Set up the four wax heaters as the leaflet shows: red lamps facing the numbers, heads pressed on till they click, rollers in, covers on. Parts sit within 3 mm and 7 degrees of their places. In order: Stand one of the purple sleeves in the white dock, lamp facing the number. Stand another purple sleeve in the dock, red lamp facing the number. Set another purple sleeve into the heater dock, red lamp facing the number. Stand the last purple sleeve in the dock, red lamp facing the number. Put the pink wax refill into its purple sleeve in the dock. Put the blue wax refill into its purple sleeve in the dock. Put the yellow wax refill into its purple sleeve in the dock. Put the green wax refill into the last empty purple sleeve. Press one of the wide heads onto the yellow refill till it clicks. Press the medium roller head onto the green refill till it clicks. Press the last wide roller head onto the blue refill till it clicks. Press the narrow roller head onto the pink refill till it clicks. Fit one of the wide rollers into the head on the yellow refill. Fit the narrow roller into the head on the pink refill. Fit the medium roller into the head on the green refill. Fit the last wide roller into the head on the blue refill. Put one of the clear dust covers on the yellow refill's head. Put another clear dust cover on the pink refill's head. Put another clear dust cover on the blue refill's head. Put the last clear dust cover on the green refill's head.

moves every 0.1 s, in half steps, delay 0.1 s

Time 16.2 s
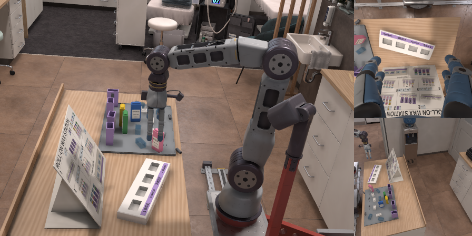C529 R499688575500600500508500400126t518426647i518574647m482574647r482426647e591608560

hold
B500497500
B500489500
B500477501
B500465501
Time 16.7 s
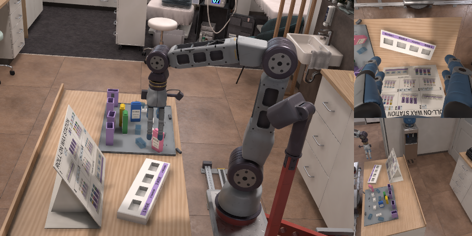C529 R499688579500600500508500400126t518426647i518574647m482574647r482426647e591608564

B499455501
B499446501
B500440501
B500436501
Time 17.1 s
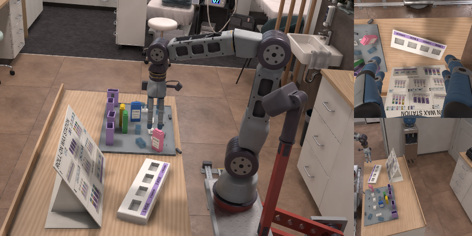C529 R497688601500600500509500400126t518426647i518574647m482574647r482426647e589608586

B499434502
B499433502
B499435501
B499439501
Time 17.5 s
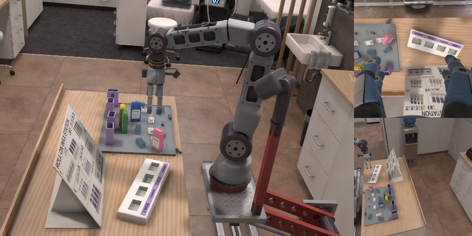C529 R495688629500600500509499400126t518426647i518574647m482574647r482426647e587608614

B500446501
B500453501
B499463501
B499473501
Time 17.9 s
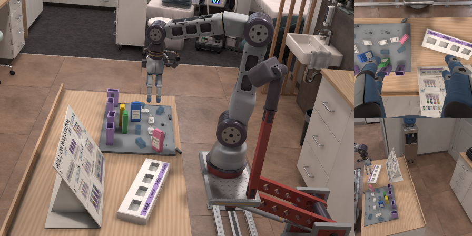C529 R494688649500600499509499400126t518426647i518574647m482574647r482426647e586608635

B500485500
hold
hold
hold
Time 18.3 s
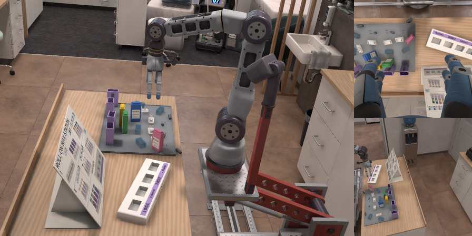C529 R493688653500600499509499400126t518426647i518574647m482574647r482426647e585608638

hold
hold
R494500501500506500500t500503500i500498500m500498500r500502500
R483504505500516500500t500506500i500494500m500494500r500506500
R457520511500540500500t500509500i500491500m500491500r500509500
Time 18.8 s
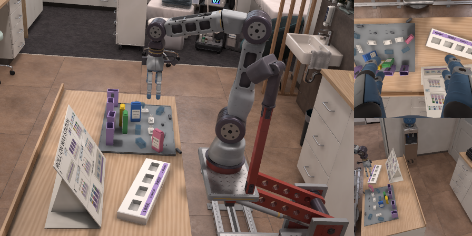C529 R492688653500600500506500400126t518428647i518572647m482572647r482428647e584608639

R434542517500564500500t500510500i500490500m500490500r500510500
R412570521500582500500t500509500i500490500m500490500r500510500
R401588525500594502500t500507500i500490500m500490500r500510500
R393600527500600502500t500505500i500489500m500489500r500511500
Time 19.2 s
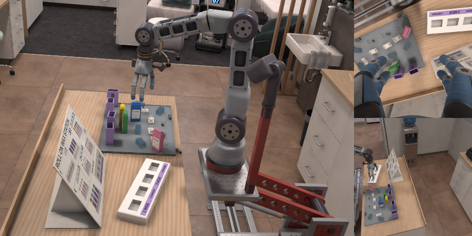C529 R477699657501600499457500410103t518441647i518559647m482559647r482441647e563609642

R395602528500602502500t500505500i500489500m500489500r500511500
R399604527500596502500t500506500i500489500m500489500r500511500
R411602523500586502500t500507500i500489500m500489500r500511500
R434598515500562502500t500508500i500491500m500491500r500509500
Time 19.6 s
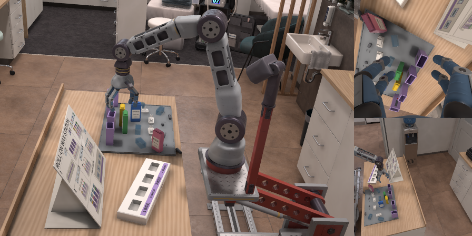C529 R456721663501600500408501461082t518448647i518546647m482546647r482454647e535617648

R461588511500538502500t500509500i500496500m500496500r500504500
R483562505501518504500t500509500i500497500m500497500r500503500
R494536501t500500499i500495499m500495499r500505499
R500514500t500512498i500476495m500476495r500524495
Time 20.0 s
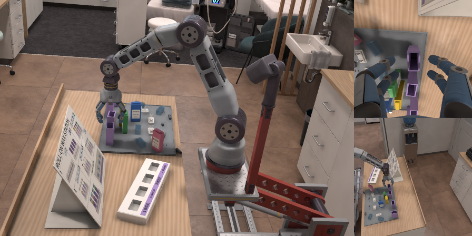C529 R448737664500600500401500485065t518459647i518539647m482539647r482461647e526622650

Rt500502500i500500499m500500499r500500499
R502500500500500500500t500502500i500506501m500506501r500494501
hold
Rr500495501
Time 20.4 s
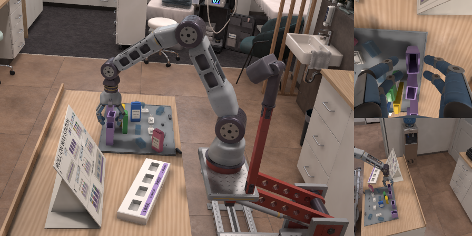C529 R448739664500600500401500485057t518462646i518535646m482535646r482465646e525622650

Ri500502500m500502500
Rt500502500i500498500m500498500r500502500
R498506502t500505500i500494500m500494500r500506500
R498516502t500508500i500491500m500491500r500509500
R498526502t500510500i500489500m500489500r500511500
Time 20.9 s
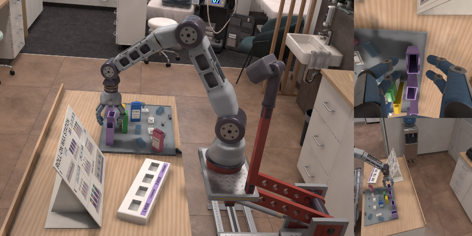C529 R448739665500600500401500485053t518465646i518534647m482534647r482466647e525623650

R498530502502500500500t500511500i500489500m500489500r500511500
R500526502t500504500i500495500m500495500r500505500
R500520500t500504500i500496500m500496500r500504500
R500510500t500505498i500491497m500491497r500509497
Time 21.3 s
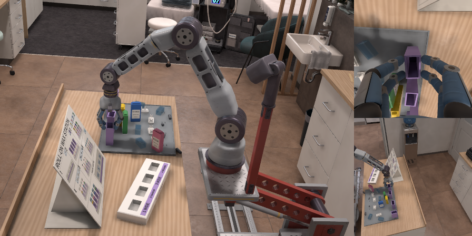C529 R448745665500600500401500485033t518475646i518524647m482524647r482476647e522625651

Rt500517494i500475490m500475490r500526490
Rt500526488i500463481m500463481r500539480
Rt500527488i500462480m500462480r500539479
R500490500t500525489i500464481m500463481r500538480
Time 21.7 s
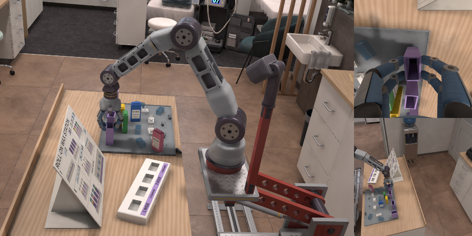C529 R448746665500600501401500485028t518478645i518522646m482522646r482478646e521625651

R502476498i500464482m500464482r500536482
R506452487t500523490i500465483m500465483
R511440468500504500500i500466483r500535483
R524450437500506500500m500466483r500534483
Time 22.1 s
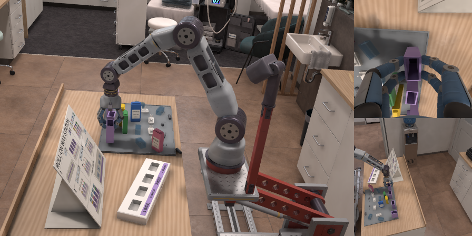C529 R449739663500600501401500485028t518478645i518522646m482522646r482478646e527621648

R535472407500508500500i500466484m500466484
R542486387498510500500t500522491
R544496379498512498500
R546500376500512498500
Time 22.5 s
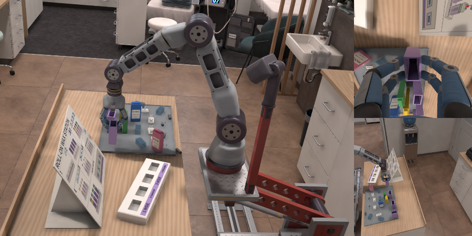C529 R456733643500600500400500492028t518478645i518522646m482522646r482478646e536617640

R545500374500512500500
R545500374498512500500
R546500376498512500500
R548500376498512500500
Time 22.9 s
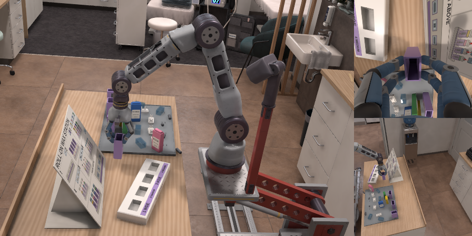C529 R466734616500600501400500501028t518478645i518522646m482522646r482478646e542615631

R545500374498510498500
R545500374498510498500
R545500374498512500500
R545500374498512500500
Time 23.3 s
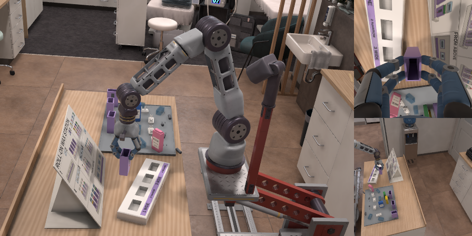C529 R476733589500600501400500509028t518478645i518522646m482522646r482478646e545615622

R544500377498512498500
R543500383498512498500
R539500394498510500500
R527500422498506500500
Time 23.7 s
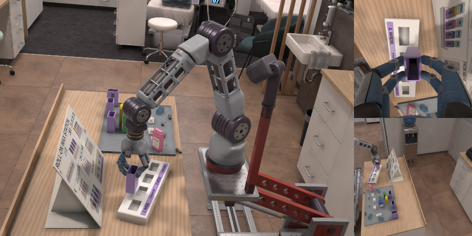C529 R486734564500600501402500518028t518478645i518522646m482522646r482478646e546617612

R516502453498504500500
R506512479
R501520494
R498514500
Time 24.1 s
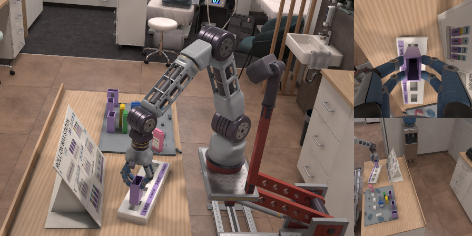C529 R489735555500600501402499521028t518478645i518522646m482522646r482478646e545618608

hold
hold
R498504500500500498500
R496510499500502498500
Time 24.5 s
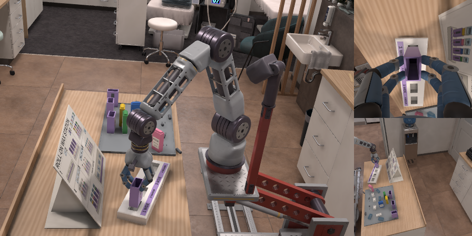C529 R489737555500600500402500520028t518478645i518522646m482522646r482478646e544618608

R496512499500502498500
R498512498
R500514500
R500516500
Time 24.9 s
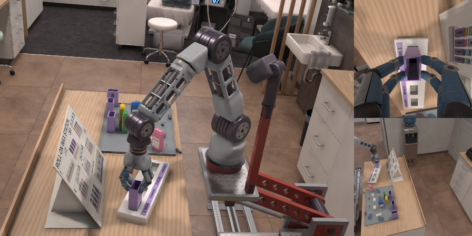C529 R488740555501600500402501521028t518478645i518522646m482522646r482478646e543620607

R500518500
R500520500i500467484m500467484r500533484
R500516500
R500512500
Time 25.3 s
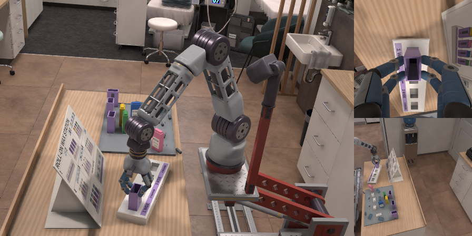C529 R488744554501600500402501521028t518478645i518522646m482522646r482478646e541621605

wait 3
Rt500517493i500474489m500474489r500526489
Rt500506498i500491497m500491497r500510497
Rt500499500i500500501m500500501r500500501
Ri500501500m500501500r500499500
hold
R500498500t500500499i500500499m500500499r500500499
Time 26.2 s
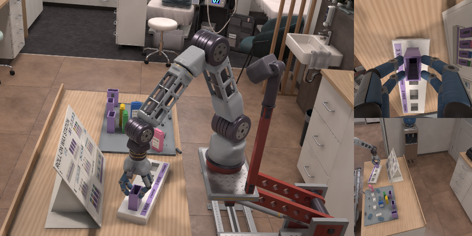C529 R488744554501600500402501521032t518476646i518524646m482524646r482476647e541621605

R500490500t500498500i500502500m500502500r500498500
R500478502t500492500i500508500m500508500r500492500
R496458515500502500500t500488501i500512500m500511500r500489500
R492442534500506500500t500489501i500512500m500512500r500489500
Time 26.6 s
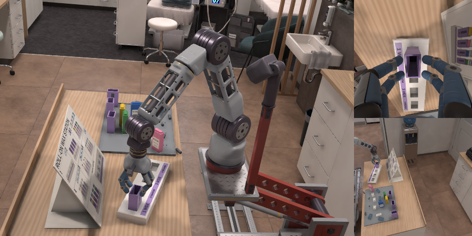C529 R488740556501600500402501522047t518468646i518531646m482530646r482469646e543619607

R483450568500512500500
R476472597502518500500
R469490617502522500500
R469498625500522500500
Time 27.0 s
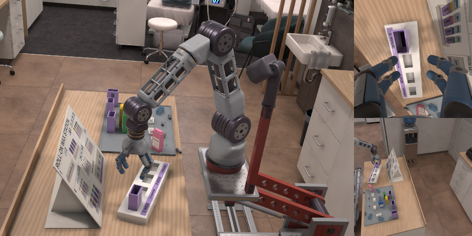C529 R483732574501600500406501534060t518462646i518538646m482538646r482463646e547615618

R467500629500522500500
R468500631502524500500
R468500631502524502500
R468500631502522502500
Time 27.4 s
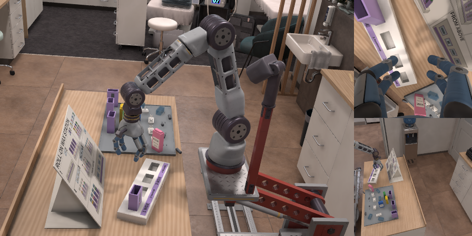C529 R476732602501600499413501549060t518462647i518538646m482538646r482462646e548613629

R465500630502522500500
R465502630502524500500
R466500632502524502500
R466500632502522502500
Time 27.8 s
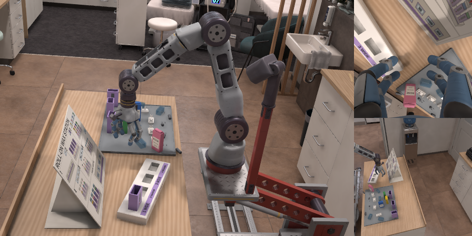C529 R469732630501600499423501564060t518462647i518538646m482538646r482462646e545613637

R465500630502522500500
R467500629502524500500
R466500632504524499500
R466500632504522501500
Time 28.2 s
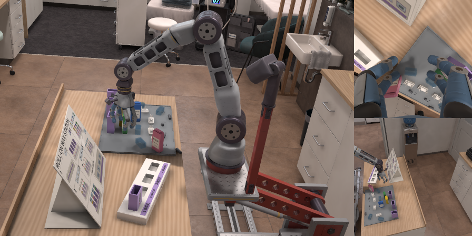C529 R462732658501600499435501576060t518462647i518538646m482538646r482462646e539616646

R465502630502522502500
R465500630502524500500
R466502632502524500500
R468500631502524502500
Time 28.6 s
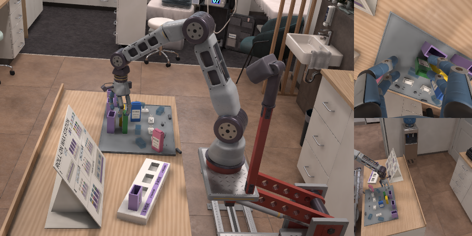C529 R455732686501600499449501586060t518462647i518538646m482538646r482462646e531621658

R467500629502522502500
R465500630502522500500
R467500629502524500500
R467500629502524500500
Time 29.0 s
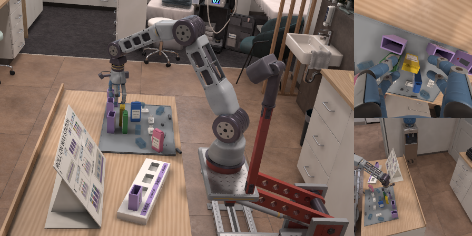C529 R448732714501600500465501594060t518462647i518538646m482538646r482462646e522630672

R467500629502524502500
R467502627500522502500
R470500621500522502500
R472502608502520500500
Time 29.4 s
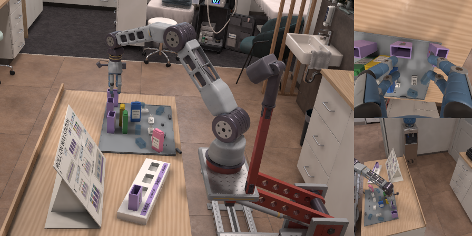C529 R441732742500600499481501598060t518462647i518538646m482538646r482462646e514644688

R479510579502514500500
R488522549502508502500
R494528521
R497528507
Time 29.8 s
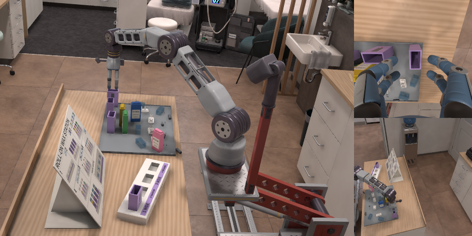C529 R438736754500600500488500599060t518462647i518538646m482538646r482462646e510654695

R500520500500500500500
hold
R500500500
hold
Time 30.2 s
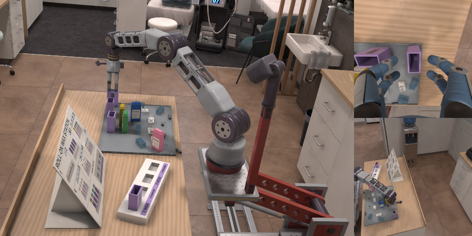C529 R438738754500600500488500599060t518462647i518538646m482538646r482462646e510655696

R500502500t500502500i500498500m500498500r500502500
R500508502t500505500i500495500m500495500r500505500
R501516504t500508500i500492500m500492500r500508500
R501526504t500510500i500490500m500490500r500510500
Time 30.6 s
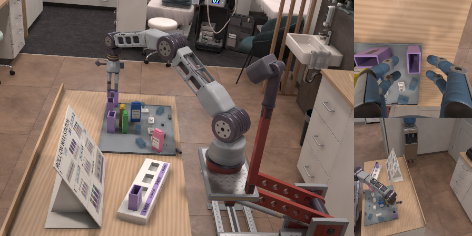C529 R438740754500600500488500599051t518467647i518534646m482534646r482467646e510656696

R500530502t500511500i500489500m500489500r500511500
R500528500t500504499i500495499m500495499r500505499
R500520500t500515495i500479494m500479494r500521493
R500510500t500502500i500499500m500499500r500501500
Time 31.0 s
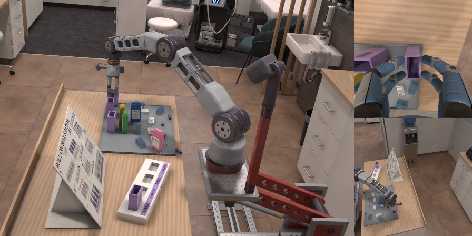C529 R438746754500600500488500599030t518477645i518523645m482523645r482477645e509657697

R500504500t500504499i500493499m500494499r500507499
Rt500517493i500474490m500475490r500526490
Rt500530485i500458477m500458477r500542476
R500494500t500532484i500456474m500456474r500545473
R500478500m500457475r500544474
R502446500t500530485i500457475m500458476r500542475
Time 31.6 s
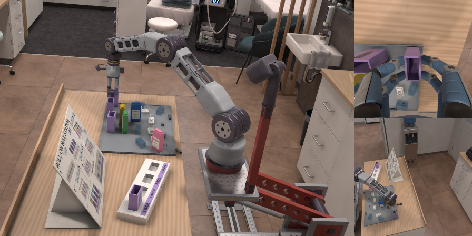C529 R438745754500600500488500599027t518479645i518522645m482522645r482479645e509657697

R503420493t500529486i500458477m500459477r500541477
R508404474500496500500t500528486i500459477r500540477
R514402449500490500500t500528487i500460478m500460479r500540478
R526410416500482500500t500527487
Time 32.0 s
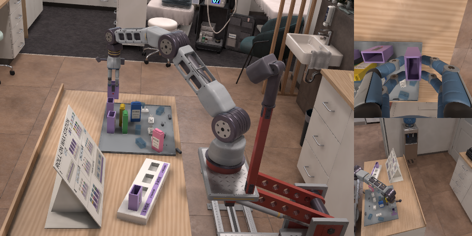C529 R439728751500600500486500599027t518479645i518522645m482522645r482479645e513647691

R534430389500478498500m500461479r500539478
R539458372500476498500r500539479
R540484367500474498500
R540496367498472498500
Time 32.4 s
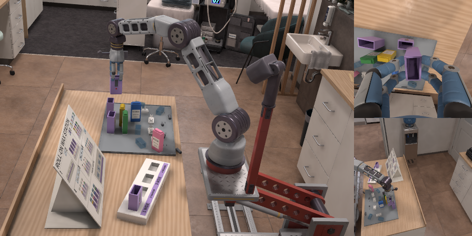C529 R446716727500600501470499595027t518479645i518522645m482522645r482479645e525628674

R540500367498472500500
R540500367498474500500
R540498367500474498500
R540500367500474498500
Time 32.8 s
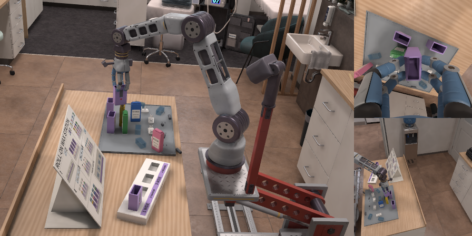C529 R455715698500600500452500588027t518479645i518522645m482522645r482479645e537618658

R540500367498474498500
R540500367498474500500
R540500367498474500500
R540498367498472498500
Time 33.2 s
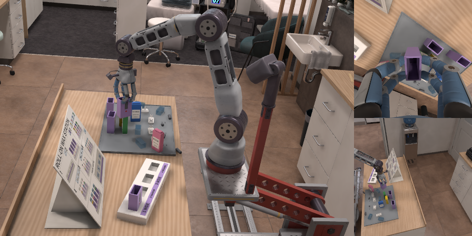C529 R464716669500600501435499576027t518479645i518522645m482522645r482479645e549612646

R538498368498472498500
R540498367500474500500
R540500367500474500500
R540500365498474498500
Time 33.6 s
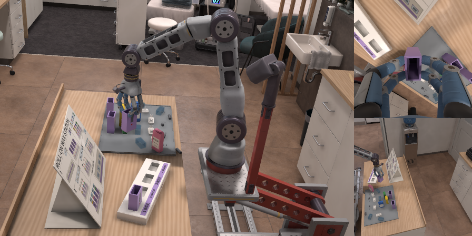C529 R473715641500600502421499562027t518479645i518522645m482522645r482479645e559610639

R538500366498474498500
R538500366498474498500
R538500366498474498500
R540502365498474498500
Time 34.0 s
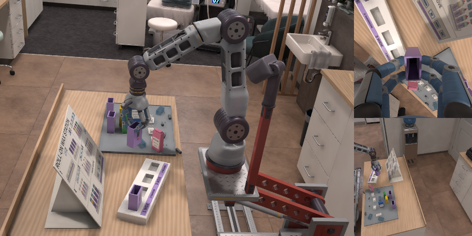C529 R482716612500600502411500545027t518479645i518522645m482522645r482479645e563609635

R538510368498474500500
R535534374498474500500
R531560385498476498500
R522580415498484498500
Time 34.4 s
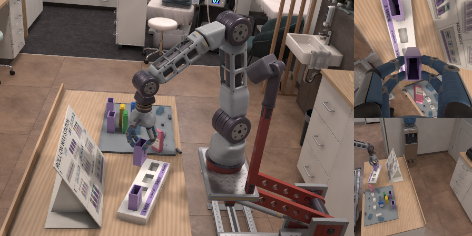C529 R490721585500600502404499527027t518479645i518522645m482522645r482479645e558611627

R513584447498490498500
R504564475
R501536492
R500512500
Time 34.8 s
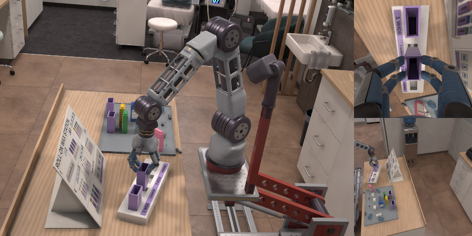C529 R493736575501600501402501521027t518479645i518522645m482522645r482479645e551613619

R498504500
hold
hold
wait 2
R500502498498500502500
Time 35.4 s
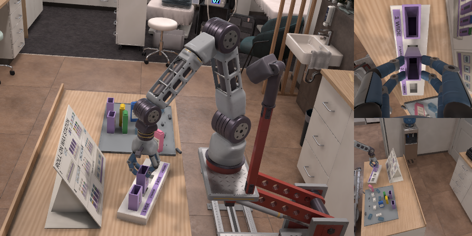C529 R493737575501600501402501521027t518479645i518522645m482522645r482479645e551614619

R502506498496500503500
R502508498
R500510500
R500514500
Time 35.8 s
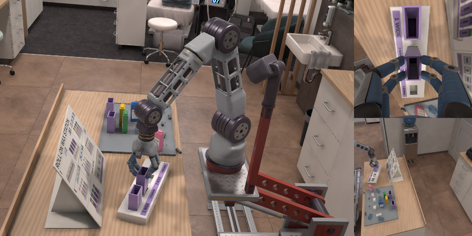C529 R493738575500600499402500521027t518479645i518522645m482522645r482479645e550614619

R500516500
R500518498
R500520500
R500516500
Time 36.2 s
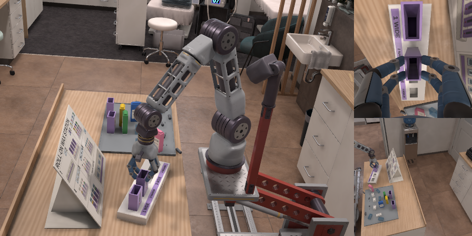C529 R493742575500600499402500521027t518479645i518522645m482522645r482479645e548615617

R500512500
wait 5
Rt500514495i500478492m500478492r500522492
R500500500t500500501i500499500m500499500r500501500
Rt500499500i500501500m500500501r500499500
Rm500500499
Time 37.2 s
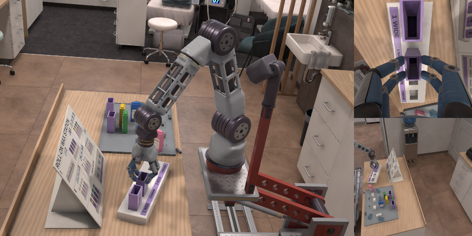C529 R493744575500600499402500521032t518477646i518524646m482524646r482476646e548615617

Rt500500499m500500499
R500500500t500500499i500500499r500500499
R500490500t500496500i500504500m500504500r500496500
R498478502t500489501i500510501m500510501r500489501
R494458515t500486501i500513501m500513501r500486501
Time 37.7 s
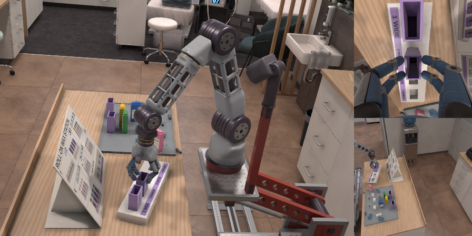C529 R493742575500600499402500521041t518472646i518528646m482528645r482472646e549614618

R489446532t500491501r500490501
R478456563500496502500i500505500
R467478591502494500500
R460492612502494500500
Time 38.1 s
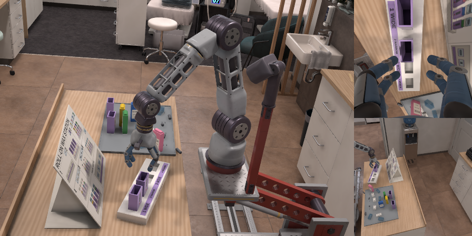C529 R488733588499600499402499518059t518463646i518538646m482538646r482463647e553612626

R456498621502494500500
R455500626502492500500
R455500626502492500500
R456500623502494502500
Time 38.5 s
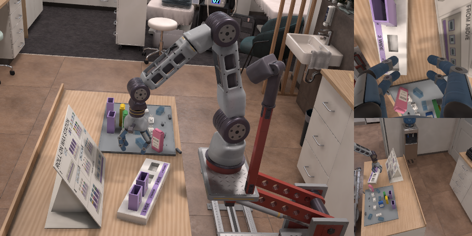C529 R479733614500600499401500513059t518463646i518538646m482538646r482463647e552611633

R456502623502494502500
R455502626502492500500
R455500626502492500500
R455500626502492500500
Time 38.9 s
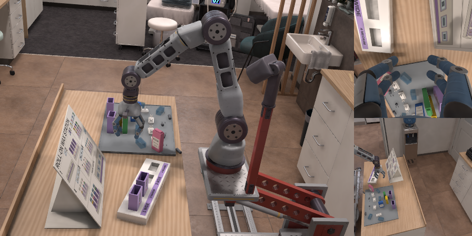C529 R469733640500600499400500508059t518463646i518538646m482538646r482463647e546613640

R455500626502492500500
R455502626502494500500
R457500625504494501500
R455502626504492501500
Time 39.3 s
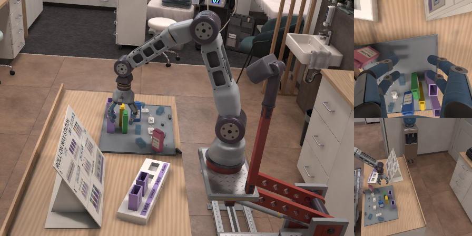C529 R460733667500600499400500503059t518463646i518538646m482538646r482463647e537617650

R454500624502492500500
R454500624502494500500
R456500623502494500500
R456500623502492500500
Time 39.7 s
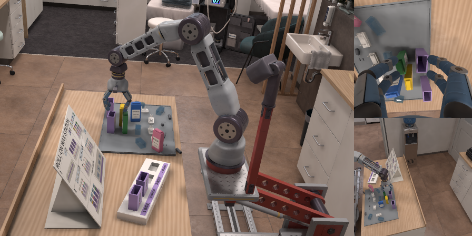C529 R450733694500600499400500497059t518463646i518538646m482538646r482463647e527624662

R456502623502492502500
R459500617502494502500
R463502604502494500500
R472510576
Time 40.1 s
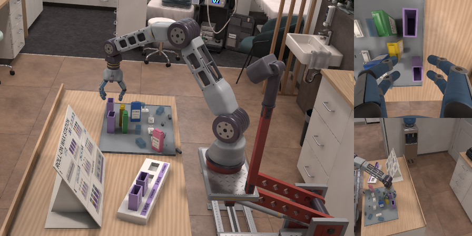C529 R441733718500600500400500492059t518463646i518538646m482538646r482463647e517634675

R483522545
R493528519500498502500
R497530507
R500518500
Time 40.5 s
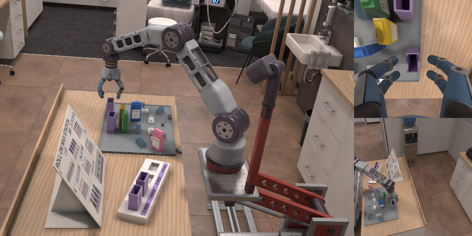C529 R439738725500600500400500491059t518463646i518538646m482538646r482463647e514639679

R500506500
hold
hold
R498508502t500503500i500497500m500497500r500503500
R499516506t500507500i500493500m500493500r500507500
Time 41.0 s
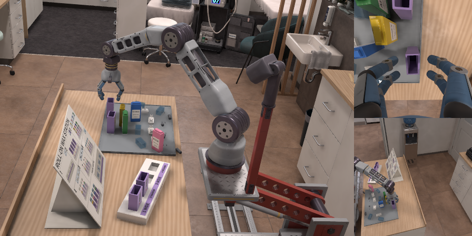C529 R439739725500600500400500491059t518463646i518538646m482538646r482463647e514640680

R499524506t500510500i500490500m500490500r500510500
R501528504t500511500i500489500m500489500r500511500
R500528502t500504500i500493500r500507500
R500520502t500509497i500487497m500487497r500514496
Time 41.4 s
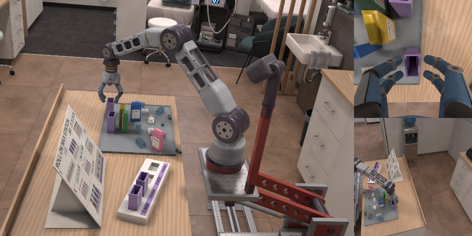C529 R439745726500600500400500491037t518474647i518527646m482527646r482473647e512642681

R500510500t500501500i500500501m500500501r500501500
Rt500501500i500498500m500498500r500503500
Rt500514496i500478493m500479493r500522493
Rt500528488i500460480m500461480r500539480
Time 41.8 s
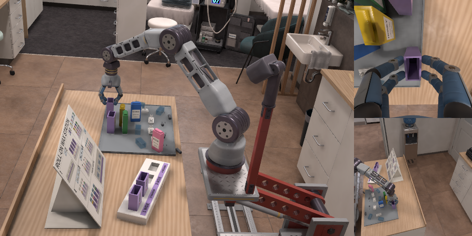C529 R439746726500600500400500491031t518476646i518524646m482524646r482477646e512642681

R500492500t500532483i500455473m500455473r500545472
R500476500t500529486i500460477m500460477r500542476
R500446500t500526488i500463480m500463481r500538480
R500420498t500524489i500464481m500465482r500536482
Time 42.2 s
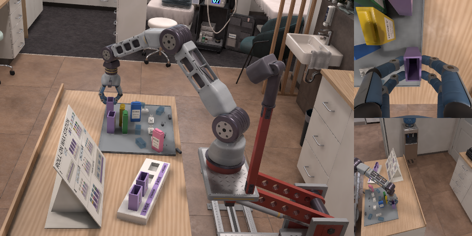C529 R439743726500600500400500491027t518479645i518522646m482522645r482479645e513640680

R501402496t500523490i500466482m500466483r500534483
R504402489500494498500t500522490i500466483m500467484r500534484
R517412467500478498500i500467484r500533484
R528430438500460500500t500522491
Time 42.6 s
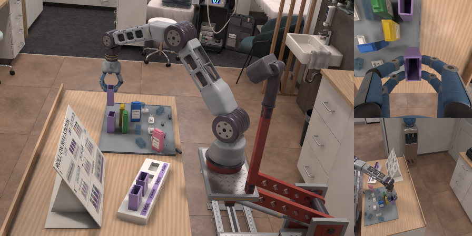C529 R440723724500600500401500487028t518478645i518522646m482522645r482478646e519633676

R541456408500444500500
R547484386500430498500
R554496377500424498500
R556498377500422500500
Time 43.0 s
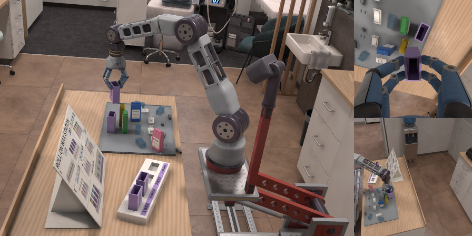C529 R449715703500600500416500445028t518478645i518522646m482522645r482478646e532621662

R556500377500422500500
R554500377500422498500
R554500377500422498500
R554500377498422498500
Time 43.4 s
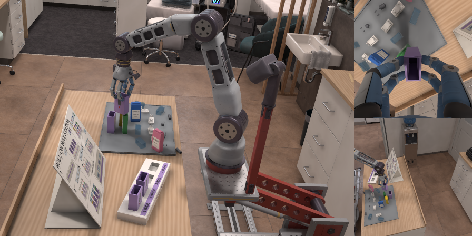C529 R461715677500600501460501408028t518478645i518522646m482522645r482478646e546613649

R554500375498422498500
R554500375500422498500
R556498377500424498500
R556498377498424498500
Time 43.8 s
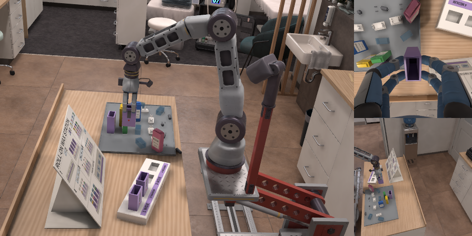C529 R473716650500600501518501402028t518478645i518522646m482522645r482478646e559610641

R554500375498422498500
R554500375498422498500t500521491m500468485r500532485
R554502375498422498500
R554510377498424498500
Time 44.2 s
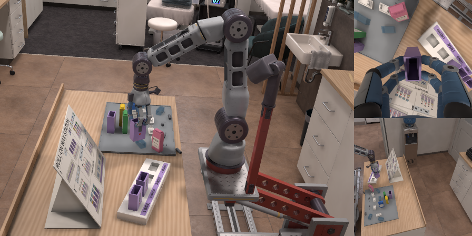C529 R485716624500600501569501427028t518478645i518522646m482522645r482478646e568608638

R549536384500428500500
R545560395500434500500
R531580422498452498500
R518584452498472498500t500522491i500467483m500467484r500533484
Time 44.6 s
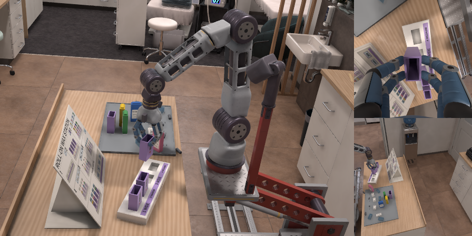C529 R495725600499600502596501471028t518478645i518522646m482522645r482478646e565609633

R506564479498488498500
R503536493
R500514498498500500500
hold
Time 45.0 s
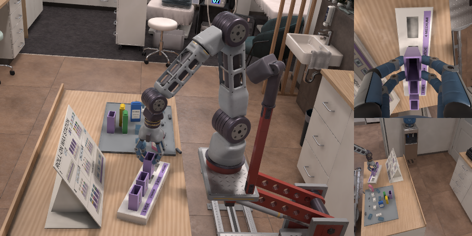C529 R497737596500600501598500479028t518478645i518522646m482522645r482478646e559610629

hold
hold
R500504500498502498500
R500508500
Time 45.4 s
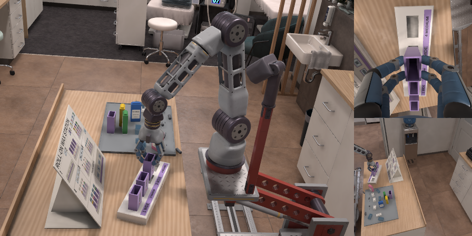C529 R497737596501600500598499479028t518478645i518522646m482522645r482478646e559610629

R500510500
R500510500
R500514500
R500516500
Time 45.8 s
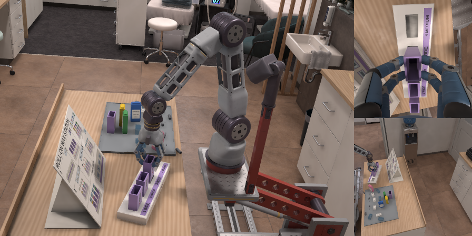C529 R497740596501600500598499478028t518478645i518522646m482522645r482478646e557611628

R500518500
R500520500
R500516500
R500512500
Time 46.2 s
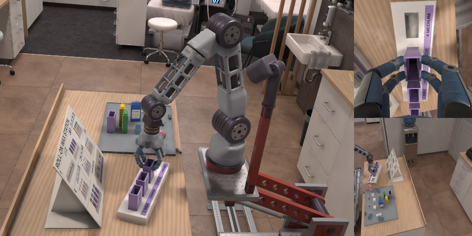C529 R497744596501600500598499478028t518478645i518522646m482522645r482478646e554612627

hold
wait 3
Rt500511496i500482493m500482494r500517494
R500498500t500501500i500499500m500499500r500501500
Rt500499500i500501500m500501500r500499500
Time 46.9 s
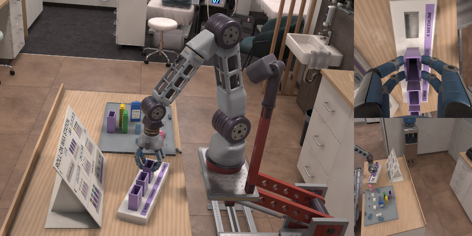C529 R497744596501600500598499478031t518477646i518523646m482523646r482477646e553612627

hold
Rt500500499
R500498500t500499500i500500499m500500499r500500499
R500488500t500496500i500504500m500504500r500496500
R498476502500502500500t500490500i500511500m500510500r500490500
R493464515500506500500t500488501i500513501m500513501r500487501
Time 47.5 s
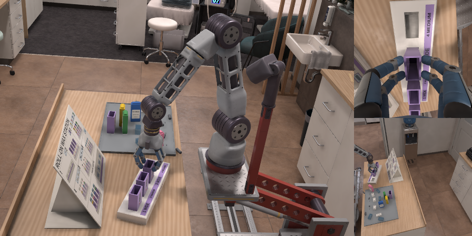C529 R497743596501600500598499478037t518473646i518526646m482526646r482474646e555611628

R481458532500512500500t500488501i500513501m500513501r500487501
R464470561500524500500t500489500i500511500m500512500r500488500
R447488590500536500500t500489500i500511500m500511500r500489500
R434500611500546500500t500491500i500510500m500510500r500490500
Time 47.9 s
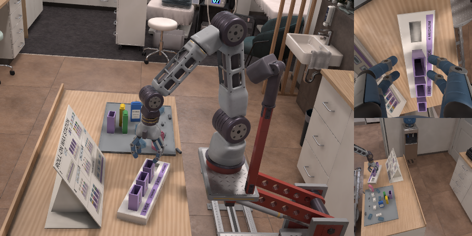C529 R492736606501600499594499465068t518457646i518541647m482542646r482458647e557610632

R431500619502550500500
R430500622502550500500
R428500622502550502500
R428502624502550502500
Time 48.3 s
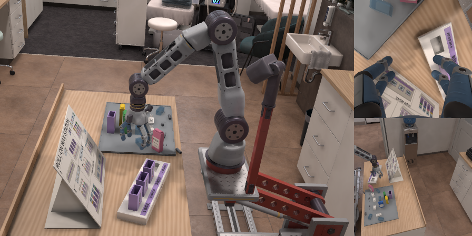C529 R477736631501600498575498434083t518450647i518549647m482550647r482451647e547612638

R428502624502548500500
R428502622502548500500
R428500622504550501500
R428500622504550501500
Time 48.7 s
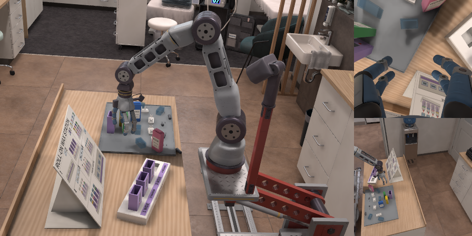C529 R461736657501600498547498412083t518450647i518550647m482550647r482450647e535617648

R428500622502550502500
R431502615502548502500
R438500602502542500500
R456502573502530500500
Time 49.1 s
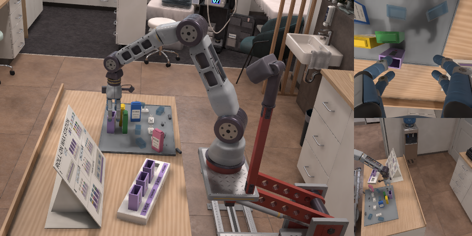C529 R446736682500600499513499401083t518450647i518550647m482550647r482450647e522626659

R473504545502518502500
R489512520500508502500
R497520507
R500514500
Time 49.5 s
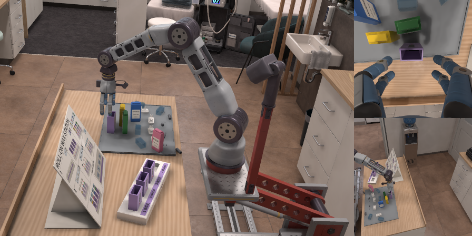C529 R441738691500600499501499400083t518450647i518550647m482550647r482450647e519629662

hold
hold
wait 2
R500508500t500505500i500497500m500496500r500503500
R500516502502500500500t500509500i500494500m500493500r500507500
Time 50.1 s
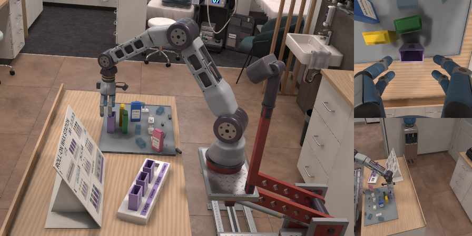C529 R441739691500600500501500400083t518451647i518550647m482550647r482450647e518629662

R500526502t500511500i500491500m500490500r500510500
R502528502t500508500i500489500m500489500r500511500
R500526502t500504500i500489500m500495500r500510500
R500518500t500504500i500495500m500495500r500505500
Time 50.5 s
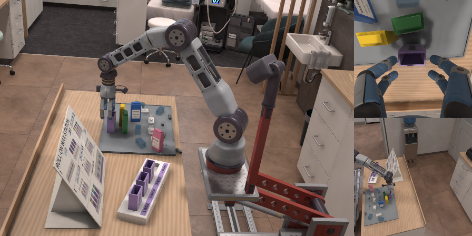C529 R441744691500600500501500400061t518462647i518539647m482539647r482461647e516631663

R500512500t500501500i500499500m500499500r500501500
Rt500511498i500485497m500483497r500515497
Rt500525493i500466489m500466489r500534489
R500498500t500533488i500455480m500457481r500543481
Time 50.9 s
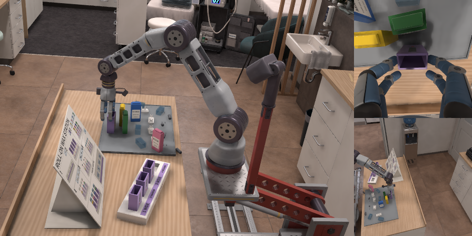C529 R441746691500600501501501400053t518465646i518534646m482528645r482473645e516631663

R500490500t500526492i500464487m500479492r500521491
R500476500t500518496i500474493m500505504r500495504
R500448500t500511498i500482496m500513507r500486507
R500420498t500508499i500487498m500516506r500483506
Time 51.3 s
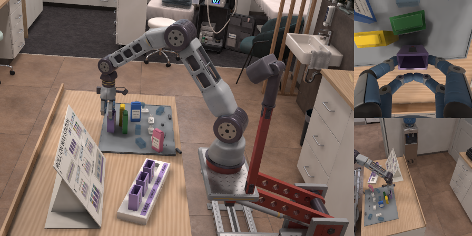C529 R441743691500600500501500400052t518466646i518534646m482509640r482492640e518630662

R501402496t500506499i500491498m500515504r500485504
R508402490t500504499i500494499m500512502r500488502
R524412472500504500500t500503500i500496500m500509502r500491502
R538430449500506500500t500502500i500497500m500507501r500493501
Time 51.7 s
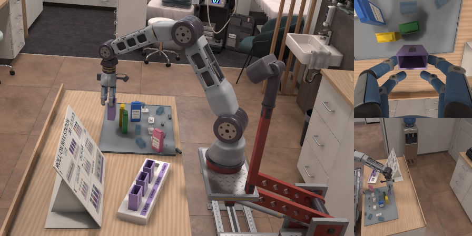C529 R443723689500600501501501400054t518464646i518534646m482526645r482474645e527623658

R556458425500506498500t500502500i500498500m500505501r500495501
R570484409500508498500
R576496400500508498500t500505499i500493498m500498499r500503499
R576500400498508498500t500509498i500487497m500491498r500509498
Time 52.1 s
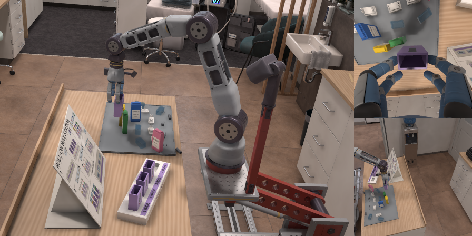C529 R455715672500600501495501400055t518464647i518535647m482532646r482468646e542615649

R576500400498508498500t500510498i500486497m500490498r500510498
R576500400498508500500t500512498i500485497m500491498r500509498
R576500400498508500500t500509499i500488498m500498500r500502500
R576500400498508498500t500507499i500491499m500503501r500497501
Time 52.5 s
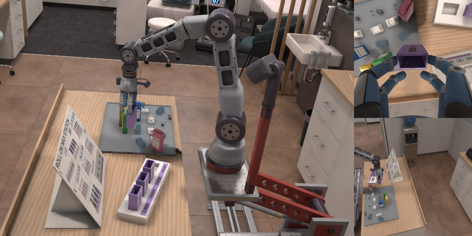C529 R472715651500600501489501401053t518465646i518534646m482522644r482479644e559610641

R576502398500510498500t500505500i500493500m500506502r500494502
R576510400500510498500t500504500i500494500m500506502r500494502
R571536405498508498500i500494499m500505501r500495501
R564562414496506499500t500503499i500495499m500504500r500496500
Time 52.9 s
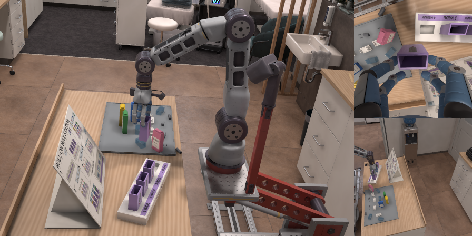C529 R489717629500600501482501402054t518465647i518535647m482527646r482473646e571608639

R546580437498504498500m500503500r500497500
R528582463498504498500i500496499
R511564482t500503500m500502501r500498501
R503536493t500505500i500493499m500499500r500501500
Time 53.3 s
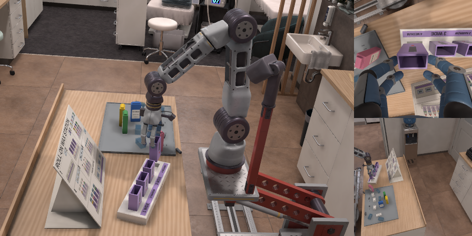C529 R498734618501600500479501402055t518465647i518536647m482531646r482470646e565609636

R500514500t500506499i500491499m500496499r500504499
Rr500504499
Rt500504499i500493499m500499500r500501500
Ri500494499m500502500r500498500
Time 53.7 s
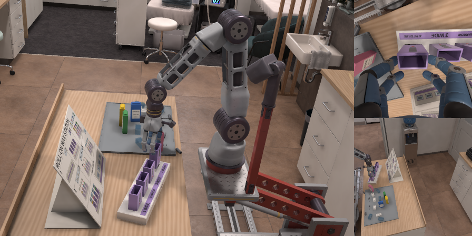C529 R498737618501600500479500402054t518465647i518535647m482528645r482473646e564609636

R500500500t500503500i500495500m500503501r500497501
R498504500500498502500i500496500
R498508498m500502501
R500510498r500498500
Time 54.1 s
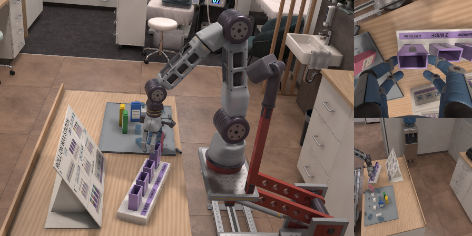C529 R497737618500600500479500402055t518465647i518536647m482531646r482470647e563609636

R500512500t500502499i500496499m500501500
R500514500
R500514500m500501500
R500518500t500505499i500493499m500497499r500503499
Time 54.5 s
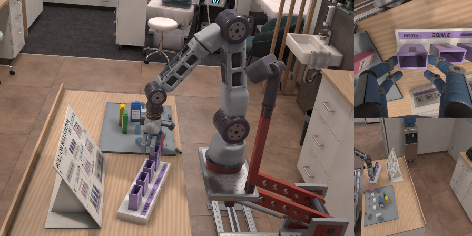C529 R497740617500600500480500402055t518464647i518535647m482532647r482468646e561609635

R500520500t500509499i500488498m500492498r500509498
R500518500t500511498i500485497m500489497r500511497
R500510500t500509499i500487498m500494499r500507499
R500506500t500507499i500490498m500500501r500500501
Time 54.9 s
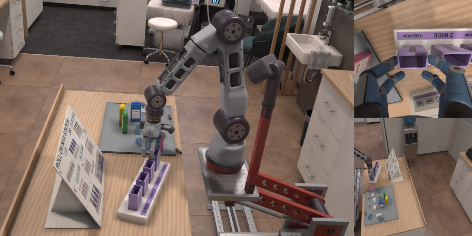C529 R497744618500600500480500402053t518466646i518535647m482523644r482477644e558610634

Rt500505500i500492499m500505502r500495502
Rt500504499i500493499m500506501r500494501
Ri500494499
Rt500503499i500496499
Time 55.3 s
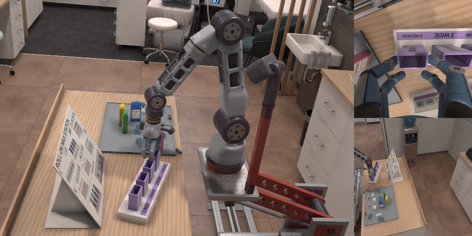C529 R497744617500600500479500402054t518465647i518535647m482527646r482473646e557610634

R500500500t500501500i500499500m500499500r500501500
R500498500502500502500t500500501i500500501m500498500r500502500
Rt500499500i500501500
R500500500500500500500t500499500m500499500r500500501
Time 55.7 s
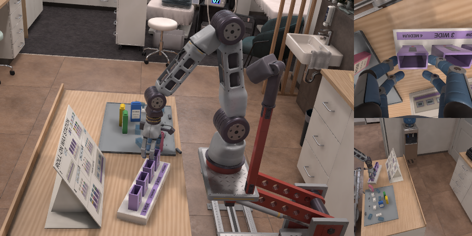C529 R497744618500600501480501402057t518464647i518536647m482527646r482473646e558610634

Rt500499500i500501500m500501500r500499500
R500498500t500497500i500503500m500503500r500497500
R500490500t500495500i500505500m500509500r500492500
R500478500t500497500i500504500m500511501r500489501
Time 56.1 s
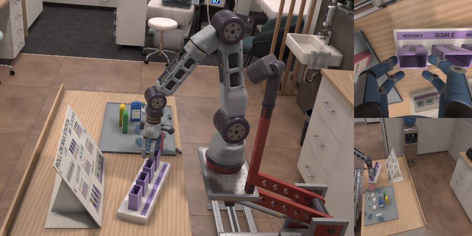C529 R497744618500600501479501402061t518462647i518538647m482529646r482472646e558610634

R500460502t500499500i500501500
R501448506500502500500t500501500i500499500r500494500
R505460528500510500500m500502500
R508480556500520500500
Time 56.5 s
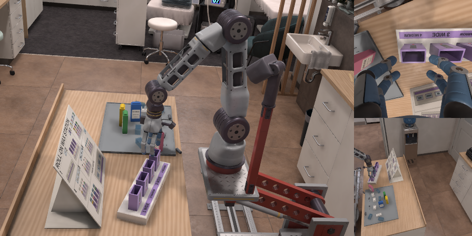C529 R498735619500600501478500402065t518460647i518540647m482538647r482461647e567609637

R512494593500534500500
R519500623500546500500
R521500632500548500500
R519500625502546500500
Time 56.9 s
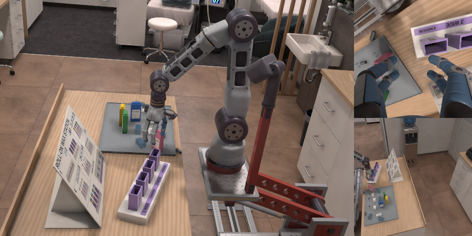C529 R501734640500600499453499412064t518460647i518540647m482539647r482460646e572608640

R514502593502534500500
R508504557502520500500
R502512526502510500500
R501520508
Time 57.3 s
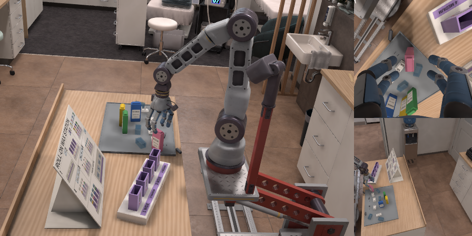C529 R503734657500600499435499424064t518460647i518540647m482539647r482460646e571608641

R500516500
hold
hold
hold
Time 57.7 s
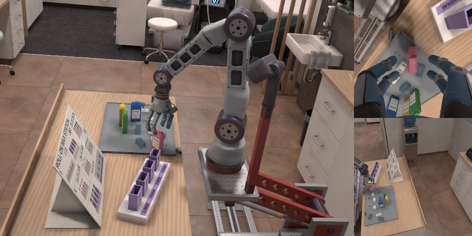C529 R503737657500600500434500425064t518460647i518540647m482539647r482460646e570608642

R500502500t500504500i500496500m500496500r500503500
R500506502t500507500i500493500m500493500r500507500
R500510502t500510500i500490500m500490500r500510500
R500516502t500510500i500489500m500489500r500511500
R500518502t500511500i500489500m500489500r500512500
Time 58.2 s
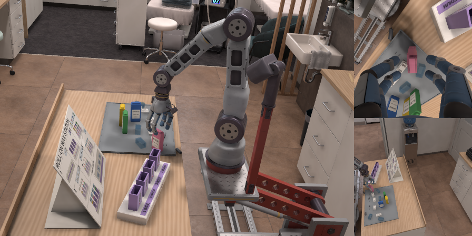C529 R503738658500600500434500425047t518469647i518532647m482531647r482468647e568608642

R500518502t500511500i500488500m500488500r500512500
R500518502t500506500i500494500m500495500r500510500
R498518500t500506500i500494500m500494500r500505500
R500512500t500504499i500494499m500495499r500504499
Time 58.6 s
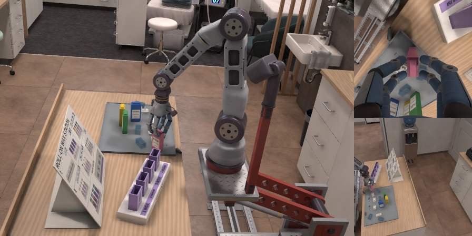C529 R503742658500600500434500425025t518480647i518521647m482520647r482481647e564609643

R500508500t500512495i500481493m500482493r500516494
Rt500518492i500474488m500475488r500525488
Rt500516493i500478490m500478490r500523490
Rt500517493i500476489m500476490r500524489
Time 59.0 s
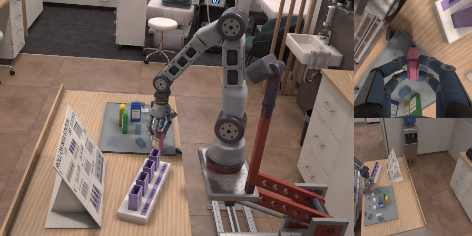C529 R503744658500600500434500425018t518483646i518517646m482517646r482483646e563609643

R500500500t500518492i500474487m500474488r500526488
R500492500t500519491i500473487m500473487r500527487
R500478498500502500500
R500448486500506500500
R497420468500512500500i500472486
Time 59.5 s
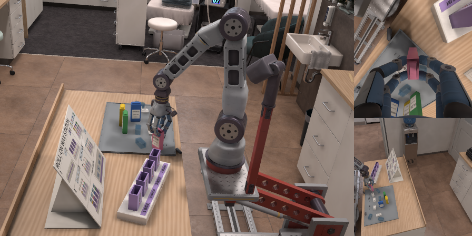C529 R503738657500600500433500426018t518483646i518517646m482517646r482483646e568608642

R491402437500522500500
R488402409500534500500t500520491m500472487r500528486
R487414389500540498500
R485434379498544498500
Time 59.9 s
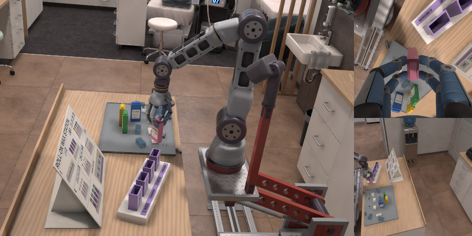C529 R501718639500600501418501443018t518483646i518517646m482517646r482483646e583608640

R483462375498546500500
R485484375498546500500
R483498375498546498500
R485500375496546501500
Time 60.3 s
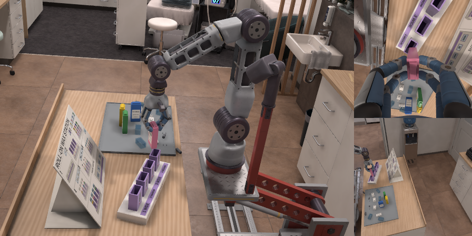C529 R498713613501600501404501473018t518483646i518517646m482517646r482483646e578608639

R482502373496546501500
R485500375498546500500t500519492m500473488r500527487
R484502381498544498500
R488502395496538501500
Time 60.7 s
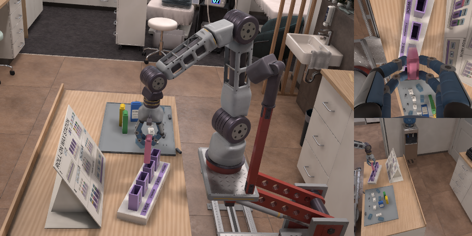C529 R495713587501600501400501506018t518483646i518517646m482517646r482483646e566609632

R489504423496528501500i500473487m500474487
R494504452498518500500
R496512476
R499518492t500518492i500474488m500475488r500526488
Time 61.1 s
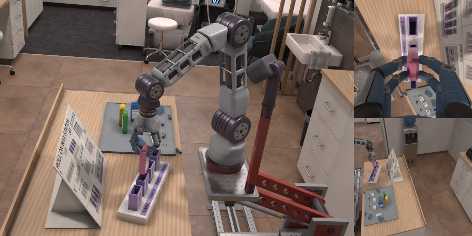C529 R493715575500600500402500520018t518483646i518517646m482517646r482483646e561610627

R500516500
hold
hold
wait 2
R498504498
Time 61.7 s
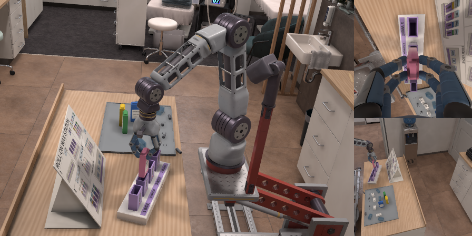C529 R493717575500600500402501520018t518483646i518517646m482517646r482483646e560610626

R498510498502500500500
R498514498
R500514500
R500516500
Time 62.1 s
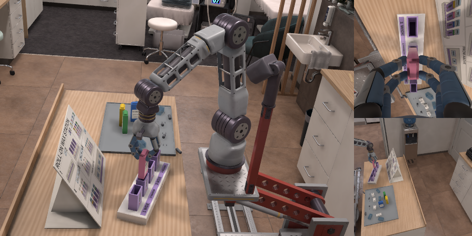C529 R493719575501600501402501520018t518483646i518517646m482517646r482483646e559611625

R500522500
R500534500
R500546500
R500552500
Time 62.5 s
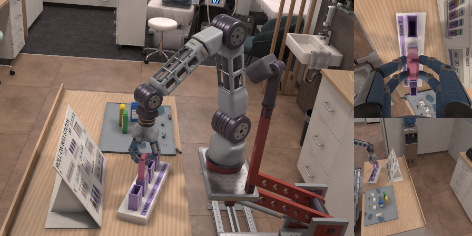C529 R493725575501600501402501520018t518483646i518517646m482517646r482483646e555612623

R500554500
R500548500
R500542500
R502530502
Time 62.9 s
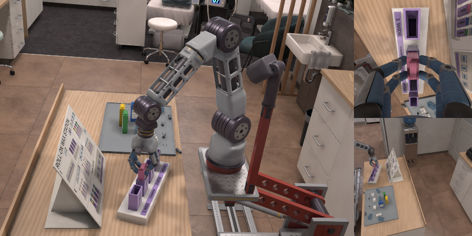C529 R493736575501600501402501520018t518483646i518517646m482517646r482483646e550614619

R500518500
R500508500
R500502500
hold
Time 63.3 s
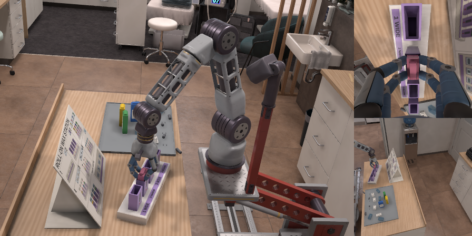C529 R493739575501600501402500520019t518483646i518518646m482517646r482483646e549614618

hold
Rt500510496i500486495m500487495r500514495
R500500500t500499500i500499500m500499500r500501500
Ri500501500m500501500r500499500
hold
Rt500500499r500500499
R500500500t500499500i500501500m500501500r500499500
R500492500t500495500i500505500m500505500r500496500
R500478500t500490500i500510500m500510500r500490500
R500454502t500489500i500511500m500511500r500488500
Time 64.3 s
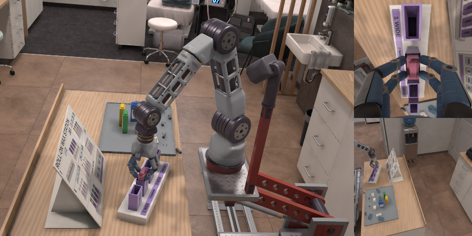C529 R493738575501600501402500520028t518478646i518522646m482522646r482478646e550614619

R499438506500502500500t500491500i500509500m500509500
R497448527500506500500
R493470554502512500500
R487486590500520500500
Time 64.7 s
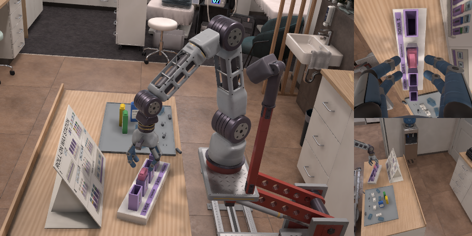C529 R492728579500600501403500523049t518467646i518532647m482532646r482468646e557611625

R484496618500526500500
R481500635500528500500
R479500640502530500500m500501500
R480500641502532502500
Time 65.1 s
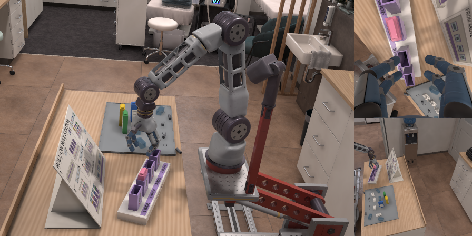C529 R489726604501600500409501541050t518467646i518533647m482532646r482468646e561609634

R480502641502532502500
R480500641502530500500
R480500643502530500500
R480500643502532502500
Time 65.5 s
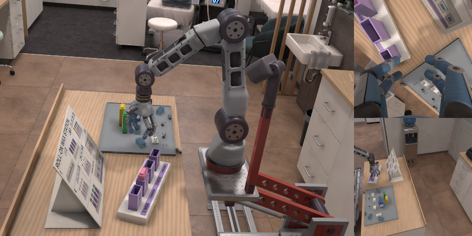C529 R484726634501600499421501561050t518467646i518533647m482533646r482468646e561609640

R478500644502532502500
R478502642502530500500
R480502643504530499500
R480500643504532499500
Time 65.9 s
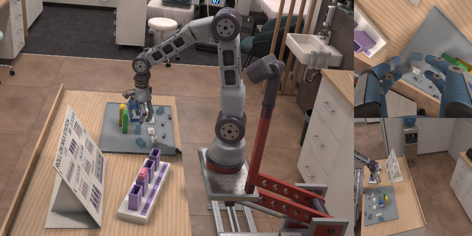C529 R480726665500600499437501577050t518467646i518533647m482533646r482468646e555611647

R480500643502532500500
R478500642502532502500
R478500642502530502500
R479502636502528500500
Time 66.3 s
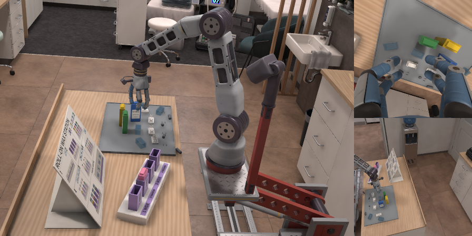C529 R476726695500600499457501590050t518467646i518533647m482533646r482468646e546615659

R482510621502526500500
R487530588502520500500
R491548554502512500500
R494546525
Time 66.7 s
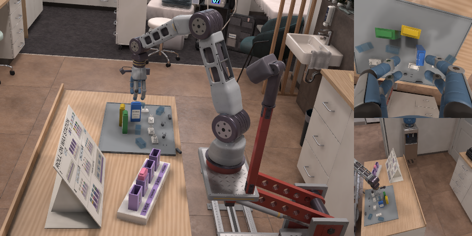C529 R472731717500600499472501596050t518467646i518533647m482533646r482468646e538621670

R497532507502502502500
R500516500
hold
hold
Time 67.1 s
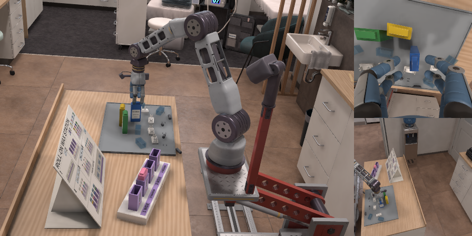C529 R472736719500600500474500597050t518467646i518533647m482533646r482468646e536622672

hold
R498510502500504500500t500501500i500498500m500499500r500501500
R498518502500506500500t500504500i500495500m500495500r500504500
R498528502500506498500t500508501i500492500m500492501r500508501
R498530502t500510500i500490500m500490500r500510500
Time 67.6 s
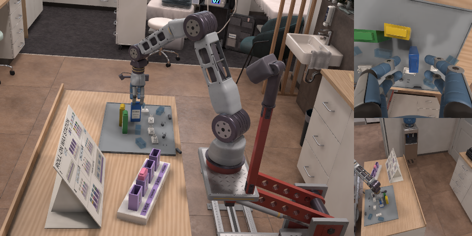C529 R472739720500600500476500597044t518469646i518530647m482530646r482470646e534623673

R498530502500502500500t500511500i500489500m500489500r500511500
R500522502t500503499i500495499m500495499r500504499
Rt500514495i500480492m500479492r500520493
R500502500t500502500i500498500m500498500r500501500
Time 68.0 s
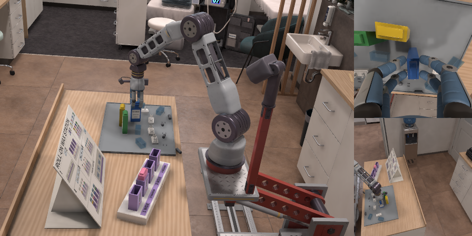C529 R472745720500600500478500598023t518480646i518519646m482520646r482480646e532625675

Rt500501500i500498500m500498500r500502500
Rt500514494i500479491m500479491r500522491
R500492500t500527486i500461477m500462478r500538478
R501476496t500531482i500457471m500457471r500543471
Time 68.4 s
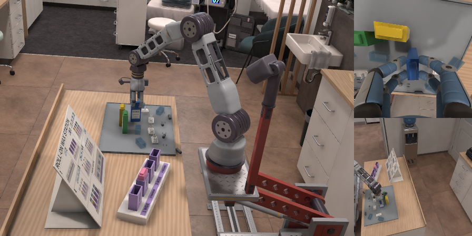C529 R472744720500600500478500598019t518482645i518517645m482517645r482483645e533625674

R503446483500496500500
R508420464500490500500t500530483i500458472m500458472r500542472
R514404429500482500500
R520402395500474500500
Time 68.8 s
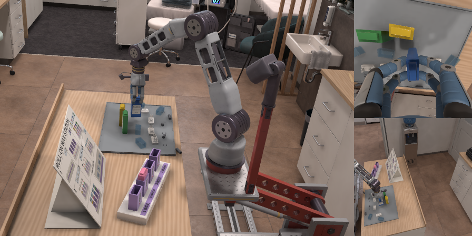C529 R473732715500600500473500596017t518483645i518516645m482516645r482483645e541618665

R525412374500466500500
R527430363498464498500
R529460359498462498500
R529484359498462498500
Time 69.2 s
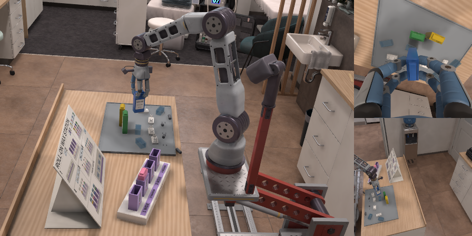C529 R478714687500600500451500587017t518483645i518516645m482516645r482483645e558610649

R529498359500462498500
R529500359500464500500
R529500359498464500500
R529502359498462498500
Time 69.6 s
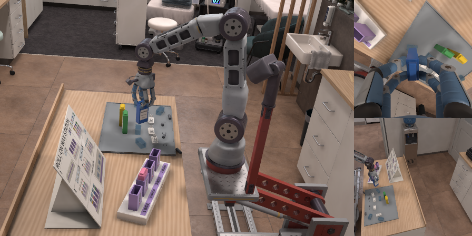C529 R485713657500600501429499570017t518483645i518516645m482516645r482483645e570608641

R528502357498462498500
R528500357498462498500
R529500359498462498500
R529502359498464498500
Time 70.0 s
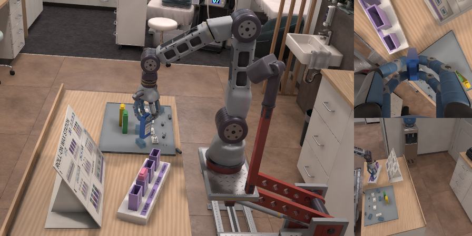C529 R491714627500600502412499548017t518483645i518516645m482516645r482483645e575608639

R528500365496466499500
R524500380496468499500
R518502414498476500500
R509506446498486500500
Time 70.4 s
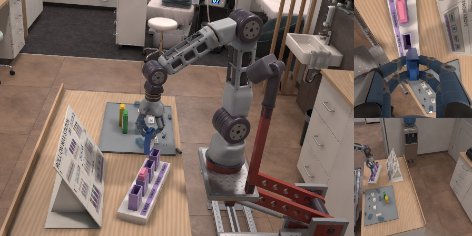C529 R496714601500600501403500525017t518483645i518516645m482516645r482483645e573608637

R504512475
R501518492
R500514498
hold
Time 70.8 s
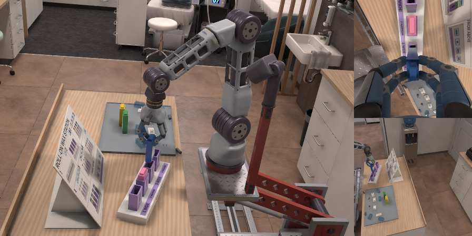C529 R497716596500600501402500521017t518483645i518516645m482516645r482483645e570608636

R500500500
hold
R500502500
R500508498
R500514498
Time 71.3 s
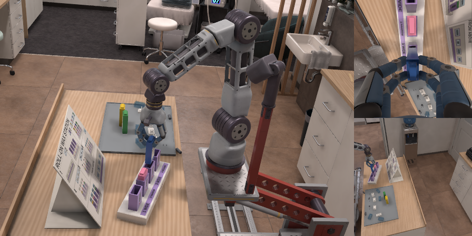C529 R497717596500600500402500521017t518483645i518516645m482516645r482483645e570608635

R500514498
R500514500
R500518500
R500522500
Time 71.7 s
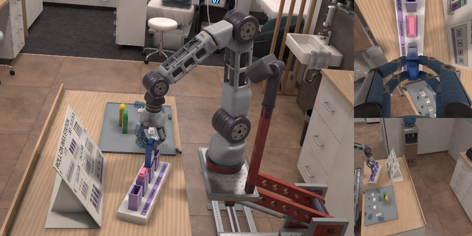C529 R497720596500600500402500521017t518483645i518516645m482516645r482483645e568609634

R500534500
R500544500
R500552500
R502552500
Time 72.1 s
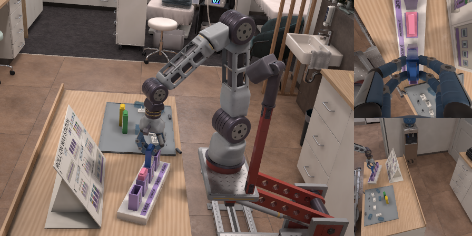C529 R497729596500600500402500521017t518483645i518516645m482516645r482483645e563609632

R500548500
R500542500
R500530500
R502518500
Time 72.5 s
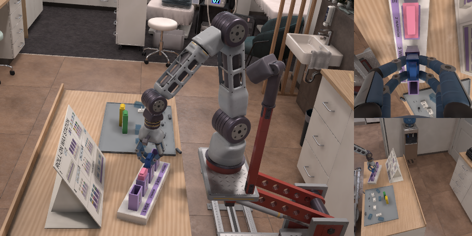C529 R497739596500600500402500521017t518483645i518516645m482516645r482483645e557611628

R500508500
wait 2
Rt500516493i500476489m500476489r500524489
R500500500t500501500i500499500m500499500r500501500
Rt500499500i500500501m500500501r500500501
Ri500501500m500501500r500500499
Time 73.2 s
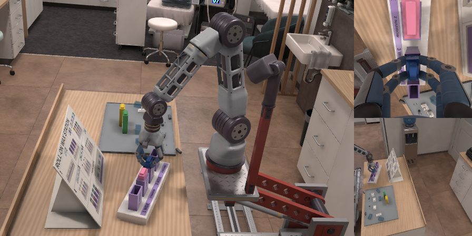C529 R497740596500600500402500521021t518481645i518518646m482518646r482481646e557611628

Rt500500499r500500499
R500500500t500500499m500500499
R500492500t500496500i500504500m500504500r500496500
R500478500t500489501i500512500m500512500r500489501
R500454502t500487502i500514501m500514501r500486502
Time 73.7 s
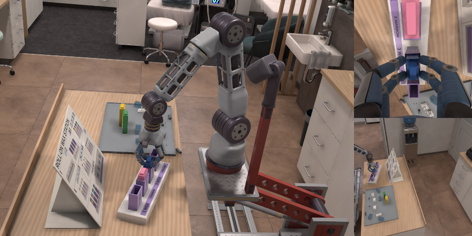C529 R497738596500600500402500521031t518476645i518523646m482523646r482477645e558610629

R499438506t500492501m500510501r500490501
R492448524500498500500
R483468545t500499500r500499500
R473486578500494500500
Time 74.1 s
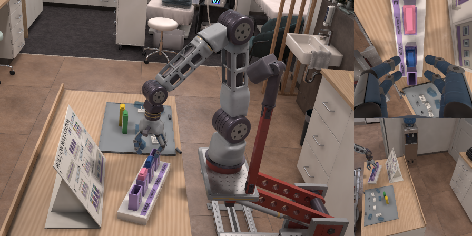C529 R495728601500600500402500520049t518468646i518533647m482533647r482467646e565609634

R463496604502492500500
R458502619502492500500
R456502621502492500500
R456500623502490500500
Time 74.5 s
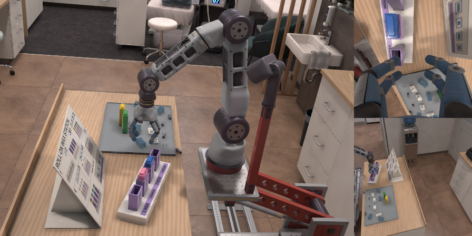C529 R487727625500600500401500515050t518467646i518533647m482533647r482467646e563609637

R454500624502490500500
R455500626502492502500
R455500626502492502500
R455500626502490500500
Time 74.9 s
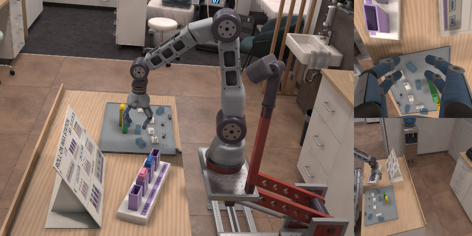C529 R477727651500600499400500508050t518467646i518533647m482533647r482467646e555610642

R454502624502490500500
R454502624502492500500
R454500624502492502500
R455500626502490502500
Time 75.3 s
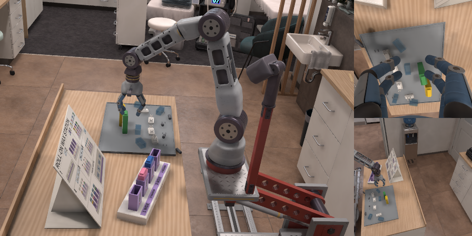C529 R468727677500600499400500501050t518467646i518533647m482533647r482467646e544614652

R456500623502490500500
R457504617502492500500
R463510604502494500500
R472528576502494500500
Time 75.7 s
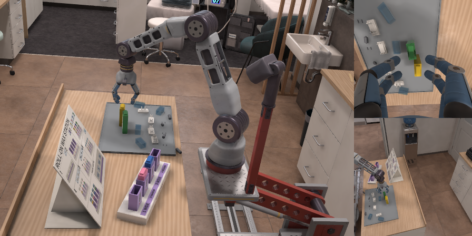C529 R459728702500600499400500495050t518467646i518533647m482533647r482467646e533621664

R481548546
R491546520502498502500
R499532504
R502514500
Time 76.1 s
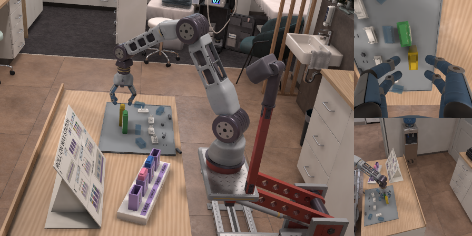C529 R456736708500600500400500493050t518467646i518533647m482533647r482467646e528625668

R500506500
hold
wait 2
R500508498t500501500i500498500m500498500r500501500
R498516498t500505500i500495500m500495500r500505500
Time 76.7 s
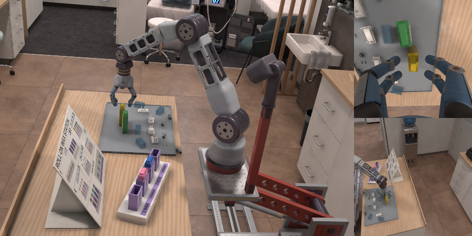C529 R456737708500600500400500493050t518467646i518533647m482533647r482467646e527625669

R498524498500502500500t500508500i500492500m500492500r500508500
R500528498t500510500i500490500m500490500r500511500
R500526498t500510500i500489500m500489500r500511500
R500520500t500503500i500495499m500495499r500505499
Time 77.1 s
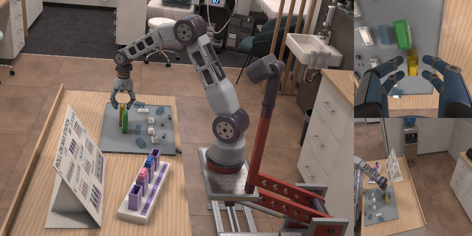C529 R456743708500600500400500494031t518477646i518524647m482524647r482476646e525627670

R500510500t500514495i500479492m500479492r500520492
Rt500502500i500498500m500498500r500502500
R500500500t500501500i500498500m500497500r500503500
R500498500t500515494i500479491m500478491r500522491
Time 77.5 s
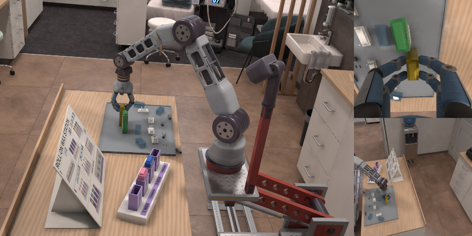C529 R456744708500600500400500494021t518481646i518518646m482518646r482481646e525627670

R500492500t500528485i500462477m500461477r500538477
R500476500t500532482i500457471m500456470r500544471
R500446500t500530483i500458473m500458472r500542473
R500420500i500458472m500458471r500542472
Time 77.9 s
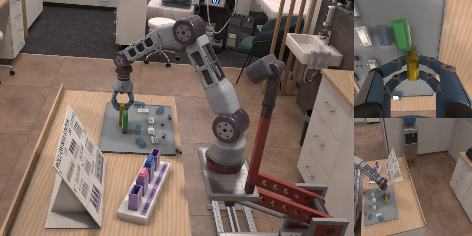C529 R456741708500600500400500494017t518483645i518516645m482516645r482483645e527626669

R500404500r500542473
R500400498
R503400491
R504406479
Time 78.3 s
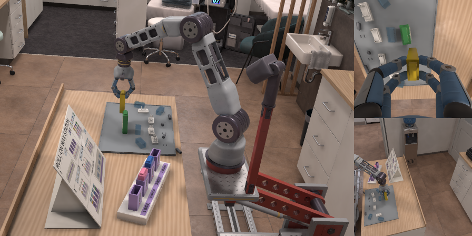C529 R456720708500600500400500494017t518483645i518516645m482516645r482483645e534621664

R512430449500502500500
R516456418500504500500
R522478393500506498500
R526494378500506498500
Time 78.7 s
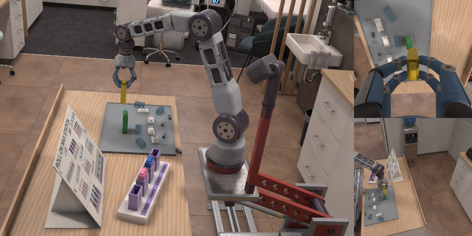C529 R459707695500600501400500496017t518483645i518516645m482516645r482483645e543615655

R527500372498506500500
R527500372498508500500
R526500370500508500500
R526500370500506500500
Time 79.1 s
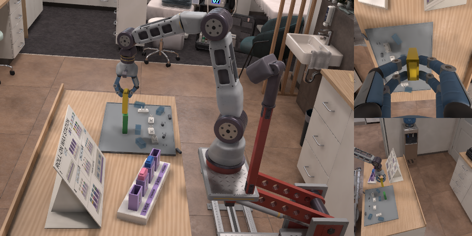C529 R465707667500600501400500501017t518483645i518516645m482516645r482483645e553611645

R526498370498506500500
R526500370498506500500
R526500370498506500500
R527500372498508498500
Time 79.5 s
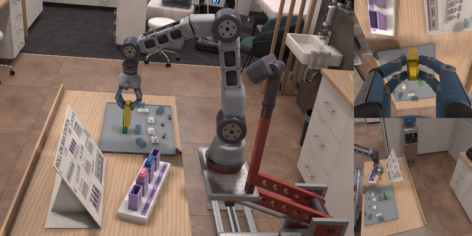C529 R471707639500600501400500506017t518483645i518516645m482516645r482483645e560610639

R526500370498508498500
R526500370498506500500
R526498370498506500500
R524498370498506500500
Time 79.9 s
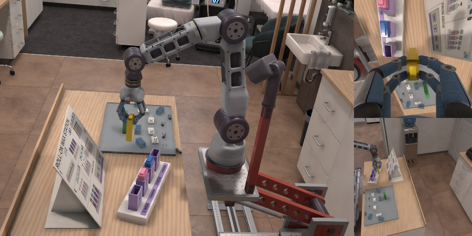C529 R477707611500600501401500511017t518483645i518516645m482516645r482483645e562609634

R524500368498506498500
R526500368498506498500
R526500370498508500500
R524500370498508500500
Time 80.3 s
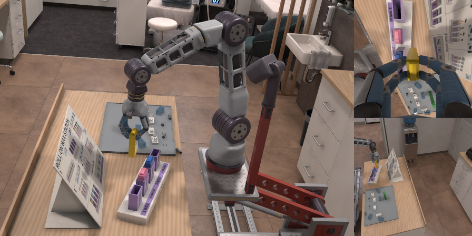C529 R483707583500600502401500516017t518483645i518516645m482516645r482483645e558611627

R521502377498506498500
R519510389498506498500
R514528418
R508548450498502500500
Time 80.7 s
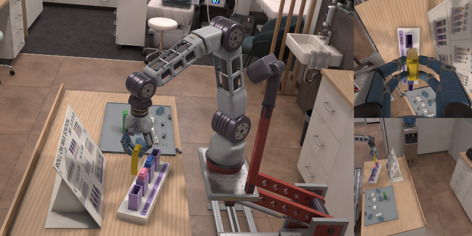C529 R488709559501600501402500520017t518483645i518516645m482516645r482483645e553613617

R502544477
R501532494
R500514500
hold
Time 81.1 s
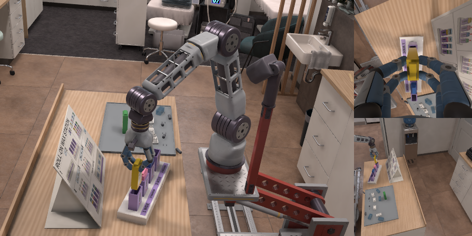C529 R488717554500600501402500521017t518483645i518516645m482516645r482483645e551615614

R500500500
hold
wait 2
R498504498502500500500
R497510496
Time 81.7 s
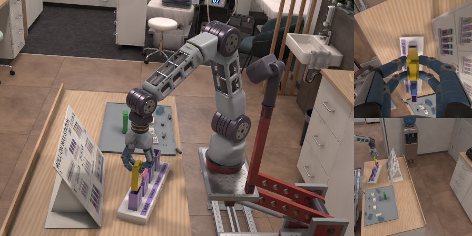C529 R488717554500600501402500521017t518483645i518516645m482516645r482483645e550615613

R500514498
R500512500
R500516500m500457471r500542472
R500522500
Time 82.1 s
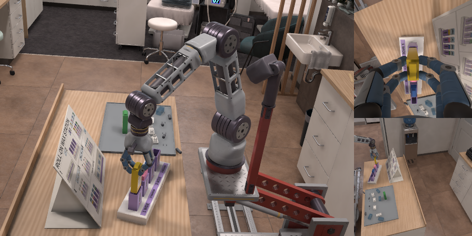C529 R488720554501600502402500521017t518483645i518516645m482516645r482483645e549616612

R500534500
R500546500
R500552500
R500552500
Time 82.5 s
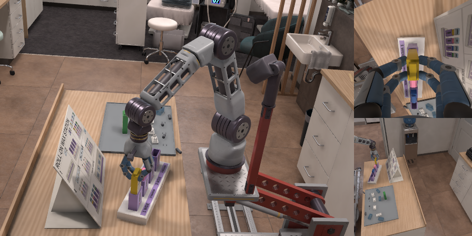C529 R488729554501600502402500521017t518483645i518516645m482516645r482483645e546617609

R500548500
R500542500
R500530500
R500520502
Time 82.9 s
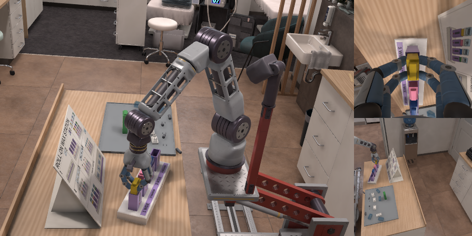C529 R488739554501600502402500521017t518483645i518516645m482516645r482483645e543620606

hold
R500502500
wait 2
Rt500516493i500476489m500475488r500524489
R500498500t500500499i500499500m500499500r500501500
Rt500499500i500500501m500500501r500500501
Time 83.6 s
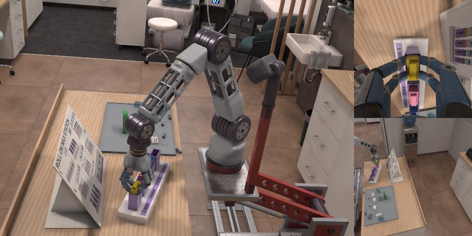C529 R488740554501600502402500521019t518482645i518517645m482517645r482482645e543620606

Ri500501500m500501500r500500499
Rt500500499r500500499
Rt500500499i500500499m500500499
R500492500t500496500i500504499m500504499r500496500
R500478500t500490501i500511500m500511500r500490501
R500454502t500487502i500514501m500514501r500487501
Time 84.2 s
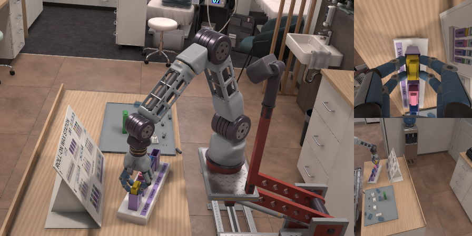C529 R488739554500600502402500521027t518478645i518521645m482521645r482479645e543619607

R499438506t500491501i500510501m500510501
R496448525i500505501
R490468550502496500500t500499500
R484486586502492500500
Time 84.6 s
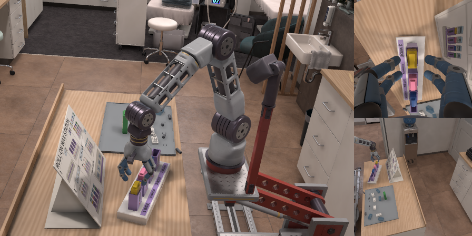C529 R488728558500600501402500521049t518467646i518532646m482532646r482467646e548616613

R479496613500490500500
R476500630500490500500
R474500634500490500500
R475500636500490500500
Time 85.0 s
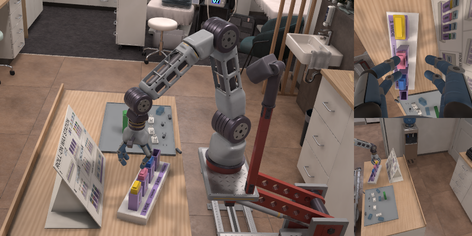C529 R483727582500600501401500513050t518467646i518533646m482533646r482467646e551612625

R475500636502490500500
R472500635502490500500
R472500635502488500500
R475500636502488502500
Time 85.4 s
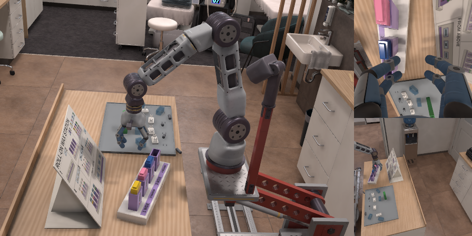C529 R477727611501600500400501506050t518467646i518533646m482533646r482467646e553611634

R475500636502490502500
R475500636502490500500
R473500637502490500500
R473500637502490500500
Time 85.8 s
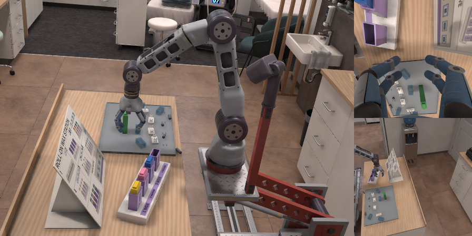C529 R472727640501600500400501498050t518467646i518533646m482533646r482467646e550612641

R473500637502488500500
R473500637502488502500
R474500634502490502500
R475502628502490500500
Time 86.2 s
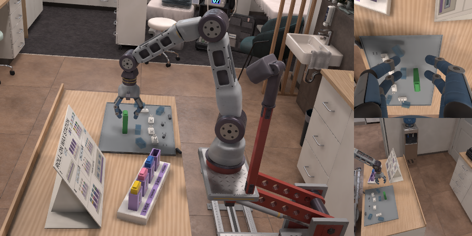C529 R466727670500600500401500489050t518467646i518533646m482533646r482467646e543614650

R477508616500490500500
R482530584
R488548551502496500500
R494546521
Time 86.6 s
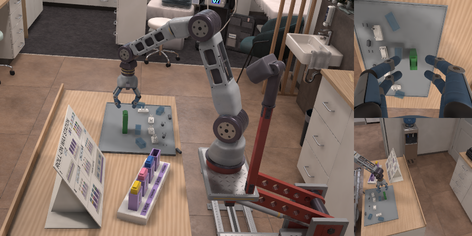C529 R462731691500600499401500484050t518467646i518533646m482533646r482467646e535619659

R497532507
R498516500
hold
hold
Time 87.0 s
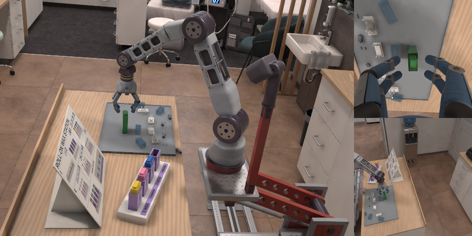C529 R462737693500600500401500483050t518467646i518533646m482533646r482467646e533620660

hold
hold
R500508500t500503500i500497500m500497500r500503500
R502516500t500506500i500493500m500493500r500506500
R502526500t500509500i500490500m500490500r500509500
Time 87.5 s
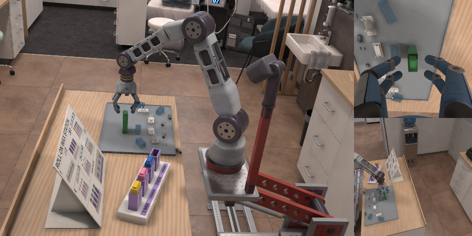C529 R462738692500600500401500483044t518470646i518530646m482530646r482470646e532621661

R500530500t500510500i500489500m500489500r500511500
R500528500t500510500i500490500m500490500r500511500
R500520500t500508498i500488497m500488497r500512497
R500512500t500500501i500499500m500500501r500499500
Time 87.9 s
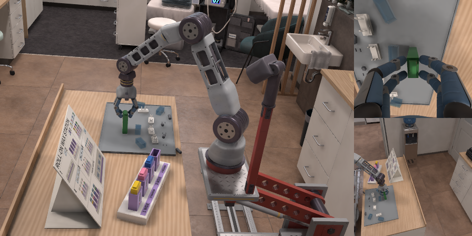C529 R462744692500600500401500483021t518482646i518518646m482518646r482481646e530622662

Rt500507498i500489497m500490497r500510497
Rt500520491i500472487m500472487r500528487
R500500500t500532482i500458473m500458473r500543474
R500492500t500530483i500459474
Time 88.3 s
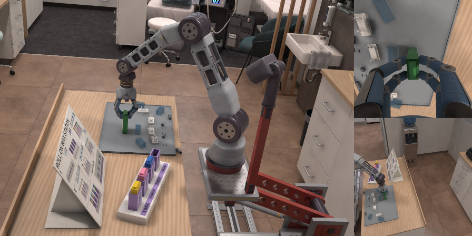C529 R462744692500600500401500483018t518483645i518517646m482517646r482483645e530622662

R502476498500502500500t500528485i500461476m500461476r500538477
R506446487t500526486i500462478m500462477r500537479
R515420471500504500500i500463478r500536479
R531402442500508500500t500525487i500463479m500463478r500536480
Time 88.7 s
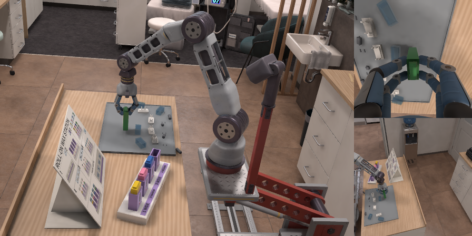C529 R463734689500600500401500485017t518484645i518517645m482517646r482483645e536618658

R544402415500512500500
R553412397500514500500
R558432391498516500500
R560460388498516498500
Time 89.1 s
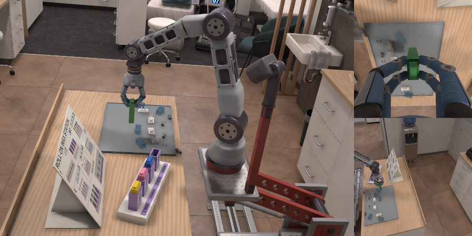C529 R474716669499600501400499495017t518483645i518517645m482517646r482483645e556610646

R560484386500516498500i500464480m500464479r500535481
R558498387500516498500
R560500386498516500500
R560500386498516498500
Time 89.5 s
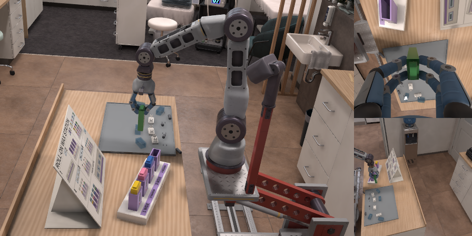C529 R487713645500600501400500507017t518484645i518517646m482517646r482483645e572608640

R560500386498516498500
R555502393498516498500
R550500404498514500500
R537502431498510500500
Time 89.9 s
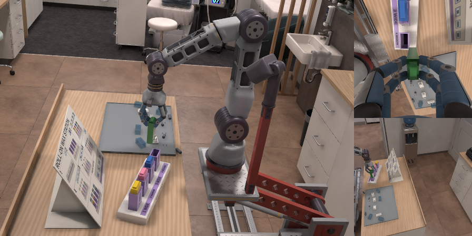C529 R499713623500600501402500518017t518484645i518517646m482517646r482483645e582608640

R523504457498506498500
R509514480498504498500
R503520491
R500514498
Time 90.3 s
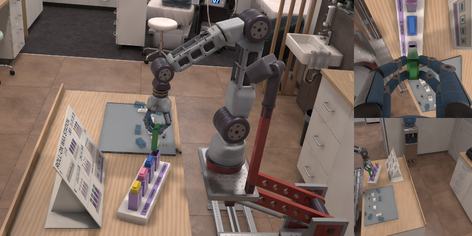C529 R502716617500600501402500521017t518484645i518517646m482517646r482483645e581608641

hold
hold
R502506498
R501512496502500500500
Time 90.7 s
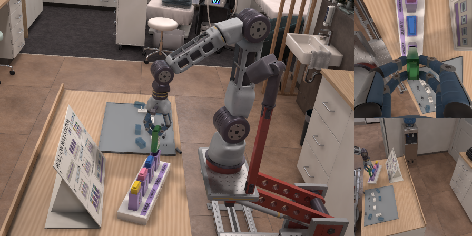C529 R502717617500600500402500521017t518484645i518517646m482517646r482483645e581608640

R499514496
R500514498
R500518500
R500522500
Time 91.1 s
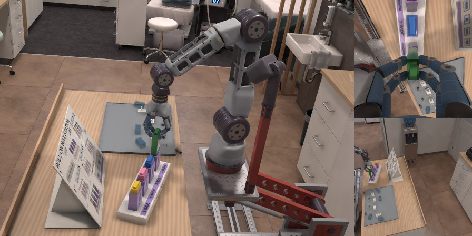C529 R502720616500600501402500521017t518484645i518517646m482517646r482483645e579608640

R500534500
R502544500
R500552500
R500552500
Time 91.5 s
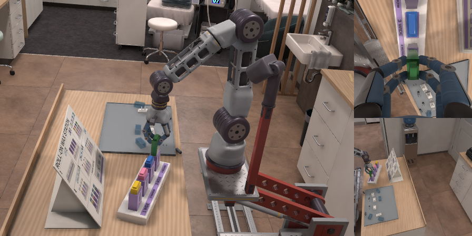C529 R502730616500600501402500521017t518484645i518517646m482517646r482483645e573608638

R500548500
R502542500
R500530500
R500518500
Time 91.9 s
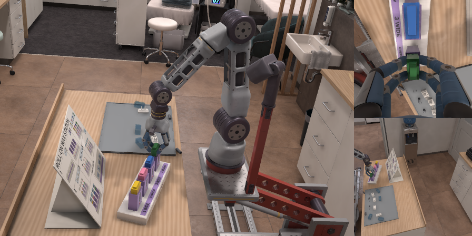C529 R502739616500600502402500521017t518484645i518517646m482517646r482483645e566609636

R500508500
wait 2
Rt500513495i500480492m500480492r500519493
R500500500t500501500i500499500m500499500r500501500
Rt500499500i500501500m500501500r500499500
hold
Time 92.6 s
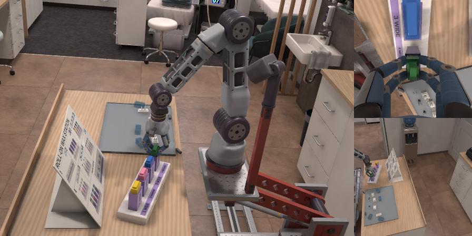C529 R502739616500600501402500521022t518481646i518519646m482519646r482481646e565609636

Rt500500499m500500499
R500498500t500499500i500500499r500500499
R500490500t500496500i500505500m500504500r500496500
R500478500t500490500i500510500m500511500r500490500
R500454502t500488501i500513501m500513501r500487501
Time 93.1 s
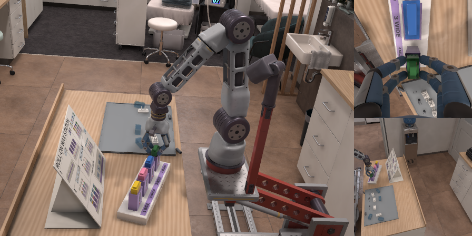C529 R502737616500600501402500521031t518476646i518524646m482523646r482477646e567609636

R499434506502498500500t500489501i500511501m500512501r500488501
R498440525
R496460547500496500500m500503500
R492480581500494500500
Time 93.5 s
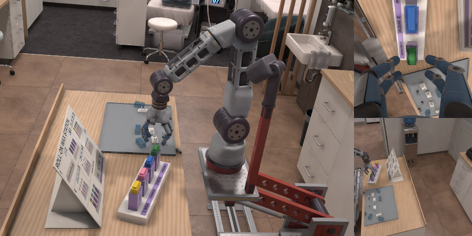C529 R501726622500600502402500519052t518466647i518534647m482535647r482466646e577608639

R490494609500494500500i500501500
R487500626500492500500
R488500630502492500500
R488502630502492500500
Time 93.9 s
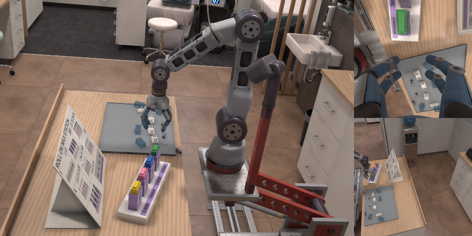C529 R499725647500600500401500514053t518465647i518535647m482535647r482465647e577608640

R488502632502490500500
R486500632502490500500
R488500632502492500500
R488502632502492500500
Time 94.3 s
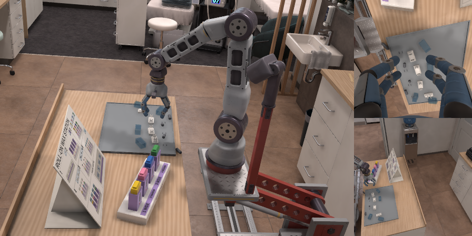C529 R496725675500600499400500507053t518465647i518535647m482535647r482465647e568608644

R488508632502490500500
R486530632502490500500
R486554630502492500500
R487578624502492500500
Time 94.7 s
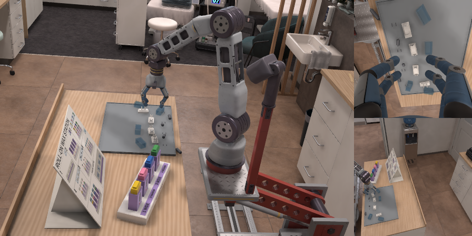C529 R493730703500600499400500501053t518465647i518535647m482535647r482465646e555612657

R489594612502492500500
R492600581502494500500
R494592550
R498566523
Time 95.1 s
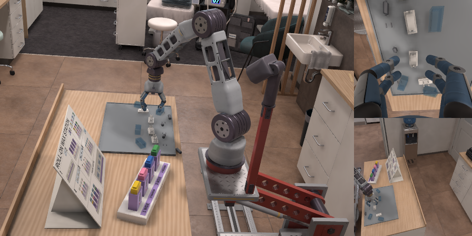C529 R492750720500600499400500496053t518465647i518535647m482535647r482465647e541621675

R499538506
R500516498
hold
hold
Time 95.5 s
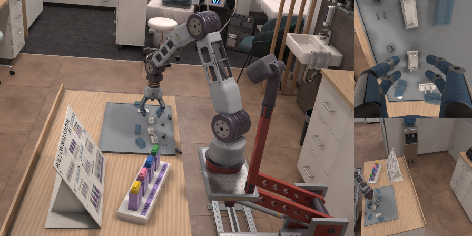C529 R492755721500600500400500496053t518465647i518535647m482535647r482465647e539623677

hold
R500510500t500504500i500496500m500496500r500503500
R500520498502498500500t500507500i500493500m500493500r500507500
R498532498t500510500i500490500m500490500r500510500
R500536500t500511500i500489500m500489500r500511500
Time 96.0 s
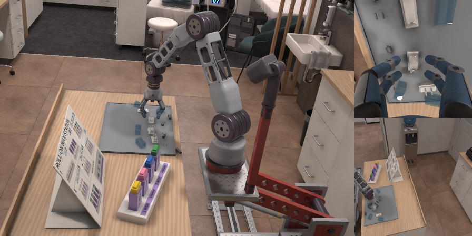C529 R492758721500600500400500496044t518471647i518530647m482530647r482470647e537624678

R500534502i500489500m500489500r500511500
R500524500t500509497i500487496m500487496r500513496
R500514500t500501500i500499500m500499500r500501500
Rt500509497i500488496m500488496r500512496
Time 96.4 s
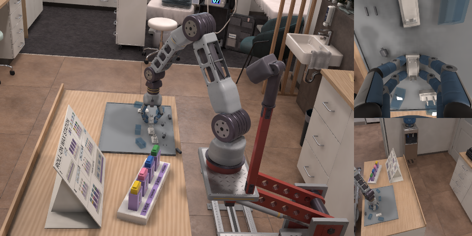C529 R492764721500600501400500496024t518480646i518520646m482519646r482479646e535626681

Rt500522491i500470487m500471487r500530487
R500502498t500533483i500456473m500456473r500544474
R500494498t500533482i500455471m500455471r500545472
R499478496t500531483i500457473m500457473r500543474
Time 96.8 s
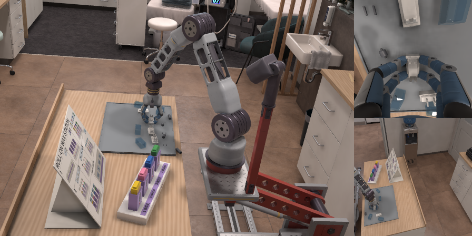C529 R492764721500600501400500496021t518482646i518519646m482518646r482481645e535626681

R499448484t500529484i500459475m500459475r500540476
R500422465500502500500t500528486i500460477m500460477r500539478
R500404431t500527486i500461478m500461478r500538479
R498400397498504500500
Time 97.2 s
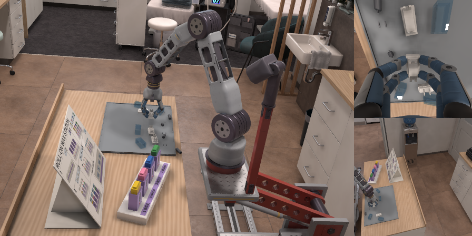C529 R492749713500600501400500496021t518482646i518519646m482519646r482481646e543618670

R497400375498506500500
R497406367500506500500
R496428361500506500500
R496456361498506498500
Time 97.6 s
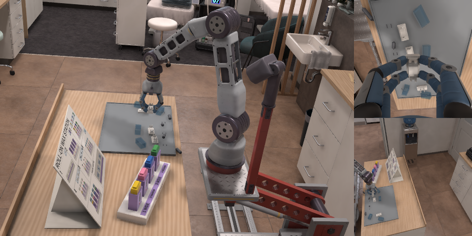C529 R491729685500600502400500501021t518482646i518519646m482519646r482481646e559610649

R496480361496506499500t500526487m500462479r500537480
R496494361496506501500i500462479
R496500361498506500500
R496502361498506500500
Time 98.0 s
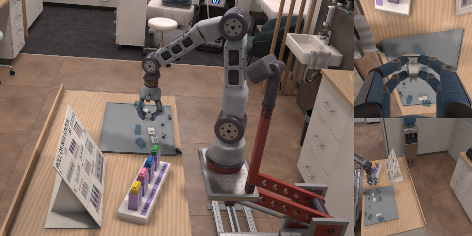C529 R490727656500600502400500505021t518482646i518519646m482519646r482481646e566609642

R498502360496508501500
R496502361496508499500
R496500361498506498500
R496502361498506500500
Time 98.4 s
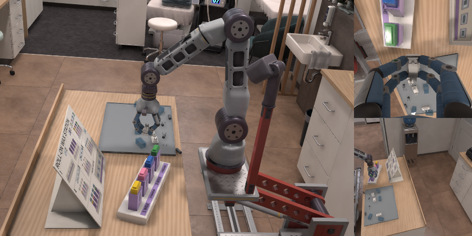C529 R490727626501600502401500510021t518482646i518519646m482519646r482481646e566609638

R496502361496506501500
R494502359496506501500
R494500359498506500500
R496500359498506498500
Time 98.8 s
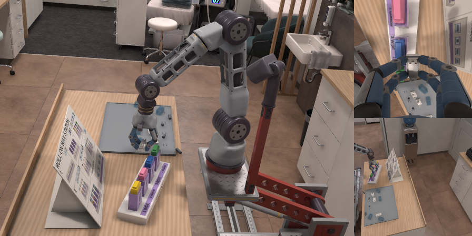C529 R489727597500600502401500514021t518482646i518519646m482519646r482481646e559610630

R496502359496506499500
R496502361496506501500
R496502369498506500500
R496502381498506500500
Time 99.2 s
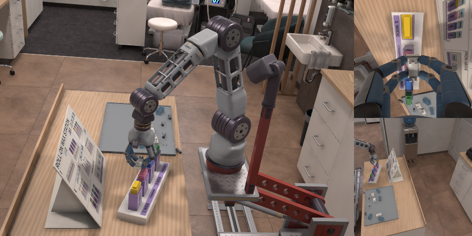C529 R489727568500600501402500519021t518482646i518519646m482519646r482481646e551614618

R497504413
R499504445498502498500
R498512476
R499520492
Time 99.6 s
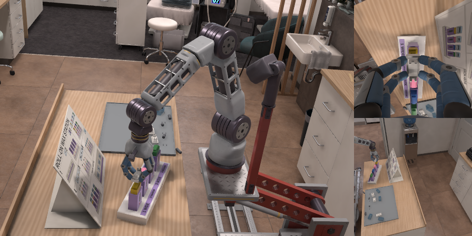C529 R489728555501600501402501521021t518482646i518519646m482519646r482481646e547617611

R500516500
hold
hold
hold
hold
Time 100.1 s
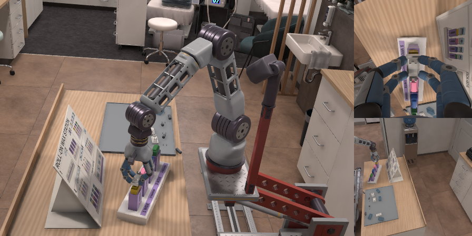C529 R489730555501600500402501521021t518482646i518519646m482519646r482481646e547617610

R500506500500500502500
R498512498502500502500
R498514498
R498512500
R500512502
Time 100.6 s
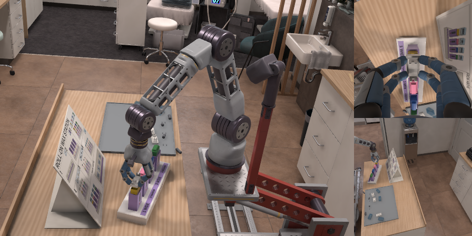C529 R488732554500600501402500521021t518482646i518519646m482519646r482481646e545618609

R500514500
R500518500
R500522500
R500526500
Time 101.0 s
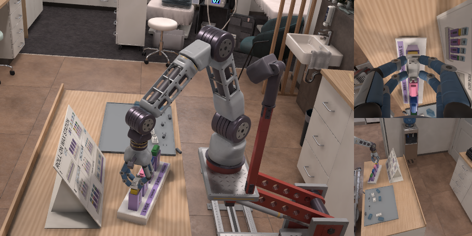C529 R488734554500600501402500521021t518482646i518519646m482519646r482481645e545618608

R500528500
R500524502
R500522502t500528486i500460477m500461477r500538478
R502512500t500529485i500459476m500460476r500540477
R502504500m500459476
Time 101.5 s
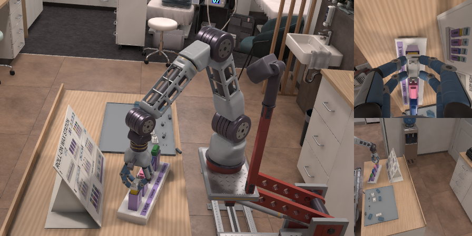C529 R488735554500600501402500521021t518482646i518519646m482518645r482481645e545618608

R500504500
R500504502
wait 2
R500504500t500522490i500467484m500468484r500532485
R500502500t500508497i500488496m500488496r500512496
Rt500499500i500500501m500500501r500501500
Ri500501500m500501500r500500499
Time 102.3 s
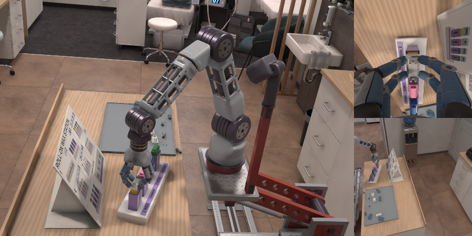C529 R488735554500600501402500521025t518480646i518521647m482520647r482480646e545618608

Rr500500499
R500502500t500500499i500500499m500500499
R500492500t500498499i500502499m500502499r500498500
R500480500t500494500i500505500m500505500r500495501
R500460502t500494501i500506500m500506500r500494501
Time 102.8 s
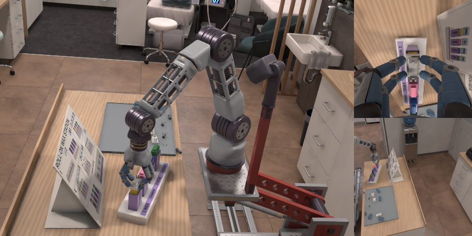C529 R488733554500600501402500521030t518477645i518523646m482523646r482477646e545618609

R501450506t500496501i500504501m500504501r500496501
R502462526500498500500
R505484550500494500500
R508496582500492500500
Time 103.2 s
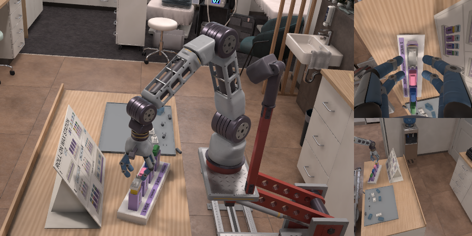C529 R489725560500600501402500519038t518473646i518527647m482527647r482474646e550615614

R511500610500490500500
R512500626500488500500
R513500632502486500500
R513500634502486500500
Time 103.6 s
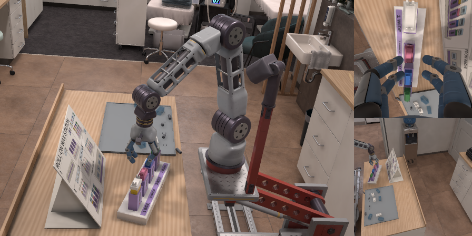C529 R491725585500600500400500510038t518473646i518527647m482527647r482473646e558610628

R513500632502488500500
R513500632502488500500
R513500634502488500500
R511500634502488500500
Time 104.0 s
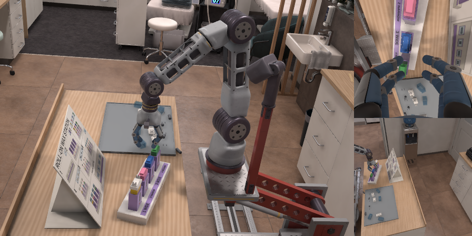C529 R494725614500600500400500501038t518473646i518527647m482527647r482473646e568608637

R511500632502488500500
R513502632502486500500
R513506634502486500500
R511526634502488500500
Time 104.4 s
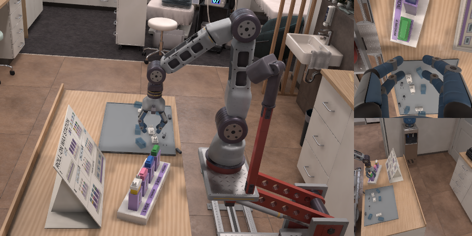C529 R496726642500600499400500491038t518473646i518527647m482527647r482473646e574608640

R511548632502488500500
R510574626504488499500
R509592614504488499500
R506598582
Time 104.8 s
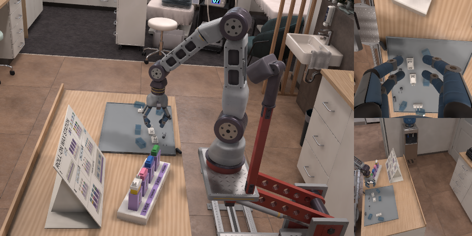C529 R499740669500600499402500482038t518473646i518527647m482527647r482473646e561610646

R505590550502496500500
R500566524
R499538508
R500514500
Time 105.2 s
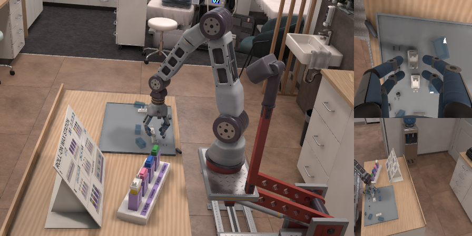C529 R499754676500600500402500480038t518473646i518527647m482527647r482473646e548613654

R500504500
hold
hold
R498510500
R498522500
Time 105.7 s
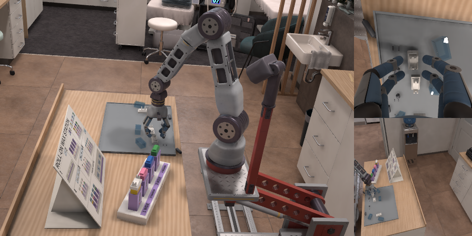C529 R499755676500600500402500481038t518473646i518527647m482527647r482473646e547614654

R500532500
R500536500500498502500
R498534500
R500526500500500500500
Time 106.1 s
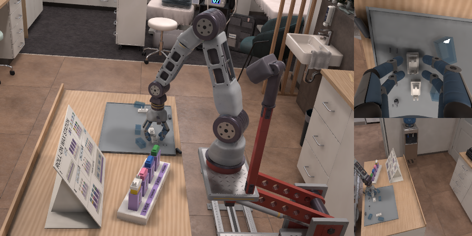C529 R499762676500600500402500480038t518473646i518527647m482527647r482473646e540616657

R500514500
hold
hold
Rt500502500i500497500m500497500r500503500
Rt500506500i500495500m500495500r500505500
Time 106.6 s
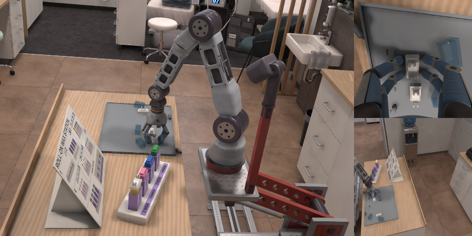C529 R499764676500600500402500480038t518474646i518527647m482527647r482473646e539617658

hold
Ri500495500m500495500
Rt500504501i500494500m500495500r500505500
Rr500505500
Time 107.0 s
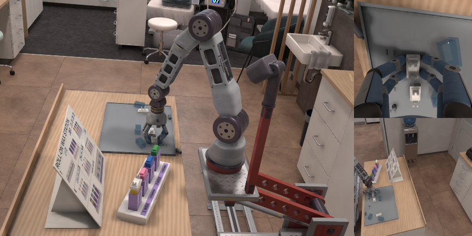C529 R499764676500600500402500480030t518480646i518526647m482520647r482477647e539617658

Rt500503500i500494500m500497500r500505500
Rm500499500r500501500
Ri500493499
hold
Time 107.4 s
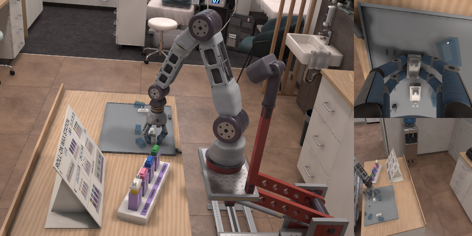C529 R499764676499600500402499480028t518482647i518526647m482520647r482478647e539617658

Ri500493499
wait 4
Rt500505498i500491497m500492497r500508497
Rt500513495i500479493m500480492r500519493
Rt500520491i500470487m500471486r500529487
R502498500t500524488i500466484m500466482r500534483
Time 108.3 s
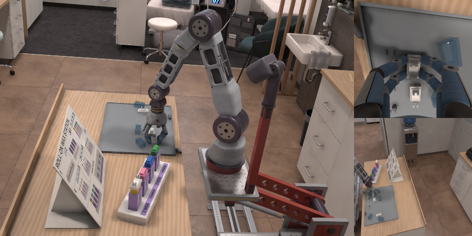C529 R499764676500600500402500480023t518483646i518522646m482518646r482480646e539617658

R500488500r500533484
R501464494500502500500t500522490i500469486m500468484r500530486
R501434480500504500500r500530486
R502410451500510500500
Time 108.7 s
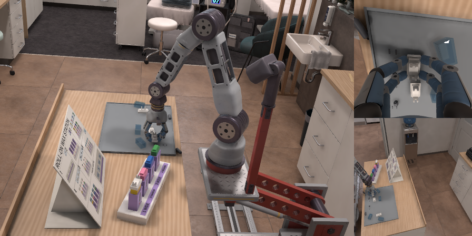C529 R499757674500600500402500481022t518484646i518521646m482518646r482481646e546614654

R502402416500516500500
R506400391500522500500
R505402377500524500500
R506416371500526500500
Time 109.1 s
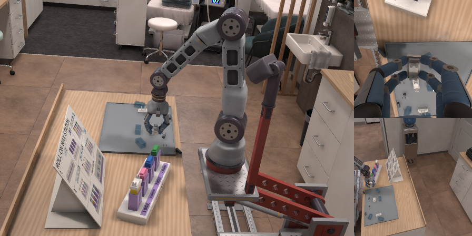C529 R500735653499600501400499496022t518484646i518521646m482518646r482481646e569608641

R506440369498526498500
R505466373496524499500
R504488382496524499500
R504500404498520498500
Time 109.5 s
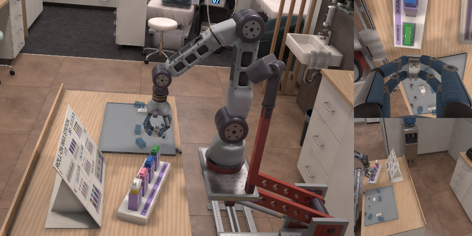C529 R501727626500600501401500514022t518484646i518521646m482518646r482481646e577608639

R503502435498514500500
R500508464
R500518486
R499520496
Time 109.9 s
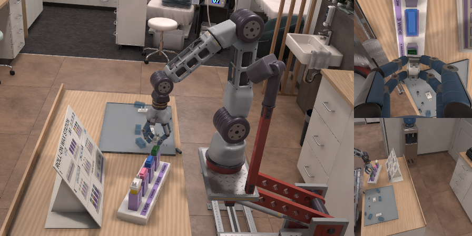C529 R502729617500600501402500520022t518484646i518521646m482518646r482481646e574608638

hold
hold
hold
R502510498500494498500
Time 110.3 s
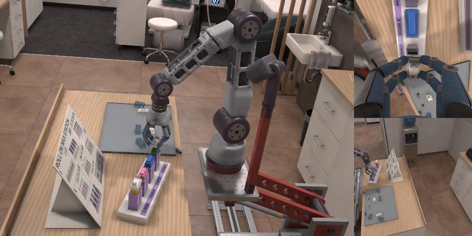C529 R502730617500600501402500520022t518484646i518521646m482518646r482481646e573608638

R501518496502488498500
R502518498502490498500
R502514500
R500514500
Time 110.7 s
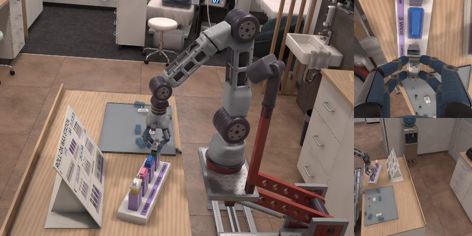C529 R502733616501600501401501514022t518484646i518521646m482518646r482481646e570608637

R500514498
R500518500
R500522500
R500526500
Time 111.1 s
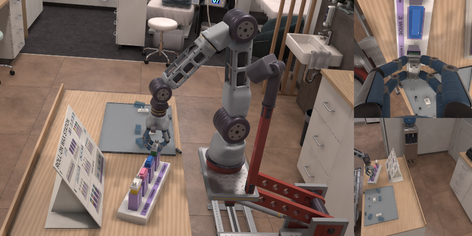C529 R502735616501600501401501514022t518484646i518521646m482518646r482481646e568608637

R500526500t500523489i500467484m500467483r500532484
R502526500
R502522500t500524488i500466483m500465482r500534483
R502512500t500526487i500464482m500464481r500536482
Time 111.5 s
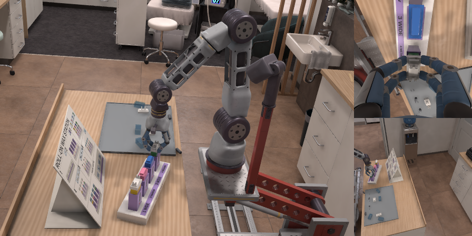C529 R502736616501600501401500514021t519483646i518521645m482518645r482480645e568608636

R502504500t500527486i500463481m500462479r500537480
R500504500
R500504500
hold
hold
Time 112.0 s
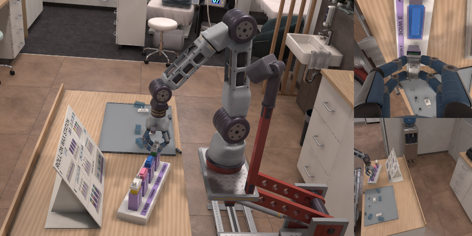C529 R502735616501600501401501514025t519482646i518522646m482519646r482479646e568608637

Rt500514495i500480493m500479492r500520493
R500502500t500499500i500499500m500499500r500501500
Ri500500501m500501500r500499500
Ri500500499
Rt500500499i500500499
Rt500499500m500500499r500500499
R500492500t500495500i500504500m500504500r500496500
R500478500t500492501i500506501m500507501r500493501
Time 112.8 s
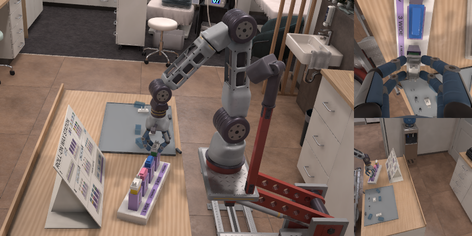C529 R502735616501600501401501514029t519479646i518524645m482521645r482477645e569608637

R500452500i500506501
R499434504i500503501r500498501
R498440525500498500500t500499500i500500501m500501500
R496460549500494500500i500498500
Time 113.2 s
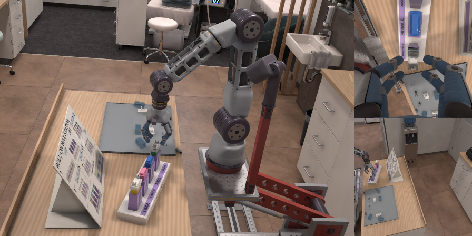C529 R502723618501600501401501514040t519473647i518529647m482527647r482472647e577608639

R492480583500490500500
R489494612500486500500
R487502626500484500500
R486502630502484500500
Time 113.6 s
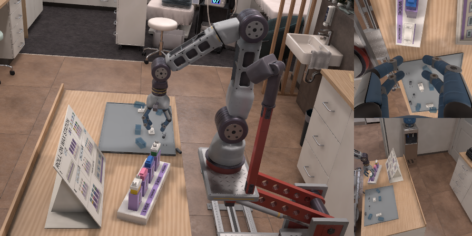C529 R500721640501600500400501504039t519473647i518527646m482527646r482473647e580608640

R486506632502484500500
R487518634502484500500
R487546634502484502500
R486574632502484502500
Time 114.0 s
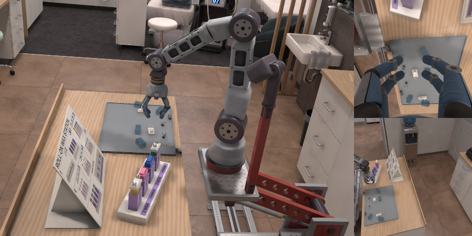C529 R497725668500600499400500493039t519473647i518527646m482527646r482473647e570608643

R487592626502486500500
R487600614502486500500
R490600583502490500500
R494592550504494501500
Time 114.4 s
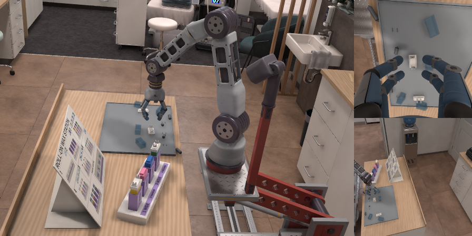C529 R494745691501600498401500483039t519473647i518527646m482527646r482473647e549613658

R497566521
R499538506
R500516500500500500500
hold
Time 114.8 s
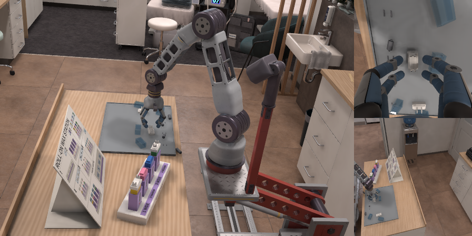C529 R494755694500600500402500482039t519473647i518527646m482527646r482473647e543617663

hold
R497500509
R497500517
R496500525
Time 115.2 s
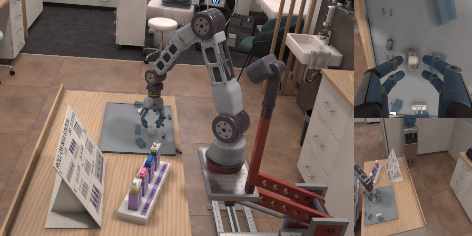C529 R494755696500600500402500482039t519473647i518527646m482527646r482473647e542617664

R495500527
R495500519
hold
R500500500
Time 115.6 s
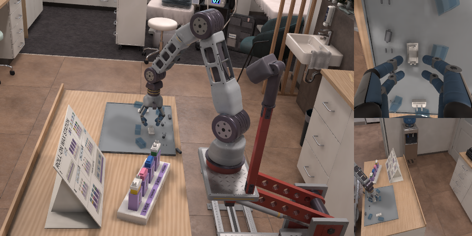C529 R493755700500600500402500482039t519473647i518527646m482527646r482473647e541618666

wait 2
R500510500t500502500i500499500m500499500r500502500
R500520500t500503499i500496499m500496499r500505499
R500532500t500509498i500487497m500487497r500513497
R500536500502498500500t500501500i500499500m500499500r500501500
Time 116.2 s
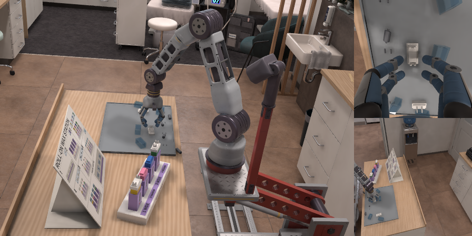C529 R493758700500600500402500482034t519475646i518525646m482524646r482476646e539619668

R500534500t500497501m500504501r500496501
R500526500500500500500i500506502
R500514500m500503501
hold
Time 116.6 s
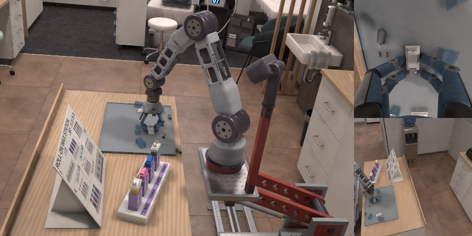C529 R493764700500600500402500481034t519475647i518524646m482525646r482475646e535622670

hold
Rt500502500i500499500m500499500r500501500
Rt500505500i500496500m500495500r500505500
hold
Rt500505500i500495500m500495500r500505500
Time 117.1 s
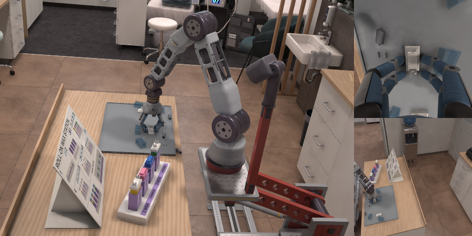C529 R493764700500600500402500482030t519478647i518524647m482523647r482477646e535622670

Ri500495500m500496500r500503500
Rt500503499i500494499m500495499r500505499
Rt500512496i500481494m500483494r500517494
Rt500519492i500471488m500474488r500526488
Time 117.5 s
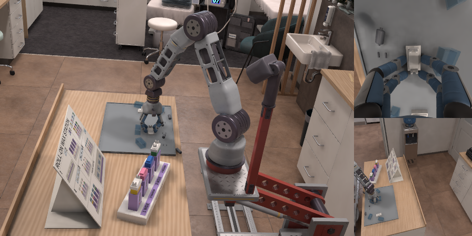C529 R493764700500600500402500482025t519481646i518522647m482517646r482483646e535622670

Rt500517493i500474489m500480491r500520491
R500492500t500514495i500479492m500493497r500507497
R502478498t500510497i500484495m500498500r500502500
R502448486500502500500t500507498i500488497m500502502r500498502
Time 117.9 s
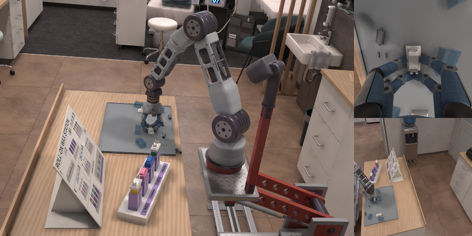C529 R493763700500600500402500482023t519482646i518521646m482506642r482494642e537621669

R500420467500504500500t500506498i500491498m500504502r500496502
R503404435500506500500t500505499i500493499m500505502r500495502
R504400406500510500500t500504499i500494499m500505502r500495502
R507398385500514500500t500503499i500495498m500505501r500495501
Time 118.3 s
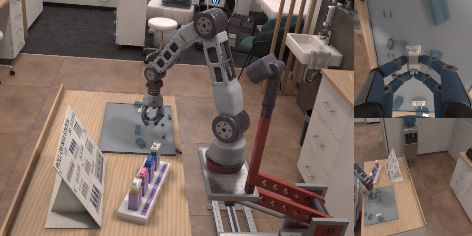C529 R493746690500600500401500485024t519482647i518522647m482510644r482490644e552612654

R507400377500514500500i500495498m500504501r500496501
R507408373498514500500t500503499i500496499
R508420371498516498500t500503499m500502501r500498501
R508448371498516498500t500502499i500497499
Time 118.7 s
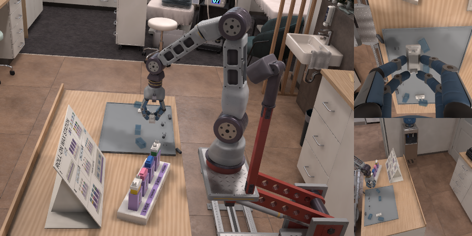C529 R495725663500600501400500496025t519481647i518522647m482515646r482485646e572608641

R506474371496514501500
R504492371496514501500m500501500r500499500
R506500371498514498500
R506502371498514498500r500499500
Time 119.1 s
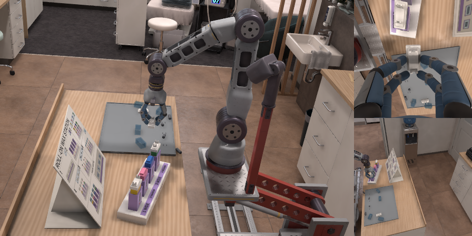C529 R497720636500600502400500507025t519481647i518522647m482516646r482484646e577608640

R507502373496516501500m500501500
R506504379496514501500t500503499i500496499m500499500
R504510392496512501500t500504499i500495499r500501500
R502530418496510499500m500498499r500502499
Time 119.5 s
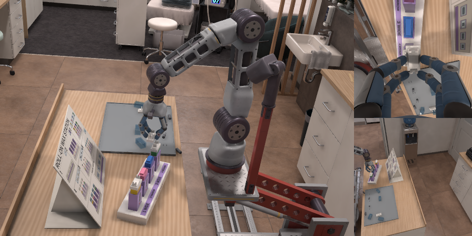C529 R498720610500600501401500517025t519481647i518522647m482516646r482484646e573608638

R502548451498506498500
R500548478t500503499r500501500
R501534492m500501500r500499500
R498518498t500502500i500496499r500499501
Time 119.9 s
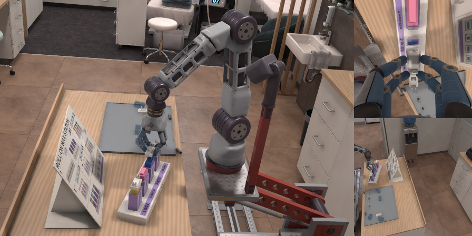C529 R499729601501600501402501521025t519482647i518522647m482514645r482485646e566609634

Rm500502501
hold
Ri500497499r500499500
hold
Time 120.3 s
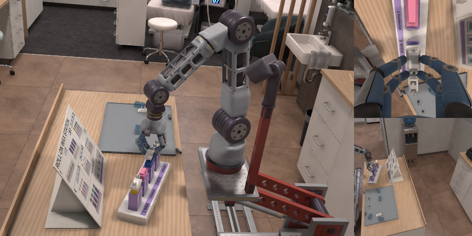C529 R498730601501600500402500521025t519481647i518522647m482516646r482484646e565609634

R502504500498502498500t500502499
R504510499496502499500
R502512500
R500510500
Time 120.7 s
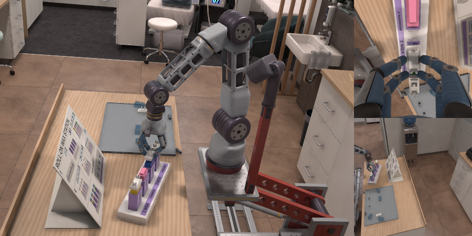C529 R499732601501600499402501522025t519481647i518522647m482516646r482483646e565609633

R500508498
hold
R500502500
hold
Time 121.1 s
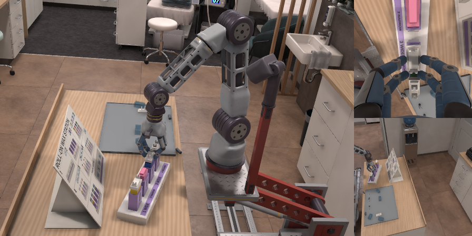C529 R499733601501600499402501522025t519481647i518522647m482516646r482483646e564609633

hold
hold
Rt500501500i500499500
R500498500t500501500i500499500
Rt500499500i500501500m500501500r500499500
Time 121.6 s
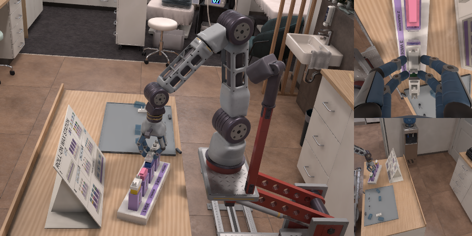C529 R499733601501600499402501522026t519481647i518523647m482516646r482483646e564609633

hold
Rt500498500i500501500m500502500r500498500
Ri500502500m500502500r500498500
R499502494t500495500i500505500m500506500r500494500
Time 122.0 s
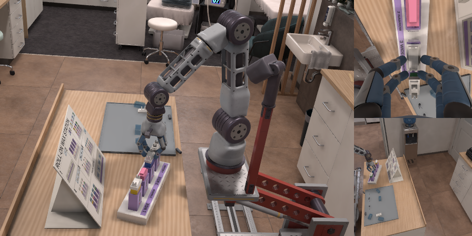C529 R499733601501600499402501522029t519479647i518524647m482518646r482482646e564609633

R496502489t500492499i500508499m500510500r500491500
R495502483502498500500m500509500r500491500
R495502481i500503500
R495502483502500500500t500499500i500499500m500503500
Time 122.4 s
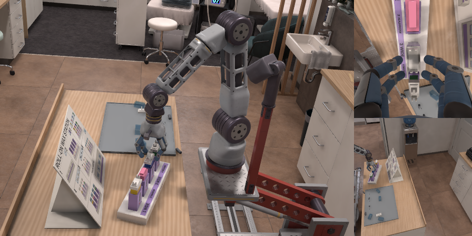C529 R498733597501600499402501521044t519471646i518531646m482527646r482472646e562609631

R496502489502500502500
R497500492
hold
R500500500
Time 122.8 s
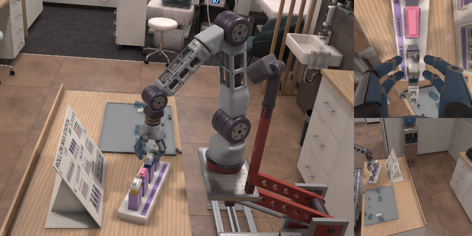C529 R497733596501600501402500521043t519471646i518530646m482529646r482471646e561610630

hold
Rt500501500i500499500m500499500r500501500
Rt500505500i500495500m500495500r500505500
Rt500508500i500492500m500492500r500508500
Rt500510500i500490500m500490500r500510500
Rt500505500i500495500m500496500r500504500
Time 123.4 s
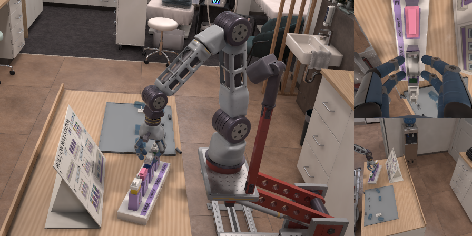C529 R497733596501600500402500521027t519479646i518522646m482522646r482478646e561610630

Rt500503500i500495500m500496500r500504500
Rt500512495i500483493m500482493r500517493
Rt500524489i500466483m500466483r500534483
Rt500529484i500460476m500459475r500541475
R500498500t500527486i500464479m500461477r500539477
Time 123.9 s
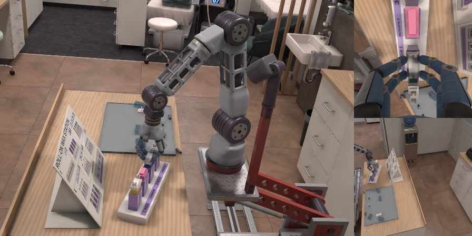C529 R497733596500600500402500521013t519486644i518515644m482519646r482481646e561610631

R500498502t500519490i500471484m500464480r500537480
R500496502t500518491i500473486m500466482r500535482
R500494500t500516492i500474487m500468483r500533483
Rt499515493i500476488m500469484r500532484
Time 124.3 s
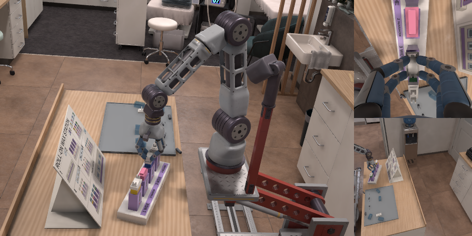C529 R497732596501600500402500521011t519487644i518514644m482518646r482481646e562610631

Ri500477489m500470485r500531485
Rt500514494i500478490
Rt500513494i500479490m500471486r500529486
Rt500512494i500481491m500473487r500528487
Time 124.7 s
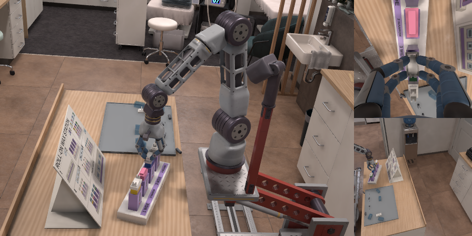C529 R497732596501600500402500521012t519487644i518514644m482518646r482481646e562610631

R500498502496500501500t500511495i500482492m500474488r500527488
R501498504492500501500t500510496i500483493m500475489r500526489
R501498506486502502500i500484493m500476489r500525489
R501498508482502503500
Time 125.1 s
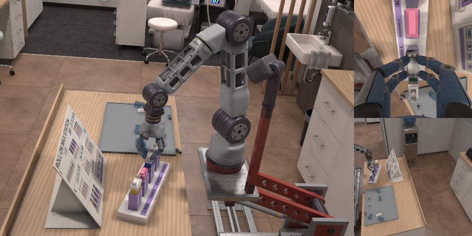C529 R497732596500600497402501521012t519486645i518514645m482519646r482481646e564609633

R504498510479502506500t500509496i500486494m500477490r500524490
R504500510477502506500t500508497i500487495m500478491r500523491
R501500508479502506500t500507497m500479491r500522491
R499502506482502503500i500488495m500480491r500521491
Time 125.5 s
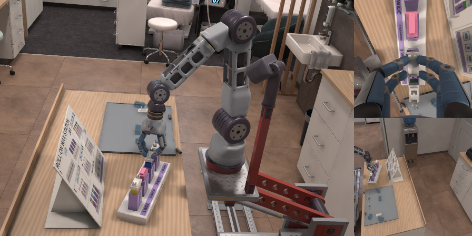C529 R498731598496598481403500522012t519486645i518515645m482519646r482481646e568608636

R501502504t499506498i500488495m500480492
Rm500481492r500520492
Rt500505498i500489495
Rr500519492
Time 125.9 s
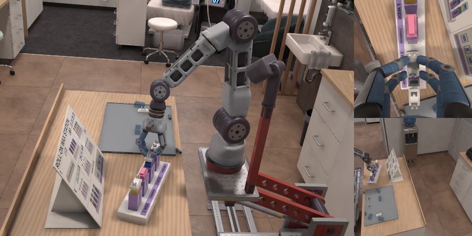C529 R498731598495597475403501523013t518486645i518515645m482519646r482481646e569608637

Ri500490496m500482493
hold
R500502500i500489496m500480492r500520492
hold
R500504500i500489495
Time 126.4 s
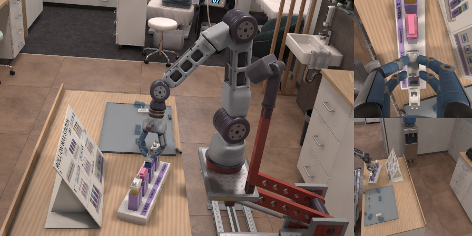C529 R498732598495597475403501523013t519486645i518515645m482519646r482481646e569608636

Rm500481492
hold
Rm500480491
Ri500488495m500479491r500521491
Rt500504499i500491497m500484494r500516494
R500500500t500501499i500497499m500494498r500506498
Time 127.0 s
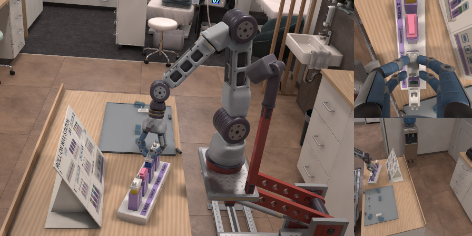C529 R498732598495597475403501523013t519486645i518515645m482519646r482480646e568608636

Rt500499500i500501500m500501500r500500501
Rr500499500
Rt500499500i500501500m500501500
Rt500499500i500502500r500500499
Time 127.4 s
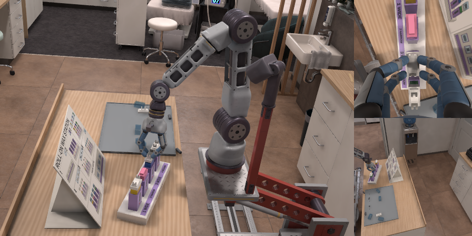C529 R498732598495597475403501523016t519485645i518516645m482521646r482478647e568608636

Rt500497500i500504500m500503500r500498500
Rt500490501i500508501m500507500r500493500
Rt500488501i500510501m500508500r500491500
R498500498502500502500i500508501r500494500
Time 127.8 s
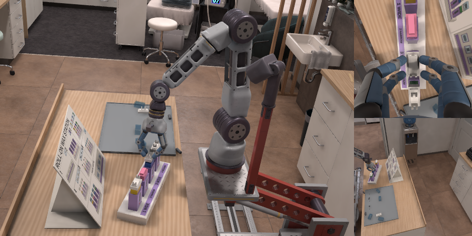C529 R498732598495597475403501523032t519476646i518523646m482527646r482473646e568608636

R497502496508500499500t499496501i500505500m500502500r500498500
R499502494514498498500
R499504492518498497500
R499502492522498496500i500501500
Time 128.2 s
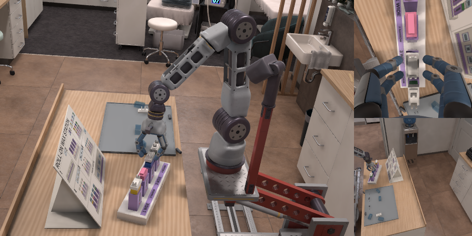C529 R498732597496599484403500522041t518472647i518528646m482529646r482470646e566609635

R496504490523498494500
R499502492521498494500t500499500
R499504494518498497500
R499500496
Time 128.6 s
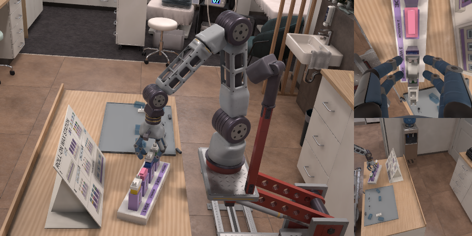C529 R497733596500600499402500521042t518471647i518529646m482529646r482471646e562610631

hold
R500500500
hold
Rt500502500i500499500r500501500
Rt500505500i500496500m500496500r500505500
Rt500508500i500492500m500492500r500508500
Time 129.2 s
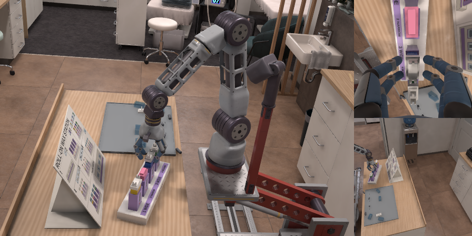C529 R497733596500600500402500521040t518472647i518528646m482529646r482471646e561610631

Rt500505500i500490500m500490500r500510500
Rt500505500i500496500m500496500r500505500
Rt500505500i500496500m500496500r500505500
Rt500506498i500491497m500491497r500509497
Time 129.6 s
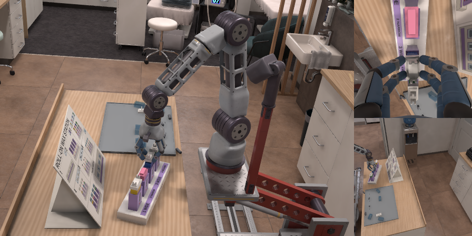C529 R497733596500600500402500521026t518479647i518521646m482521646r482479647e561610631

Rt500519492i500471487m500472487r500528487
Rt500529484i500457474m500458475r500542475
R500498500t500530484i500458474m500459475r500542474
R500494500i500459475m500460476r500541475
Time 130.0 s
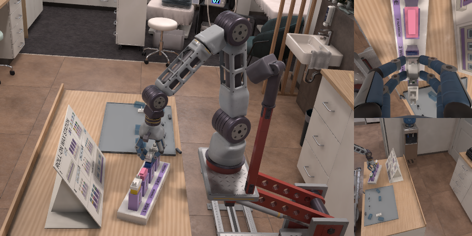C529 R497733596500600500402500521021t518481646i518518646m482519645r482481646e561610631

R500492500t500528485m500460477
R500494500r500540476
R500496500
hold
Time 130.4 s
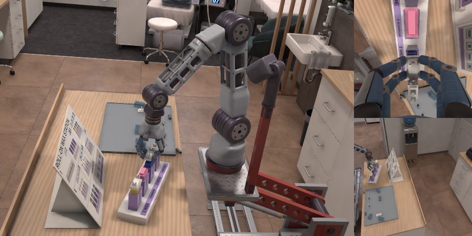C529 R497732596500600500402500521021t518481646i518519646m482519645r482481646e562609631

Rt501529485m500459476r500541475
hold
R500502500
R502508500500502500500
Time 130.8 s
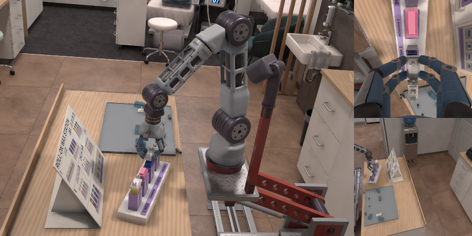C529 R497732596500600500402500521021t519482646i518519646m482518645r482481646e562609631

R502516500498502502500
R502518500
R500516500t500528485m500460477
R500518502
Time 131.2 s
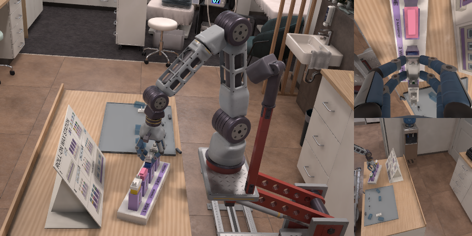C529 R497734596498600499402499521021t519482646i518519645m482518645r482481646e561610631

R502524502
R502528500t500529484i500457473m500459475r500542474
R500528500t500530484m500457474r500543473
R500526502t500531483i500456472m500457473r500544472
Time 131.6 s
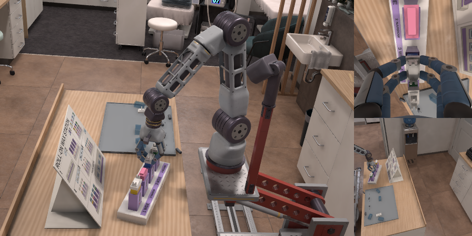C529 R497736596498600499402498521021t519482645i518518645m482518645r482481645e560610630

R502524502
R502514502
R502506502
R500506500
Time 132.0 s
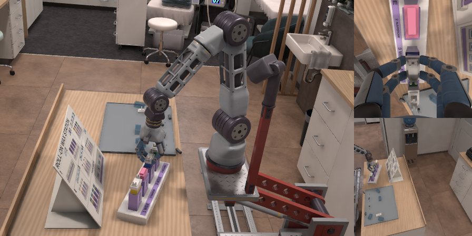C529 R497736596498600499402499521021t519482645i518518645m482518645r482481645e561610630

R500506500
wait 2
Rt500517493i500475489m500476489r500525489
R502504500t500499500i500499500m500499500r500501500
Ri500500501m500500501r500500501
Rm500499500r500500499
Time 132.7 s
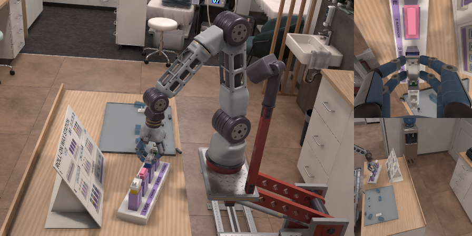C529 R497736596498600499402499521024t519480645i518520645m482520645r482480646e561610630

R500504502t500500499i500499500m500500499r500500499
Rt500499500i500500499m500500499
R500494500t500495500i500504499m500504500r500496500
R500480500t500489501i500510500m500510501r500490501
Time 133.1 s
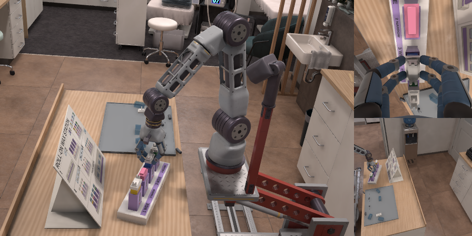C529 R498736596499600499402499521029t519477645i518522645m482522645r482478646e561610630

R500448502500502500500t500487501i500514501m500514501r500486501
R499424506500504500500t500488501i500514501m500514501r500487501
R497416527500514500500t500489500i500512500m500512500r500488500
R493428554502528500500t500489500i500511500m500511500r500489500
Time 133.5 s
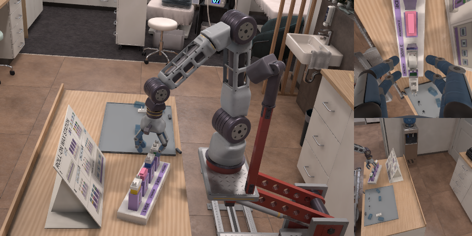C529 R497722598498600499403499526060t519462646i518537646m482537646r482463647e570608635

R491454589502548500500t500490500i500511500m500511500r500489500
R486480618500566500500
R485494635500574500500i500504500r500496500
R484500641502576500500
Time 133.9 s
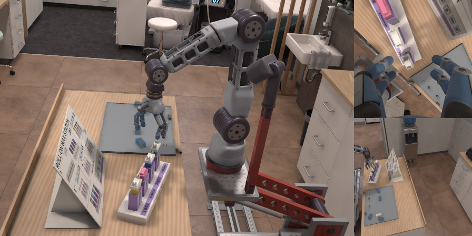C529 R494715621498600499424499565080t519452646i518548646m482548646r482452647e577608639

R484502643502578500500
R484502643502578500500
R484500643502578500500
R482502643502578500500
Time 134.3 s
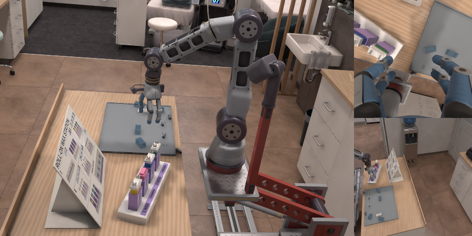C529 R491715652499600500471500596080t519452646i518548646m482548646r482452647e575608640

R482502643502578500500
R482502643502578500500
R484502645502578500500
R482506645502578500500
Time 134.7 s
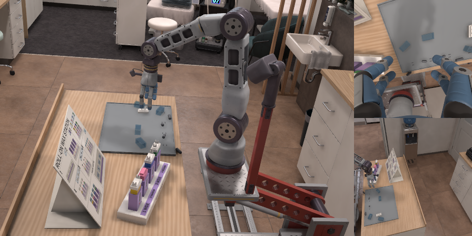C529 R487715682500600499528501596080t519452646i518548646m482548646r482452647e564609646

R482524643502578500500
R482546643502578500500
R482572643502578500500
R482592643502576500500
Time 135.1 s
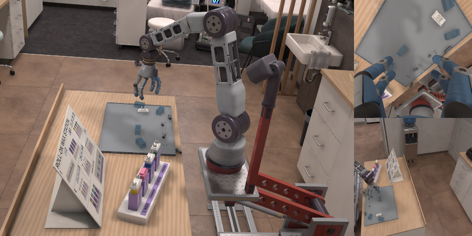C529 R484724712500600499576501565080t519452646i518548646m482548646r482452647e549614662

R483604635502572500500
R485606622502566502500
R487602590502548502500
R491594554502530502500
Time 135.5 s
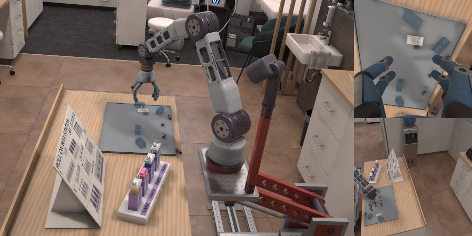C529 R481745738500600499597500524080t519452646i518548646m482548646r482452647e535627683

R494568523502514500500
R497538509502504500500
R498516500
hold
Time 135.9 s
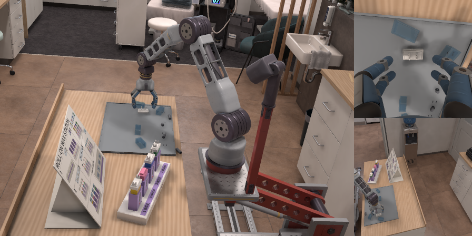C529 R480755741500600500598500518080t519452646i518548646m482548646r482452647e531632688

hold
hold
R502510498t500505500i500496500m500496500r500503500
R502522498500502502500t500508500i500493500m500493500r500507500
R502532498t500511500i500490500m500490500r500510500
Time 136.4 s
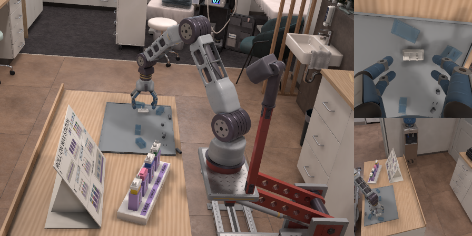C529 R480756740500600500598500518075t519455646i518546646m482546646r482454647e531633689

R502536498t500511500i500489500m500489500r500511500
R500536498t500501500i500494500m500494500r500506500
R500528500t500509499i500486498m500486498r500514498
Rt500501500i500499500m500499500r500501500
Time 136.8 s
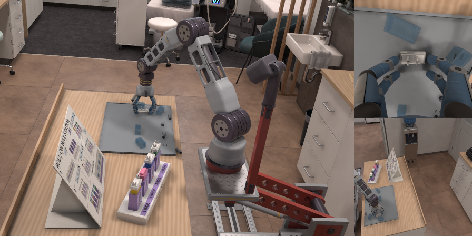C529 R480764740499600500599501517056t519464646i518535646m482535646r482464647e529635691

R500504500i500500501m500498500r500502500
Rt500510499i500486498m500489499r500512498
R500502500t500520495i500471491m500473492r500528491
R500494500t500526491i500461485m500466486r500534486
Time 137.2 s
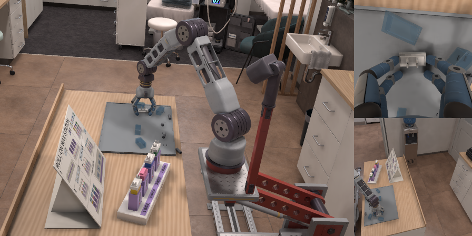C529 R480764740499600500599501517050t519467646i518532646m482525645r482475645e529636691

R501478496t500520494i500470490m500484494r500516494
R503448483500496500500t500513497i500479495m500506504r500494504
R504420465500492500500t500508499i500485497m500512506r500487506
R506404430500486500500t500506499i500489498m500514505r500485505
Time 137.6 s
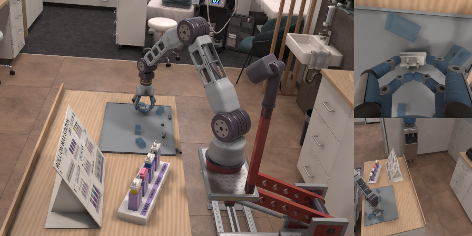C529 R481757738499600500598501519049t519468646i518532646m482510641r482491641e533630685

R509400397500480500500t500504499i500492499m500512503r500488503
R511398376500474498500t500503499i500494499m500510502r500491502
R514400368500472498500t500503499i500496499m500508501r500493501
R515406361500472498500t500502500i500497500m500506501r500494501
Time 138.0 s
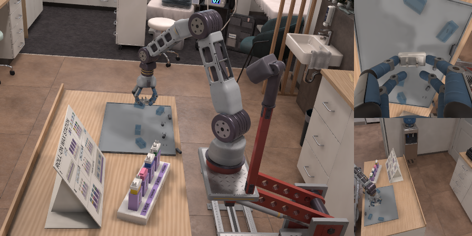C529 R483735715499600501594500534050t519466646i518532646m482524645r482476645e546616664

R515418361498472498500
R515446361498472498500t500506499i500492498m500497499r500503499
R515472361498472498500t500510498i500486497m500490498r500509498
R513490362498470498500t500512497i500484496m500488497r500512497
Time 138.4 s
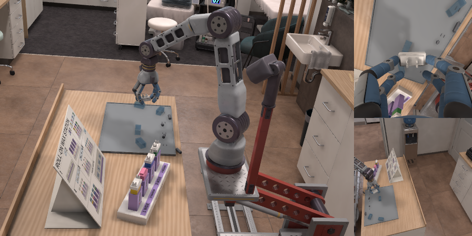C529 R486721686500600501585500553050t519466646i518532646m482526645r482474645e561610647

R513498362498470500500t500512498i500484497
R513502362498472500500t500509499i500488498m500499500r500501500
R513502362498472500500t500507499i500490499m500505502r500495502
R513502362498472498500t500505499i500492499m500507502r500493502
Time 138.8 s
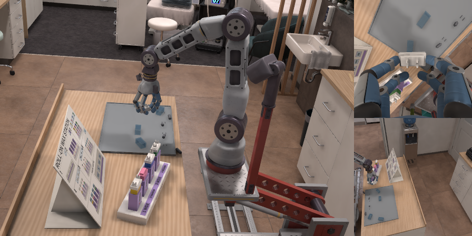C529 R489720657500600501572499569049t519467646i518532646m482518644r482482643e570608641

R512502360498472498500t500504500i500493499m500507502r500493502
R510502360498470498500i500494499m500506501r500495501
R513500362496470501500t500503500i500495499r500496501
R513500362496472501500m500503500
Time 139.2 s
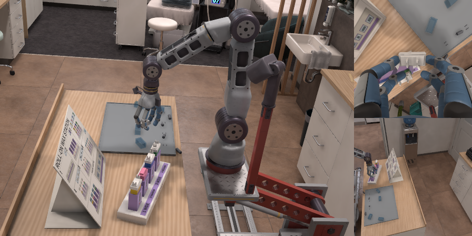C529 R492720627500600502555498583050t519466647i518532647m482526646r482475646e572608638

R512500360498472500500i500496499r500498500
R510502358498472498500m500502500r500498500
R513502362498472498500i500496500
R510504368498472498500
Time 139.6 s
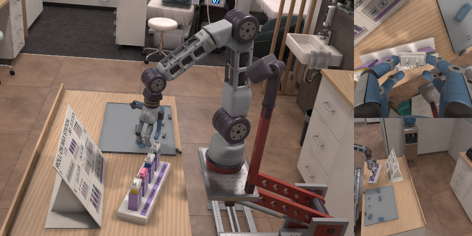C529 R495720598500600502537499593051t519466647i518533647m482528646r482472646e567609633

R510508381498476498500t500505499i500492499m500497500r500503500
R507530413498482500500m500496500
R505548446498490500500m500497500
R500546474t500504499i500494499m500500501r500501500
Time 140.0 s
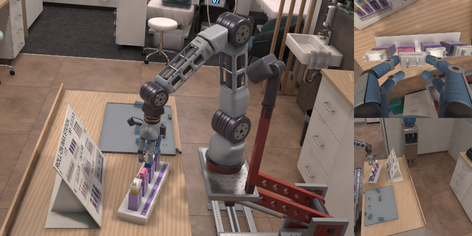C529 R497724576500600502522498598050t519466647i518533647m482526646r482474646e559611624

R498532490498498500500t500503499i500495499m500502500r500498500
R500516500
R500506500m500502500
Ri500496499r500498500
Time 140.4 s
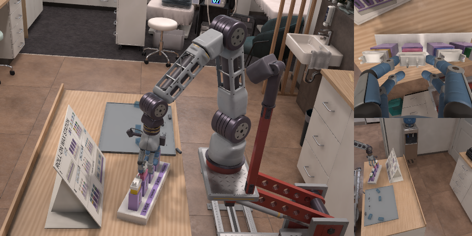C529 R497730574500600501521499598051t519466647i518533647m482527646r482473646e557611622

Rt500504500i500494499m500499500r500501500
R500500500500500498500t500506499i500491498m500496499r500504499
R500504500497500494500t500507499i500490498m500495499r500505499
R498506498496500490500t500506499i500492499m500498500r500503500
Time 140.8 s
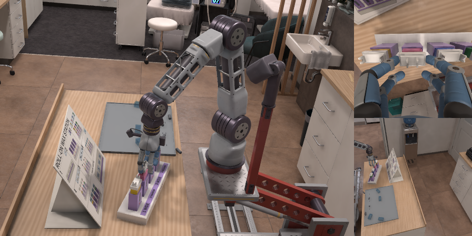C529 R497730574502600500521500598050t519466647i518532646m482525645r482476645e556612622

R498508498499500492500t500505499i500493499m500501500r500499500
R498510500t500504500i500494500m500503501r500497501
R500508500i500495500r500497501
R500506500t500503499m500503500r500497500
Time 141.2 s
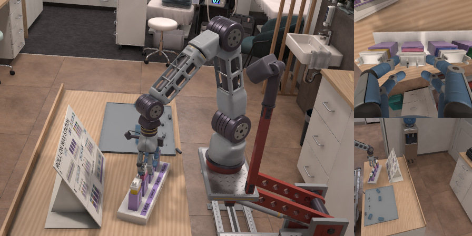C529 R497732574505600499521499598051t519466647i518533647m482526646r482474646e554612621

Rt500503499i500496499m500502500r500498500
Rm500502500r500498500
Rt500502500
Rt500504500i500492499m500498500r500502500
Ri500493499
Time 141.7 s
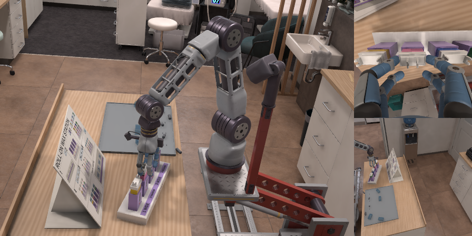C529 R497733574505600499521500598051t519466647i518533647m482528646r482472646e554612621

Rt500501500i500498500m500499500r500501500
R500498500t500500499i500501500m500502500r500498500
Rt500499500i500501500
Rt500499500i500501500m500503500r500497500
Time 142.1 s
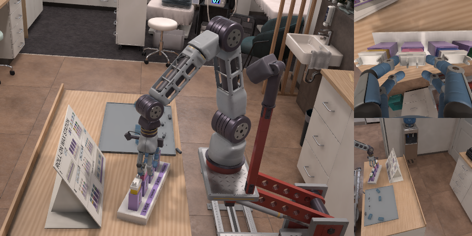C529 R497732574505600499521499598052t519465647i518534647m482528646r482473646e554612621

Rt500499500i500502500
Rt500497500i500504500m500504500r500496500
Rt500497500m500505500r500495500
R500498500t500498500m500507501r500493501
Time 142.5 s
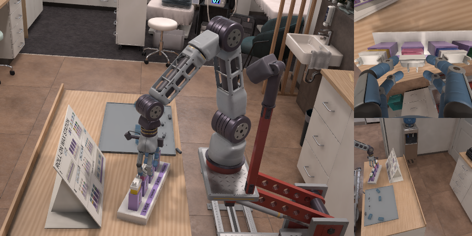C529 R497732574505600499521500598058t519463647i518536647m482531646r482469646e554612621

R500490500t499500500
R500478500t500501500m500503500
R498462500500490500500
R498452500500474500500
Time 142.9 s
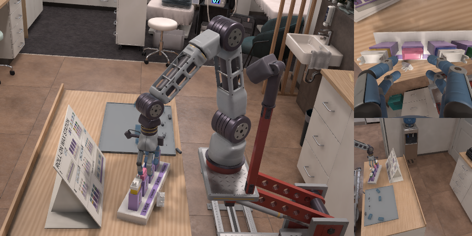C529 R497729574505600499520500598059t518462647i518538647m482537647r482463647e556612623

R496464501500450500500
R494482501500428502500
R492496501500412502500r500499500
R490498502498404502500
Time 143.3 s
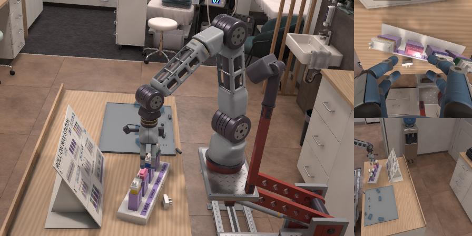C529 R496723574504600501478500598059t519463647i518538647m482537646r482463647e558611624

R490502502498400502500
R490500502498402502500
R492500501498408502500
R492500501498416500500
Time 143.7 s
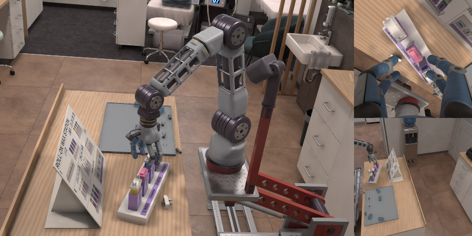C529 R494723575501600501419500558059t519463647i518538647m482537646r482463647e558611624

R494500503498438500500
R496504501500462500500
R500512500500482500500
R500520500
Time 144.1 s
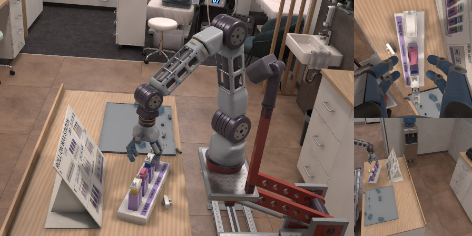C529 R493723575501600501402500522059t519463647i518538647m482537646r482463647e557611624

R500514500
hold
hold
hold
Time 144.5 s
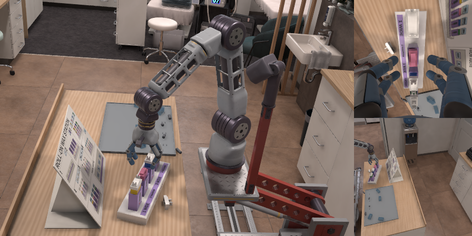C529 R493726575501600501402501521059t519463647i518538647m482537646r482463647e556612623

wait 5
R504500499500494500500t500497500i500503500m500503500r500497500
R508500499500482500500t500496500m500504500r500496500
R520500497500458500500
R534500494500434500500
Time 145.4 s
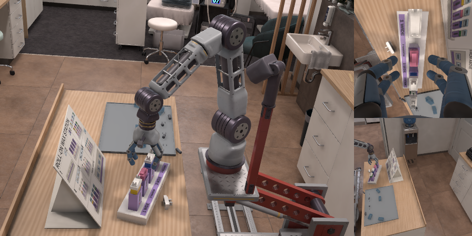C529 R494726575501600501401501512064t519460647i518540647m482540646r482460647e557611623

R545502490500412500500
R551506489500400500500
R553522489500396500500
R553542491500394500500
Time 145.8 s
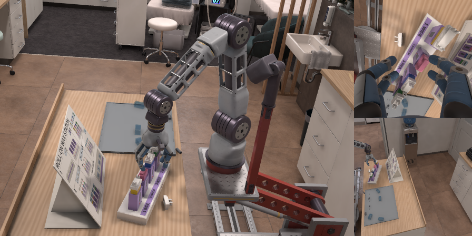C529 R504727573500600501415500448066t519459647i518540647m482541646r482459647e562610625

R553562489500392498500
R553570489500394498500
R549574490500400498500
R545572492500410498500
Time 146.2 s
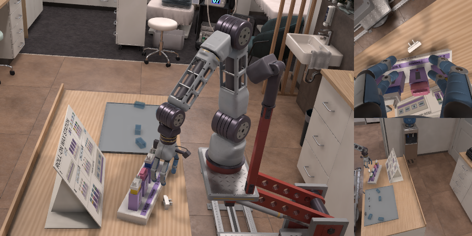C529 R515740570500600501477501403066t519459647i518540647m482541646r482459647e560611620

R534570494500434500500
R522564496498460500500
R510546498498482500500
R502524500500494500500
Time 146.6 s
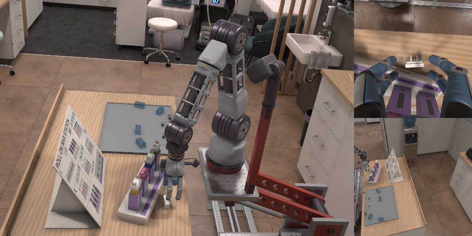C529 R522754569500600500519500402066t519459647i518540647m482541646r482459647e555614612

R500510500
hold
hold
hold
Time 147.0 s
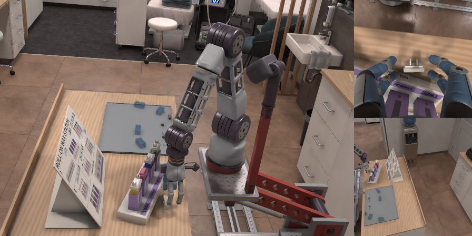C529 R522756569500600500520500402066t519459647i518540647m482541646r482459647e555615610

R500506498
R499514496
R497524496
R498528498
R500526500
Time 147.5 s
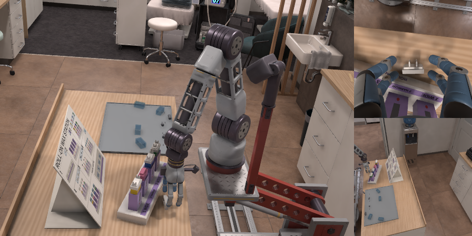C529 R522760569500600500520500402066t519459647i518540647m482541646r482459647e552617607

R502518500
R500510500
hold
hold
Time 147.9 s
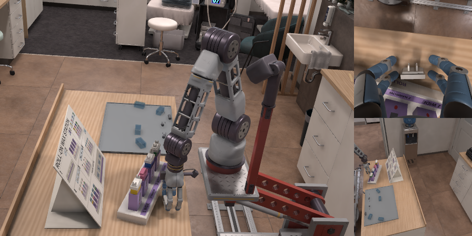C529 R522764569500600500520500402066t519459647i518540647m482541646r482459647e550618605

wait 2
Rt500502500i500498500m500498500r500502500
Rt500505500i500495500m500495500r500505500
hold
Rt500505500i500495500m500495500r500505500
Rt500505500i500495500m500495500r500505500
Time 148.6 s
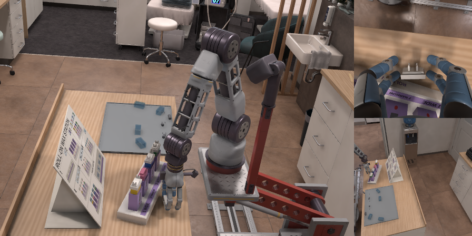C529 R522763569500600500520500402056t519464647i518536647m482536646r482464647e550618605

Rt500505500i500495500m500495500r500505500
Rt500509498i500487497m500487498r500513497
Rt500518494i500473491m500473492r500528491
R500498500t500499500i500502500m500498500r500503500
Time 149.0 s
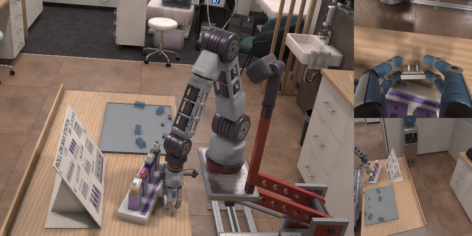C529 R522763569500600500520500402028t519476644i518520644m482532646r482468646e550618605

R500490500500502498500m500498500
R500476502
R493448507499506496500m500496500r500504500
R484422515500512490500
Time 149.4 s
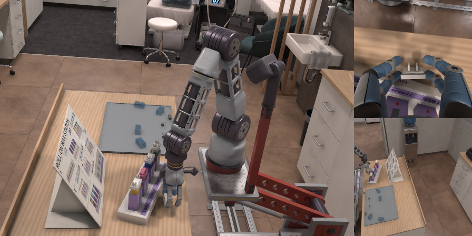C529 R521758569502600500518500402045t519469646i518530646m482533647r482466647e553615610

R469406530503526479500r500505499
R455402544503538471500m500495499
R446400554500546464500m500494499r500506499
R443400558497550460500
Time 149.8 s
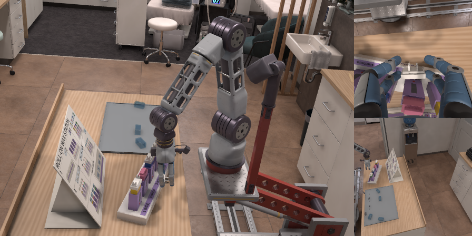C529 R513737578521598497493499400046t519469646i518531646m482533647r482467647e556612623

R442400563495550460500m500494499r500506499
R442406563491550461500m500493499r500507499
R442426563487550462500
R442452563483550462500m500492498
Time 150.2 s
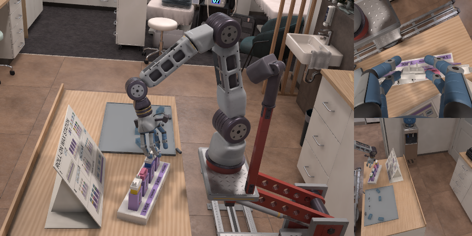C529 R501717590543587478457499410046t519469646i518531646m482533647r482467647e551612630

R444484564480550465500r500508498
R444512564476552468500
R444548564473552470500m500492499r500509498
R444576564471550473500m500491499
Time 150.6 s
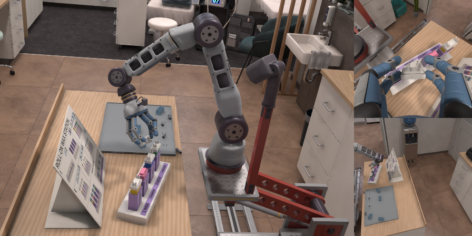C529 R489718603548569446426499433046t519469646i518531646m482533647r482467647e535617639

R446596562468550477500r500509499
R450604561466550481500
R453606559467548483500m500490498r500510498
R458606552469542487500
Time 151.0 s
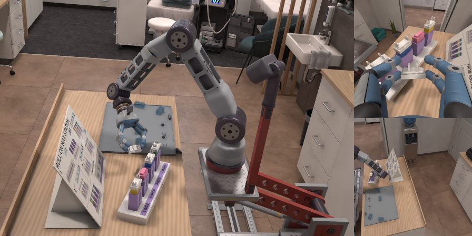C529 R478738615532545417407500464046t519469646i518531646m482533647r482467647e511633655

R470602538479532494500m500489498r500511498
R481592521487520498500
R492562510
R496536503500502500500m500488498r500511498
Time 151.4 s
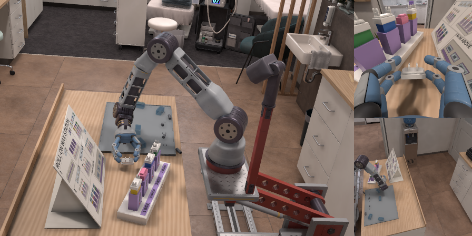C529 R473757620520534408402500479046t519469646i518531646m482533647r482467647e498649666

R500514500r500512498
hold
Rm500487498
Rr500513498
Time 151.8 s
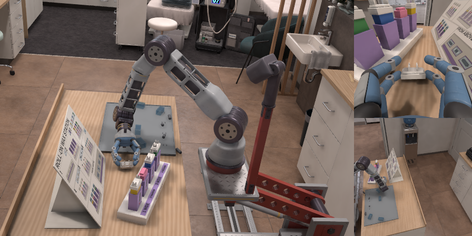C529 R473759620519534408402500479046t519469646i518531646m482533647r482467647e497650667

hold
Rm500487497
R500506500m500486497
R500516500500502500500r500514497
R500520502m500486497
R500514502
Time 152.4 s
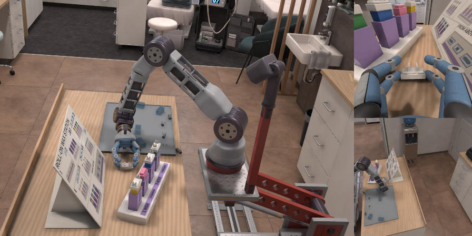C529 R473761620519534408402500480046t519469646i518531646m482532647r482467647e496652667

Rm500485497r500515497
hold
hold
R500502498r500516496
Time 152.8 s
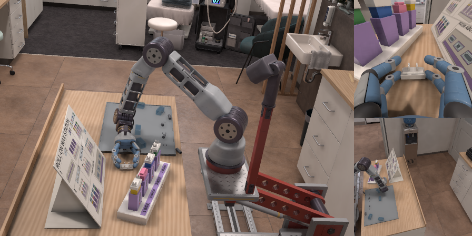C529 R473762621518534408402500480046t519469646i518531646m482532647r482467647e496653667

hold
R499502496m500484496
Rr500516496
Rr500517496
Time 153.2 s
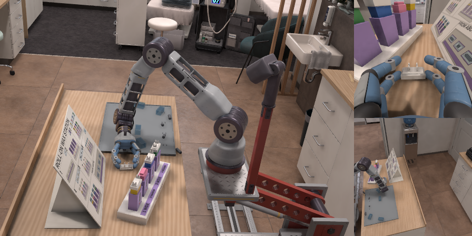C529 R473762620518534408402500480046t519469646i518531646m482532647r482467647e496653667

hold
Rm500483496
Rt500497500i500502500m500486497r500515497
Rt500494500i500506500m500489497r500511497
Rt500491500i500509500m500494498r500507498
R500498500t500493500i500508500m500496498r500504498
Rm500498499r500503499
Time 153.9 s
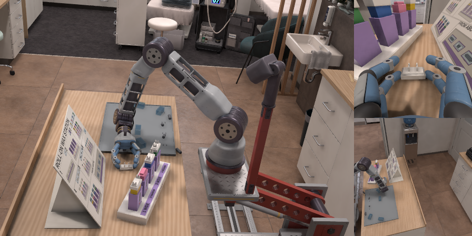C529 R473762620518534408402500480060t519462646i518538646m482533646r482467646e496653667

R500500500m500499499r500502499
R500500500m500499500r500501500
R500490500503500495500m500501500r500499500
R500476500510500486500m500502500r500497500
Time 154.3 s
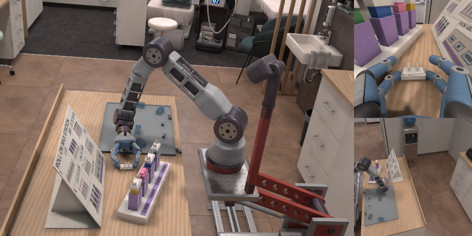C529 R473762620519534408402500480065t519460646i518541646m482534646r482466646e496652667

R500452498523500470500m500503500r500496500
R497432496537500453500m500504501r500495501
R497436496549504443500m500505501r500495501
R497456496561508441500
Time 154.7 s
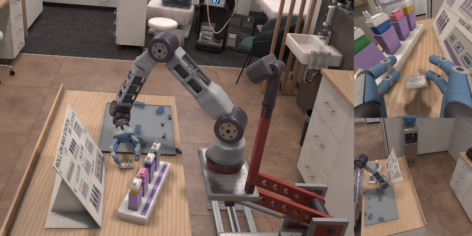C529 R473751620529546416406530484065t519459646i518541646m482538646r482462646e504640659

R497476494568514446500
R497490494569518456500
R499498494569524466500
R499498494571528474500
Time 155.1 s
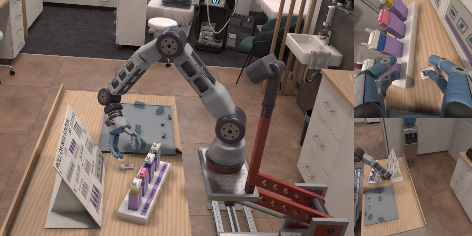C529 R473748620543569441424562517065t519459646i518541646m482541647r482460647e510633648

R501496494568532484500
R501496494566536495500
R503496493562540504500
R501498494557542513500
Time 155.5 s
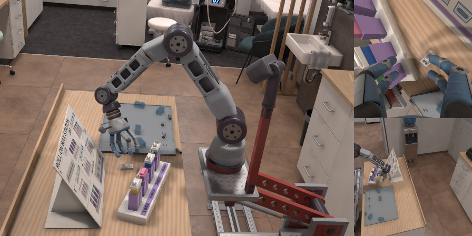C529 R473748619539587470440549563065t519459646i518541646m482541647r482459647e518626638

R503498495548546522500
R503498495541548527500
R506500497532546531500
R503508495524542532500
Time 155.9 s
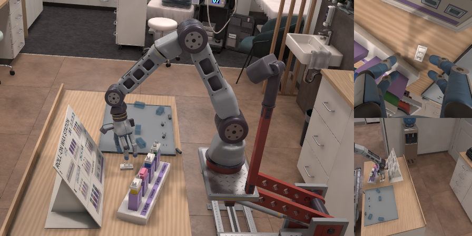C529 R473748619518598493462514591065t519459646i518541646m482541647r482459647e531619633

R504528497515530526500
R502546498507518517500
R502544500501510508500
R502532500
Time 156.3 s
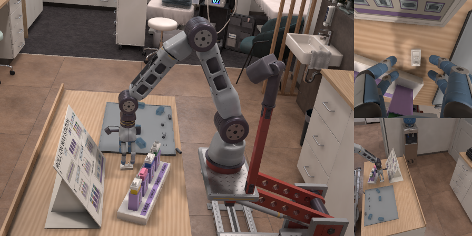C529 R473754619501600500479500598065t519459646i518541646m482541647r482459647e532619631

R500518502500500500500
hold
hold
hold
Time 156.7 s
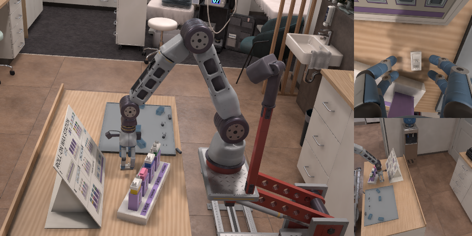C529 R473758619500600500480500598065t519459646i518541646m482541647r482459647e530620630

hold
hold
R500498500
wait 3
R499502504t500504500i500496500m500497500r500503500
R499506506500498500500t500507500i500493500m500493500r500507500
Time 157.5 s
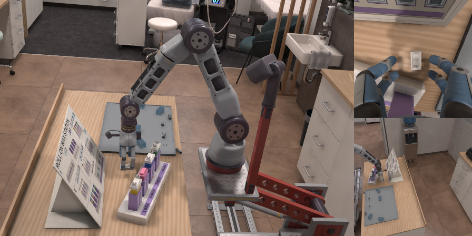C529 R473757619500600500480500598064t519460646i518540646m482540647r482460647e530620631

R501514506t500510500i500490500m500490500r500510500
R501522506t500510500i500489500m500489500r500511500
R501524506500498500500t500511500i500489500m500488500r500512500
R501524506t500511500i500488500m500488500r500512500
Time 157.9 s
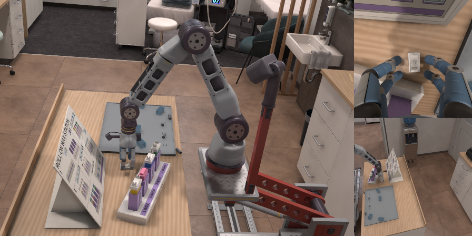C529 R473761621500600500478500598039t519473646i518528646m482528647r482472647e527621631

R499524504t500502500i500498500m500498500r500502500
R498524502t500509497i500486496m500486495r500515495
R500516500t500501500i500499500m500498500r500502500
R500508500m500502501r500499501
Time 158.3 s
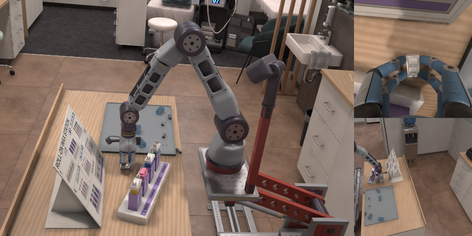C529 R473766621500600500478500598025t519480646i518520646m482520646r482480646e524623630

R500506500t500511496i500483494m500482494r500518494
Rt500525489i500464482m500464481r500536481
Rt500532482i500455471m500455471r500545470
Rr500544471
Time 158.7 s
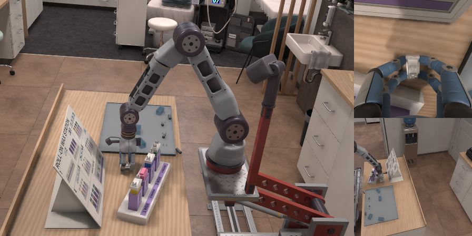C529 R473766621500600500478500598021t519481645i518519645m482519645r482481645e523624630

R500490500i500457472m500457473
R500476500r500543472
R502448500
R501422496500496500500
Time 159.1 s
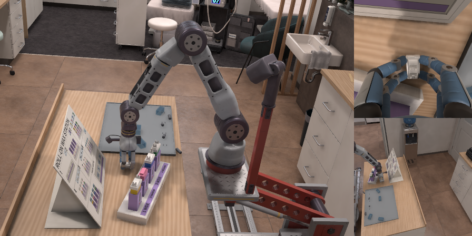C529 R473761621500600500478500598021t519482645i518519645m482519645r482482645e528621631

R507404483500486500500
R516400465500474500500
R526398441500458500500
R533398421500444500500
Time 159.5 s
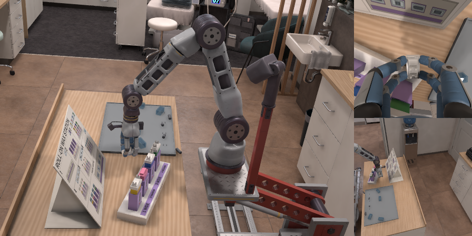C529 R476740614499600500460500592021t519482645i518519645m482519645r482482645e545613631

R539402408500436498500
R541412406500434498500
R540440404500432498500
R540468404500432498500
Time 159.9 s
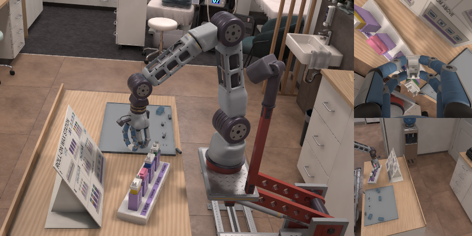C529 R485721594500600500422500562021t519482645i518519645m482519645r482482645e558610630

R537490408500436498500
R535506419500444498500
R524530441500458500500
R514548463500474500500
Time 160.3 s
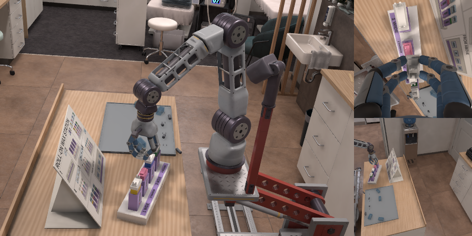C529 R492723577500600501403500526021t519482645i518519645m482519645r482482645e558611625

R506546485498488498500
R501534496
R500516500
Ri500456471r500543473
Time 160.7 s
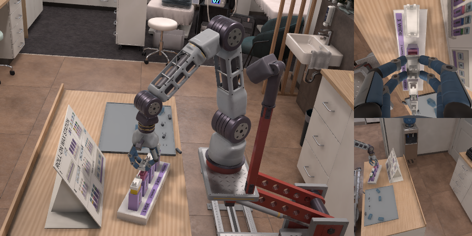C529 R493730575500600500402500521021t519482645i518519645m482519645r482482645e554612622

hold
hold
R502510498502500502500
R501518496504500501500
R501518496
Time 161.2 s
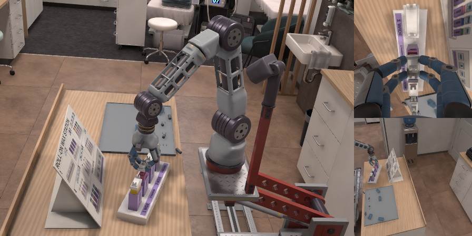C529 R493731575500600501402500521021t519482645i518519645m482519645r482482645e553613621

R500514498502500500500
R500512500
R500514500
R500518500
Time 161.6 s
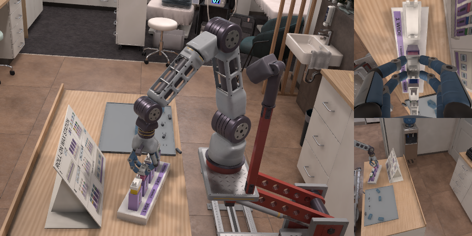C529 R493734575500600502402499521021t519482645i518519645m482519645r482482645e552613620

R500522500
R500526500
R500528500i500457472m500457472r500543472
R500526500
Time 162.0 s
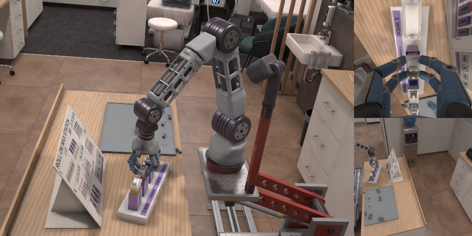C529 R493736575500600502402499521021t519482645i518519645m482519645r482482645e551613619

R500524500
R500514500
R502504500
R502504500
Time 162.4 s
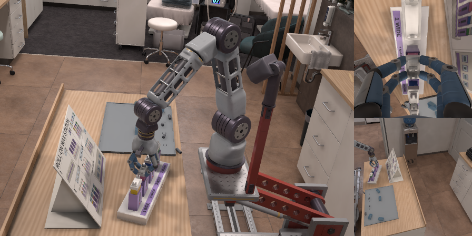C529 R493735575500600502402499521021t519482644i518519645m482519645r482482645e552613619

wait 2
R500504500t500516494i500476490m500475490r500524490
Rt500501500i500499500m500499500r500501500
Rt500499500i500499500m500499500r500500501
Ri500499500m500500499r500500499
Rt500500499i500499500
R500502500t500499500i500500499m500500499r500500499
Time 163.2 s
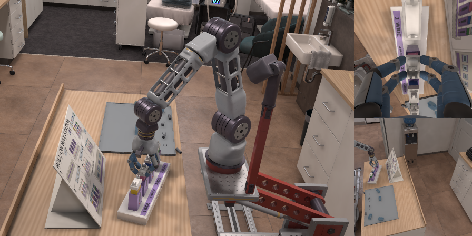C529 R493735575500600502402499521025t519480645i518521645m482521645r482480645e551613619

R500492500t500498500i500502500m500501500r500499500
R500480500m500501500r500499500
R500454500i500501500m500501500r500499500
R501432506500504500500i500501500m500502500r500498500
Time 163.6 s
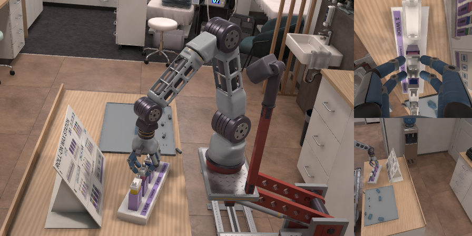C529 R493733575500600502402500521029t519478645i518522645m482522645r482479645e554612621

R504438526502514500500t500498501i500502501m500503501r500497501
R507460552502526500500t500497501i500503501m500503501r500497501
R511482587504544497500t500497501r500497501
R516494617506558497500m500502501
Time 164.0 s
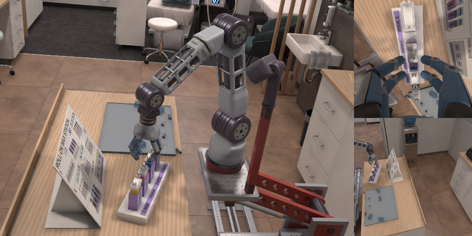C529 R494721583500600503406499535033t519475646i518525646m482525646r482476646e562610629

R518500631506566497500t500499501
R521500636506570497500
R520502639505572495500i500501500
R520500641505572493500
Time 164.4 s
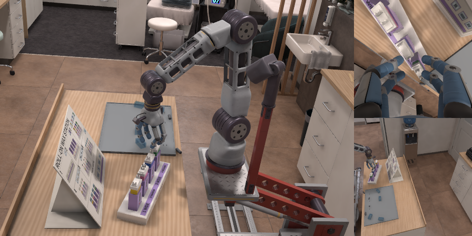C529 R498721611505600505434500575036t519474647i518525646m482526647r482474646e571608637

R520500641505570493500
R520500641505570495500
R520502641505572493500
R520502641503572493500
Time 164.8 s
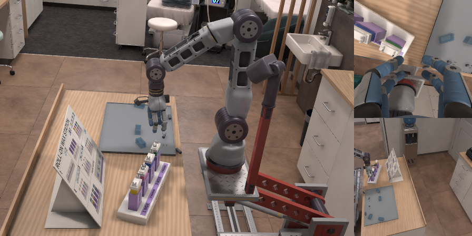C529 R503721640512599501481501598036t519474647i518526646m482526647r482474646e575608640

R518500643503570493500
R520500643503570493500
R520502643501570494500
R520502643499570494500
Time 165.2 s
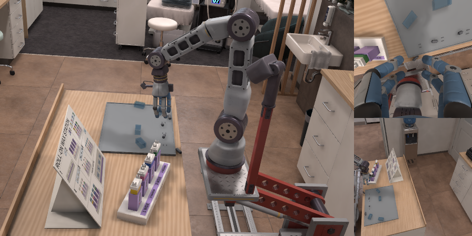C529 R507721670515599494533501594036t519474647i518526646m482526647r482474646e570608644

R520506643499570494500
R520518643499570494500
R520546643499570494500
R520574643497570494500
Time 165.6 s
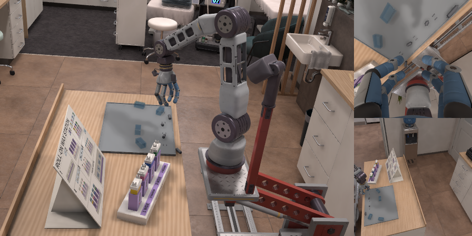C529 R511724700513598483576501565036t519474647i518526646m482526647r482474646e559611659

R521594634497566496500
R519600621498560498500
R513600589498544498500
R508592556500526500500
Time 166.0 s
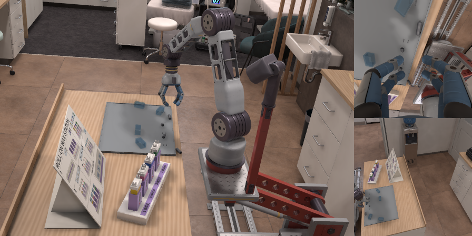C529 R515743726506596474597500524036t519474647i518526646m482526647r482474646e550622684

R502566526502512500500
R500538510
R500518502
R500506500
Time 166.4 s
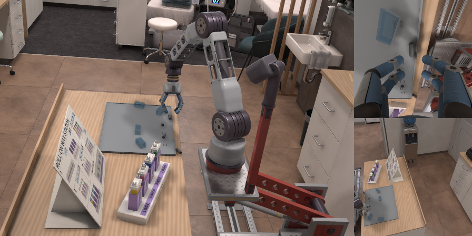C529 R516755731504596474599500516036t519474647i518526646m482526647r482474646e547626691

hold
hold
R500504500t500502500i500499500m500498500r500501500
R500510500t500505500i500496500m500495500r500504500
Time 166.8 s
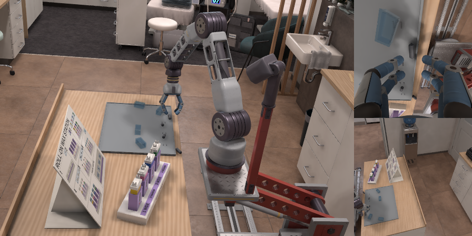C529 R516755731504597474599500516036t519475647i518526646m482526647r482474646e547626691

R498518498500498500500m500495500
R498524498t500505500i500496500m500495500r500504500
R500528500t500504500i500496500m500495500r500504500
R500526500i500496500r500504500
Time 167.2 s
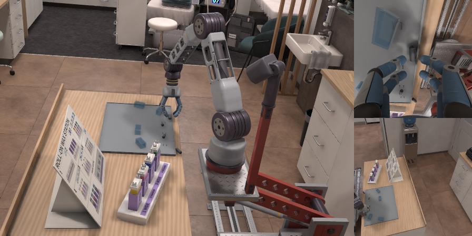C529 R516760731504597474599500517025t519481647i518521646m482520647r482479646e546628693

R500520500t500503499i500497499m500496499r500503499
R500514500t500509497i500488496m500487495r500512496
Rt500499500i500499501m500501500r500501501
Rm500504502
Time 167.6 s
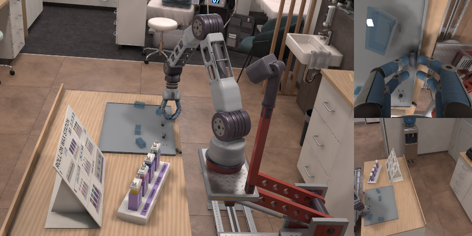C529 R516763731504597475599500517014t519487645i518516645m482512644r482487644e545630695

Rm500506502r500495502
Ri500502502
Rm500501500
Rt500501500i500500501m500499500r500502500
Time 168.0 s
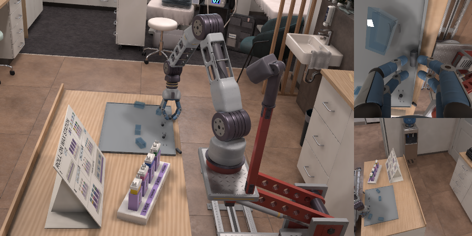C529 R516763731504597475599500517019t519482646i518517646m482518646r482482647e545630695

Rt500504500i500496500m500496500r500505500
hold
Rt500504500i500496500m500495500r500505500
Rt500505498i500492497m500492497r500508497
Rt500518492i500473487m500474487r500526487
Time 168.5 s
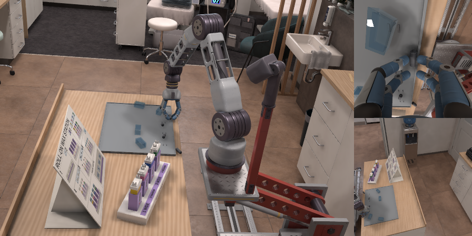C529 R516763731505597475599500517013t519487646i518516646m482513646r482488646e545630695

Rt499528484i500458473m500462474r500538473
Rt500522488i500461477m500471481r500530480
Rt500519490i500462478m500473483r500528482
R500494498t500517491i500464479m500475484r500526484
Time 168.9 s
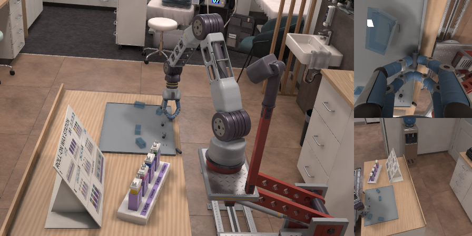C529 R516763731505597475599500517006t518493643i518515646m482505643r482496643e545629695

R497480494t500516492i500465480m500476486r500524485
R492450479t500515492i500467482m500477487r500523486
R490424463t500513493i500472485m500482490r500519489
R488414453t500508497i500482492m500490496r500510496
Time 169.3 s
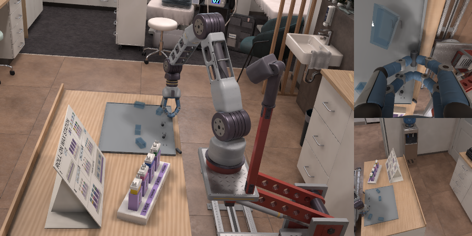C529 R515755728504597475599500517006t518491645i518513646m482505643r482495643e548624687

R486424456t500505498i500487495m500495498r500506498
R493450471t500507497i500485494m500492497r500508497
R496478489t500509496m500491496r500510496
Rt500507497i500489496m500494498r500506497
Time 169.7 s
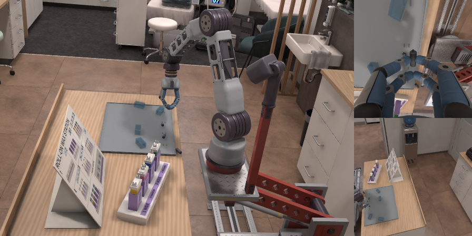C529 R513742721504597475599500517008t518489646i518512646m482506644r482495644e551619678

Rt500505498i500493497m500498499r500502499
Rt500504498
Ri499494497m500499499r500502499
Rr500502499 B500502500
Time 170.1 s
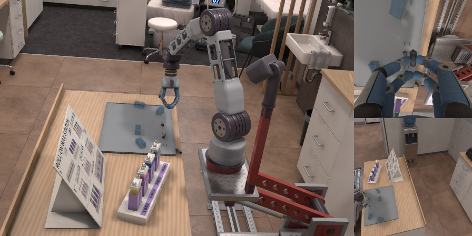C529 R513742721504597475599500517009t518488646i518513646m482507644r482494644e551619678

Rt500505498i499493498m500497499r500503499 B500509500
Rt500506498i499491497m500495498r500504498 B500523500
Ri499490497r500505498 B500538500
Rt500507497i499490496m500495498 B501550500
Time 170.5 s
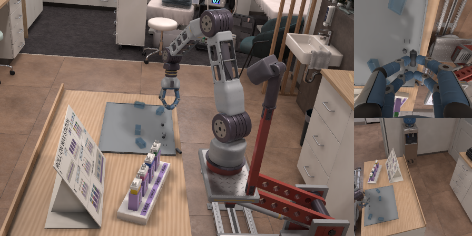C529 R513742715504597474599500517008t518489646i518513646m482507644r482494644e552619669

Ri499490496 B502556499
Rt500506498i499491497m500496499 B501556499
Ri499492497r500504499 B500550500
Ri499492497r500503499 B501539500
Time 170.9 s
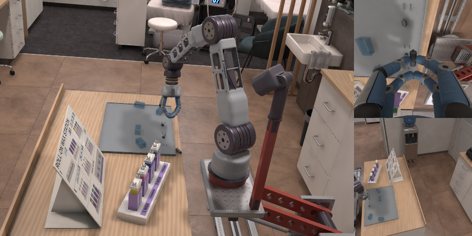C529 R515742691504597474599500517008t518489646i518513646m482507644r482494644e554619646

R500500502t500505498i499493498m500497499 B501524500
Rt500504498i499494498m500499499r500501499
Ri499495499
Rt500503499i499495498m500499500r500501500
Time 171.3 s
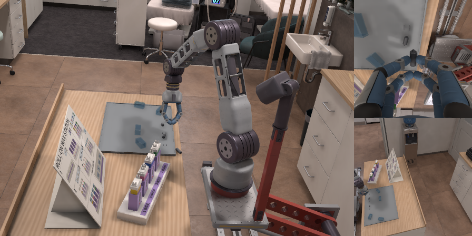C529 R515742683504597475599500517009t518489646i518513647m482507645r482494645e554619640

Rt500504499i499494498
Ri499493498
Ri499494498
Rt500502499i499495499m500500499r500500499
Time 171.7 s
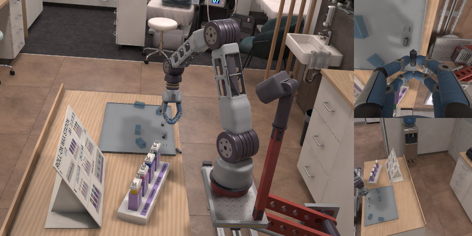C529 R515742683504597474599500517009t518489646i518513647m482508645r482493645e554619640

Ri499495498
Ri499495498
Rt500504498i498495498
R500498498500498500500i498495498m500499500r500501500
R498488490500494500500t500505498i498494498m500498500r500502500
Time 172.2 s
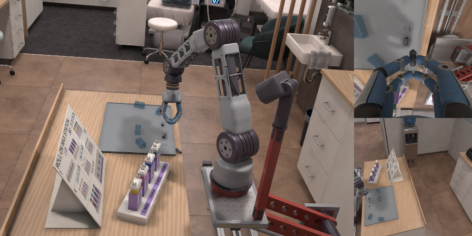C529 R515742683504597474599500517009t518488646i518513647m482508644r482493644e554619640

R494472475500484500500t500506498i498493497m500497499r500504499
R486442444500464500500t500505498i498493497r500503499
R479420412500444500500i498493497m500498499
R474418387500430500500i498493497
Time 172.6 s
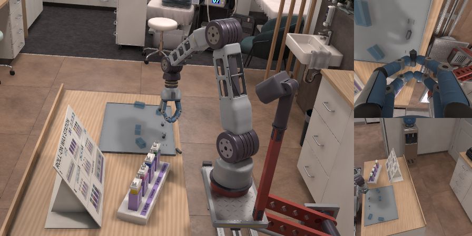C529 R513733674509597476593500536008t518489646i518513647m482507644r482494645e557614628

R472434373500420498500t500505498i498493497m500497499r500503499
R471462369500416498500t500506497i498492497m500496498r500504498
R471486369498416498500t500507497i498491497m500495498r500505498
R471496367498418500500i498489496m500494498r500506497
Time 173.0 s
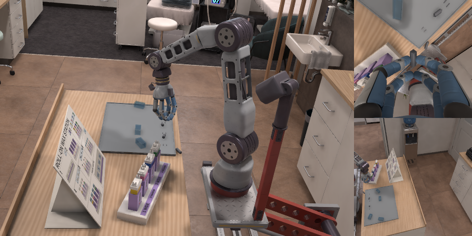C529 R508721648521597486558499582008t518489646i518513647m482507644r482494645e563610612

R471500367498418500500t500509497i498487495m500492497r500508497
R473502367498416500500i498487495
R471502367498416498500t500508497i498488495
R473500365498418498500t500506497i498490496m500495498r500505498
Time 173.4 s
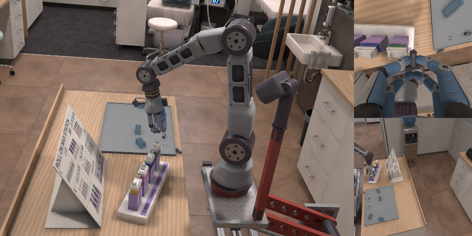C529 R503721620526597501500499600007t518490646i518513647m482507644r482495645e565609604

R471502367498418500500t500504498i498493498m500498499r500502499
R473500367496416501500t500503499i498495499m500499500r500500499
R473502367496416499500t500502499i498496499m500500501r500499500
R473502367498418498500i498495498
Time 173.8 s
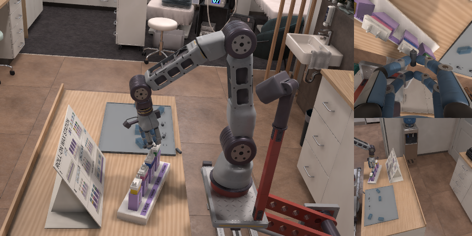C529 R497721592521596516441499581009t518489646i518514647m482507645r482493645e562610597

R473502369498418500500t500502499i498496498m500501500
R475500377498422500500i499496499
R477502392498432500500t500503499i499496499
R485504423498454500500t500505498i499494498m500497499r500503499
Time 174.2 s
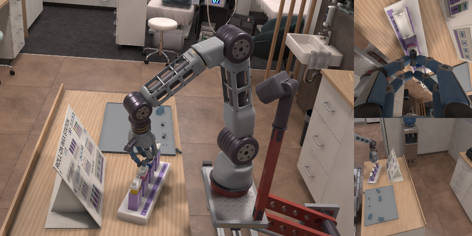C529 R491721566509596525406500535009t518488646i518513647m482508645r482493645e557612588

R491506457498474500500t500506497i498492497m500496498
R495514483498488500500t500505498i498493497m500497499
R499520494t500503499i498495498m500499500r500501500
Ri498495498
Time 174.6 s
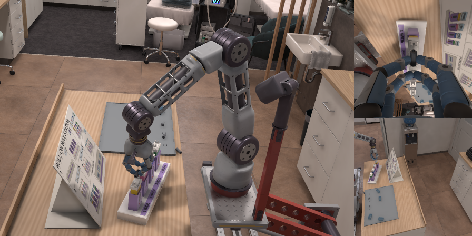C529 R490723558504597526402500517008t518489646i518513647m482507645r482494645e555613585

R500504500i498495499
Ri498495499
Ri498495498
Ri498495498r500501500
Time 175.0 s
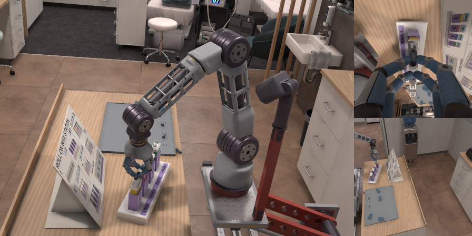C529 R490724557504597525402500518009t518489646i518513647m482508645r482493645e554613585

Rt500502499i498496498m500501500r500499500
Ri499496498
Ri499497499
Rt500504498i499495498m500498499r500502499
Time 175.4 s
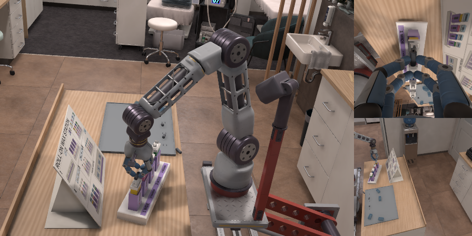C529 R490724557504597525402500518009t518488646i518513647m482509645r482493645e555613585

Ri499495498
Rt500504499i499495499
Rt500505499i499493498m500497499r500502499
R498506502i499493497
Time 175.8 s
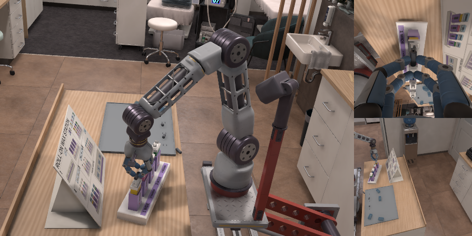C529 R490724557504597525402500518009t518489646i518514647m482508645r482493645e554613585

R497514505498500498500t500503499i499494498m500499500r500501500
R497516505i498494498
R498512502i498495498
R500510500i498495498
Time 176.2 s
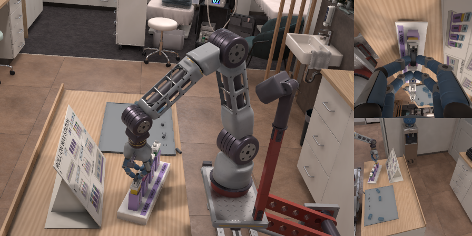C529 R489726558505597524402501518009t518489646i518513647m482508645r482493645e553613585

R500512500t500502499i498496499m500499500r500500501
R500510500i499496499m500501500r500499500
R500508500t500501499i499497499r500499500
Ri499497499r500499500
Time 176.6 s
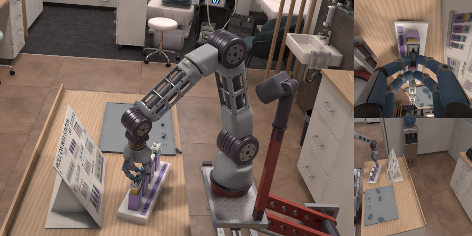C529 R489728558505597524402501518009t518489646i518514647m482508645r482493646e552613584

Ri499497499
Rt500504498i499495498m500498499r500502499
Rt500506498i499493497m500496498r500504498
Rt500506498i499492497m500495498r500505498
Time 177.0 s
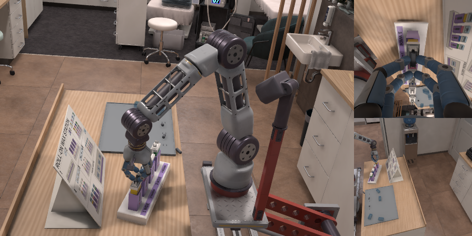C529 R489729558505597524402501518009t518489646i518513647m482508645r482493645e552613584

Rt500502499i500496499m500499500r500501500
R500500500t500499500i500500501m500501501r500498501
Rt500499500i500501500m500502500
Rt500499500i500501500m500502500r500498500
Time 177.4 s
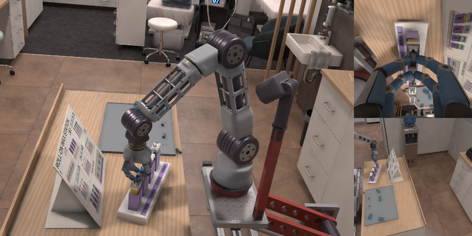C529 R489728558505597524402501518010t518488646i518514647m482508645r482493645e552613584

Rt500498500i500501500m500503500r500498500
Rt500497500i500502500m500503500r500497500
Rt500494500i500506499m500507500r500493500
Rt500491501i500508500m500511501r500488501
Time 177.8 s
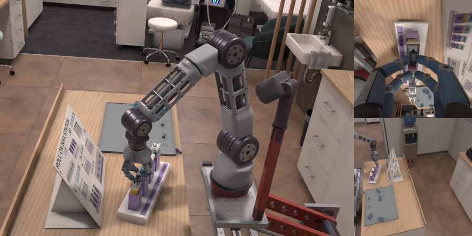C529 R489729558505597524402501518015t518485646i518516647m482511645r482490645e552613584

R501492506500504500500t500489501i500510500m500513502r500485501
R501482516500508500500t500491500i500509500m500512501r500487501
R504466546498522500500t500495500
R510450580496540501500i500503500
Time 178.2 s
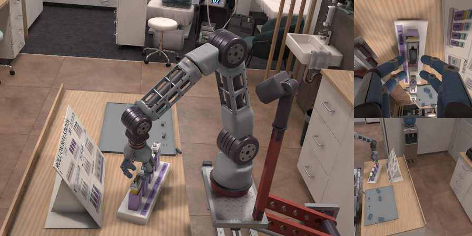C529 R489726561506597524403501522037t518473646i518526647m482525646r482474647e555612587

R515456611494554503500
R516478629494564503500
R516494639496570503500
R517500643497570505500
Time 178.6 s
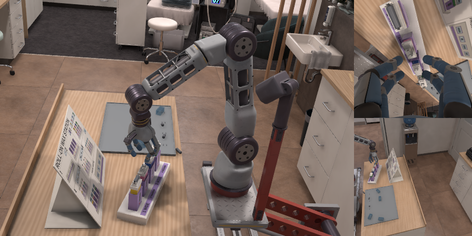C529 R492719585513598515420501560040t518472647i518528647m482528646r482472647e564609598

R518500643497570505500
R518500643499570504500
R518502641501570506500
R518500643501570506500
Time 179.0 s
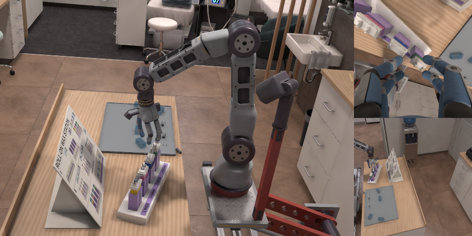C529 R496719615515599505461502592040t518472647i518528647m482528646r482472647e568609604

R518500643501572506500
R518502641501572506500
R518500641503570508500
R518502643505570505500
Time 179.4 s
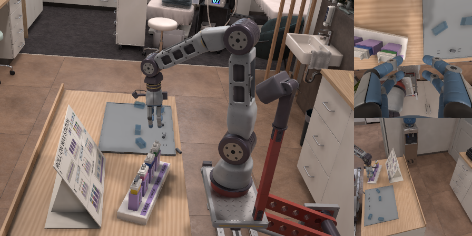C529 R500719645510599497513502599040t518472647i518528647m482528646r482472647e566609610

R518512643507570505500
R518528641507570505500
R518554641507570505500
R516582641507570505500
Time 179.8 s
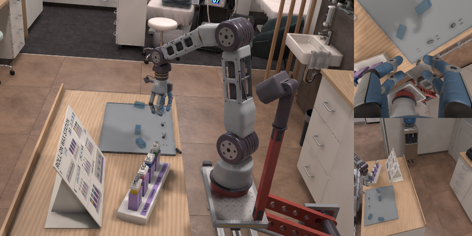C529 R504722675504600496561501579040t518472647i518528647m482528646r482472647e559613624

R515598635507568503500
R516602627507562503500
R511602598507548503500
R507598564506532501500
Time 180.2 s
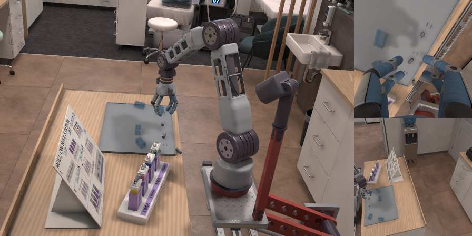C529 R507743703500600497591501542040t518472647i518528647m482528646r482472647e550622646

R501576532506516499500
R498546513
R498520500
hold
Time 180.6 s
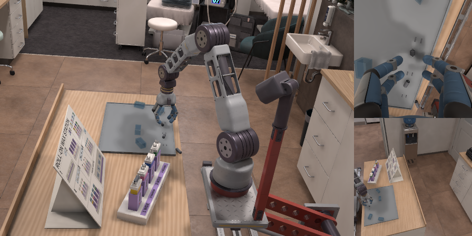C529 R508756709501600500595500532040t518472647i518528647m482528646r482472647e546627653

hold
hold
R498510502500502502500t500502500i500497500m500498500r500502500
R499518504t500506500i500494500m500495500r500506500
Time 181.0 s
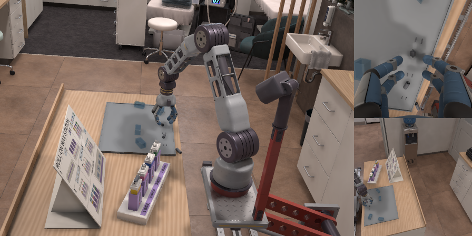C529 R508757709500600500595500532039t518473647i518528647m482527646r482472647e546628653

R499528504498502500500t500509500i500491500m500491500r500509500
R498530502t500510500i500489500m500490500r500511500
R498530502t500510500i500489500m500489500r500511500
R500522500t500505499i500493498m500494499r500507498
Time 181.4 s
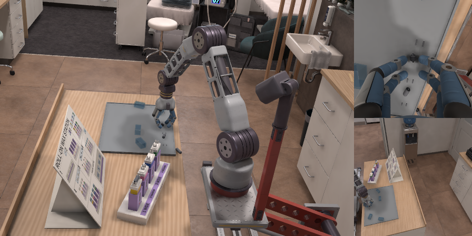C529 R508763709500600499595500531016t518485647i518516647m482517646r482484647e544631656

R500512500t500515493i500478490m500478491r500522490
Rt500500501i500500501m500499500r500502500
Rt500503499i500495499m500498500r500501500
R500500500t500516493i500477489m500483492r500516492
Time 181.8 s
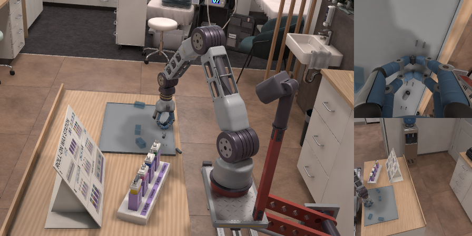C529 R507764709500600500595500531010t518487646i518513646m482509645r482492644e544631657

R500494500t500527484i500463475m500468478r500532478
R499478496500498500500t500524487i500467479m500474483r500526483
R499448484500492502500t500517491i500475487m500482490r500517490
R496420466500482500500i500475487m500482490r500518490
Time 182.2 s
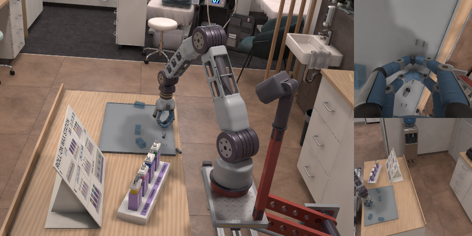C529 R507759708499600500594501533007t518488646i518511645m482505643r482495643e546628654

R493404434500462500500t500518491i500474486m500481489
R490400404500444500500r500519489
R488398382500432498500
R486400372498426498500
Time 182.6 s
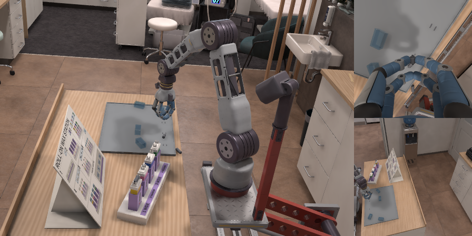C529 R505738690499600500576500565007t518488646i518511645m482505643r482495643e554616633

R486412369498424498500
R486428369498424498500
R484456369498424498500
R486482371498424500500
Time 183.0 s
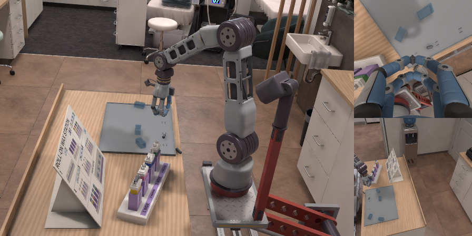C529 R502723662500600500529500596007t518488646i518511645m482505643r482495643e566609613

R484496369498422500500
R486500369498422498500
R484502369498424498500
R484502369498424500500
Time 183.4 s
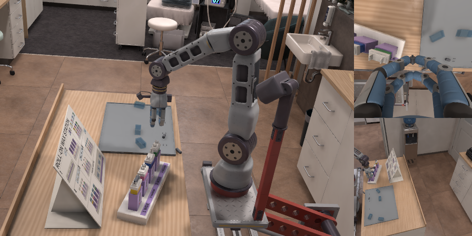C529 R499722634501600501473500596007t518488646i518511645m482505643r482495643e574608604

R484500369498424500500
R486500369498424500500
R484500369498424498500
R484502369498424498500
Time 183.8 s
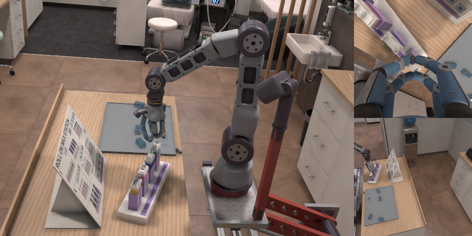C529 R496722606501600501426500567007t518488646i518511645m482505643r482495643e576608602

R485502375496428499500
R487500389496434501500
R490502419498452500500
R493504448498472500500
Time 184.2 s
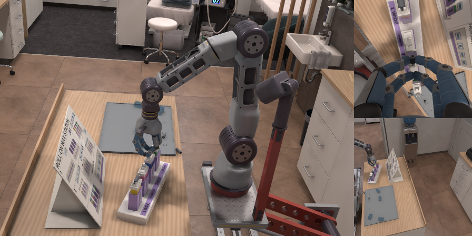C529 R494722583500600501404500527007t518488646i518511645m482505643r482495643e572608600

R496512476498486500500
R499520492
R498516498
hold
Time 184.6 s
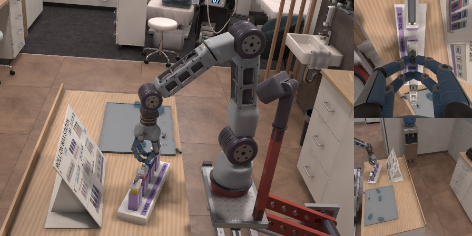C529 R494725580500600501402500521007t518488646i518511645m482505643r482495643e569609599

hold
R500508498
R499516494498502500500
R499518494
R502514498
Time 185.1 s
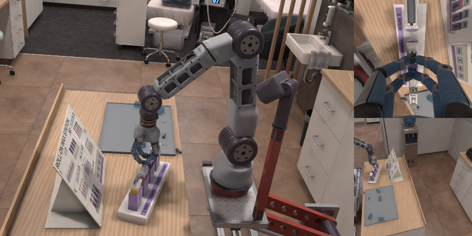C529 R493727579500600500402500521007t518488646i518511645m482505643r482495643e567609598

R502510500
R500510500
R500508500
R500506500
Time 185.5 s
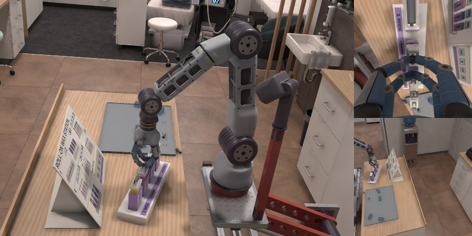C529 R493730579500600500402500522007t518488646i518511645m482505643r482495643e566609598

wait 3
Rt500509496i500486494m500490495r500510495
Rt500501500i500499500m500499500r500501500
R500498500t500499500i500501500m500501500r500499500
hold
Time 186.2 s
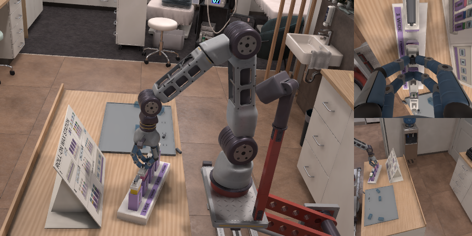C529 R494730579500600500402500522010t518487646i518513646m482507644r482494643e566609598

Rt500500499i500500499m500500499r500500499
Rt500499500i500500499m500500499r500499500
Rt500495500i500504500m500504500r500495500
R500500502t500490500i500510500m500512502r500488502
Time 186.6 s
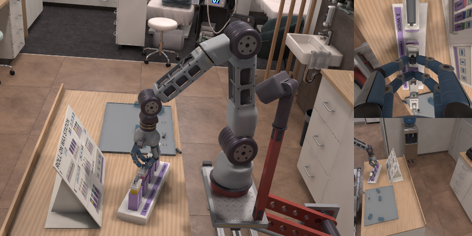C529 R494730579500600500402500522013t518485646i518514645m482508643r482493643e566609598

R501490508t500488500i500513501m500516503r500484503
R503478520502500500500m500515503r500485503
R507460550504500499500
R512452581506498499500m500505501r500494501
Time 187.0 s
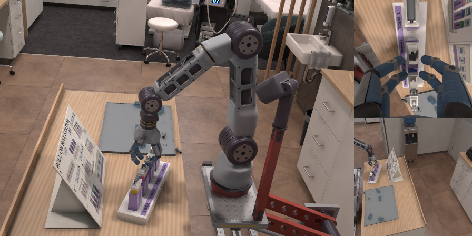C529 R494727582500600500402500521037t518473646i518526646m482524646r482476646e571608600

R517464609508498499500m500503500r500497500
R519484623510498496500
R520496628510500496500t500500501
R520500628512500498500i500501500
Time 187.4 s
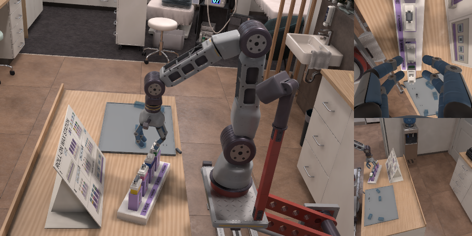C529 R497720606502600505402501520039t518472646i518527646m482528647r482472646e578608602

R520500630512498498500
R520500630512498498500
R520502630512498498500
R520502628512498498500
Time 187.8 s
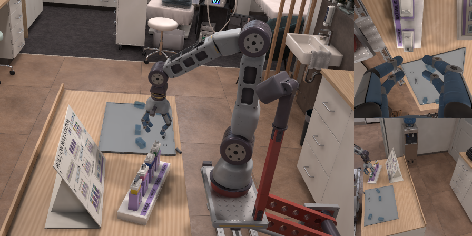C529 R502720634502599511402500519040t518472647i518528646m482528647r482472646e577608603

R520508630512498498500
R518522631512498498500
R518550631512500498500
R518578629512500498500
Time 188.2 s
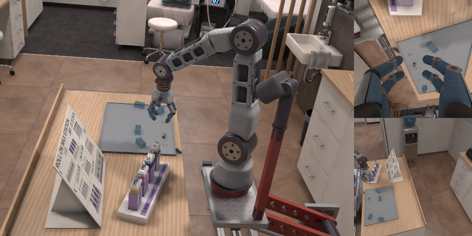C529 R506723661503598518402500518040t518472647i518528646m482528647r482472646e569609610

R519596623510498498500
R517602609510498498500
R512600579
R506592548506498499500
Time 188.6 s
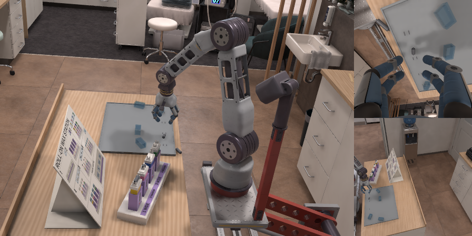C529 R510743686504597524402500518040t518472647i518528646m482528647r482472646e553615628

R502566522
R501538506
R500516500
hold
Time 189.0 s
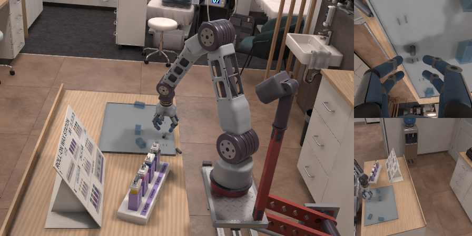C529 R510755690505597525401500517040t518472647i518528646m482528647r482472646e548619635

hold
hold
R500508500500502500500t500504500i500497500m500496500r500503500
R500518502t500508500i500494500m500493500r500507500
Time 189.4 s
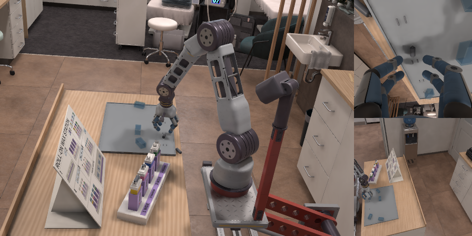C529 R510756690505597526402500518038t518473647i518527646m482527647r482473646e547619635

R500528502t500510500i500491500m500490500r500510500
R500530502t500511500i500489500m500489500r500511500
R500528500t500506500i500489500m500490500r500510500
R500522500t500505500i500495500m500495500r500505500
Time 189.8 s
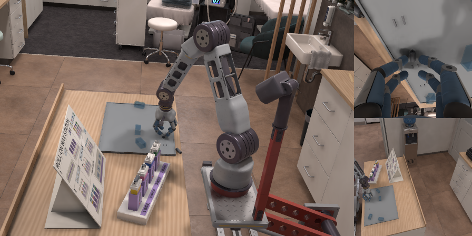C529 R510762691505597525402500518014t518486647i518516646m482515647r482484647e544622639

Ri500496500m500496500r500504500
R500504500t500507498i500492497m500491497r500508497
Rt500514494i500482492m500482492r500517492
Rt500510496i500488495m500489495r500511495
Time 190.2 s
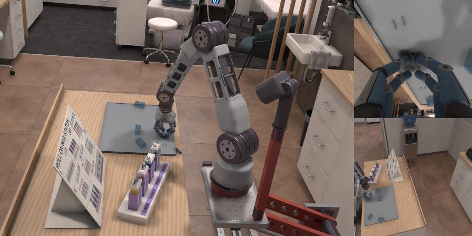C529 R510763691505597525402500518009t518487647i518512646m482506644r482493644e543622639

R498494500t500511496r500506498
R498480498r500506498
R498450486500502500500t500509496i500491496m500496498r500504498
R497420468t500504498i500495498m500501500r500499500
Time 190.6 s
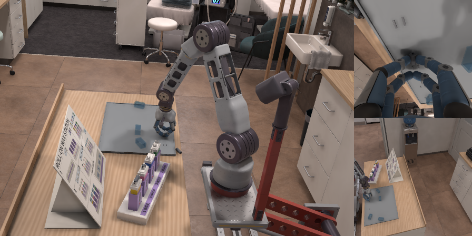C529 R510758690505597525402500518008t518489647i518513646m482506644r482493644e546620636

R493404436i500496499m500502501r500498501
R488400409t500503499i500495499
R487398387500502500500t500506498i500492497m500498499r500502499
R487400378i500490496m500496498r500504498
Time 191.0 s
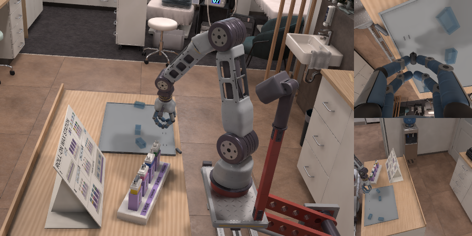C529 R508737672505596526402500519009t518489647i518514647m482507645r482492645e561611616

R487412374t500507497r500504498
R487428374498502500500m500496499r500504499
R484456373
R485482375m500497499
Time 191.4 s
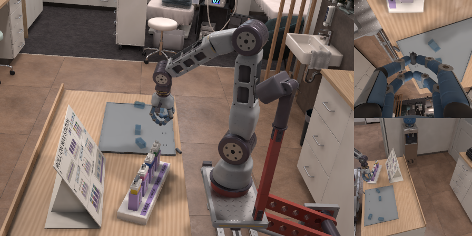C529 R505721645505596526402499520008t518489646i518513646m482506644r482493644e577608603

R486496383498502498500t500506498i499491497r500503499
R488500395t500505498i499493497m500499499r500502499
R491504422i499494498r500501500
R494506452t500504498m500501500r500499500
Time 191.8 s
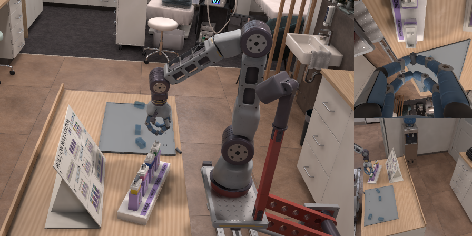C529 R503720623506596527402500521009t518489647i518513646m482507644r482493645e578608602

R496514478t500504499i499495498
R499520492i499495498
R500514498i499494498
R500506500i499494498
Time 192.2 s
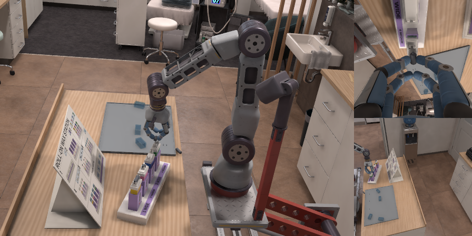C529 R502723620506596526402500521009t518489647i518514646m482507645r482492645e576608602

hold
hold
R502508500500502500500t501503499i499496499m500501501r500499501
R504514499500504500500i499497499
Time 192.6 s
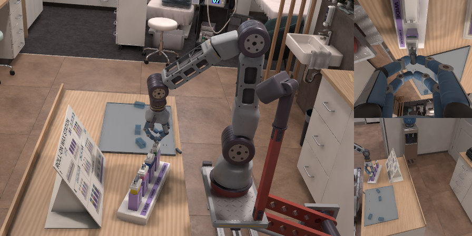C529 R503724620506596526402500522009t518489647i518514646m482508645r482492645e576608602

R502516500t500502499i499497499m500502501r500498501
R500514500i499497499
R500512500i499497499r500498500
R500510500i499498499m500502500
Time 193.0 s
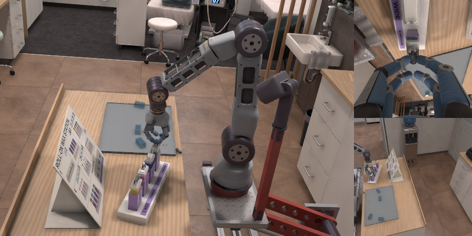C529 R503727620506596526403500523010t518488647i518514647m482509646r482490646e573608602

R500508500i499497499m500501500
R500506500t500503498i499494498m500498499r500502499
Rt500504498i499493498m500497499r500503499
Ri499494498
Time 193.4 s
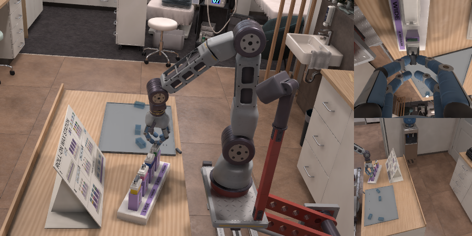C529 R503729620506596526403500523009t518488646i518513646m482508645r482491645e573608602

Rt500505498i499493497m500497499r500503499
Ri499493497
Rt500504499i499495498
Rt500501500i500498500m500501500r500500501
Rt500499500i500501500r500499500
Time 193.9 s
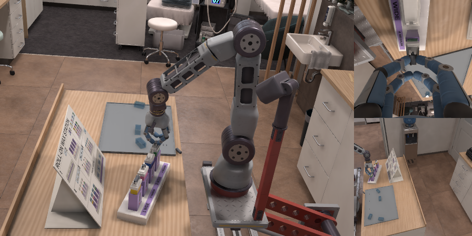C529 R503729620506596526403500523009t518488647i518513646m482507645r482492644e573608602

R500498500i500501500m500502500r500498500
Rt500499500i500501500
Rt500499500i500501500m500502500r500498500
Rt500497500i500503500m500504500r500496500
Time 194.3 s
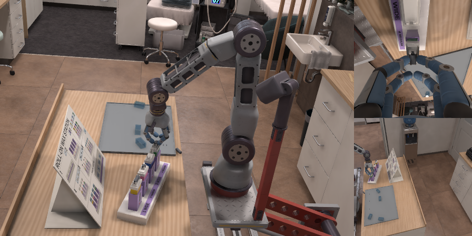C529 R503728620506596526403500523012t518487647i518515646m482509645r482491645e573608602

Rt500494500i500505500m500508501r500493501
R500498500500502500500m500508501r500493501
R503488504500508500500i500502500m500506501r500494501
R508478509500516500500m500504501r500496501
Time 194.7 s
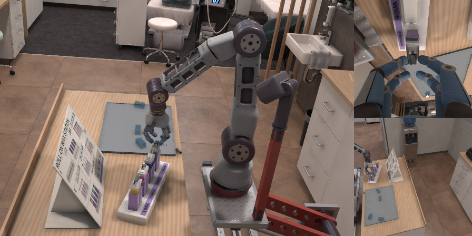C529 R503728620507596525403500524022t518481647i518519646m482516645r482484645e573608602

R516472524500540500500
R525474538500564500500
R533486549500584500500
R538496556500596500500
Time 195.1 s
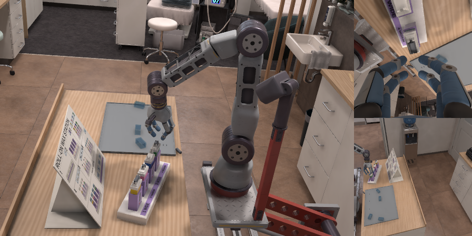C529 R507722626515597521417500556023t518481647i518519646m482519646r482481646e575608603

R541500560500602500500
R543500560500604500500
R543506560500602500500
R541516560502602500500
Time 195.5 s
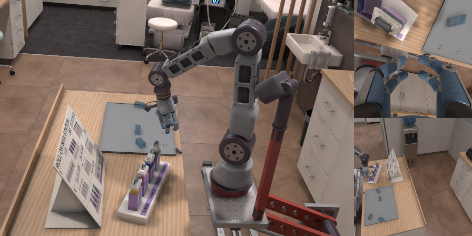C529 R516723638525597505479501598023t518481647i518519646m482519646r482481646e572608606

R541542560502602500500
R543568560500600500500
R540588556500596500500
R537596550502586500500
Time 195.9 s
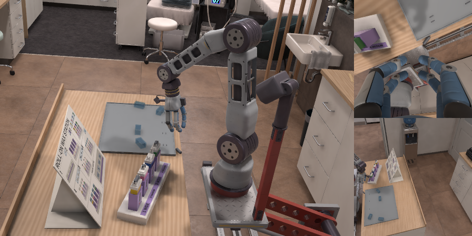C529 R525733651522597485552501585023t518481647i518519646m482519646r482481646e565610616

R526598536502562500500
R518590521502538500500
R506564509502516500500
R502534502
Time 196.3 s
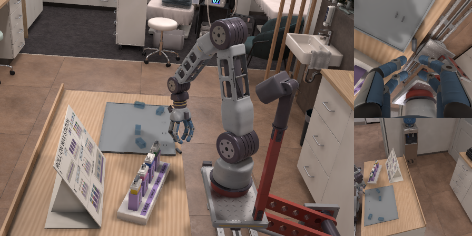C529 R530753657515596478582500557023t518481647i518519646m482519646r482481646e556615631

R500514500
hold
hold
hold
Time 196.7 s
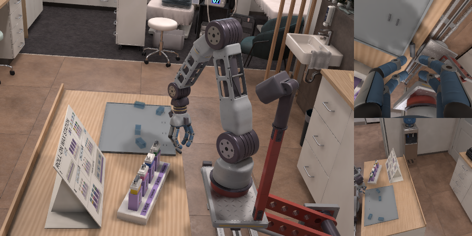C529 R530756658515597479582500557023t518481647i518519646m482519646r482481646e555616632

R498502500t500504500i500497500m500497500r500503500
R498506500t500506499i500495500m500496500r500504500
R498510502500502500500t500506500r500504500
R498514502t500505500i500495500m500496500r500504500
R498518502t500504500i500495500m500496500r500504500
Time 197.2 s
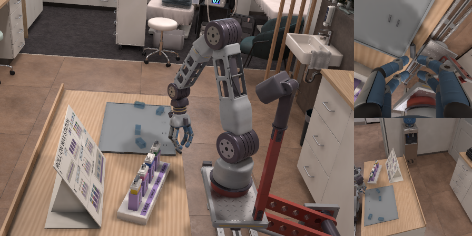C529 R530757658515597479583500556012t518487647i518515647m482516646r482485646e553617634

R498520500t500505500i500495500m500496500r500504500
R500518500t500505500i500495500m500496500r500504500
R500516500t500505500i500495500m500496500r500504500
R500512502500500502500t500504500i500495500m500496500r500504500
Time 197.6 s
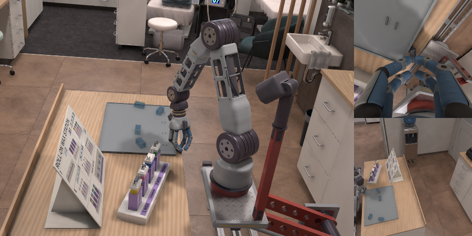C529 R530761658515597478583500556000t518493647i518509647m482511646r482489646e551618637

R500508500i500495500m500496500r500504500
R501504494i500499499m500496500r500505500
R502504487t500506497i500490495m500493497r500507497
R506504479i500489495m500493496r500507496
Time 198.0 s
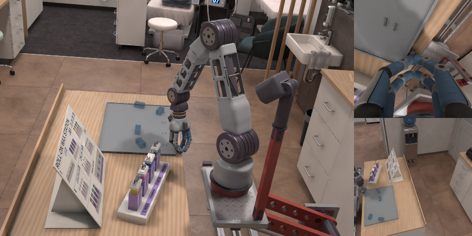C529 R529762658514597479583500556000t518495647i518509647m482507647r482493647e551618636

R507504472t500506497
R505504471t500507497i500487495m500492496r500508496
R503504473t500508496i500486494m500491496r500509496
R503504479t500509496i500484493m500490495r500510495
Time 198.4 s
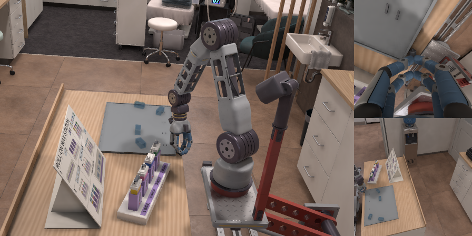C529 R530763653514597479583500556000t518495646i518509647m482506645r482494646e551617634

R502504486i500483493m500489495r500511495
R502504489t500510495i500482491m500488494r500512494
Rt500511495i500480491m500486494r500514494
Rt500512494i500479490m500485493r500515493
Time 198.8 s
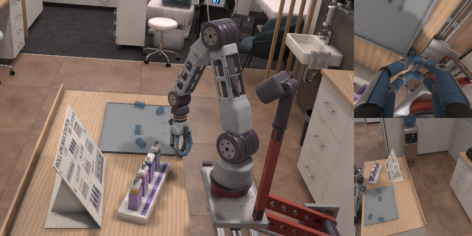C529 R531763650514597479583500556000t518495646i518509647m482506645r482495645e551617633

Rt500513494i500478489m500484492r500516492
Rt500514493i500477488m500483491r500517491
R503504491t500515492i500475487m500482490r500518490
R502504486i500474486m500481489r500519489
R503504479t500516491i500473485m500480488r500520488
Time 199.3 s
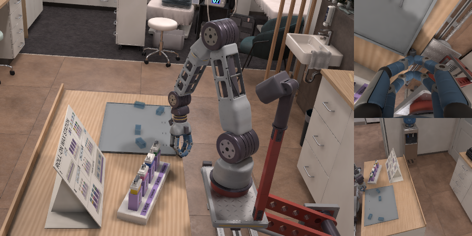C529 R531763649514597479583500556000t518496646i518509647m482505645r482495645e551617632

R504504475t500517491i500472484m500479488r500521488
R501504471t500518490i500471483m500478487r500522487
R499504470t500519489i500470482m500476486r500524486
R492504475i500468481m500475485r500525485
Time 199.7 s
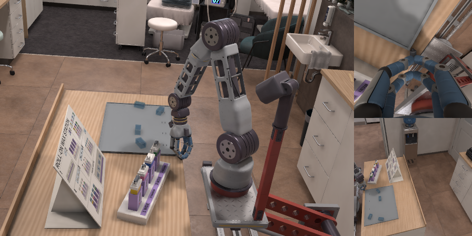C529 R531763644514597479583500556000t518496646i518509647m482505645r482495645e552616629

R484504478t500520488i500467480m500474484r500526484
R479504483
R478504488t500522487i500465478m500472483r500528482
R483504493t500523486i500464477m500471482r500529481
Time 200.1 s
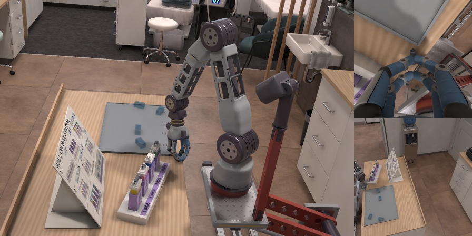C529 R527763641514597479583500556000t518496646i518509647m482505645r482495645e549616628

R489504496i500463476m500470481r500530480
Rt500524485i500462475m500470480r500531479
R498502498t500525484i500461473m500469478r500532478
R498498498
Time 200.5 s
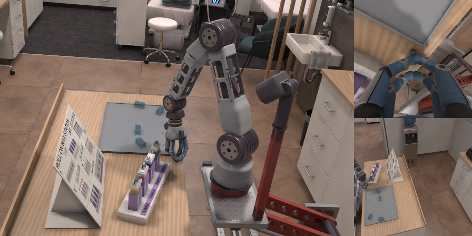C529 R526763640514597479583500556000t518496646i518509648m482505645r482495645e549616628

R498494500t501526483i500459471m500467477r500533476
R500486500t501527482i500459470m500466476r500534475
R502482500t500522487i500465477m500470481r500530480
R500480500t500522486i500464476m500469480r500531479
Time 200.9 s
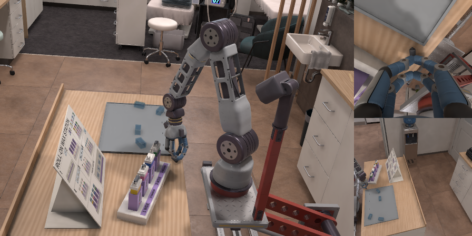C529 R526760640514597479583500556000t518498645i518507646m482505645r482495645e551615626

R500482500t500523485i500463475m500468478r500532478
R500490500t500524484i500462473m500467477r500533476
Rt500525484i500462472m500466476r500534476
Rt500525483i500461471m500466475r500535475
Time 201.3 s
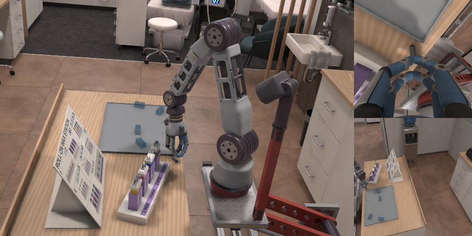C529 R525758640514597479583500556000t518498645i518507646m482505645r482495645e553614624

Rt500523485i500463474m500468478r500532477
Rt500519488i500468479m500473482r500527482
Rt500510492i500479486m500483488r500517488
Rt500493498i500499496m500502497r500498497
Rt500481501i500515501m500517502r500483502
Rt500482502i500518502m500518503r500482503
Rt500488502i500514503m500514503r500486503
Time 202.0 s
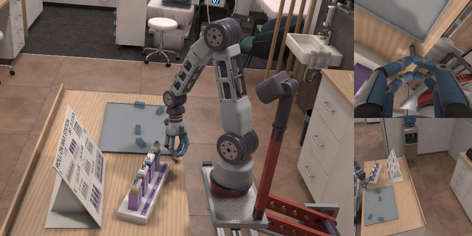C529 R525758640514597479583500556013t518484645i518513645m482514645r482487645e553614624

Rt500497501m500505501r500495501
R502508498500498500500i500501500
R503516495t500501500m500499500
R503526495500496498500i500499500r500501500
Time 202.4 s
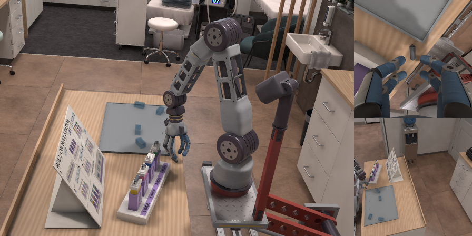C529 R526759640514597479582500557028t518478646i518522647m482522646r482478647e552615625

R502530498t500501500i500499500
R500528500m500499500r500501500
R500520500r500501500
R500512500t500501500i500499500m500499500r500501500
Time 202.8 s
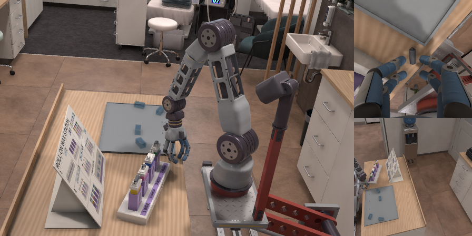C529 R526764639515596479581500558027t518479646i518521647m482521646r482479647e547617629

hold
Rt500505499i500493498m500494498r500507498
Rt500511497i500484495m500485495r500516495
Rt500517493i500474489m500476490r500524489
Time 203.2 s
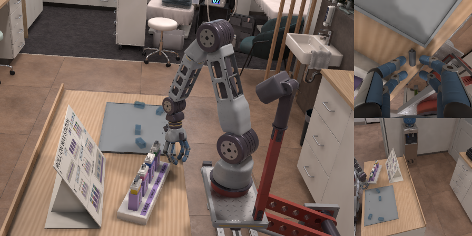C529 R526765639515597479582500558021t518481646i518518646m482517645r482483645e547617629

Rt501525487i500466480m500466481r500533480
R500500500t501529483i500463474m500467477r500532477
R500490500t500523488i500470482m500475485r500525485
R500478500i500471483r500525486
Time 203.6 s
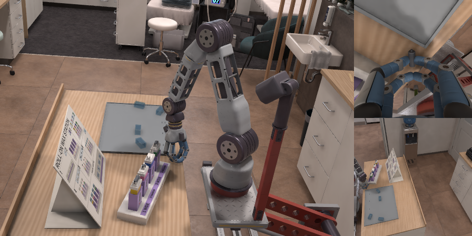C529 R526765639515597479581500558006t519488644i518509643m482505641r482495640e547617629

R500448500t500517492i500477489m500482491r500518491
R497422496500494500500t500511496i500485494m500490496r500510496
R492404487500478500500
R481400475500458500500t500515493i500479489m500485492r500515492
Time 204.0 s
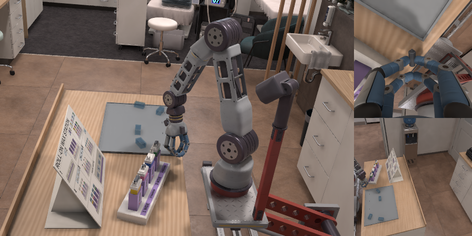C529 R526752639516597480579500561007t518487645i518510644m482506642r482495642e559611618

R468398457500430500500t500519491i500475486m500480489r500520489
R457400440500406498500t500522488i500471482m500476485r500524485
R454402433500394498500t500525486i500467479m500472482r500527482
R452408431498388498500t500527484i500464475m500469478r500530478
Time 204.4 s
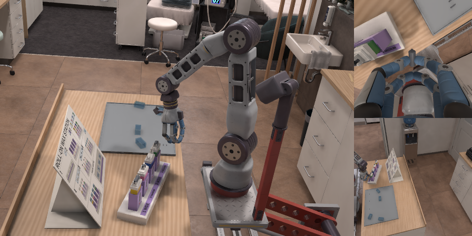C529 R519731629524597492535499594006t518488645i518510644m482505642r482496642e572608605

R451432429498386498500t500528482i500462472m500468476r500532476
R451460429498386498500t500530482i500460472m500466475r500534475
R453482429500386498500
R454494431500388498500
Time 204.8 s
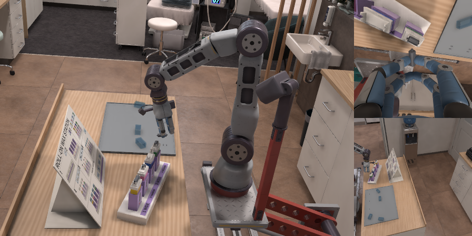C529 R509718615523597512453500588000t518494642i518503641m482505642r482496642e575608602

R456500434498394500500t500523486i500469478m500467477r500532477
R460502442498406500500t500493504i500509506m500507505r500493505
R472510458498432500500t500495503i500505504m500503503r500496503
R483522474498458500500t500508497i500488495m500486494r500513494
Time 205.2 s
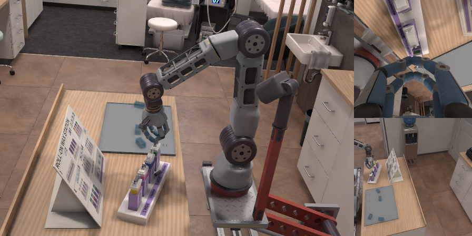C529 R499718602509596525406500533000t518491645i518505644m482507644r482494644e573608600

R492528489498480500500t500498502i500505502m500504502r500496502
R497524496t500497502m500505502
R500512500500500500500
hold
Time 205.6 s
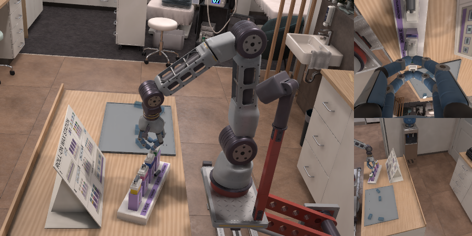C529 R498723600506597525402501521004t518489646i518509646m482510646r482490646e571608600

R500500500
R500496500
R500488500
R500478500
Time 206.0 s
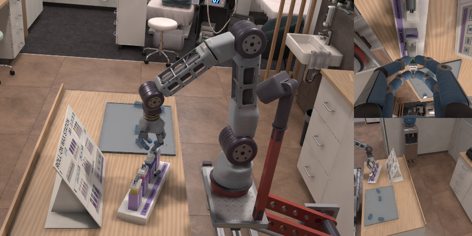C529 R498722600506597525402501521006t518489647i518511646m482511646r482489647e572608600

R500472500
R500472500
R500478500
R500486500
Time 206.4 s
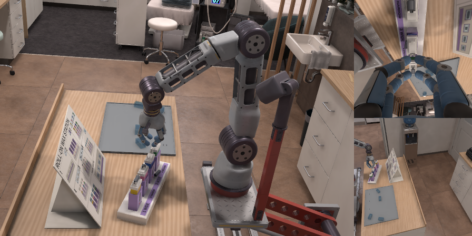C529 R498717600506597525402500521006t518489647i518511646m482511646r482489647e575608600

hold
R500498500
hold
hold
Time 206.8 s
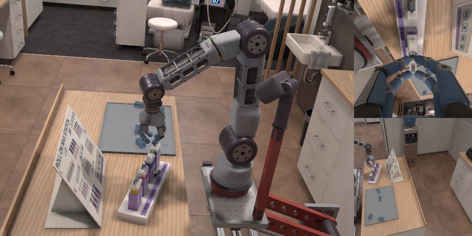C529 R498715600506597525402501521006t518489647i518511646m482511646r482489647e575608601

hold
R500500498
R499500496 B500499500
R501500496 B500497500
R501500494 B500496500
R501500492 B500496500
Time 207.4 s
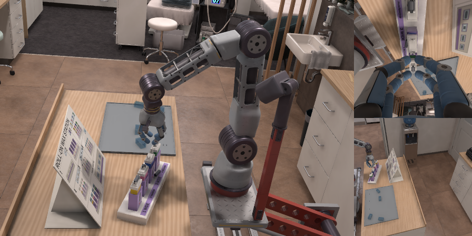C529 R498715600506597525402501521006t518489647i518511646m482511646r482489647e575608601

R500500490 B500495500
R500500488 B499494500
R500500488 B499493500
R502500486 B500493500
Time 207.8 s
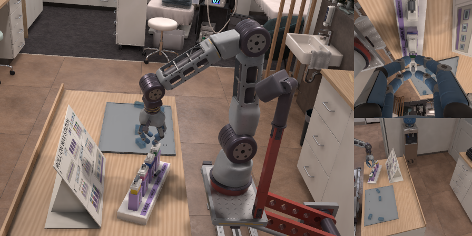C529 R498715600506597525402501521006t518489647i518511646m482511646r482489647e575608604

R501500484 B500492500
R501500482 B500491500
R501500482 B500490500
R501500480 B500489500
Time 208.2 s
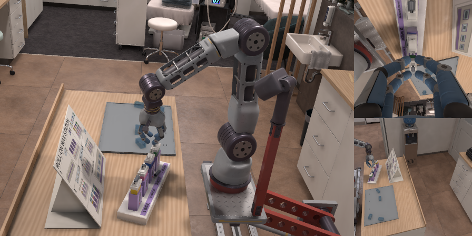C529 R498716600506597525402501521006t518489647i518511646m482511646r482489647e574608607

R502500477 B500489500
R502500475 B500488500
R504500475 B500488500
R502502475 B500487500
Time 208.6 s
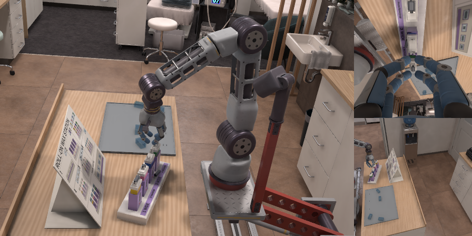C529 R498715600506597526402500521006t518489647i518511646m482511646r482489647e572608611

R502500473 B499486500
R501500471 B499485500
R503500471 B500485500
R501500469 B500485500
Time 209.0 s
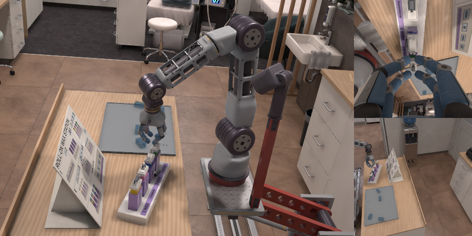C529 R498716600506596526402501521006t518489647i518511646m482511646r482489647e571608616

R501498469 B500485500
R501500469 B500484500
R502502467 B500483500
R502500467 B500483500
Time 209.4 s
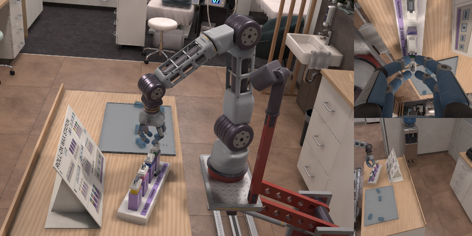C529 R498715600506596526402500521006t518489647i518511646m482511646r482489647e568609622

R502500465 B499483500
R502500467 B499483500
R502500467 B500483500
R502500465 B500483500
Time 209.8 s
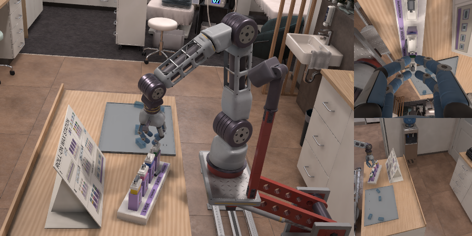C529 R498715600506596526402500521006t518489647i518511646m482511646r482489647e566609627

R504500465 B500482500
R502500465 B500482500
R502500465 B499482500
R502500465 B499483500
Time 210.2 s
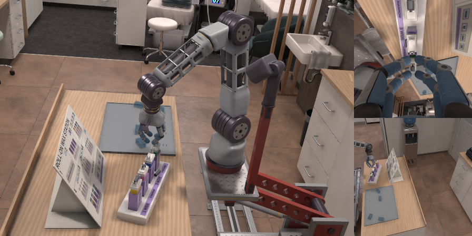C529 R498715600506596526402500521006t518489647i518511646m482511646r482489647e563610632

R502500465 B500483499
R502500465 B500483499
R502500467 B500482500
R502500467 B500483501
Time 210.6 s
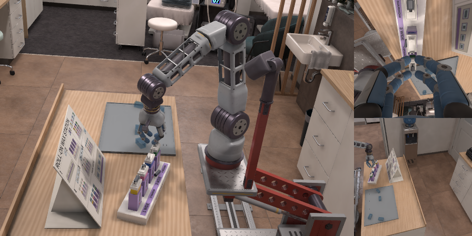C529 R498715600506596526402500521006t518489647i518511646m482511646r482489647e560610636

R502502467 B500483500
R502500467 B500484500
R501500469 B499484500
R503500469 B499484500
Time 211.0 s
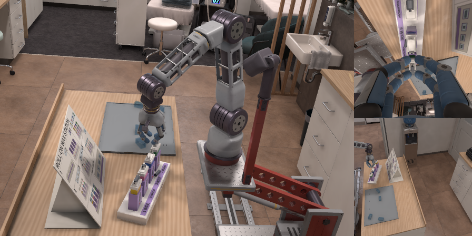C529 R498715600506596526402500521006t518489647i518511646m482511646r482489647e558611640

R501500469 B500484500
R501500471 B500485500
R503500473 B500486500
R502500473 B500486500
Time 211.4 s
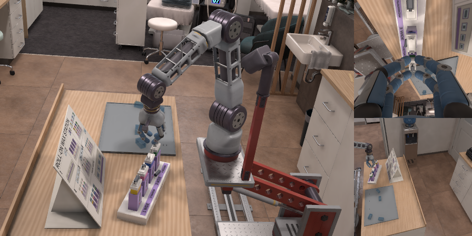C529 R498715601506596526402500521006t518489647i518511646m482511646r482489647e555612643

R502500473 B500487500
R502500475 B500488500
R500500476 B500488500
R500500478 B500488500
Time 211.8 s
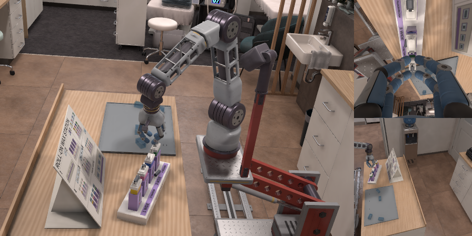C529 R498715601506596526402500521006t518489647i518511646m482511646r482489647e553613646

R503500479 B499489500
R503500481 B499490500
R501500482 B500491500
R499502484 B500492500
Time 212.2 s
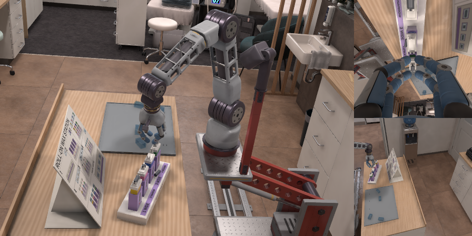C529 R498716601506596526402500521006t518489647i518511646m482511646r482489647e552614648

R502500486 B500493500
R500500488 B500493500
R500500488 B500494500
R502498489 B500495500
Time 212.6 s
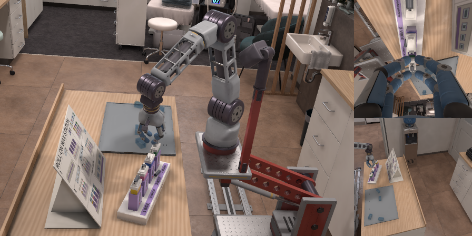C529 R498715601506596526402500521006t518489647i518511646m482511646r482489647e551614649

R501500492 B500496500
R501500494 B500496500
hold
R502500498 B500499500
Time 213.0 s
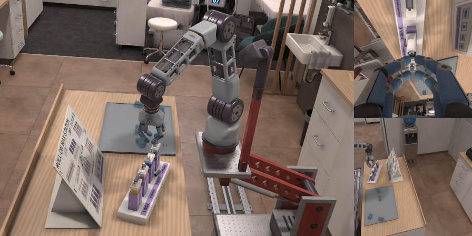C529 R498715601506596526402501521006t518489647i518511646m482511646r482489647e551615650

R500500498
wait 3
R501500504 B500501500
R500500510 B500504500
R499500516 B500508500
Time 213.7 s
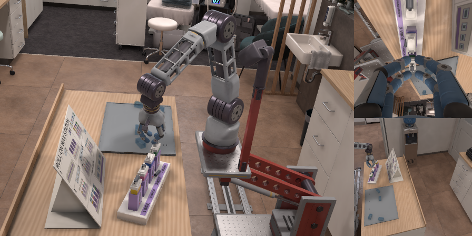C529 R498715601506596526402501521006t518489647i518511646m482511646r482489647e551614649

R497500521 B500511500
R498500525 B500513500
R498500527 B500513500
R498500527 B501513500
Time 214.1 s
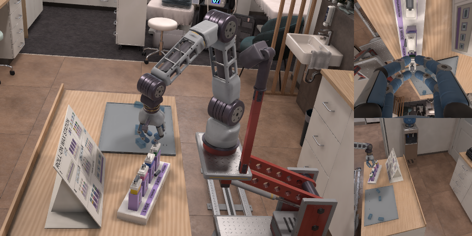C529 R498715601506597525402501521006t518489647i518511646m482511646r482489647e553613647

R498500525 B501512500
R499500518 B500510500
R500498512 B500507500
R499500506 B500504500
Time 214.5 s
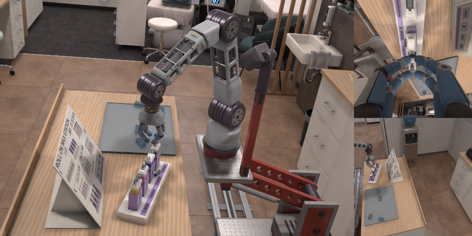C529 R498715601506597525402501521006t518489647i518511646m482511646r482489647e554613645

hold
hold
R500500500
R502500500500494500500t500496500i500504500m500504500r500496500
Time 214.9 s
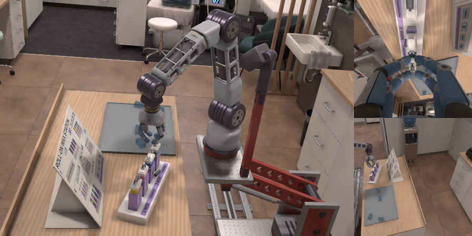C529 R498715601506596526402501521006t518489647i518511646m482511646r482489647e554613645

R504500501498484498500
R511500502495462495500
R515500506494440489500
R521500506496422487500
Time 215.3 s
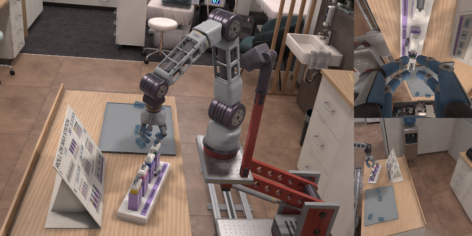C529 R500715601503597524400505494014t518485647i518515647m482515646r482485647e557612647

R523500506495410485500
R525498506499406482500
R523500506503404481500
R525500506505404483500
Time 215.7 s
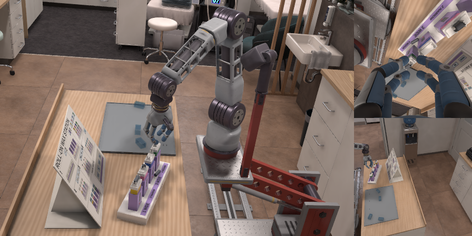C529 R505715603499597524428516433014t518485647i518515647m482515646r482485647e561610650

R525500506507404483500
R525500504511404484500
R525500504514404487500
R527500505517404491500
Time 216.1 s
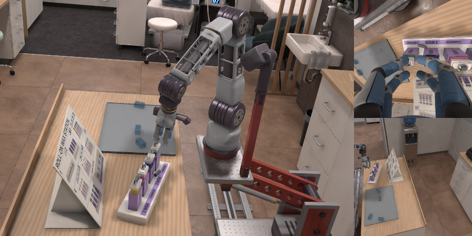C529 R510715604492596528492527404014t518485647i518515647m482515646r482485647e565609653

R527502505517404493500
R527508505517406495500
R525522506518410499500
R521550504514422502500
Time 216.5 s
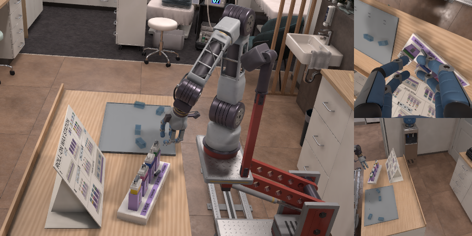C529 R515717605475592528555538426014t518485647i518515647m482515646r482485647e571608657

R517578503513440502500
R511594502506464501500
R504598501502484500500
R502598500500496500500
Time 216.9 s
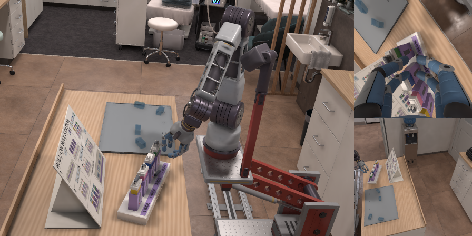C529 R517736606466591525574542448014t518485647i518515647m482515646r482485647e567610649

R502590500
R500562500
R500534500
R500514500
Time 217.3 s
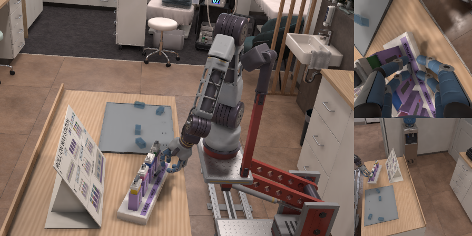C529 R518750606465591525574542448014t518485647i518515647m482515646r482485647e561613637

R500504500
hold
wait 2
R496502499500500502500t500502500i500498500m500499500r500502500
R490506500503500506500t500505500i500495500m500496500r500505500
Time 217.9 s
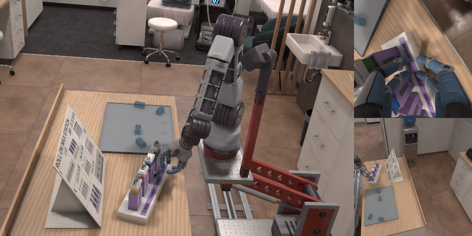C529 R517751606465591524574542448014t518485647i518515647m482515646r482485647e561614636

R484510499505500507500r500505500
R481510497506498509500t500505500i500495500m500495500r500505500
R484508499505498507500t500505500i500495500m500495500r500505500
R490506500503500506500t500505500i500495500m500495500r500505500
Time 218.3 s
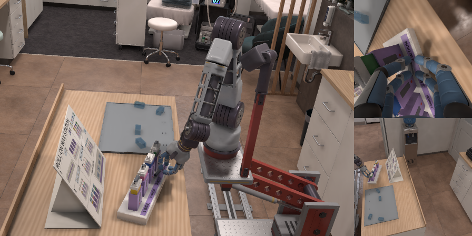C529 R514752605460588527572548450003t518491647i518510647m482510646r482491647e559616631

R492506501t500504500i500495500m500495500r500505500
R494510503t500504499i500494498m500495498r500506498
R495514505t500507497i500489495m500490496r500511495
R495514505t500505498i500493497m500494498r500507497
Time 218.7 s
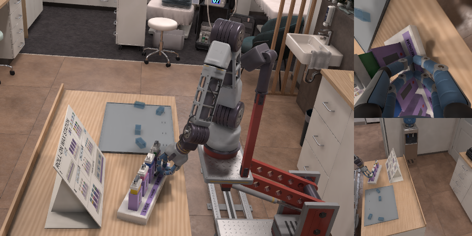C529 R512754606459587528571550450000t518494647i518507647m482507647r482494647e557617629

R495510505
R494510503m500494498
Rt500504498m500494497r500505498
R496510503i500494497m500494497
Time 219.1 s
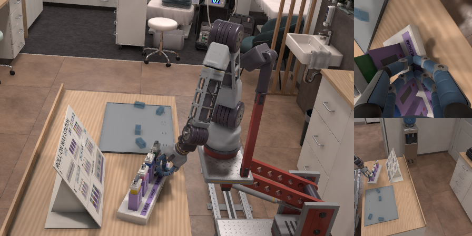C529 R511755607458587528571550450000t518494647i518507647m482507647r482496646e557617628

R498510500501500496500
R502508500499500494500t500503498
R504508499497500492500i500495498m500495498
R504508499497502492500r500505499
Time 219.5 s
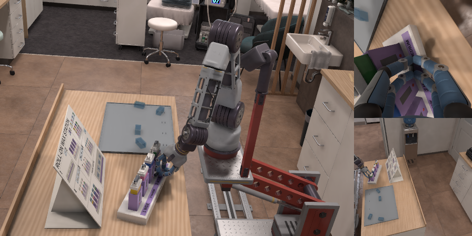C529 R512756606460588527572548450000t518494647i518506647m482507647r482494646e557617629

R506504499496502490500
R508500497494502489500
R506498497494502491500
R504498497495502495500r500504498
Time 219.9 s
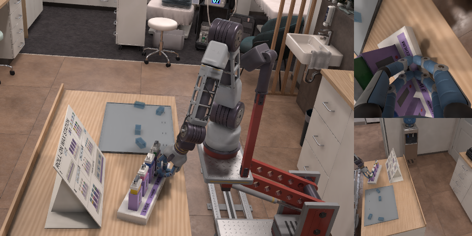C529 R513757606466591524574541447000t518494646i518507647m482508647r482495646e556616631

R502498500497502496500m500495498
hold
R500500500i500496498
Rt500503499
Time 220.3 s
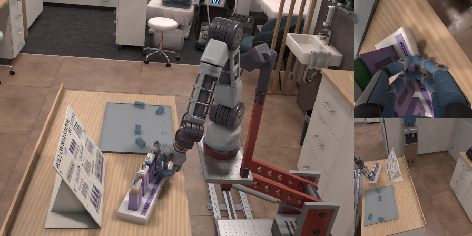C529 R514756606468592523574539446000t518494646i518507647m482508647r482495646e556616632

R502500500m500496498
R506496499t500502498
R512492498500498500500
R515490493497494496500r500503498
R516492489497488492500
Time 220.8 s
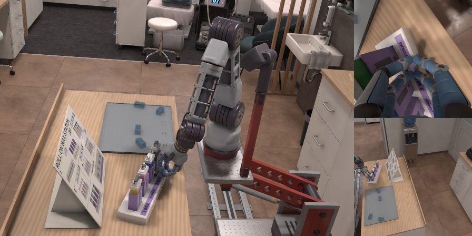C529 R516755605468592522575539447000t518493646i518506646m482508647r482495646e558615633

R514494485493478485500
R513496482492468477500m500496498
R513496480489462471500
R512498478489462471500
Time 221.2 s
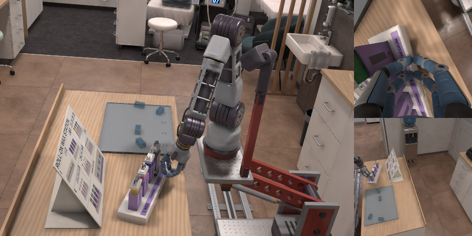C529 R519754601478597512588526460000t518493646i518506646m482507646r482495645e559613638

R509498482488468478500
R506498485491476485500
R503498493497486492500
hold
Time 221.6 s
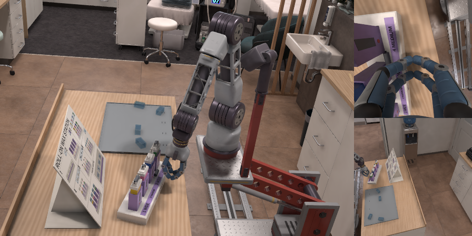C529 R521754597490599502597510478000t518493646i518506646m482508646r482495645e558613640

hold
hold
Rt500479500i500496495m500512499r500508493
Rt500476502m500513501r500516490
Rt500474502i500496496m500514502r500516490
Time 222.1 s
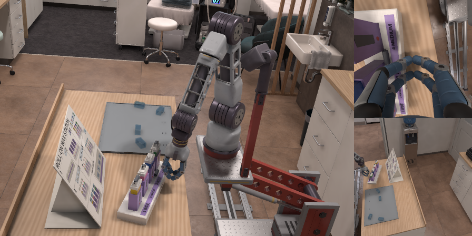C529 R521754597491600502597510479005t518482646i518503643m482513646r482499642e558613640

Rt500474500m500516502r500515489
Rt500482499i500498499m500515500r500510490
Rm500514500r500507492
Rm500514499r500504493
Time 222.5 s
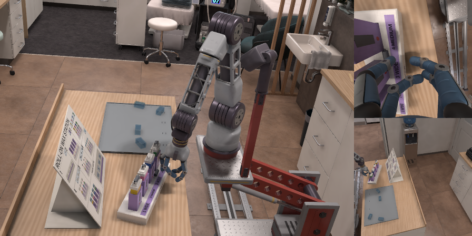C529 R521754597491600502597510479032t518453647i518501641m482531648r482516629e558613640

Ri500499500m500511499r500504493
Rr500503493
Rt500501500r500502493
Rr500502494
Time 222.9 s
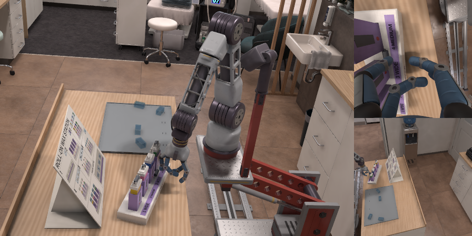C529 R521754597491600502597510479032t518452647i518500641m482544647r482521620e558613640

Rr500501494
Ri500508505r500501493
Rr500501494
Ri500507505r500500494
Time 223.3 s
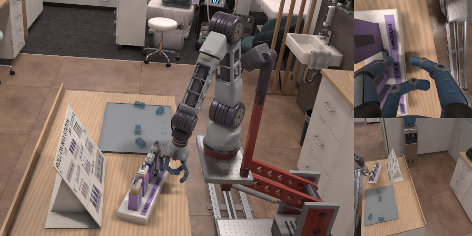C529 R521754597491600502597510479035t518453647i518503643m482544647r482522612e558613640

Rt500505498r500500494
Rr500500494
Rt500505498r500500494
Rt500504498r500499494
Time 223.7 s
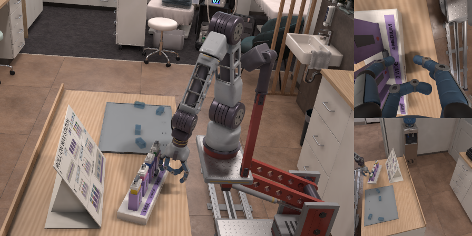C529 R521754597491600502597510479035t518457645i518508647m482544647r482523604e558613640

Rt500504498r500499494
Rt500504498
Rt500503498
hold
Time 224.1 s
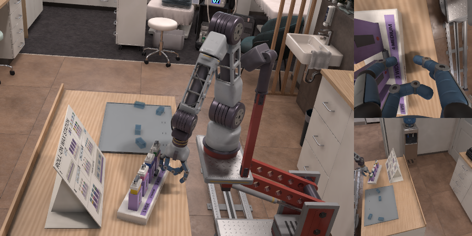C529 R521754597491600502597510479029t518464641i518508647m482544647r482522597e558613640

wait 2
R498502500
R494502501
R486502502
R480500503
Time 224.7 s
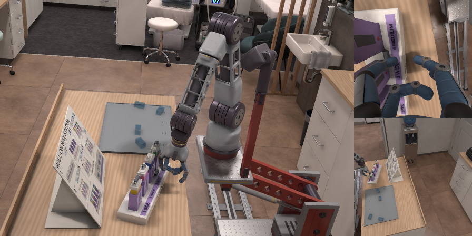C529 R520754598491600502597510479029t518464641i518508647m482544647r482522597e557613640

R476502504
R477502506
R477502506
R478502504
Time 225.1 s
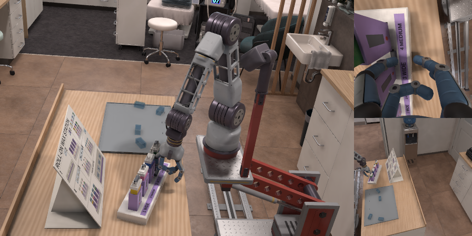C529 R515754599491600502597509479029t518464641i518508647m482544647r482522597e554614640

R484502503
R490502502
R496500501
hold
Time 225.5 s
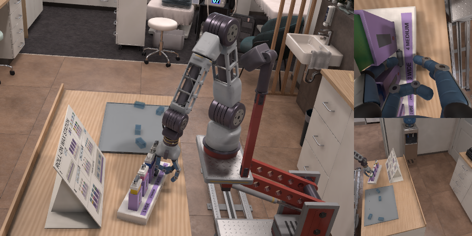C529 R512755599491600502597509479029t518464641i518508647m482544647r482522597e553614639

hold
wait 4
R500500498t500498501
hold
hold
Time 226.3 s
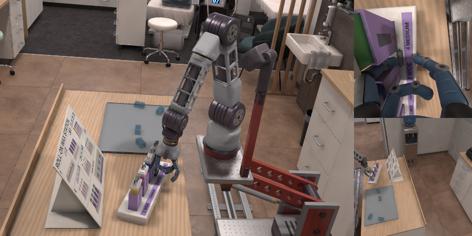C529 R512755599491600502597509479031t518462642i518508647m482544647r482522597e553614639

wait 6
Rt500485503r500497510
hold
Rt500488502r500498509
Rt500495501r500499507
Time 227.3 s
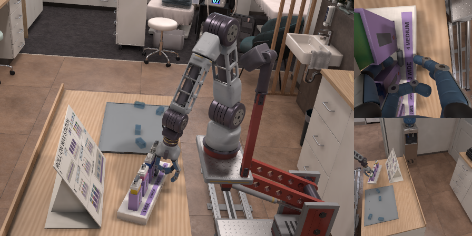C529 R512755599491600502597509479044t518448645i518508647m482544647r482520606e553614639

Rt500498500r500499506
Rr500499507
hold
Rt500501500
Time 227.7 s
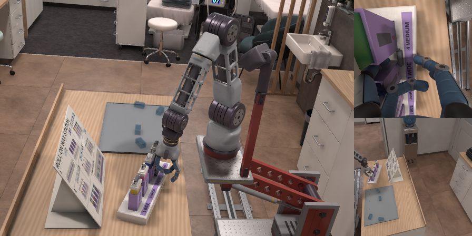C529 R512755599491600502597509479047t518445645i518508647m482544647r482519614e553614639

hold
hold
R502502502500500498500t500498500
R504504501497500496500t500495501
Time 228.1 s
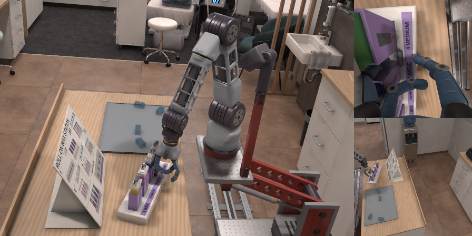C529 R512755599491600502597509479046t518446646i518508647m482544647r482518616e553614639

R504508499497500496500t500494501
R502510500499500496500
R502514500t500498500
R502514502500500498500
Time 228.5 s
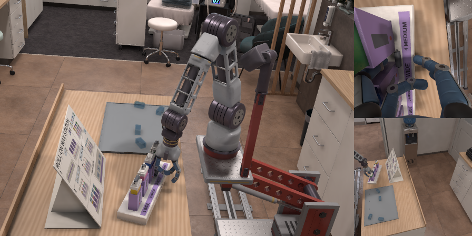C529 R513757599494600501598506479053t518440647i518508647m482544647r482518616e551615638

R500512500
R500508500
hold
hold
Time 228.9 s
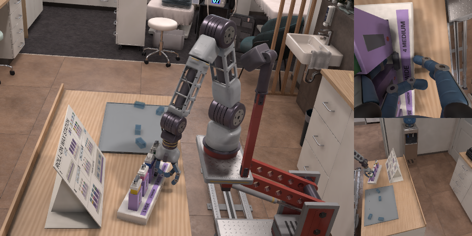C529 R513759599494600501598506479053t518439646i518508647m482544647r482518616e550616637

hold
Rt500525500
Rt500526500
Rt500525499
Rt501527495
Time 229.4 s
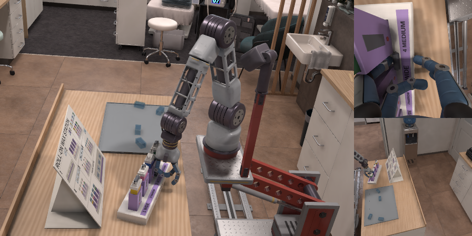C529 R513758599494600501598506479033t518460647i518508647m482544647r482518616e550616637

Rt501526494
hold
Rt500495501
Rt499477505i500496498
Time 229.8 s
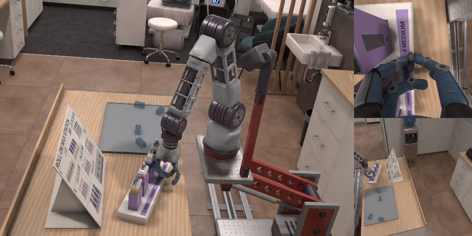C529 R513759599494600501598506479010t519485642i518511648m482544647r482518616e550616637

Rt498466504i500493497
Rt498468502i500497499
Rt498479497i500501500
Rt499496496i500502501
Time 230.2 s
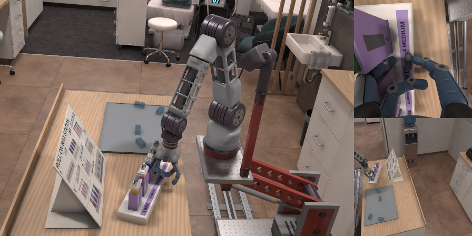C529 R513759599494600501598506479040t517450646i518506646m482544647r482518616e550616637

Rt500501497i500502501
hold
hold
R500498500
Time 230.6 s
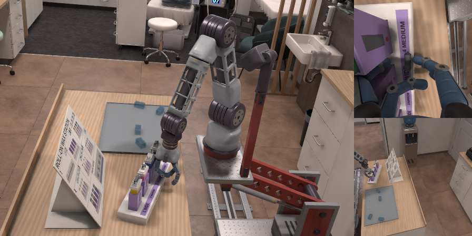C529 R513759599494600501598506479043t517448642i518508647m482544647r482518616e550616637

R500496500
hold
hold
hold
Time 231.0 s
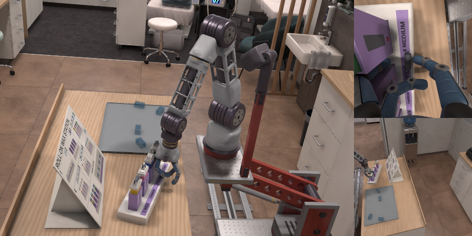C529 R513758599494600501598506479044t517448642i518508647m482544647r482518616e550616637

Rt500495499
Rt501519500
Rt502522500
Rt501520499
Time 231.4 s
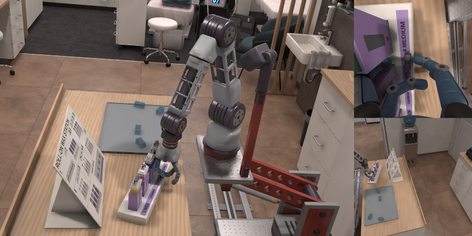C529 R513758599494600501598506479029t518463643i518508647m482544647r482518616e550616637

Rt501511498
hold
hold
hold
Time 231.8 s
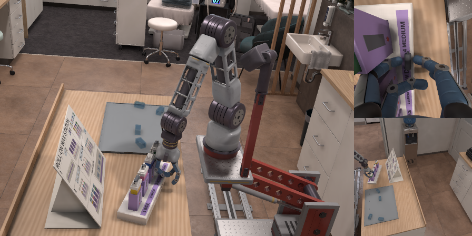C529 R513758599494600501598506479019t519473641i518508647m482544647r482518616e550616637

Rt500500501
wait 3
R500502500500500498500t500500499
R500504498
R498504498
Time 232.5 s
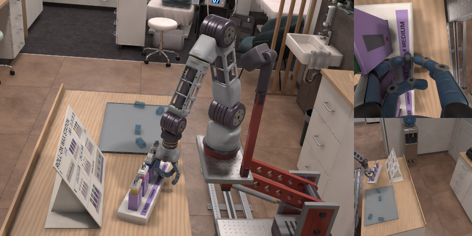C529 R513759599495600501598505479019t519473641i518508647m482544647r482518616e550616637

hold
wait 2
Rt500503500i500495496
Rt500513499
hold
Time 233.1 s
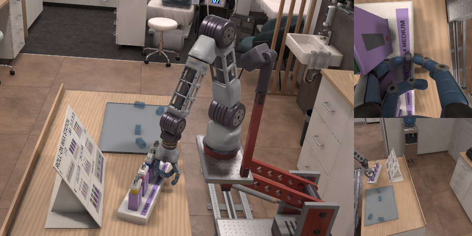C529 R513759599495600501598505479014t519475641i518505645m482544647r482518616e549616636

Rt500512497i500497499
Rt499514494i500493497
Ri500488495
Rt499511494i500483491
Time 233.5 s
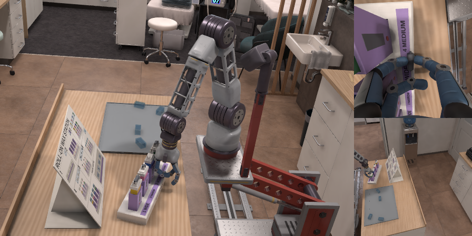C529 R513759599495600501598505479008t518486639i518510646m482544647r482518616e549616636

Rt500508494i500482491
Rt501506495
hold
hold
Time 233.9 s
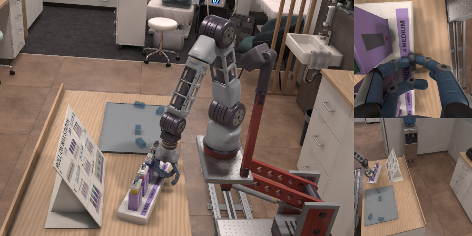C529 R513759599495600501598505479007t518487636i518510646m482544647r482518616e549616636

R502498500
R502494500
R502490500
R502490500
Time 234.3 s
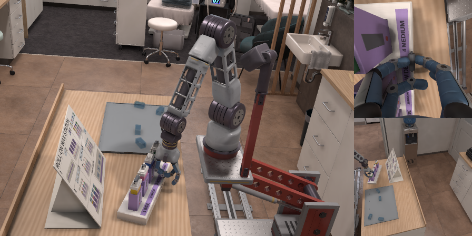C529 R514758599495600501598505479007t519487636i518510646m482544647r482518616e550615637

hold
R500498500
hold
hold
R502490500
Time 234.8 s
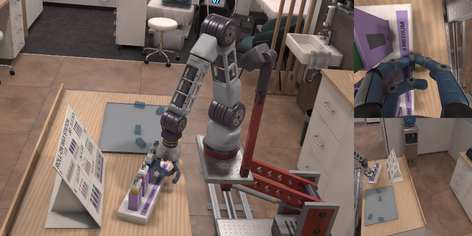C529 R514757599495600501598505479007t519487636i518510646m482544647r482518616e551615638

R506478499
R510460498
R510442496500500498500
R506424497
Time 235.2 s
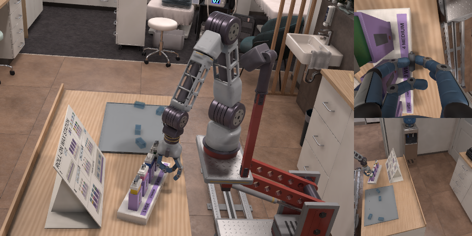C529 R515749598495600501598505479007t519487636i518510646m482544647r482518616e557612644

R499416496499500496500
R493414495499500494500
R482418491499500492500
R465432488498498486500
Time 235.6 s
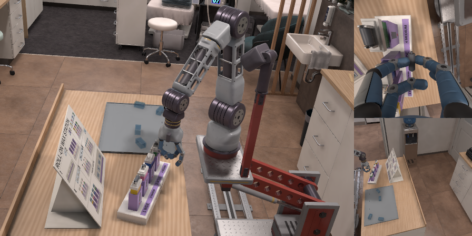C529 R514731597499600499598501479007t519487636i518510646m482544647r482518616e564609653

R451452484497498482500
R442476484497498482500
R440492484497498482500
R447508489497500484500
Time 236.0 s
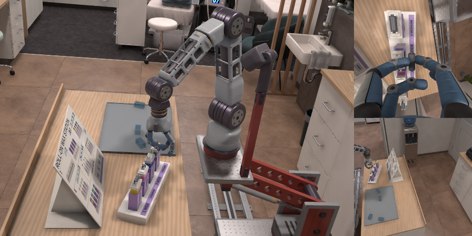C529 R503724593512599497597487481007t519487636i518510646m482544647r482518616e556611649

R460514493496500490500
R477514496497500494500
R487512496
hold
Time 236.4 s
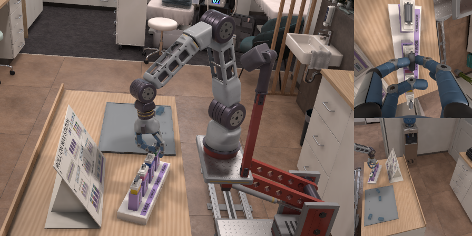C529 R497727592518598495596481481007t519487636i518510646m482544647r482518616e548614645

R498502500
hold
hold
R502506500
R504514499502498500500
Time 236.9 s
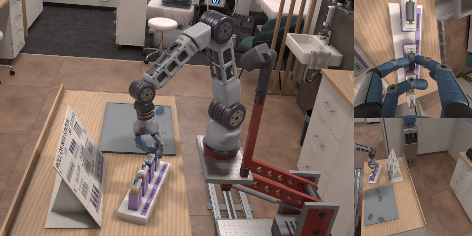C529 R497727592518598495596482481007t519487636i518510646m482544647r482518616e548614645

R504516499
R502512500
R500510500
R500510500
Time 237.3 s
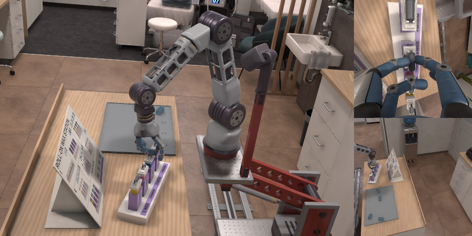C529 R497730592518598496597482482007t519487636i518510646m482544647r482518616e547615644

R500510500
hold
R500504500
hold
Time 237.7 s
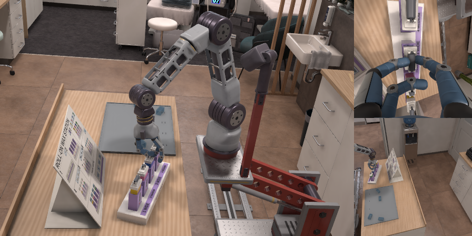C529 R497732592518598496597482482007t519487636i518510646m482544647r482518616e546615643

hold
hold
Rt500481503i500509499
Rt500470508
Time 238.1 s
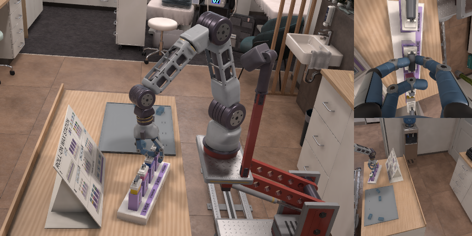C529 R497732592518598496597482482010t519483636i518509645m482544647r482518616e546615643

Rt500468507i500508498
Rt500482502i500513501
Rt500498500i500509502
Rt500506500i500506502
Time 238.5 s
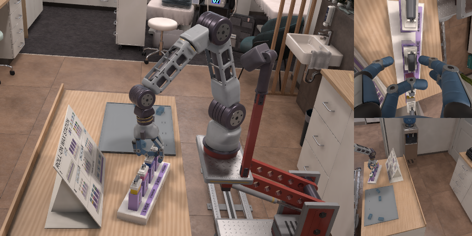C529 R497732592518598496597482482053t519454643i518523645m482544647r482518616e546615643

Rt500508499
Rt500506499
Rt500504498
hold
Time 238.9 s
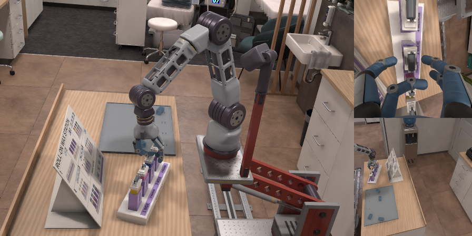C529 R497732592518598496597482482046t519463641i518525646m482544647r482518616e546615643

Rt500501500
hold
R500498500t500484505i500510501m500498500r500480519
R500490500t500476505m500495500r500447531
R500476500t500483503i500508500
R500454500t500494501m500495500
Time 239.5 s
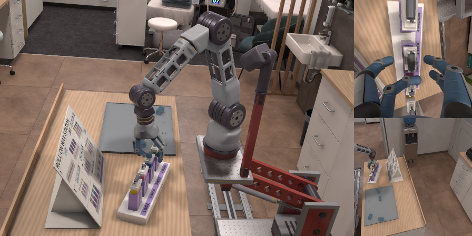C529 R497730592518598496597482482072t519445647i518533647m482541647r482487641e547614644

R499436506500502500500t500502500m500495500r500487502
R496444525500508502500t500505499m500495500
R492466550500514502500t500508500m500497500
R488486583500524502500t500510500
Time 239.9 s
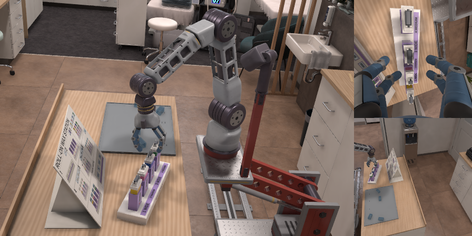C529 R497719596517598495596483478072t519447647i518535647m482536647r482466647e553612650

R485496612500532502500t500511500
R481500627503536504500t500511500
R482500633503536504500t500506500m500499500
R482500633505536503500t500508499i500487498m500486498r500513498
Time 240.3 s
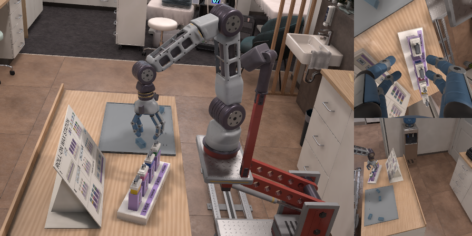C529 R493718619513599492588484456059t519460647i518535647m482535647r482465647e561609660

R481500635505538503500t500501500i500501500m500499500r500499500
R480500633505538503500t500501500i500501500m500501500r500499500
R481500635505538503500t500501500i500506501m500507501r500494501
R480500633507538503500
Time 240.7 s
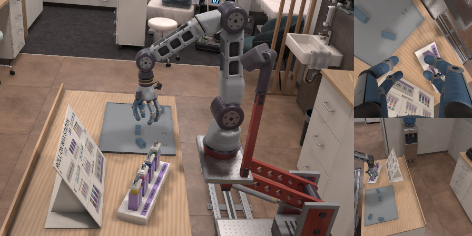C529 R489718648509599490573487433053t519463647i518532646m482532646r482468646e565608666

R480500633507538503500m500502500
R480500633507538503500r500499500
R479502636507538503500
R478500634506538501500
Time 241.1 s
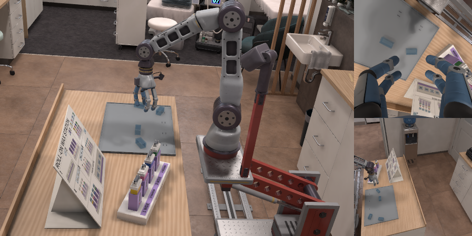C529 R485718677504599491551490415054t519465646i518534647m482535647r482466647e563609669

R478500634506538501500
R481500635508538501500
R481502635508538501500
R478510634506536501500
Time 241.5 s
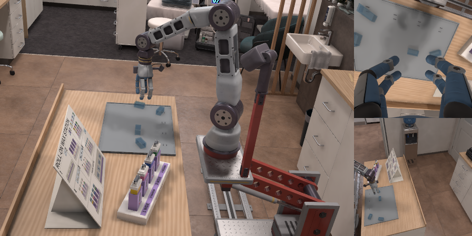C529 R480718705502600494526493404054t519465646i518534647m482535647r482465647e555611677

R478526634506536501500
R477554636506538501500
R476580634506538501500
R479598627506536499500
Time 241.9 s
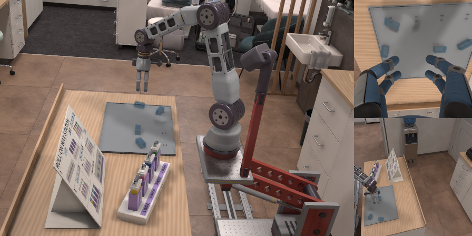C529 R476726734500600496498496400054t519465646i518534647m482535647r482465647e542617692

R481602613506532499500
R486600584506524499500
R490592550504514501500
R494566523
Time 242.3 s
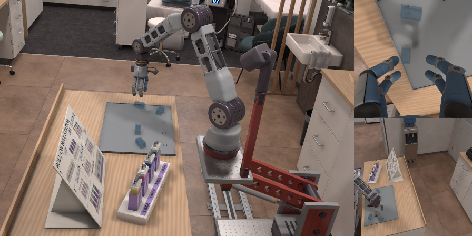C529 R473747755501600499478499403054t519465646i518534647m482535647r482465647e530628707

R497538507
R498514500
hold
hold
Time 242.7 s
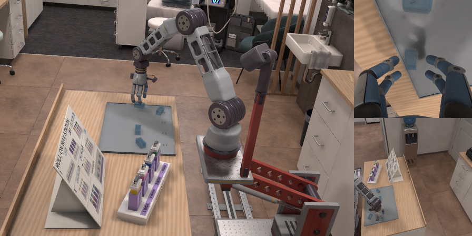C529 R472754757500600500476500403054t519465646i518534647m482535647r482465647e528630709

hold
R502510502502502500500t500503500i500496500m500497500r500504500
R507518505502504500500t500507500i500493500m500493500r500507500
R507528505500504500500t500510500i500490500m500490500r500510500
R505532503t500511500i500489500m500489500r500511500
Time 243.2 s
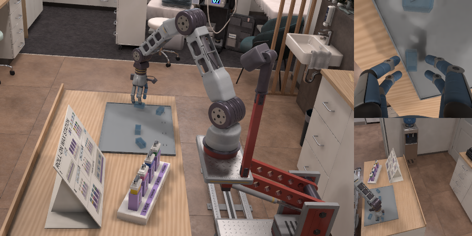C529 R473756757500600501475501403044t519470646i518530647m482531647r482470647e527631711

R502530502500502500500t500510500i500495500m500490500r500507500
R502520500t500505500i500495500m500495500r500505500
R500510500t500503500i500494499m500495499r500505499
Rt500514495i500477492m500479492r500522492
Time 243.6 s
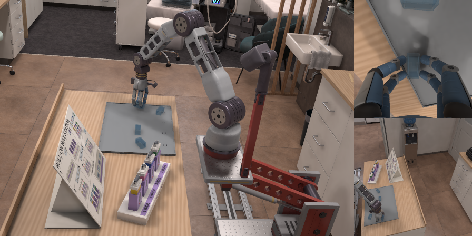C529 R474762758500600500473500404026t519480647i518522647m482521647r482478647e525633712

R500502500t500524488i500464482m500466482r500535482
R500500500t500525488i500465481m500466482r500536481
R500490500t500520491i500470485m500471486r500530485
R499476496t500518492i500472487m500473487r500528487
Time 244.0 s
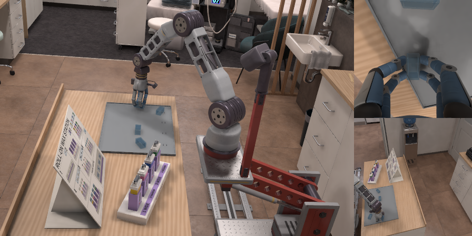C529 R474762758500600500473500404022t519482646i518519646m482519646r482481646e525633712

R501448484500504500500t500517492i500473487m500474488r500526488
R502422465500508500500t500517493i500474488m500475489r500526489
R505404432500514500500i500474489m500476489r500525489
R507400401500520500500m500475489r500526489
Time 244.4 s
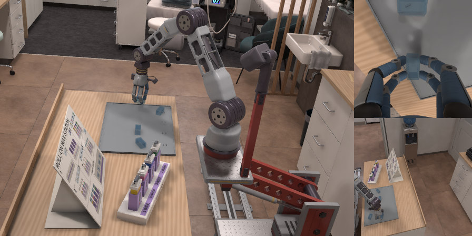C529 R474749752500600501469501405022t519482646i518519646m482519646r482481646e532624703

R510398381500524500500
R508400371498528498500
R509410366498530498500
R509424366498528500500
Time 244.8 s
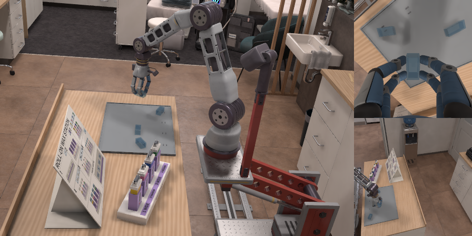C529 R476727726500600501452501412022t519482646i518519646m482519646r482481646e547613683

R509452366498528500500t500516493i500475489m500476490r500525489
R509478366498528498500
R509494366498528498500
R509498364498530500500
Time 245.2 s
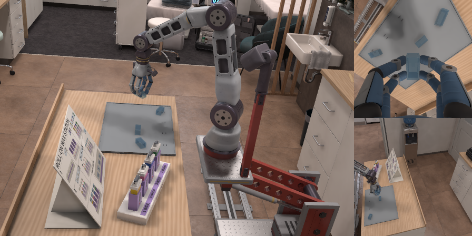C529 R478718698500600501435501424022t519481646i518519646m482519646r482481646e558610672

R507502365498530500500
R508502367498528500500t500517493i500474488m500475489r500526489
R508502367498528500500
R509502364496528501500
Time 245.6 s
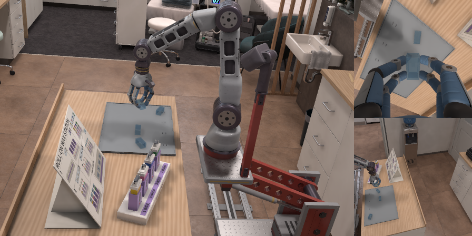C529 R480718670501600502420502440022t519481646i518519646m482519646r482481646e563609666

R507502365496528501500
R507500365498530500500
R507500365498530498500
R509502364496528499500
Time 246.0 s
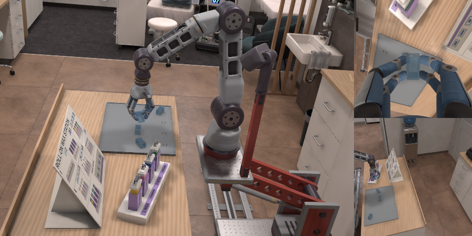C529 R482718641500600502409501458022t519482646i518519646m482519646r482481646e561609662

R507502365496528501500
R509502364498528500500
R509502364498528500500
R507502365498530500500
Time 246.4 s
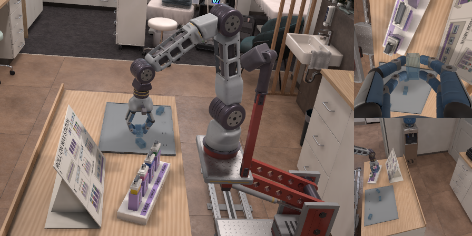C529 R485718613501600502403501478022t519482646i518519646m482519646r482481646e555611653

R507502365498530498500
R507502365498528498500
R509502364498528500500
R509502364498528500500
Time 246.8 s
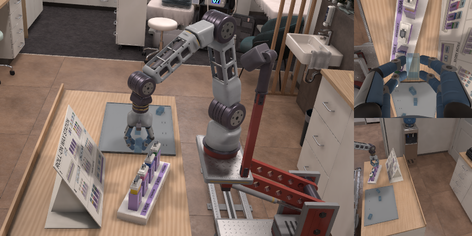C529 R486718584501600501400501499022t519482646i518519646m482519646r482481646e548615640

R509502373498526500500
R507502387498524500500
R504502418496518501500
R504504451498512498500
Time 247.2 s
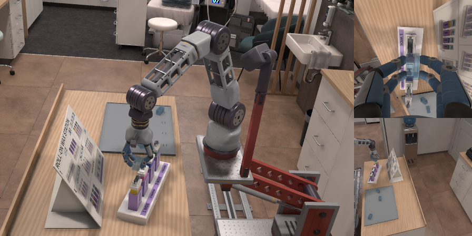C529 R488719559501600501402501518022t519481646i518519646m482519646r482481646e543622626

R502510477
R501520492
R500514500
hold
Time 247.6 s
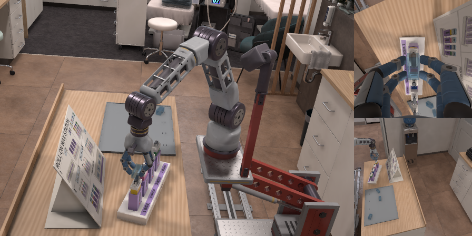C529 R489721554502600500402502521022t519482646i518519646m482519646r482481646e542623623

Rm500476490r500525490
hold
R500502500
R498508500498498502500
R498514502499496504500
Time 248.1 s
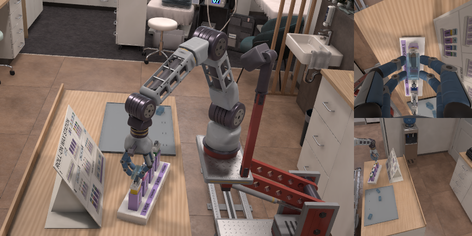C529 R489722554501600500402501521022t519481646i518519646m482519646r482481646e542623624

R500518502498498502500
R500520500
R500520500
R500518500
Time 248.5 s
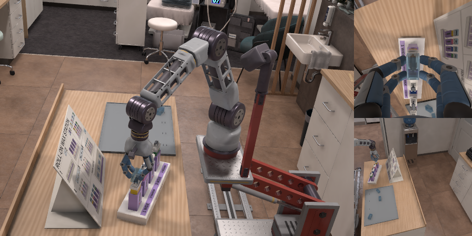C529 R488726554500600499402500520022t519481646i518519646m482519646r482481646e541624623

R500516500
R500512500
R500508500
R500506500
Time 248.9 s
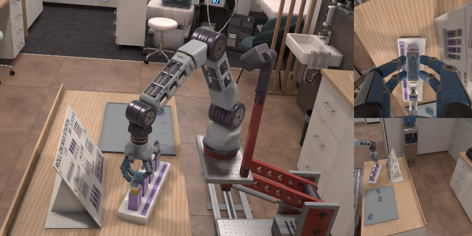C529 R489729554500600499402500520022t519481646i518519646m482519646r482481646e541624622

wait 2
Rt500513495i500481492m500482493r500519493
R500500500t500504498i500493498m500494498r500507498
Rt500499500i500500501m500500501r500500501
Ri500501500m500501500r500499500
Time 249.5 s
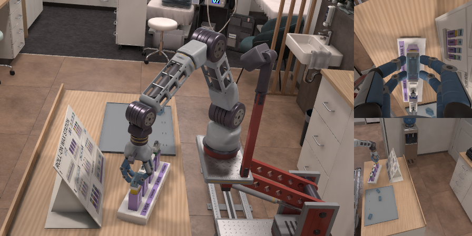C529 R489729554500600499402500520025t519480646i518521647m482520646r482480647e541624622

R500500500
R500498500t500500499i500500499m500500499r500499499
R501490508t500497500i500502500m500502500r500497500
R502478522t500492500i500507500m500507500r500493500
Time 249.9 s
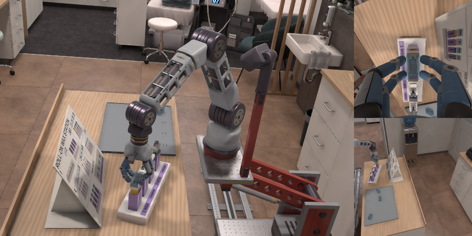C529 R489729555500600499402500520028t519479646i518522647m482521646r482478646e541624623

R503454554t500489501i500510500m500511500r500491500
R505434586500502500500t500489501i500511500m500512500r500489500
R507438614
R510460630502504500500r500496500
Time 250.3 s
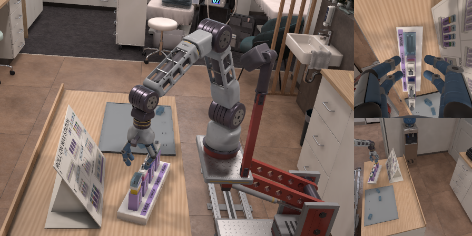C529 R490717572500600498402500520052t519466647i518533647m482533646r482467646e548616637

R509480636
R510494638502502500500
R510502638502502500500
R510500638502504500500
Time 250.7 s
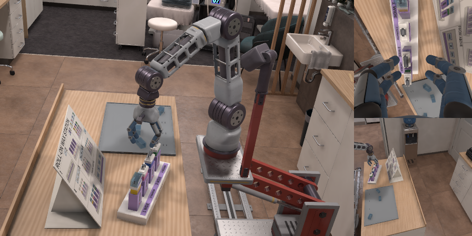C529 R492715601500600498403500523054t519465647i518535647m482535646r482466646e559610654

R510500638
R510500638502502500500
R510502638502504500500
R508502639
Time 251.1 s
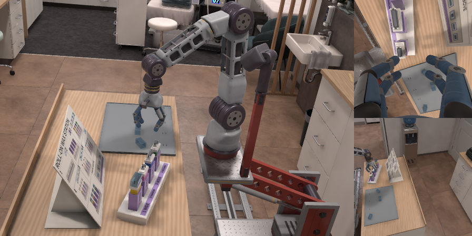C529 R494715631500600498403501525054t519465647i518535647m482535646r482466646e571608665

R508500639504502499500
R510500638504502499500
R510500638504504501500
R508500639
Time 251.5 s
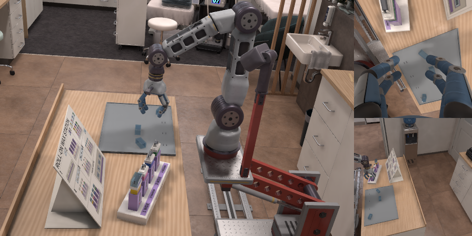C529 R496715660500600498404500527054t519465647i518535647m482535646r482466646e580608667

R508500639504502499500
R508500641
R508500641504504499500
R508504641
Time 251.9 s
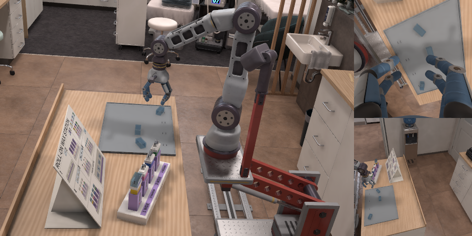C529 R498714689500600499404500529054t519465647i518535647m482535646r482466646e578608666

R508522639502504500500
R508544641
R508570641504502499500
R508590639504502499500
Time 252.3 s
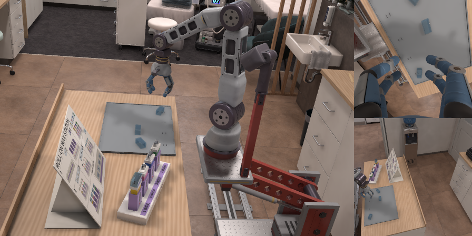C529 R499723719499600499405500531054t519465647i518535647m482535646r482466646e565609674

R509602632504502499500
R509604620504502499500
R505600588
R501592555502502500500
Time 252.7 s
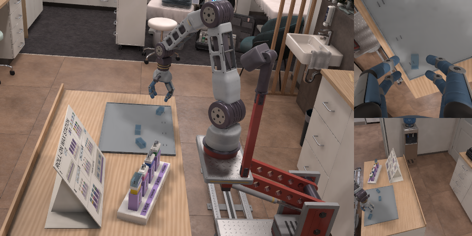C529 R501744743500600499405500532054t519465647i518535647m482535646r482466646e549615695

R500566524
R499538508
R498516502
hold
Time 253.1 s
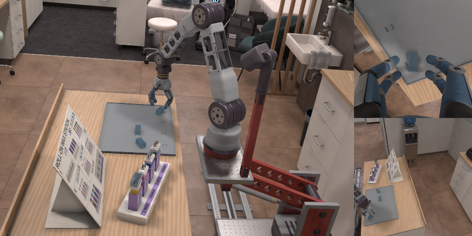C529 R501754746500600500406500533054t519465647i518535647m482535646r482466646e544619701

R500500500
hold
R500502500t500502500i500498500m500499500r500502500
R500508500t500506500i500495500m500495500r500505500
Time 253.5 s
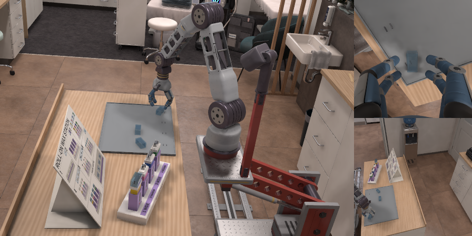C529 R501754746500600500406500533053t519466647i518535647m482535646r482466646e544619702

R502516502t500509500i500491500m500492500r500508500
R504524501t500510500i500489500m500489500r500510500
R502528500500502500500t500507500i500489500m500489500r500511500
R500526500t500506500i500495500m500494500r500505500
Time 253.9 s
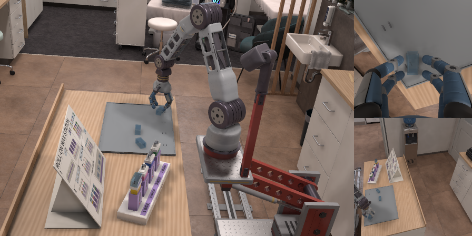C529 R502759746500600500406500534031t519477647i518523647m482524646r482476647e542621704

R500520500t500505500i500495500m500496500r500505500
R500512500t500504499i500495499m500496499r500505499
R500504500t500514494i500479492m500481493r500520492
Rt500523489i500467484m500468485r500531485
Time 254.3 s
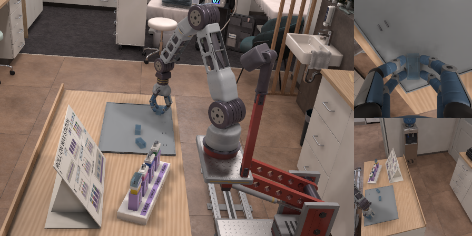C529 R502761746500600500406500534023t519481646i518520646m482520646r482481646e540622706

Ri500467484m500469485r500531485
R500490500t500520491i500469485m500471486r500529486
R499476496i500470486m500472487r500528487
R499448484t500519492i500471487r500527488
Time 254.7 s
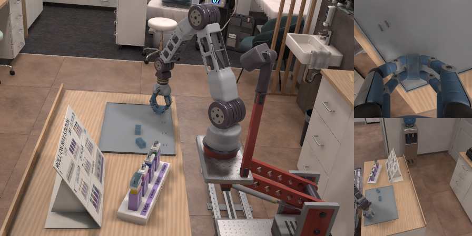C529 R502759746500600500406500534022t519481646i518519646m482519646r482481646e541621704

R498422464m500473488r500526488
R498404427500498500500t500518492
R494400395500496500500i500472487m500474488r500526489
R494398371r500525489
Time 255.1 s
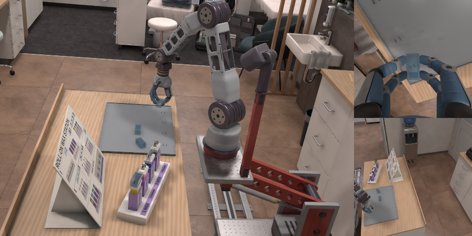C529 R501740732500600501405499532022t519481646i518519646m482519646r482481646e554612686

R492400361498498498500
R492410357498496498500
R492428357498496500500
R492454357498496500500
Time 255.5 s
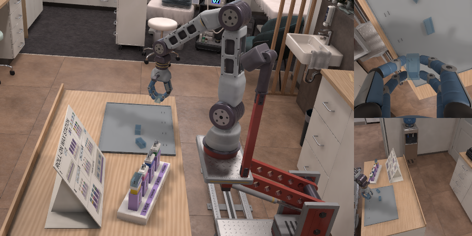C529 R499721702500600501405500530022t519481646i518519646m482519646r482481646e573608668

R492480357
R492496357
R492500357496496501500
R492502357
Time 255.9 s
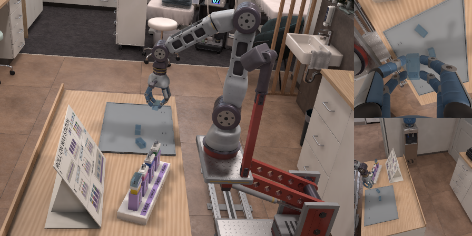C529 R498718672500600501404500528022t519481646i518519646m482519646r482481646e580608666

R492502357498496500500
R491502355
R491502355496496499500
R491502355496496499500
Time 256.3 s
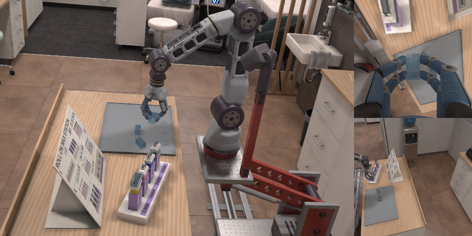C529 R496718641500600502403500526022t519481646i518519646m482519646r482481646e574608666

R489500356
R489500356498498500500
R489502356496496501500
R491502355496496501500
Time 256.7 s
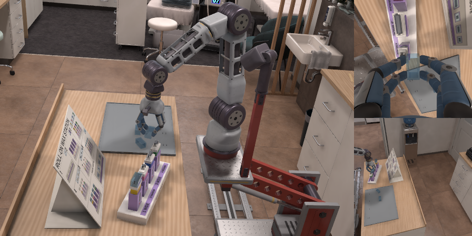C529 R495718611500600501403499523022t519481646i518519646m482519646r482481646e563609657

R492502357498496498500
R491502364
R491504378498498500500
R495504412
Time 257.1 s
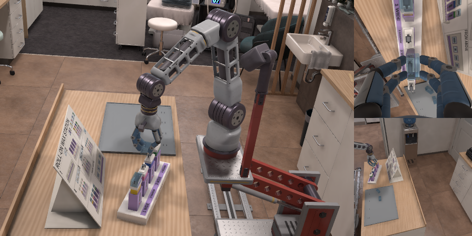C529 R493718583500600501402500521022t519481646i518519646m482519646r482481646e553613643

R496506444498498500500
R498512474
R499520492
R498516500
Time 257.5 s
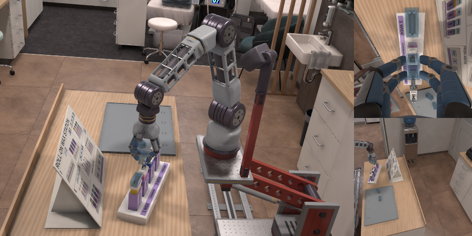C529 R493721575500600501402500521022t519481646i518519646m482519646r482481646e550615638

hold
hold
hold
R502506498498500500500
R501512496496502501500
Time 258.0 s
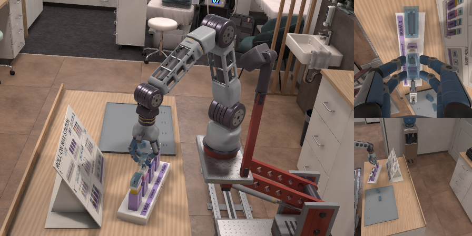C529 R493722575500600500402500521022t519481646i518519646m482519646r482481646e549616638

R501516496
R502518498
R500520500
R500520500
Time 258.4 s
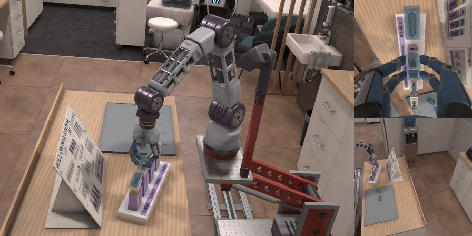C529 R493726575500600499402500521022t519481646i518519646m482519646r482481646e548616637

R500516500
R500512500
R500508500i500471486
R500506500
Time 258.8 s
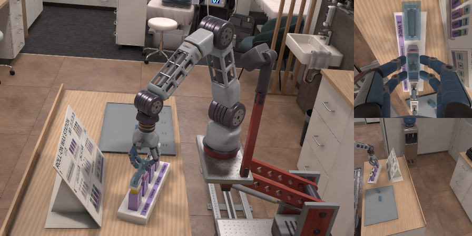C529 R493729575500600499402500522022t519481646i518519646m482519646r482481646e548617636

hold
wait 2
Rt500509497i500484494m500486495r500514495
R500498500t500501500i500499500m500499500r500501500
Rt500499500i500501500m500501500r500499500
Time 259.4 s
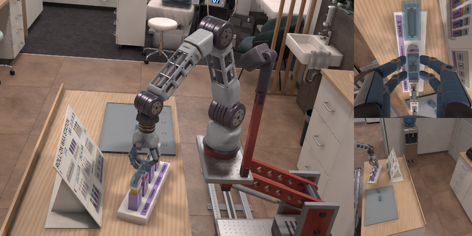C529 R493729575500600499402500522024t519480646i518520646m482520646r482480646e548617635

hold
Ri500500499m500500499
R500498500t500499500i500501500m500501500r500499500
R500490500t500495500i500505500m500504500r500496500
R500478502t500490500i500510500m500510501r500490500
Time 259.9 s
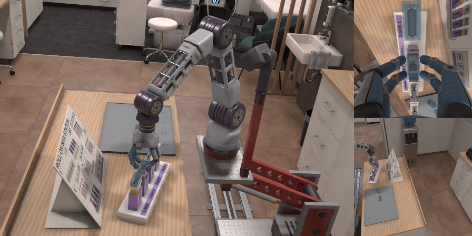C529 R493729575500600499402500522028t519478646i518522646m482522646r482479646e548617636

R498460514t500489500i500511500m500512500r500488500
R496452535500498500500t500491500i500509500m500509500r500490500
R491464568500494500500m500505500
R487484600502492500500
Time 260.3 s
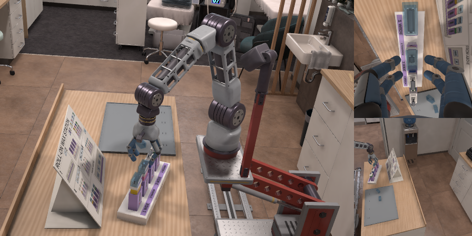C529 R492720580499600499402500520051t519466646i518533646m482533646r482467646e552613643

R482496621502492500500
R484500629502492500500
R484500633502492500500
R482500633502490500500
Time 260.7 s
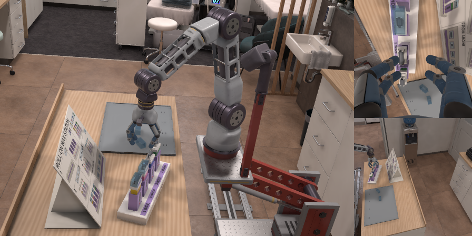C529 R489719606500600499401500514054t519465646i518535646m482535646r482465646e558610655

R482500633502490500500
R482500633502490500500
R483500635502492502500
R483502635504492501500
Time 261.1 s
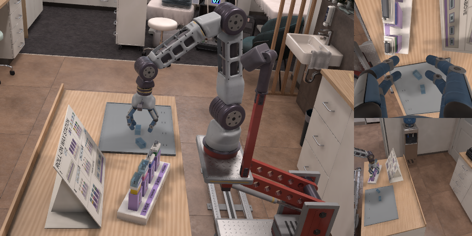C529 R485719634500600498400500507054t519465646i518535646m482535646r482465646e563609663

R483508635504490499500
R480522633502490500500
R480550633502490500500
R480576633504490501500
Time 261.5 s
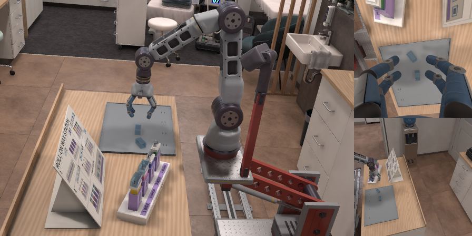C529 R481722663500600498400500500054t519465646i518535646m482535646r482465646e560609667

R481596627504492501500
R485600614502492500500
R488600583502494500500
R492592550
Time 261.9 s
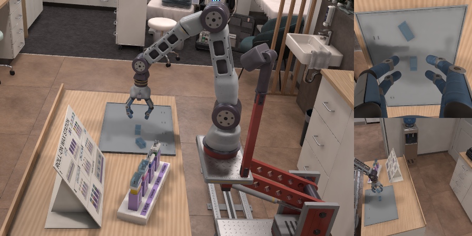C529 R478742688501600498400501494054t519465646i518535646m482535646r482465646e542614675

R496566523
R497538509
R500514500
hold
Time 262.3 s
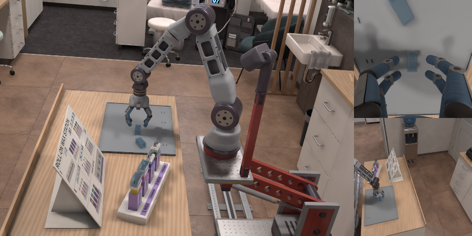C529 R477754693500600499400500494054t519465646i518535646m482535646r482465646e534617678

hold
hold
R500508502t500501500i500498500m500499500r500501500
R501516504t500505500i500495500m500495500r500505500
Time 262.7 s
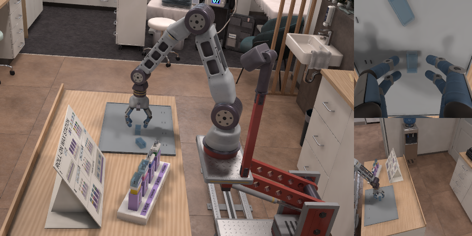C529 R477755693500600500400500494054t519465646i518534646m482534646r482465646e534617678

R503526504t500508500i500492500m500492500r500508500
R502528502t500510500i500490500m500489500r500510500
R500526500t500511500i500489500m500489500r500511500
R500520500t500504499i500494499m500495499r500505499
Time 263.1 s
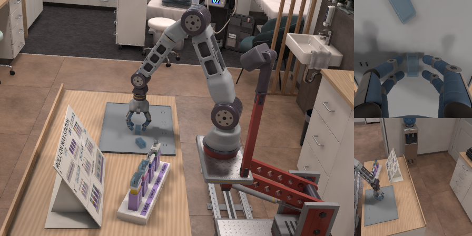C529 R478760693500600500400500494032t519476647i518524647m482524646r482476646e530619680

Rt500515495i500479493m500479493r500521493
Rt500526488i500463481m500463481r500537482
R500500500t500533482i500455471m500456472r500545472
R500500500i500456472r500543473
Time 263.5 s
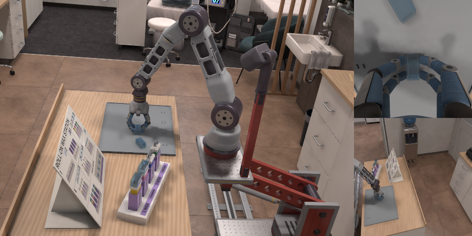C529 R478762693500600500400500494021t519481645i518518645m482518645r482481645e529620680

R500490500m500457473
R502476498t499531483
R504448485500502500500
R507422468502504500500
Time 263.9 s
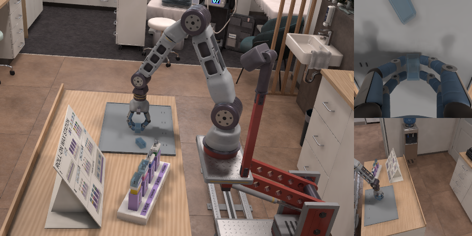C529 R478756692500600500400500494021t518482645i518518645m482519645r482482645e534617678

R512404437502506500500
R517400408500506500500
R523398386498508500500
R526402378498510500500
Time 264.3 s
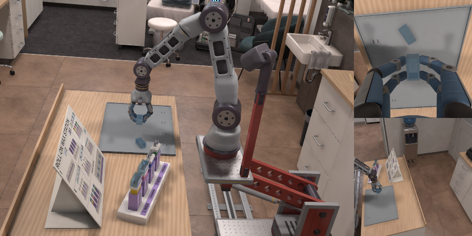C529 R481735674499600501400499499021t518482645i518518645m482519645r482482645e554610668

R525410374500510498500
R525424374500510498500
R525452374498510498500
R525480374498510498500
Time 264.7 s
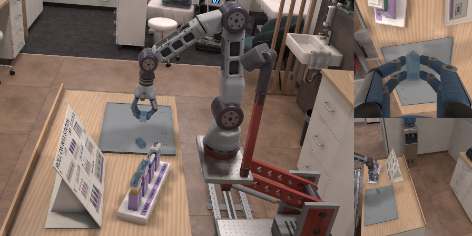C529 R487719647500600502400500507021t518482645i518518645m482519645r482482645e567608665

R523496372498510498500
R525500372498510500500
R523502372498510500500
R523502374498510498500
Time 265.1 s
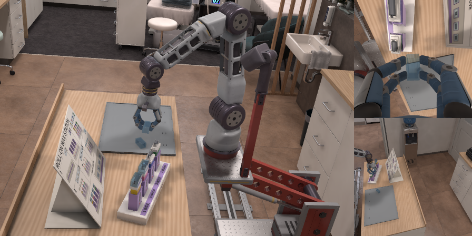C529 R493718621500600502401499514021t518482645i518518645m482519645r482482645e565609660

R522502381498508498500
R522502393498508498500
R515504420498506500500
R508506452498504500500
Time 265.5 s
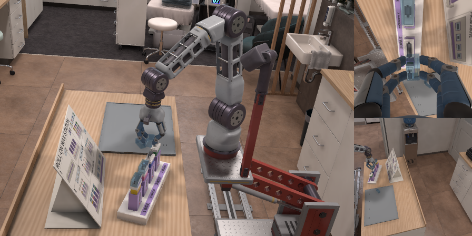C529 R497718599500600502402500520021t518482645i518518645m482519645r482482645e560610652

R502512477
R501520492
R500516500
R500506500498500500500
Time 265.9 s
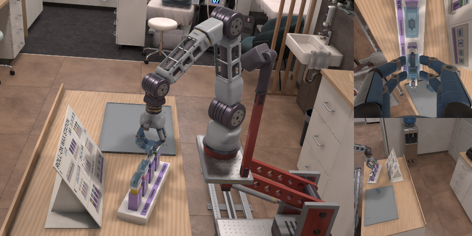C529 R497721596500600502402500521021t518482645i518518645m482519645r482482645e558611650

hold
hold
R498508500498500498500
R500516500496502499500
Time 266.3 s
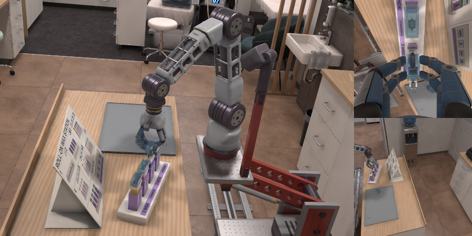C529 R497722596500600500402500521021t518482645i518518645m482519645r482482645e558611650

R500522500496502501500
R500520500
R500520500
R500518500
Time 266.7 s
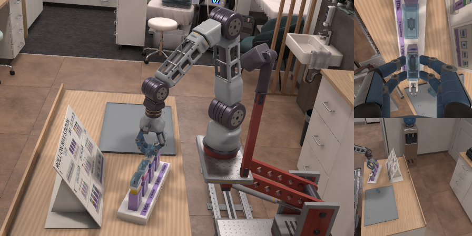C529 R497726596500600498402500521021t518482645i518518645m482519645r482482645e556611649

R500516500
R500512500
R500508500
R500506500
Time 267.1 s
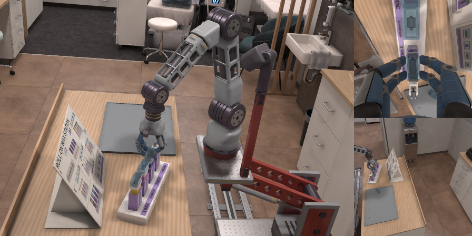C529 R497729596500600498402500521021t518482645i518518645m482519645r482482645e555612648

hold
hold
R500496500
R500492500
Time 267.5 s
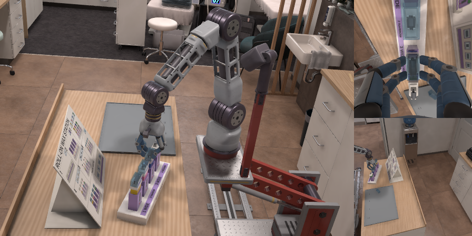C529 R497729596500600499402500521021t518482645i518518645m482519645r482482645e555612648

R500484500
R500478500
R500474500
R500476500
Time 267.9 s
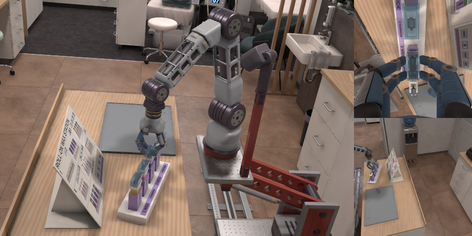C529 R497725596500600498402500521021t518482645i518518645m482519645r482482645e557611650

R500482500
R500488500
hold
R500498500
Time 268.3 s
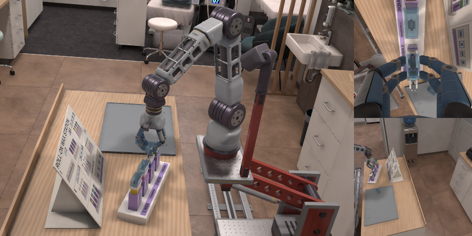C529 R497722596500600498402500521021t518482645i518518645m482519645r482482645e558611651

hold
hold
R500506500500500498500t501531483i499457472m499457472r499542474
R500512500
R500516500
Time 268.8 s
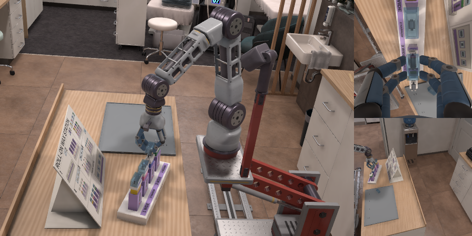C529 R497723596501600498402501521021t519482645i518519645m482518645r482481645e557611650

R502518500i499456472m499457473r499542474
R502520500
R500518500
R500516500
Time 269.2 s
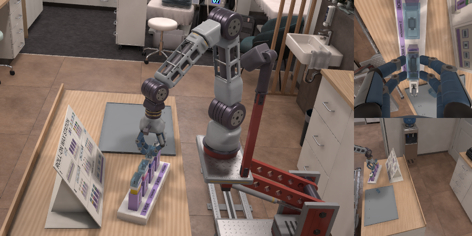C529 R498727596501600498402501521021t519482645i518519645m482518645r482481645e556611649

R500512500
R500508500
R500506500
R500504500
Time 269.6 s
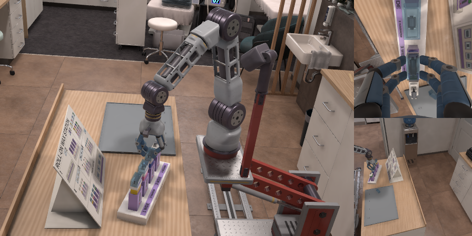C529 R498729596501600498402501521021t519482645i518519645m482518645r482481645e555612648

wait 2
R500500500t500516493i499475489m499476489r499524490
Rt500499500i500499500m500499500r500501500
Ri500500501m500500501r500500501
R500500500i500501500m500501500r500500499
Rt500501499r500500499
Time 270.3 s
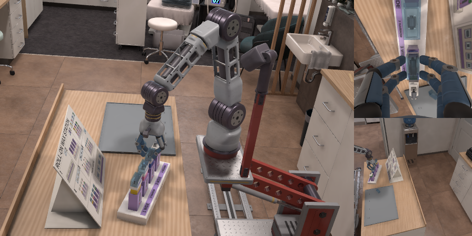C529 R498729596501600498402501521026t519479645i518520646m482520646r482479646e555612648

R500498500t500500499i500500499m500500499
R500490500t500496500i500504500m500504500r500496500
R500478502t500489501i500511500m500510500r500490501
R498462514500496500500t499486502i500514501m500513501r500487502
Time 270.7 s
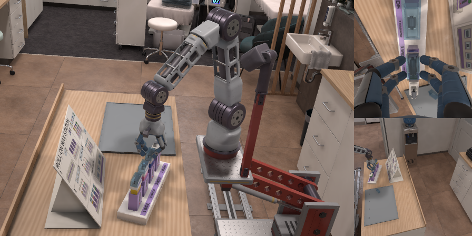C529 R498728596501600498402501521031t519477645i518523646m482523645r482477645e556611649

R493450532500488500500t499491501i500510501
R486462561500478500500
R481484591502470500500i500501500
R479496611502464500500
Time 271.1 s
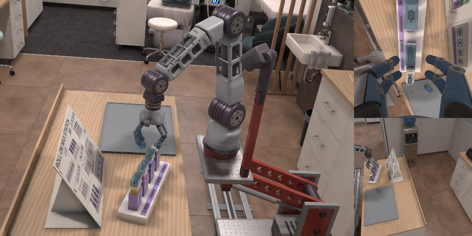C529 R495720605501600498400501510054t518465646i518535647m482534646r482466647e562609657

R478500617502460502500
R476508622502458502500
R476520622502458502500
R474548622502460502500
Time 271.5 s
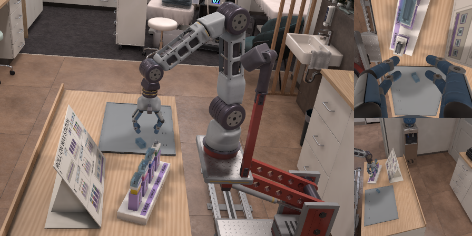C529 R491721631501600498402501480053t518465646i518535647m482535646r482465647e565609663

R476576620504460501500
R477596616504460501500
R479600603502464502500
R485600576502474502500
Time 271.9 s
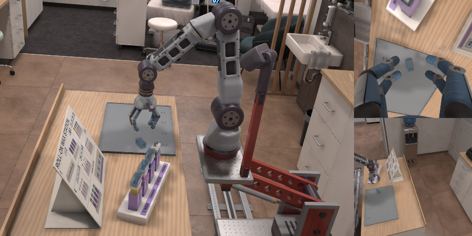C529 R486737656500600499412500453053t518465646i518535647m482535646r482465647e552611665

R490590546502484502500
R496566521
R499538506
R500514500
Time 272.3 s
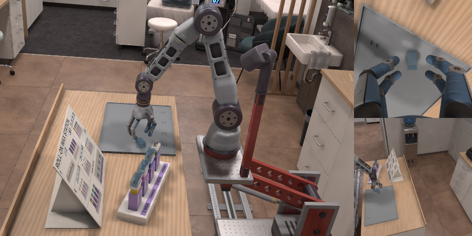C529 R484753664500600500417500444053t518465646i518535647m482535646r482465647e540614666

R500504498
hold
hold
R500508502t500501500i500498500m500499500r500502500
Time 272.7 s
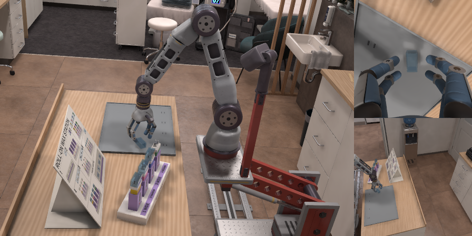C529 R484754664500600500417500444053t518465646i518535647m482535646r482465647e539615666

R502516502t500505500i500495500m500495500r500505500
R502526502500498500500t500508500i500492500m500492500r500509500
R502530502t500510500i500490500m500489500r500511500
R498526502t500511500i500489500m500489500r500512500
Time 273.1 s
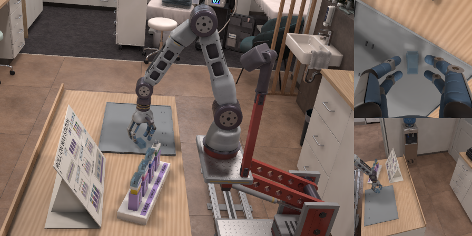C529 R484758665500600500417500444041t518472646i518529647m482529646r482472647e535616666

R500518500t500504499i500494499m500494499r500507498
R500510500t500515495i500478492m500478492r500522491
Rt500502500i500498500m500501500r500501500
Rt500504499i500493498m500493498r500508498
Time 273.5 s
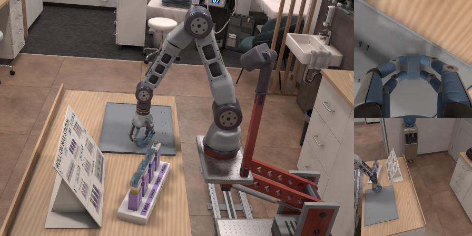C529 R484762665500600500417500444023t518480645i518519645m482520645r482481645e533617666

Rt500517493i500474489m500474489r500526489
R500492500t500529485i500458475m500458476r500542475
R500476500t500531483i500456472m500456472r500544471
R500448498i500458474m500458474r500543473
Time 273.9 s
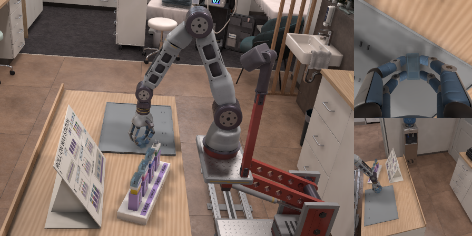C529 R484759665500600500417500444021t518481645i518518645m482519645r482482645e535616666

R501422494500504500500t500529485i500459475m500459475r500542474
R510404476500512500500t500528486m500459476r500541475
R518400452500522498500i500460476m500460476r500540475
R529398420500538498500t500527486m500460477r500540476
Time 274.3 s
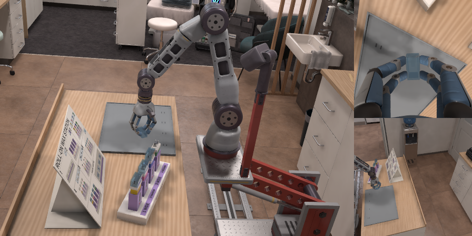C529 R486740659500600500413500451021t518481645i518518645m482519645r482482645e553610665

R539400394500552500500
R546410378500558500500i500461477
R545426374500560498500
R544454379498558498500
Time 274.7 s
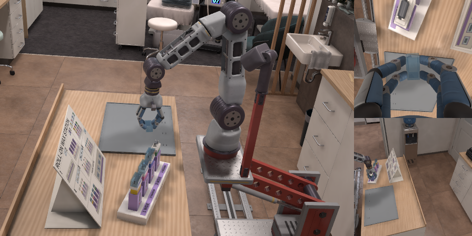C529 R495721635500600501401500489021t518481645i518518645m482519645r482482645e570608664

R540478390498554498500
R529496420498540498500
R518504450498524498500
R506514477498512500500
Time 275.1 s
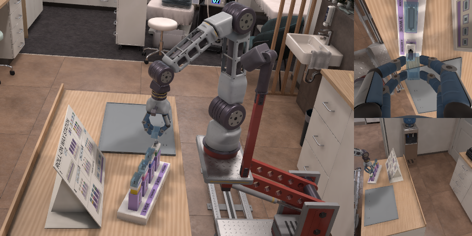C529 R502719618500600501402500519021t518481645i518518645m482519645r482482645e570608663

R501520492
R500516500
hold
hold
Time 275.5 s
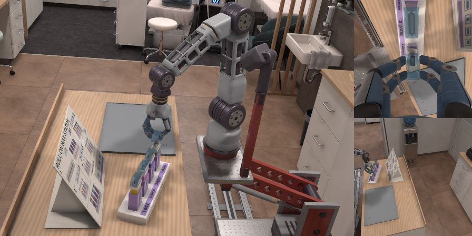C529 R502721617500600501402500521021t518481645i518518645m482519645r482482645e568608662

hold
R500508500498502498500
R502516500494504499500
R502520500
R500520500
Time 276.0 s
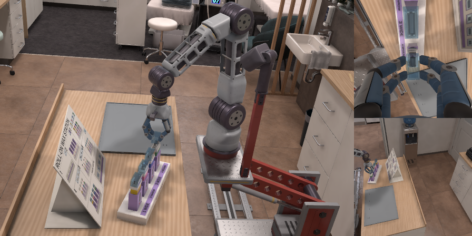C529 R502724617501600498403501523021t518481645i518518645m482519645r482482645e568608661

R500522500
R500518500
R500516500
R500512500
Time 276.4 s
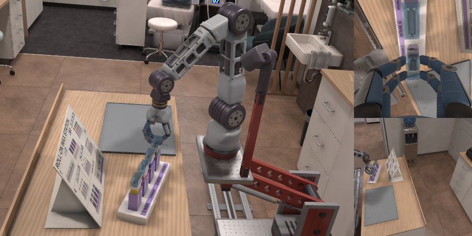C529 R502728617501600498403501523021t518481645i518518645m482519645r482482645e565609660

R500508500
R500506500
hold
hold
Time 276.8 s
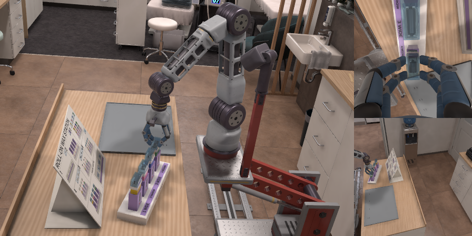C529 R502729617500600498403501523021t518481645i518518645m482519645r482482645e565609659

R500502500t500514494i500478491m500478491r500522490
R500500500t500499500i500499500m500499500r500501500
Ri500501500m500500501r500500501
Rm500501500r500501500
Rt500500499r500500499
R500500500i500500499m500500499r500500499
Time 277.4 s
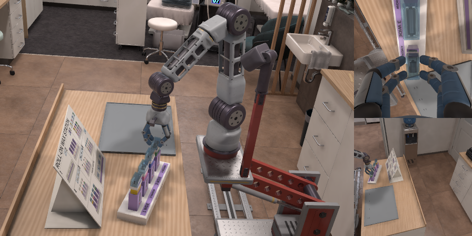C529 R502729617500600498403501523026t518479645i518521646m482521646r482480646e565609659

R500492500t500496500i500504500m500504500r500496500
R500478500t500490501i500511500m500510500r500489500
R502450502t500487502i500514501m500513501r500486501
R507424505t500487501i500514501m500513501r500486501
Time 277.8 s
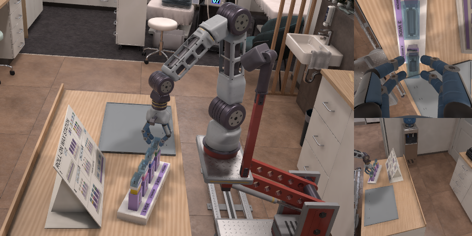C529 R502726617501600498403501523040t518472646i518527646m482528646r482473646e568608661

R530410521t500488501i500512501m500512501r500488501
R550412534t500489500i500511500m500511500r500489500
R557436539t500493500m500508500
R548464532
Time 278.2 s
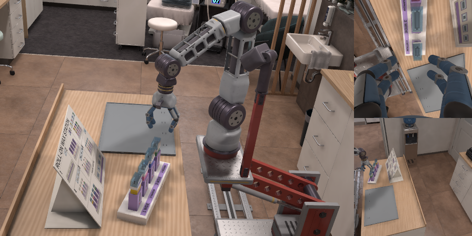C529 R509708622500600497403500523070t518456647i518542647m482542647r482458647e585608672

R528486520r500498500
R509496507
hold
hold
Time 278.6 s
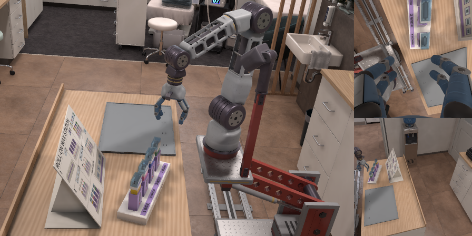C529 R515705625500600498403501523074t518455647i518545646m482545647r482455647e589609675

hold
hold
hold
hold
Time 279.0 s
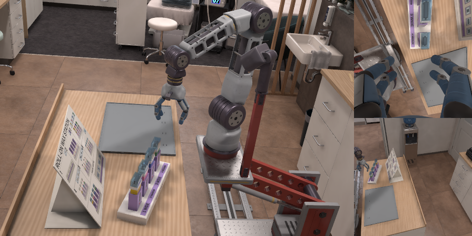C529 R515705625501600498403501523074t518455647i518545646m482545647r482455647e589609675

hold
hold
hold
hold
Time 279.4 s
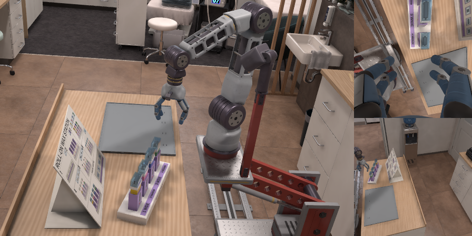C529 R515705625501600498403501523074t518455647i518545646m482545647r482455647e589609675

done
